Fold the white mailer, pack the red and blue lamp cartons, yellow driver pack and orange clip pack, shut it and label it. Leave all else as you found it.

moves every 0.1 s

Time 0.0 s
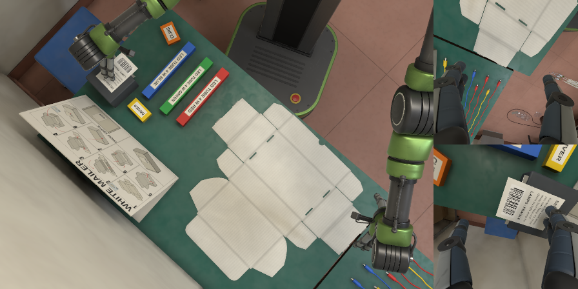C583 R418842360500600500465500407126t500425646i512574647m488574647e480764392 L604824234500600500536500593126t500575645i512426647m488426647e604731295

R501499501t500501500i500499500m500499500 L500498502t500499500i500501500m500501500
R502499499497497500500t500509500i500491500m500491500 L498502503499504503500t500491500i500509500m500509500
R504500496492492500500t500512500i500488500m500488500 L495508504496510507500t500488500i500512500m500512500
R510501493486486500500t500511500i500489500m500489500 L491513508495516513500t500489500i500511500m500511500
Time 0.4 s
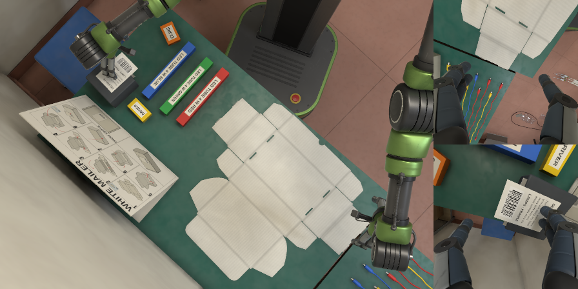C583 R419842358500600495470495405111t500435646i512563647m488563647e482764393 L603826234495600498542504591112t500565646i512436647m488436647e604734297

R516501489482481499500t500510499i500490499m500490499 L488513513494521516500t500489500i500511500m500511500
R523499486481478497500t500511500i500489500m500489500 L485509518493524519500t500489500i500511500m500511500
R528497482481476496500t500511500i500489500m500489500 L484505523493525519500t500489500i500511500m500511500
R533495480481475494500t500512500i500488500m500488500 L483502526493526519500t500489500i500511500m500511500
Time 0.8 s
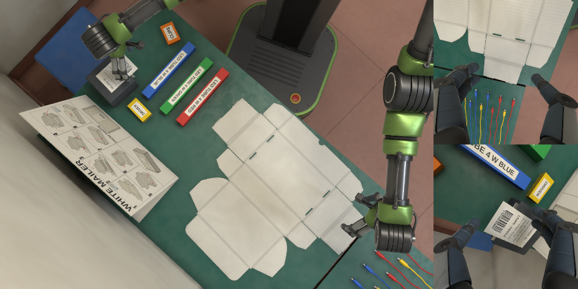C583 R427841353508596474494474404086t500448646i512551647m488551647e490767399 L597829240473596495562521575087t500553646i512449647m488449647e606747311

R536493478482475493500t500511500i500489500m500489500 L482501527493526519500t500489500i500511500m500511500
R537490478483475492500t500511500i500489500m500489500 L482500528493526519500t500489500i500511500m500511500
R538488477483475492500t500511500i500488500m500488500 L482500529493526519500t500489500i500511500m500511500
R539486477483475492500t500512500i500488500m500488500 L483499530493526519500t500489500i500512500m500512500
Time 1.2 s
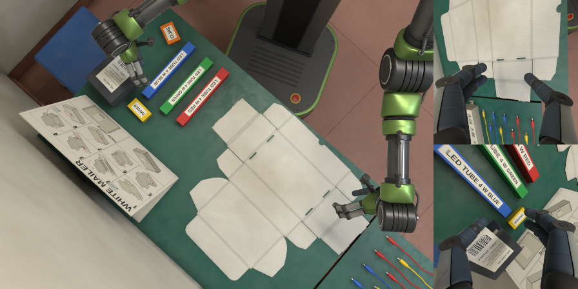C583 R440838344526588460519455413059t500461646i512537647m488537647e496768403 L590829249451587500575542551060t500539646i512462647m488462647e607757324

R540486478483475491500t500511500i500489500m500489500 L483498530493526519500t500488500i500512500m500512500
R540486478483475491500t500507499i500495499m500495499 L483497531492526519500t500496499i500503499m500503499
R540487478483475491500t500503500i500497500m500497500 L482496532492526519500t500488497i500509498m500509498
R540487477483475492500t500507498i500495499m500495499 L482496533491526519500t500496499i500503499m500503499
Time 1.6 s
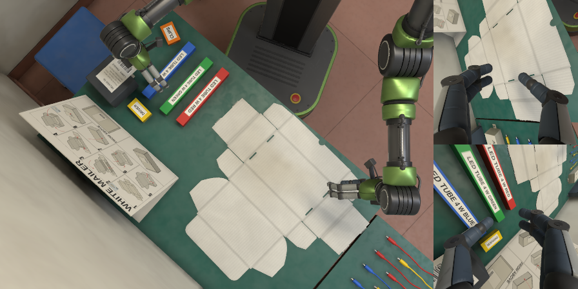C583 R455833336548576455537436432043t500470645i512530647m488530647e499769405 L584828260434574511575563522039t500528644i512471646m488471646e608762334

R539487478483475492500t500513497i500489498m500489498 L482496534491526519500t500489498i500509499m500509499
R539487478483475492500t500503500i500497500m500497500 L482496535491526519500t500502501i500499501m500499501
R540487478483475492500t500496502i500502501m500502501 L482495535491526518500i500499501m500499501
R537487479484477493500t500493502 L482495533491524517500i500497501m500497501
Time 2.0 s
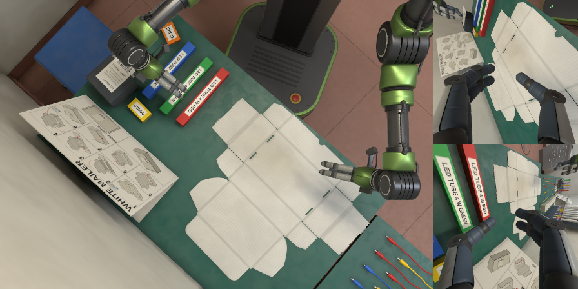C583 R469829328567562459547422460035t500474645i512526646m488526646e500769405 L577827272425561526561579493037t500527645i512473646m488473646e609765343

R534488481485479493500 L484495530492522516500
R525491487489485495500 L488497522494516512500
L494498513
R505497498497497499500
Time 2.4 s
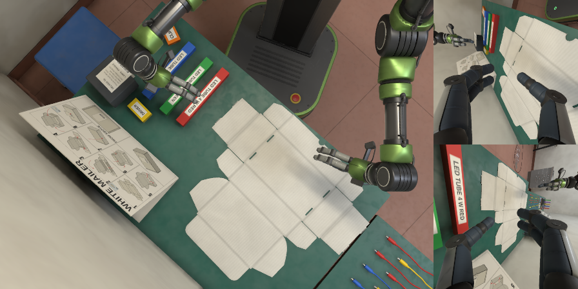C583 R477826323577553464548415477039t500471646i512527647m488527647e500769403 L574826279423553535548585478039t500528645i512472647m488472647e609766348

hold
hold
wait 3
R501500502 L500499501
L500498502
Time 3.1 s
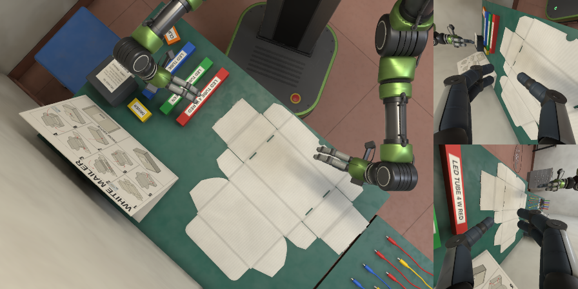C583 R477826323577553464548415478039t500471646i512527647m488527647e500769403 L573825279423553535548585478039t500528645i512472647m488472647e609767348

hold
hold
R500499501
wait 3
B499506497
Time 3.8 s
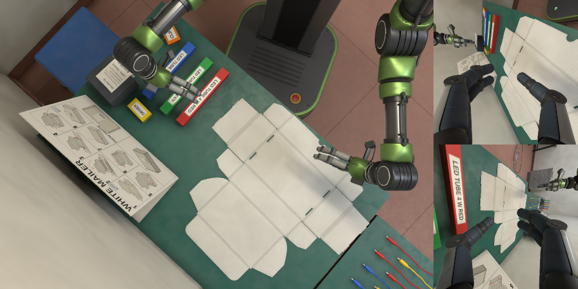C583 R477826323577553464548415478039t500471646i512527647m488527647e500769403 L573825279423553535548585478039t500528645i512472647m488472647e609767349

B497515491
B496525485
L505500500 B495534480
B494543476
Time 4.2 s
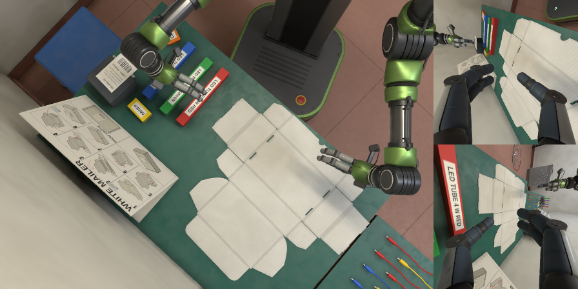C583 R482826325575553461547415476039t500471646i512527647m488527647e510769404 L577825277425553539548585476039t500528645i512472647m488472647e616767345

B492550472
B492555468
B492559465
B491562464
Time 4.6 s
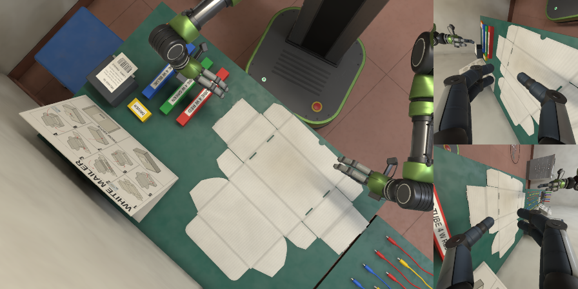C583 R499826328571553454545415472039t500471646i512527647m488527647e533769404 L589825271428553546545585472039t500528645i512472647m488472647e633767334

B491564463
B491563463
B492561464
B492558466
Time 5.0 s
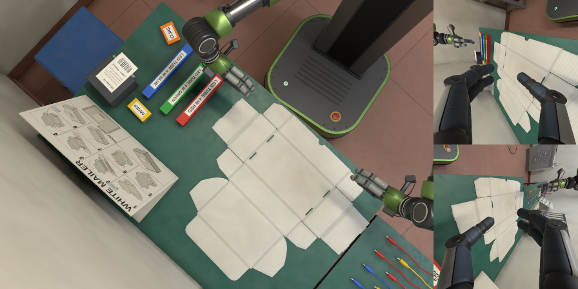C583 R518825329565553446541415467039t500471646i512527647m488527647e559769400 L600825262434553553541585467039t500528645i512472647m488472647e651767320

B492554469
B492548472
B494540477
B495531482
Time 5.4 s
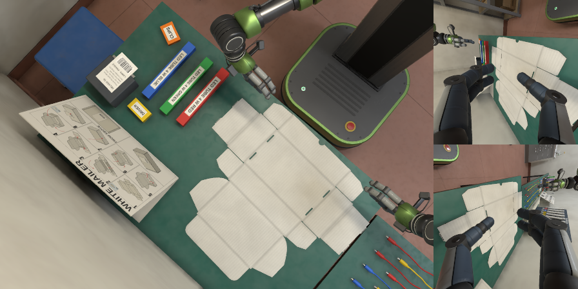C583 R532825328560553441538415463039t500471646i512527647m488527647e580769396 L609825254439553559538585463039t500528645i512472647m488472647e665767308

B496522487
B498513492
hold
hold
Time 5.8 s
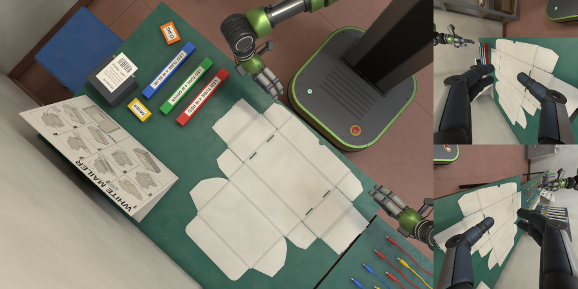C583 R536825327559553439537415462039t500471646i512527647m488527647e586769394 L611825251441553561537585462039t500528645i512472647m488472647e668767304

hold
hold
hold
hold
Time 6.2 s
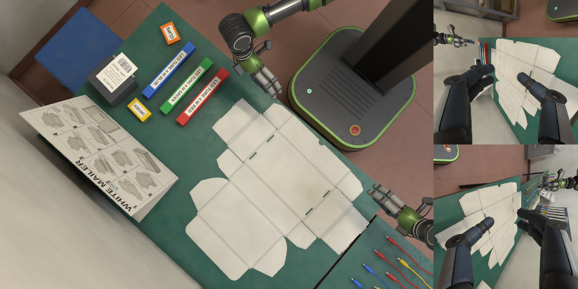C583 R536826328559553439537415462039t500471646i512527647m488527647e586769394 L610825252441553560537585462039t500528645i512472647m488472647e668767304

hold
hold
hold
hold
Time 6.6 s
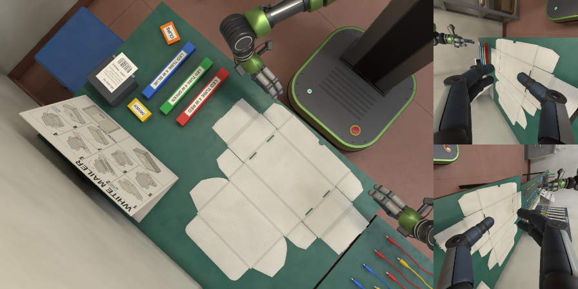C583 R536826327559553439537415462039t500471646i512527647m488527647e586769394 L611825252441553561537585462039t500528645i512472647m488472647e668767304

R500503501e499503500 L500502501e500503499
R501509501e499510500 L501509501e500510499
R501518501e499518500 L501518501e500518499
R501526501e499524499 L501527501e499523499
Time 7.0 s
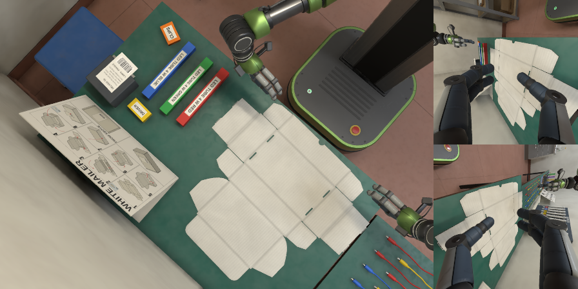C583 R536829328559553439537415462039t500471646i512527647m488527647e586772394 L611828252441553561537585462039t500528645i512472647m488472647e668769304

R501531501e498526499 L501532501e499525498
R500530500e499526499 L500530500e499526498
R501528501e499526499 L500527500e499526499
R501526501e499526500 L500525500e500526499
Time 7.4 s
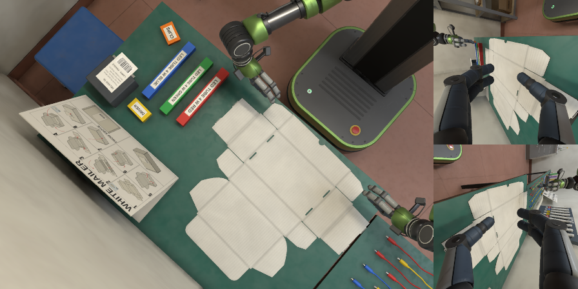C583 R536838327559553439537415462039t500471646i512527647m488527647e586780394 L611838252441553561537585462039t500528645i512472647m488472647e668778304

R501524501e500526500 L501524501e500526500
R501524501e499526500 L501524501e500526500
R500522501e500526500 L501522501e500526500
R500517501e500524500 L501516501e500524500
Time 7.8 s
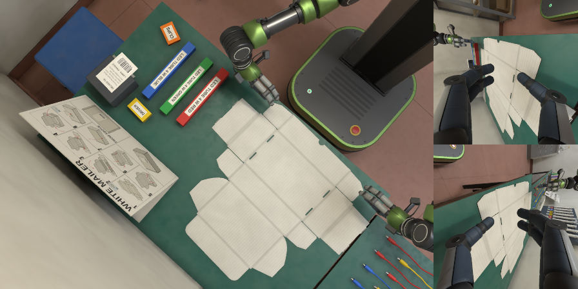C583 R536848328559553439537415462039t500471646i512527647m488527647e586789394 L611847252441553561537585462039t500528645i512472647m488472647e668787304

hold
hold
hold
R501500500
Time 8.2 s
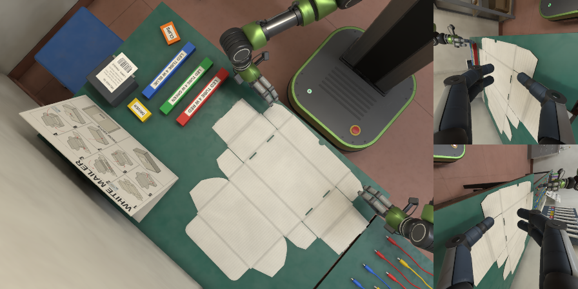C583 R536850328559553439537415462039t500471646i512527647m488527647e586793394 L611849252441553561537585462039t500528645i512472647m488472647e668791304

R501500500
hold
L500501500
R502505499 L501506500
R504513497500499500500 L503514500
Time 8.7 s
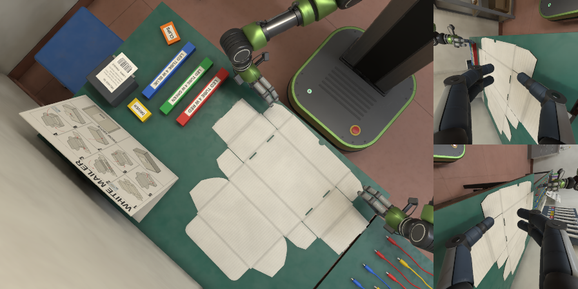C583 R536850327559553439537415462039t500471646i512527647m488527647e586793394 L611850252441553561537585462039t500528645i512472647m488472647e668791304

R506519495 L504520500500499500500
R506521494500498500500 L505522500
R505521495 L504522500
R503520497 L502521500
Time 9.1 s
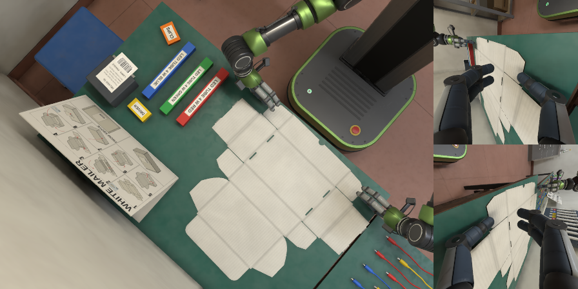C583 R538858325561553440538415463039t500471646i512527647m488527647e585793393 L612858251440553560537585463039t500528645i512472647m488472647e668791303

R502514500 L501515500
R501507501
Lt500502501
Rt500497501 Lt500504501
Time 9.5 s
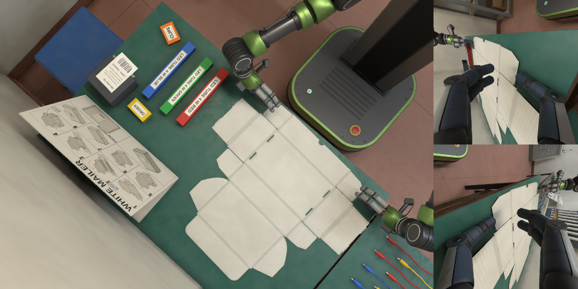C583 R538861325560553440538415463036t500474645i512527647m488527647e584793393 L612861251440553560538585462036t500525645i512472647m488472647e668790302

Rt500496501 Lt500505501
R501501500t500495501 Lt500506501
R502500499t500494501 L499501503t500507501
R504499497t500493501 L496500505
R506499494t500493501 L494499507t500508502
R507499494t500493501 L493499508
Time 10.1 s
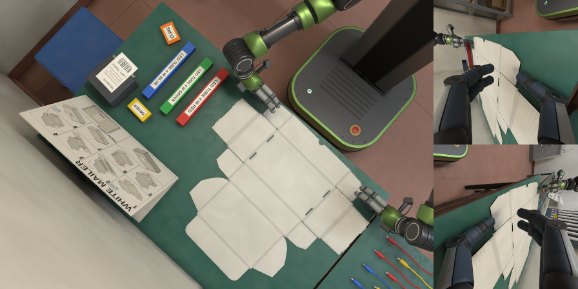C583 R539860324560553440538415463038t500473645i512527647m488527647e584793393 L611860252440553560538585462038t500527645i512472647m488472647e668790302

R506498495 L494498507t500508502
R505492497t500494501 L496493506
R504486498 L497487505
R505482497 L497482506
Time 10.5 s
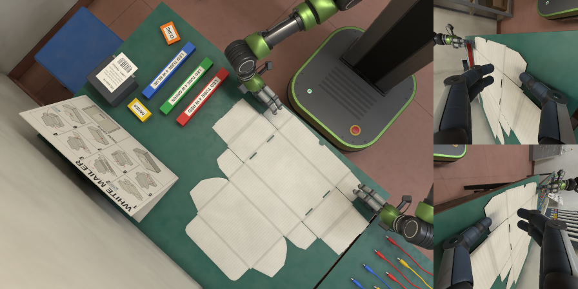C583 R540858323560554441538416463045t500466646i512527647m488527647e585793393 L610859253440554560538584462045t500534647i512472647m488472647e668791304

R506479496t500501500 L496478506t500500499
R509477494t500503500 L494477509t500496499
R512477491t500506500 L491477512t500494499
R515477488t500508500 L487478516t500492499
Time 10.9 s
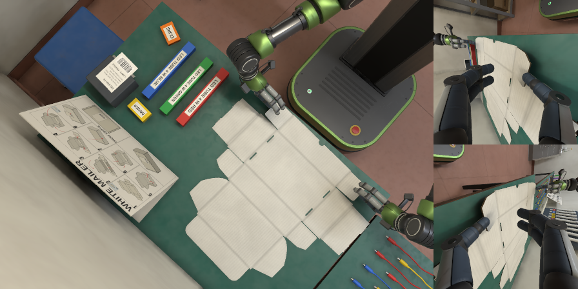C583 R541851321559554441539416462047t500463646i512527647m488527647e587793394 L608851255440554559538584462048t500537646i512472647m488472647e669792307

R519480484t500509499 L483480519t500491500
R523483480t500507500 L479484523t500492500
R526488477t500503500 L476488526t500496501
R527492476t500499501 L474492528t500501501
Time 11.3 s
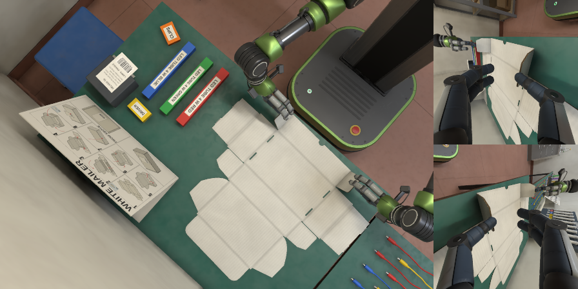C583 R548844315560554441539416462034t500476644i512527647m488527647e589793395 L602844261440554559538584462033t500523644i512472647m488472647e669792310

R528497475t500496501 L474497529t500504502
R528503475t500494501 L474503528t500506502
R527510476t500493502 L475510527t500508502
R525517478t500491502 L477517525t500509501
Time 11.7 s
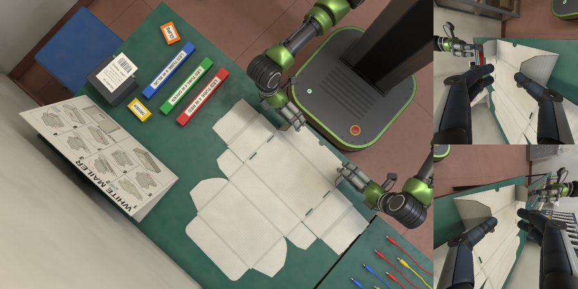C583 R557844306560553441538415463033t500477644i512527647m488527647e590794394 L593845270440553560538585462034t500523645i512472647m488472647e669793314

R522523480t500490502 L480523522t500509501
R518525483 L484526518t500506500
R514526488 L488527514
R510525493t500498500 L492525509
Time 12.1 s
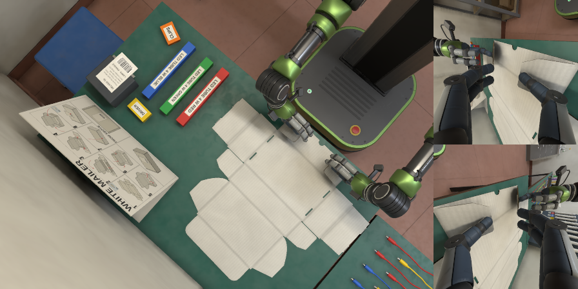C583 R563853300561553441538415463042t500468646i512527647m488527647e590793393 L587853276440553560538585463042t500532646i512472647m488472647e668793315

R505517497 L496516505
R501500500t500500499 L500500501t500500501
R498483504t500500499 L504484498t500500501
R494471507 L507471495
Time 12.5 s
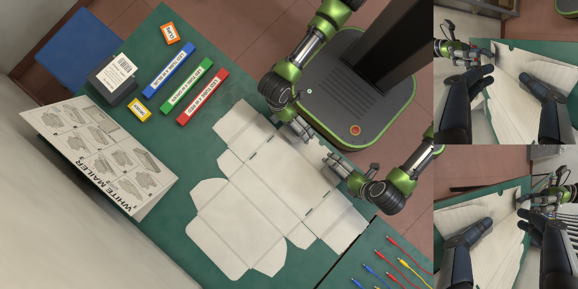C583 R564855299560553440538415463042t500469645i512527647m488527647e589793393 L586855277440553560538585463042t500532646i512472647m488472647e668793315

R492464510t500501500 L510464492t500499500
R490462511 L511461491
R491466510t500502501 L510466492t500498499
R494478506t500502500 L506478494
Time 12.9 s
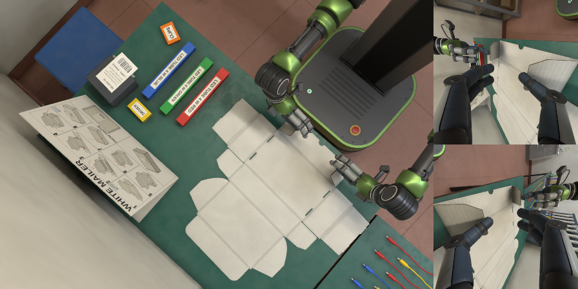C583 R561843303560553440538415463041t500470645i512527647m488527647e591794394 L589843274440553560538585462041t500531646i512472647m488472647e669793315

Rt500501500
R500497501
hold
L501499501
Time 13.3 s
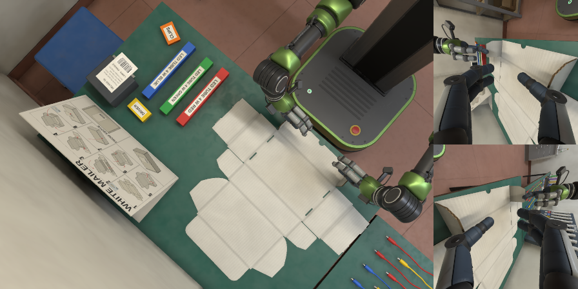C583 R560840303560553440538415463039t500471646i512527647m488527647e591794394 L590841273440553560538585463040t500529645i512472647m488472647e669793315

R501499501
R499499500 L500499500499500500500
R488496495500501504500 L495497488496499500500
R474494489500502509500 L489495474491498500500
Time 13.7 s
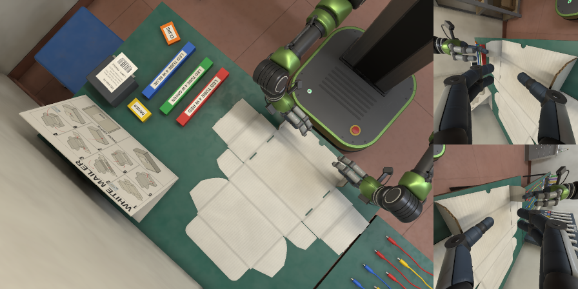C583 R559840303560554440539416463039t500471646i512527647m488527647e590793394 L589840272440554559538584462040t500529645i512472647m488472647e669793315

R459498485501503514500 L486500458486498499500
R449507484501503517500 L485508449483497499500
R444516486501503518500 L487516444482497498500
R443521488501503519500 L489521443482497499500
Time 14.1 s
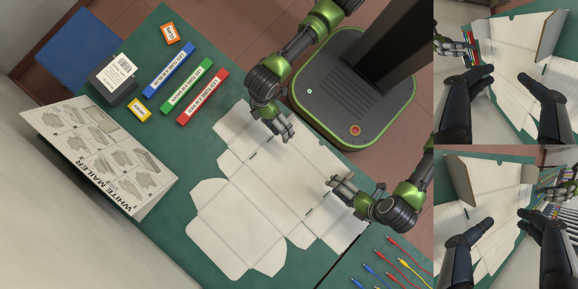C583 R543842297547564439552424461039t500471646i512527647m488527647e584793388 L584843256439564547540576449040t500529645i512472647m488472647e663791308

R443524490501504519500 L490523442481497499500
R444526491501504519500 L491525443481496499500
R444526491501504519500 L492525443481496498500
R443526492502504520500 L492525443481496498500
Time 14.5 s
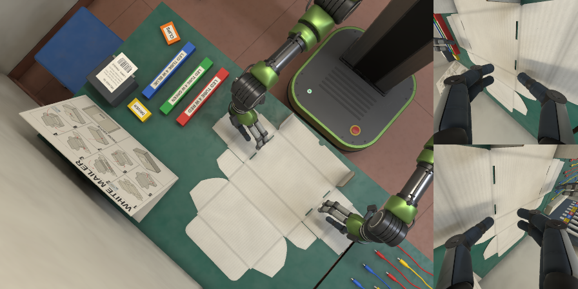C583 R525850294532572438564435458039t500471646i512527647m488527647e578791382 L581850238439572533542565437040t500529645i512472647m488472647e658788299

R444523492502503519500 L493522444481497498500
R448520493502503518500 L494519448481497498500
R464516496502502513500 L497515463486497499500
R482514499 L500513482492498499500
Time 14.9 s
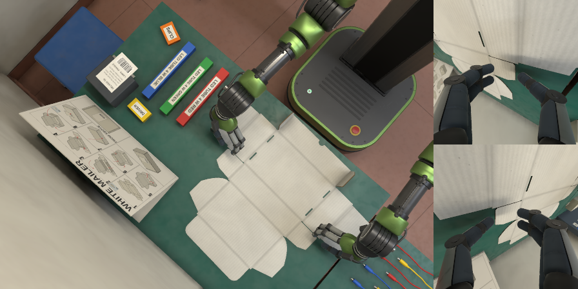C583 R504858291513579440575452454039t500471646i512527647m488527647e571788376 L578859217440579513546548425040t500529645i512472647m488472647e653784291

R497511503 L503511497
R504510505 L504510504
R504506504 L504506504
hold
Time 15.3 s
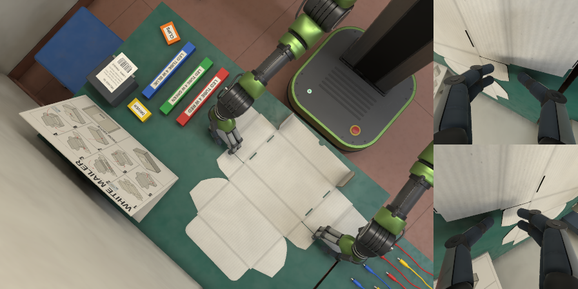C583 R503862292511579440576455454039t500471645i512527647m488527647e571788376 L579862216440579510547545424039t500528645i512472647m488472647e652784291

hold
R502502501 L501502502
R502502501 Lt500502501
Rt500498501
R503502502 L502502503t500503501
R505502504t500497501 L504502506
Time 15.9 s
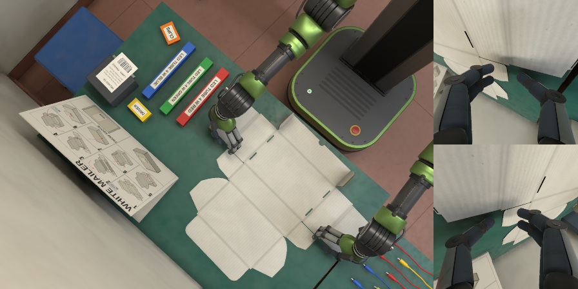C583 R503862292510579440576455453038t500472645i512527647m488527647e571788376 L579862216440579510547545424038t500528645i512472647m488472647e653784291

R508502507 L507502509
R511502511 L512502514t500504501
R514502515500499499500t500496501 L516502518501499500500
R517502518 L521502523
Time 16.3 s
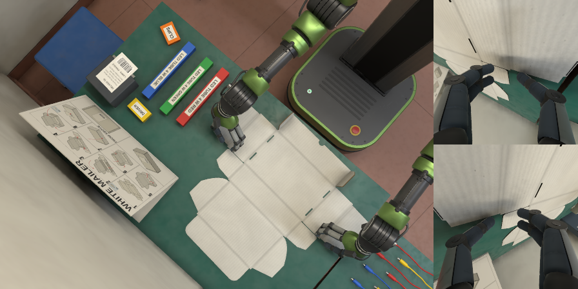C583 R505862294510579440576455454038t500472645i512527647m488527647e574789379 L581862218440579509547545424038t500528645i512472647m488472647e656787295

R519502521500498499500 L524502527501498500500t500504501
R521502523t500496501 L526502528501498500500
R522502523500498499500t500495501 L526502529501498500500t500505501
R522502523500498499500 L526503528501498500500
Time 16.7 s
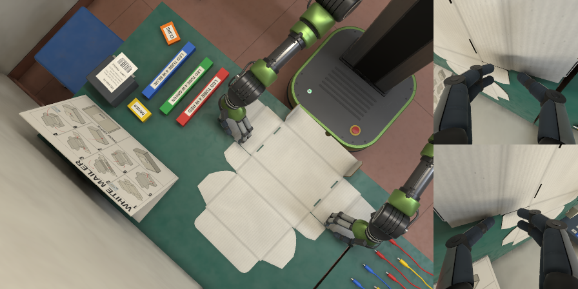C583 R511862300511579440577455455038t500472645i512527647m488527647e580792385 L589862226439579508548545425039t500528646i512472647m488472647e663791306

R522502523 L526503528501498500500
R521502524501498499500 L526503529502498499500
R521502524501498499500 L526503529502498499500
R521503523 L526503529501498499500
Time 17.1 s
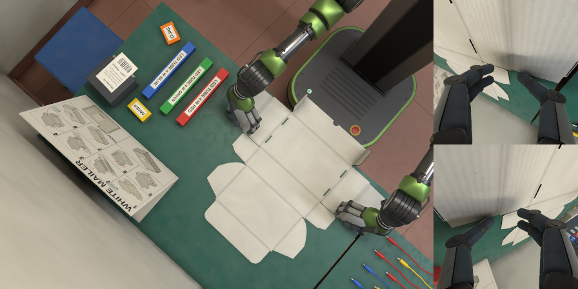C583 R519862308513579440578455457039t500472646i512527647m488527647e587793392 L598862236439579507550545426039t500528646i512472647m488472647e670793316

R520503521500498499500t500495500 L524503527501498500500
R517502518 L522503524501498500500
R513502514 L517503518t500505500
R508502509t500495501
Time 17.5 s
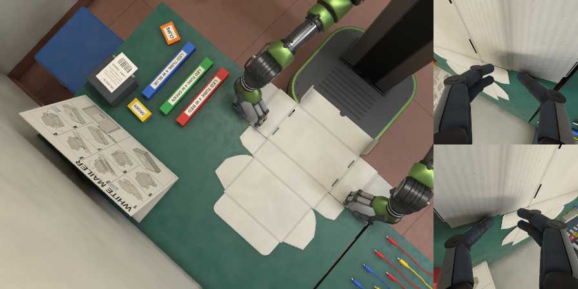C583 R524862314514579440579455459039t500471645i512527647m488527647e593794397 L605862244439579505552545427039t500528645i512472647m488472647e676794325

Lt500506501
R503502503501500499500t500495501 L503502503
Rt500495501
Lt500507501
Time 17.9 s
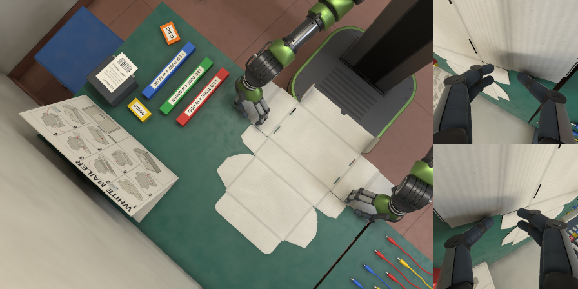C583 R525862315514579440579455459039t500471645i512527647m488527647e594794398 L605862244439579505552545427039t500528645i512472647m488472647e677794326

R502502503501500498500 L502502502502500500500
R499500501500500494500 L501500500506500500500
R496497499500499488500 L499497496512501500500
R493495495500498483500 L495495493517502501500
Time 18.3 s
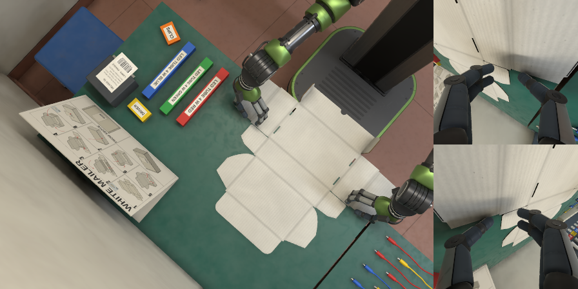C583 R524861314521578441576449460040t500470646i512527647m488527647e592794396 L605861244439578512551551431041t500530645i512472647m488472647e675794323

R491492490500497479500 L491492490521503502500
R490490485500497477500 L487491488523503503500t500504501
R489490483500497477500 L486490487523504504500t500502501
R489491483500496477500t500503500 L487491487523504504500t500497500
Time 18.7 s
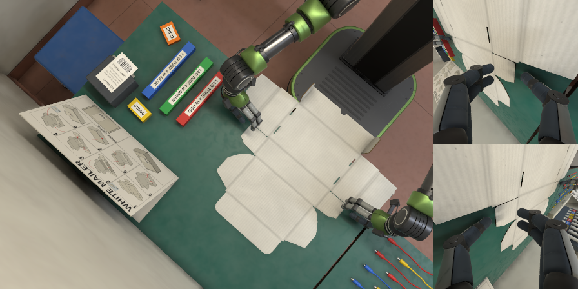C583 R521859310540571441563433462044t500466646i512527647m488527647e579792387 L601859241437571531547567443045t500535646i512472647m488472647e668792309

R490493485500496477500t500504500 L488493487523504504500t500495499
R490495488500495478500 L490495489522504504500t500495499
R492497491500496480500t500502499 L491497490520503504500
R494504495500497486500 L495504494514502503500
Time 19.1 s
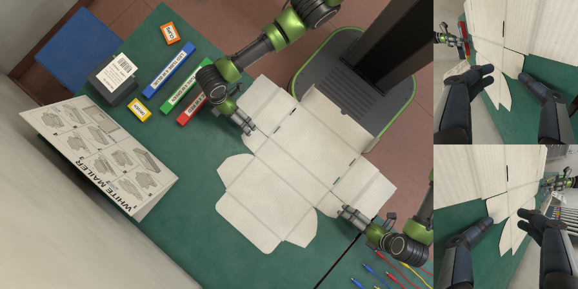C583 R518857305562556444543417465040t500470646i512527647m488527647e562785377 L597857237436555553541583463040t500530646i512472647m488472647e661786291

R498511498 L498511497
R500511501 L500511500
L501506501
hold
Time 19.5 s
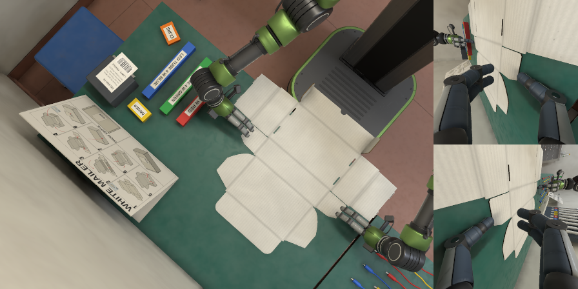C583 R518860305564553445540415465039t500471645i512527647m488527647e556782373 L596860236435553555540585466039t500528645i512472647m488472647e658783285

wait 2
Rt500499501
Lt500502500
R501500500
R504500498 L498500503t500503501
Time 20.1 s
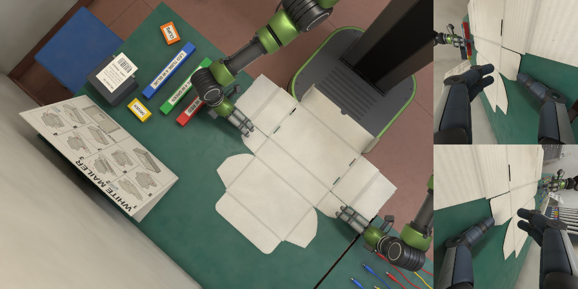C583 R518860305564553445540415465038t500472646i512527647m488527647e556782373 L597860236436553555540585465038t500528645i512472647m488472647e658783285

R507501496 L495500506
R508501495t500498501 L494501507t500503501
R507500496t500497501 L494500507t500504501
R506495497 L495495506
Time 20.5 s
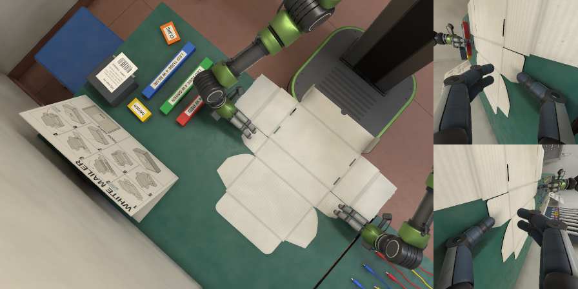C583 R519860303564554445541416465038t500472646i512527647m488527647e557783373 L595860238436553555540585465039t500528645i512472647m488472647e658783286

R505489498t500496500 L496489505
R505483497 L496484505
R506479497 L495479505
R509477495t500504500 L493477508t500497500
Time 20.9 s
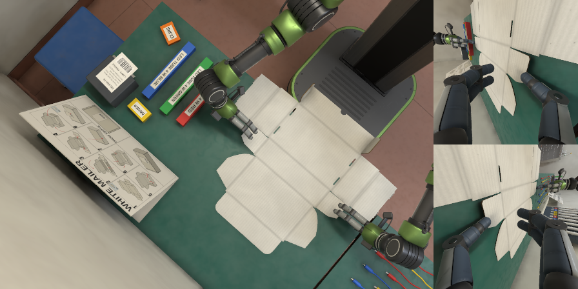C583 R520855302564554445541416465045t500465646i512527647m488527647e560784374 L594855239436554555541584465046t500535646i512472647m488472647e659785288

R511477493 L491477510t500495499
R515478489t500507499 L487477513t500493499
R519479486t500507499 L483479517t500493499
R523482482t500506499 L479482520t500494500
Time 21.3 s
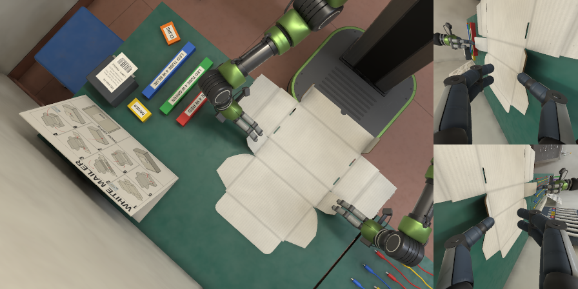C583 R524847299563555445541416464037t500473645i512527647m488527647e563786375 L590847242436554554541584464038t500527644i512472647m488472647e659786292

R526485480 L476485523
R528490478t500499501 L473490525
R529495477t500497502 L472495526t500504501
R530501477t500495502 L472501526t500506502
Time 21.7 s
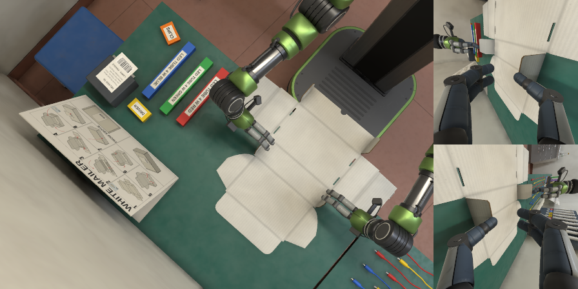C583 R532843292564554445541416465033t500477644i512527647m488527647e567787374 L582844249436554555540584465033t500522644i512472647m488472647e658787296

R530507477t500493502 L472507526t500508502
R528515478t500492502 L474515524t500509502
R525521481t500491502 L477521522t500510502
R521525484t500492501 L481524518t500508501
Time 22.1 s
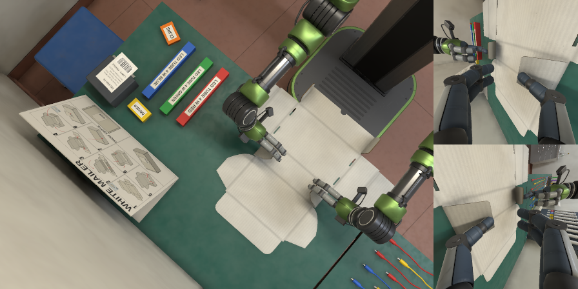C583 R542849284564553445540415465040t500470646i512527647m488527647e570787372 L572849257436553555540585466041t500530646i512472647m488472647e655787298

R517526488 L485525514
R512525492 L490525510
R507522495t500499500 L494522506t500501500
R503507498t500501500 L498507503
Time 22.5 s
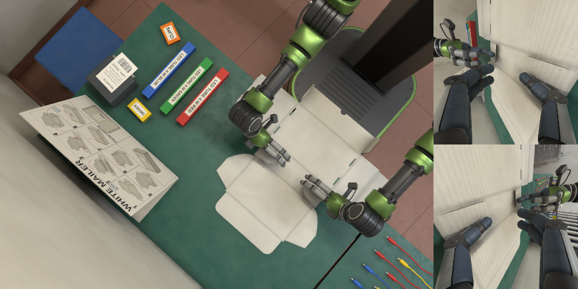C583 R545857281564553445540415465041t500469646i512527647m488527647e570786369 L569857260436553555540585466041t500531646i512472647m488472647e653787298

R499490502 L502490500t500499500
R496476506 L506476497
R492466508t500500499 L509466494
R490461510t500501499 L511462492t500499500
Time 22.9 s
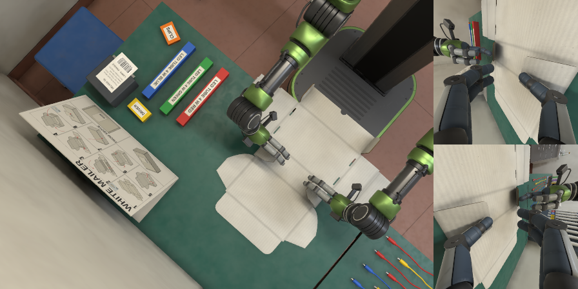C583 R544851282564553445540415465041t500469646i512527647m488527647e571787371 L570851259436553555540585465042t500531646i512472647m488472647e654787299

R490462510 L512462492t500498500
R493473508t500502500 L509472494
R496485504 L505485497
hold
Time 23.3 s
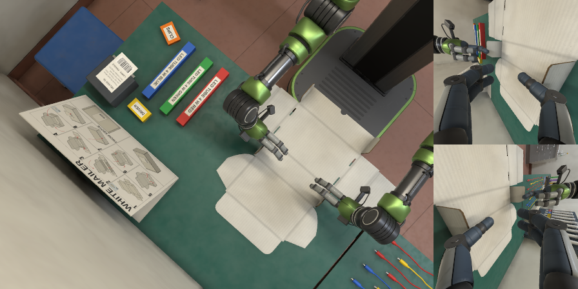C583 R541840285564553445540415465039t500471645i512527647m488527647e571787373 L573841257436553555540585465040t500530646i512472647m488472647e656788300

hold
hold
hold
hold
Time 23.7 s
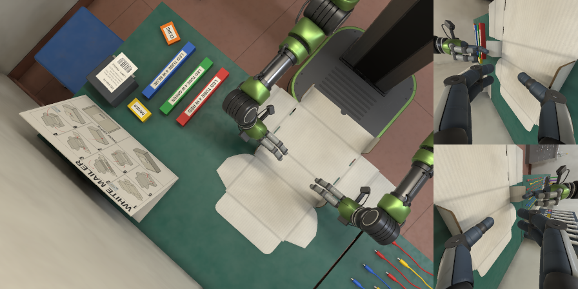C583 R541840284564553445540415465039t500471645i512527647m488527647e571787373 L573840257436553555540585465040t500530646i512472647m488472647e656788299

R497495514 L494500515499500499500
R492492529500499499500 L488502531499501497500
R487494545 L482508547498501496500
R486500554499498498500 L481515555498500496500
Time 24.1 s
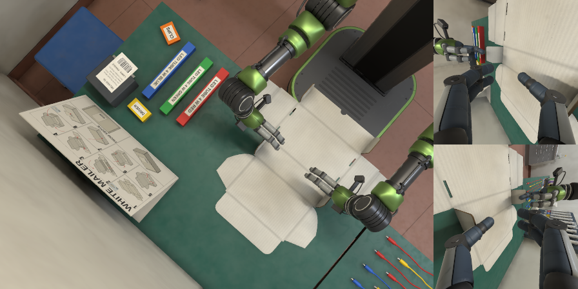C583 R538839294565553445540415465039t500471645i512527647m488527647e572789377 L569842267438556555543583464040t500530646i512472647m488472647e656789304

R486508558 L482521559498500496500
R487514558 L484524560498499496500
R488519558500499499500 L484524560497499497500
R489521557 L484524559497500497500
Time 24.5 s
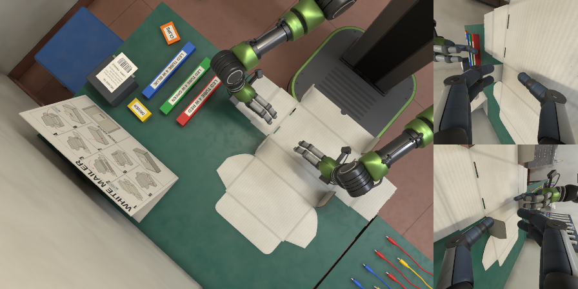C583 R534843312566551445539414467039t500471645i512527647m488527647e575791385 L563850285440560553547580462040t500530646i512472647m488472647e659791312

R491521558501500499500 L481521553496500497500
R493520558 L480517543496500498500
R494519559 L485515527497500499500
R495520559501501501500 L492514513
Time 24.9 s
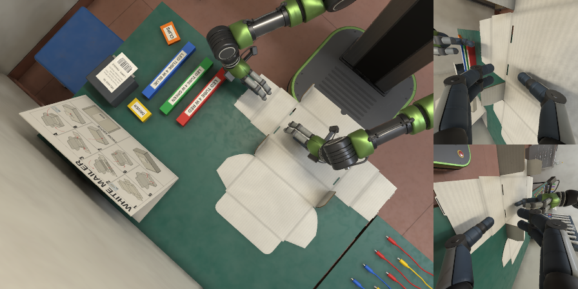C583 R531850332567551445538414466039t500471645i512527647m488527647e578792391 L557856301442564550549577459040t500530646i512472647m488472647e658791316

R496523557501501502500 L498514504
R497527553501501502500 L501513501
R503533538 L502509500
R510535522500500502500
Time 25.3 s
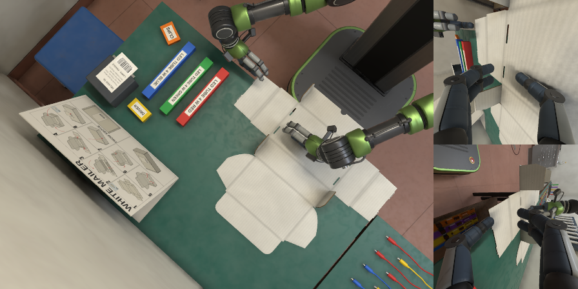C583 R530861351565552445539415465039t500471645i512527647m488527647e581793395 L556861301442564550549577458036t500525645i512472647m488472647e657791316

R515527502
R516515489 Lt500506501
R515505481 Lt500507501
R514501480 Lt500508501
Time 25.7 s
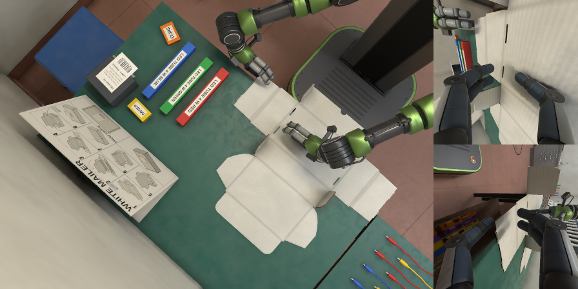C583 R535866348565553445540415466039t500471645i512527647m488527647e584793395 L556861301442564550549577458035t500524644i512472647m488472647e657791316

R510499485 Lt500509502
Lt500510502
Lt500511502
Lt500511502
Lt500512502
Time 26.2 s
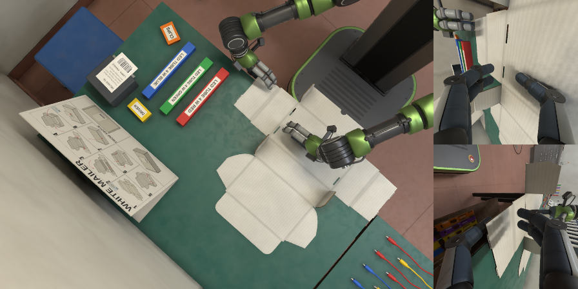C583 R537866345565553445540415465039t500471645i512527647m488527647e585793395 L556860302442564550549577458036t500526644i512472647m488472647e657791316

Lt500513502
hold
Lt500514503
Lt500514503
R501500499 Lt500515503
hold
Lt500515502
R500499500 Lt500516502
hold
Lt500517502
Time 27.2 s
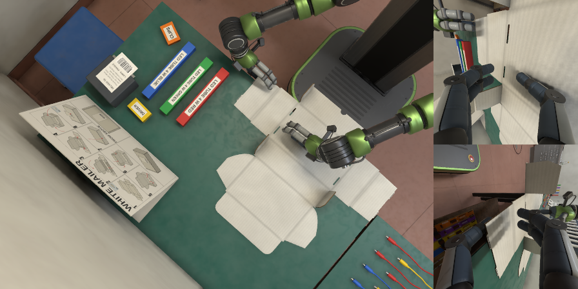C583 R537866345565553445540415465039t500471645i512527647m488527647e585793395 L556860302442564550549577458037t500527645i512472647m488472647e657791316

R500493500
R500480501 Lt500518502
R502466500499500499500
R505454497 Lt500518502
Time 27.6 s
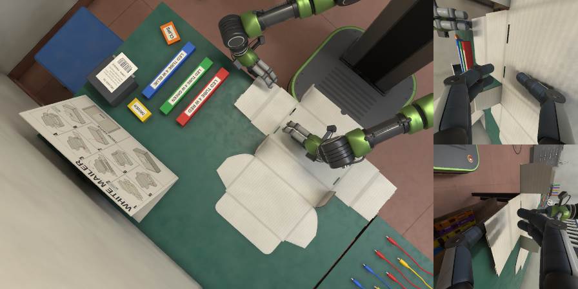C583 R537861345564553445540415466039t500471645i512527647m488527647e587793396 L556860302442564550549577458038t500527645i512472647m488472647e657791316

R510448492498500498500 Lt500519502
R516447487498500498500
R521450482498500497500
R527454478 Lt500520502
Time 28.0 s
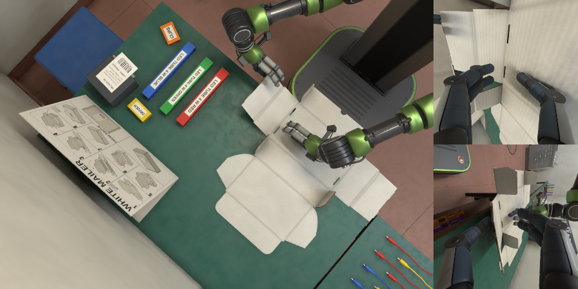C583 R541843341565551444538414467040t500470646i512527647m488527647e592794397 L556860302442564550549577458038t500528645i512472647m488472647e657791316

R531460474498500497500
R536466470t500502500
R539474468498500497500 Lt500520501
R542481465498500497500
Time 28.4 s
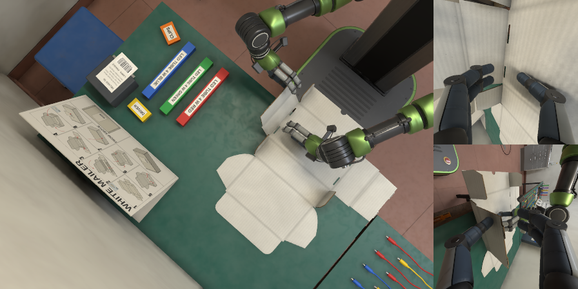C583 R553831331566548443536413468040t500470646i512527647m488527647e597794400 L556860302442564550549577458038t500528646i512472647m488472647e657791316

R541489465497500498500 Lt500520501
R539496467497500498500 Lt500520501
R523500481 Lt500520501
R498499502500500499500
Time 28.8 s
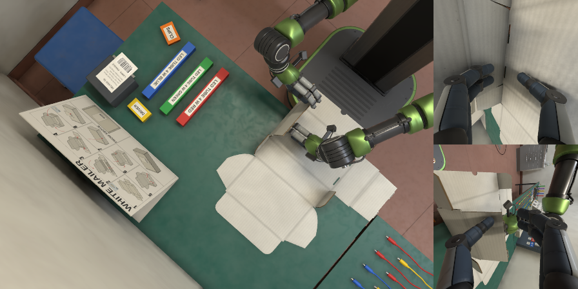C583 R565828321567546442535411470039t500471646i512527647m488527647e600793403 L556860302442564550549577458039t500529645i512472647m488472647e656791316

R476500520501500501500t500501499 Lt500520501
R464503530
R462510532501500502500 Lt500521502
R463516532502500502500
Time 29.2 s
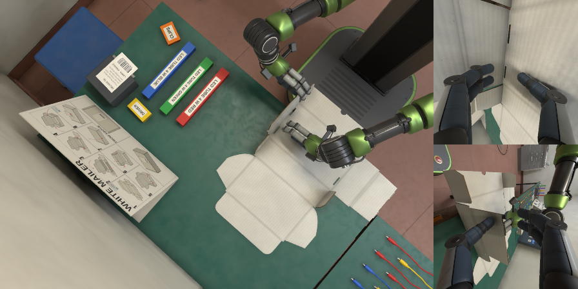C583 R557829327567546442535411470038t500472645i512527647m488527647e598794401 L556860302442564550549577458039t500529645i512472647m488472647e656791316

R466523531
R467528528502500502500t500499501
R475526522
R485517513
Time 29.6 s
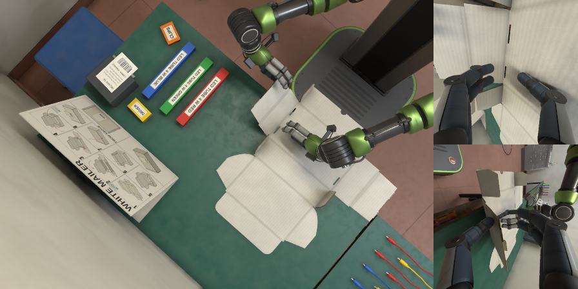C583 R544838339566549443537413468039t500471645i512527647m488527647e593794398 L556860302442564550549577458040t500529645i512472647m488472647e656791316

hold
hold
hold
hold
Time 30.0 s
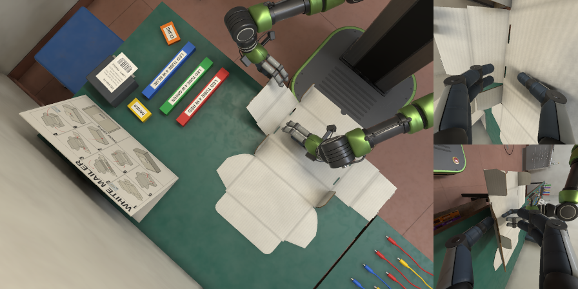C583 R542840340566549443537413468039t500471646i512527647m488527647e593794398 L556860302442564550549577458040t500529645i512472647m488472647e656791316

R504506497505505506500t500492500i500508500m500508500 L513495494500501498500
R508514494510511511500t500484500i500517500m500517500 L524485488501501495500
R510521492515517513500t500477500i500524500m500524500 L537482483502501494500
R511524491517520513500t500477500i500524500m500524500 L544485481502500494500t500512500
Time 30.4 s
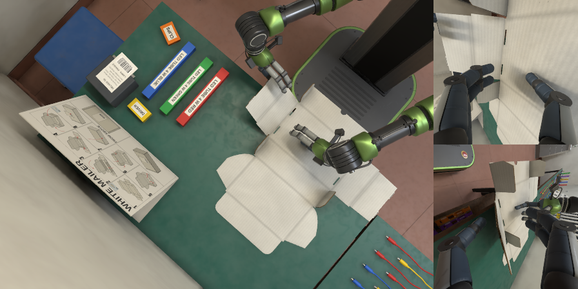C583 R544845338552563442541422452076t500453646i512546647m488546647e599794400 L564856298445566551552575459057t500547647i512472647m488472647e660792316

R513522490515522512500 L547492481502500495500t500500499
R516517490512524511500 L547499481502500495500t500485499
R523509494506525511500 L544509483502500494500t500483499
R531503500500526510500 L538516485502500493500t500486499
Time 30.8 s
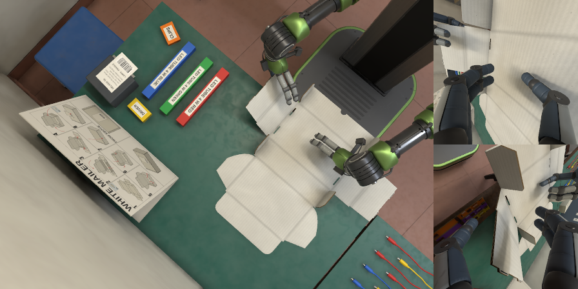C583 R550851335526576440534435432099t500442646i512558647m488558647e607792408 L579856291450569552557572461045t500534646i512472647m488472647e667793318

R541501510492526507500 L525517490502500494500
R548502518486525503500 L513513495
R552504521481523500500 L505510499
R552506519478521498500 L502509500
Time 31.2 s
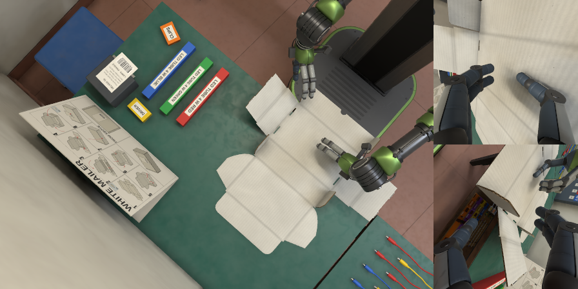C583 R565852340503566425517425436099t500442646i512558647m488558647e623784428 L584860289452570554560570462037t500526645i512472647m488472647e667793318

R549510513476518496500
R543514508475516496500 Lt500505501
R533517501476514496500 Lt500507502
R524519495477511496500 Lt500509502
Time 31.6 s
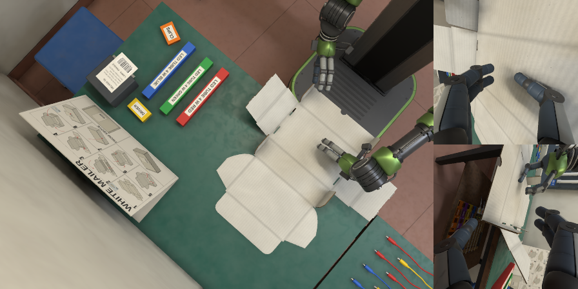C583 R579856341490542410503410457099t500442646i512558647m488558647e626774446 L585861289453570553560570462034t500523644i512472647m488472647e667793318

R517518488479508495500 Lt500510502
R512514483482505495500 Lt500511502
R507508480488503497500 Lt500512503
R502502480 L499504501t500513503
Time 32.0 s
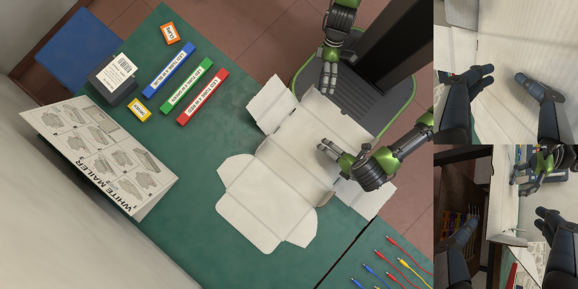C583 R583860336486525404497403476099t500442646i512558647m488558647e609776451 L584861289453570553560570461035t500524644i512472647m488472647e667793318

R498499480 L499506501t500514503
R496498482 L499507501t500515503
R497498487 Lt500516503
R498499493 Lt500517503
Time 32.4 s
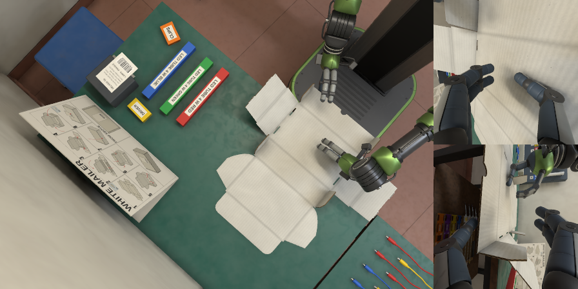C583 R582859331485524404497403477099t500442646i512558647m488558647e606779448 L585861289453570553560570461034t500523644i512472647m488472647e667793317

Lt500519503
Lt500520503
Lt500521503
Lt500522503
Lt500524503
Lt500525503
R499501499 Lt500526503
Lt500526503
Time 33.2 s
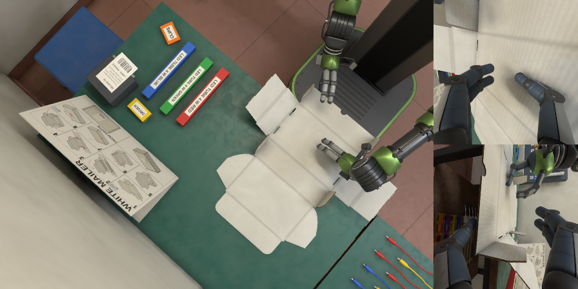C583 R582859330485524404497403476099t500442646i512558647m488558647e606779447 L584861289453570553560570461035t500524644i512472647m488472647e667793317

Lt500527503
Lt500528503
Lt500529503
Lt500529502
Lt500530502
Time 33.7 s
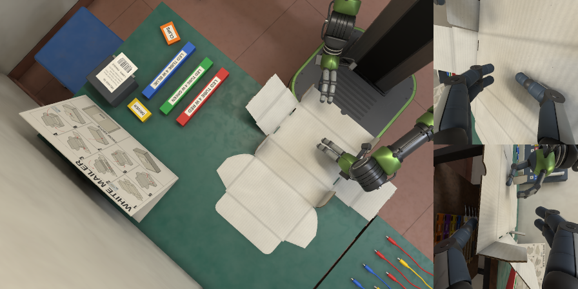C583 R582860330485524404497403476099t500442646i512558647m488558647e606779447 L584861289453570553560570461036t500526645i512472647m488472647e667793317

R501498497504500500500 Lt500531502
R502492494510501501500
R502487490515502503500 Lt500532501
R500483488520504504500
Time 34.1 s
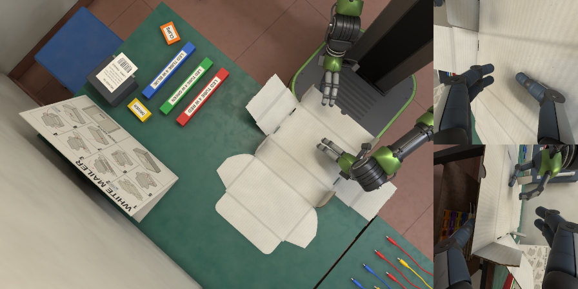C583 R582857328484535408498406465100t500441646i512558647m488558647e601779448 L584860289453570553560570461037t500526645i512472647m488472647e667793317

R497481485522506504500 Lt500532501
R495482484523508503500 Lt500532501
R493484482524509502500t500502500 Lt500532501
R490486481524509501500 Lt500533501
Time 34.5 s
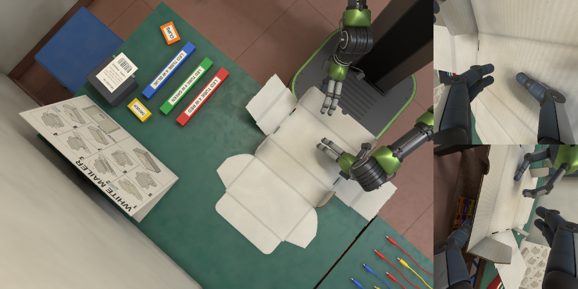C583 R581852324475558422496419441103t500437645i512558647m488558647e594783442 L584860289453570553560570461037t500527645i512472647m488472647e667793317

R488488479525509500500t500504500
R486491478525510499500t500505501
R485496478525510498500t500506501 Lt500534500
R483501477524509497500t500506501
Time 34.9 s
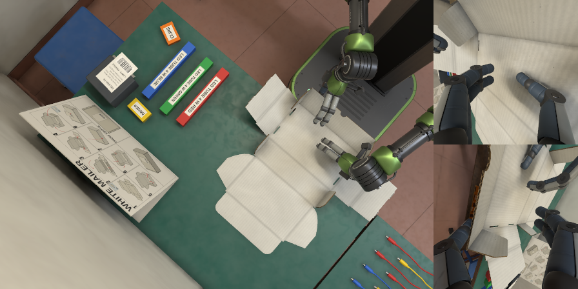C583 R576850319468577445487439422102t500438645i512558647m488558647e594790424 L584860289452570553560570461037t500527645i512472647m488472647e667793317

R481508476523507495500t500507501
R481517476520504492500 Lt500534500
R482525479517502489500 Lt500534500
R485531484514500486500t500506502
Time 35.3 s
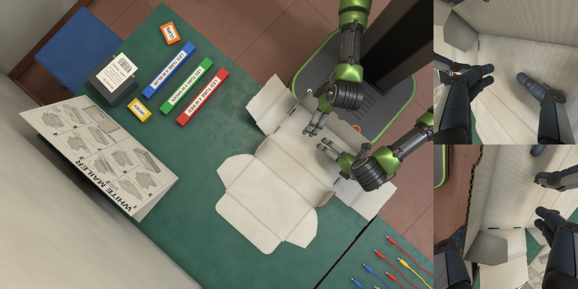C583 R571857313473590467478461411101t500440645i512558647m488558647e594794402 L584860289452570553560570461038t500527645i512472647m488472647e667793317

R487534489510500484500t500506502
R489536491507502482500t500506502
R490535492504503485500
R492528493
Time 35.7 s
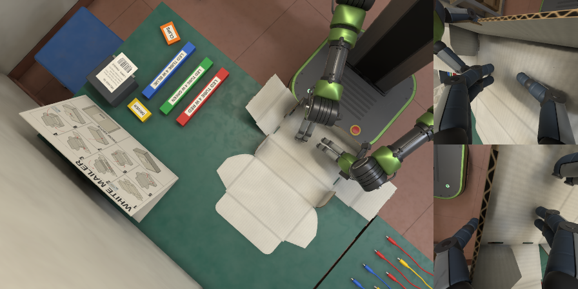C583 R568867311489596476470473409095t500445647i512558647m488558647e592793390 L584860289452570553560570461038t500527645i512472647m488472647e667793317

R495519495t500501500
Rt500499500
R498509497501499498500t500497500
Rt500496499i500499500 Lt500534500
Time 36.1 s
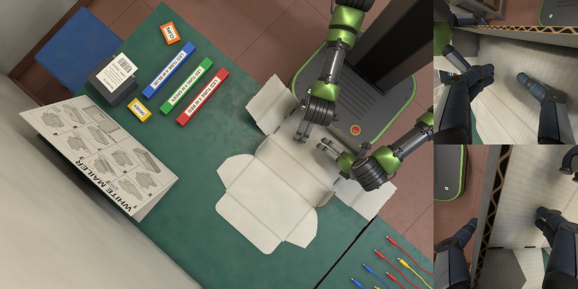C583 R567869311490596474469472409097t500445647i512559646m488559646e591793389 L584860289452570553560570461038t500528645i512472647m488472647e667793317

R498508497m500499500
Rt500497499i500498500
L501510500501499499500
Ri500498501 L498509498503493498500
Rm500498501 L495508494506485496500
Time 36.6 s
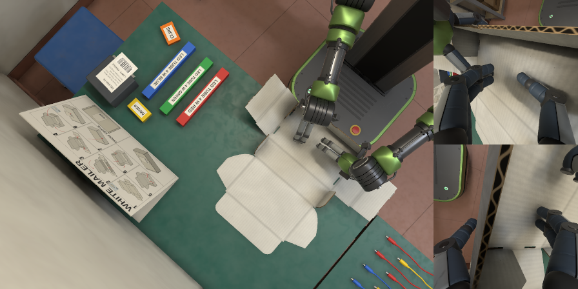C583 R567869310490596473469472409101t500441646i512559646m488559646e591793389 L584860289452570553561570463038t500528645i512472647m488472647e667793317

L490505489509478494500
Ri500497501 L484503483511474493500
L480500477513472493500
Rt500499500i500496502 L478499474514472494500t500528500
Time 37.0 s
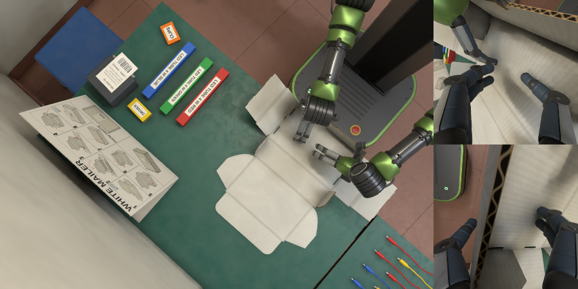C583 R567869310490596473469472409101t500441646i512559646m488559646e591793389 L580858285443568547573567491047t500537646i512472647m488472647e663792314

L479499472515472495500t500523500
Rm500497502 L482499470516473496500t500517500
L485498469516473497500t500510500
L487498469516473498500t500502500
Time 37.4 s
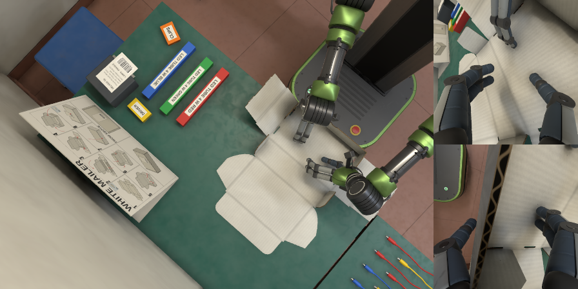C583 R567869310490596473469471409101t500440646i512558647m488558647e591793390 L574856276434564539575560528063t500552647i512472647m488472647e657790307

L489496470517474498500t500495500
Ri500497501 L492494470518474498500t500483500
Rt500501500 L493492469518474497500t500480499
L494492470518474497500t500483499
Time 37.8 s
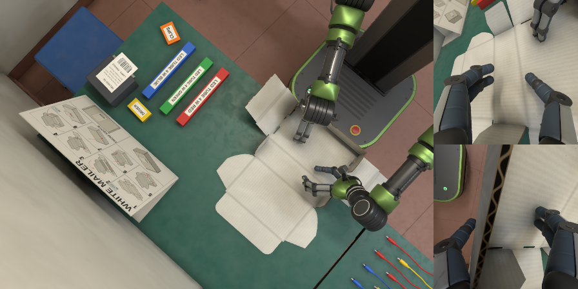C583 R567869310490596472470471409100t500440646i512557647m488557647e591793390 L570855265425559530562549561050t500539647i512472647m488472647e655788300

Rm500499500 L494493470518474497500t500490499
L495494470518474497500
L497496472519475497500
Rt500500499m500500501 L499497475519475497500
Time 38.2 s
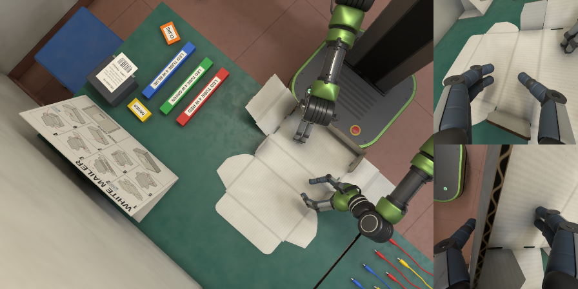C583 R567869310490596472470471409099t500441646i512557647m488557647e591793390 L569852255420557518541530586040t500530646i512472647m488472647e654786294

Ri500498500 L501500479519475497500
L502503484518475497500
L503505491517477497500
L503507497515480498500
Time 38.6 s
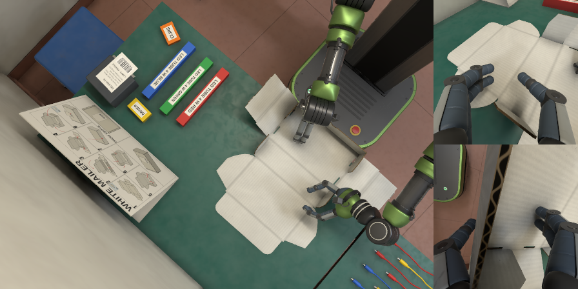C583 R567869310490596473470471409100t500441645i512558646m488558647e591793390 L569853248418557507514509599040t500530646i512472647m488472647e656786293

Rt500500501m500499500 L504514502510487499500
Ri500498501 L504519504
Rm500499500 L503517504
hold
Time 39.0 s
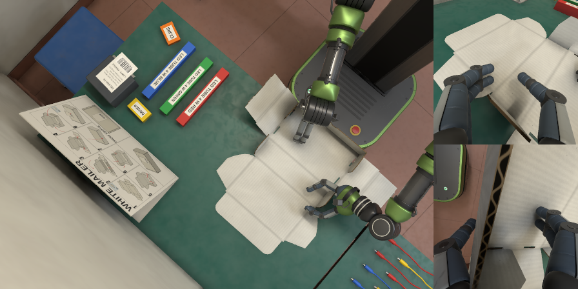C583 R567869310490596473470471409100t500441645i512558646m488558646e591793390 L570858249418557503503500600040t500530646i512472647m488472647e657786294

Ri500498502
hold
Rm500499501
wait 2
Rt500501500
L499501499
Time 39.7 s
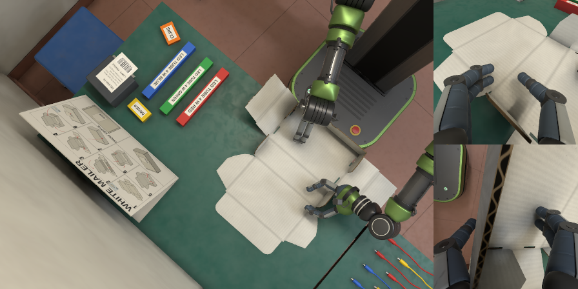C583 R567869310490596473469471409100t500441645i512558647m488558647e591793390 L571858249418557503503500600040t500530646i512472647m488472647e657786294

hold
L499501499
hold
hold
L503503504
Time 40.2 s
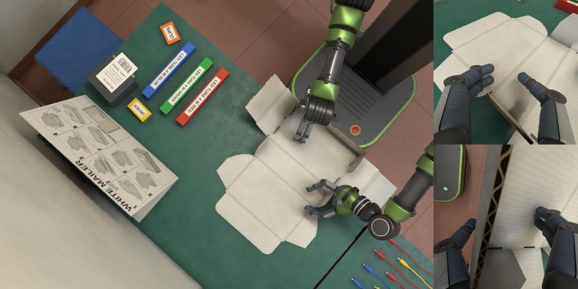C583 R567869310490596473470471409099t500441645i512558647m488558647e591793390 L570859249418557503503500600040t500530646i512472647m488472647e656786294

L507503508
Rt500499500m500499500 L511496512501500502500
L512486514503499505500
L512479514504499507500
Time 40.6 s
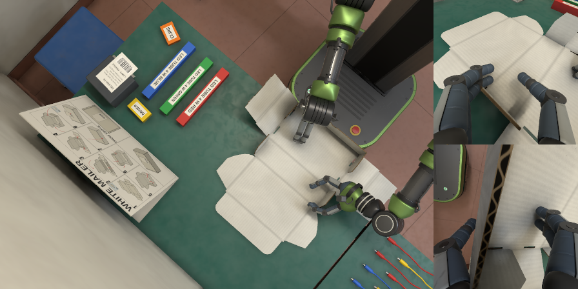C583 R567869310490596472470471409100t500441645i512558647m488558647e591793390 L573857252417556503503499600041t500530646i512472647m488470647e660788298

L513477516505499508500
L516479518505498510500m500504499
Ri500499501 L518481520506498512500m500506499
Ri500498501 L520484522506497514500m500508499
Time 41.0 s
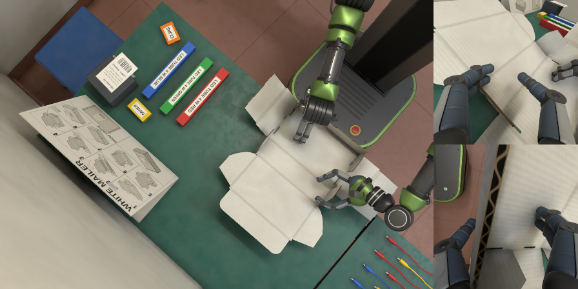C583 R567869310491596472470471409101t500441645i512559647m488558646e591793390 L578849257411546505502494600043t500530646i512472647m488465647e666791306

L522489523505497515500m500510499
L523494525504496518500m500511498
L523500525503496520500m500513498
Ri500497501 L522505525502496521500m500513498
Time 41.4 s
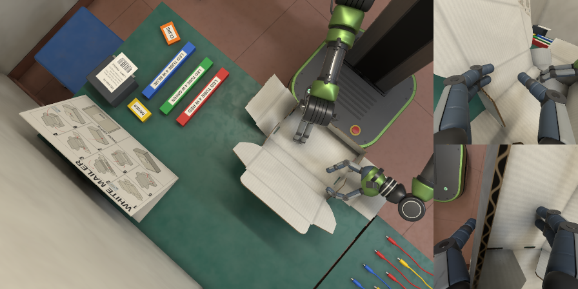C583 R567869310491596473470471409101t500441645i512559647m488558646e591793390 L584845264404526503501491600042t500530646i512472647m488468647e671793314

L521509523501496520500m500512498
Rm500498501 L514510517502497514500
hold
Rt500501500i500496501 L502506503m500501500
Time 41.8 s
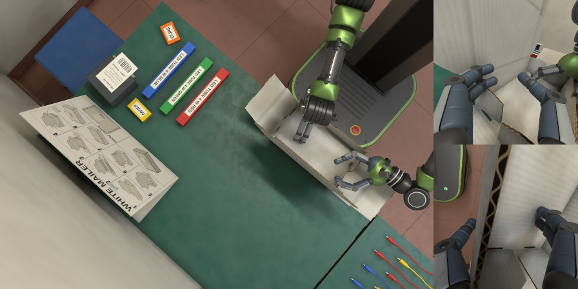C583 R567869310490596473470471409101t500441645i512559647m488559646e591793390 L590846270400508500499491600036t500530646i512472647m488479645e673793317

Lm500498501
Lm500496501
Lm500495501
Rm500497501 L500506501502500500500m500494501
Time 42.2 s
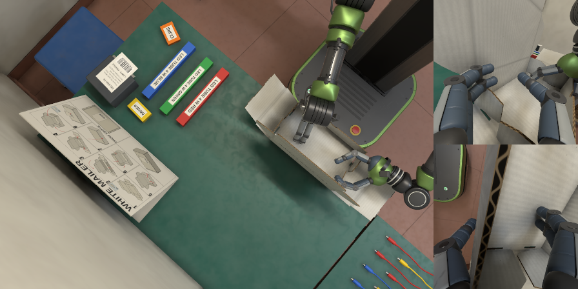C583 R567869310490596473470471409100t500441645i512559646m488559646e591793390 L590846271400507500499491600037t500530646i512472647m488479645e673793317

Ri500495501 L502508502502501501500m500493502
L502510503500501504500m500492502
Rt500499500 L502511503496501506500m500492502
L500511502492501508500m500491501
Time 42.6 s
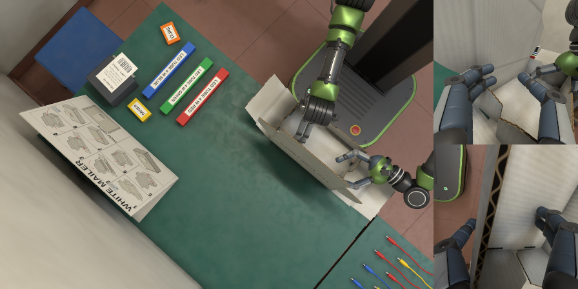C583 R567869310490596473470471409100t500441645i512559646m488559646e591793390 L591846272400503500500494600038t500530646i512472647m488477646e673793316

L499511502490501509500m500490501
R499504499502500499500i500494501 L498510501492501508500m500489501
R500497499500500500500 L498509500
R501485500497500503500 Lm500490501
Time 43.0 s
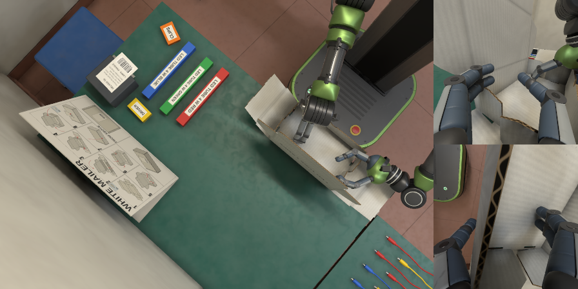C583 R567869310490596472470471409100t500441645i512557647m488558647e591793390 L591847272400493501501506600040t500530646i512472647m488472647e671793313

R501469501494500506500
R502466501493500506500i500502500m500501500
R501477501495500504500i500504499
Rt500501500m500502499 Lt500499499m500495501
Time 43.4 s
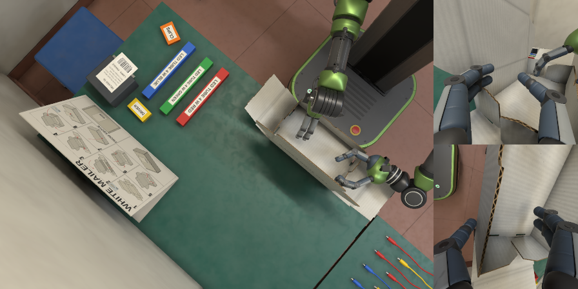C583 R568860311484593466472463412099t500440645i512555647m488556647e593794397 L591847272400494501501507600041t500530646i512472647m488470647e672793313

Lm500496500
Lm500497500
Lm500498500
hold
Rt500502500 Lm500498501
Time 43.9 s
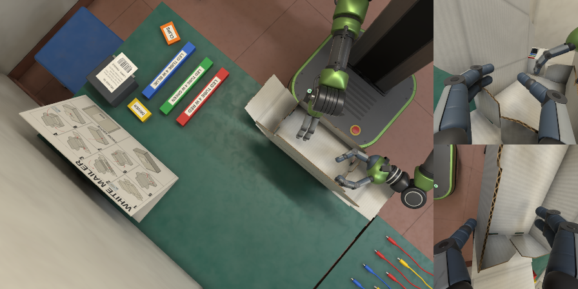C583 R568858311483592465472462412101t500440645i512558646m488558646e594794397 L591847272400494501501507600040t500529645i512472647m488470647e672793313

R499501498 Lm500499501
Lt500500501
R499501498
Rt500502501 Lm500498500
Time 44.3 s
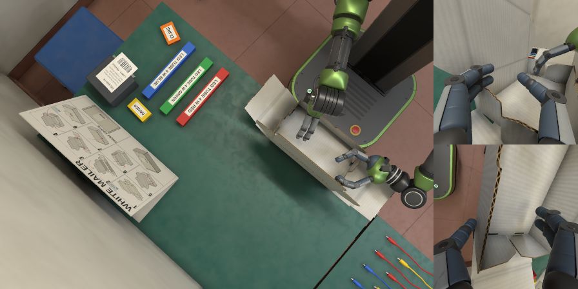C583 R568859311484592465472462412100t500440645i512558646m488558646e593794397 L591847272400494501501507600040t500529646i512472647m488472647e672793313

hold
hold
hold
R494494516494498505500t500501500i500495500m500495500 Lt500501500
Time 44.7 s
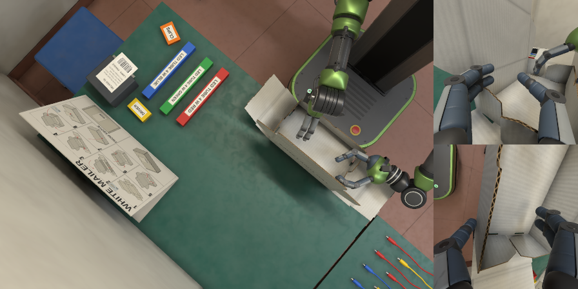C583 R568859311484592465472462412100t500440646i512558646m488558646e593794397 L591847272400494501501506600039t500529646i512472647m488472647e672793313

R488486534489495510500t500501500i500488500m500487500
R480479549486493514500t500499500i500487500m500487500
R472476552486491517500t500499500i500488500m500487500
R464477550489491519500i500488500m500488500
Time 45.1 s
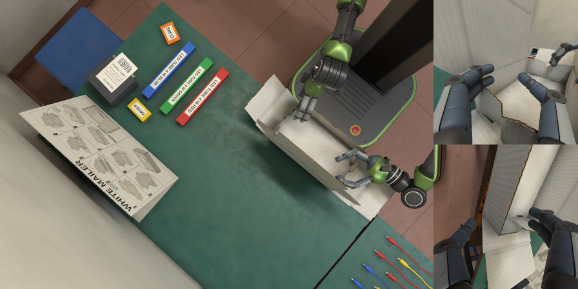C583 R562852324474583451484447417088t500440646i512545646m488545646e600791418 L591847272400494501501506600040t500530646i512472647m488473647e672793313

R459478546493490521500i500488500m500488500 Lt500499499
R456477542496491523500i500488500m500488500
R454477540499492525500t500503500i500499500m500499500 Lm500496501
R453478540502494527500t500512500i500495499m500495499
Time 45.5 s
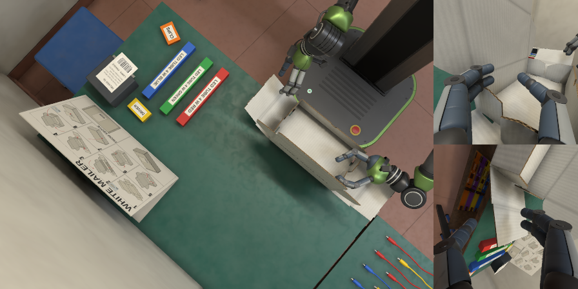C583 R547844340461571442509440420075t500441646i512533646m488533646e613785431 L591847272400494501501506600039t500529645i512472647m488473647e671793313

R453483539504495529500t500507500i500495500m500495500
R456495537507497531500t500511500i500495500m500495500 Lm500495500
R461508532509497532500t500511500i500497501m500497501 Lt500501501
R468526522511497531500t500511500
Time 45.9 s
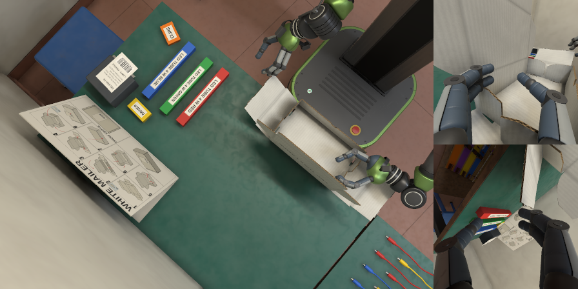C583 R531840353441558444532453418058t500453646i512529646m488529646e624781434 L591847272400494501501506600039t500529645i512472647m488472647e671793313

R473539510511496530500t500512500i500499500
R478546494510495529500t500512500
R483545479508494528500t500505500i500498500m500498500
R488538467507492525500t500509498i500492498m500492498
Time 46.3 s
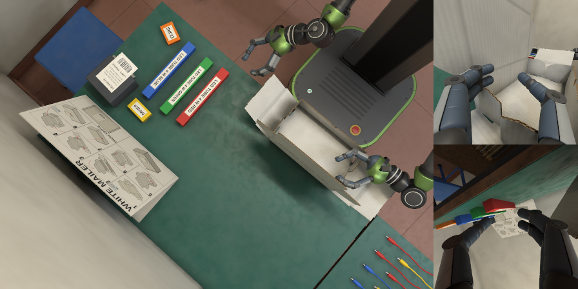C583 R523854354427541446549477416044t500466646i512528647m488528647e617785430 L591847272400494501501506600040t500530646i512472647m488472646e671793313

R493528462505492522500t500504500i500500501m500500499 Lt500499500m500496501
R499512468504494514500t500507499i500497499m500497499
R504499477502497507500t500501501i500504501m500504501
R505494488
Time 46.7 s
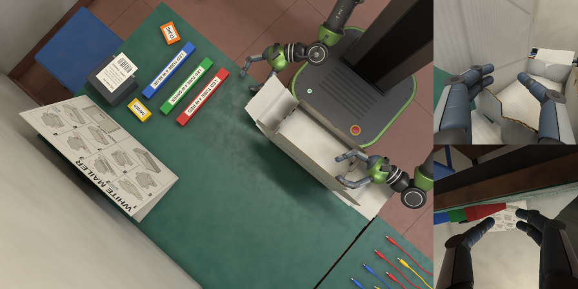C583 R522859343424529442558492419035t500472645i512525646m488525646e606790422 L591847272400494501501506600040t500529646i512472647m488472647e672793313

hold
Lt500500499
hold
hold
hold
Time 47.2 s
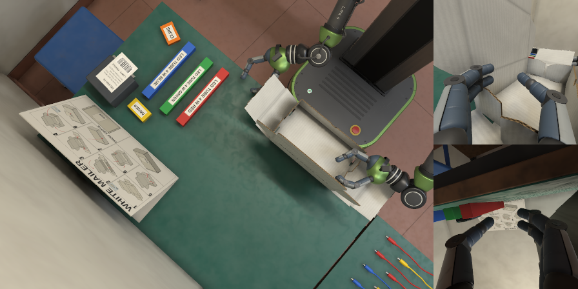C583 R523858342424529442558492419039t500471646i512528647m488528647e605790423 L591847272400494501501506600040t500529645i512472647m488472647e671793313

R502497496500500499500
R506492494499499497500
R510484490495498490500
R514477486492497482500 Lt500500501
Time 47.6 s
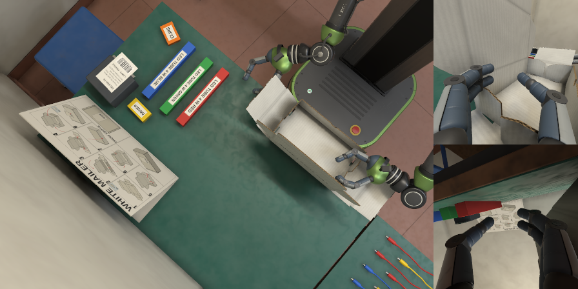C583 R525855340426532441558486420039t500471646i512528647m488528647e606789425 L591847272400494501501506600040t500529645i512472647m488472647e671793313

R519473481490495477500
R523472476490493475500
R527475473492490475500 Lm500497500
R529479471493488475500
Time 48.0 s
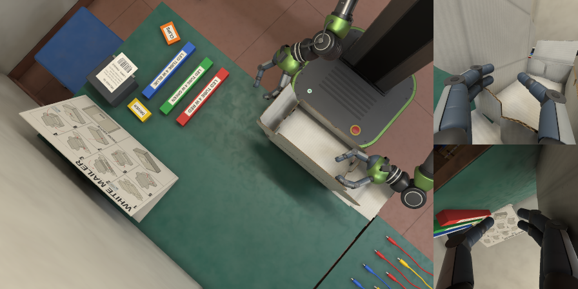C583 R534846333443545431557461428039t500471646i512528647m488528647e609786431 L591847272400494501501506600040t500529646i512472647m488472647e671793313

R531485469494486475500
R532490468495486476500
R529494469498483478500
R524497472501481479500
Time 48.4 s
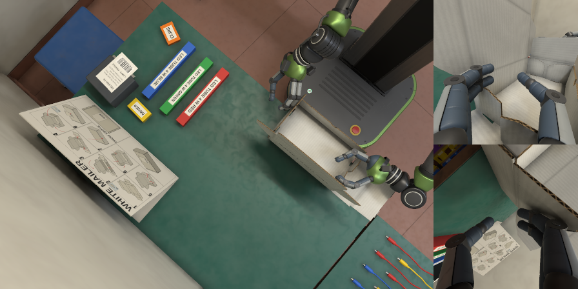C583 R545843323470553421555442440039t500471646i512527647m488528647e611786431 L591847272400494501501506600039t500529646i512472647m488472646e671793313

R518500476504479480500
R514501479506478483500
R515505479511480490500i500504500
R518509478516483499500 Lt500500499
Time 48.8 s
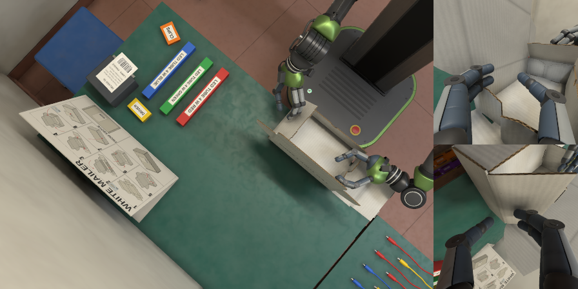C583 R550843317496561421556436448036t500471646i512521645m488528647e610789422 L591847272400494501501506600039t500529646i512472647m488472646e671793313

R519517480520489509500i500509502 Lm500496501
R516523483520494516500i500509502
R509528489519498521500i500507502
R504529494517500523500i500505501
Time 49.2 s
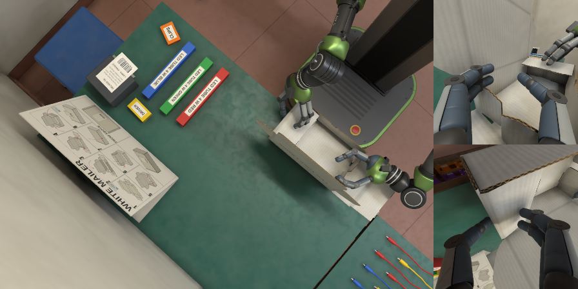C583 R555849312493577436569458441043t500469646i512531647m488528647e601791417 L591847272400494501501506600040t500529645i512472647m488472647e671793313

R502528496515501523500i500502501
R502525496514501522500t500503499i500497499m500498499
R503521495512501522500t500506498i500492498m500495499 Lt500501501m500497500
R503519495511500521500i500491498
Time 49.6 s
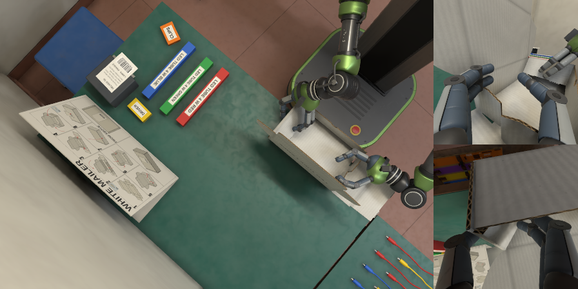C583 R555858311469582451576491436041t500470645i512530646m488525646e595793411 L591847272400494501501506600040t500530645i512472647m488472647e672793313

R502513496508500515500t500507498m500496499
R501508497t500509498i500497500m500497499
Rm500497499 Lt500499500
Rt500508499m500499500
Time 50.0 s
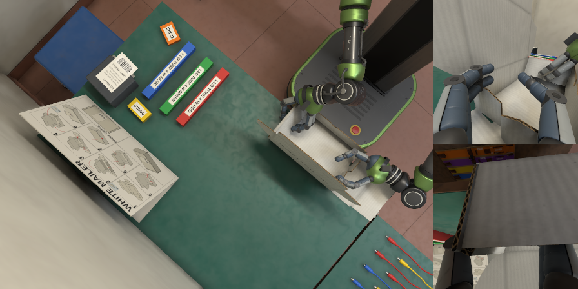C583 R555860311460581456576502435036t500470645i512527645m488521645e594793407 L591847272400494501501506600040t500530646i512472647m488472647e671793313

Rt500507499i500500501
Rt500506500i500501501m500502501
R500503498t500511498i500497500m500498500
R499503499t500514497i500494499m500495499
R498503500t500516496i500492498m500493498
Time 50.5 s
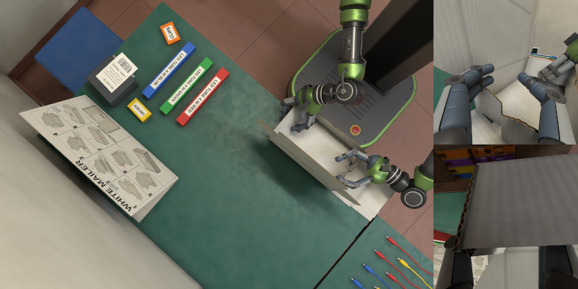C583 R555860311460581456576502435035t500471645i512527646m488520645e594793407 L591847272400494501501506600040t500530646i512472647m488472647e671793313

R498503500t500516496i500491498m500494498 Lt500499499
R498502500t500515496m500495499
R498502500t500514496m500496499
R498502500t500516495i500492498m500493498
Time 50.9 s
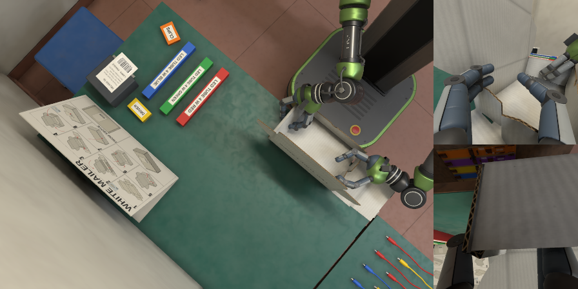C583 R554861312460581456576502435026t500476644i512522645m488516644e594793407 L591847272400495501501506600039t500529645i512472647m488472647e671793313

R498502500t500516495i500492498m500492498
R498501500t500516495i500492498m500492497 L500501500
R498501500t500516495i500493499m500492498 L500489500t500500501
R499501500t500516494m500491497 L496482501499502502500
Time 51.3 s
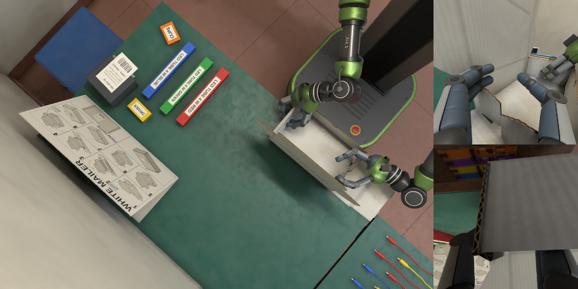C583 R553861312461581456576502436011t500484642i512514643m488511643e594793408 L591846272400495501501506600040t500529645i512472647m488470647e672793315

Rt500514496i500492498m500491497 L491480504492505501500
Rt500510497i500491497m500487496 L485483508485508500500m500502500
Rt500510497i500490497m500486495 L480486512479511499500m500503500
Rt500509497i500492497m500487495 L476488513475512499500
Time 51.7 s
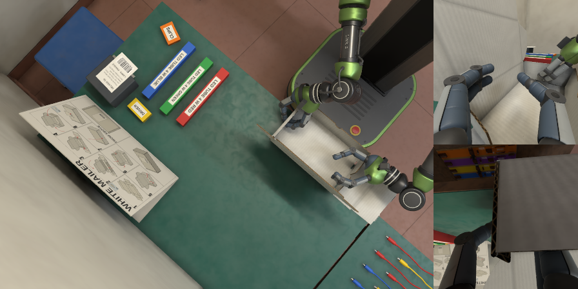C583 R553861312461581456576502436004t500489642i512511644m488510644e594793408 L587840274401496510509520598040t500529646i512472647m488470647e673793317

Rt500511496i500492497m500487495 L473491514474513498500
Rt500512495i500491496m500486494 L472493515474513499500
Rt500513495i500490496m500485494 L471495516474513499500
Ri500489496 L471496517473513499500
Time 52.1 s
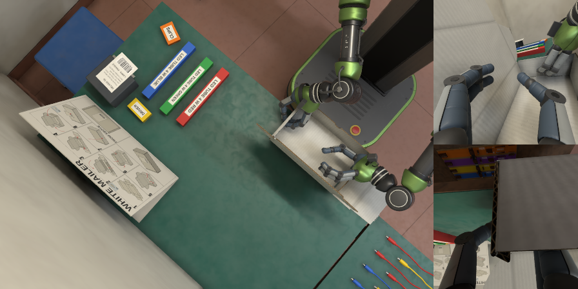C583 R553861312461581456576502436004t500489642i512511644m488510644e594793408 L577838279403503525523548585039t500529646i512472647m488472647e671793316

L470497518473513499500
L470498518473513500500
Ri500488495m500484493 L470498518473513500500
L470498518473513500500
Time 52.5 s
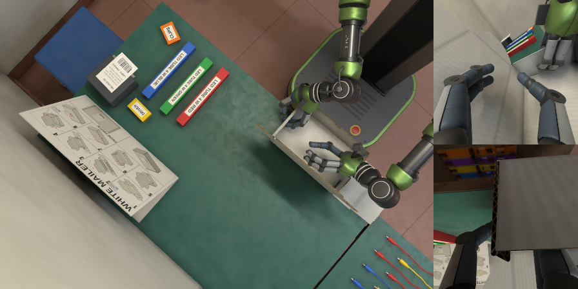C583 R553861312461581456576502436004t500489643i512511644m488510644e594793408 L568838285408512536534569564039t500529646i512472647m488472647e667793315

L470498518473513500500
L470498518474512500500
L470498518474512500500
L471498519473512500500
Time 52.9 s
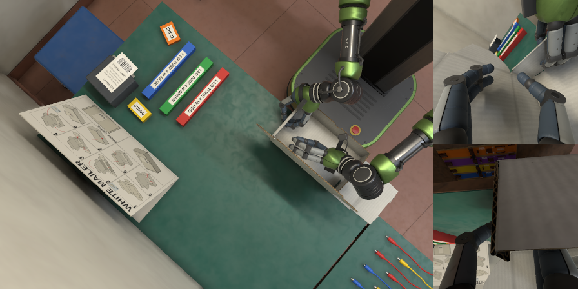C583 R553861312461581456576502436004t500489643i512510644m488509644e594793408 L558837291414525544541585533039t500529646i512472647m488472647e663792314

Rt500512495i500488494 L471497519473512500500
L472497520473512500500
L473497522473512501500
L475498523474511501500
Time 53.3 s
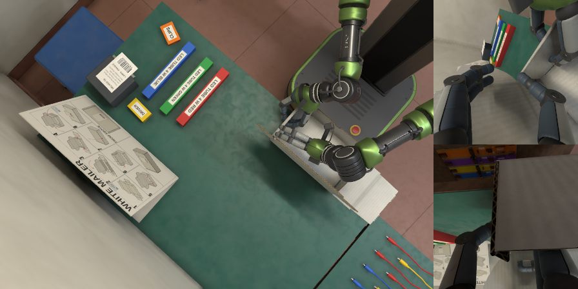C583 R553861312461581456576502436004t500489643i512510644m488509644e594793408 L548837298421539546544590498039t500529646i512472647m488472647e659791315

L479497523476510501500
L485502518481508501500
Rt500512496i500487493 L492511511
L497518505495502500500
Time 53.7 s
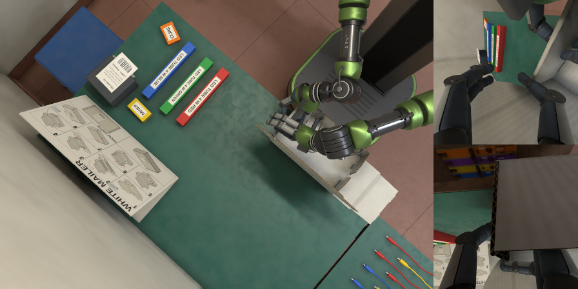C583 R553861312461581456576502436004t500489643i512510644m488509644e594793408 L541837305425550543541586470039t500529646i512472647m488472647e656791317

L500520501
L501516501
Lt500506501
Lt500511502
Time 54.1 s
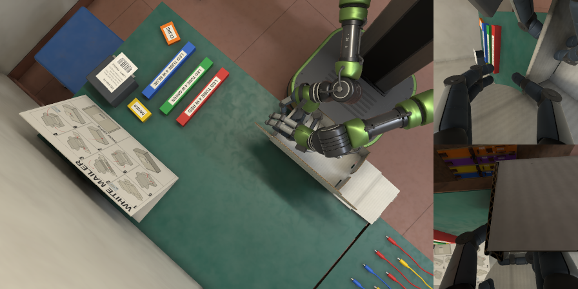C583 R553861312460581456576502435004t500488644i512510644m488508644e594793408 L540842305426552542540585467029t500518643i512472647m488472647e655791317

Lt500516503
Lt500519504
Lt500521504
Rt500509496i500490495m500489495 L501508501t500523504
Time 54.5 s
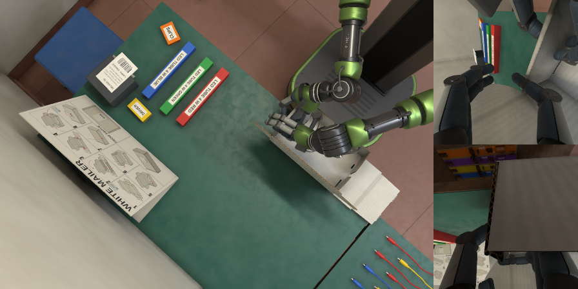C583 R553861312460580456576502435004t500488644i512510644m488509644e594793408 L540842305426552542540585467029t500519643i512472647m488472647e655791317

Rt500503499i500497499m500496499 L501515501t500525504
Rt500499500i500501500m500501500 L501522501t500527504
Rt500498500i500502500m500502500 L501523501t500529504
Rt500497500i500503500m500503500 Lt500533504
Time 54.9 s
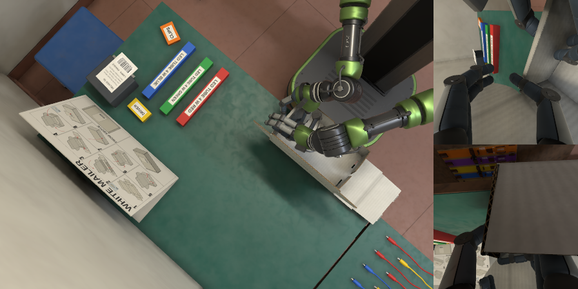C583 R553861313460581456576502435009t500485644i512512644m488510645e595793408 L540844305425552542540585466025t500514641i512472647m488472647e655791317

Rt500497500i500504500m500504500 L501519501t500539505
Rt500493500i500508501m500509501 Lt500542505
Rt500494501i500507502m500509501 Lt500546504
Rt500495501i500506502m500507501 Lt500548504
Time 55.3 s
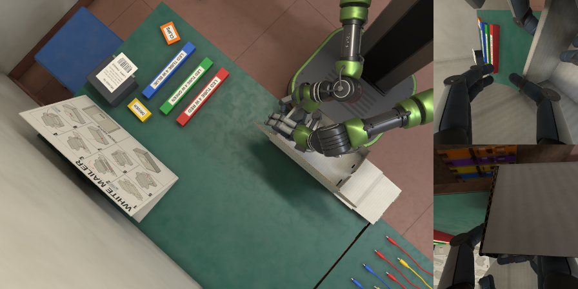C583 R553861313461581456576502435023t500479645i512519645m488519646e594793408 L540844305425552542540585466025t500514641i512472647m488472647e654791317

Rm500504501
hold
R497500499
Ri500501500m500501500
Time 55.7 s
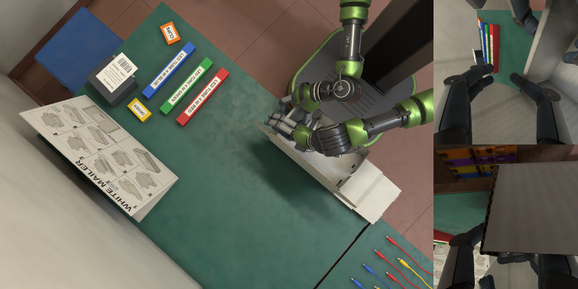C583 R553861313461581456576502435026t500478645i512521646m488521646e595793408 L540843305425552541540585466026t500515642i512472647m488472647e654791317

hold
hold
hold
hold
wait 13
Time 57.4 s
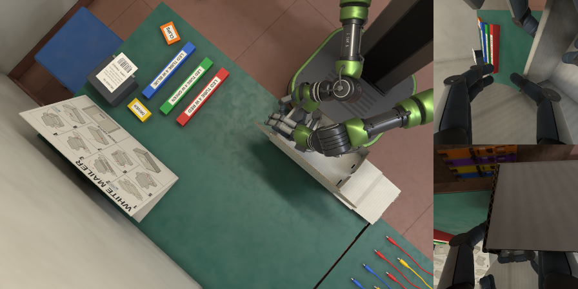C583 R553860313461581456576502435027t500478645i512522646m488522646e595793408 L540843305425552541540585466026t500516642i512472647m488472647e654791317

hold
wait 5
R498501498t500498500i500501500m500501500 L502517501
R498500498t500493500i500506500m500506500 L502505501
R498497498 L501492501
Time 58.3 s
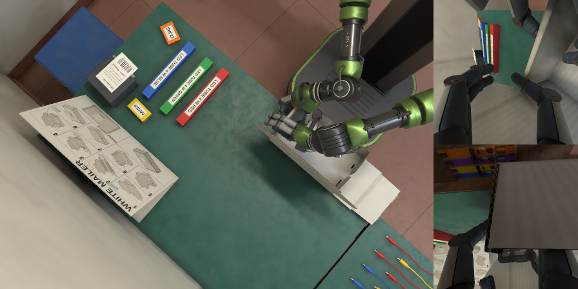C583 R553860312461581456576502435031t500475645i512523646m488523646e595793408 L540842305426552541541585466031t500520644i512472647m488472647e655791317

R499492498 L501483502
R500486499 L503479500
R502477498 L515479490t500525498
R505469498 L529481479500499501500t500514498
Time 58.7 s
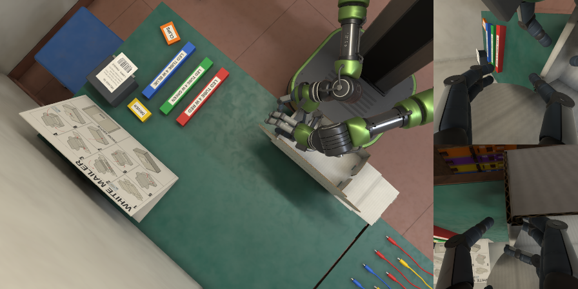C583 R552857312461581456576502435039t500471645i512527646m488528646e594793409 L540836305426552542541585467060t500549647i512472647m488472647e656791317

R506463497 L540486469493495500500t500502499
R506463497 L547491463486491499500t500489501
R506472496500498496500 L555499465480488498500t500476501
R507484494501497490500 L562504471477486497500t500476500
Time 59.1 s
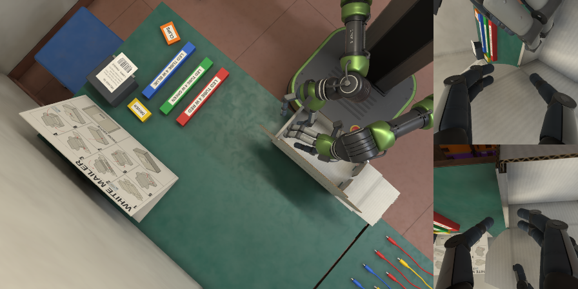C583 R554845311461581456577502436040t500471645i512528646m488528646e594793410 L553832294424556532544581461062t500551646i512472647m488472647e668793321

R511492488501496485500 L568508478475485497500t500483499
R514496482502496483500 L571509483475485497500
R517501478502496482500 L573510486476485497500
R518506476502496481500 L573510487477486497500
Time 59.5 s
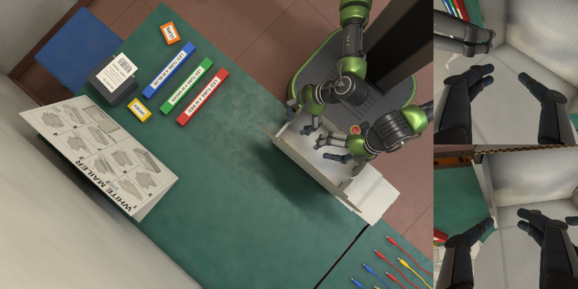C583 R558842306477587456579489439040t500471645i512528646m488528646e595793405 L576835285423564502554566448041t500530646i512472647m488472647e690792331

R518512477502496480500 L573510487477486497500t500499500
R517516478502496480500 L572511487477486497500
R517518479501497481500 L571513488477486496500
R517517478501497481500 L570518488476487496500
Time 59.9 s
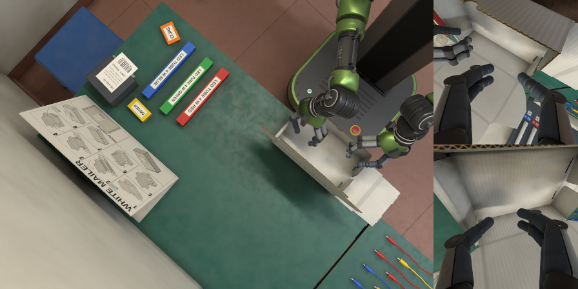C583 R565847298500591457577473442040t500471645i512528646m488528646e593794395 L601839280428563472566549443040t500529646i512472647m488472647e712786339

R517516478501496481500 L568525489475487496500
R517516478502496480500 L564533491475488496500
R517516478502496480500 L557543493476490497500
R517515479502497481500 L549552496477491497500
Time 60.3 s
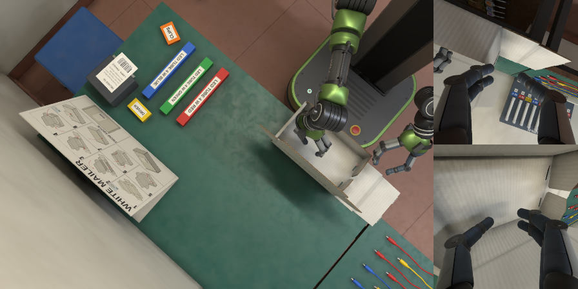C583 R572853289526588460570455445040t500471645i512528646m488528646e591793386 L627850275438553442577527442040t500529646i512472647m488472647e724780336

R515513482501497483500 L538555497478492498500
R513512486501498485500 L528554497480493498500
R508512491 L519548495482494498500
R504513496500499495500 L511542494483494498500
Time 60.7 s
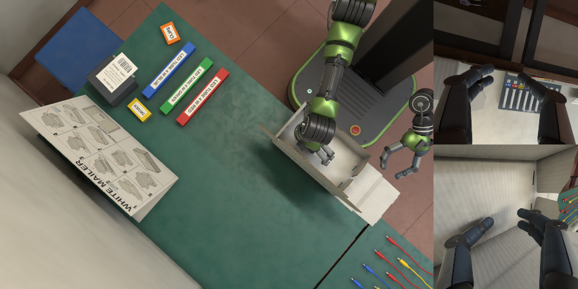C583 R577858283542582462562443446040t500471645i512528646m488528646e588791378 L638868273445538426582511444040t500529646i512472647m488472647e716785325

R501514500 L504534492485495498500
R500513502 L498526491487495498500
R500509502 L494515488
R501507501 L489505486
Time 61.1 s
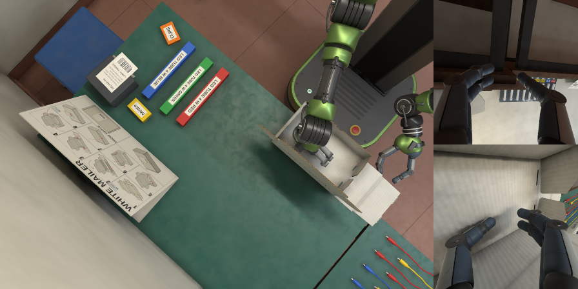C583 R577861283543582462562443446036t500475644i512528646m488528646e587791377 L638878270449526418585501448040t500529646i512472647m488472647e698791325

Rt500495502 L488499484
Rt500493502 L488497484
Rt500492503 L492498489
Rt500491503
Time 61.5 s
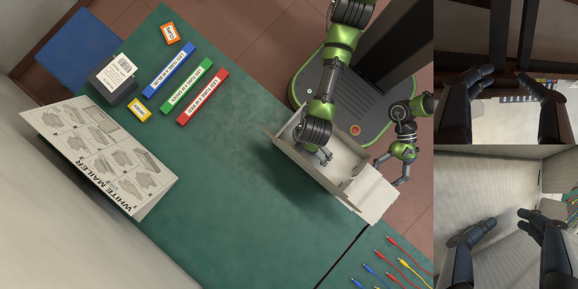C583 R577862284543582463562443446034t500476644i512528646m488528646e587791376 L634877264450526417586500448040t500529646i512472647m488472647e695792328

Rt500490503
Rt500489503
Rt500488503
Rt500487503
Rt500486503
Rt500485504
Rt500485504
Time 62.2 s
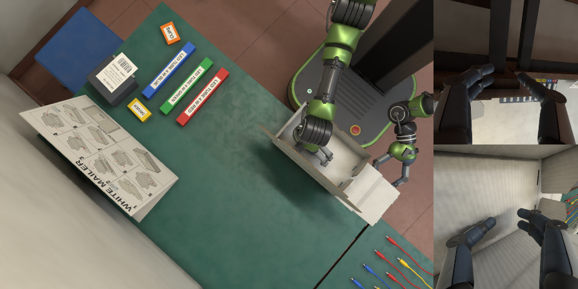C583 R577861283543582463562443446036t500475644i512528646m488528646e587791376 L634877264450526417586500448040t500529646i512472647m488472647e694792328

Rt500484503
Rt500484503
Rt500483503
hold
Rt500482502
hold
R501508501t500481502 L502497498
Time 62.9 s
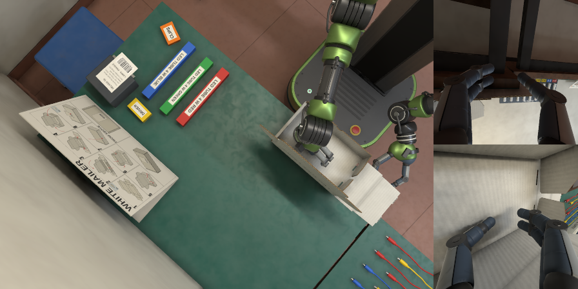C583 R577861283543582462562443446037t500473645i512528646m488528646e587791376 L634877264450526417586500448040t500529646i512472647m488472647e694792328

R501509501 L506493495
R501510501t500481502 L508486492502498504500
Rt500480502 L508478491506496511500
L503471489511495516500
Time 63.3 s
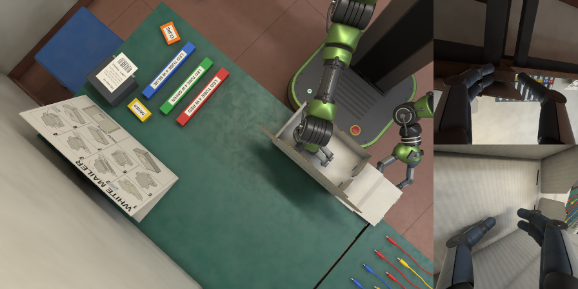C583 R577861283543582462562443446036t500474645i512528646m488528646e587791376 L636873262450526417586505450040t500529646i512472647m488472647e700790331

Rt500478502 L496467486514495518500
Rt500478503 L489465485517498516500
Rt500477503 L484465487520502514500
L480465490521506512500
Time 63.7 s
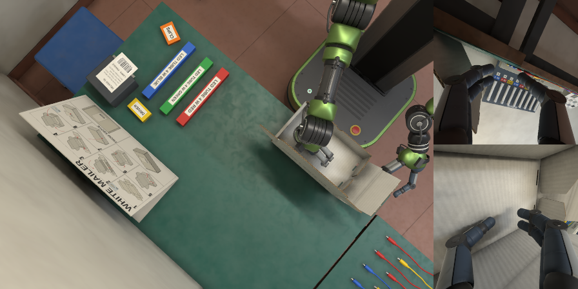C583 R577861283543582462562443446037t500473645i512528646m488528646e587791376 L633861257446534423584534457039t500529646i512473647m488473647e708786342

Rt500477502 L479466495520508509500
Rt500476502 L476468500518510507500m500499499
L473470503517512506500
Rt500475502 L470473507517513505500
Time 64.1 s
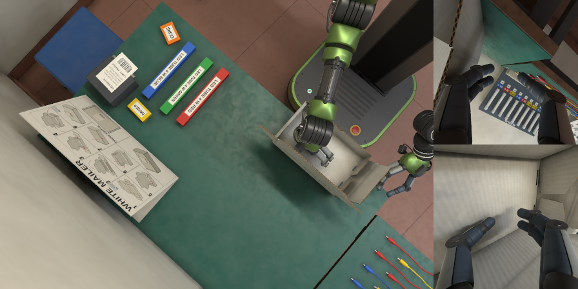C583 R577861283543582462562443446038t500473645i512528646m488528646e587791376 L625851258435544438575550457040t500529646i512473647m488472646e708784352

L466476510517513505500
L465480513518514503500i500499500m500500501
Rt500475502 L467485513518517501500
Rt500474502 L472490512517519499500
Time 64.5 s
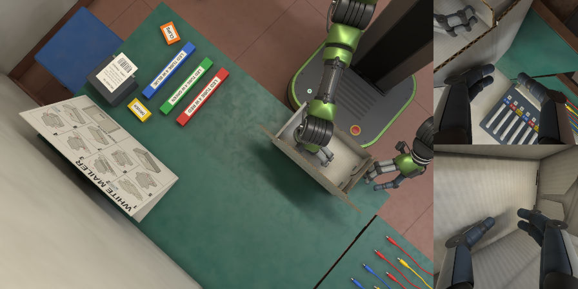C583 R577861283543582462562443446038t500473645i512528646m488528646e587791376 L614844262425553461566561457040t500529646i512473646m488471647e704785352

L478494510517521497500i500498500
L479497510513520494500
Rt500473502 L479501512509519489500
R500506502499500499500 L478507513503515485500i500495501
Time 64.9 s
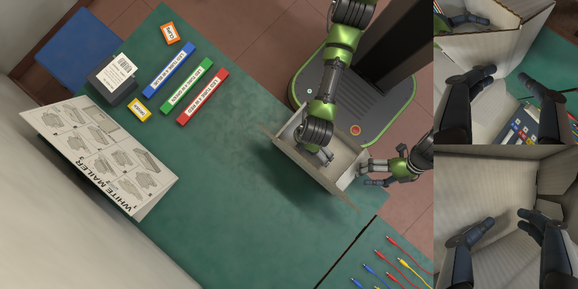C583 R577861283543582462562443446038t500472645i512528646m488528646e587791376 L607843266424563486561563451038t500529646i512477645m488472647e696789348

R498498503497501497500 L480513514497511483500i500492502
R496489504496502496500 L483517512492507482500i500491503
R494479505494502495500 L487520510488503482500i500492503
R493471504493502495500t500483500 L492521507485500483500i500494502
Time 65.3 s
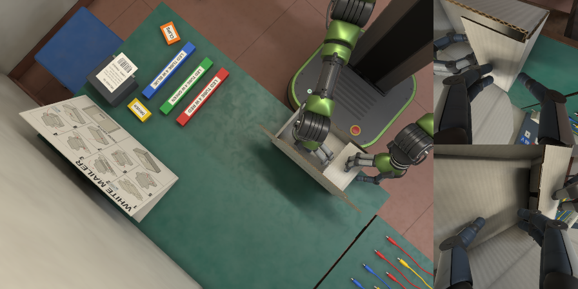C583 R576856284545578458559438448060t500451647i512528646m488528646e588792379 L602849270437576485568545442042t500529646i512469648m488472647e695791339

R493464502492502494500t500494500 L497522503484499484500
R494461499492502495500t500516499 L500522501483499485500i500500499
R494461498492502495500t500521498 L500521501482500485500i500503500
R494464496493502495500t500519498 L498519502481500486500i500504499
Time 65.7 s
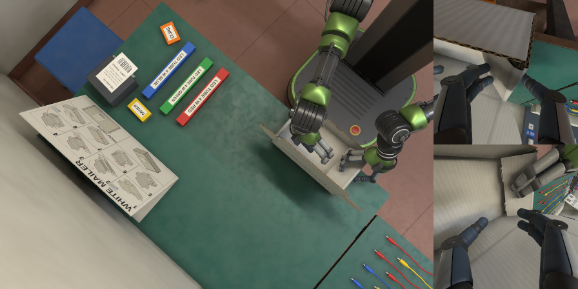C583 R574843283549571449553430453047t500464646i512528646m488528646e588792383 L602856270452582469574519436043t500529646i512466647m488472647e694792333

R494467496494502495500t500510499 L497519503480500486500i500505500
R496476497 L497515503483499488500i500506499
R498486498498501498500t500502500 Li500506499
Li500505499
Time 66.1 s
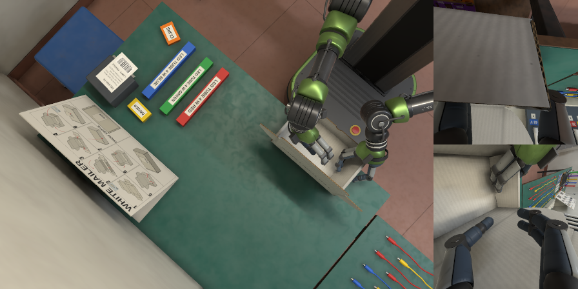C583 R572835282551567446550426455040t500470646i512528646m488528646e587792383 L601861270461580455576500435041t500529646i512470647m488472647e689793328

Li500504500
R501499501 Li500504500
hold
hold
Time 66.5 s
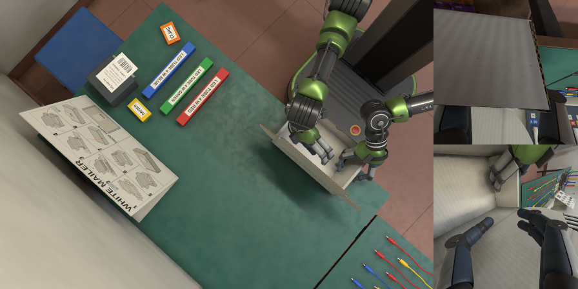C583 R572835282551567446549426455040t500470646i512528646m488528646e587792383 L601861270462580454576499435040t500529646i512472647m488472647e689793328

R503501496499500499500 L501500500t500496500i500502500m500504500
R507501491 L502500499t500495500i500501500m500506500
R510502486498500498500 L504500498t500495500i500501500
R511502484498500498500 L504500498t500495500i500501500m500506500
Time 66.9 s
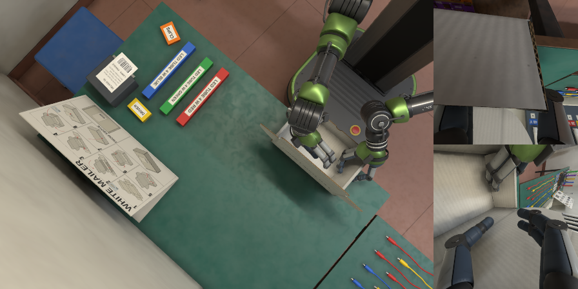C583 R574835279551566445549425456040t500470646i512528646m488528646e587792381 L601861270462580454576499435034t500525646i512472647m488476647e689793328

R512503482497500497500 L504500498t500494500i500501500m500506500
R514503481497500497500 L504500498t500499500m500501500
R515503479497500497500 L504500498t500492497i500508498m500507497
R517503479497500497500 L504500498t500485494i500515496m500514495
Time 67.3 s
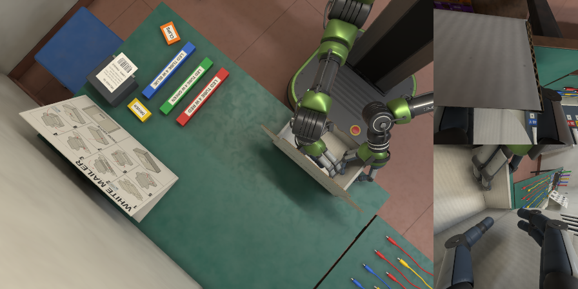C583 R579837271554562443546421458040t500470646i512528646m488528646e586791378 L603861269462580454576498435027t500521645i512474646m488479647e690793328

R518502480497500497500 L503500498t500479490i500519494m500519493
R518501479497501497500 L502499497t500482492m500516494
R514500475497501497500 L496499492t500482492i500515495m500517494
R508500469497501497500 L489499486t500483493i500515496
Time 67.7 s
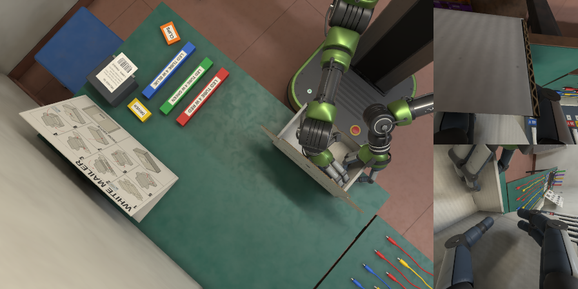C583 R584837264556558441543419461040t500470646i512528646m488528646e586790373 L603861268462580454576499435019t500517643i512478645m488482646e690793329

R502499462497501497500 L482499479t500488496i500510498m500512496
R499499458497502497500 L478500475
R497499457497502498500 L476499473t500486495i500509498m500513496
R496499458496503499500 L476499473t500483493i500511497m500514495
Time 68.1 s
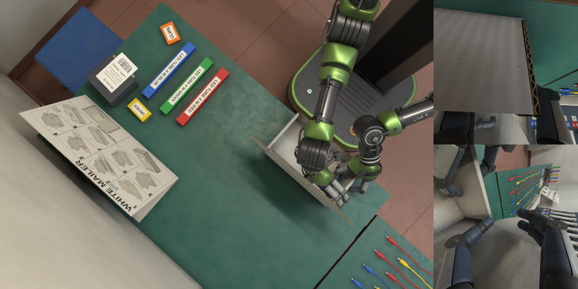C583 R584837248557554437539416463040t500470646i512528646m488528646e583786361 L595861258462580454576499435018t500517644i512480646m488484645e682793327

R497498463496503500500 L478498475t500485494i500510497m500513496
R498499469496503501500 L482499479t500488495i500507497m500511496
R499507481 L488499486t500490497i500507498m500510497
R500515491 Lt500489496m500511496
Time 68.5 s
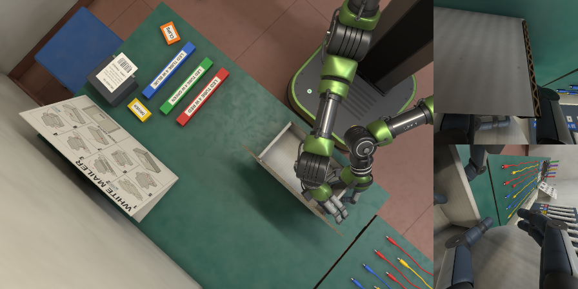C583 R583838238555551434538414465040t500470646i512528646m488528646e582781352 L589861251462580454576499435017t500516644i512480645m488484646e673794323

R501519498 Lt500487494i500509497m500513495
R501518501 Lt500484493i500511497m500514495
R501513502 Lt500486494i500509497m500513495
Rt500493501 Lt500490496i500506498m500510496
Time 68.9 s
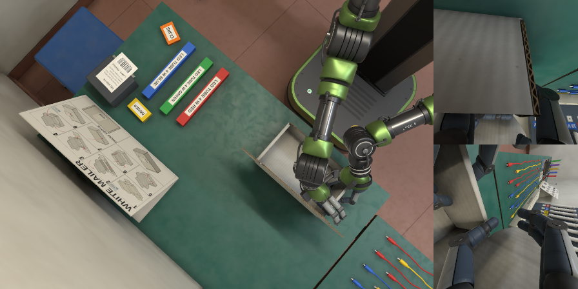C583 R583842237554551433539414466030t500480643i512528646m488528646e581779350 L589861251462580454576499435017t500516644i512480645m488484645e672793323

Rt500489502 Lt500488495i500508497m500511496
Rt500486503 Lt500486494i500510497m500513495
Rt500483504 Lt500483492i500512496m500515494
Rt500481504
R501500502t500479504 Lt500482492i500513496m500516494
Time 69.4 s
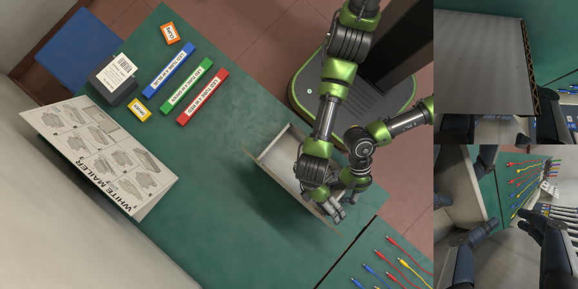C583 R583843237554552433539415465030t500481643i512528646m488528646e581779350 L589861251462580454576499435016t500516644i512480645m488484645e672793323

R501490502t500477504
R501486501t500477503 L501498501501500501500
Rt500481502 L501498500502500503500t500488496i500508498m500512496
R500495503 L502498500504500505500t500489496
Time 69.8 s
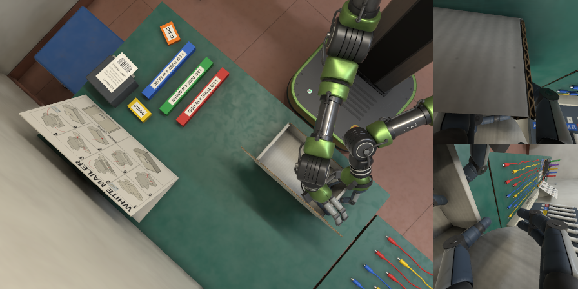C583 R583839237554551433539415465046t500464646i512528646m488528646e581780351 L589861251461580455576500435014t500515644i512482645m488484645e673794323

Rt500492500 L502497501505500506500t500489496m500512496
Rt500495500 L501497501505500506500t500487495i500510497m500515495
Rt500497500 L501497500504500506500t500485494i500511496m500517493
Rt500499500 L500497500503500504500t500485493i500512495m500518492
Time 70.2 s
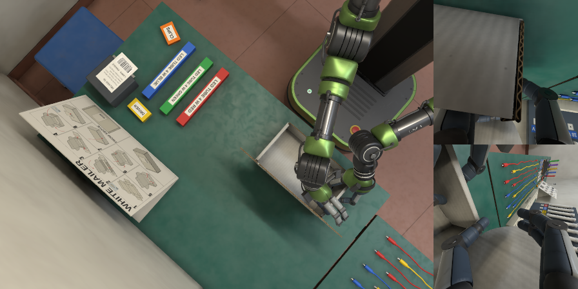C583 R583838237554551433538414466048t500462647i512528646m488528646e581780351 L589861251455580460575509435013t500513643i512482645m488484646e675794324

Rt500501500 L500498500502500503500t500484493i500513495m500520492
Rt500501500
Rt500502500 Li500511496
Rt500502500
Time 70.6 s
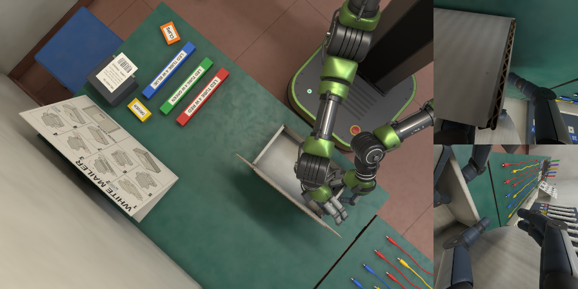C583 R583838237554551433539414466045t500465646i512528646m488528646e581780351 L589861251453580461575512435006t500510642i512487644m488487645e676794324

Rt500503500 Lt500487495i500508497m500518492
R501499502500501500500 Lt500488495i500510496
Rt500503499
R500499501t500503499 L501499502
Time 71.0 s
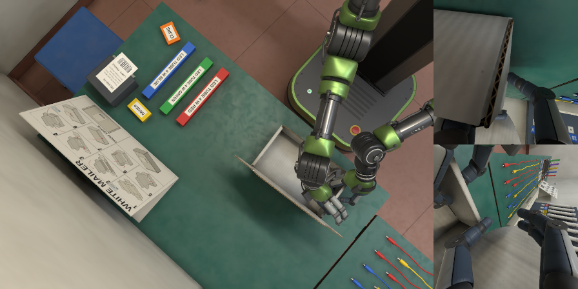C583 R583839238554551433538415465042t500469646i512528646m488528646e582780352 L589860251453580461575512435004t500509642i512488644m488488645e676794324

hold
L501499502
hold
hold
L500500501498500498500
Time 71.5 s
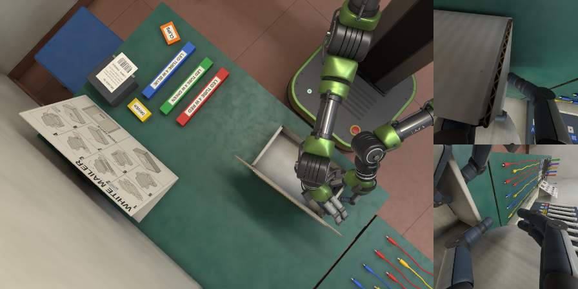C583 R583839237554551433538415465040t500471645i512528646m488528646e582780351 L589860251453580461575512435004t500509642i512488644m488488645e676794324

L500500502496500495500
L499500502495500494500t500488495i500511495
R500500501 L499500502495500494500t500491497i500510496m500515493
R500504501 L499501501495500494500t500495499i500507497m500512495
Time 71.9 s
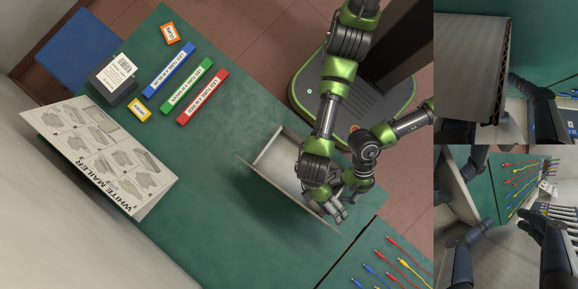C583 R583839237554551433538415465040t500471645i512528646m488528646e582780351 L589861251458580458575505434004t500509643i512488644m488489645e674794324

R501509501 L500501501496500495500t500494498
R501513501 L500501501497500497500t500493498m500511496
R501514501 Lt500492497
R501513502t500496501
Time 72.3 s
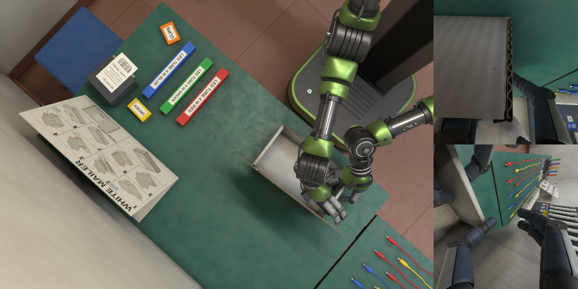C583 R583841237554551433538414465034t500476644i512528646m488528646e581780351 L589861251462580454575499434005t500511644i512488644m488490645e673794323

Rt500492502
R501507501t500488503
Rt500484504 Lt500491497i500508497
Rt500482504
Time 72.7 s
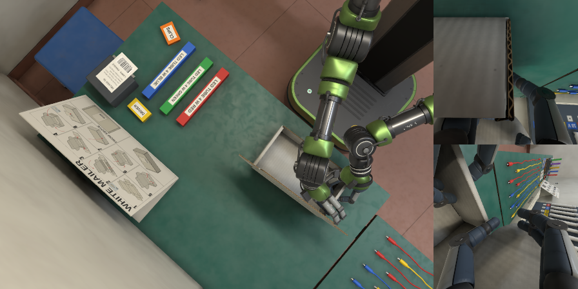C583 R583842238553552433539415465029t500482643i512528646m488528646e581780350 L589861252462580454575498434005t500511644i512488644m488490646e672793323

Rt500480504
Rt500478504
Rt500476504 Li500510496m500511495
Rt500475504
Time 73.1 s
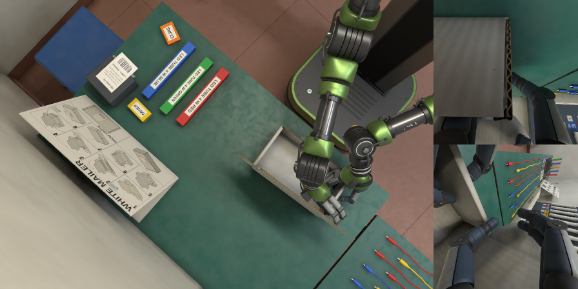C583 R583842238553552433539415465031t500480643i512528646m488528646e581780350 L589861252462580454575498434005t500511644i512488644m488490646e672794323

Rt500473504 L500499499
Rt500472503
Rt500472503
Rt500471502
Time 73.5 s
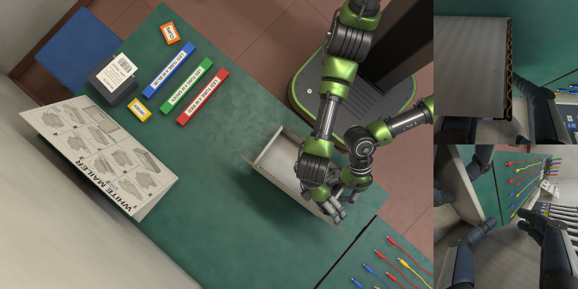C583 R583841238553552433539415465034t500476644i512528646m488528646e581779350 L589861252462580454575498434004t500511644i512488644m488490646e672794323

Rt500471502
Rt500471502
Rt500470501 Lt500492498i500509496m500510496
R501516501t500470501 Lt500497499i500504498m500504498
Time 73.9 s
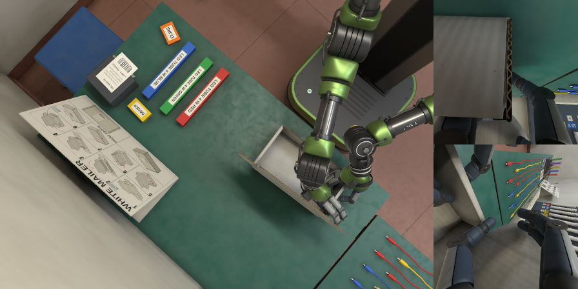C583 R583841237553552433539415465036t500474645i512528646m488528646e581779350 L589861251462580454575498434004t500511644i512488644m488490646e672794323

R501523501t500469501 Lt500501500i500499500m500499500
R501525502 Lt500502500i500498500m500498500
Rt500466502 L499501499t500503500i500497500m500497500
Rt500462502 Lt500503499i500496500m500496500
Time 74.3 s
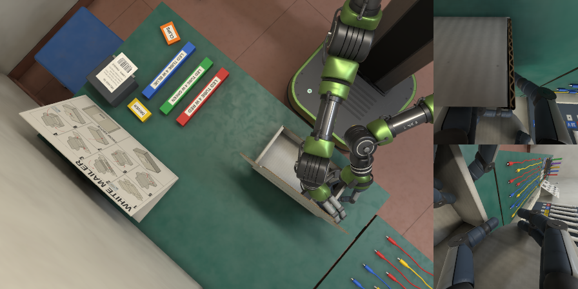C583 R583843238553552433539415465030t500480643i512528646m488528646e581779349 L589861252462580454575498434009t500514645i512486644m488488646e672793323

Rt500459502 Lt500508500i500493501m500491500
Rt500458502 Lt500508500
Lt500506501i500496502
Li500497502m500497501
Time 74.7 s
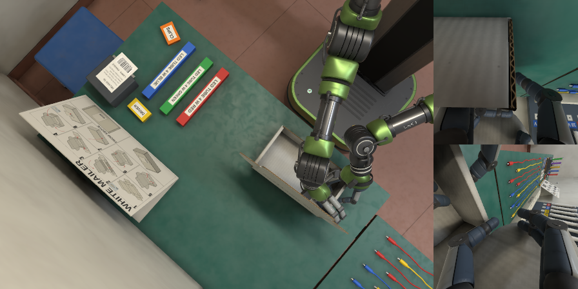C583 R583843238553552433539415465030t500480643i512528646m488528646e581779349 L589861252462580454575498434024t500522645i512480646m488480646e672793323

Li500498501
L499503496
L499504495
hold
hold
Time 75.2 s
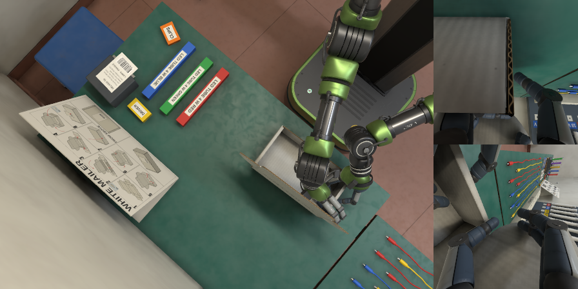C583 R583843238553552433539415465030t500480643i512528646m488528646e581779349 L589861251462580454575498434027t500523645i512478647m488478647e672793323

hold
R501504501 L498499498t500502500i500499500m500498500
R501490501t500453500i500506500m500506500 L498497498t500510500i500490500m500490500
R502481501 L498492499t500511500i500489500m500489500
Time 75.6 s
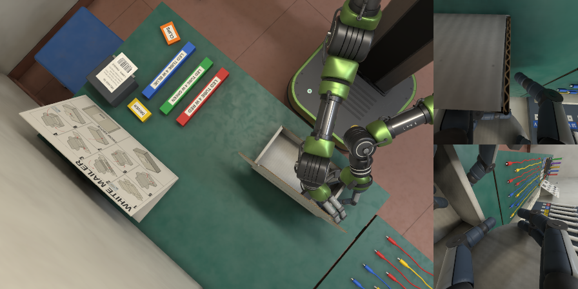C583 R583841238553552433539415465036t500475644i512528646m488528646e581780350 L589861251462580454575498434029t500524645i512477647m488478647e672794323

R499477503 L498486500
R486478514t500472497 L498477503
R474479524500499501500t500484498 L497468505
R466477534502494507500t500503500i500495499m500495499 L497462506
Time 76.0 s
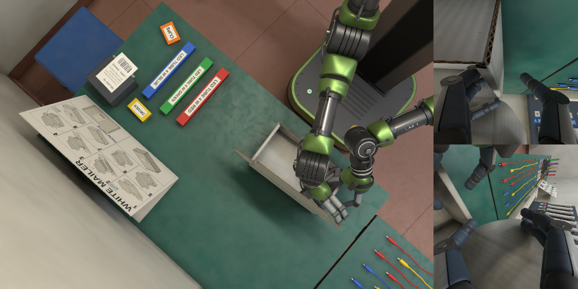C583 R581834238553552433539415465075t500441645i512533646m488533646e581782354 L588856250462580454575499434049t500534645i512467647m488468647e673794323

R464474539504490514500t500525501i500488498m500488498 L496461504499501500500
R460477542508489518500t500536499i500482496m500482496 L497466500495506503500
R454482545512492518500t500503500i500505501m500505501 L499472495490513506500
R448488546514495517500t500499500 L501475492485519509500
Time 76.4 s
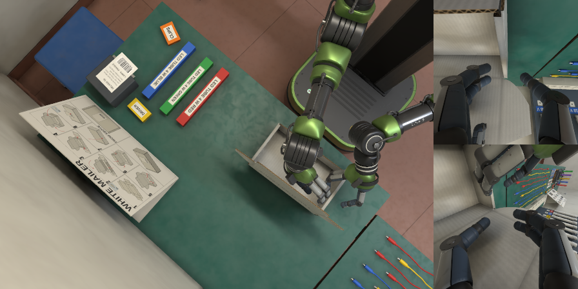C583 R566826254550566444557426463040t500464645i512521644m488521644e579784359 L586842251457577453571497430049t500534645i512467647m488467647e677794325

R446492546515498516500t500501500 L501475491482523510500
R446495547516500516500t500508500 L500473491481525511500
R446495548516501516500 L499472492481525511500
R446494548516501516500 L498471491481525512500
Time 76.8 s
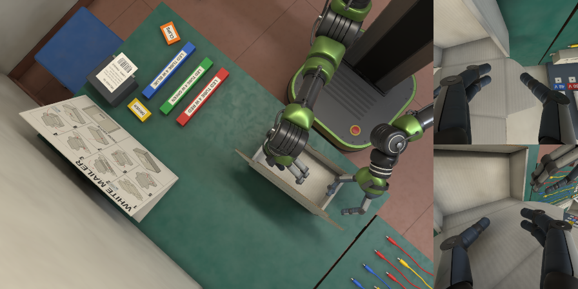C583 R547824270536583458569446453052t500464645i512533646m488533647e576785362 L586833247435561454550488414049t500534645i512467647m488467647e688793331

R447494549516502515500 L497470490480525512500
R447493549516502515500 L496469489480525511500
R450494547516502515500 L495470489481524510500
R460495538513501512500 L496476492486520507500
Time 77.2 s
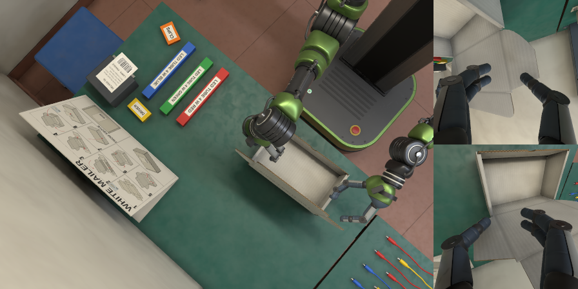C583 R529822287520594473576468443051t500465645i512533646m488534647e574785364 L584822243416541464526472407049t500534645i512467647m488467647e690792337

R471496529510501509500 L497483495491515505500
R479497521507501507500 L497485496493511504500
R482497518506501506500 L498487496495509503500
R484497516505501505500 L498490497496509502500
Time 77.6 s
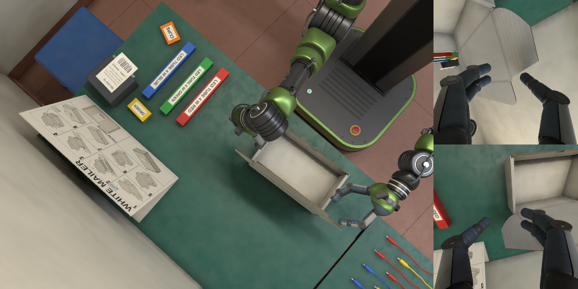C583 R520821295512598482578480440051t500465645i512533646m488534647e572785365 L583817242410534474514465407049t500534645i512467647m488467647e687792337

R483497517505501505500 L498489497495509502500
R475496524508501508500 L497479493492514503500
R465495535511502511500 L495468490489520504500
R457493543514502513500 L494459487488526504500
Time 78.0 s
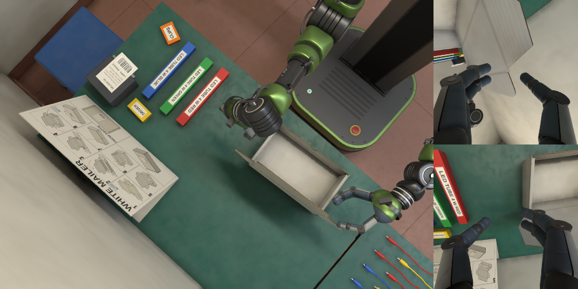C583 R511820303502600491578493438051t500465645i512533646m488534647e571785366 L581810240405530487499457410049t500534645i512467647m488467647e683793334

R453492548515502514500 L494455486489529502500
R452492549515502514500 L495452486490531499500
R453492548515502514500 L496451487491532496500
R458492543514502513500 L495449488491532494500
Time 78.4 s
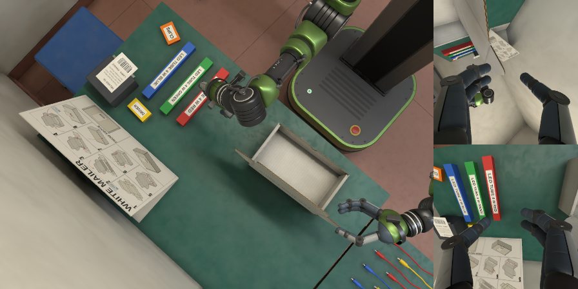C583 R494817320487599509576516437051t500465645i512533646m488534647e569785369 L579794235406529517469446422049t500534645i512467647m488467647e673793318

R465492536512502511500 L494448490492531493500
R477494525508501508500 L492448492492531493500
R488497513 L492449494493530492500
L493454495493526493500
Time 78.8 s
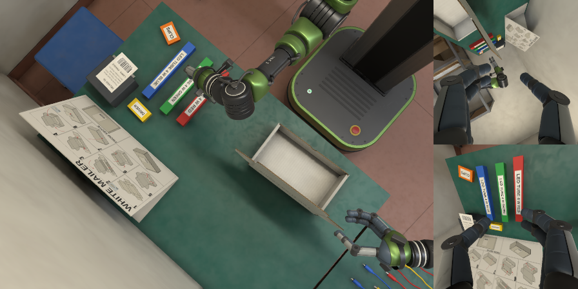C583 R484815330477595520572530438051t500465645i512533646m488534647e568786370 L576777232420539546440443444049t500534645i512467647m488467647e663788294

L494461496494521494500
L496473498496514496500
R501499501500500500500 L498485500498508498500
hold
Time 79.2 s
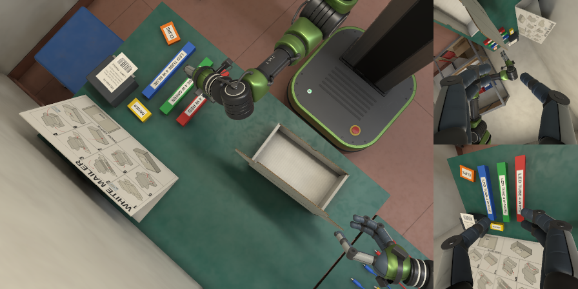C583 R484815330477595520572531438051t500465645i512533646m488534647e568786370 L575767231433546558427445460049t500534645i512467647m488467647e657781281

L501498502
hold
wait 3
R501499502 L501499502
R502498503 L501498504
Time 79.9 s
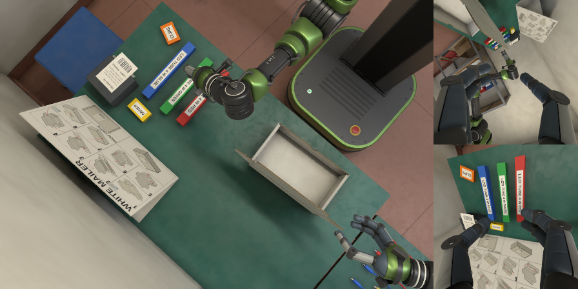C583 R484815330477595520572531438051t500465645i512533646m488534647e568786370 L575766232434546559426445461049t500534645i512467647m488467647e657780280

hold
R502499503 L501498504
hold
hold
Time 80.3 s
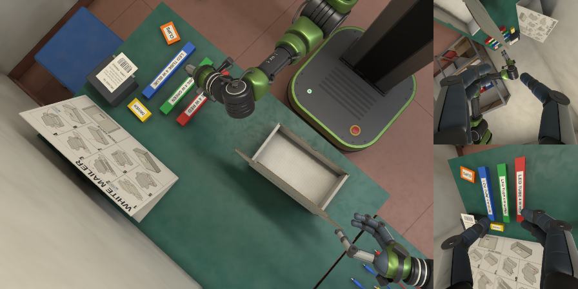C583 R484815331477595520572531438051t500465645i512533646m488534647e568786371 L575766232434546559426445461049t500534645i512467647m488467647e657781281

L500499501
hold
R501500501 L500500501
R501504501e499503498 L501504501e499503499
R501510501e499510498 L501510501e499510499
R500518501e499518498 L501518501e499518499
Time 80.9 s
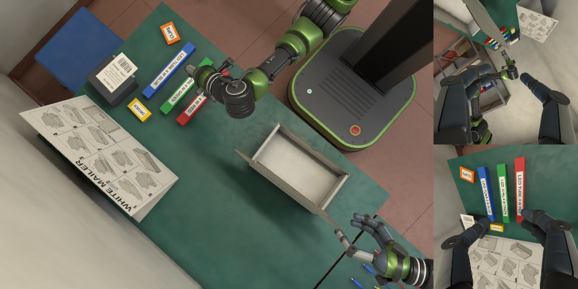C583 R485817331477595520572531438051t500465645i512533646m488534647e568787371 L575768232434546559426445461049t500534645i512467647m488467647e657782281

R500525501e499523499 L500525501e499523499
R500531500e499525499 L500531501e500526500
R501530501e499526499 L500530501e500526500
R501527501e499526499 L501527501e500526499
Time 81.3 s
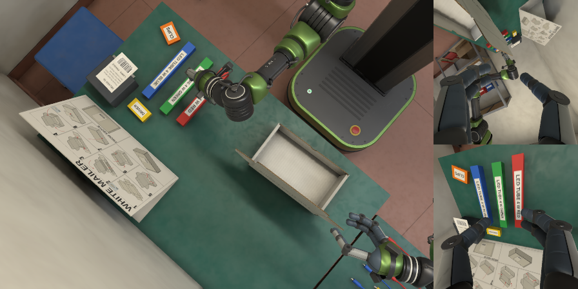C583 R485827331477595520572531438051t500465645i512533646m488534647e568796371 L575778232434546559426445461049t500534645i512467647m488467647e657791281

R501525501e499526499 L501524501e499526499
R500525501e499526498 L501524501e499526499
R500527501e499526499 L501526501e499526499
R500526501e499526499 L501526501e499526499
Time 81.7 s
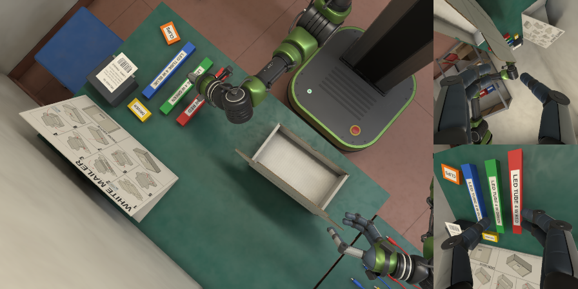C583 R485836331477595520572531438051t500465645i512533646m488534647e568805371 L575787232434546559426445461049t500534645i512467647m488467647e657800281

R500526501e499526499 L501527501e499526499
R501525501e499526499 L500526501e499526499
R501525501e499526499 L500525501e499526499
R501525501e499526498 L500524501e499526499
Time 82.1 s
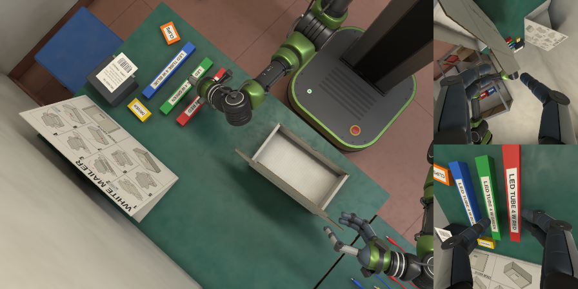C583 R485844331477595520572531438051t500465645i512533646m488534647e568814371 L575795232434546559426445461049t500534645i512467647m488467647e657809281

R500523501e498526498 L501522501e499525498
R500519500e498524498 L501518501e499524497
R500511500e498516498 L501511501e499516498
hold
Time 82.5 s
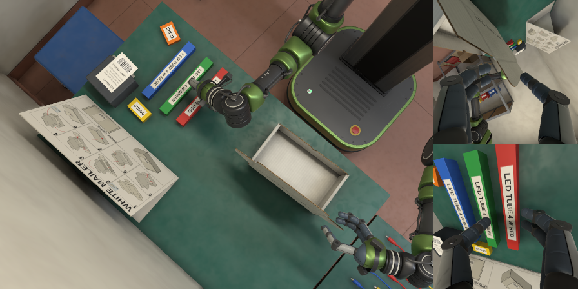C583 R484852331477595520572531438051t500465645i512533646m488534647e568822371 L575803232434546559426445461049t500534645i512467647m488467647e657817281

hold
hold
R502514502t500505500i500495500m500495500
R503527502
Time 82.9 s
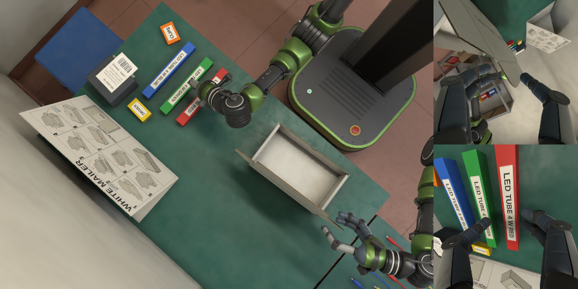C583 R485853331477595520572531438049t500466645i512533646m488533647e568823371 L575803232434546559426445461049t500534645i512467647m488467647e657818281

R502533502t500505500i500495500m500495500 L500500501
R501528501t500505500i500495500m500495500
R501518501t500505500i500495500m500495500
Rt500505500i500495500m500495500
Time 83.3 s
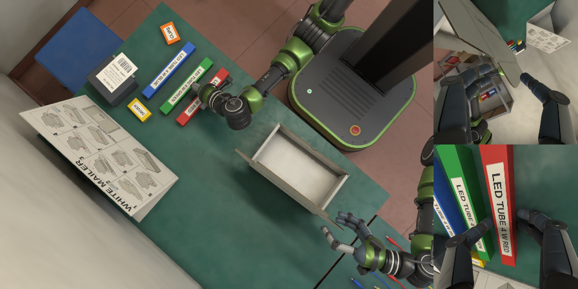C583 R485863331477595520572531438037t500473645i512526647m488527647e569824372 L575803232434546559426445461049t500534645i512467647m488467647e657818281

Rt500501500i500495500m500495500
Rt500499500i500495500m500495500
Ri500495500m500495500
Ri500499500m500501500
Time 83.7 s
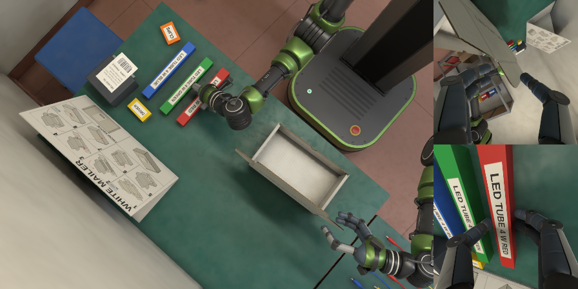C583 R485863331477595520572531438032t500472646i512521647m488521647e570824372 L575803232434546559426445461049t500534645i512467647m488467647e657818281

Rt500505499i500499500m500499500
Rt500509498i500498499m500498499
R500496501t500511497i500495498m500495498
R500491501m500494498
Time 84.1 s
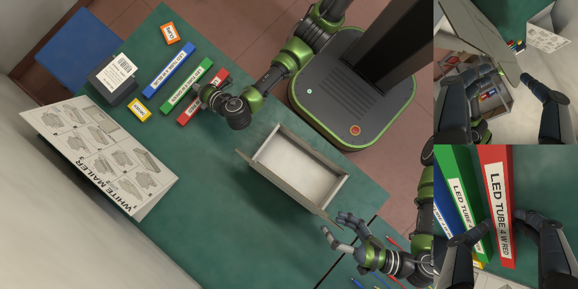C583 R485863331477595520572531438029t500475645i512522647m488522646e570824372 L575803232434546559426445461049t500534645i512467647m488467647e657818281

R500478501i500493498m500493498
R500469501
R501473500
hold
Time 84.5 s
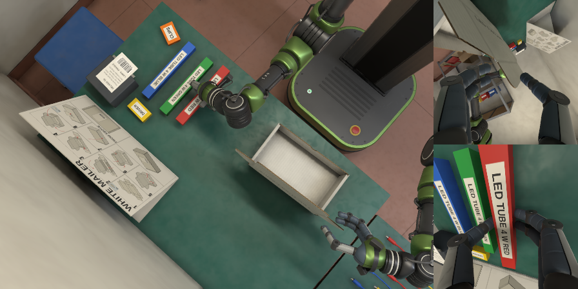C583 R485855331477595520572531438028t500476645i512522646m488522646e569823371 L575803232434546559426445461049t500534645i512467647m488467647e657818281

R501494501
R500498501
hold
hold
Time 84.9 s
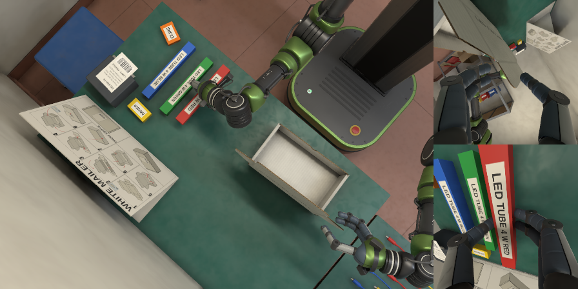C583 R485854331477595520572531438028t500476645i512522646m488522646e569823371 L575803232434546559426445461049t500534645i512467647m488467647e657818281

R519492495500491499500
R538484489501483497500
R556478485502475496500
R563475483502472495500
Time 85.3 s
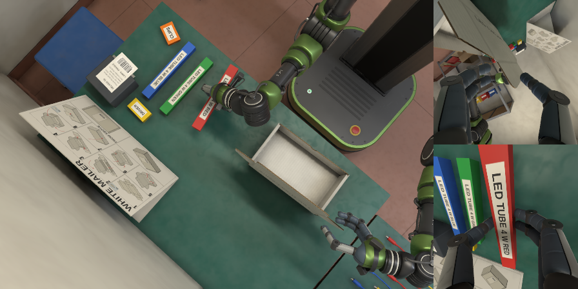C583 R498849327476596517584529455028t500476645i512522646m488522646e575826375 L575803232434546559426445461049t500534645i512467647m488467647e657818281

R565474479501470495500
R563474475501469495500
R559476469501469496500
R555479464500468497500
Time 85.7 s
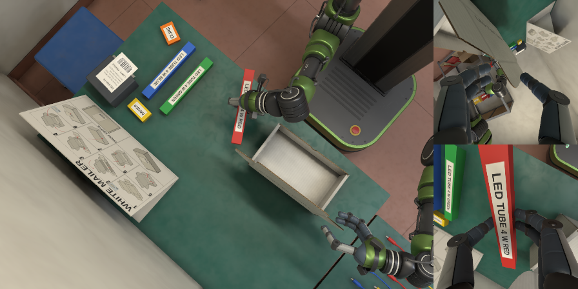C583 R519841317476597509596525488028t500476645i512522646m488522646e584828380 L575803232434546559426445461049t500534645i512467647m488467647e657818281

R550483458500468497500
R547487452499468497500t500506499i500492498m500492498
R543491446499468498500
R541496443498468499500
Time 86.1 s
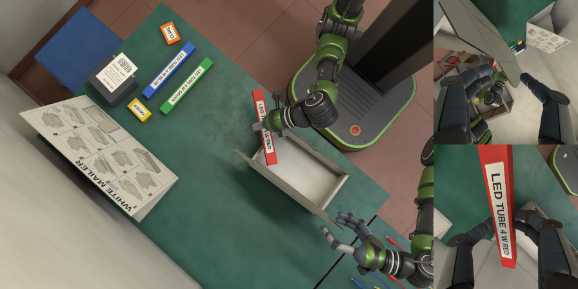C583 R535836300476597500594523525028t500475645i512521646m488521646e587828378 L575803232434546559426445461049t500534645i512467647m488467647e657818281

R539500442497468500500
R537503443496468500500
R534505445495468501500
R532507448494468501500
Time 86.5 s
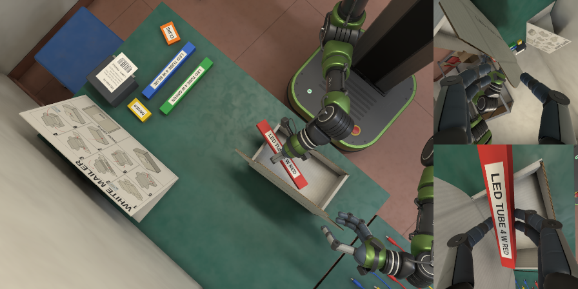C583 R547838280477597488578526557028t500475645i512521646m488521646e589827373 L575803232434546559426445461049t500534645i512467647m488467647e657818281

R528509452494470501500
R523512458494473501500
R514524472496482501500
R507537486497491500500
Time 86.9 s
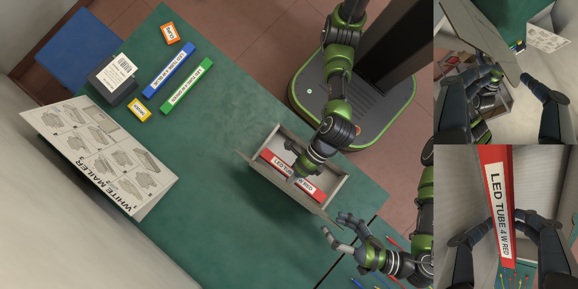C583 R555843267481595477558530576028t500475645i512521646m488521646e589827372 L575803232434546559426445461049t500534645i512467647m488467647e657818281

R502547496
R500548500
R500542502
R500533502
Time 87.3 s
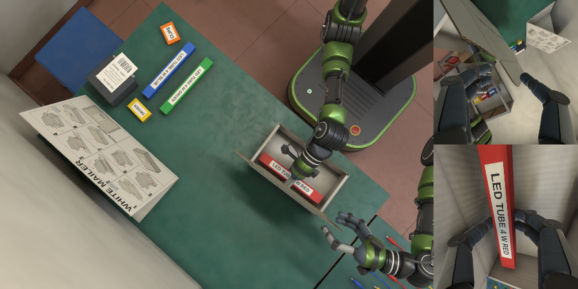C583 R555859266482595476557530576028t500475645i512521646m488521646e590828376 L575803232434546559426445461049t500534645i512467647m488467647e657818281

R500520501
hold
hold
hold
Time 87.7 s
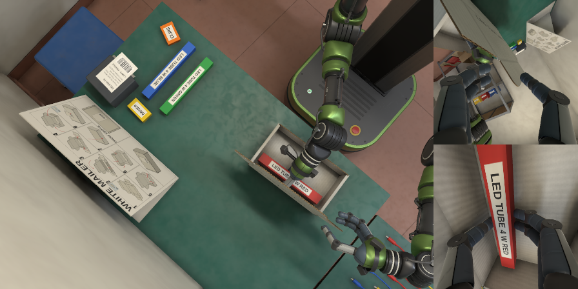C583 R555862266481595475557531576028t500475645i512520646m488521646e590828377 L575803232434546559426445461049t500534645i512467647m488467647e657818281

hold
R499502501 L491504510499500501500
R500503501 L482509519498500502500
R500504501 L475513527497500502500
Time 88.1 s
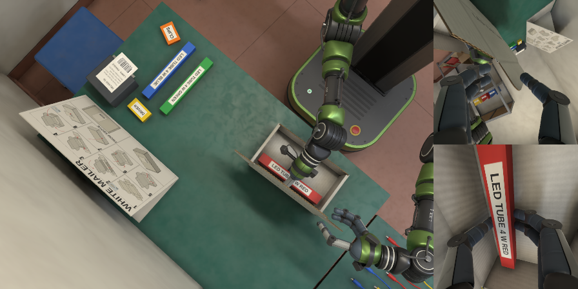C583 R555863266481595475557531576028t500475645i512520646m488521646e590828378 L573804235433546559427444461049t500534645i512467647m488467647e657818283

R500504501 L475513527495500503500
Rt500508498i500494498m500495498 L483508521489500508500
L493503513481500514500
L502499509476500518500
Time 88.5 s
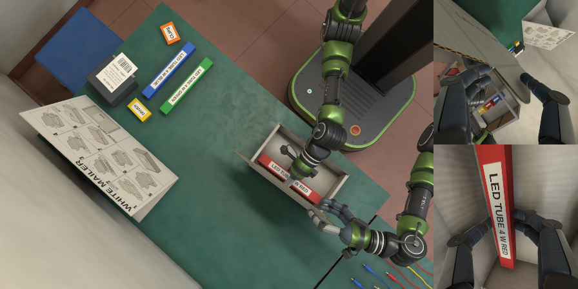C583 R555863266481595475557531576028t500474645i512520646m488520646e590828378 L566808242428547551434431471049t500534645i512467647m488467647e657822289

L506498509474500519500
L509499512474500520500
L510500515474500520500
L510501515473500520500
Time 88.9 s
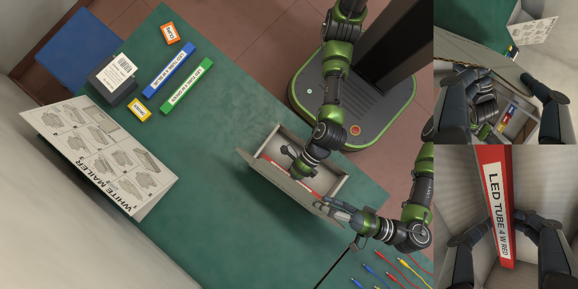C583 R555863266481595475557531576028t500474645i512520646m488520645e590828378 L568808245419544539450414493050t500534645i512467647m488467647e661825297

L510502514473500520500
L508503512473500520500
L507503511473500520500
R500503502i500496499m500496500 L506504510472500521500i500502500
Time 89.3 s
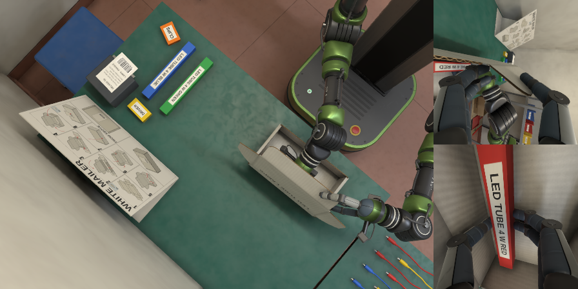C583 R555863266481595475557531576028t500474645i512519646m488519645e590828377 L571809249410534526471407521050t500534645i512465647m488467647e666828305

L506504509472500521500t500501500
L506505507472500521500i500504499
L505506506472500521500i500505499
L504507505471501520500
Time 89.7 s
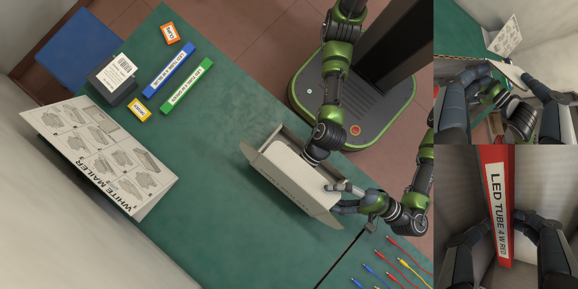C583 R555863266481595475558531575028t500474645i512520646m488519646e590828377 L573811252403518517492413549051t500535645i512465646m488467647e668829309

L503507505474501518500i500505499
L500501500490501507500i500503500
L496495496508500494500
L493491492521500484500i500500501
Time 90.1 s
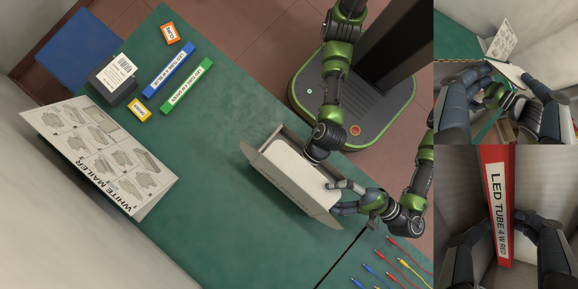C583 R555863266481595475558531575028t500474645i512520646m488519646e590828377 L573811252402510515501421561049t500535645i512470646m488467647e668829308

L492490491527500480500i500499501
L492491491529501479500
L492492491530500478500t500498500i500497501
L493493491529500478500t500497500
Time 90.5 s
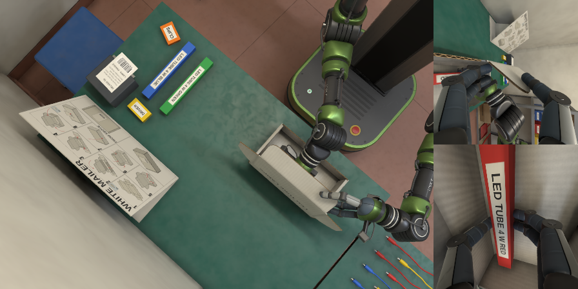C583 R555863266481595475558531575028t500474645i512520646m488519646e590828377 L570809248408531524476407528050t500536646i512469647m488467647e666828305

L494494491528500480500
L496495494519500486500
hold
L499498500503499497500
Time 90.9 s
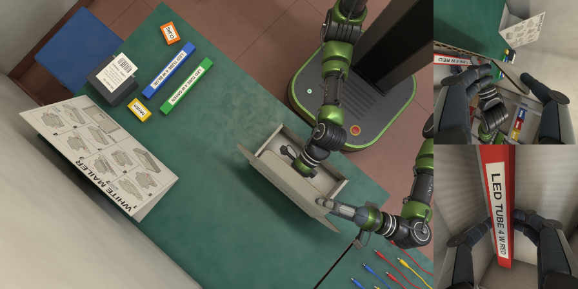C583 R555863266481595475558531576028t500474645i512520646m488519646e590828377 L569808246413539531462408509049t500534646i512468647m488467647e663826300

hold
Lt500501500
L500500501500500500500
Rt500505499i500498500m500499500 L505498500501500499500
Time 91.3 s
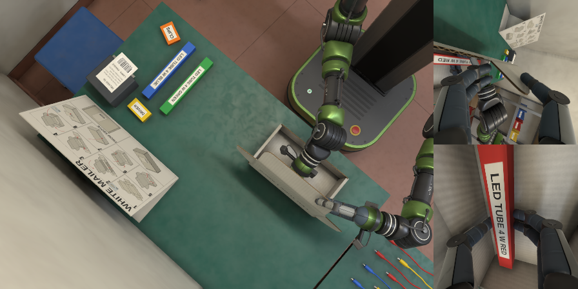C583 R555863266481595475558531576028t500474645i512520646m488519646e590828377 L569807246413539531461408508050t500534646i512468647m488467647e663827300

R500502502t500499500i500499500m500499500 L513494498503500498500
R501498503t500498500i500502500m500501500 L521490495505500496500
R502492504t500497500i500503500m500503500 L525488494506500496500t500499500
R503479505t500497500i500505500m500505500 L526486494507500495500
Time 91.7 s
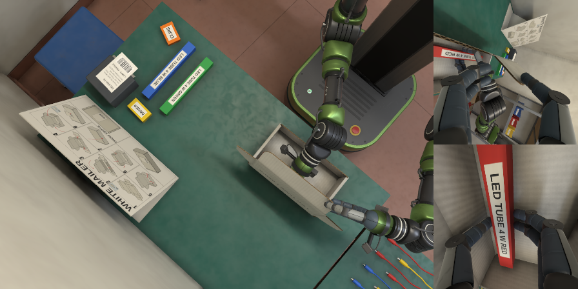C583 R555863266482595476558530576032t500471646i512521646m488520646e590828378 L575805244415541533458409503050t500535646i512468647m488467647e664827299

R504462506t500493500i500510501m500512501 L527486494507500495500
R499456515500502499500t500493500i500510501m500512501 L522488495505500496500
R490462530499507497500t500497500i500508501
R478470543499512494500i500505500 L505497500501501499500
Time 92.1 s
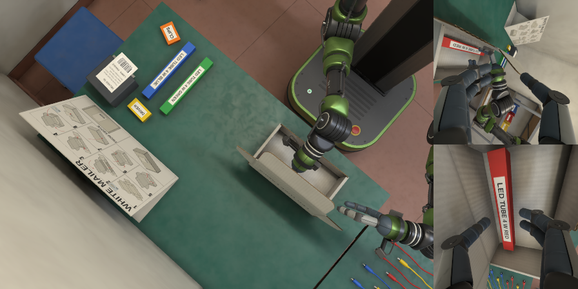C583 R554849273483595476561530573050t500465646i512531647m488532647e590829379 L583801242417542536454411497049t500534646i512468647m488467647e666826298

R468473550500516493500
R462473550501519492500
R458475549503521492500
R454479548503522492500
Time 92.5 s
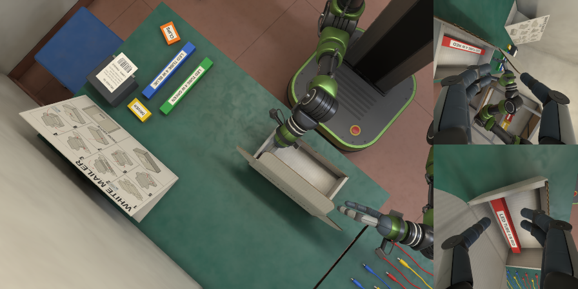C583 R541840290487597480579522558051t500465646i512533646m488533647e589829383 L583801242417543536453412497049t500534646i512468647m488467647e666826297

R450485547503523493500
R448492546503525493500
R446499544503526494500
R445504543502527494500
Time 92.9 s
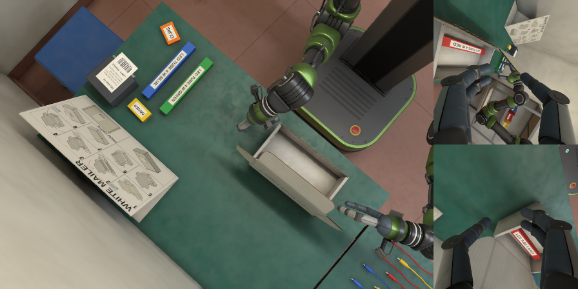C583 R523838305490599486594514533051t500465646i512533646m488533647e585829383 L583801242417543536453412497049t500534646i512468647m488467647e666826297

R444510542502527495500
R444512541502527495500
R444513541502526495500
R444512540501526495500
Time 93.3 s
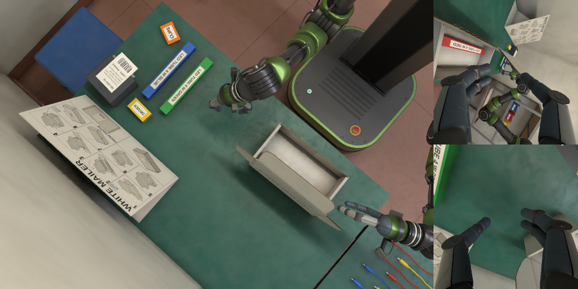C583 R504842319494599490600506502051t500465646i512533646m488533647e579828381 L583801242417543536453412497049t500534646i512468647m488467647e666826297

R444511541501525495500
R444511541501525494500
R444511540502525494500
R444511540502525494500
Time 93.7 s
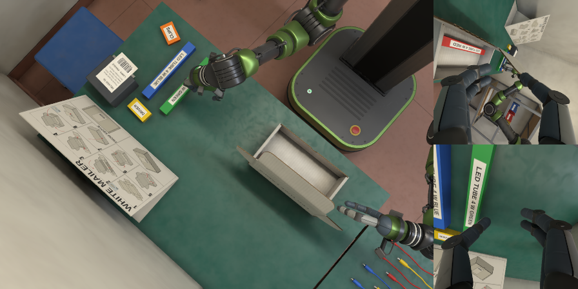C583 R484846333499600493596499472051t500465646i512533646m488533647e568825379 L582801242417543536453412497049t500534646i512468647m488467647e666826297

R444511540502524494500
R445512540501524494500
R447513539501523494500
R452513535501521495500
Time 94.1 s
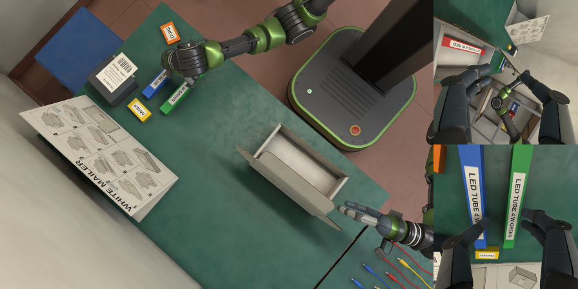C583 R468850345505600493586493449051t500465646i512533646m488533647e554819378 L582801242417543536453412497049t500534646i512468647m488467647e666826297

R460512530501518496500
R472509522501513497500
hold
R495501505
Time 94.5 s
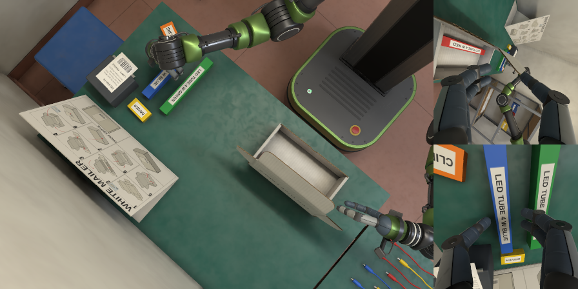C583 R456854354508599493575489435051t500465646i512533646m488533647e544814378 L582801242417543536453412497049t500534646i512468647m488467647e666826297

hold
hold
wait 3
L502499500
R502498500
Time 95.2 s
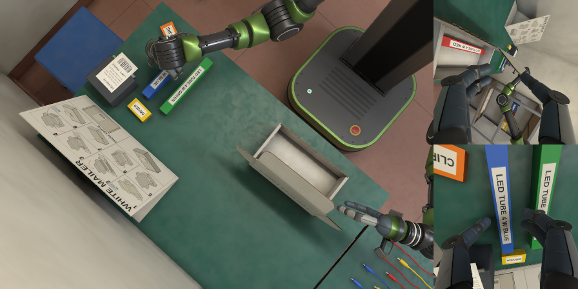C583 R456854354508599493575490435051t500465646i512533646m488533647e543814378 L582801242417543536453412497049t500534646i512468647m488467647e666826297

hold
R501499500
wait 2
R501499500
R501500500t500505500i500496500m500495500
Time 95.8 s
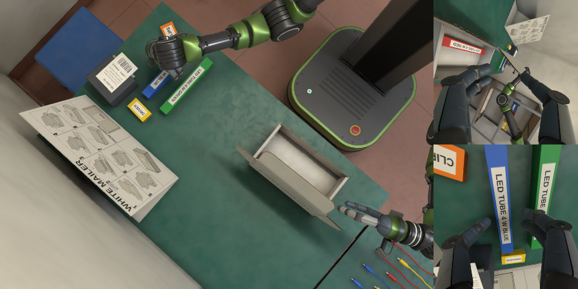C583 R456854354508599493575490435051t500465646i512533646m488533647e544814378 L583801242417543536453412497049t500534646i512468647m488467647e666826297

R501509501i500495500
R501518501t500505500m500495500
R501522501t500505500i500495500m500494500
R501520501t500506500i500495500m500494500
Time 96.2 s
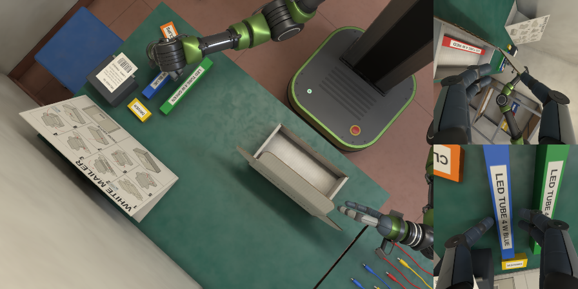C583 R456859354508599494575490435040t500471646i512528646m488527647e544814378 L583801242417543536453412497049t500534646i512468647m488467647e666826297

R501513501t500506500i500495500m500494500
R501506501t500506500i500495500m500494500
Rt500501500i500495500m500494500
Rt500499500i500495500m500499500
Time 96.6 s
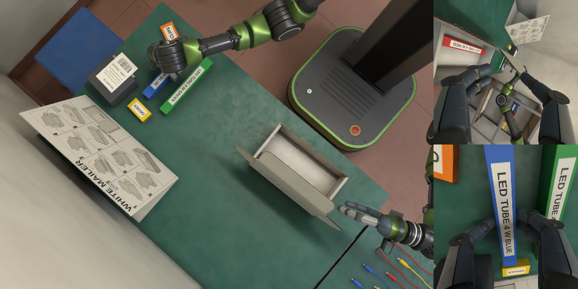C583 R456862354508599493575490435029t500476646i512522647m488521647e545814378 L583801242417543536453412497049t500534646i512468647m488467647e666826297

Ri500495500
Rt500505499i500499500m500497499
Rt500509497i500498499m500494498
Rt500512497i500496498m500492498
R501496500t500510497i500494498
R501490500
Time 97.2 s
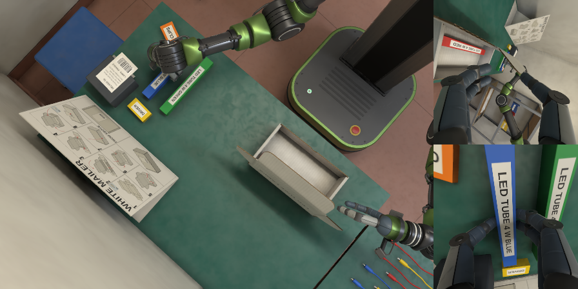C583 R456862354508599493575490435026t500478645i512522646m488521647e545814378 L583801242417543536453412497049t500534646i512468647m488467647e666826297

R501477500m500491497
R501468500
R501473501
R501485501
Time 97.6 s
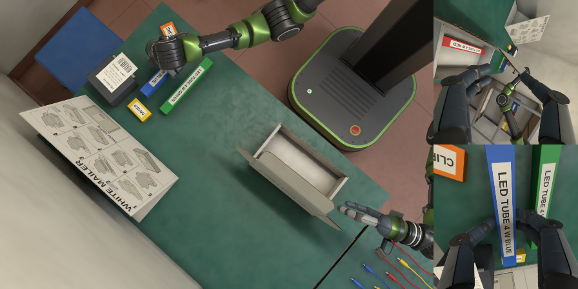C583 R456854354508599493575490435026t500478645i512522646m488521647e544814378 L583801242417543536453412497049t500534646i512468647m488467647e666826297

hold
hold
hold
R517494490499493500500 L503502499502493503500t500496500i500505500m500505500
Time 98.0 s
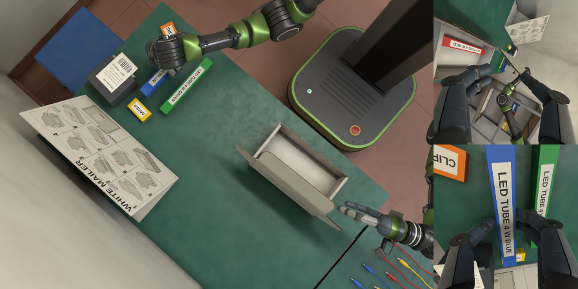C583 R456853354508599493575490435026t500478645i512522646m488521647e543814378 L583801242417543536453412497049t500534646i512468647m488467647e666826297

R535489480499486501500 L505506498504486506500t500495500i500506500m500506500
R551485471498479501500 L505511498505480508500t500495500
R559484467498476501500 L505515500506476510500t500495500i500505500m500506500
R562485465498474501500 L503518501506475510500t500497499i500503499m500503499
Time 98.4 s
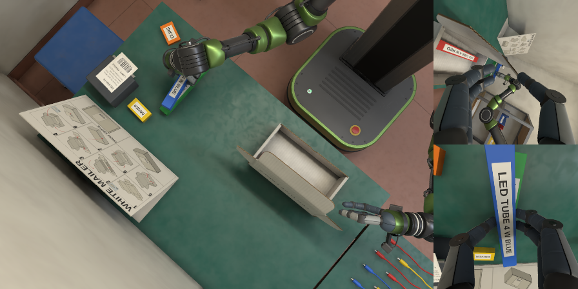C583 R473848344508599494589490455026t500478645i512522646m488521647e554819378 L583805241407532518465408482036t500528646i512474647m488474647e670829309

R563486465498474501500 L501520503507474510500t500490497i500508498m500508498
R563487465499473500500 L500520505507474509500t500497499i500502499m500503499
R564487465499474500500 L500520507508473508500t500493499i500505499m500506499
R564487465499474500500 L501517508508473507500t500503502i500498501m500498501
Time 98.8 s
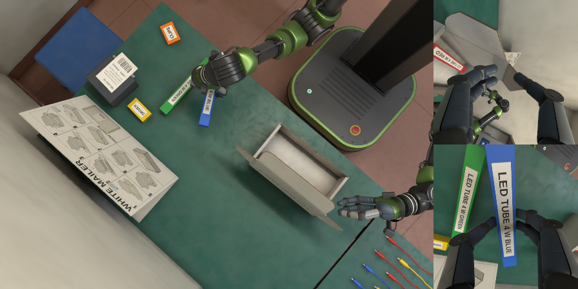C583 R492845333509599495598491481026t500478645i512522646m488521647e567825378 L583811242403523494481407467026t500522644i512478646m488479646e678831328

R563487465499474500500 L502515508510473505500m500497501
R562488463499473500500 L503513506512474502500i500497501
R559489463499474500500 L504513503513476499500
R547492469499479500500 L504511501512482496500
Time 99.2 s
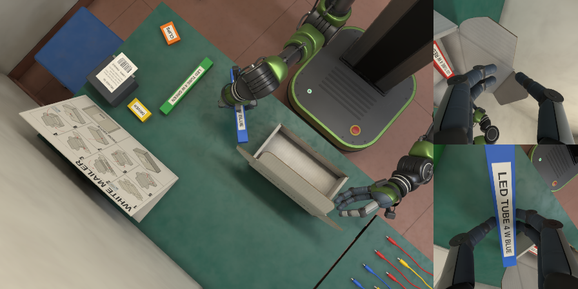C583 R515840319509600497598492516026t500478645i512522646m488521647e576827379 L584816243409522465498413450031t500525646i512476647m488476647e687829339

R534494477499485500500 L504508500510488495500
R524496482499490499500 L504504499508492496500
R521496484500491499500 L504501498506493497500
R520496485500491500500 L505499497506492497500
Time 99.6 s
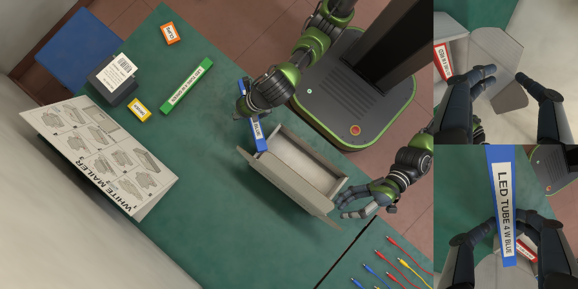C583 R524839312510600499595491529026t500478645i512522646m488521647e579827378 L585818242415531458499418442031t500525646i512476647m488476647e690828340

R524495482500490500500 L506499496507492496500
R534494473500485500500 L510499494512491492500
R545494463501481500500 L513498491516491489500
R553494455502477500500 L513496491520493485500
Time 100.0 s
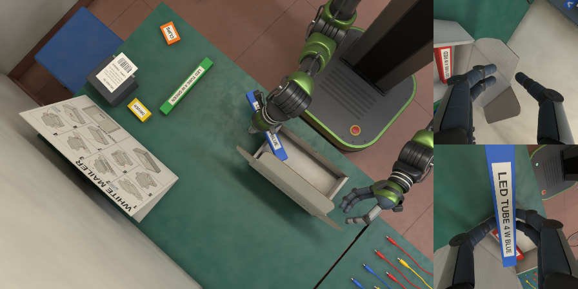C583 R536837302509600501588491546026t500478645i512522646m488521647e580827374 L589818239423544454500428431032t500525646i512476647m488476647e689829339

R555496452502477500500 L512494490521496484500
R555497451502477500500 L510492490520499485500
R553502453502477500500 L508491488520502485500
R549506455501478500500 L506490486521504485500
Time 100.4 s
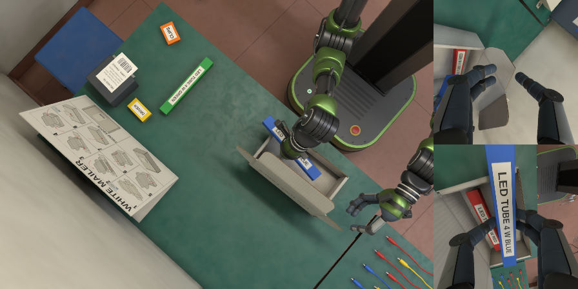C583 R552837287508599506574490566026t500478645i512522646m488521647e583824365 L592816236432564464491445417032t500525646i512476647m488476647e680830329

R542514462501482500500 L504489484521506485500
R527527476500489499500 L504488481522507484500
R513539489 L504487480522508484500
R503547499 L504486479521508484500
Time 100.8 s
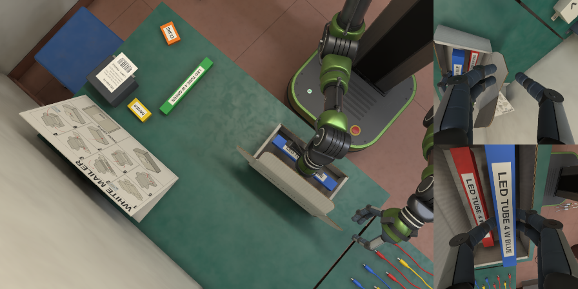C583 R563845276507599509563489577026t500478645i512522646m488521647e586823362 L593813229444582488476470408032t500525646i512476647m488476647e665828308

R500547502t500508498i500493498m500492498 L503486480520508485500
R500540502 L503487483517507487500
R500530502 L503489487513505490500
R500518502 L502493493508503494500
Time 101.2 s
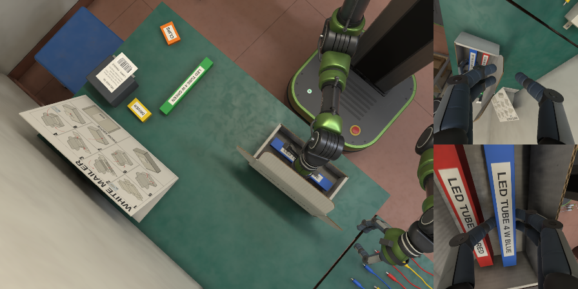C583 R563860276507599509563489577026t500478645i512521646m488521647e587825367 L595809223458590512465496406032t500525646i512476647m488476647e655821288

hold
hold
hold
hold
hold
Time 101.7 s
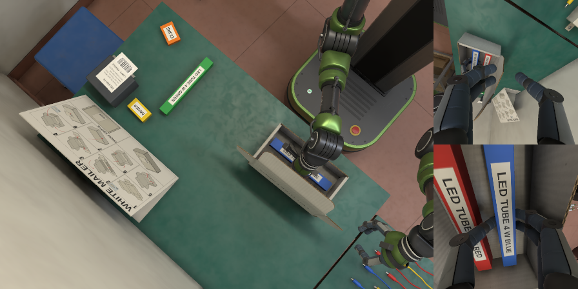C583 R563862277507599508563489577026t500478645i512521646m488521647e587825368 L595809222460590514464498407032t500525646i512476647m488476647e654819285

hold
L499499502
hold
L499499502
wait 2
R500499501500499501500t500505499i500496499m500495499
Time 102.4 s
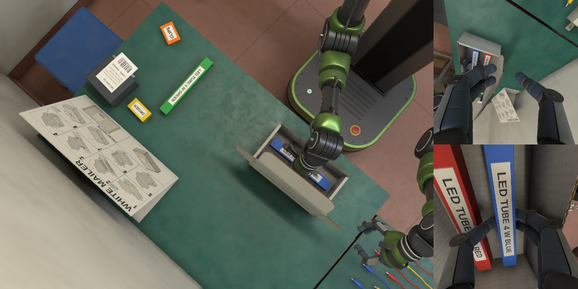C583 R563862277507599508563489577026t500478645i512521646m488521647e587825368 L595809223460590514464498407032t500525646i512476647m488476647e654819285

R500497501t500501500i500499500m500499500
R500491501t500499500i500501500m500501500
R500483501t500498500i500502500m500502500
R501469501t500497500i500504500m500504500
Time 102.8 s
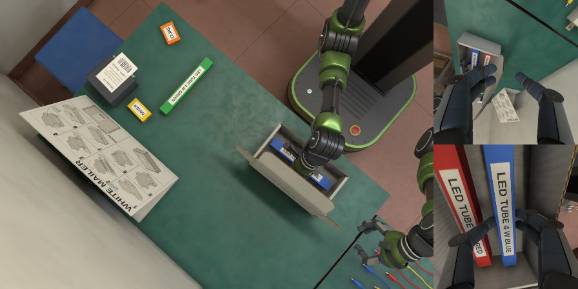C583 R563859277506599509562489578030t500476646i512523647m488522647e587825367 L595809223460590514464498407032t500525646i512476647m488476647e654819285

R499459502499501500500t500495500i500505500m500506500
R487459508496502504500t500487500i500513500m500514500
R473467515492504509500t500488500i500513500m500513500
R462475523489505513500
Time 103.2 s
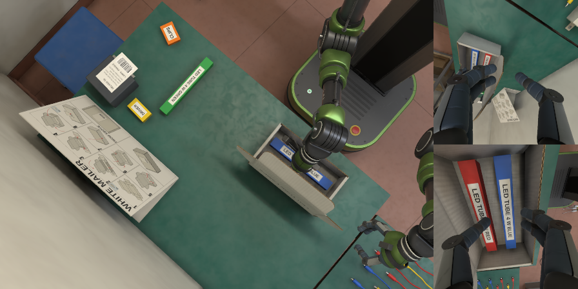C583 R558845279500600503565498576054t500464646i512535647m488535647e587825367 L595809223460590514464498407032t500525646i512476647m488476647e654819285

R457479528486507515500
R455481531485507516500
R454483532485507517500t500499500
R453486532485508518500
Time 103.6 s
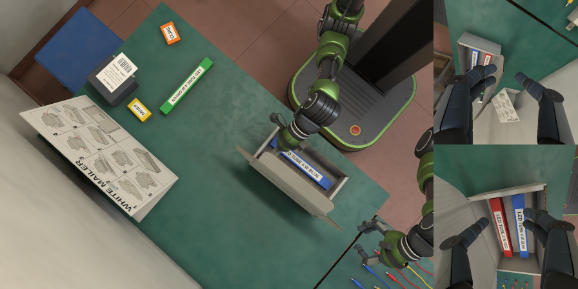C583 R542839289481597486569523569059t500461646i512538647m488538647e588829380 L595808223460590514464498407032t500525646i512476647m488476647e654819285

R452489532485508519500
R450493529485508519500
R449498526485508519500
R448505521486508518500
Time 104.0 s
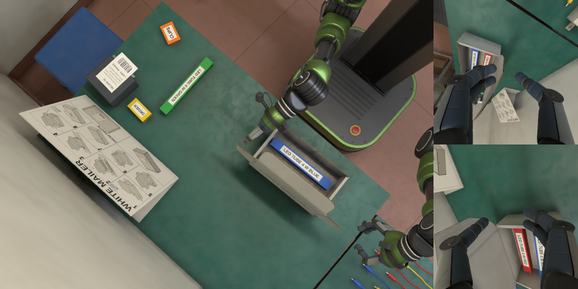C583 R526837297462588474567546557059t500461646i512538647m488538647e592831394 L595808223460590514464498407032t500525646i512476647m488476647e654819285

R447512517487507518500
R447517513487505517500
R447521510487503516500
R447522506488500515500
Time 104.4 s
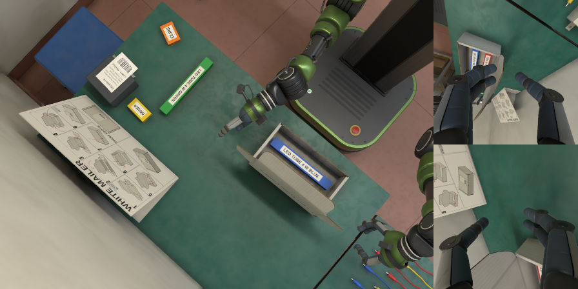C583 R504842302441572463558569543059t500461646i512538647m488538647e595831401 L594808223460590514464498407032t500525646i512476647m488476647e654819285

R448522504489498513500
R449518501490495511500
R451514500491494509500
R453508500494493506500
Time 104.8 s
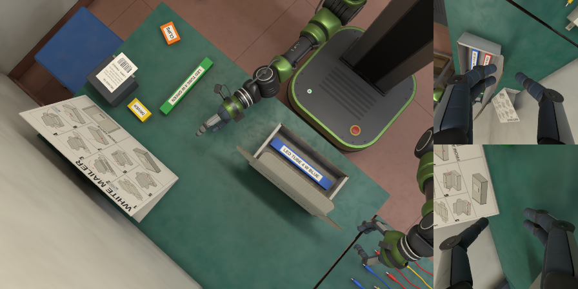C583 R486848302435559452546581536059t500461646i512538647m488538647e593831397 L594808223460590514464498407032t500525646i512476647m488476647e654819285

R456503500496493504500
R463498501497494502500
R471497502499496500500
R477498502500497499500
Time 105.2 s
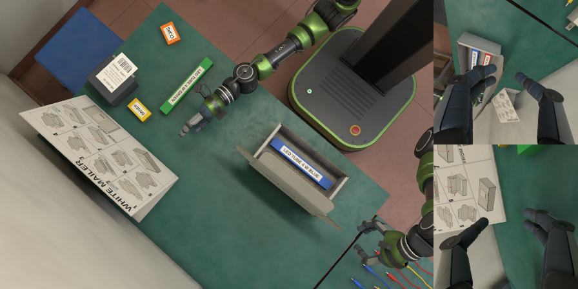C583 R474848302437556446542583537059t500461646i512538647m488538647e586830392 L594808223460590514464498407032t500525646i512476647m488476647e654819285

R480498502501497498500
R475497503502496497500
R466497505504496496500
R456497508506495493500
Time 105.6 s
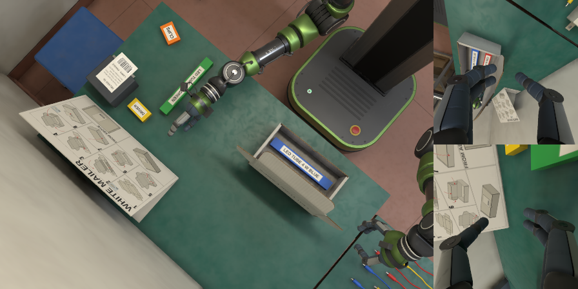C583 R466848303441559445543581541059t500461646i512538647m488538647e579829388 L594808223460590514464498407032t500525646i512476647m488476647e654819285

R451498511509495490500
R451499515512496486500
R454501517515497483500
R459502519516498481500
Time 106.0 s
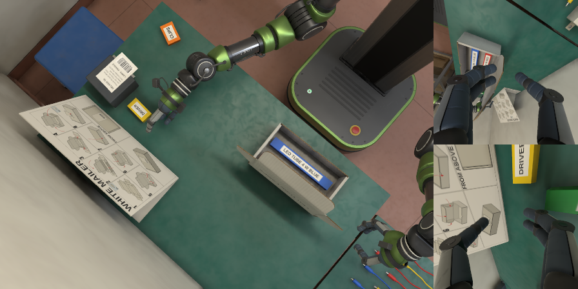C583 R448849308456576452552565554059t500461646i512538647m488538647e562824383 L594808223460590514464498407032t500525646i512476647m488476647e654819285

R465504519517498480500
R470505519518499480500
R474507519518500480500
R477508518517501480500
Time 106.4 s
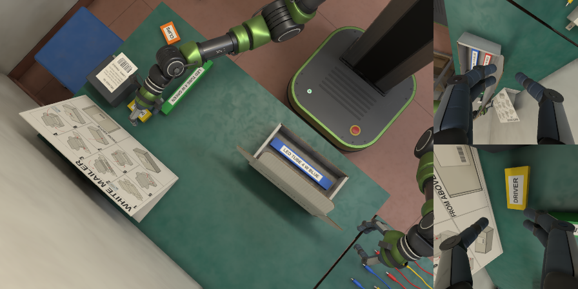C583 R439851314474591466563542565059t500461646i512538647m488538647e544814377 L594808223460590514464498407032t500525646i512476647m488476647e654819285

R481509517516501482500
R485509515514501485500
R489509513512501488500
R494506510508500492500
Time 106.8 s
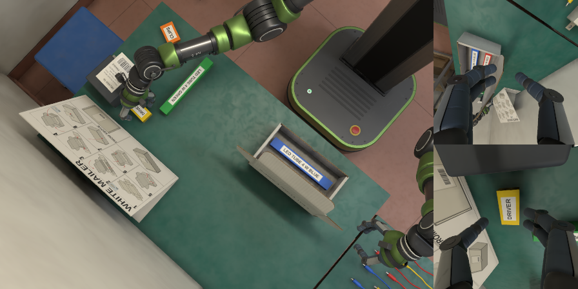C583 R433856320494599484570516569059t500461646i512538647m488538647e530802373 L594808223460590514464498407032t500525646i512476647m488476647e654819285

hold
R500500503502500498500
hold
hold
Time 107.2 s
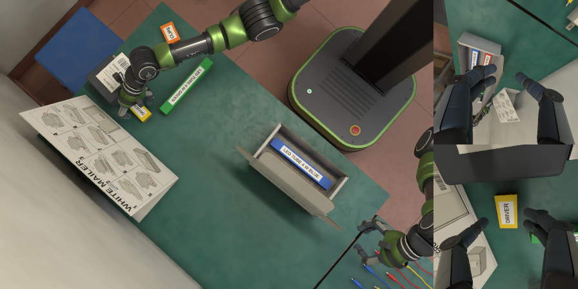C583 R432856321497599487571512570059t500461646i512538647m488538647e527798372 L594808223460590514464498407032t500525646i512476647m488476647e654819285

hold
R503508501t500504500i500496500m500495500
R504517502t500505500i500495500
R504523502t500505500i500495500m500495500
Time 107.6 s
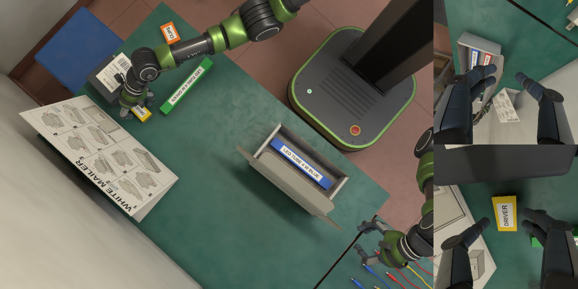C583 R433859321497599487571511570054t500464646i512535647m488535647e527798372 L594808223460590514464498407032t500525646i512476647m488476647e654819285

R502520501t500505500i500495500m500494500
R501513501t500506500i500495500m500494500
Rt500506500i500495500m500494500
Rt500506499i500495500m500494499
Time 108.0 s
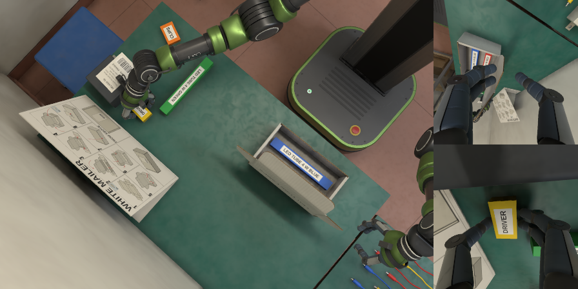C583 R433864321497599487571511570042t500470646i512531646m488528647e527798372 L594808223460590514464498407032t500525646i512476647m488476647e654819285

Rt500501499i500495500m500494499
R501501500i500495500m500498499
Rt500499500i500495500
hold
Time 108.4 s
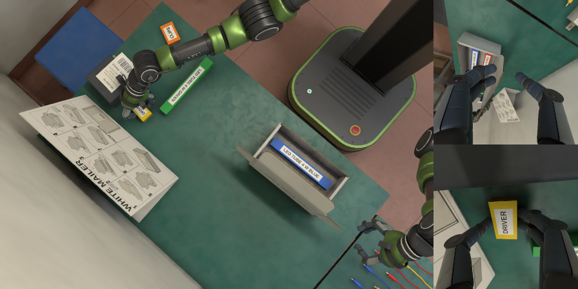C583 R433864321497599487571511570039t500470645i512528646m488526647e527797372 L594808223460590514464498407032t500525646i512476647m488476647e654819285

Ri500495500
R502497500
R501491500i500501500
R501478500t500504499i500499500m500498500
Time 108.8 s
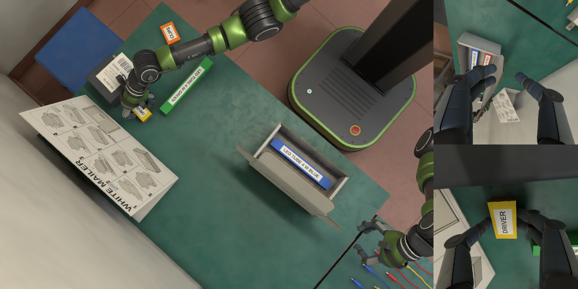C583 R433863321497599487571511570039t500470646i512526647m488526646e527798372 L594809223460590514464498407032t500525646i512476647m488476647e654819285

R501468500t500508498i500496499m500495499
R502472501t500509498i500493499m500493499
Ri500493498m500493498
Ri500493498m500492498
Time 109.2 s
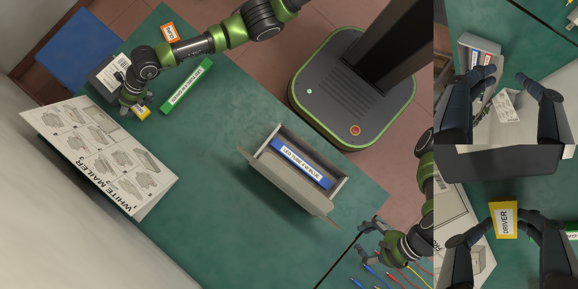C583 R433855321497599487571512570036t500472645i512525646m488525646e528799373 L594808223460590514464498407032t500525646i512476647m488476647e654819285

Rt500508498i500493498
hold
R501498500
hold
hold
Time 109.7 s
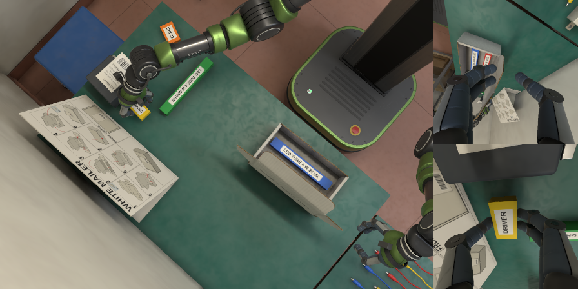C583 R433855321497599487571512570035t500472645i512525646m488525646e528799373 L594808223460590514464498407032t500525646i512476647m488476647e654819285

R501497500
hold
hold
hold
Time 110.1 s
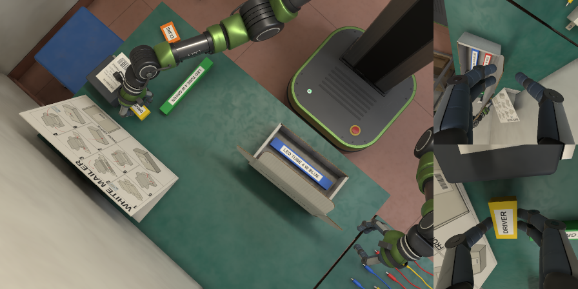C583 R433855321497599487571512570035t500472645i512525646m488525646e528799373 L594808223460590514464498407032t500525646i512476647m488476647e654819285

R510495495493501504500
R519492489486501508500
R530489486479501512500
R538487485475502514500
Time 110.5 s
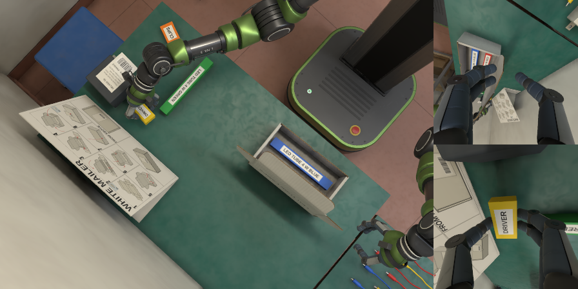C583 R439852317487595471569530566035t500472645i512525646m488525646e536808376 L594808223460590514464498407032t500525646i512476647m488476647e654819285

R546487485474503514500
R553489484473504514500
R560494483473505514500
R566499483474507513500
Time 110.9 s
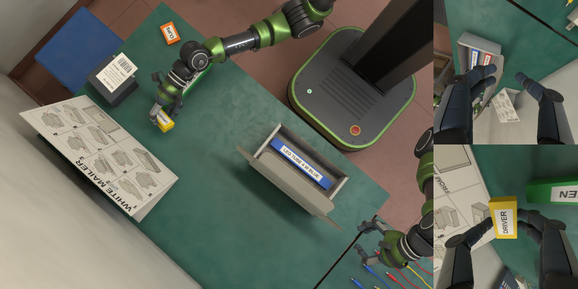C583 R456849310470578445565559548035t500472645i512525646m488525646e560823384 L594808223460590514464498407032t500525646i512476647m488476647e654819285

R570502484476510511500
R572502487479511509500
R573500491482512507500
R570496493484511506500
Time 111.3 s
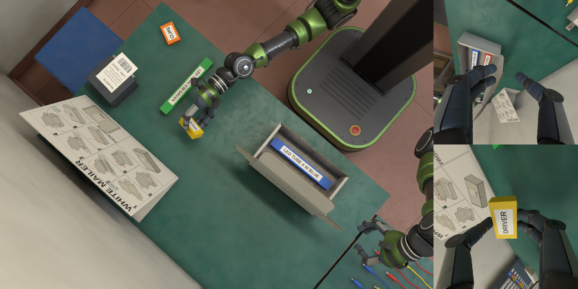C583 R480849305455559433562575524035t500472645i512525646m488525646e586830393 L594808223460590514464498407032t500525646i512476647m488476647e654819285

R554493496488508504500
R536493498493505502500
R522494499497503500500
R517494499498502499500e508500509 Le500499501
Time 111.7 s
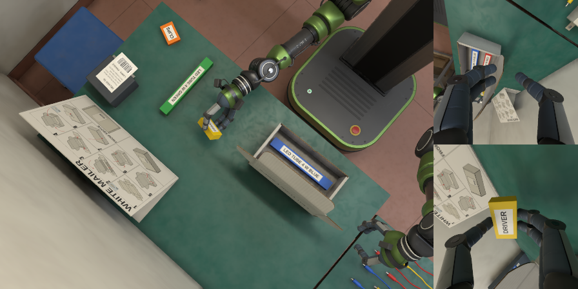C583 R493847304449552431561578513035t500472645i512525646m488525646e597830401 L594808223460590514464498407032t500525646i512476647m488476647e654818285

R516493500499502499500
R517494500498502499500
R517492500
R516494499498501500500
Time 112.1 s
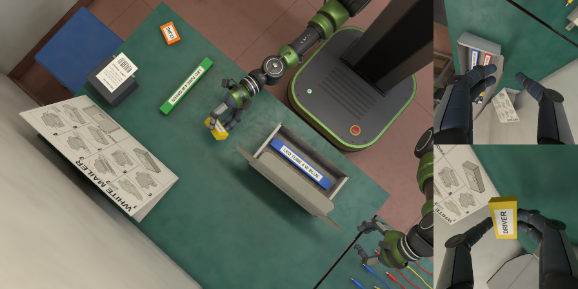C583 R498845304448551432562578510035t500472645i512525646m488525646e600830404 L594808223460590514464498407032t500525646i512476647m488476647e654819285

R519493499498502500500
R532486496498504497500
R549480492499505494500
R560480486503505489500
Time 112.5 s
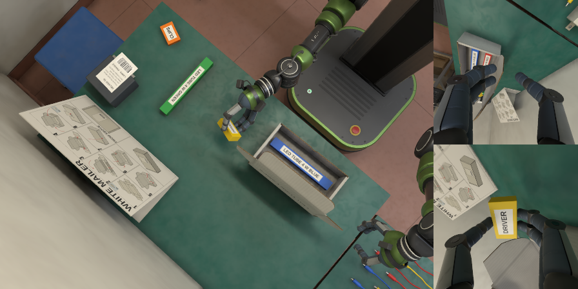C583 R510840302446552433565576506035t500472645i512525646m488525646e602830409 L594808223460590514464498407032t500525646i512476647m488476647e654819285

R564483480507505486500
R562488474512505483500
R560493470515506481500
R559498466516508480500
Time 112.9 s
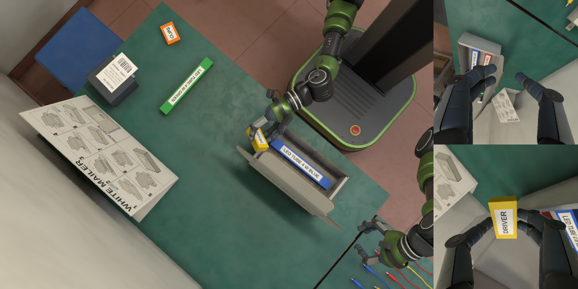C583 R531836293454569445579560509035t500472645i512525646m488525646e597830407 L594808223460590514464498407032t500525646i512476647m488476647e654819285

R559501464517510479500
R559505461518511478500
R558507459518512478500
R556509456519513479500
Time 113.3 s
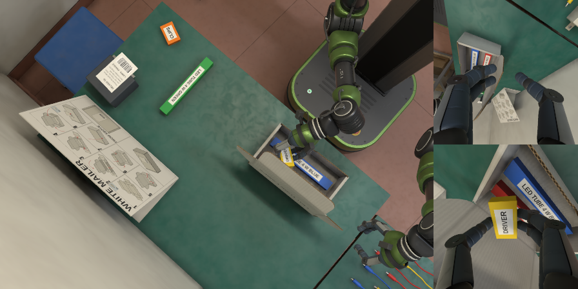C583 R551839280468589467593537508035t500472645i512525646m488525646e592829384 L594808223460590514464498407032t500525646i512476647m488476647e654819285

R552510455519513479500
R545510457518512481500
R536511462516510483500
R523520476511507489500 L500499502
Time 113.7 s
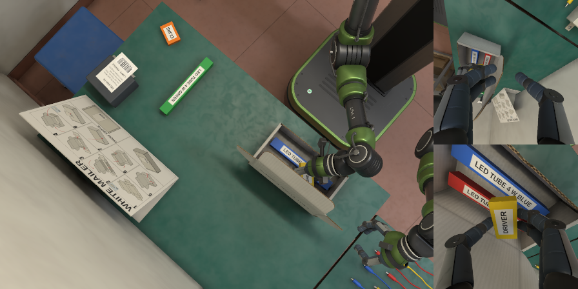C583 R566844266485598490599515500035t500472645i512525646m488525646e593821356 L595809222460590514464498407032t500525646i512476647m488476647e654819285

R511529489
R503532499502501498500t500507499i500493498
R500527501
R499517502
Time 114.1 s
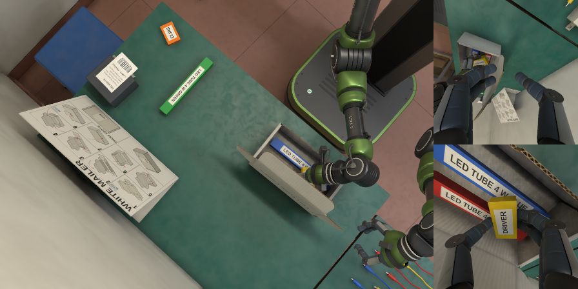C583 R568853264488599494599512499035t500472645i512525646m488525646e593819352 L595808223460590514464498407032t500525646i512476647m488476647e654819285

R500508501
hold
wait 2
R500498501t500506499i500495499m500495499
R500497501t500502500i500498500m500498500
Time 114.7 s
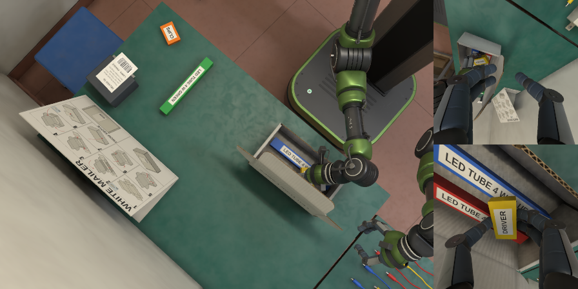C583 R568855264488599493599512499036t500472645i512525646m488524646e593819353 L595809223460590514464498407032t500525646i512476647m488476647e654819285

R500491501t500499500i500501500m500501500
R500484501t500498500i500502500m500502500
R500469502t500497500i500503500m500503500
R497460505500501500500t500496500i500504500m500504500
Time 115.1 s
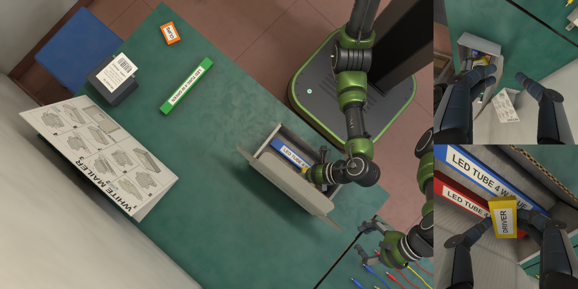C583 R568851264488599493599512499040t500469646i512527646m488526646e593818352 L595809223460590514464498407032t500525646i512476647m488476647e654819285

R484465517500504499500t500489500i500513500m500513500
R469478530500507498500t500481500i500520500m500521500
R455489542500510497500t500481500i500522500m500522500
R448493547500511497500m500516500
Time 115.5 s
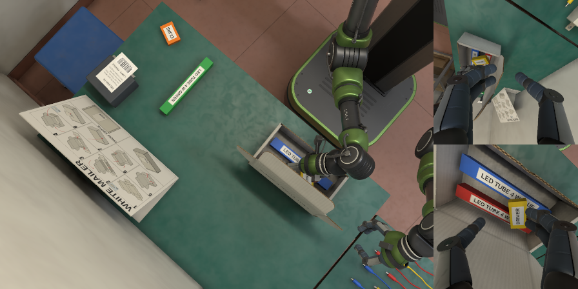C583 R560841272489599494599510492075t500452646i512545647m488545647e590820354 L595809223459590514464498407032t500525646i512476647m488476647e654819285

R446493549499511498500
R446494549499511498500
R446495549500512498500
R446497549500513498500t500499500i500501500
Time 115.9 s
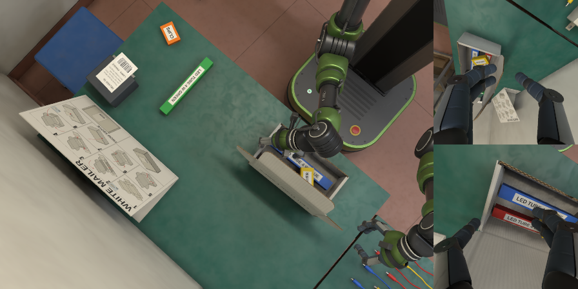C583 R541839289492599494597507479089t500447646i512552647m488553647e584823363 L595809223460590514464498407032t500525646i512476647m488476647e654819285

R446499550501513499500
R447501551501514499500
R448503552501514498500
R450506552501515498500
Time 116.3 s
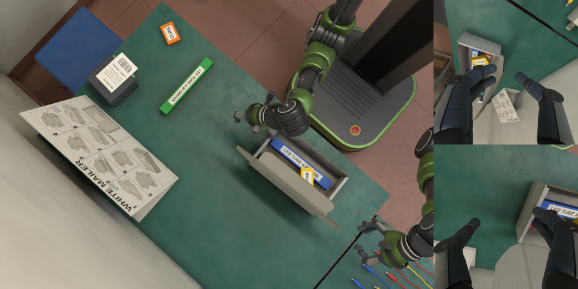C583 R525839304493600495594505465089t500446646i512553647m488553647e579825370 L594809223460590514464498407032t500525646i512476647m488476647e654819285

R451508553501515498500
R451509553502515499500
R452509554502515499500
R453510555502515499500
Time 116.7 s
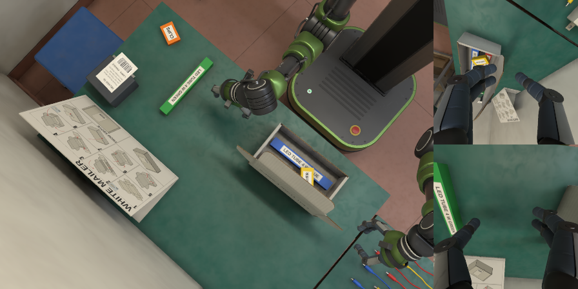C583 R508842322495600498586503449089t500446646i512553647m488553647e574825375 L594809223460590514464498407032t500525646i512476647m488476647e654819285

R454510555501515499500
R454511556501515499500
R455511556501515499500
R455511556501515499500
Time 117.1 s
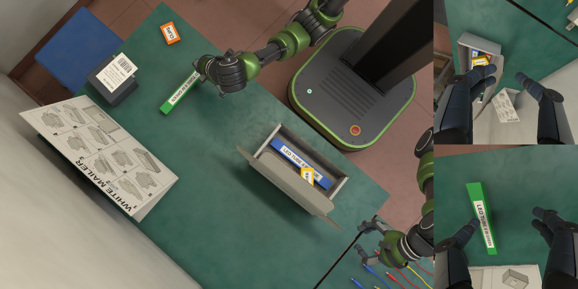C583 R489847343498600500574501433089t500446646i512553647m488553647e568825379 L594808223460590514464498407032t500525646i512476647m488476647e654819285

R456512556501514499500
R457512557500514499500
R457513557500514500500
R458514557500514500500
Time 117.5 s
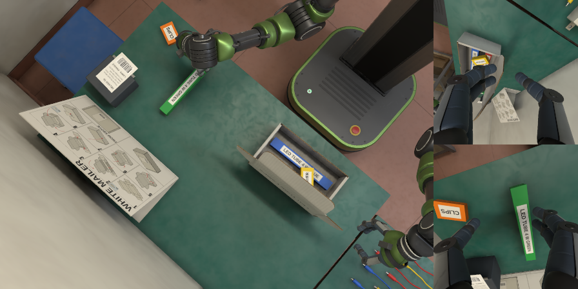C583 R476851360499600500563500423089t500446646i512553647m488553647e560823383 L594809223460590514464498407032t500525646i512476647m488476647e654819285

R459514556500514500500
R461514554500514500500
R466512547500512500500
R472510538500509500500
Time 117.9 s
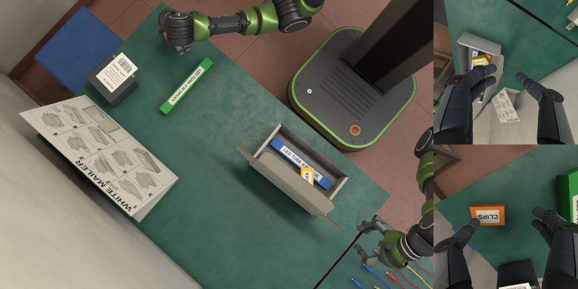C583 R460856381500600500548499412089t500446646i512553647m488553647e550819387 L594808223460590514464498407032t500525646i512476647m488476647e654819285

R483506524500506500500
hold
hold
hold
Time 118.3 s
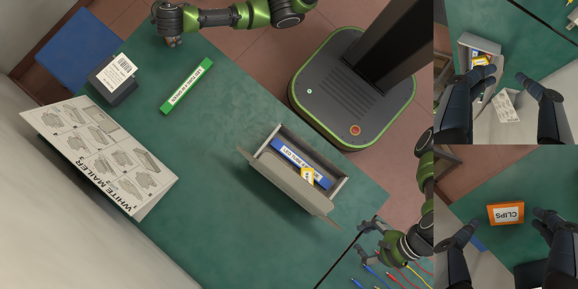C583 R456858387501600499543499410089t500446646i512553647m488553647e547817389 L594808223460590514464498407032t500525646i512476647m488476647e654819285

hold
hold
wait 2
R501500500
hold
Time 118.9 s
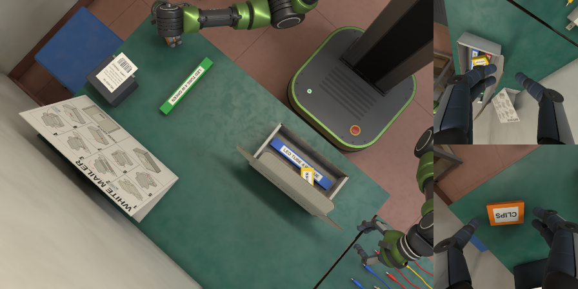C583 R456858387500600500543499410089t500446646i512553647m488553647e547817389 L594808223460590514464498407032t500525646i512476647m488476647e654819285

hold
hold
R502507499t500503500i500496500m500496500
R502515498t500504500i500495500m500495500
R502519498t500504500i500495500
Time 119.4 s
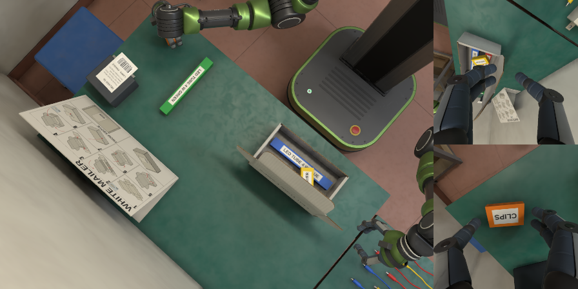C583 R456861387501600500543499410085t500448646i512550647m488550647e547818388 L594808223460590514464498407032t500525646i512476647m488476647e654819285

R501516499t500504500i500495500m500495500
R501510500t500504500i500495500m500495500
Rt500504500i500495500m500495500
Rt500504500i500495500m500495500
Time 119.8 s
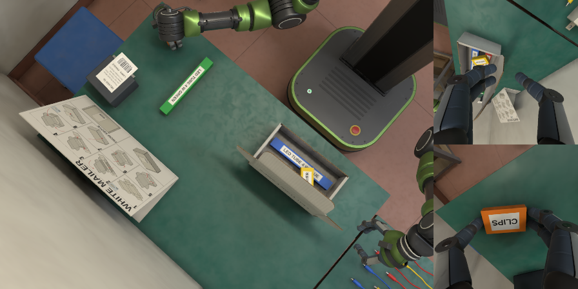C583 R456865386500600500543499410076t500452646i512545647m488546647e548818388 L594808223460590514464498407032t500525646i512476647m488476647e654819285

Rt500505500i500495500m500495500
R501501500500501500500i500495500m500495500
Rt500505500i500495500m500495500
Rt500505500i500495500m500495500
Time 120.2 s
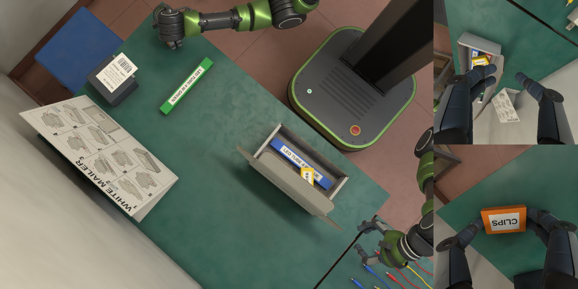C583 R456865386500600500543500410069t500455646i512541647m488542647e548818388 L594808223460590514464498407032t500525646i512476647m488476647e654819285

R501500501500500500500t500499500i500500501m500495500
R501497501t500499500i500501500m500495500
R501491501t500503500i500498500m500499500
R501479501t500508500i500495500m500498500
R501468500t500512499i500493499m500495499
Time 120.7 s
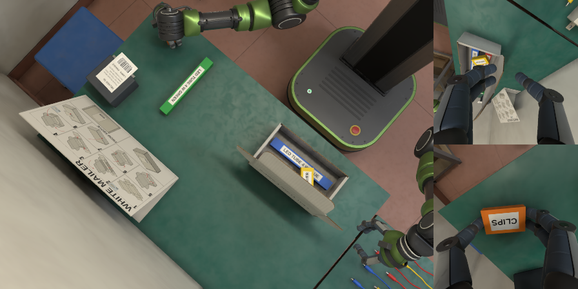C583 R456863386500600500543499410067t500456646i512540647m488540647e547818388 L594809223460591514464498407032t500525646i512476647m488476647e654819285

R501472500t500510499i500493499m500494499
Ri500492499m500492499
Rt500509499i500491499
hold
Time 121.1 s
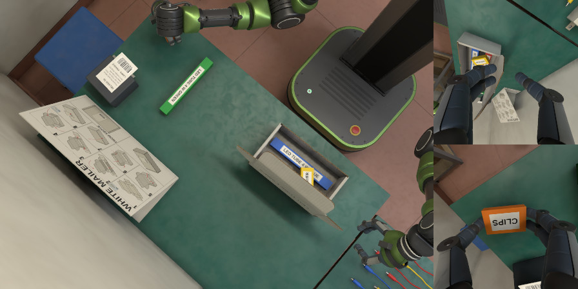C583 R456856386500600500543500410065t500457645i512539647m488540646e546817388 L594808223460590514464498407032t500525646i512476647m488476647e654819285

hold
R513497486501493499500
R526495471501487499500
R537493457501481498500
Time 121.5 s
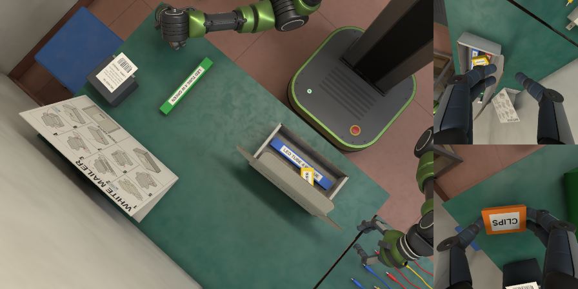C583 R461855380501600501551500414065t500458645i512539647m488539646e549819387 L594808223460591514464498407032t500525646i512476647m488476647e654819285

R542492451501478498500
R544491447501476498500
R544490446501475498500
R544490446500475498500
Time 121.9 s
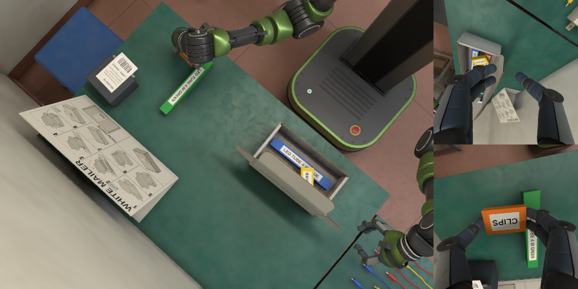C583 R474853364503600503570500429065t500458645i512539647m488539646e560823383 L594808223460590514464498407032t500525646i512476647m488476647e654819285

R544490446500475498500
R544490447500475498500
R544489447500475498500
R545490448500474498500
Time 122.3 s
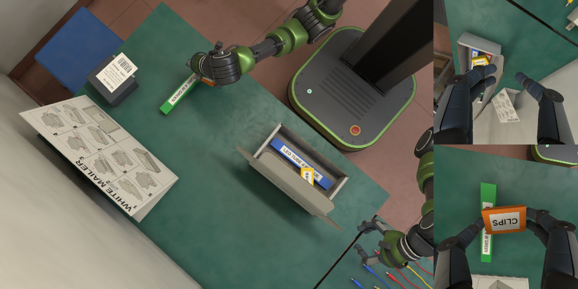C583 R490849343504600505590499457065t500458645i512539647m488539646e568825381 L594808223460590514464498407032t500525646i512476647m488476647e654819285

R545490448499473499500
R544490450499472499500
R543491452498472499500
R541491455497471499500
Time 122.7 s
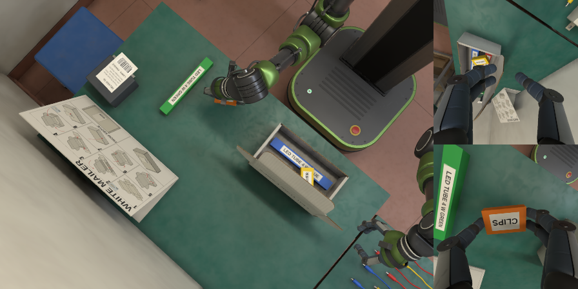C583 R505846326503600505599498489065t500458645i512539647m488539646e574826378 L594809223460590514464498407032t500525646i512476647m488476647e654819285

R540492458496471499500
R541491460496471499500
R542490461496471499500
R545489462497470499500
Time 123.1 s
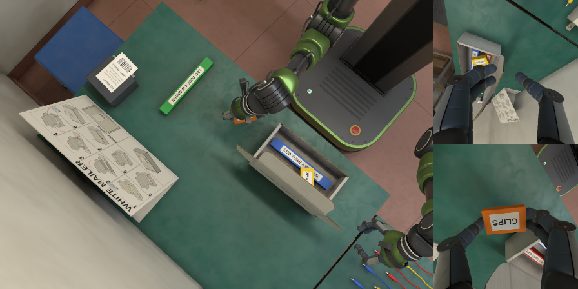C583 R518843313502600502598497519065t500458645i512539647m488539646e579827377 L594809223460590514464498407032t500525646i512476647m488476647e654819285

R548489462497470500500
R551490461497471500500
R553493460497471500500
R551499455498472500500
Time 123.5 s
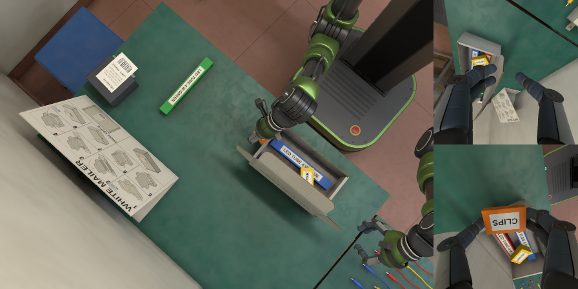C583 R537840297501600500583499556065t500458645i512539647m488539646e582827375 L594809223460590514464498407032t500525646i512476647m488476647e654819285

R546505451499473501500
R536512450500477501500
R526519454500481501500
R515528468499488500500
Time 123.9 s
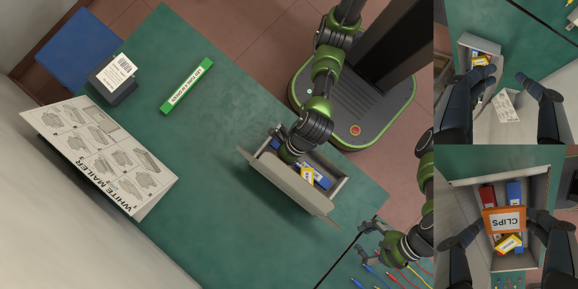C583 R549845280500600501565499576065t500458645i512539647m488539646e584825369 L595809223460590514464498407032t500525646i512476647m488476647e654819285

R507535484
R502534496
R500528501
R499517502
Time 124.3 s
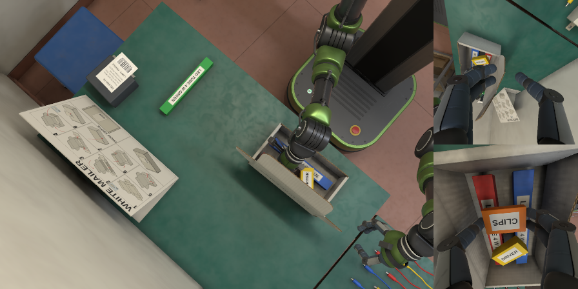C583 R550855278500600500563500578065t500458645i512539647m488539646e585826370 L595808223460590514464498407032t500525646i512476647m488476647e654819285

hold
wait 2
R500500501t500508500i500493500m500494500
R500498501t500503500i500497500m500497500
R500492501t500499500i500501500m500501500
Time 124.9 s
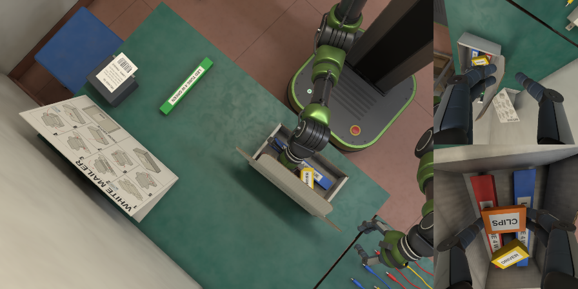C583 R550856278500600500563500578065t500457645i512539646m488539647e585826371 L595809223460590514464498407032t500525646i512476647m488476647e654819285

R500484501500500500500t500498500i500502500m500502500
R500470501t500497500i500503500m500503500
R500460502t500496500i500504500m500504500
R500466502t500494500i500506500m500506500
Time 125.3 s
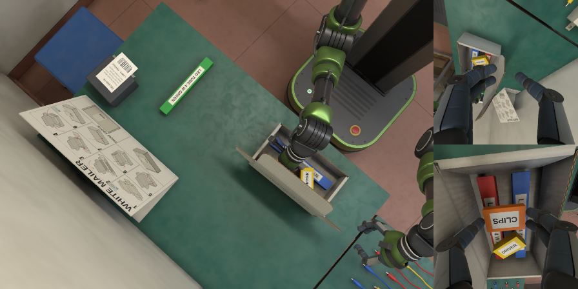C583 R550848278500600500563500578071t500454646i512542647m488542647e585825368 L594809223460590514464498407032t500525646i512476647m488476647e654819285

Rt500497500
Rt500499500
hold
hold
hold
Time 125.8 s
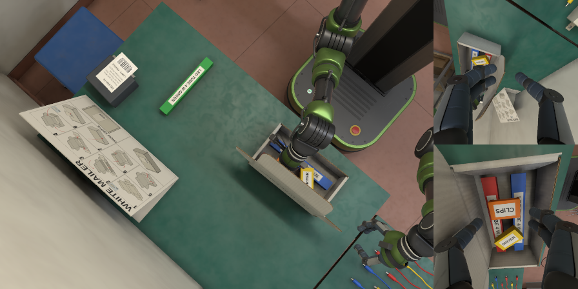C583 R550844278500600500563500578079t500451646i512547647m488547647e584825367 L594809223460590514464498407032t500525646i512476647m488476647e654819285

hold
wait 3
R495486514497503498500t500508500i500491500m500492500 L496499503
R489472525494505496500t500512500i500488500m500488500 L492500505501500500500
R480458533491508493500t500512500i500488500m500488500 L489500507
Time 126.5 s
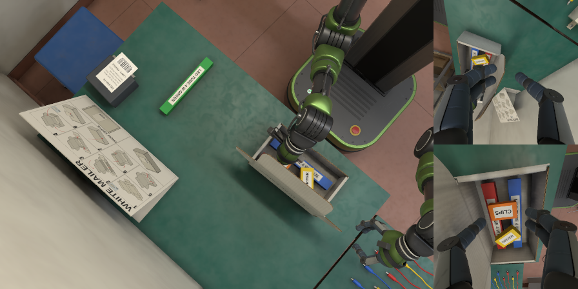C583 R548838283503600496566501575062t500459646i512539647m488539647e584825368 L593809223460590514464499407032t500525646i512476647m488476647e653819285

R473452533490509492500t500512500i500488500m500488500 L487500509501500499500
R467448527490510491500t500512500i500488500m500488500 L486500509501500499500
R463446520490509492500t500505500i500497500m500497500 L486500508
R460446511491509492500t500504499i500497499m500496499 L487500508501500499500
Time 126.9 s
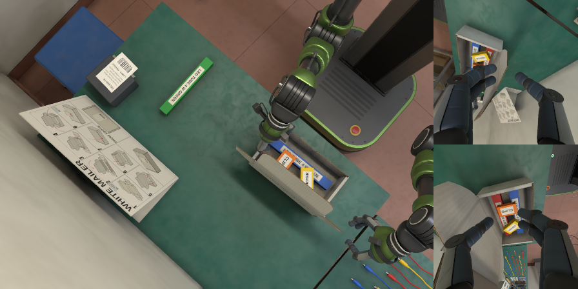C583 R536820291512598483574503567042t500470646i512529647m488529647e577824369 L588809226460591515464500407032t500525646i512476647m488476647e651818286

R458449503491508492500t500504500i500497500m500496500 L488500507
R453459494492508491500t500503500i500498500m500498500 L489501507501500499500
R449472488492509490500t500505499i500496499m500496499 L490502507
R454493487494509490500t500501500i500499500m500499500 L493504506502500499500
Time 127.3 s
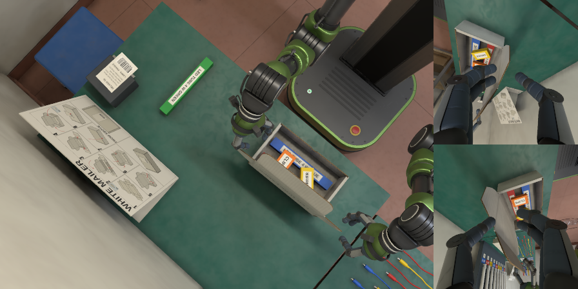C583 R520807288520594472581501559034t500474645i512526646m488526646e564818361 L584810228462591516464502407032t500525646i512476647m488476647e649818286

R465510489495508490500t500504499i500497499m500497499 L495504505
R480514493t500500501i500499501m500499501 L497503504501500499500
Rt500502500i500499500m500499500
Rt500499501i500499501
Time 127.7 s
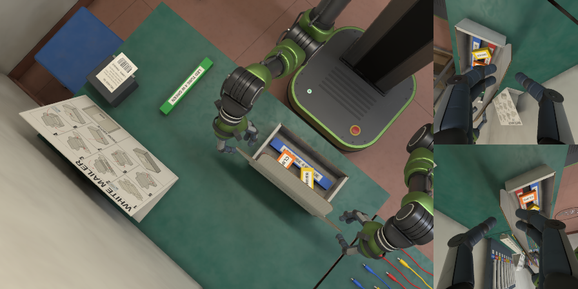C583 R513811286525591467584496555031t500476645i512525646m488524646e559816361 L583811229463591518465503407032t500525646i512476647m488476647e648818287

R501500501
Rt500499500
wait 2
L501499500
hold
L502499500
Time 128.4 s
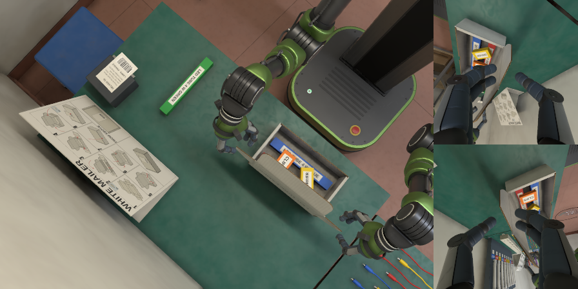C583 R513811286525591467584497555032t500475645i512524647m488524646e559816361 L583811229463591518465503407032t500525646i512476647m488476647e648818287

hold
hold
hold
R504509497t500504500i500495500m500497500 L497509503t500495500i500504500m500504500
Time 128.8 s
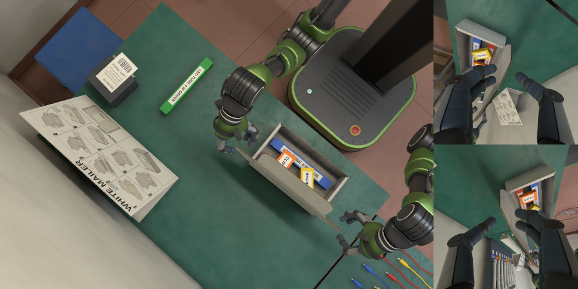C583 R513811286525591467584497555032t500475645i512524647m488524646e559816361 L583811229463591518465503407032t500525646i512476647m488476647e648818287

R507519494499500500500t500505500m500496500 L494519505t500494500i500505500m500505500
R509525492i500494499 L492525506t500494500i500505500m500505500
R508523493t500505500i500494499m500496500 L492523506t500494500i500505500m500505500
R506517495t500505500i500495500m500496500 L493517505t500494500i500505500m500505500
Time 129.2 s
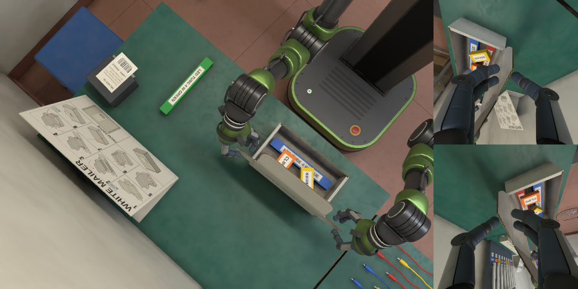C583 R515818283525591467584497555022t500480645i512518646m488520646e563818363 L581818230463591518465504407020t500518646i512481647m488481647e650820291

R504511496t500505500i500496500m500496500 L495511503499500501500t500494500i500505500m500505500
Rt500505500i500496500m500496500 L498506502t500494500i500505500m500505500
Rt500505500i500495500m500496500 Lt500494500i500505500m500505500
R501500501t500505500m500496500 L501500501500500500500t500494500i500505500m500505500
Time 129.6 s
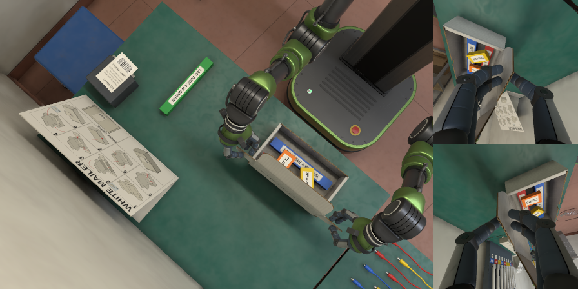C583 R516821282525591467584497555010t500486645i512513646m488515646e564819364 L579821231462591517464503407007t500511646i512487647m488487647e651821292

Rt500505500i500496500m500496500 Lt500494500i500505500m500505500
Rt500505500i500495500m500496500 Lt500500499i500505500m500501500
Rt500499500i500495500m500496500 Li500505500m500500499
Rt500499500i500495500m500501500 Lt500493498i500503499m500506498
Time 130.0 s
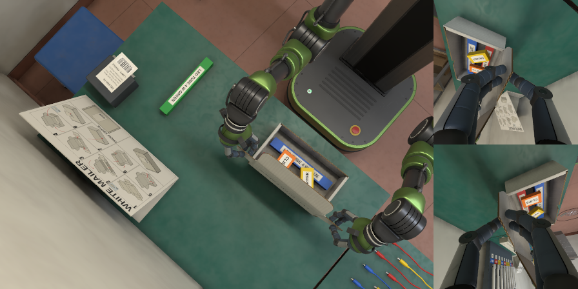C583 R516821282525591467584497555003t500489646i512507647m488512647e564819364 L580821231462591517464503407002t500510646i512493647m488487647e650821292

Rt500505498i500498499m500497499 Lt500484494i500508496m500512496
Rt500515494i500493496m500491496 Lt500478489i500513493m500518493
Rt500521489i500487492m500485493 Lt500478487i500516491m500520491
Rt500520489i500485492m500484493
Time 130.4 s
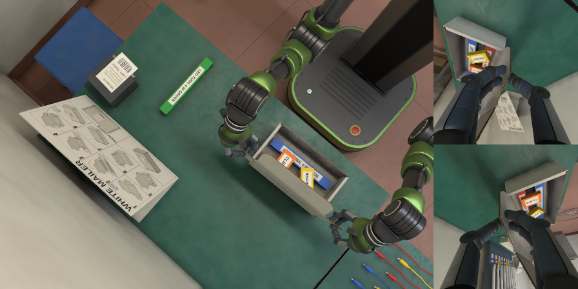C583 R516821282525591467584497555000t500493644i512505646m488511646e564819364 L580821231462591517464503407000t500506645i512494646m488489647e650821292

Rt500519489m500483493
Lt500480489
Ri500485492m500484493
R501498501
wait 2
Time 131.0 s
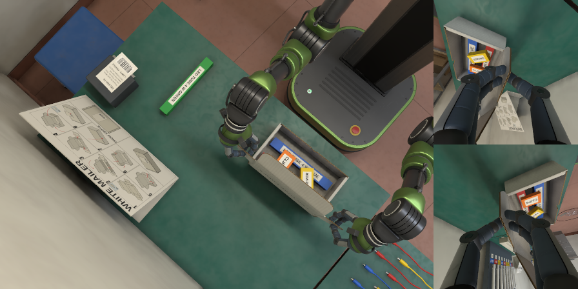C583 R516821282525591467584497555000t500493644i512505645m488510646e564819364 L580821231462591517464503407000t500506645i512494646m488489647e650821292

R504498504499508501500 L503499505499492500500
R507498507499516502500 L506499509498484501500
R511499510498521502500 L508499514498479502500
R513499511497522502500 L508499515497478502500
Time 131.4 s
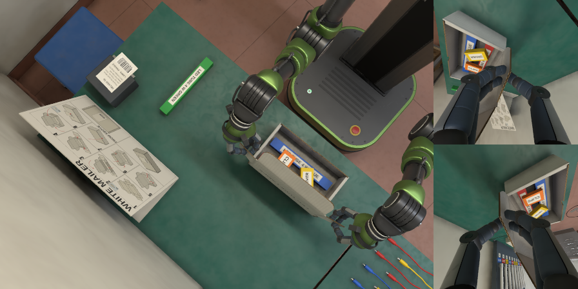C583 R518821284519591463591499542000t500493644i512505645m488510646e568821366 L581821233459591510478501403000t500506645i512494646m488489647e652823296

R514499510497522503500 L507500516497477502500
R514500509496523503500 L505501516496477503500
R515501508496523502500 L504502516497477504500
R516502507496523502500 L504502517497478504500
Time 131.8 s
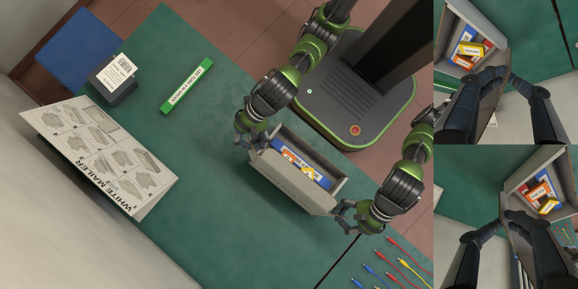C583 R522821287505589455599503517000t500493644i512505645m488510646e575825371 L583821237455589495505497400000t500506645i512494646m488489647e656826305

R517502506495522502500 L503502517497478504500
R517502505495522502500 L502502517497478504500
R518503505494522502500 L500502518497478505500
R519503504493522502500 L500503519497478506500
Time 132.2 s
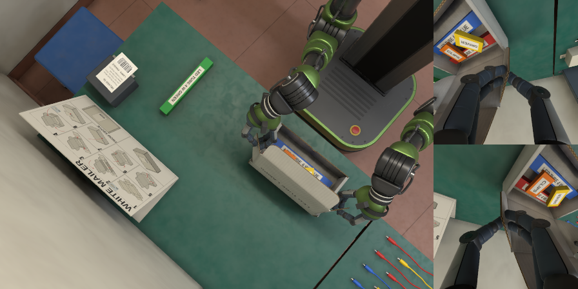C583 R526822289490586451599506490000t500493644i512506645m488508645e582827375 L584822242454587480531494405000t500506645i512493646m488491646e658828311

R521505503492521502500 L498505521496479508500
R523506502490520503500 L498507523494480509500
R524508503488517505500i500483492m500489495 L498509524492483511500i500518491m500515493
R525511504485514508500 L499511524489486513500
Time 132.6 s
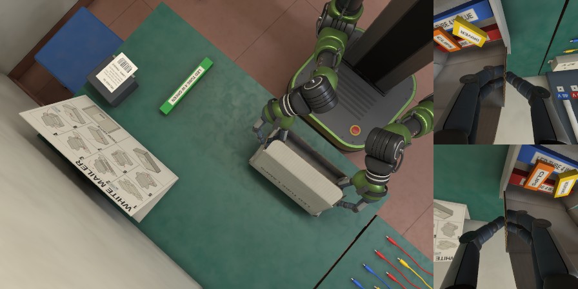C583 R533824290474580446594506465000t500492644i512507646m488506645e588829382 L584824249452580463554493416000t500506645i512492646m488493646e664829318

R523513506483510510500 L501513524487490514500
R522515508482506512500i500481490m500493496 L503516523485494515500i500520490m500512494
R519517509482502513500 L505518520483498515500
R516519511482500514500t500521489i500480489m500495497 L507520518482500515500t500478488i500521489m500509495
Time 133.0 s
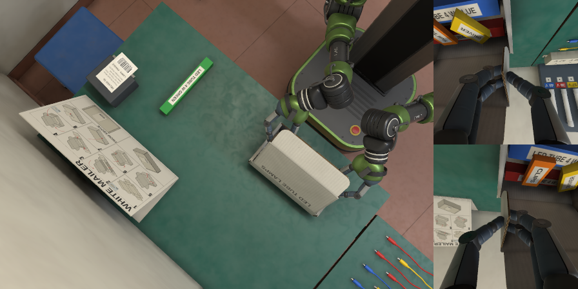C583 R539828293458563435588510454000t500491645i512508647m488503644e594831398 L585828255445563445564490424000t500507645i512491647m488495645e678831325

R514521511481499515500 L508521516482501515500
R513522511481498515500m500497498 L508523515482502515500
R512524510482498515500 L508524513482502514500
R510525509482498515500 L507525512481502514500
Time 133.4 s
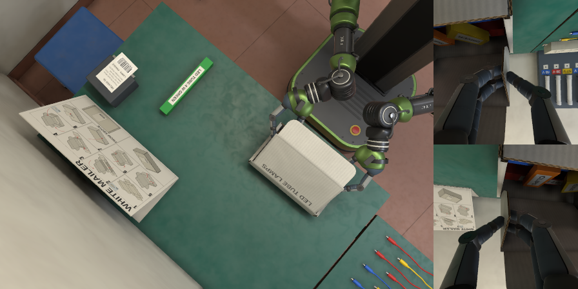C583 R542835297449540424586515450000t500491645i512508646m488504644e596829415 L588835259436540434567485427000t500507645i512491647m488495645e695829329

R509526508482498515500 L506526510481502514500
R508525506483498514500 L505525509482502514500
R506519504488498510500 L503518507487502510500
hold
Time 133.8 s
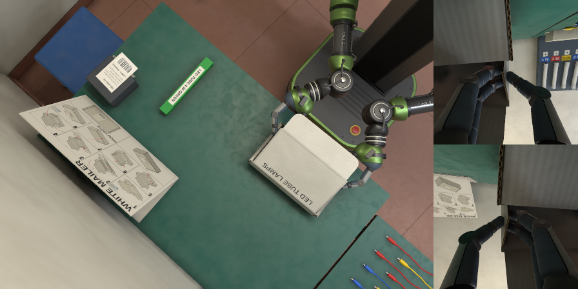C583 R544842299445515418583518448000t500491645i512508646m488504644e596828421 L590842261431515429569482430000t500507645i512491647m488495645e701827329

Li500522488m500508496
hold
hold
Lt500483492i500517492m500506498
Ri500479489m500497499 L499500503t500494498i500506498m500502499
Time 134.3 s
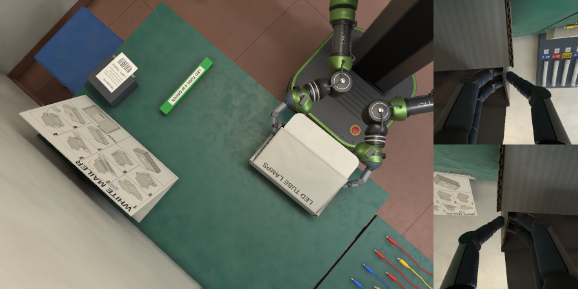C583 R544843299445513417583518448000t500491645i512508646m488504644e596828422 L590843262431513429569482430000t500508646i512491647m488495645e701827329

L500500503t500501500i500499500m500499500
L501500503t500502500i500498500m500498500
L501500503500500499500t500502499i500497500m500496500
L502499503t500502499i500496500m500495500
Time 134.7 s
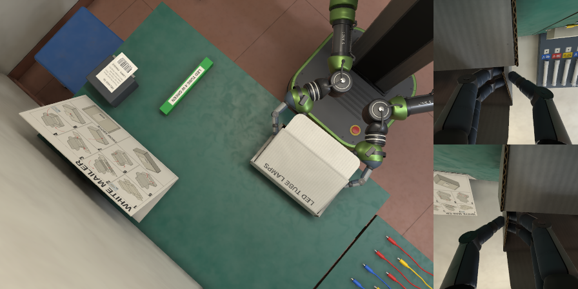C583 R544842299446513417584518448000t500492645i512508646m488505644e595828422 L591843263431513429568481430004t500512647i512489647m488493646e701827329

L503499504t500511499i500489500m500487501
L506498506t500519498i500482499m500480501
L511496511t500527497i500476499m500475501
R502502499501500501500 L515495515t500529498i500475500m500472500
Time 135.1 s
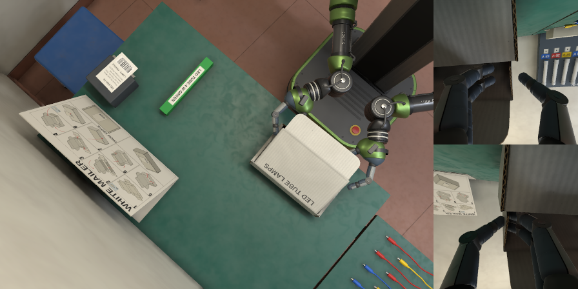C583 R544843299446513417584518448000t500492645i512508646m488505644e595828422 L593842265431513429568481430049t500535645i512468647m488471647e703826329

L520493520t500526500i500472500m500470500
L522492521501501500500t500519501i500477500m500475500
L522493511507504496500i500486499
L520495497513507491500
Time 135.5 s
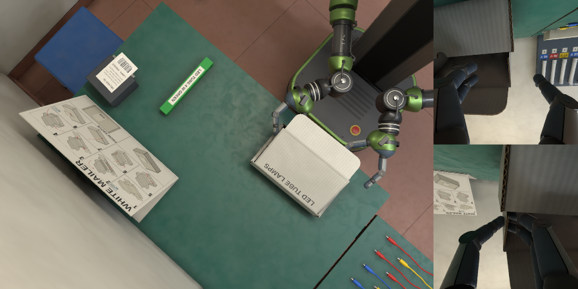C583 R544843299445512417583519448000t500492645i512508646m488505644e595828421 L600840271429518432566482427097t500558645i512443647m488443647e712824326

Rt500521489i500478488 L519497487519509487500
L517498483522510485500i500499500
L515497482521510487500
L511496480519510489500
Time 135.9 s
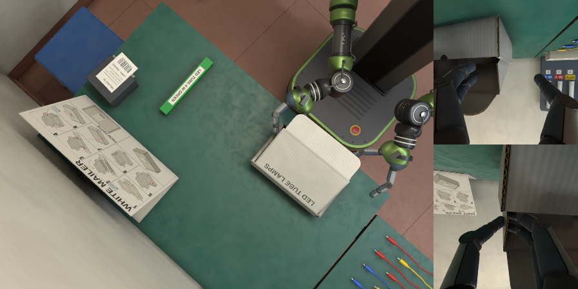C583 R544843299445512417583519448000t500492645i512508646m488505644e595828421 L606840265428546448555492417099t500559645i512442646m488442647e717820339

L507496477517509491500
L503496474516509492500
L498497472515511493500
L494497470516513494500
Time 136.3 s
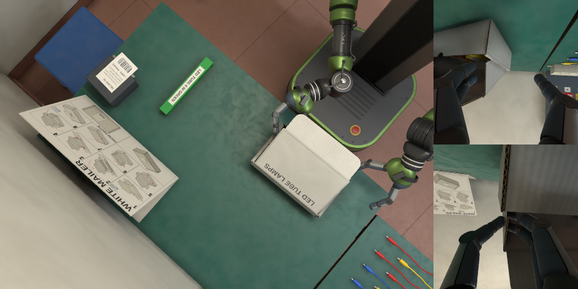C583 R544843299445513417583518448000t500492645i512508646m488505644e595828421 L606840256428561466545504411100t500559645i512442646m488442647e703824347

L488496468516518495500
Rm500497499 L482494467517523496500
L476493468518526496500
L472491470519528496500
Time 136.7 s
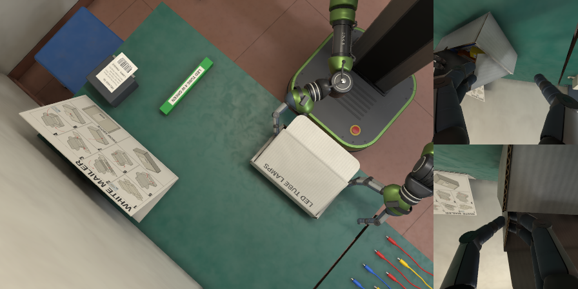C583 R544842299446513417583518448000t500492644i512508646m488506645e595828421 L600839246427568499522522405100t500559645i512442646m488441647e682830333

L468490474520528496500
R500502501 L466490478521528496500
L462492485522527495500
Ri500476486 L459494492522526494500
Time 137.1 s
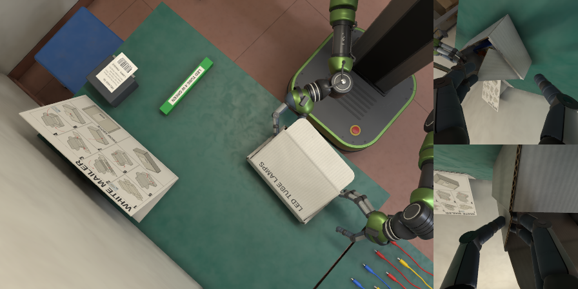C583 R544842299445513417583518448000t500492644i512509647m488506645e595828421 L588836239437567540492545411098t500559645i512442646m488445647e665828304

L454497500522526494500m500498499
L450502507521525495500m500495499
L448507513519524496500m500493499
Ri500476487m500497499 L451509516517522496500m500493499
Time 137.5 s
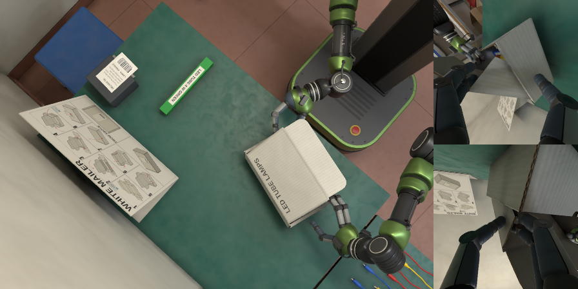C583 R544842299445512417583518447000t500492644i512511647m488505645e595828421 L572837241458555572470566431099t500559645i512442646m488443647e650817284

Ri500477487 L458506518515518496500m500495499
L466503518512514496500
Ri500480491m500490494 L475506526509509496500m500492499
L483511532t500491503m500489498
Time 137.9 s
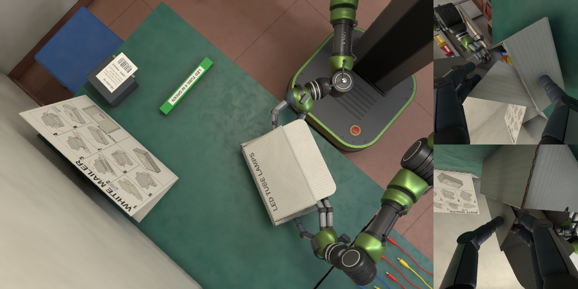C583 R544841301443511419582518445002t500488645i512511648m488504644e595827422 L564837243470548582463574443106t500568642i512442646m488449648e639807275

L489515536t500488504m500487498
L491517537503502499500t500485504m500485497
L494515535500503501500t500483505m500484497
L497511532497503504500t500480505m500484496
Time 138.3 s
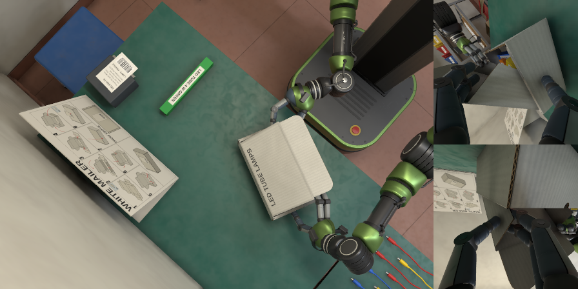C583 R543841302441510420580518443006t500482646i512509648m488501643e595827422 L563841248469551580462571441111t500572642i512442646m488445648e640811280

L497507528498504504500t500477506m500484496
Rt500531486 Lt500482506i500503501m500498499
Lt500478506i500508501m500508501
Lt500469506i500513501m500516501
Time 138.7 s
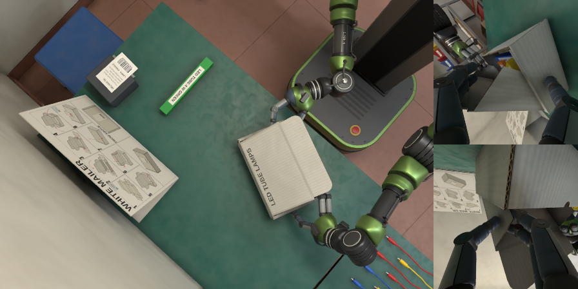C583 R543842302441510420580518443006t500482646i512509648m488501643e595828422 L564842250467553578461567437114t500577641i512447647m488444647e643815284

Lt500460506i500518501m500520501
Lt500460506i500513500m500514500
L495501513t500465506i500502500m500503500
L498501507t500471506i500493500m500494500
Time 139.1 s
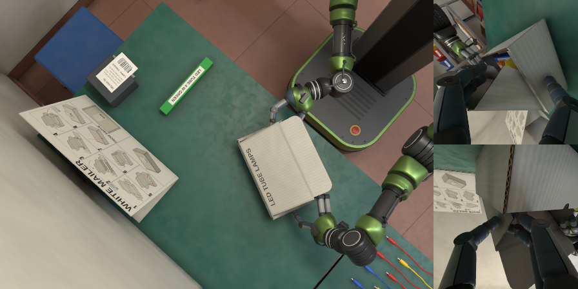C583 R543842302441511420580518443006t500482646i512509648m488501643e595828422 L564843250467554578461567437099t500574641i512459648m488458648e643815284

L504501498t500475505i500489500m500491500
L511501487t500478505i500490499m500490499
L517502479t500480505i500493499m500491499
L520502473t500484504i500495499m500493499
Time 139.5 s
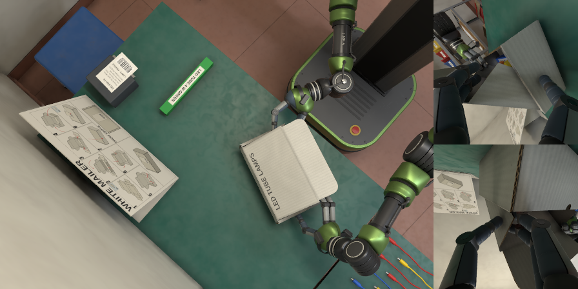C583 R544842300443511419582518445002t500487646i512509648m488503643e595828421 L567843245469552579460568439101t500567643i512448647m488449647e643813280

L519501473t500489503i500496500m500495500
Rt500523489m500490495 L516501477t500495501i500495499m500495499
Ri500482491m500487494 L511500483m500494499
L506500491t500502500i500497500
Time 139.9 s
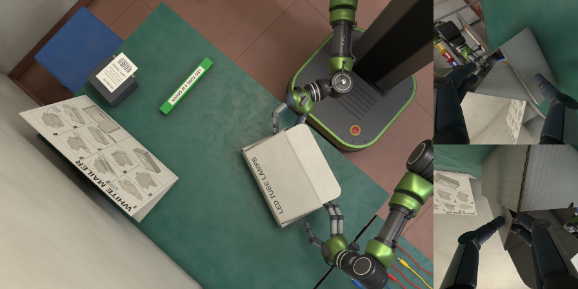C583 R544843299445512417583519448000t500490645i512508647m488505644e595828421 L573843236470550581458570442097t500558646i512443646m488443647e643809274

L503500496m500498500
hold
hold
hold
L505500492m500501500
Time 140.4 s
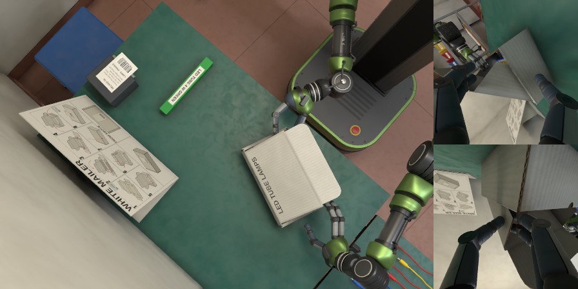C583 R544843299445512417583519448000t500490645i512508647m488505644e595828421 L573843236470550581458570442100t500559646i512442647m488441647e643808273

L507499482
Ri500482491m500486493 L496496475498500502500
L479491474497500503500
L460485481496502504500
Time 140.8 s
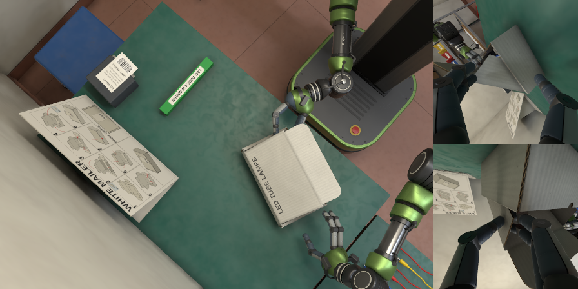C583 R544843299445512417583519448000t500490645i512508647m488505644e595828421 L572843228470551581457568441100t500559646i512442647m488442647e641803268

L448480492496503504500
L442483508498504502500
L443490523500503499500
L449500537502503497500
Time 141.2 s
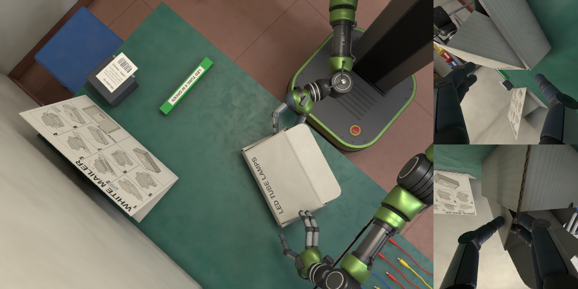C583 R544843299445512417583519448000t500490645i512509647m488505644e595828421 L551837230472551581453566442100t500559646i512442647m488442647e629790263

Rt500521490i500483491m500485492 L458506546504502496500
L472508547505501494500
L483506542505500494500
L493505532504500495500
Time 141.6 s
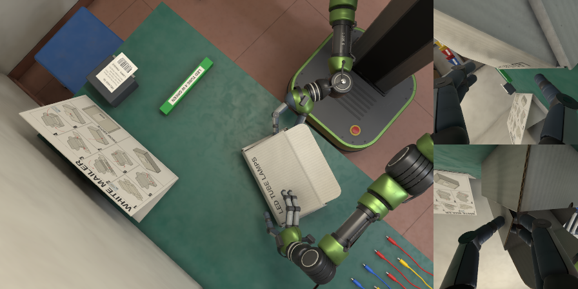C583 R544843299445512417583519448000t500490645i512509647m488505644e595828421 L541840245477549584457572446100t500559646i512442647m488442647e622789268

L498505523
L501505516
L502506513
L502504509
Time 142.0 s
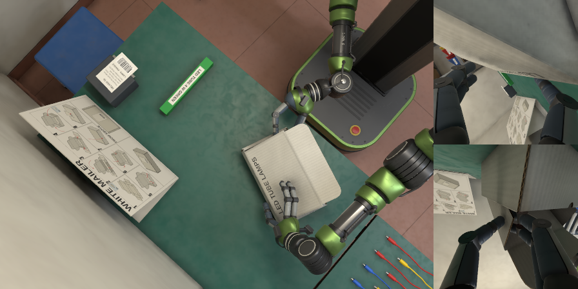C583 R544843299445512417583519448000t500490645i512509647m488505644e595828421 L541842251478548585458574447100t500559646i512442647m488442647e622793272

hold
Ri500483492m500484491
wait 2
L510499500
L519499499499499501500
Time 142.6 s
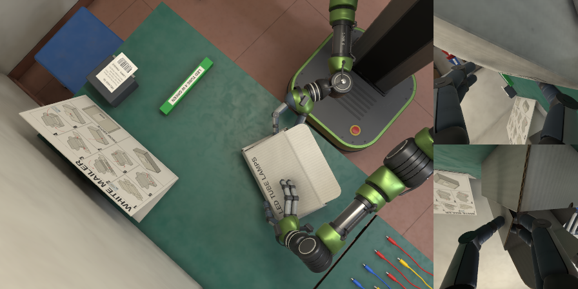C583 R544843299445512417583519448000t500490645i512509647m488505644e595828421 L542842252478548585458574448100t500559646i512442647m488442647e623795273

L528500499
L532500500499498501500
L534500502
L534500504500498500500
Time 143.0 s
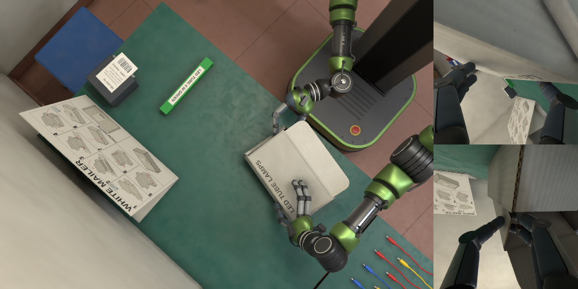C583 R544843299445513417583519448000t500491645i512508647m488505643e595828421 L551842251475549584458573446101t500560646i512441647m488442647e632804277

L532500505t500499500
L528501506499499501500
Rt500520490i500485493m500485491 L520501505498499502500i500502500
L512501505497500503500t500499500
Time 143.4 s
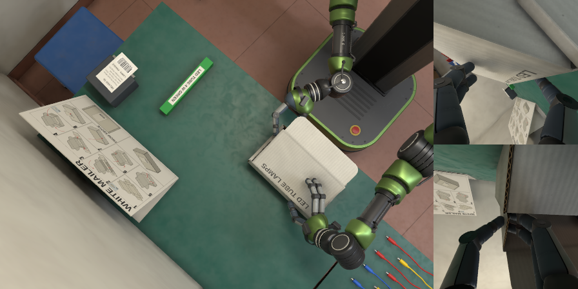C583 R544843299446513417583519448000t500491645i512508647m488504642e595828421 L560842252474549583459572444101t500559646i512440647m488442647e639811281

Li500503500
Li500504500
hold
hold
R500498501t500510495i500492497m500492496 Li500505501
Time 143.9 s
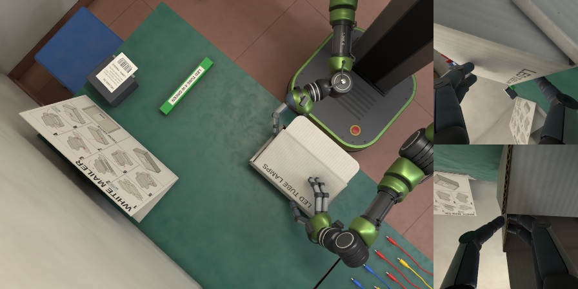C583 R544843299446513417583519448000t500491645i512508647m488504642e595828421 L562842253473550582458570443101t500559646i512440646m488442647e640813282

R501498502t500501500i500499500m500499500
Rt500499500i500501500m500501500
R502498503t500497500i500503500m500502500 Li500506501
R502498503t500497499i500503499m500503499
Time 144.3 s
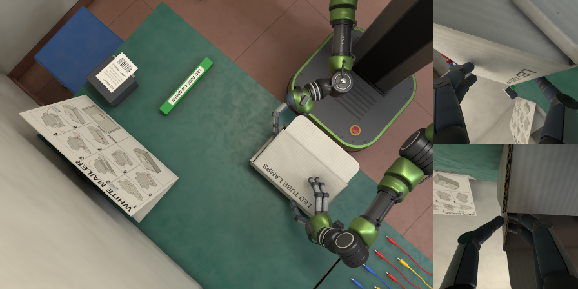C583 R544843299446513417583519448002t500489646i512510647m488506643e595827422 L562842253473550582457570443101t500559646i512440646m488442647e640813282

R502498503t500491499i500509499m500510501 Li500507502
R503498505t500491500i500510500m500515503 L500501501
R505497508i500508500m500512503 Li500507502
R508496513m500505502 Lt500501500
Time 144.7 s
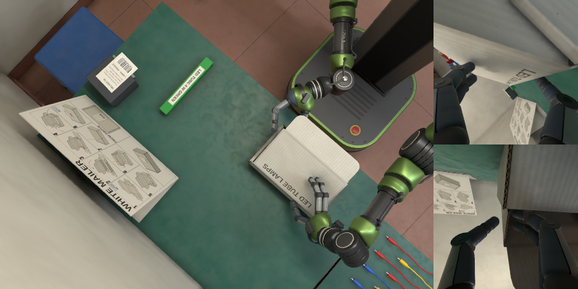C583 R546842301446513417583519448023t500480645i512520647m488520645e595827423 L562843253473550582457570443100t500559646i512441647m488442647e640813282

R512494518t500498500i500501500m500501501 Li500507501
R516493523m500500501 Li500507501
R519491527500499500500
R525488529502496500500 Li500507501
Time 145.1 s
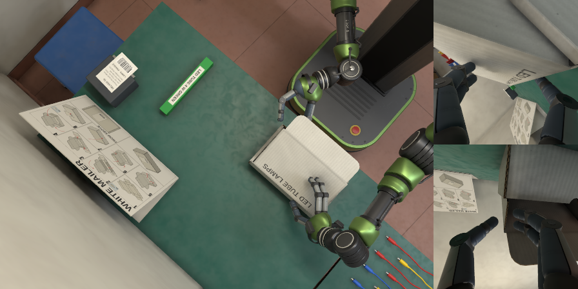C583 R550840308446513417584519448025t500478645i512520647m488520646e593825431 L562843253473550582457570443101t500560646i512442647m488442647e640813282

R532484530503492499500 Lt500499500
R540481529505488499500
R547478527506485499500
R551476523507482499500
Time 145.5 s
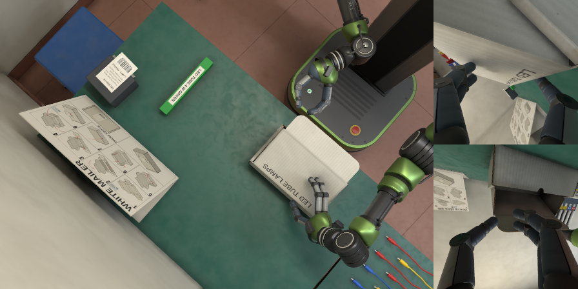C583 R566834319458520411590521462025t500478645i512520647m488520646e582819443 L562843253473550582457570443100t500559645i512442647m488442647e640813282

R553474517507481498500
R553471507506484496500
R553469496506490492500 Li500507500
R552471483507496489500
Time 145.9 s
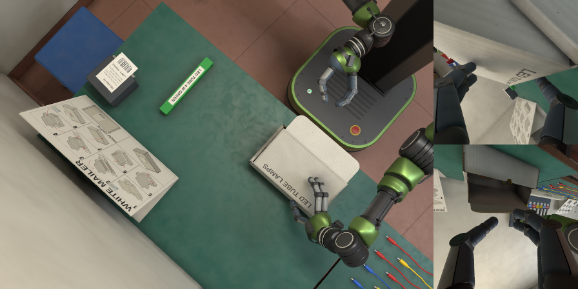C583 R584824320475528407596517479025t500478645i512520647m488520646e565816440 L562843253473550582457570443099t500559645i512443647m488442647e640812282

R549476473508502486500
R537484462509508486500 Li500505501
R524491453509513487500
R510496446509516489500 Li500504501
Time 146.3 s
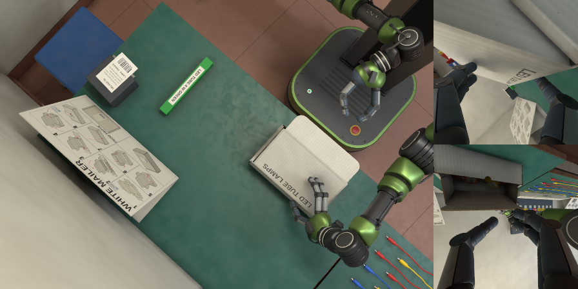C583 R595819307471542414595504470025t500478645i512520647m488520646e579827418 L562843253473550582457570443099t500559645i512444647m488442647e640813283

R501499444508517491500
R496501449508515493500 Li500503500
R496501459507511495500
R497500475505507497500 Li500502500
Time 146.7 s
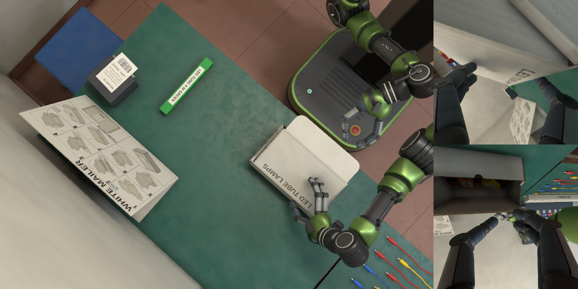C583 R594820290462552424589500455025t500478645i512520647m488520646e595831395 L562843253473550582457570443099t500559645i512444647m488442647e640813283

hold
hold
Li500501501
hold
hold
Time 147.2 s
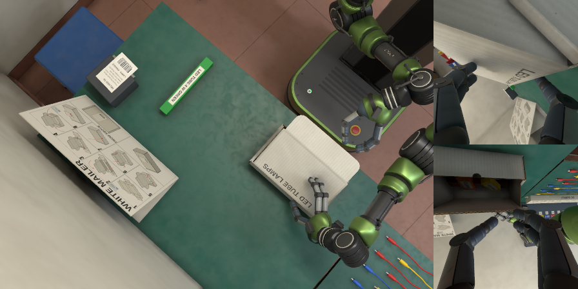C583 R594820288461553425588500453025t500478645i512520647m488520646e597830391 L562843253473550582457570443099t500559645i512444647m488442647e640813283

hold
R500500501 Li500501500
Li500501500
R500501501 Li500500499
Li500499500
hold
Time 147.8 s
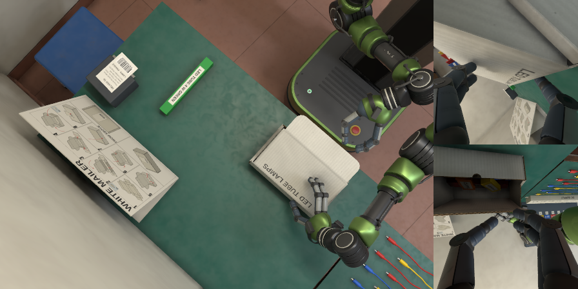C583 R593820288461553425588500453025t500478645i512520647m488520646e597830391 L562843253473550582457570443099t500559645i512443647m488442647e640813283

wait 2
R499505497500501500500 L500500502499502500500
R497510494500502500500 L500500503499503500500
R497515494 L500500503499503500500
R498517497 Li500499500
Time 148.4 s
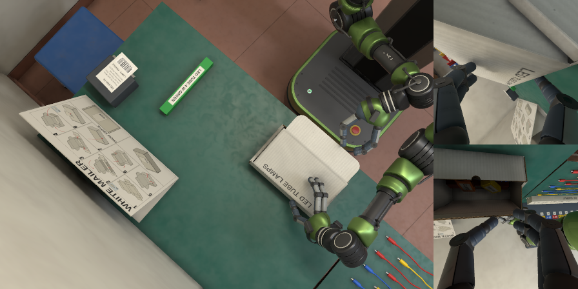C583 R593823287459554426588500452024t500479645i512520647m488520646e598830390 L562843253475550583456570444099t500559645i512443647m488442647e640812282

R500519500
R500522500t500499501
R498524498
R497525497499500500500
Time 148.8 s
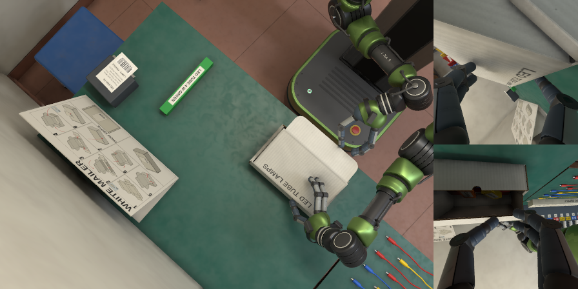C583 R593830287459553426587500451024t500479645i512520647m488520646e596830393 L562843253475551583455570444100t500559645i512442647m488442647e639812282

R495524494498500501500t500498501
R492523492496499502500
R489519489494499503500
R486514486493499503500t500498502 Li500499499
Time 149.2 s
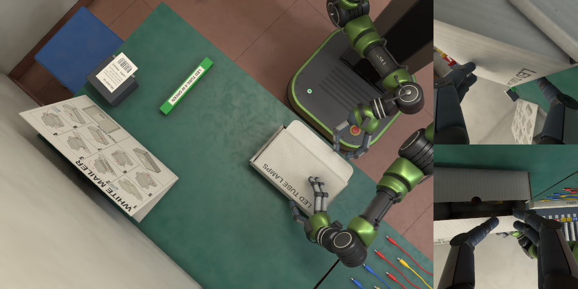C583 R591838284458550424587500452023t500480645i512520647m488520646e595831395 L562843253475551583455570444100t500559645i512442647m488442647e639812282

R484507484493500504500t500497502
R483502483493500504500
R484498483493500504500
R486498485493499504500t500497501 L500499501500500501500
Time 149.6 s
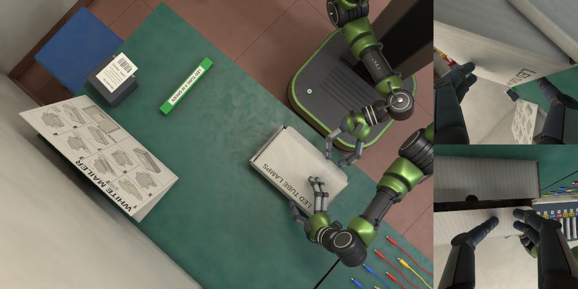C583 R586839279456543421587500451024t500479646i512520647m488520646e595830394 L562843253475551582455569444100t500559645i512441646m488442647e640812282

R491504491 L501501502498500503500i500501500
R495510496t500496501 L503503503495500505500i500501501
R499513500 L504504505492501507500
R501513502 L504504505491501507500i500502501
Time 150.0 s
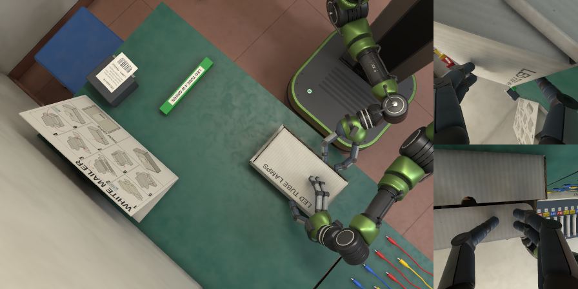C583 R583842277455538419588500452023t500480646i512520647m488520646e595830394 L562843254473553580452565441100t500559645i512441646m488442647e641814284

R502512503 L504504505492500507500i500502501
R503510504t500496500 L504504505492500508500
R503507505500500500500t500496500 L504505504492500507500
R504504505t500496500 L503504504493500507500
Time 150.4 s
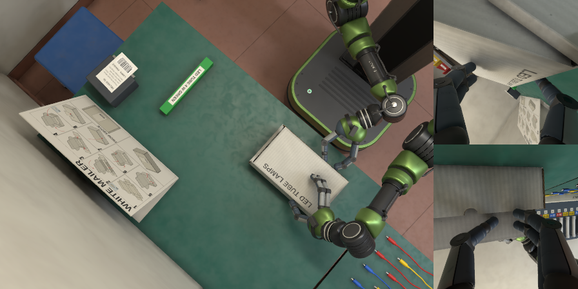C583 R584846278456538419588500452024t500479646i512520647m488520646e595831395 L563844254469557576448557436100t500559645i512442647m488442647e645817288

hold
hold
L501502502
hold
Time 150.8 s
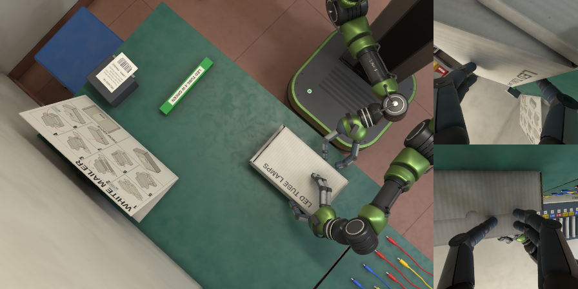C583 R585847279455538419588500452026t500477645i512520647m488520646e595831396 L563845255467559574446552434099t500559645i512443647m488442647e646819290

Rt500498501 Li500499500
hold
R496496508499501498500t500495501i500503500m500503500 L501502502498500501500
R491490522498503494500 L502503502497498502500
R480484537496505490500i500502500 L502504503494498504500i500499500
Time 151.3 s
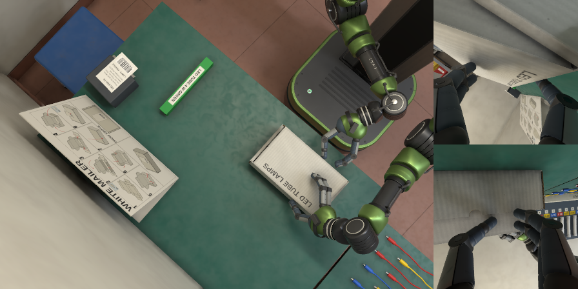C583 R584845281455538419587497451030t500475646i512522647m488522646e594831398 L563845255466559573446551433100t500559645i512442647m488442647e647819291

R469480548494507487500t500499500 L503504504491498507500
R458478551493508485500t500502500 L503505505489499510500i500499500
R450478549492509484500t500503499 L503507505488500511500
R444479544491510484500 L503508504488500511500
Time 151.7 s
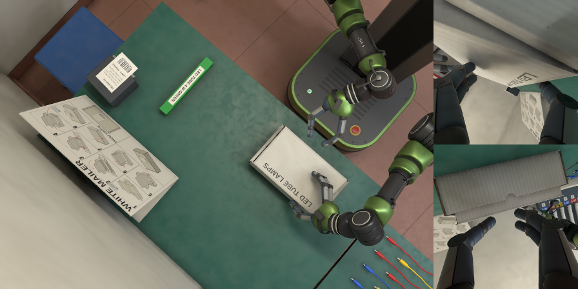C583 R571839297455540420580479444031t500475646i512523647m488523646e590829414 L564847256459563566442538428100t500559645i512442646m488442647e652823296

R440482539491512484500 L503508503487500511500i500500501
R438485534491513484500 L503506502489499509500
R437489530491513485500 L502504502
R437493527490513486500 L501499500499500501500
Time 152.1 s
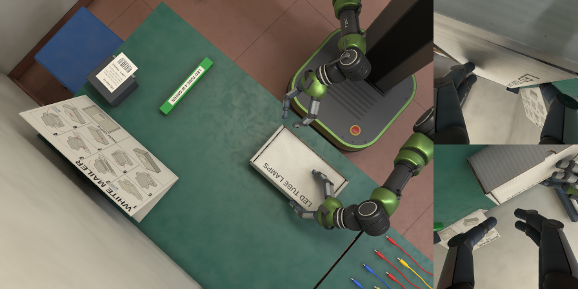C583 R550833310452541422566458438030t500476645i512523647m488523646e596827425 L564849256452566558440524424100t500559645i512441647m488442647e656825301

R437497524490513487500 L499495499506500495500
R435500522490513488500 L498488496506501492500i500501500
R433503522490512488500 L497479494502503490500
R432505523489512489500 L498472492496506489500
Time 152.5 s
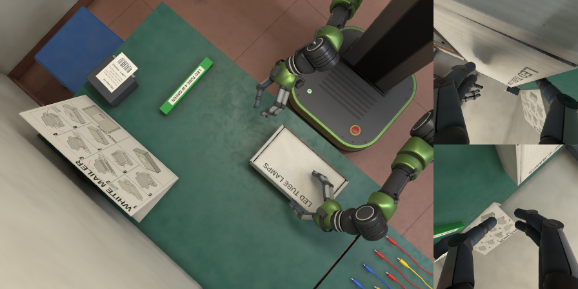C583 R527833317448539424549441435030t500476645i512523647m488523646e606827420 L564846255458566562441532426100t500559645i512442647m488442647e652823297

R431506525488512489500 L498465490491508487500
R431508527487512489500 L497462488489509486500
R431509528487511490500 L496462487490509486500
R431511528486510490500 L496470490492507489500
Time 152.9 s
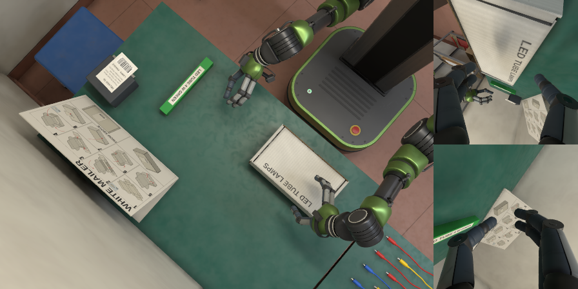C583 R503836326443535426532426440030t500476645i512523647m488523646e606829407 L563834251476578558439534428100t500559645i512442647m488442647e643817290

R432512529486510490500 L498482494
R433512531485510491500
R434511532485509491500
R435511534485509492500 L501499501500501500500
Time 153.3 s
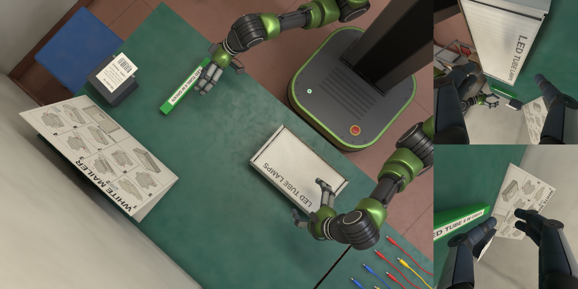C583 R480840336439529427517414452030t500476645i512523647m488523646e595831399 L563830249482581555438534429100t500559645i512442647m488442647e639814287

R435511535484509492500
R436513535484509492500
R436513536483508492500
R438514536483507493500
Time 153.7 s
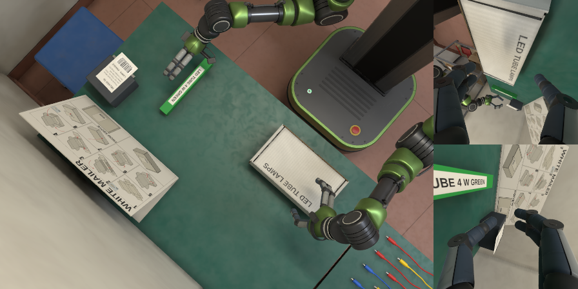C583 R457845348434521428504405469030t500476645i512523647m488523646e579829396 L563830249482581555438534430100t500559645i512442647m488442647e639814287

R439514536482507494500
R444513533483506495500
R451510529484505496500
R465507522488504497500 L501499500
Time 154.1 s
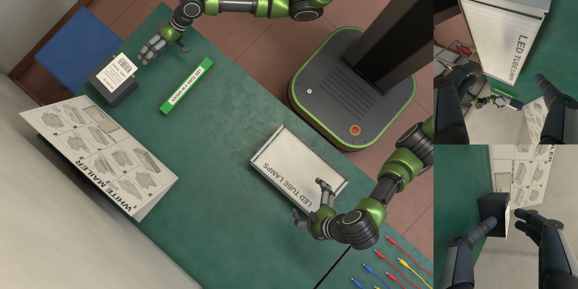C583 R439849358431511429497401487030t500476645i512523647m488523646e561825398 L563830249482581555438534430100t500559645i512442647m488442647e639814287

R482503513
hold
hold
hold
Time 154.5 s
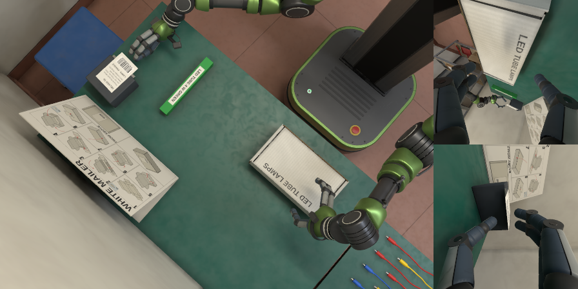C583 R432850363429507430495400495030t500476645i512523647m488523646e557823399 L563830249482581555438534430100t500559645i512442647m488442647e639814287

R501499500
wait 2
L502500500
R502498498
hold
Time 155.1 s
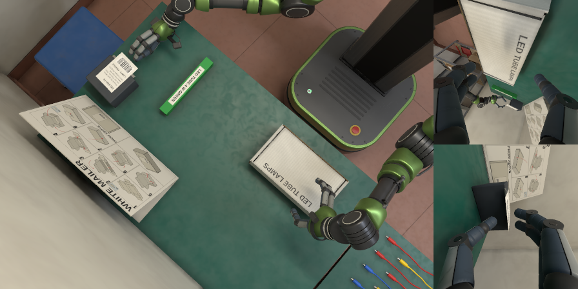C583 R432850362429507430495400495030t500476645i512523647m488523646e557823399 L563830249483581555438534430100t500559645i512442647m488442647e639814287

L501500500
hold
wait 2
R491499494t500503500i500496500m500497500 Lt500496500i500503499m500504500
R481499488t500504500i500495500m500496500 Lt500495500m500505500
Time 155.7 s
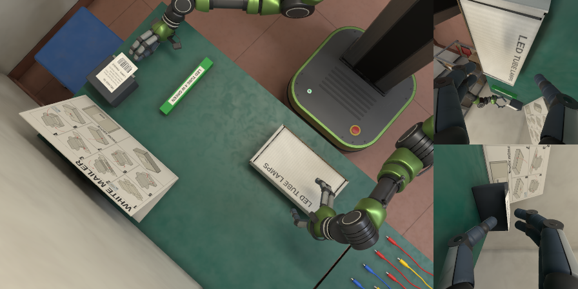C583 R432850362429507430495400495030t500476645i512523647m488523646e556823399 L563830249483581555438534430099t500559645i512442647m488442647e639814287

R479499485i500495500m500496500 L501498500t500495500i500504500m500505500
R483499486t500504500i500495500m500496500 Lt500495500i500505500m500505500
Rt500504500i500496500m500496500 Lt500495500i500506500m500505500
R497498496t500504500i500497500m500496500 Lt500495500m500505500
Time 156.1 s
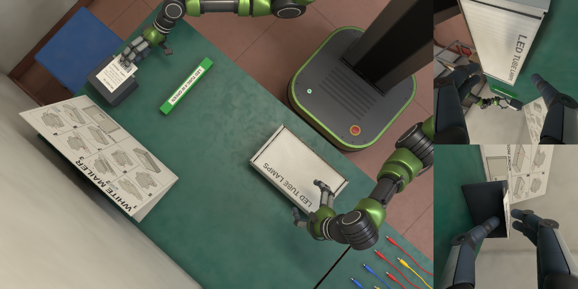C583 R424851357429507430495400495018t500481645i512516647m488518646e549819397 L562830249483581555438534430086t500552645i512449647m488449646e639814287

Ri500497499m500498499 Lt500495500i500505500m500505500
Rt500508497i500492497m500494498 Lt500495500i500505500m500505500
Rt500502500i500498500m500499500 Lt500495500i500505500m500505500
Rt500506498i500495499m500495499 Lt500495500i500505500m500505500
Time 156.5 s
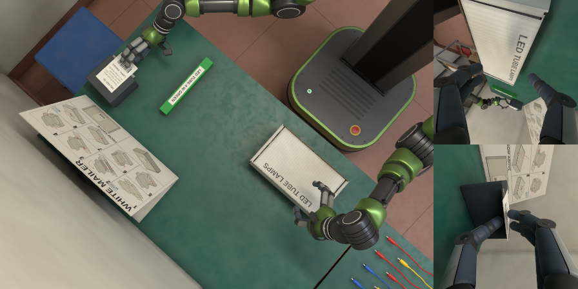C583 R424850357429507430495400495007t500487644i512511645m488513645e549819397 L563830249482581555438534430074t500546645i512454646m488455646e639814287

Rt500509499i500495500m500493500 Lt500495500i500505500m500505500
Ri500495500m500493500 Lt500495500i500505500m500505500
L502499500t500495500i500505500m500505500
Rt500505499i500495499m500496500 Lt500495500i500505500m500505500
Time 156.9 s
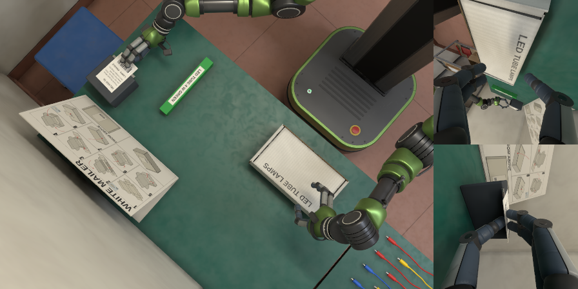C583 R424850357429507430495400495000t500494644i512508646m488509646e549819397 L563830249482581555438534430063t500540645i512460646m488460646e639814287

Rt500508498i500493498m500494499 Lt500495500i500505500m500505500
Rt500510497i500491498m500492498 Lt500495500i500505500m500505500
Rt500512495i500490496m500490497 Lt500495500i500505500m500505500
Rt500514493i500488495m500489495 Lt500495500i500505500m500505500
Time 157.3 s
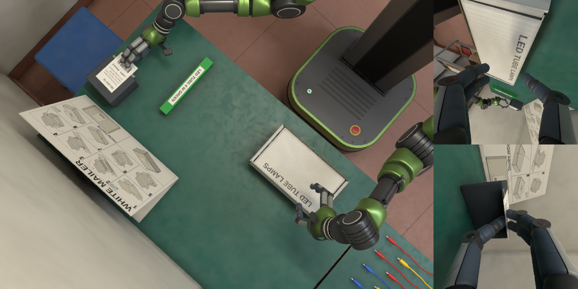C583 R424850357429507430495400495000t500495644i512508647m488508647e549819397 L563830249482581555438534430052t500534645i512465646m488466646e639814287

Rt500515491i500488494m500487494 Lt500495500i500505500m500505500
Lt500495500i500505500m500505500
Lt500495500i500505500m500505500
Rt500502499i500498499m500498499 Lt500495500i500505500m500505500
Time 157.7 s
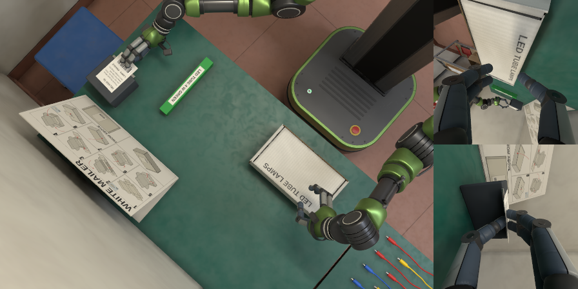C583 R424850357429507430495400495000t500496644i512508646m488508647e549819397 L563830249482581555438534430040t500528646i512471647m488471647e639814287

Rt500503498i500497498m500497497 Lt500495500i500505500m500505500
Rt500504497i500495497m500496497 Lt500495500i500505500m500505500
Rt500506495i500494496m500494496 Lt500495500i500505500m500505500
R503498502t500508495i500492496m500492496 Lt500495500i500505500m500505500
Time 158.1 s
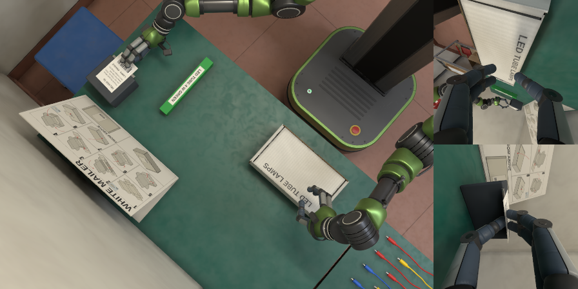C583 R424850357429507430495400495000t500495643i512508646m488508646e549819397 L563830249482581555438534430028t500522646i512477646m488477646e639814287

R506498505t500510494i500490495m500490496 Lt500495500i500505500m500505500
R512496510 Lt500495500i500505500m500505500
R518493516 Lt500495500i500505500m500505500
R523486522 Lt500495500i500505500m500505500
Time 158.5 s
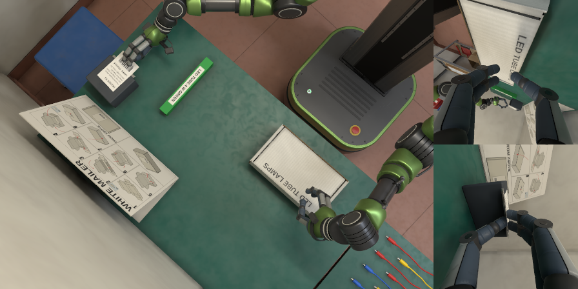C583 R426850359429507430495400495000t500496641i512508645m488508646e552821398 L562830249483581555438535430017t500517646i512482647m488483647e639814287

R524479523t500502502i500497500m500496499 Lt500495500i500505500m500505500
R523472522t500502503i500495500m500495499 Lt500495500i500505500m500505500
R522466521t500504503i500493500m500493498 Lt500495500i500505500m500505500
R517470515i500490497m500490496 Lt500495500i500505500m500505500
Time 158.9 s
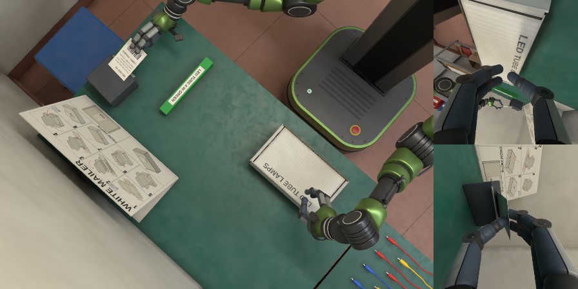C583 R434841367429508430494400495000t500496645i512509648m488509647e559824400 L563830249483581555438534430005t500511646i512488647m488488647e639814287

R510481509t500505499i500488495m500487494 Lt500495500i500505500m500505500
Rt500507495 Lt500496500i500505500m500505500
R502497501 Li500505500m500505500
Lt500496498i500503499m500503499
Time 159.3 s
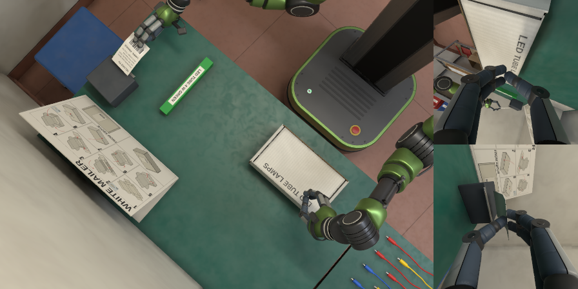C583 R437837369429507430494400495000t500494645i512507647m488507646e561825401 L563830249482581555438534430000t500506646i512493647m488494647e639814287

Lt500489494i500508496m500508496
Lt500483491i500512494m500512494
R507498497 Lt500486493
R522496490501501500500 Lt500494497i500505498m500506498
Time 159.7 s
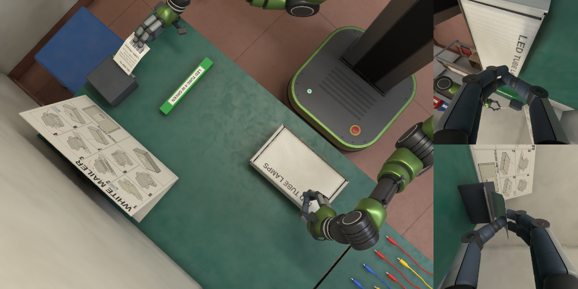C583 R437837369429507430495400495000t500494645i512507647m488506646e562825401 L563830249482581555438534430000t500501643i512496645m488496646e639814287

R539494481503502499500 Lt500501501i500500501m500501500
R552491472503502499500 Lm500501500
R558490465503501498500 Lm500501500
R559490459503500498500 Lt500500499i500500499m500500499
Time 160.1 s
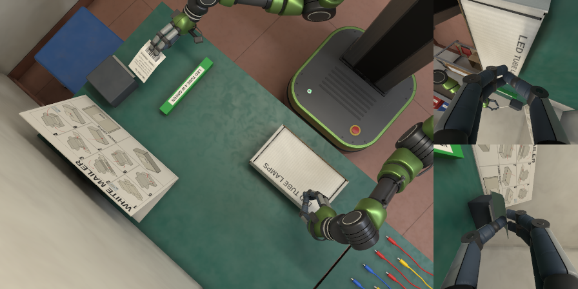C583 R452835360427511432493401492000t500494645i512507647m488506646e576829398 L563830249483581555438534430000t500504645i512495647m488495646e639814287

R558491456 Lt500500499m500500499
R556492454502499499500 Lt500499499i500501499m500501499
R555493452501499499500
R554493452501499499500 Lt500498500i500502500m500502500
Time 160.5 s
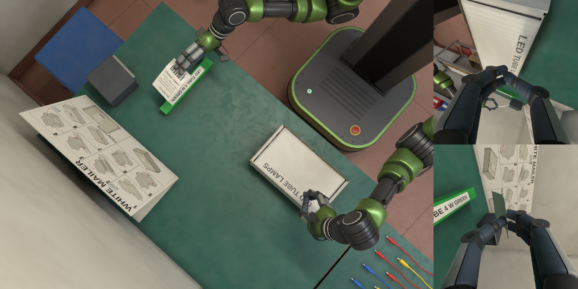C583 R471832344428514432491401489000t500494645i512507647m488506646e591831398 L563830249483581555438534430000t500504644i512495646m488495646e639814287

R555493452501498499500
R555493453501498499500
R556494454500498499500
R557494456500498499500 Li500501499
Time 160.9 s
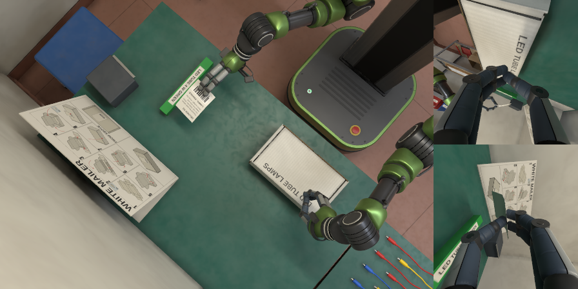C583 R490830328429516432489401487000t500494645i512507647m488506646e601830402 L563830249482581555438534430000t500503645i512495646m488495646e639814287

R558494457500497499500
R559495458499497500500
R559496459499497500500
R560496460499497500500
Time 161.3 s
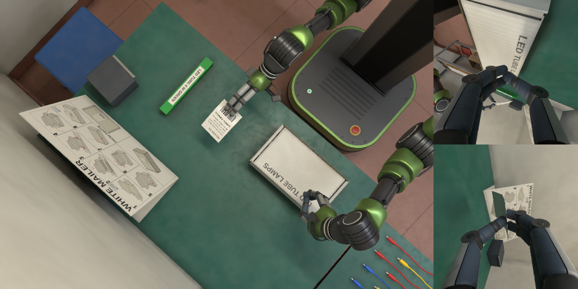C583 R510829313431516430489401488000t500494645i512507647m488506646e604829408 L563830249482581555438534430000t500503645i512495646m488495646e639814287

R560496461499496500500
R561496461498496500500
R561497462498496501500
R562497462498497501500
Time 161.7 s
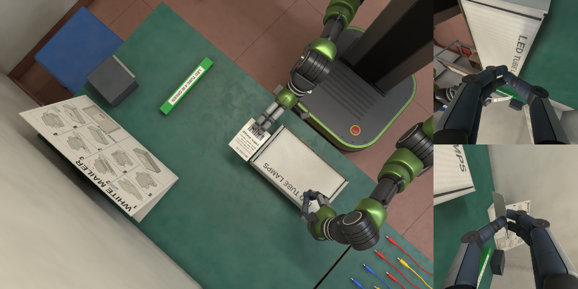C583 R531828299433515427490401489000t500494645i512507647m488506646e600829412 L563830249482581555438534430000t500503645i512495646m488495646e639814287

R562499462498497501500
R561502462
R558507464 L498501504
R551510469 L491504511
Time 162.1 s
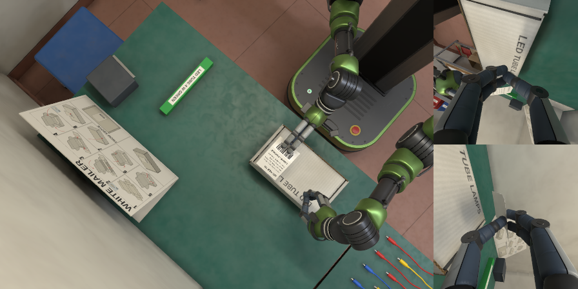C583 R551828285434513426491401490000t500494645i512507647m488506646e595830407 L563830249482581555438534430000t500503645i512495646m488495646e639814287

R541515476 L484507519
R525521487 L477511526
R512525496502499498500 L474514529
R506524503507500494500 L472518530
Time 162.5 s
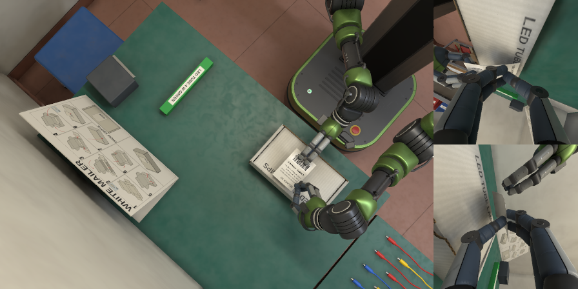C583 R562835279435514426490401490000t500494645i512507647m488506646e594830403 L556834257483581556438534430000t500503645i512495646m488495646e637815291

R504520506513500489500 L475520527500499500500
R504513506517500485500 L480522521
R504507504517499485500 L487521515
R504502502512499490500 L493518508
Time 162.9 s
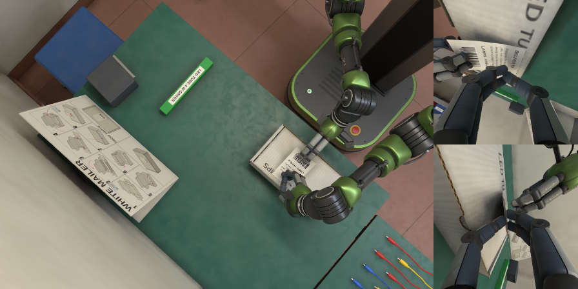C583 R563841281437532429478405476000t500494645i512507647m488506646e594831398 L548840264482581556438535430000t500503645i512495646m488495646e635816295

R502500501 L498516504
L500514502
L501512501
hold
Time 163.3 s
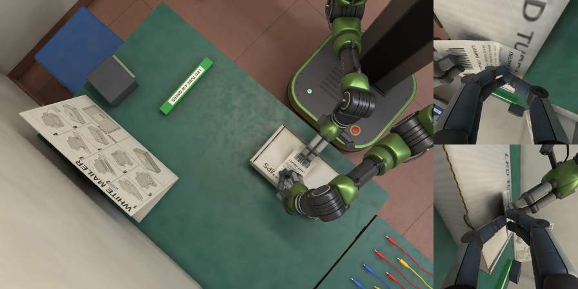C583 R564842281440542431473409468000t500494645i512507647m488506646e594830395 L547845265482581555438534429000t500503645i512494646m488495646e636816296

L501508501i500503500
hold
hold
hold
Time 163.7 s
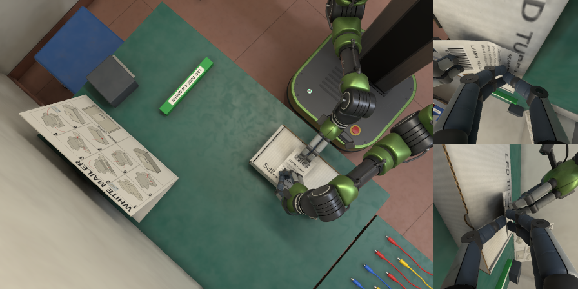C583 R564842281440542432473409468000t500494645i512507647m488506646e594830395 L547845265482581555438535429000t500503645i512493646m488495647e636816295

Rt500502499i500500499m500500499
Rt500501500i500500499m500499500
Rt500499500i500501500m500501500
Rt500497500i500502500m500502500
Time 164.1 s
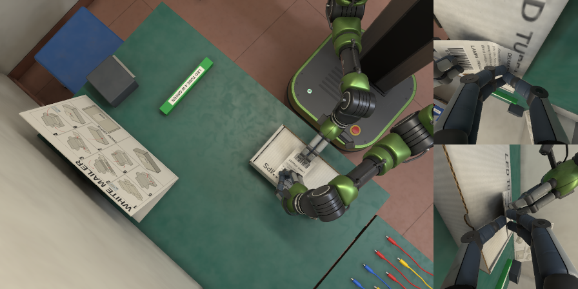C583 R564842281440542431473409468000t500493645i512508647m488508647e594831395 L547845265482581555438535429000t500503645i512493646m488495647e635816295

Rt500496500i500503500m500503500
R500499500t500493500i500507500m500506500
Rt500489500i500508500m500507500
Rt500489500m500506500
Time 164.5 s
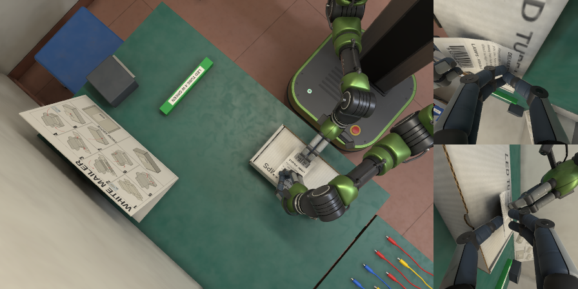C583 R564841281440542432473409468010t500486645i512513647m488513646e594831395 L547845265482581555438535429000t500503645i512493646m488495647e635816295

Rt500492500
Rt500495500
Rm500501500
Rt500498500
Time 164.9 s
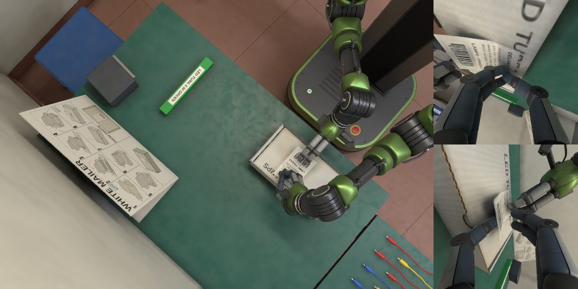C583 R564841281440542431473409469020t500479645i512517647m488516646e594830395 L547845265482581555438535429000t500503645i512493646m488495647e635816295

hold
hold
R503500504t500499501
R506499507t500500501
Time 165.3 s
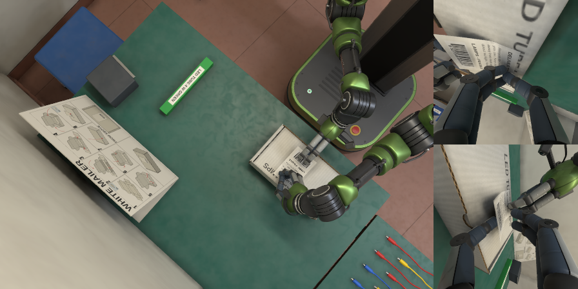C583 R564841281440542432473409469020t500479645i512517647m488517646e594831395 L547845265482581555438535429000t500503645i512493646m488495647e635816295

R513498515
R518496525t500502500
R511491538498500502500t500503499
R496488546495500504500t500504498 L502505502
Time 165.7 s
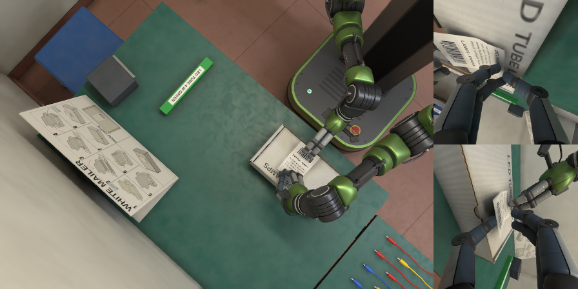C583 R567841286440541431473409469022t500478647i512517647m488517646e594831402 L547846265482581556438535430000t500503645i512484649m488495647e635816295

R481486549494500505500t500505498 L502499502
R471486547494500505500 L504492504
R465486543495500505500t500502499 L511489512
R463487540495501504500 L518489521
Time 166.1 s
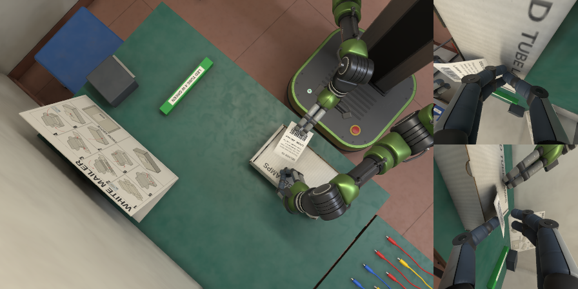C583 R559836303438533429478406475017t500483645i512517647m488517646e595828420 L548844266482581556438535429000t500503645i512494647m488495647e637817296

R465487537496501504500t500501500 L519498521t500499500i500502499
R469489532497501503500 L514508515i500502499
R480493521498500502500t500500501 L507513507
R490497510 L503514503
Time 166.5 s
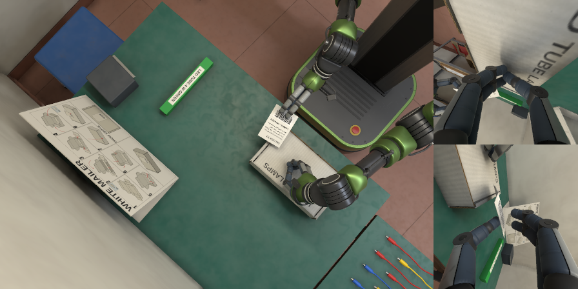C583 R548832314437528428481404479016t500483645i512517647m488517646e603824430 L553844272482581555438534429000t500504645i512494647m488495647e642821301

R497499503t500499500 L500509500t500499499
Rt500499500 L501506501
L502499501t500499499
L504492504
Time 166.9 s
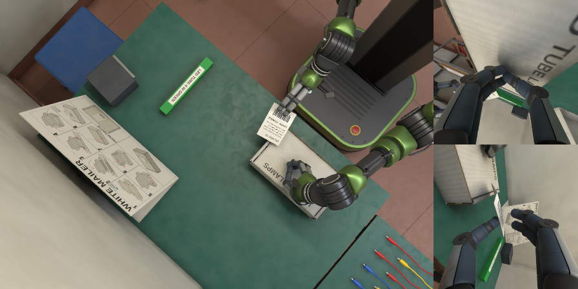C583 R547831315437527427482404480017t500483645i512517647m488517646e604824431 L553846272482581555438535429000t500503645i512493646m488495647e642821301

L512488513
Rt500499500 L519488522i500503499
L520498522
L514508516
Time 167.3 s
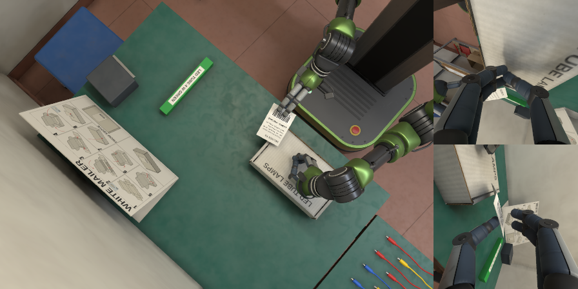C583 R547831315437527427482404479018t500482645i512517647m488517646e604824431 L558843278482581555438534429000t500504645i512494646m488495646e646823304

L507515507
Rt500500501 L502515502
L501510500
L501506501
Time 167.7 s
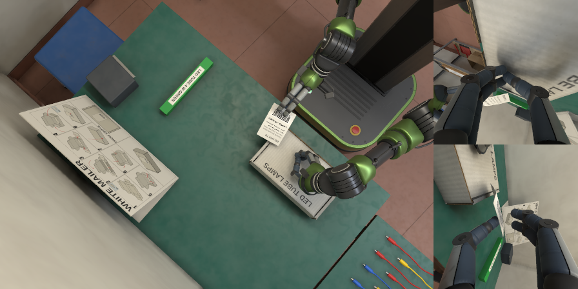C583 R547831315437527427482404479018t500481646i512517647m488517646e604824431 L560846279482581555438534429000t500504644i512493646m488495646e648824306

L501496501
L501486501
Rt500500499 L501484500
hold
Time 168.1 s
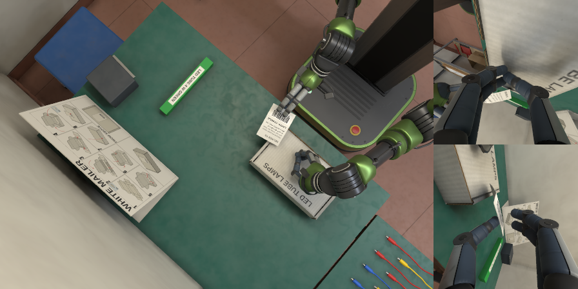C583 R547832315437528428482404479018t500482646i512517647m488517646e604824430 L560843279482581555438535429000t500504645i512495646m488495646e647824305

hold
hold
hold
hold
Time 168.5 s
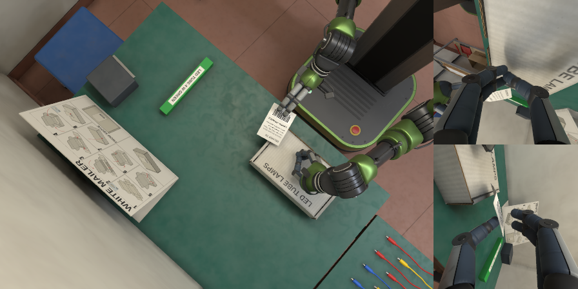C583 R547831315437527427482404479018t500482645i512517647m488517646e604824431 L560842279482581555438535429000t500504645i512495646m488495646e647824305

hold
hold
R500500501
hold
hold
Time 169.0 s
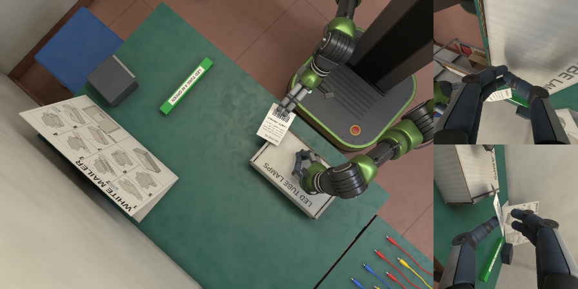C583 R547832315437527427482404479018t500482645i512517647m488517646e604824431 L560842279482581555438535429000t500504645i512495646m488495646e647824305

Rt500501500
hold
hold
L508485495503499504500t500501500i500500499m500500499
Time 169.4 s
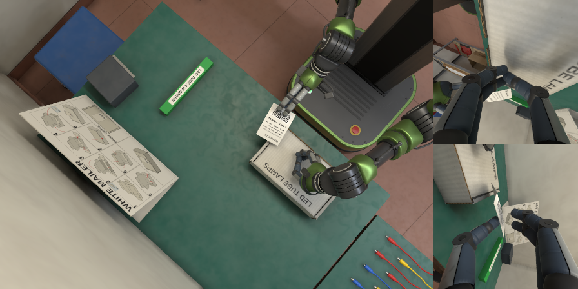C583 R547832315437527427482404479017t500482645i512517647m488517646e604824431 L560842279482581555438535429000t500504645i512495646m488495646e647824305

L516471488505497507500t500508501i500493500m500493500
L524462482506496508500t500515501i500487501m500485501
L529463478506496507500t500518501i500484501m500484501
Rt500499500 L532466475506497506500m500487500
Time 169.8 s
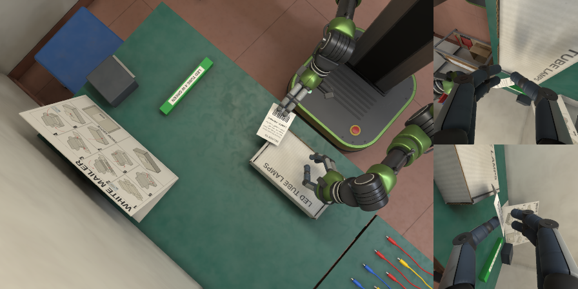C583 R547832315437527427482404479017t500483645i512517647m488517646e604824431 L566831274473576559438534429015t500517646i512484647m488484647e650824302

Rt500499501 L533469473506498506500i500493500
L532473474505498505500t500503500
L528478478503499504500
L519486486502499502500
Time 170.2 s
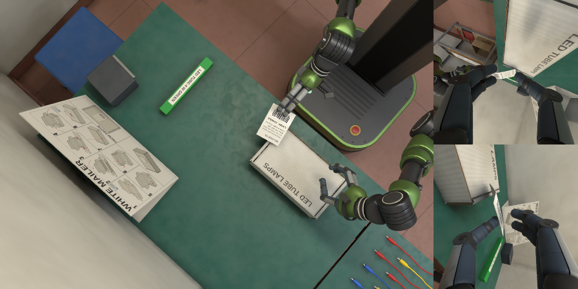C583 R547832315437527427482404479018t500481646i512517647m488517646e604824431 L578821264467570563438534429029t500524646i512477647m488477646e653823297

L510493493
Rt500500499
hold
hold
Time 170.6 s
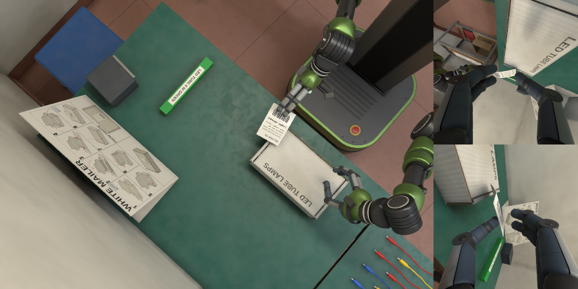C583 R547832315437527427482404479018t500482646i512517647m488517646e604824431 L579820263466570563438534429030t500524646i512477647m488477646e653823296

Rt500501500
hold
R503499497500501500500 L499500501t500494500i500505500m500505500
R506496489499502501500 L495501500
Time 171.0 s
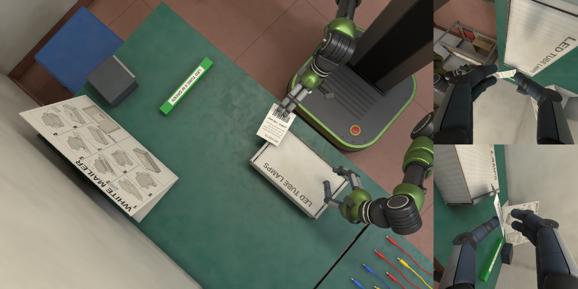C583 R547832315437527428482404480017t500482645i512517647m488517646e604824430 L579820263466570563438534429028t500523646i512478647m488477646e653823296

R510494479499504501500 L490503499t500494500i500505500
R514493471499505501500 L485505497t500494500i500505500m500505500
R517494466499506501500 L482507496t500494500i500505500m500505500
R519495464498506501500t500499500 L481508497500500501500t500494500i500505500m500505500
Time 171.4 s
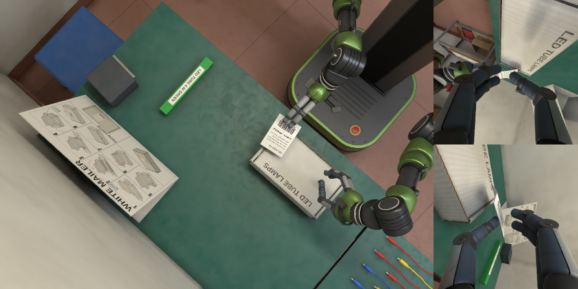C583 R551830304432526432482403482017t500482646i512517647m488517646e597827422 L573822262467570564438535430012t500514646i512485647m488484647e651822295

R520497463498505501500 L480508497t500494500i500505500m500505500
R520498464498505501500 L480509498t500494500i500505500m500505500
R520501464499505501500 L480509498t500494500i500505500m500505500
R521504464498506501500 L480510499i500505500m500505500
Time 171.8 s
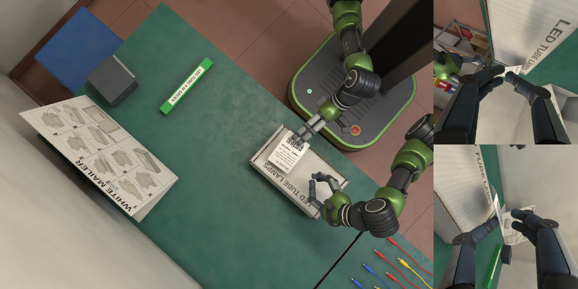C583 R558829292427523436482403485018t500482646i512517647m488517646e594830407 L566825261466569564438534430000t500507646i512491647m488490647e648821294

R520508467498507501500 L480510499501499501500i500506500m500505500
R518511473498507501500 L480511500m500505500
R513513480499506500500 L481512501t500497498i500502499m500502499
R507514489 L481513502t500492496i500506497m500505497
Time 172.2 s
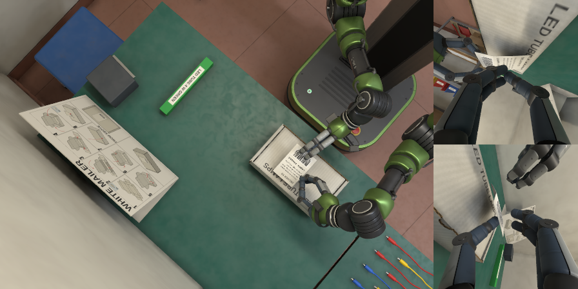C583 R563833282422522442482402488018t500482646i512517647m488517646e594831396 L559829261465568564438535430000t500505645i512495647m488494646e646820294

R503515496503501497500 L481513503t500486493i500510495m500509495
R502516502508500493500t500501500 L482513504500500501500t500482490i500514493m500514494
R502515503512500489500 L483514505t500489495i500509496m500508497
R502513502515500487500 L485514506t500497498i500504498m500503499
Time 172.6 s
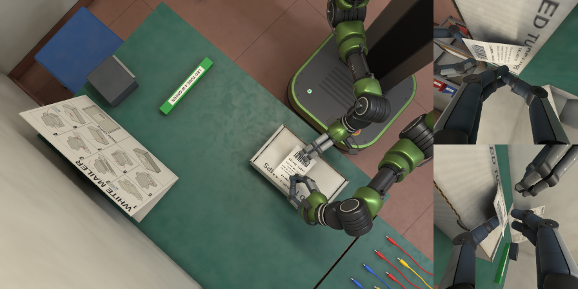C583 R564839282424533445474406479017t500482646i512517647m488517646e594830392 L553834262465568564438534430000t500501644i512496646m488496645e643819294

R500510501514500487500 L487513506t500501500i500499500m500499500
R500507500512500489500 L490510505500499501500t500501500m500499500
R499504500509500492500 L493507504
Li500501500
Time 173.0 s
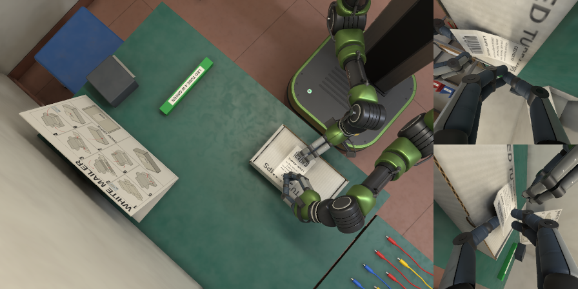C583 R564842282429550450462413467017t500482646i512517647m488517646e594830386 L549838263464568564438534430000t500503644i512495646m488494646e642819295

L499501502
Rt500499500 L500500501500500500500t500499500
hold
Lt500498500i500502499m500501500
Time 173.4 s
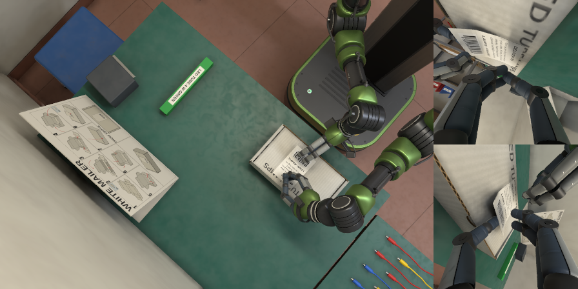C583 R564842282429551451462414466018t500482646i512517647m488517646e594830385 L549838263464568564438534430000t500503645i512495646m488494646e642819295

hold
hold
Lt500499499
L500498502
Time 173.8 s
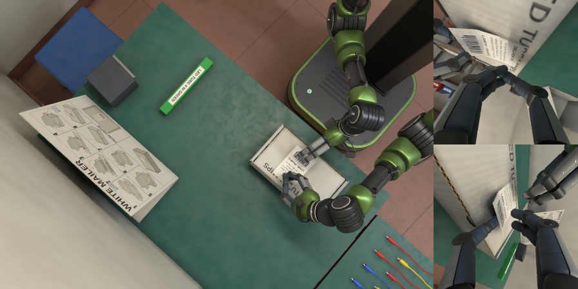C583 R564842282429551451462414466018t500482646i512517647m488517646e594830385 L549838263464568564438534430000t500503645i512495646m488494646e642819295

hold
hold
hold
L497509504
Rt500501499 L494518506
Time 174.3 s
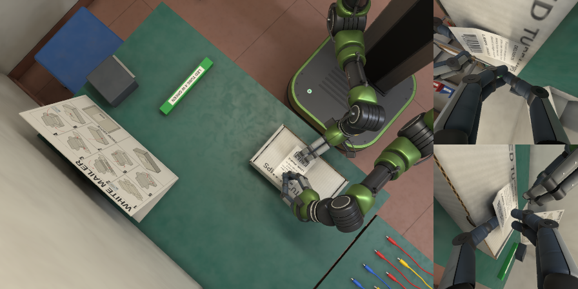C583 R564842282429551451462414466018t500482646i512517647m488517646e594830385 L549839264464568564438534429000t500503644i512495646m488494646e642819295

L494523506
L497521504
L499514502
L501508502
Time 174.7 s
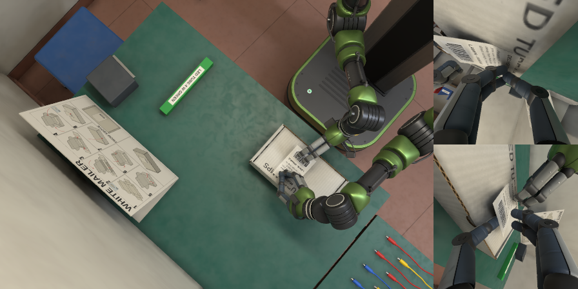C583 R564842282429551451462414466017t500482645i512517647m488517646e594830385 L547845265464567565438534430000t500503644i512494646m488494646e642819296

Rt500500501
L501506502
Rt500500501 L502499503
L504493505
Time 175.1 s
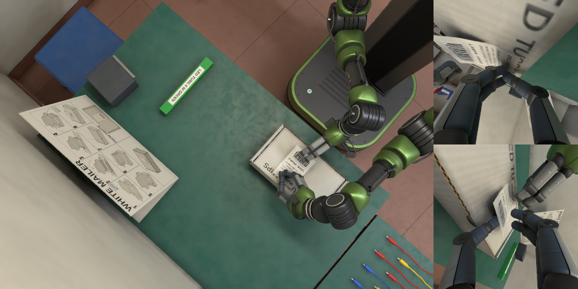C583 R564842282429551451462414466017t500482646i512517647m488517646e594830385 L547845265464567564438534429000t500503644i512495646m488494646e642819296

Rt500499500 L510491512
L514492517
L515499517
L510506512
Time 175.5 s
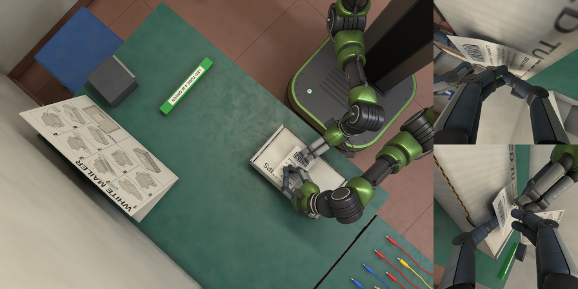C583 R564842282429551451462414466018t500481646i512517647m488517646e594830385 L551843269464568564438534429000t500503644i512495646m488494646e646822299

L505510506
R500500500 L501512502
L501509501
Rt500501499
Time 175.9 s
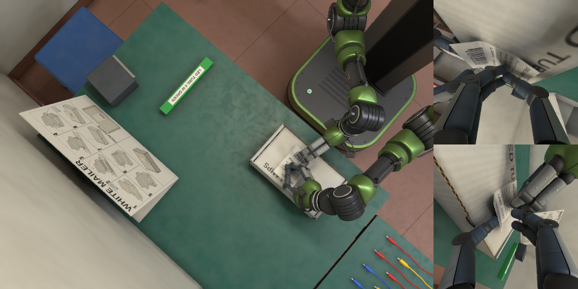C583 R564842282429551451462414466019t500480646i512517647m488517646e594829384 L552845270464567564438534429000t500503644i512493646m488494646e647823301

Rt500502499
hold
R502499502t500502499
R504499503t500501500
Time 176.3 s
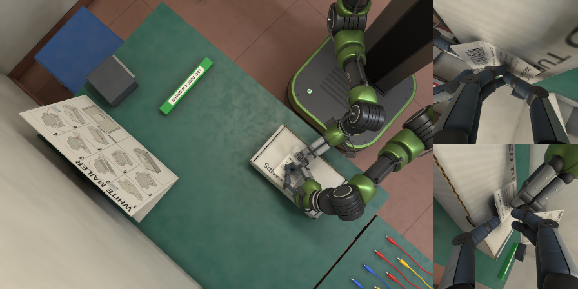C583 R564842282429551451462414466018t500482645i512517647m488517646e594830384 L552845270464567565438534430000t500503644i512493646m488494646e647823300

R505500504
R506500506
R507499507
R508499508
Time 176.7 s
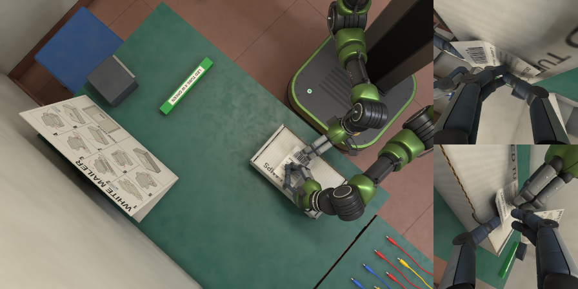C583 R566842284429551451462414466017t500482645i512517647m488517646e594830386 L552845270464567565438534430000t500503644i512493646m488494646e647823300

R509499508
R510499508
R507499506
hold
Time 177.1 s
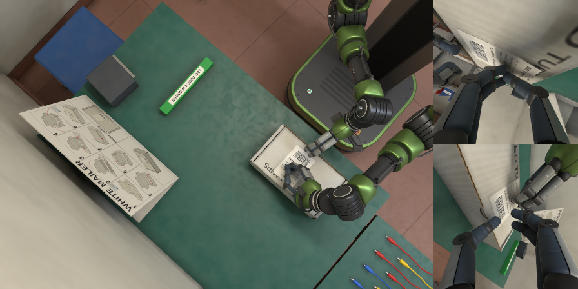C583 R569842287429551451462414466017t500482645i512517647m488517646e595830388 L552845270464567565438534430000t500503644i512493646m488494646e647823300

hold
hold
R498496512498500502500
R495493523495500504500
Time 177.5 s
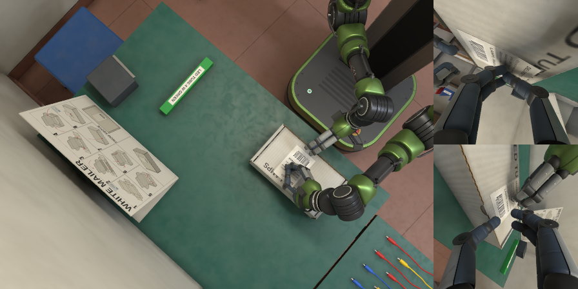C583 R569842288429550450462414467017t500482645i512517647m488517646e595830389 L552845270464567565438534430000t500503644i512493646m488494646e647823300

R488489533494500506500
R481487537493500506500 L501505502
R474486538494500506500 L502499502
R470486536494500505500 L504492505
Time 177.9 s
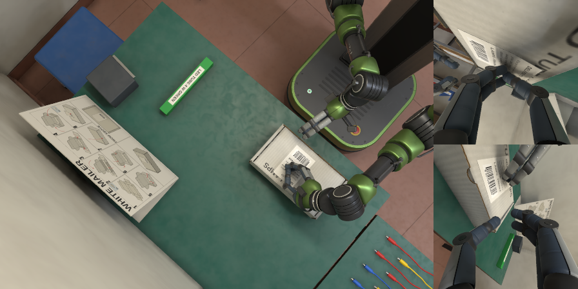C583 R563838299426542447468409473017t500482645i512517647m488517646e593830404 L552845270464567565438534430000t500503644i512494646m488494646e647823300

R467485534495500505500 L514489517
R467485533495500504500 L524490528
R469487531496500504500 L524498527
R473489526497500503500 L516507518
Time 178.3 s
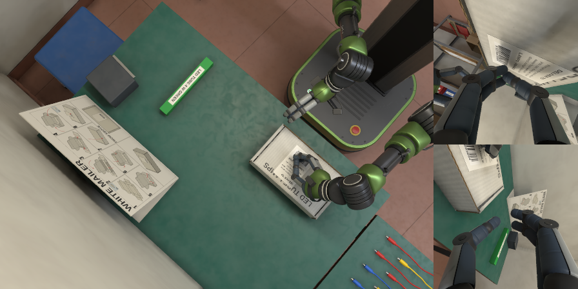C583 R551832312425534444473406479017t500482645i512517647m488517646e595829418 L559843278464568564438534429000t500503644i512495646m488494646e653826306

R482493517 L507513508
L502514502
L501510500
hold
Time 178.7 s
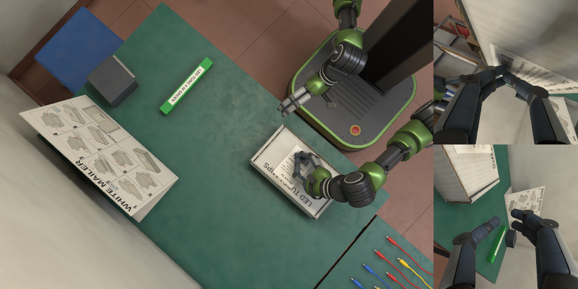C583 R547831315424533444474406480017t500482645i512517647m488517646e597827422 L559846279464567565438534430000t500503644i512493646m488494646e655826307

hold
L502505501
L501498501
L501490499
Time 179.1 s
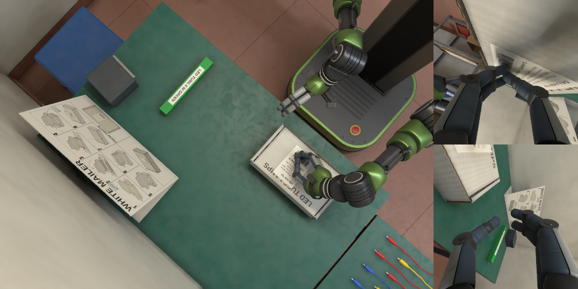C583 R547831315424533444474406479017t500482645i512517647m488517646e597827422 L559845279464567565438534430000t500503644i512494646m488494646e655826307

L499481491
L497476483
L498482485
L499491491
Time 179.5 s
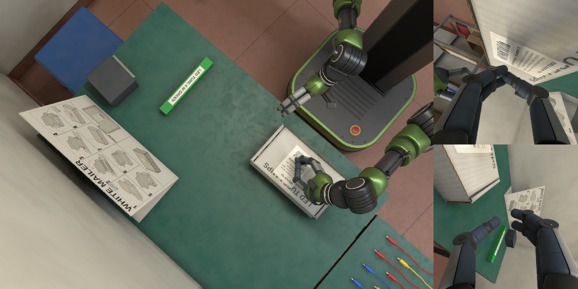C583 R547831315424533444474406479017t500482645i512517647m488517646e597828422 L558839275464568564438534429000t500503644i512495646m488494646e652825304

hold
hold
hold
L487501490
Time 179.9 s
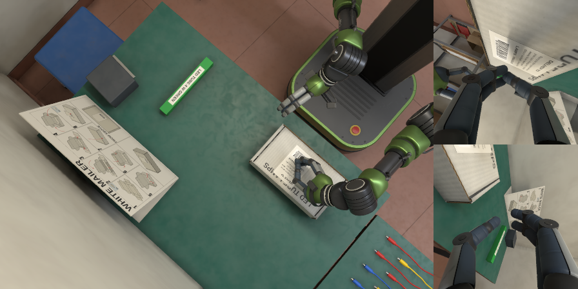C583 R547831315424533444474406480017t500482645i512517647m488517646e597827422 L558839274464568564438534430000t500503644i512495646m488494646e651825303

L474504479
L468509474
L472515477
L482518486
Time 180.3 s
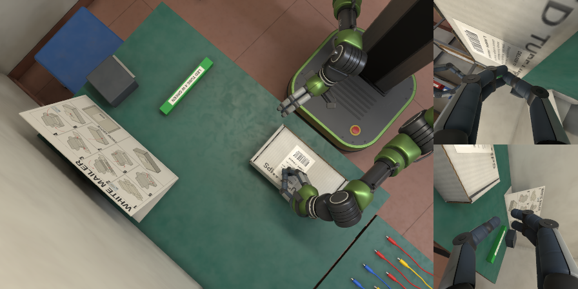C583 R547831315424533444474406479017t500482645i512517647m488517646e597827422 L548843266465567565438535430000t500503644i512495646m488494646e644820297

L492517494
L499512499
hold
hold
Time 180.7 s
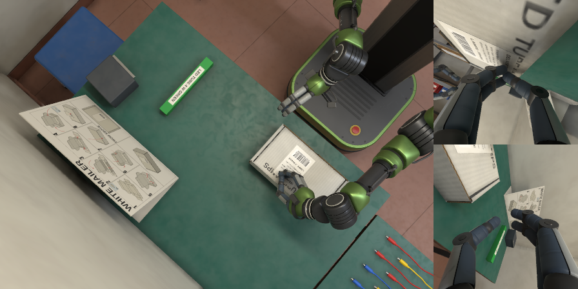C583 R547831315424533444474406480017t500482645i512517647m488517646e597827422 L547845265464567565438534430000t500503644i512494646m488494646e642819296

L501505501
L502497501
L502489502
L502487502
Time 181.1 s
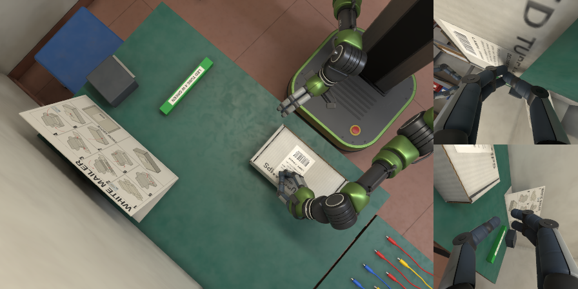C583 R547831314424533444474406479017t500482645i512517647m488517646e597828422 L547844265464568565438535430000t500503644i512495646m488494646e642819296

hold
hold
hold
hold
hold
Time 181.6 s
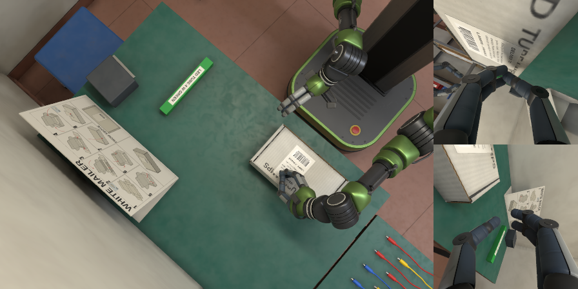C583 R547831315424533444474406479017t500482645i512517647m488517646e597827422 L547842265464568564438534429000t500503644i512495646m488494646e642819296

L513484499t500501500i500500499m500499500
L526470498501500501500t500511502i500491501m500490501
L538462495t500521501i500487500m500487500
L545465493501499501500t500520501i500481501m500481501
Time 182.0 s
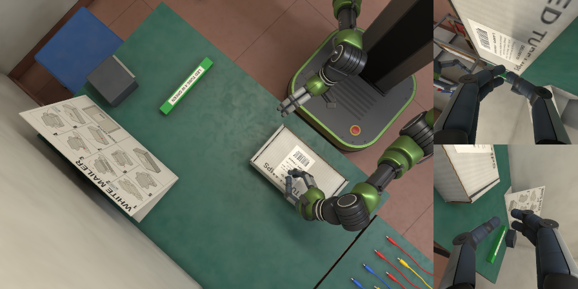C583 R547831315424533444474406480017t500482645i512517647m488517646e597827422 L554834264463567565438534429007t500513646i512488646m488488646e645820296

L548469490501499501500t500516500i500484500m500484500
L550472489i500489500
L551474489
L551475488501501500500m500498500
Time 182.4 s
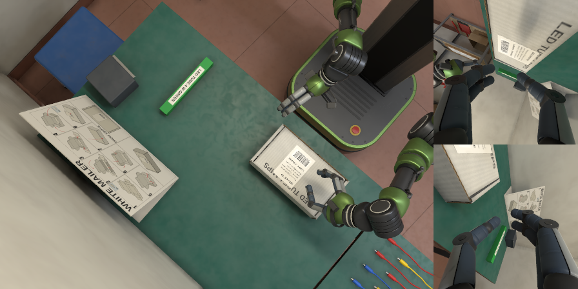C583 R547831315424533444474406479017t500482645i512517647m488517646e597827422 L570824260462566564438534429038t500528646i512473646m488473647e651822295

L549478489
L543482490501501501500
L529488494
hold
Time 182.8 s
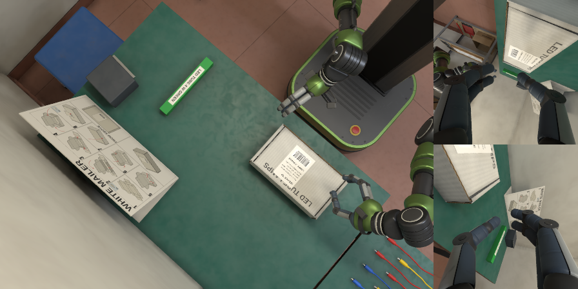C583 R547831315424533444474406479017t500482645i512517647m488517646e597827422 L585818257461565565438534429039t500529646i512472646m488472647e656823293

hold
hold
hold
hold
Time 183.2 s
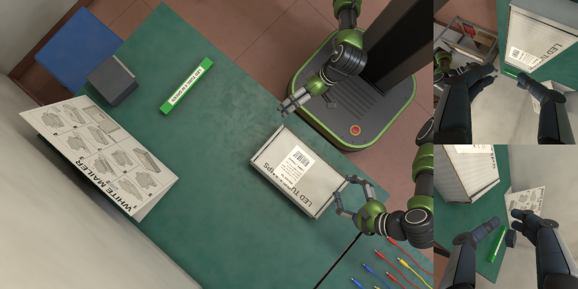C583 R547831315424533444474406479017t500482645i512517647m488517646e597827422 L586817256462565565438534430039t500529646i512472646m488472647e657823293

hold
hold
hold
hold
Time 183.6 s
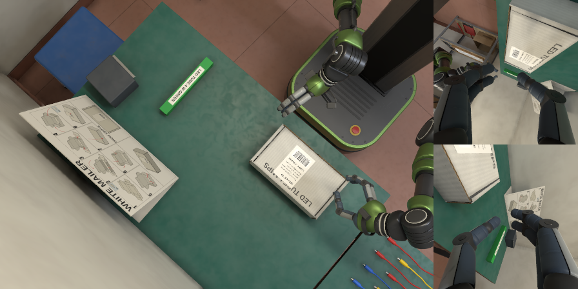C583 R547831315424533444474406479017t500482645i512517647m488517646e597827422 L586817256462565566438534430039t500529646i512472646m488472647e656823293

hold
hold
hold
hold
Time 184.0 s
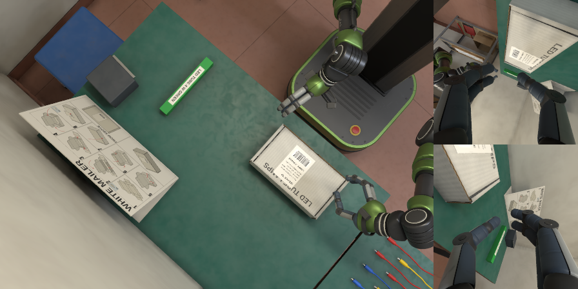C583 R547831315424533444474406479017t500482645i512517647m488517646e597827422 L586817256462565566438534430039t500529646i512472646m488472647e656823293

done
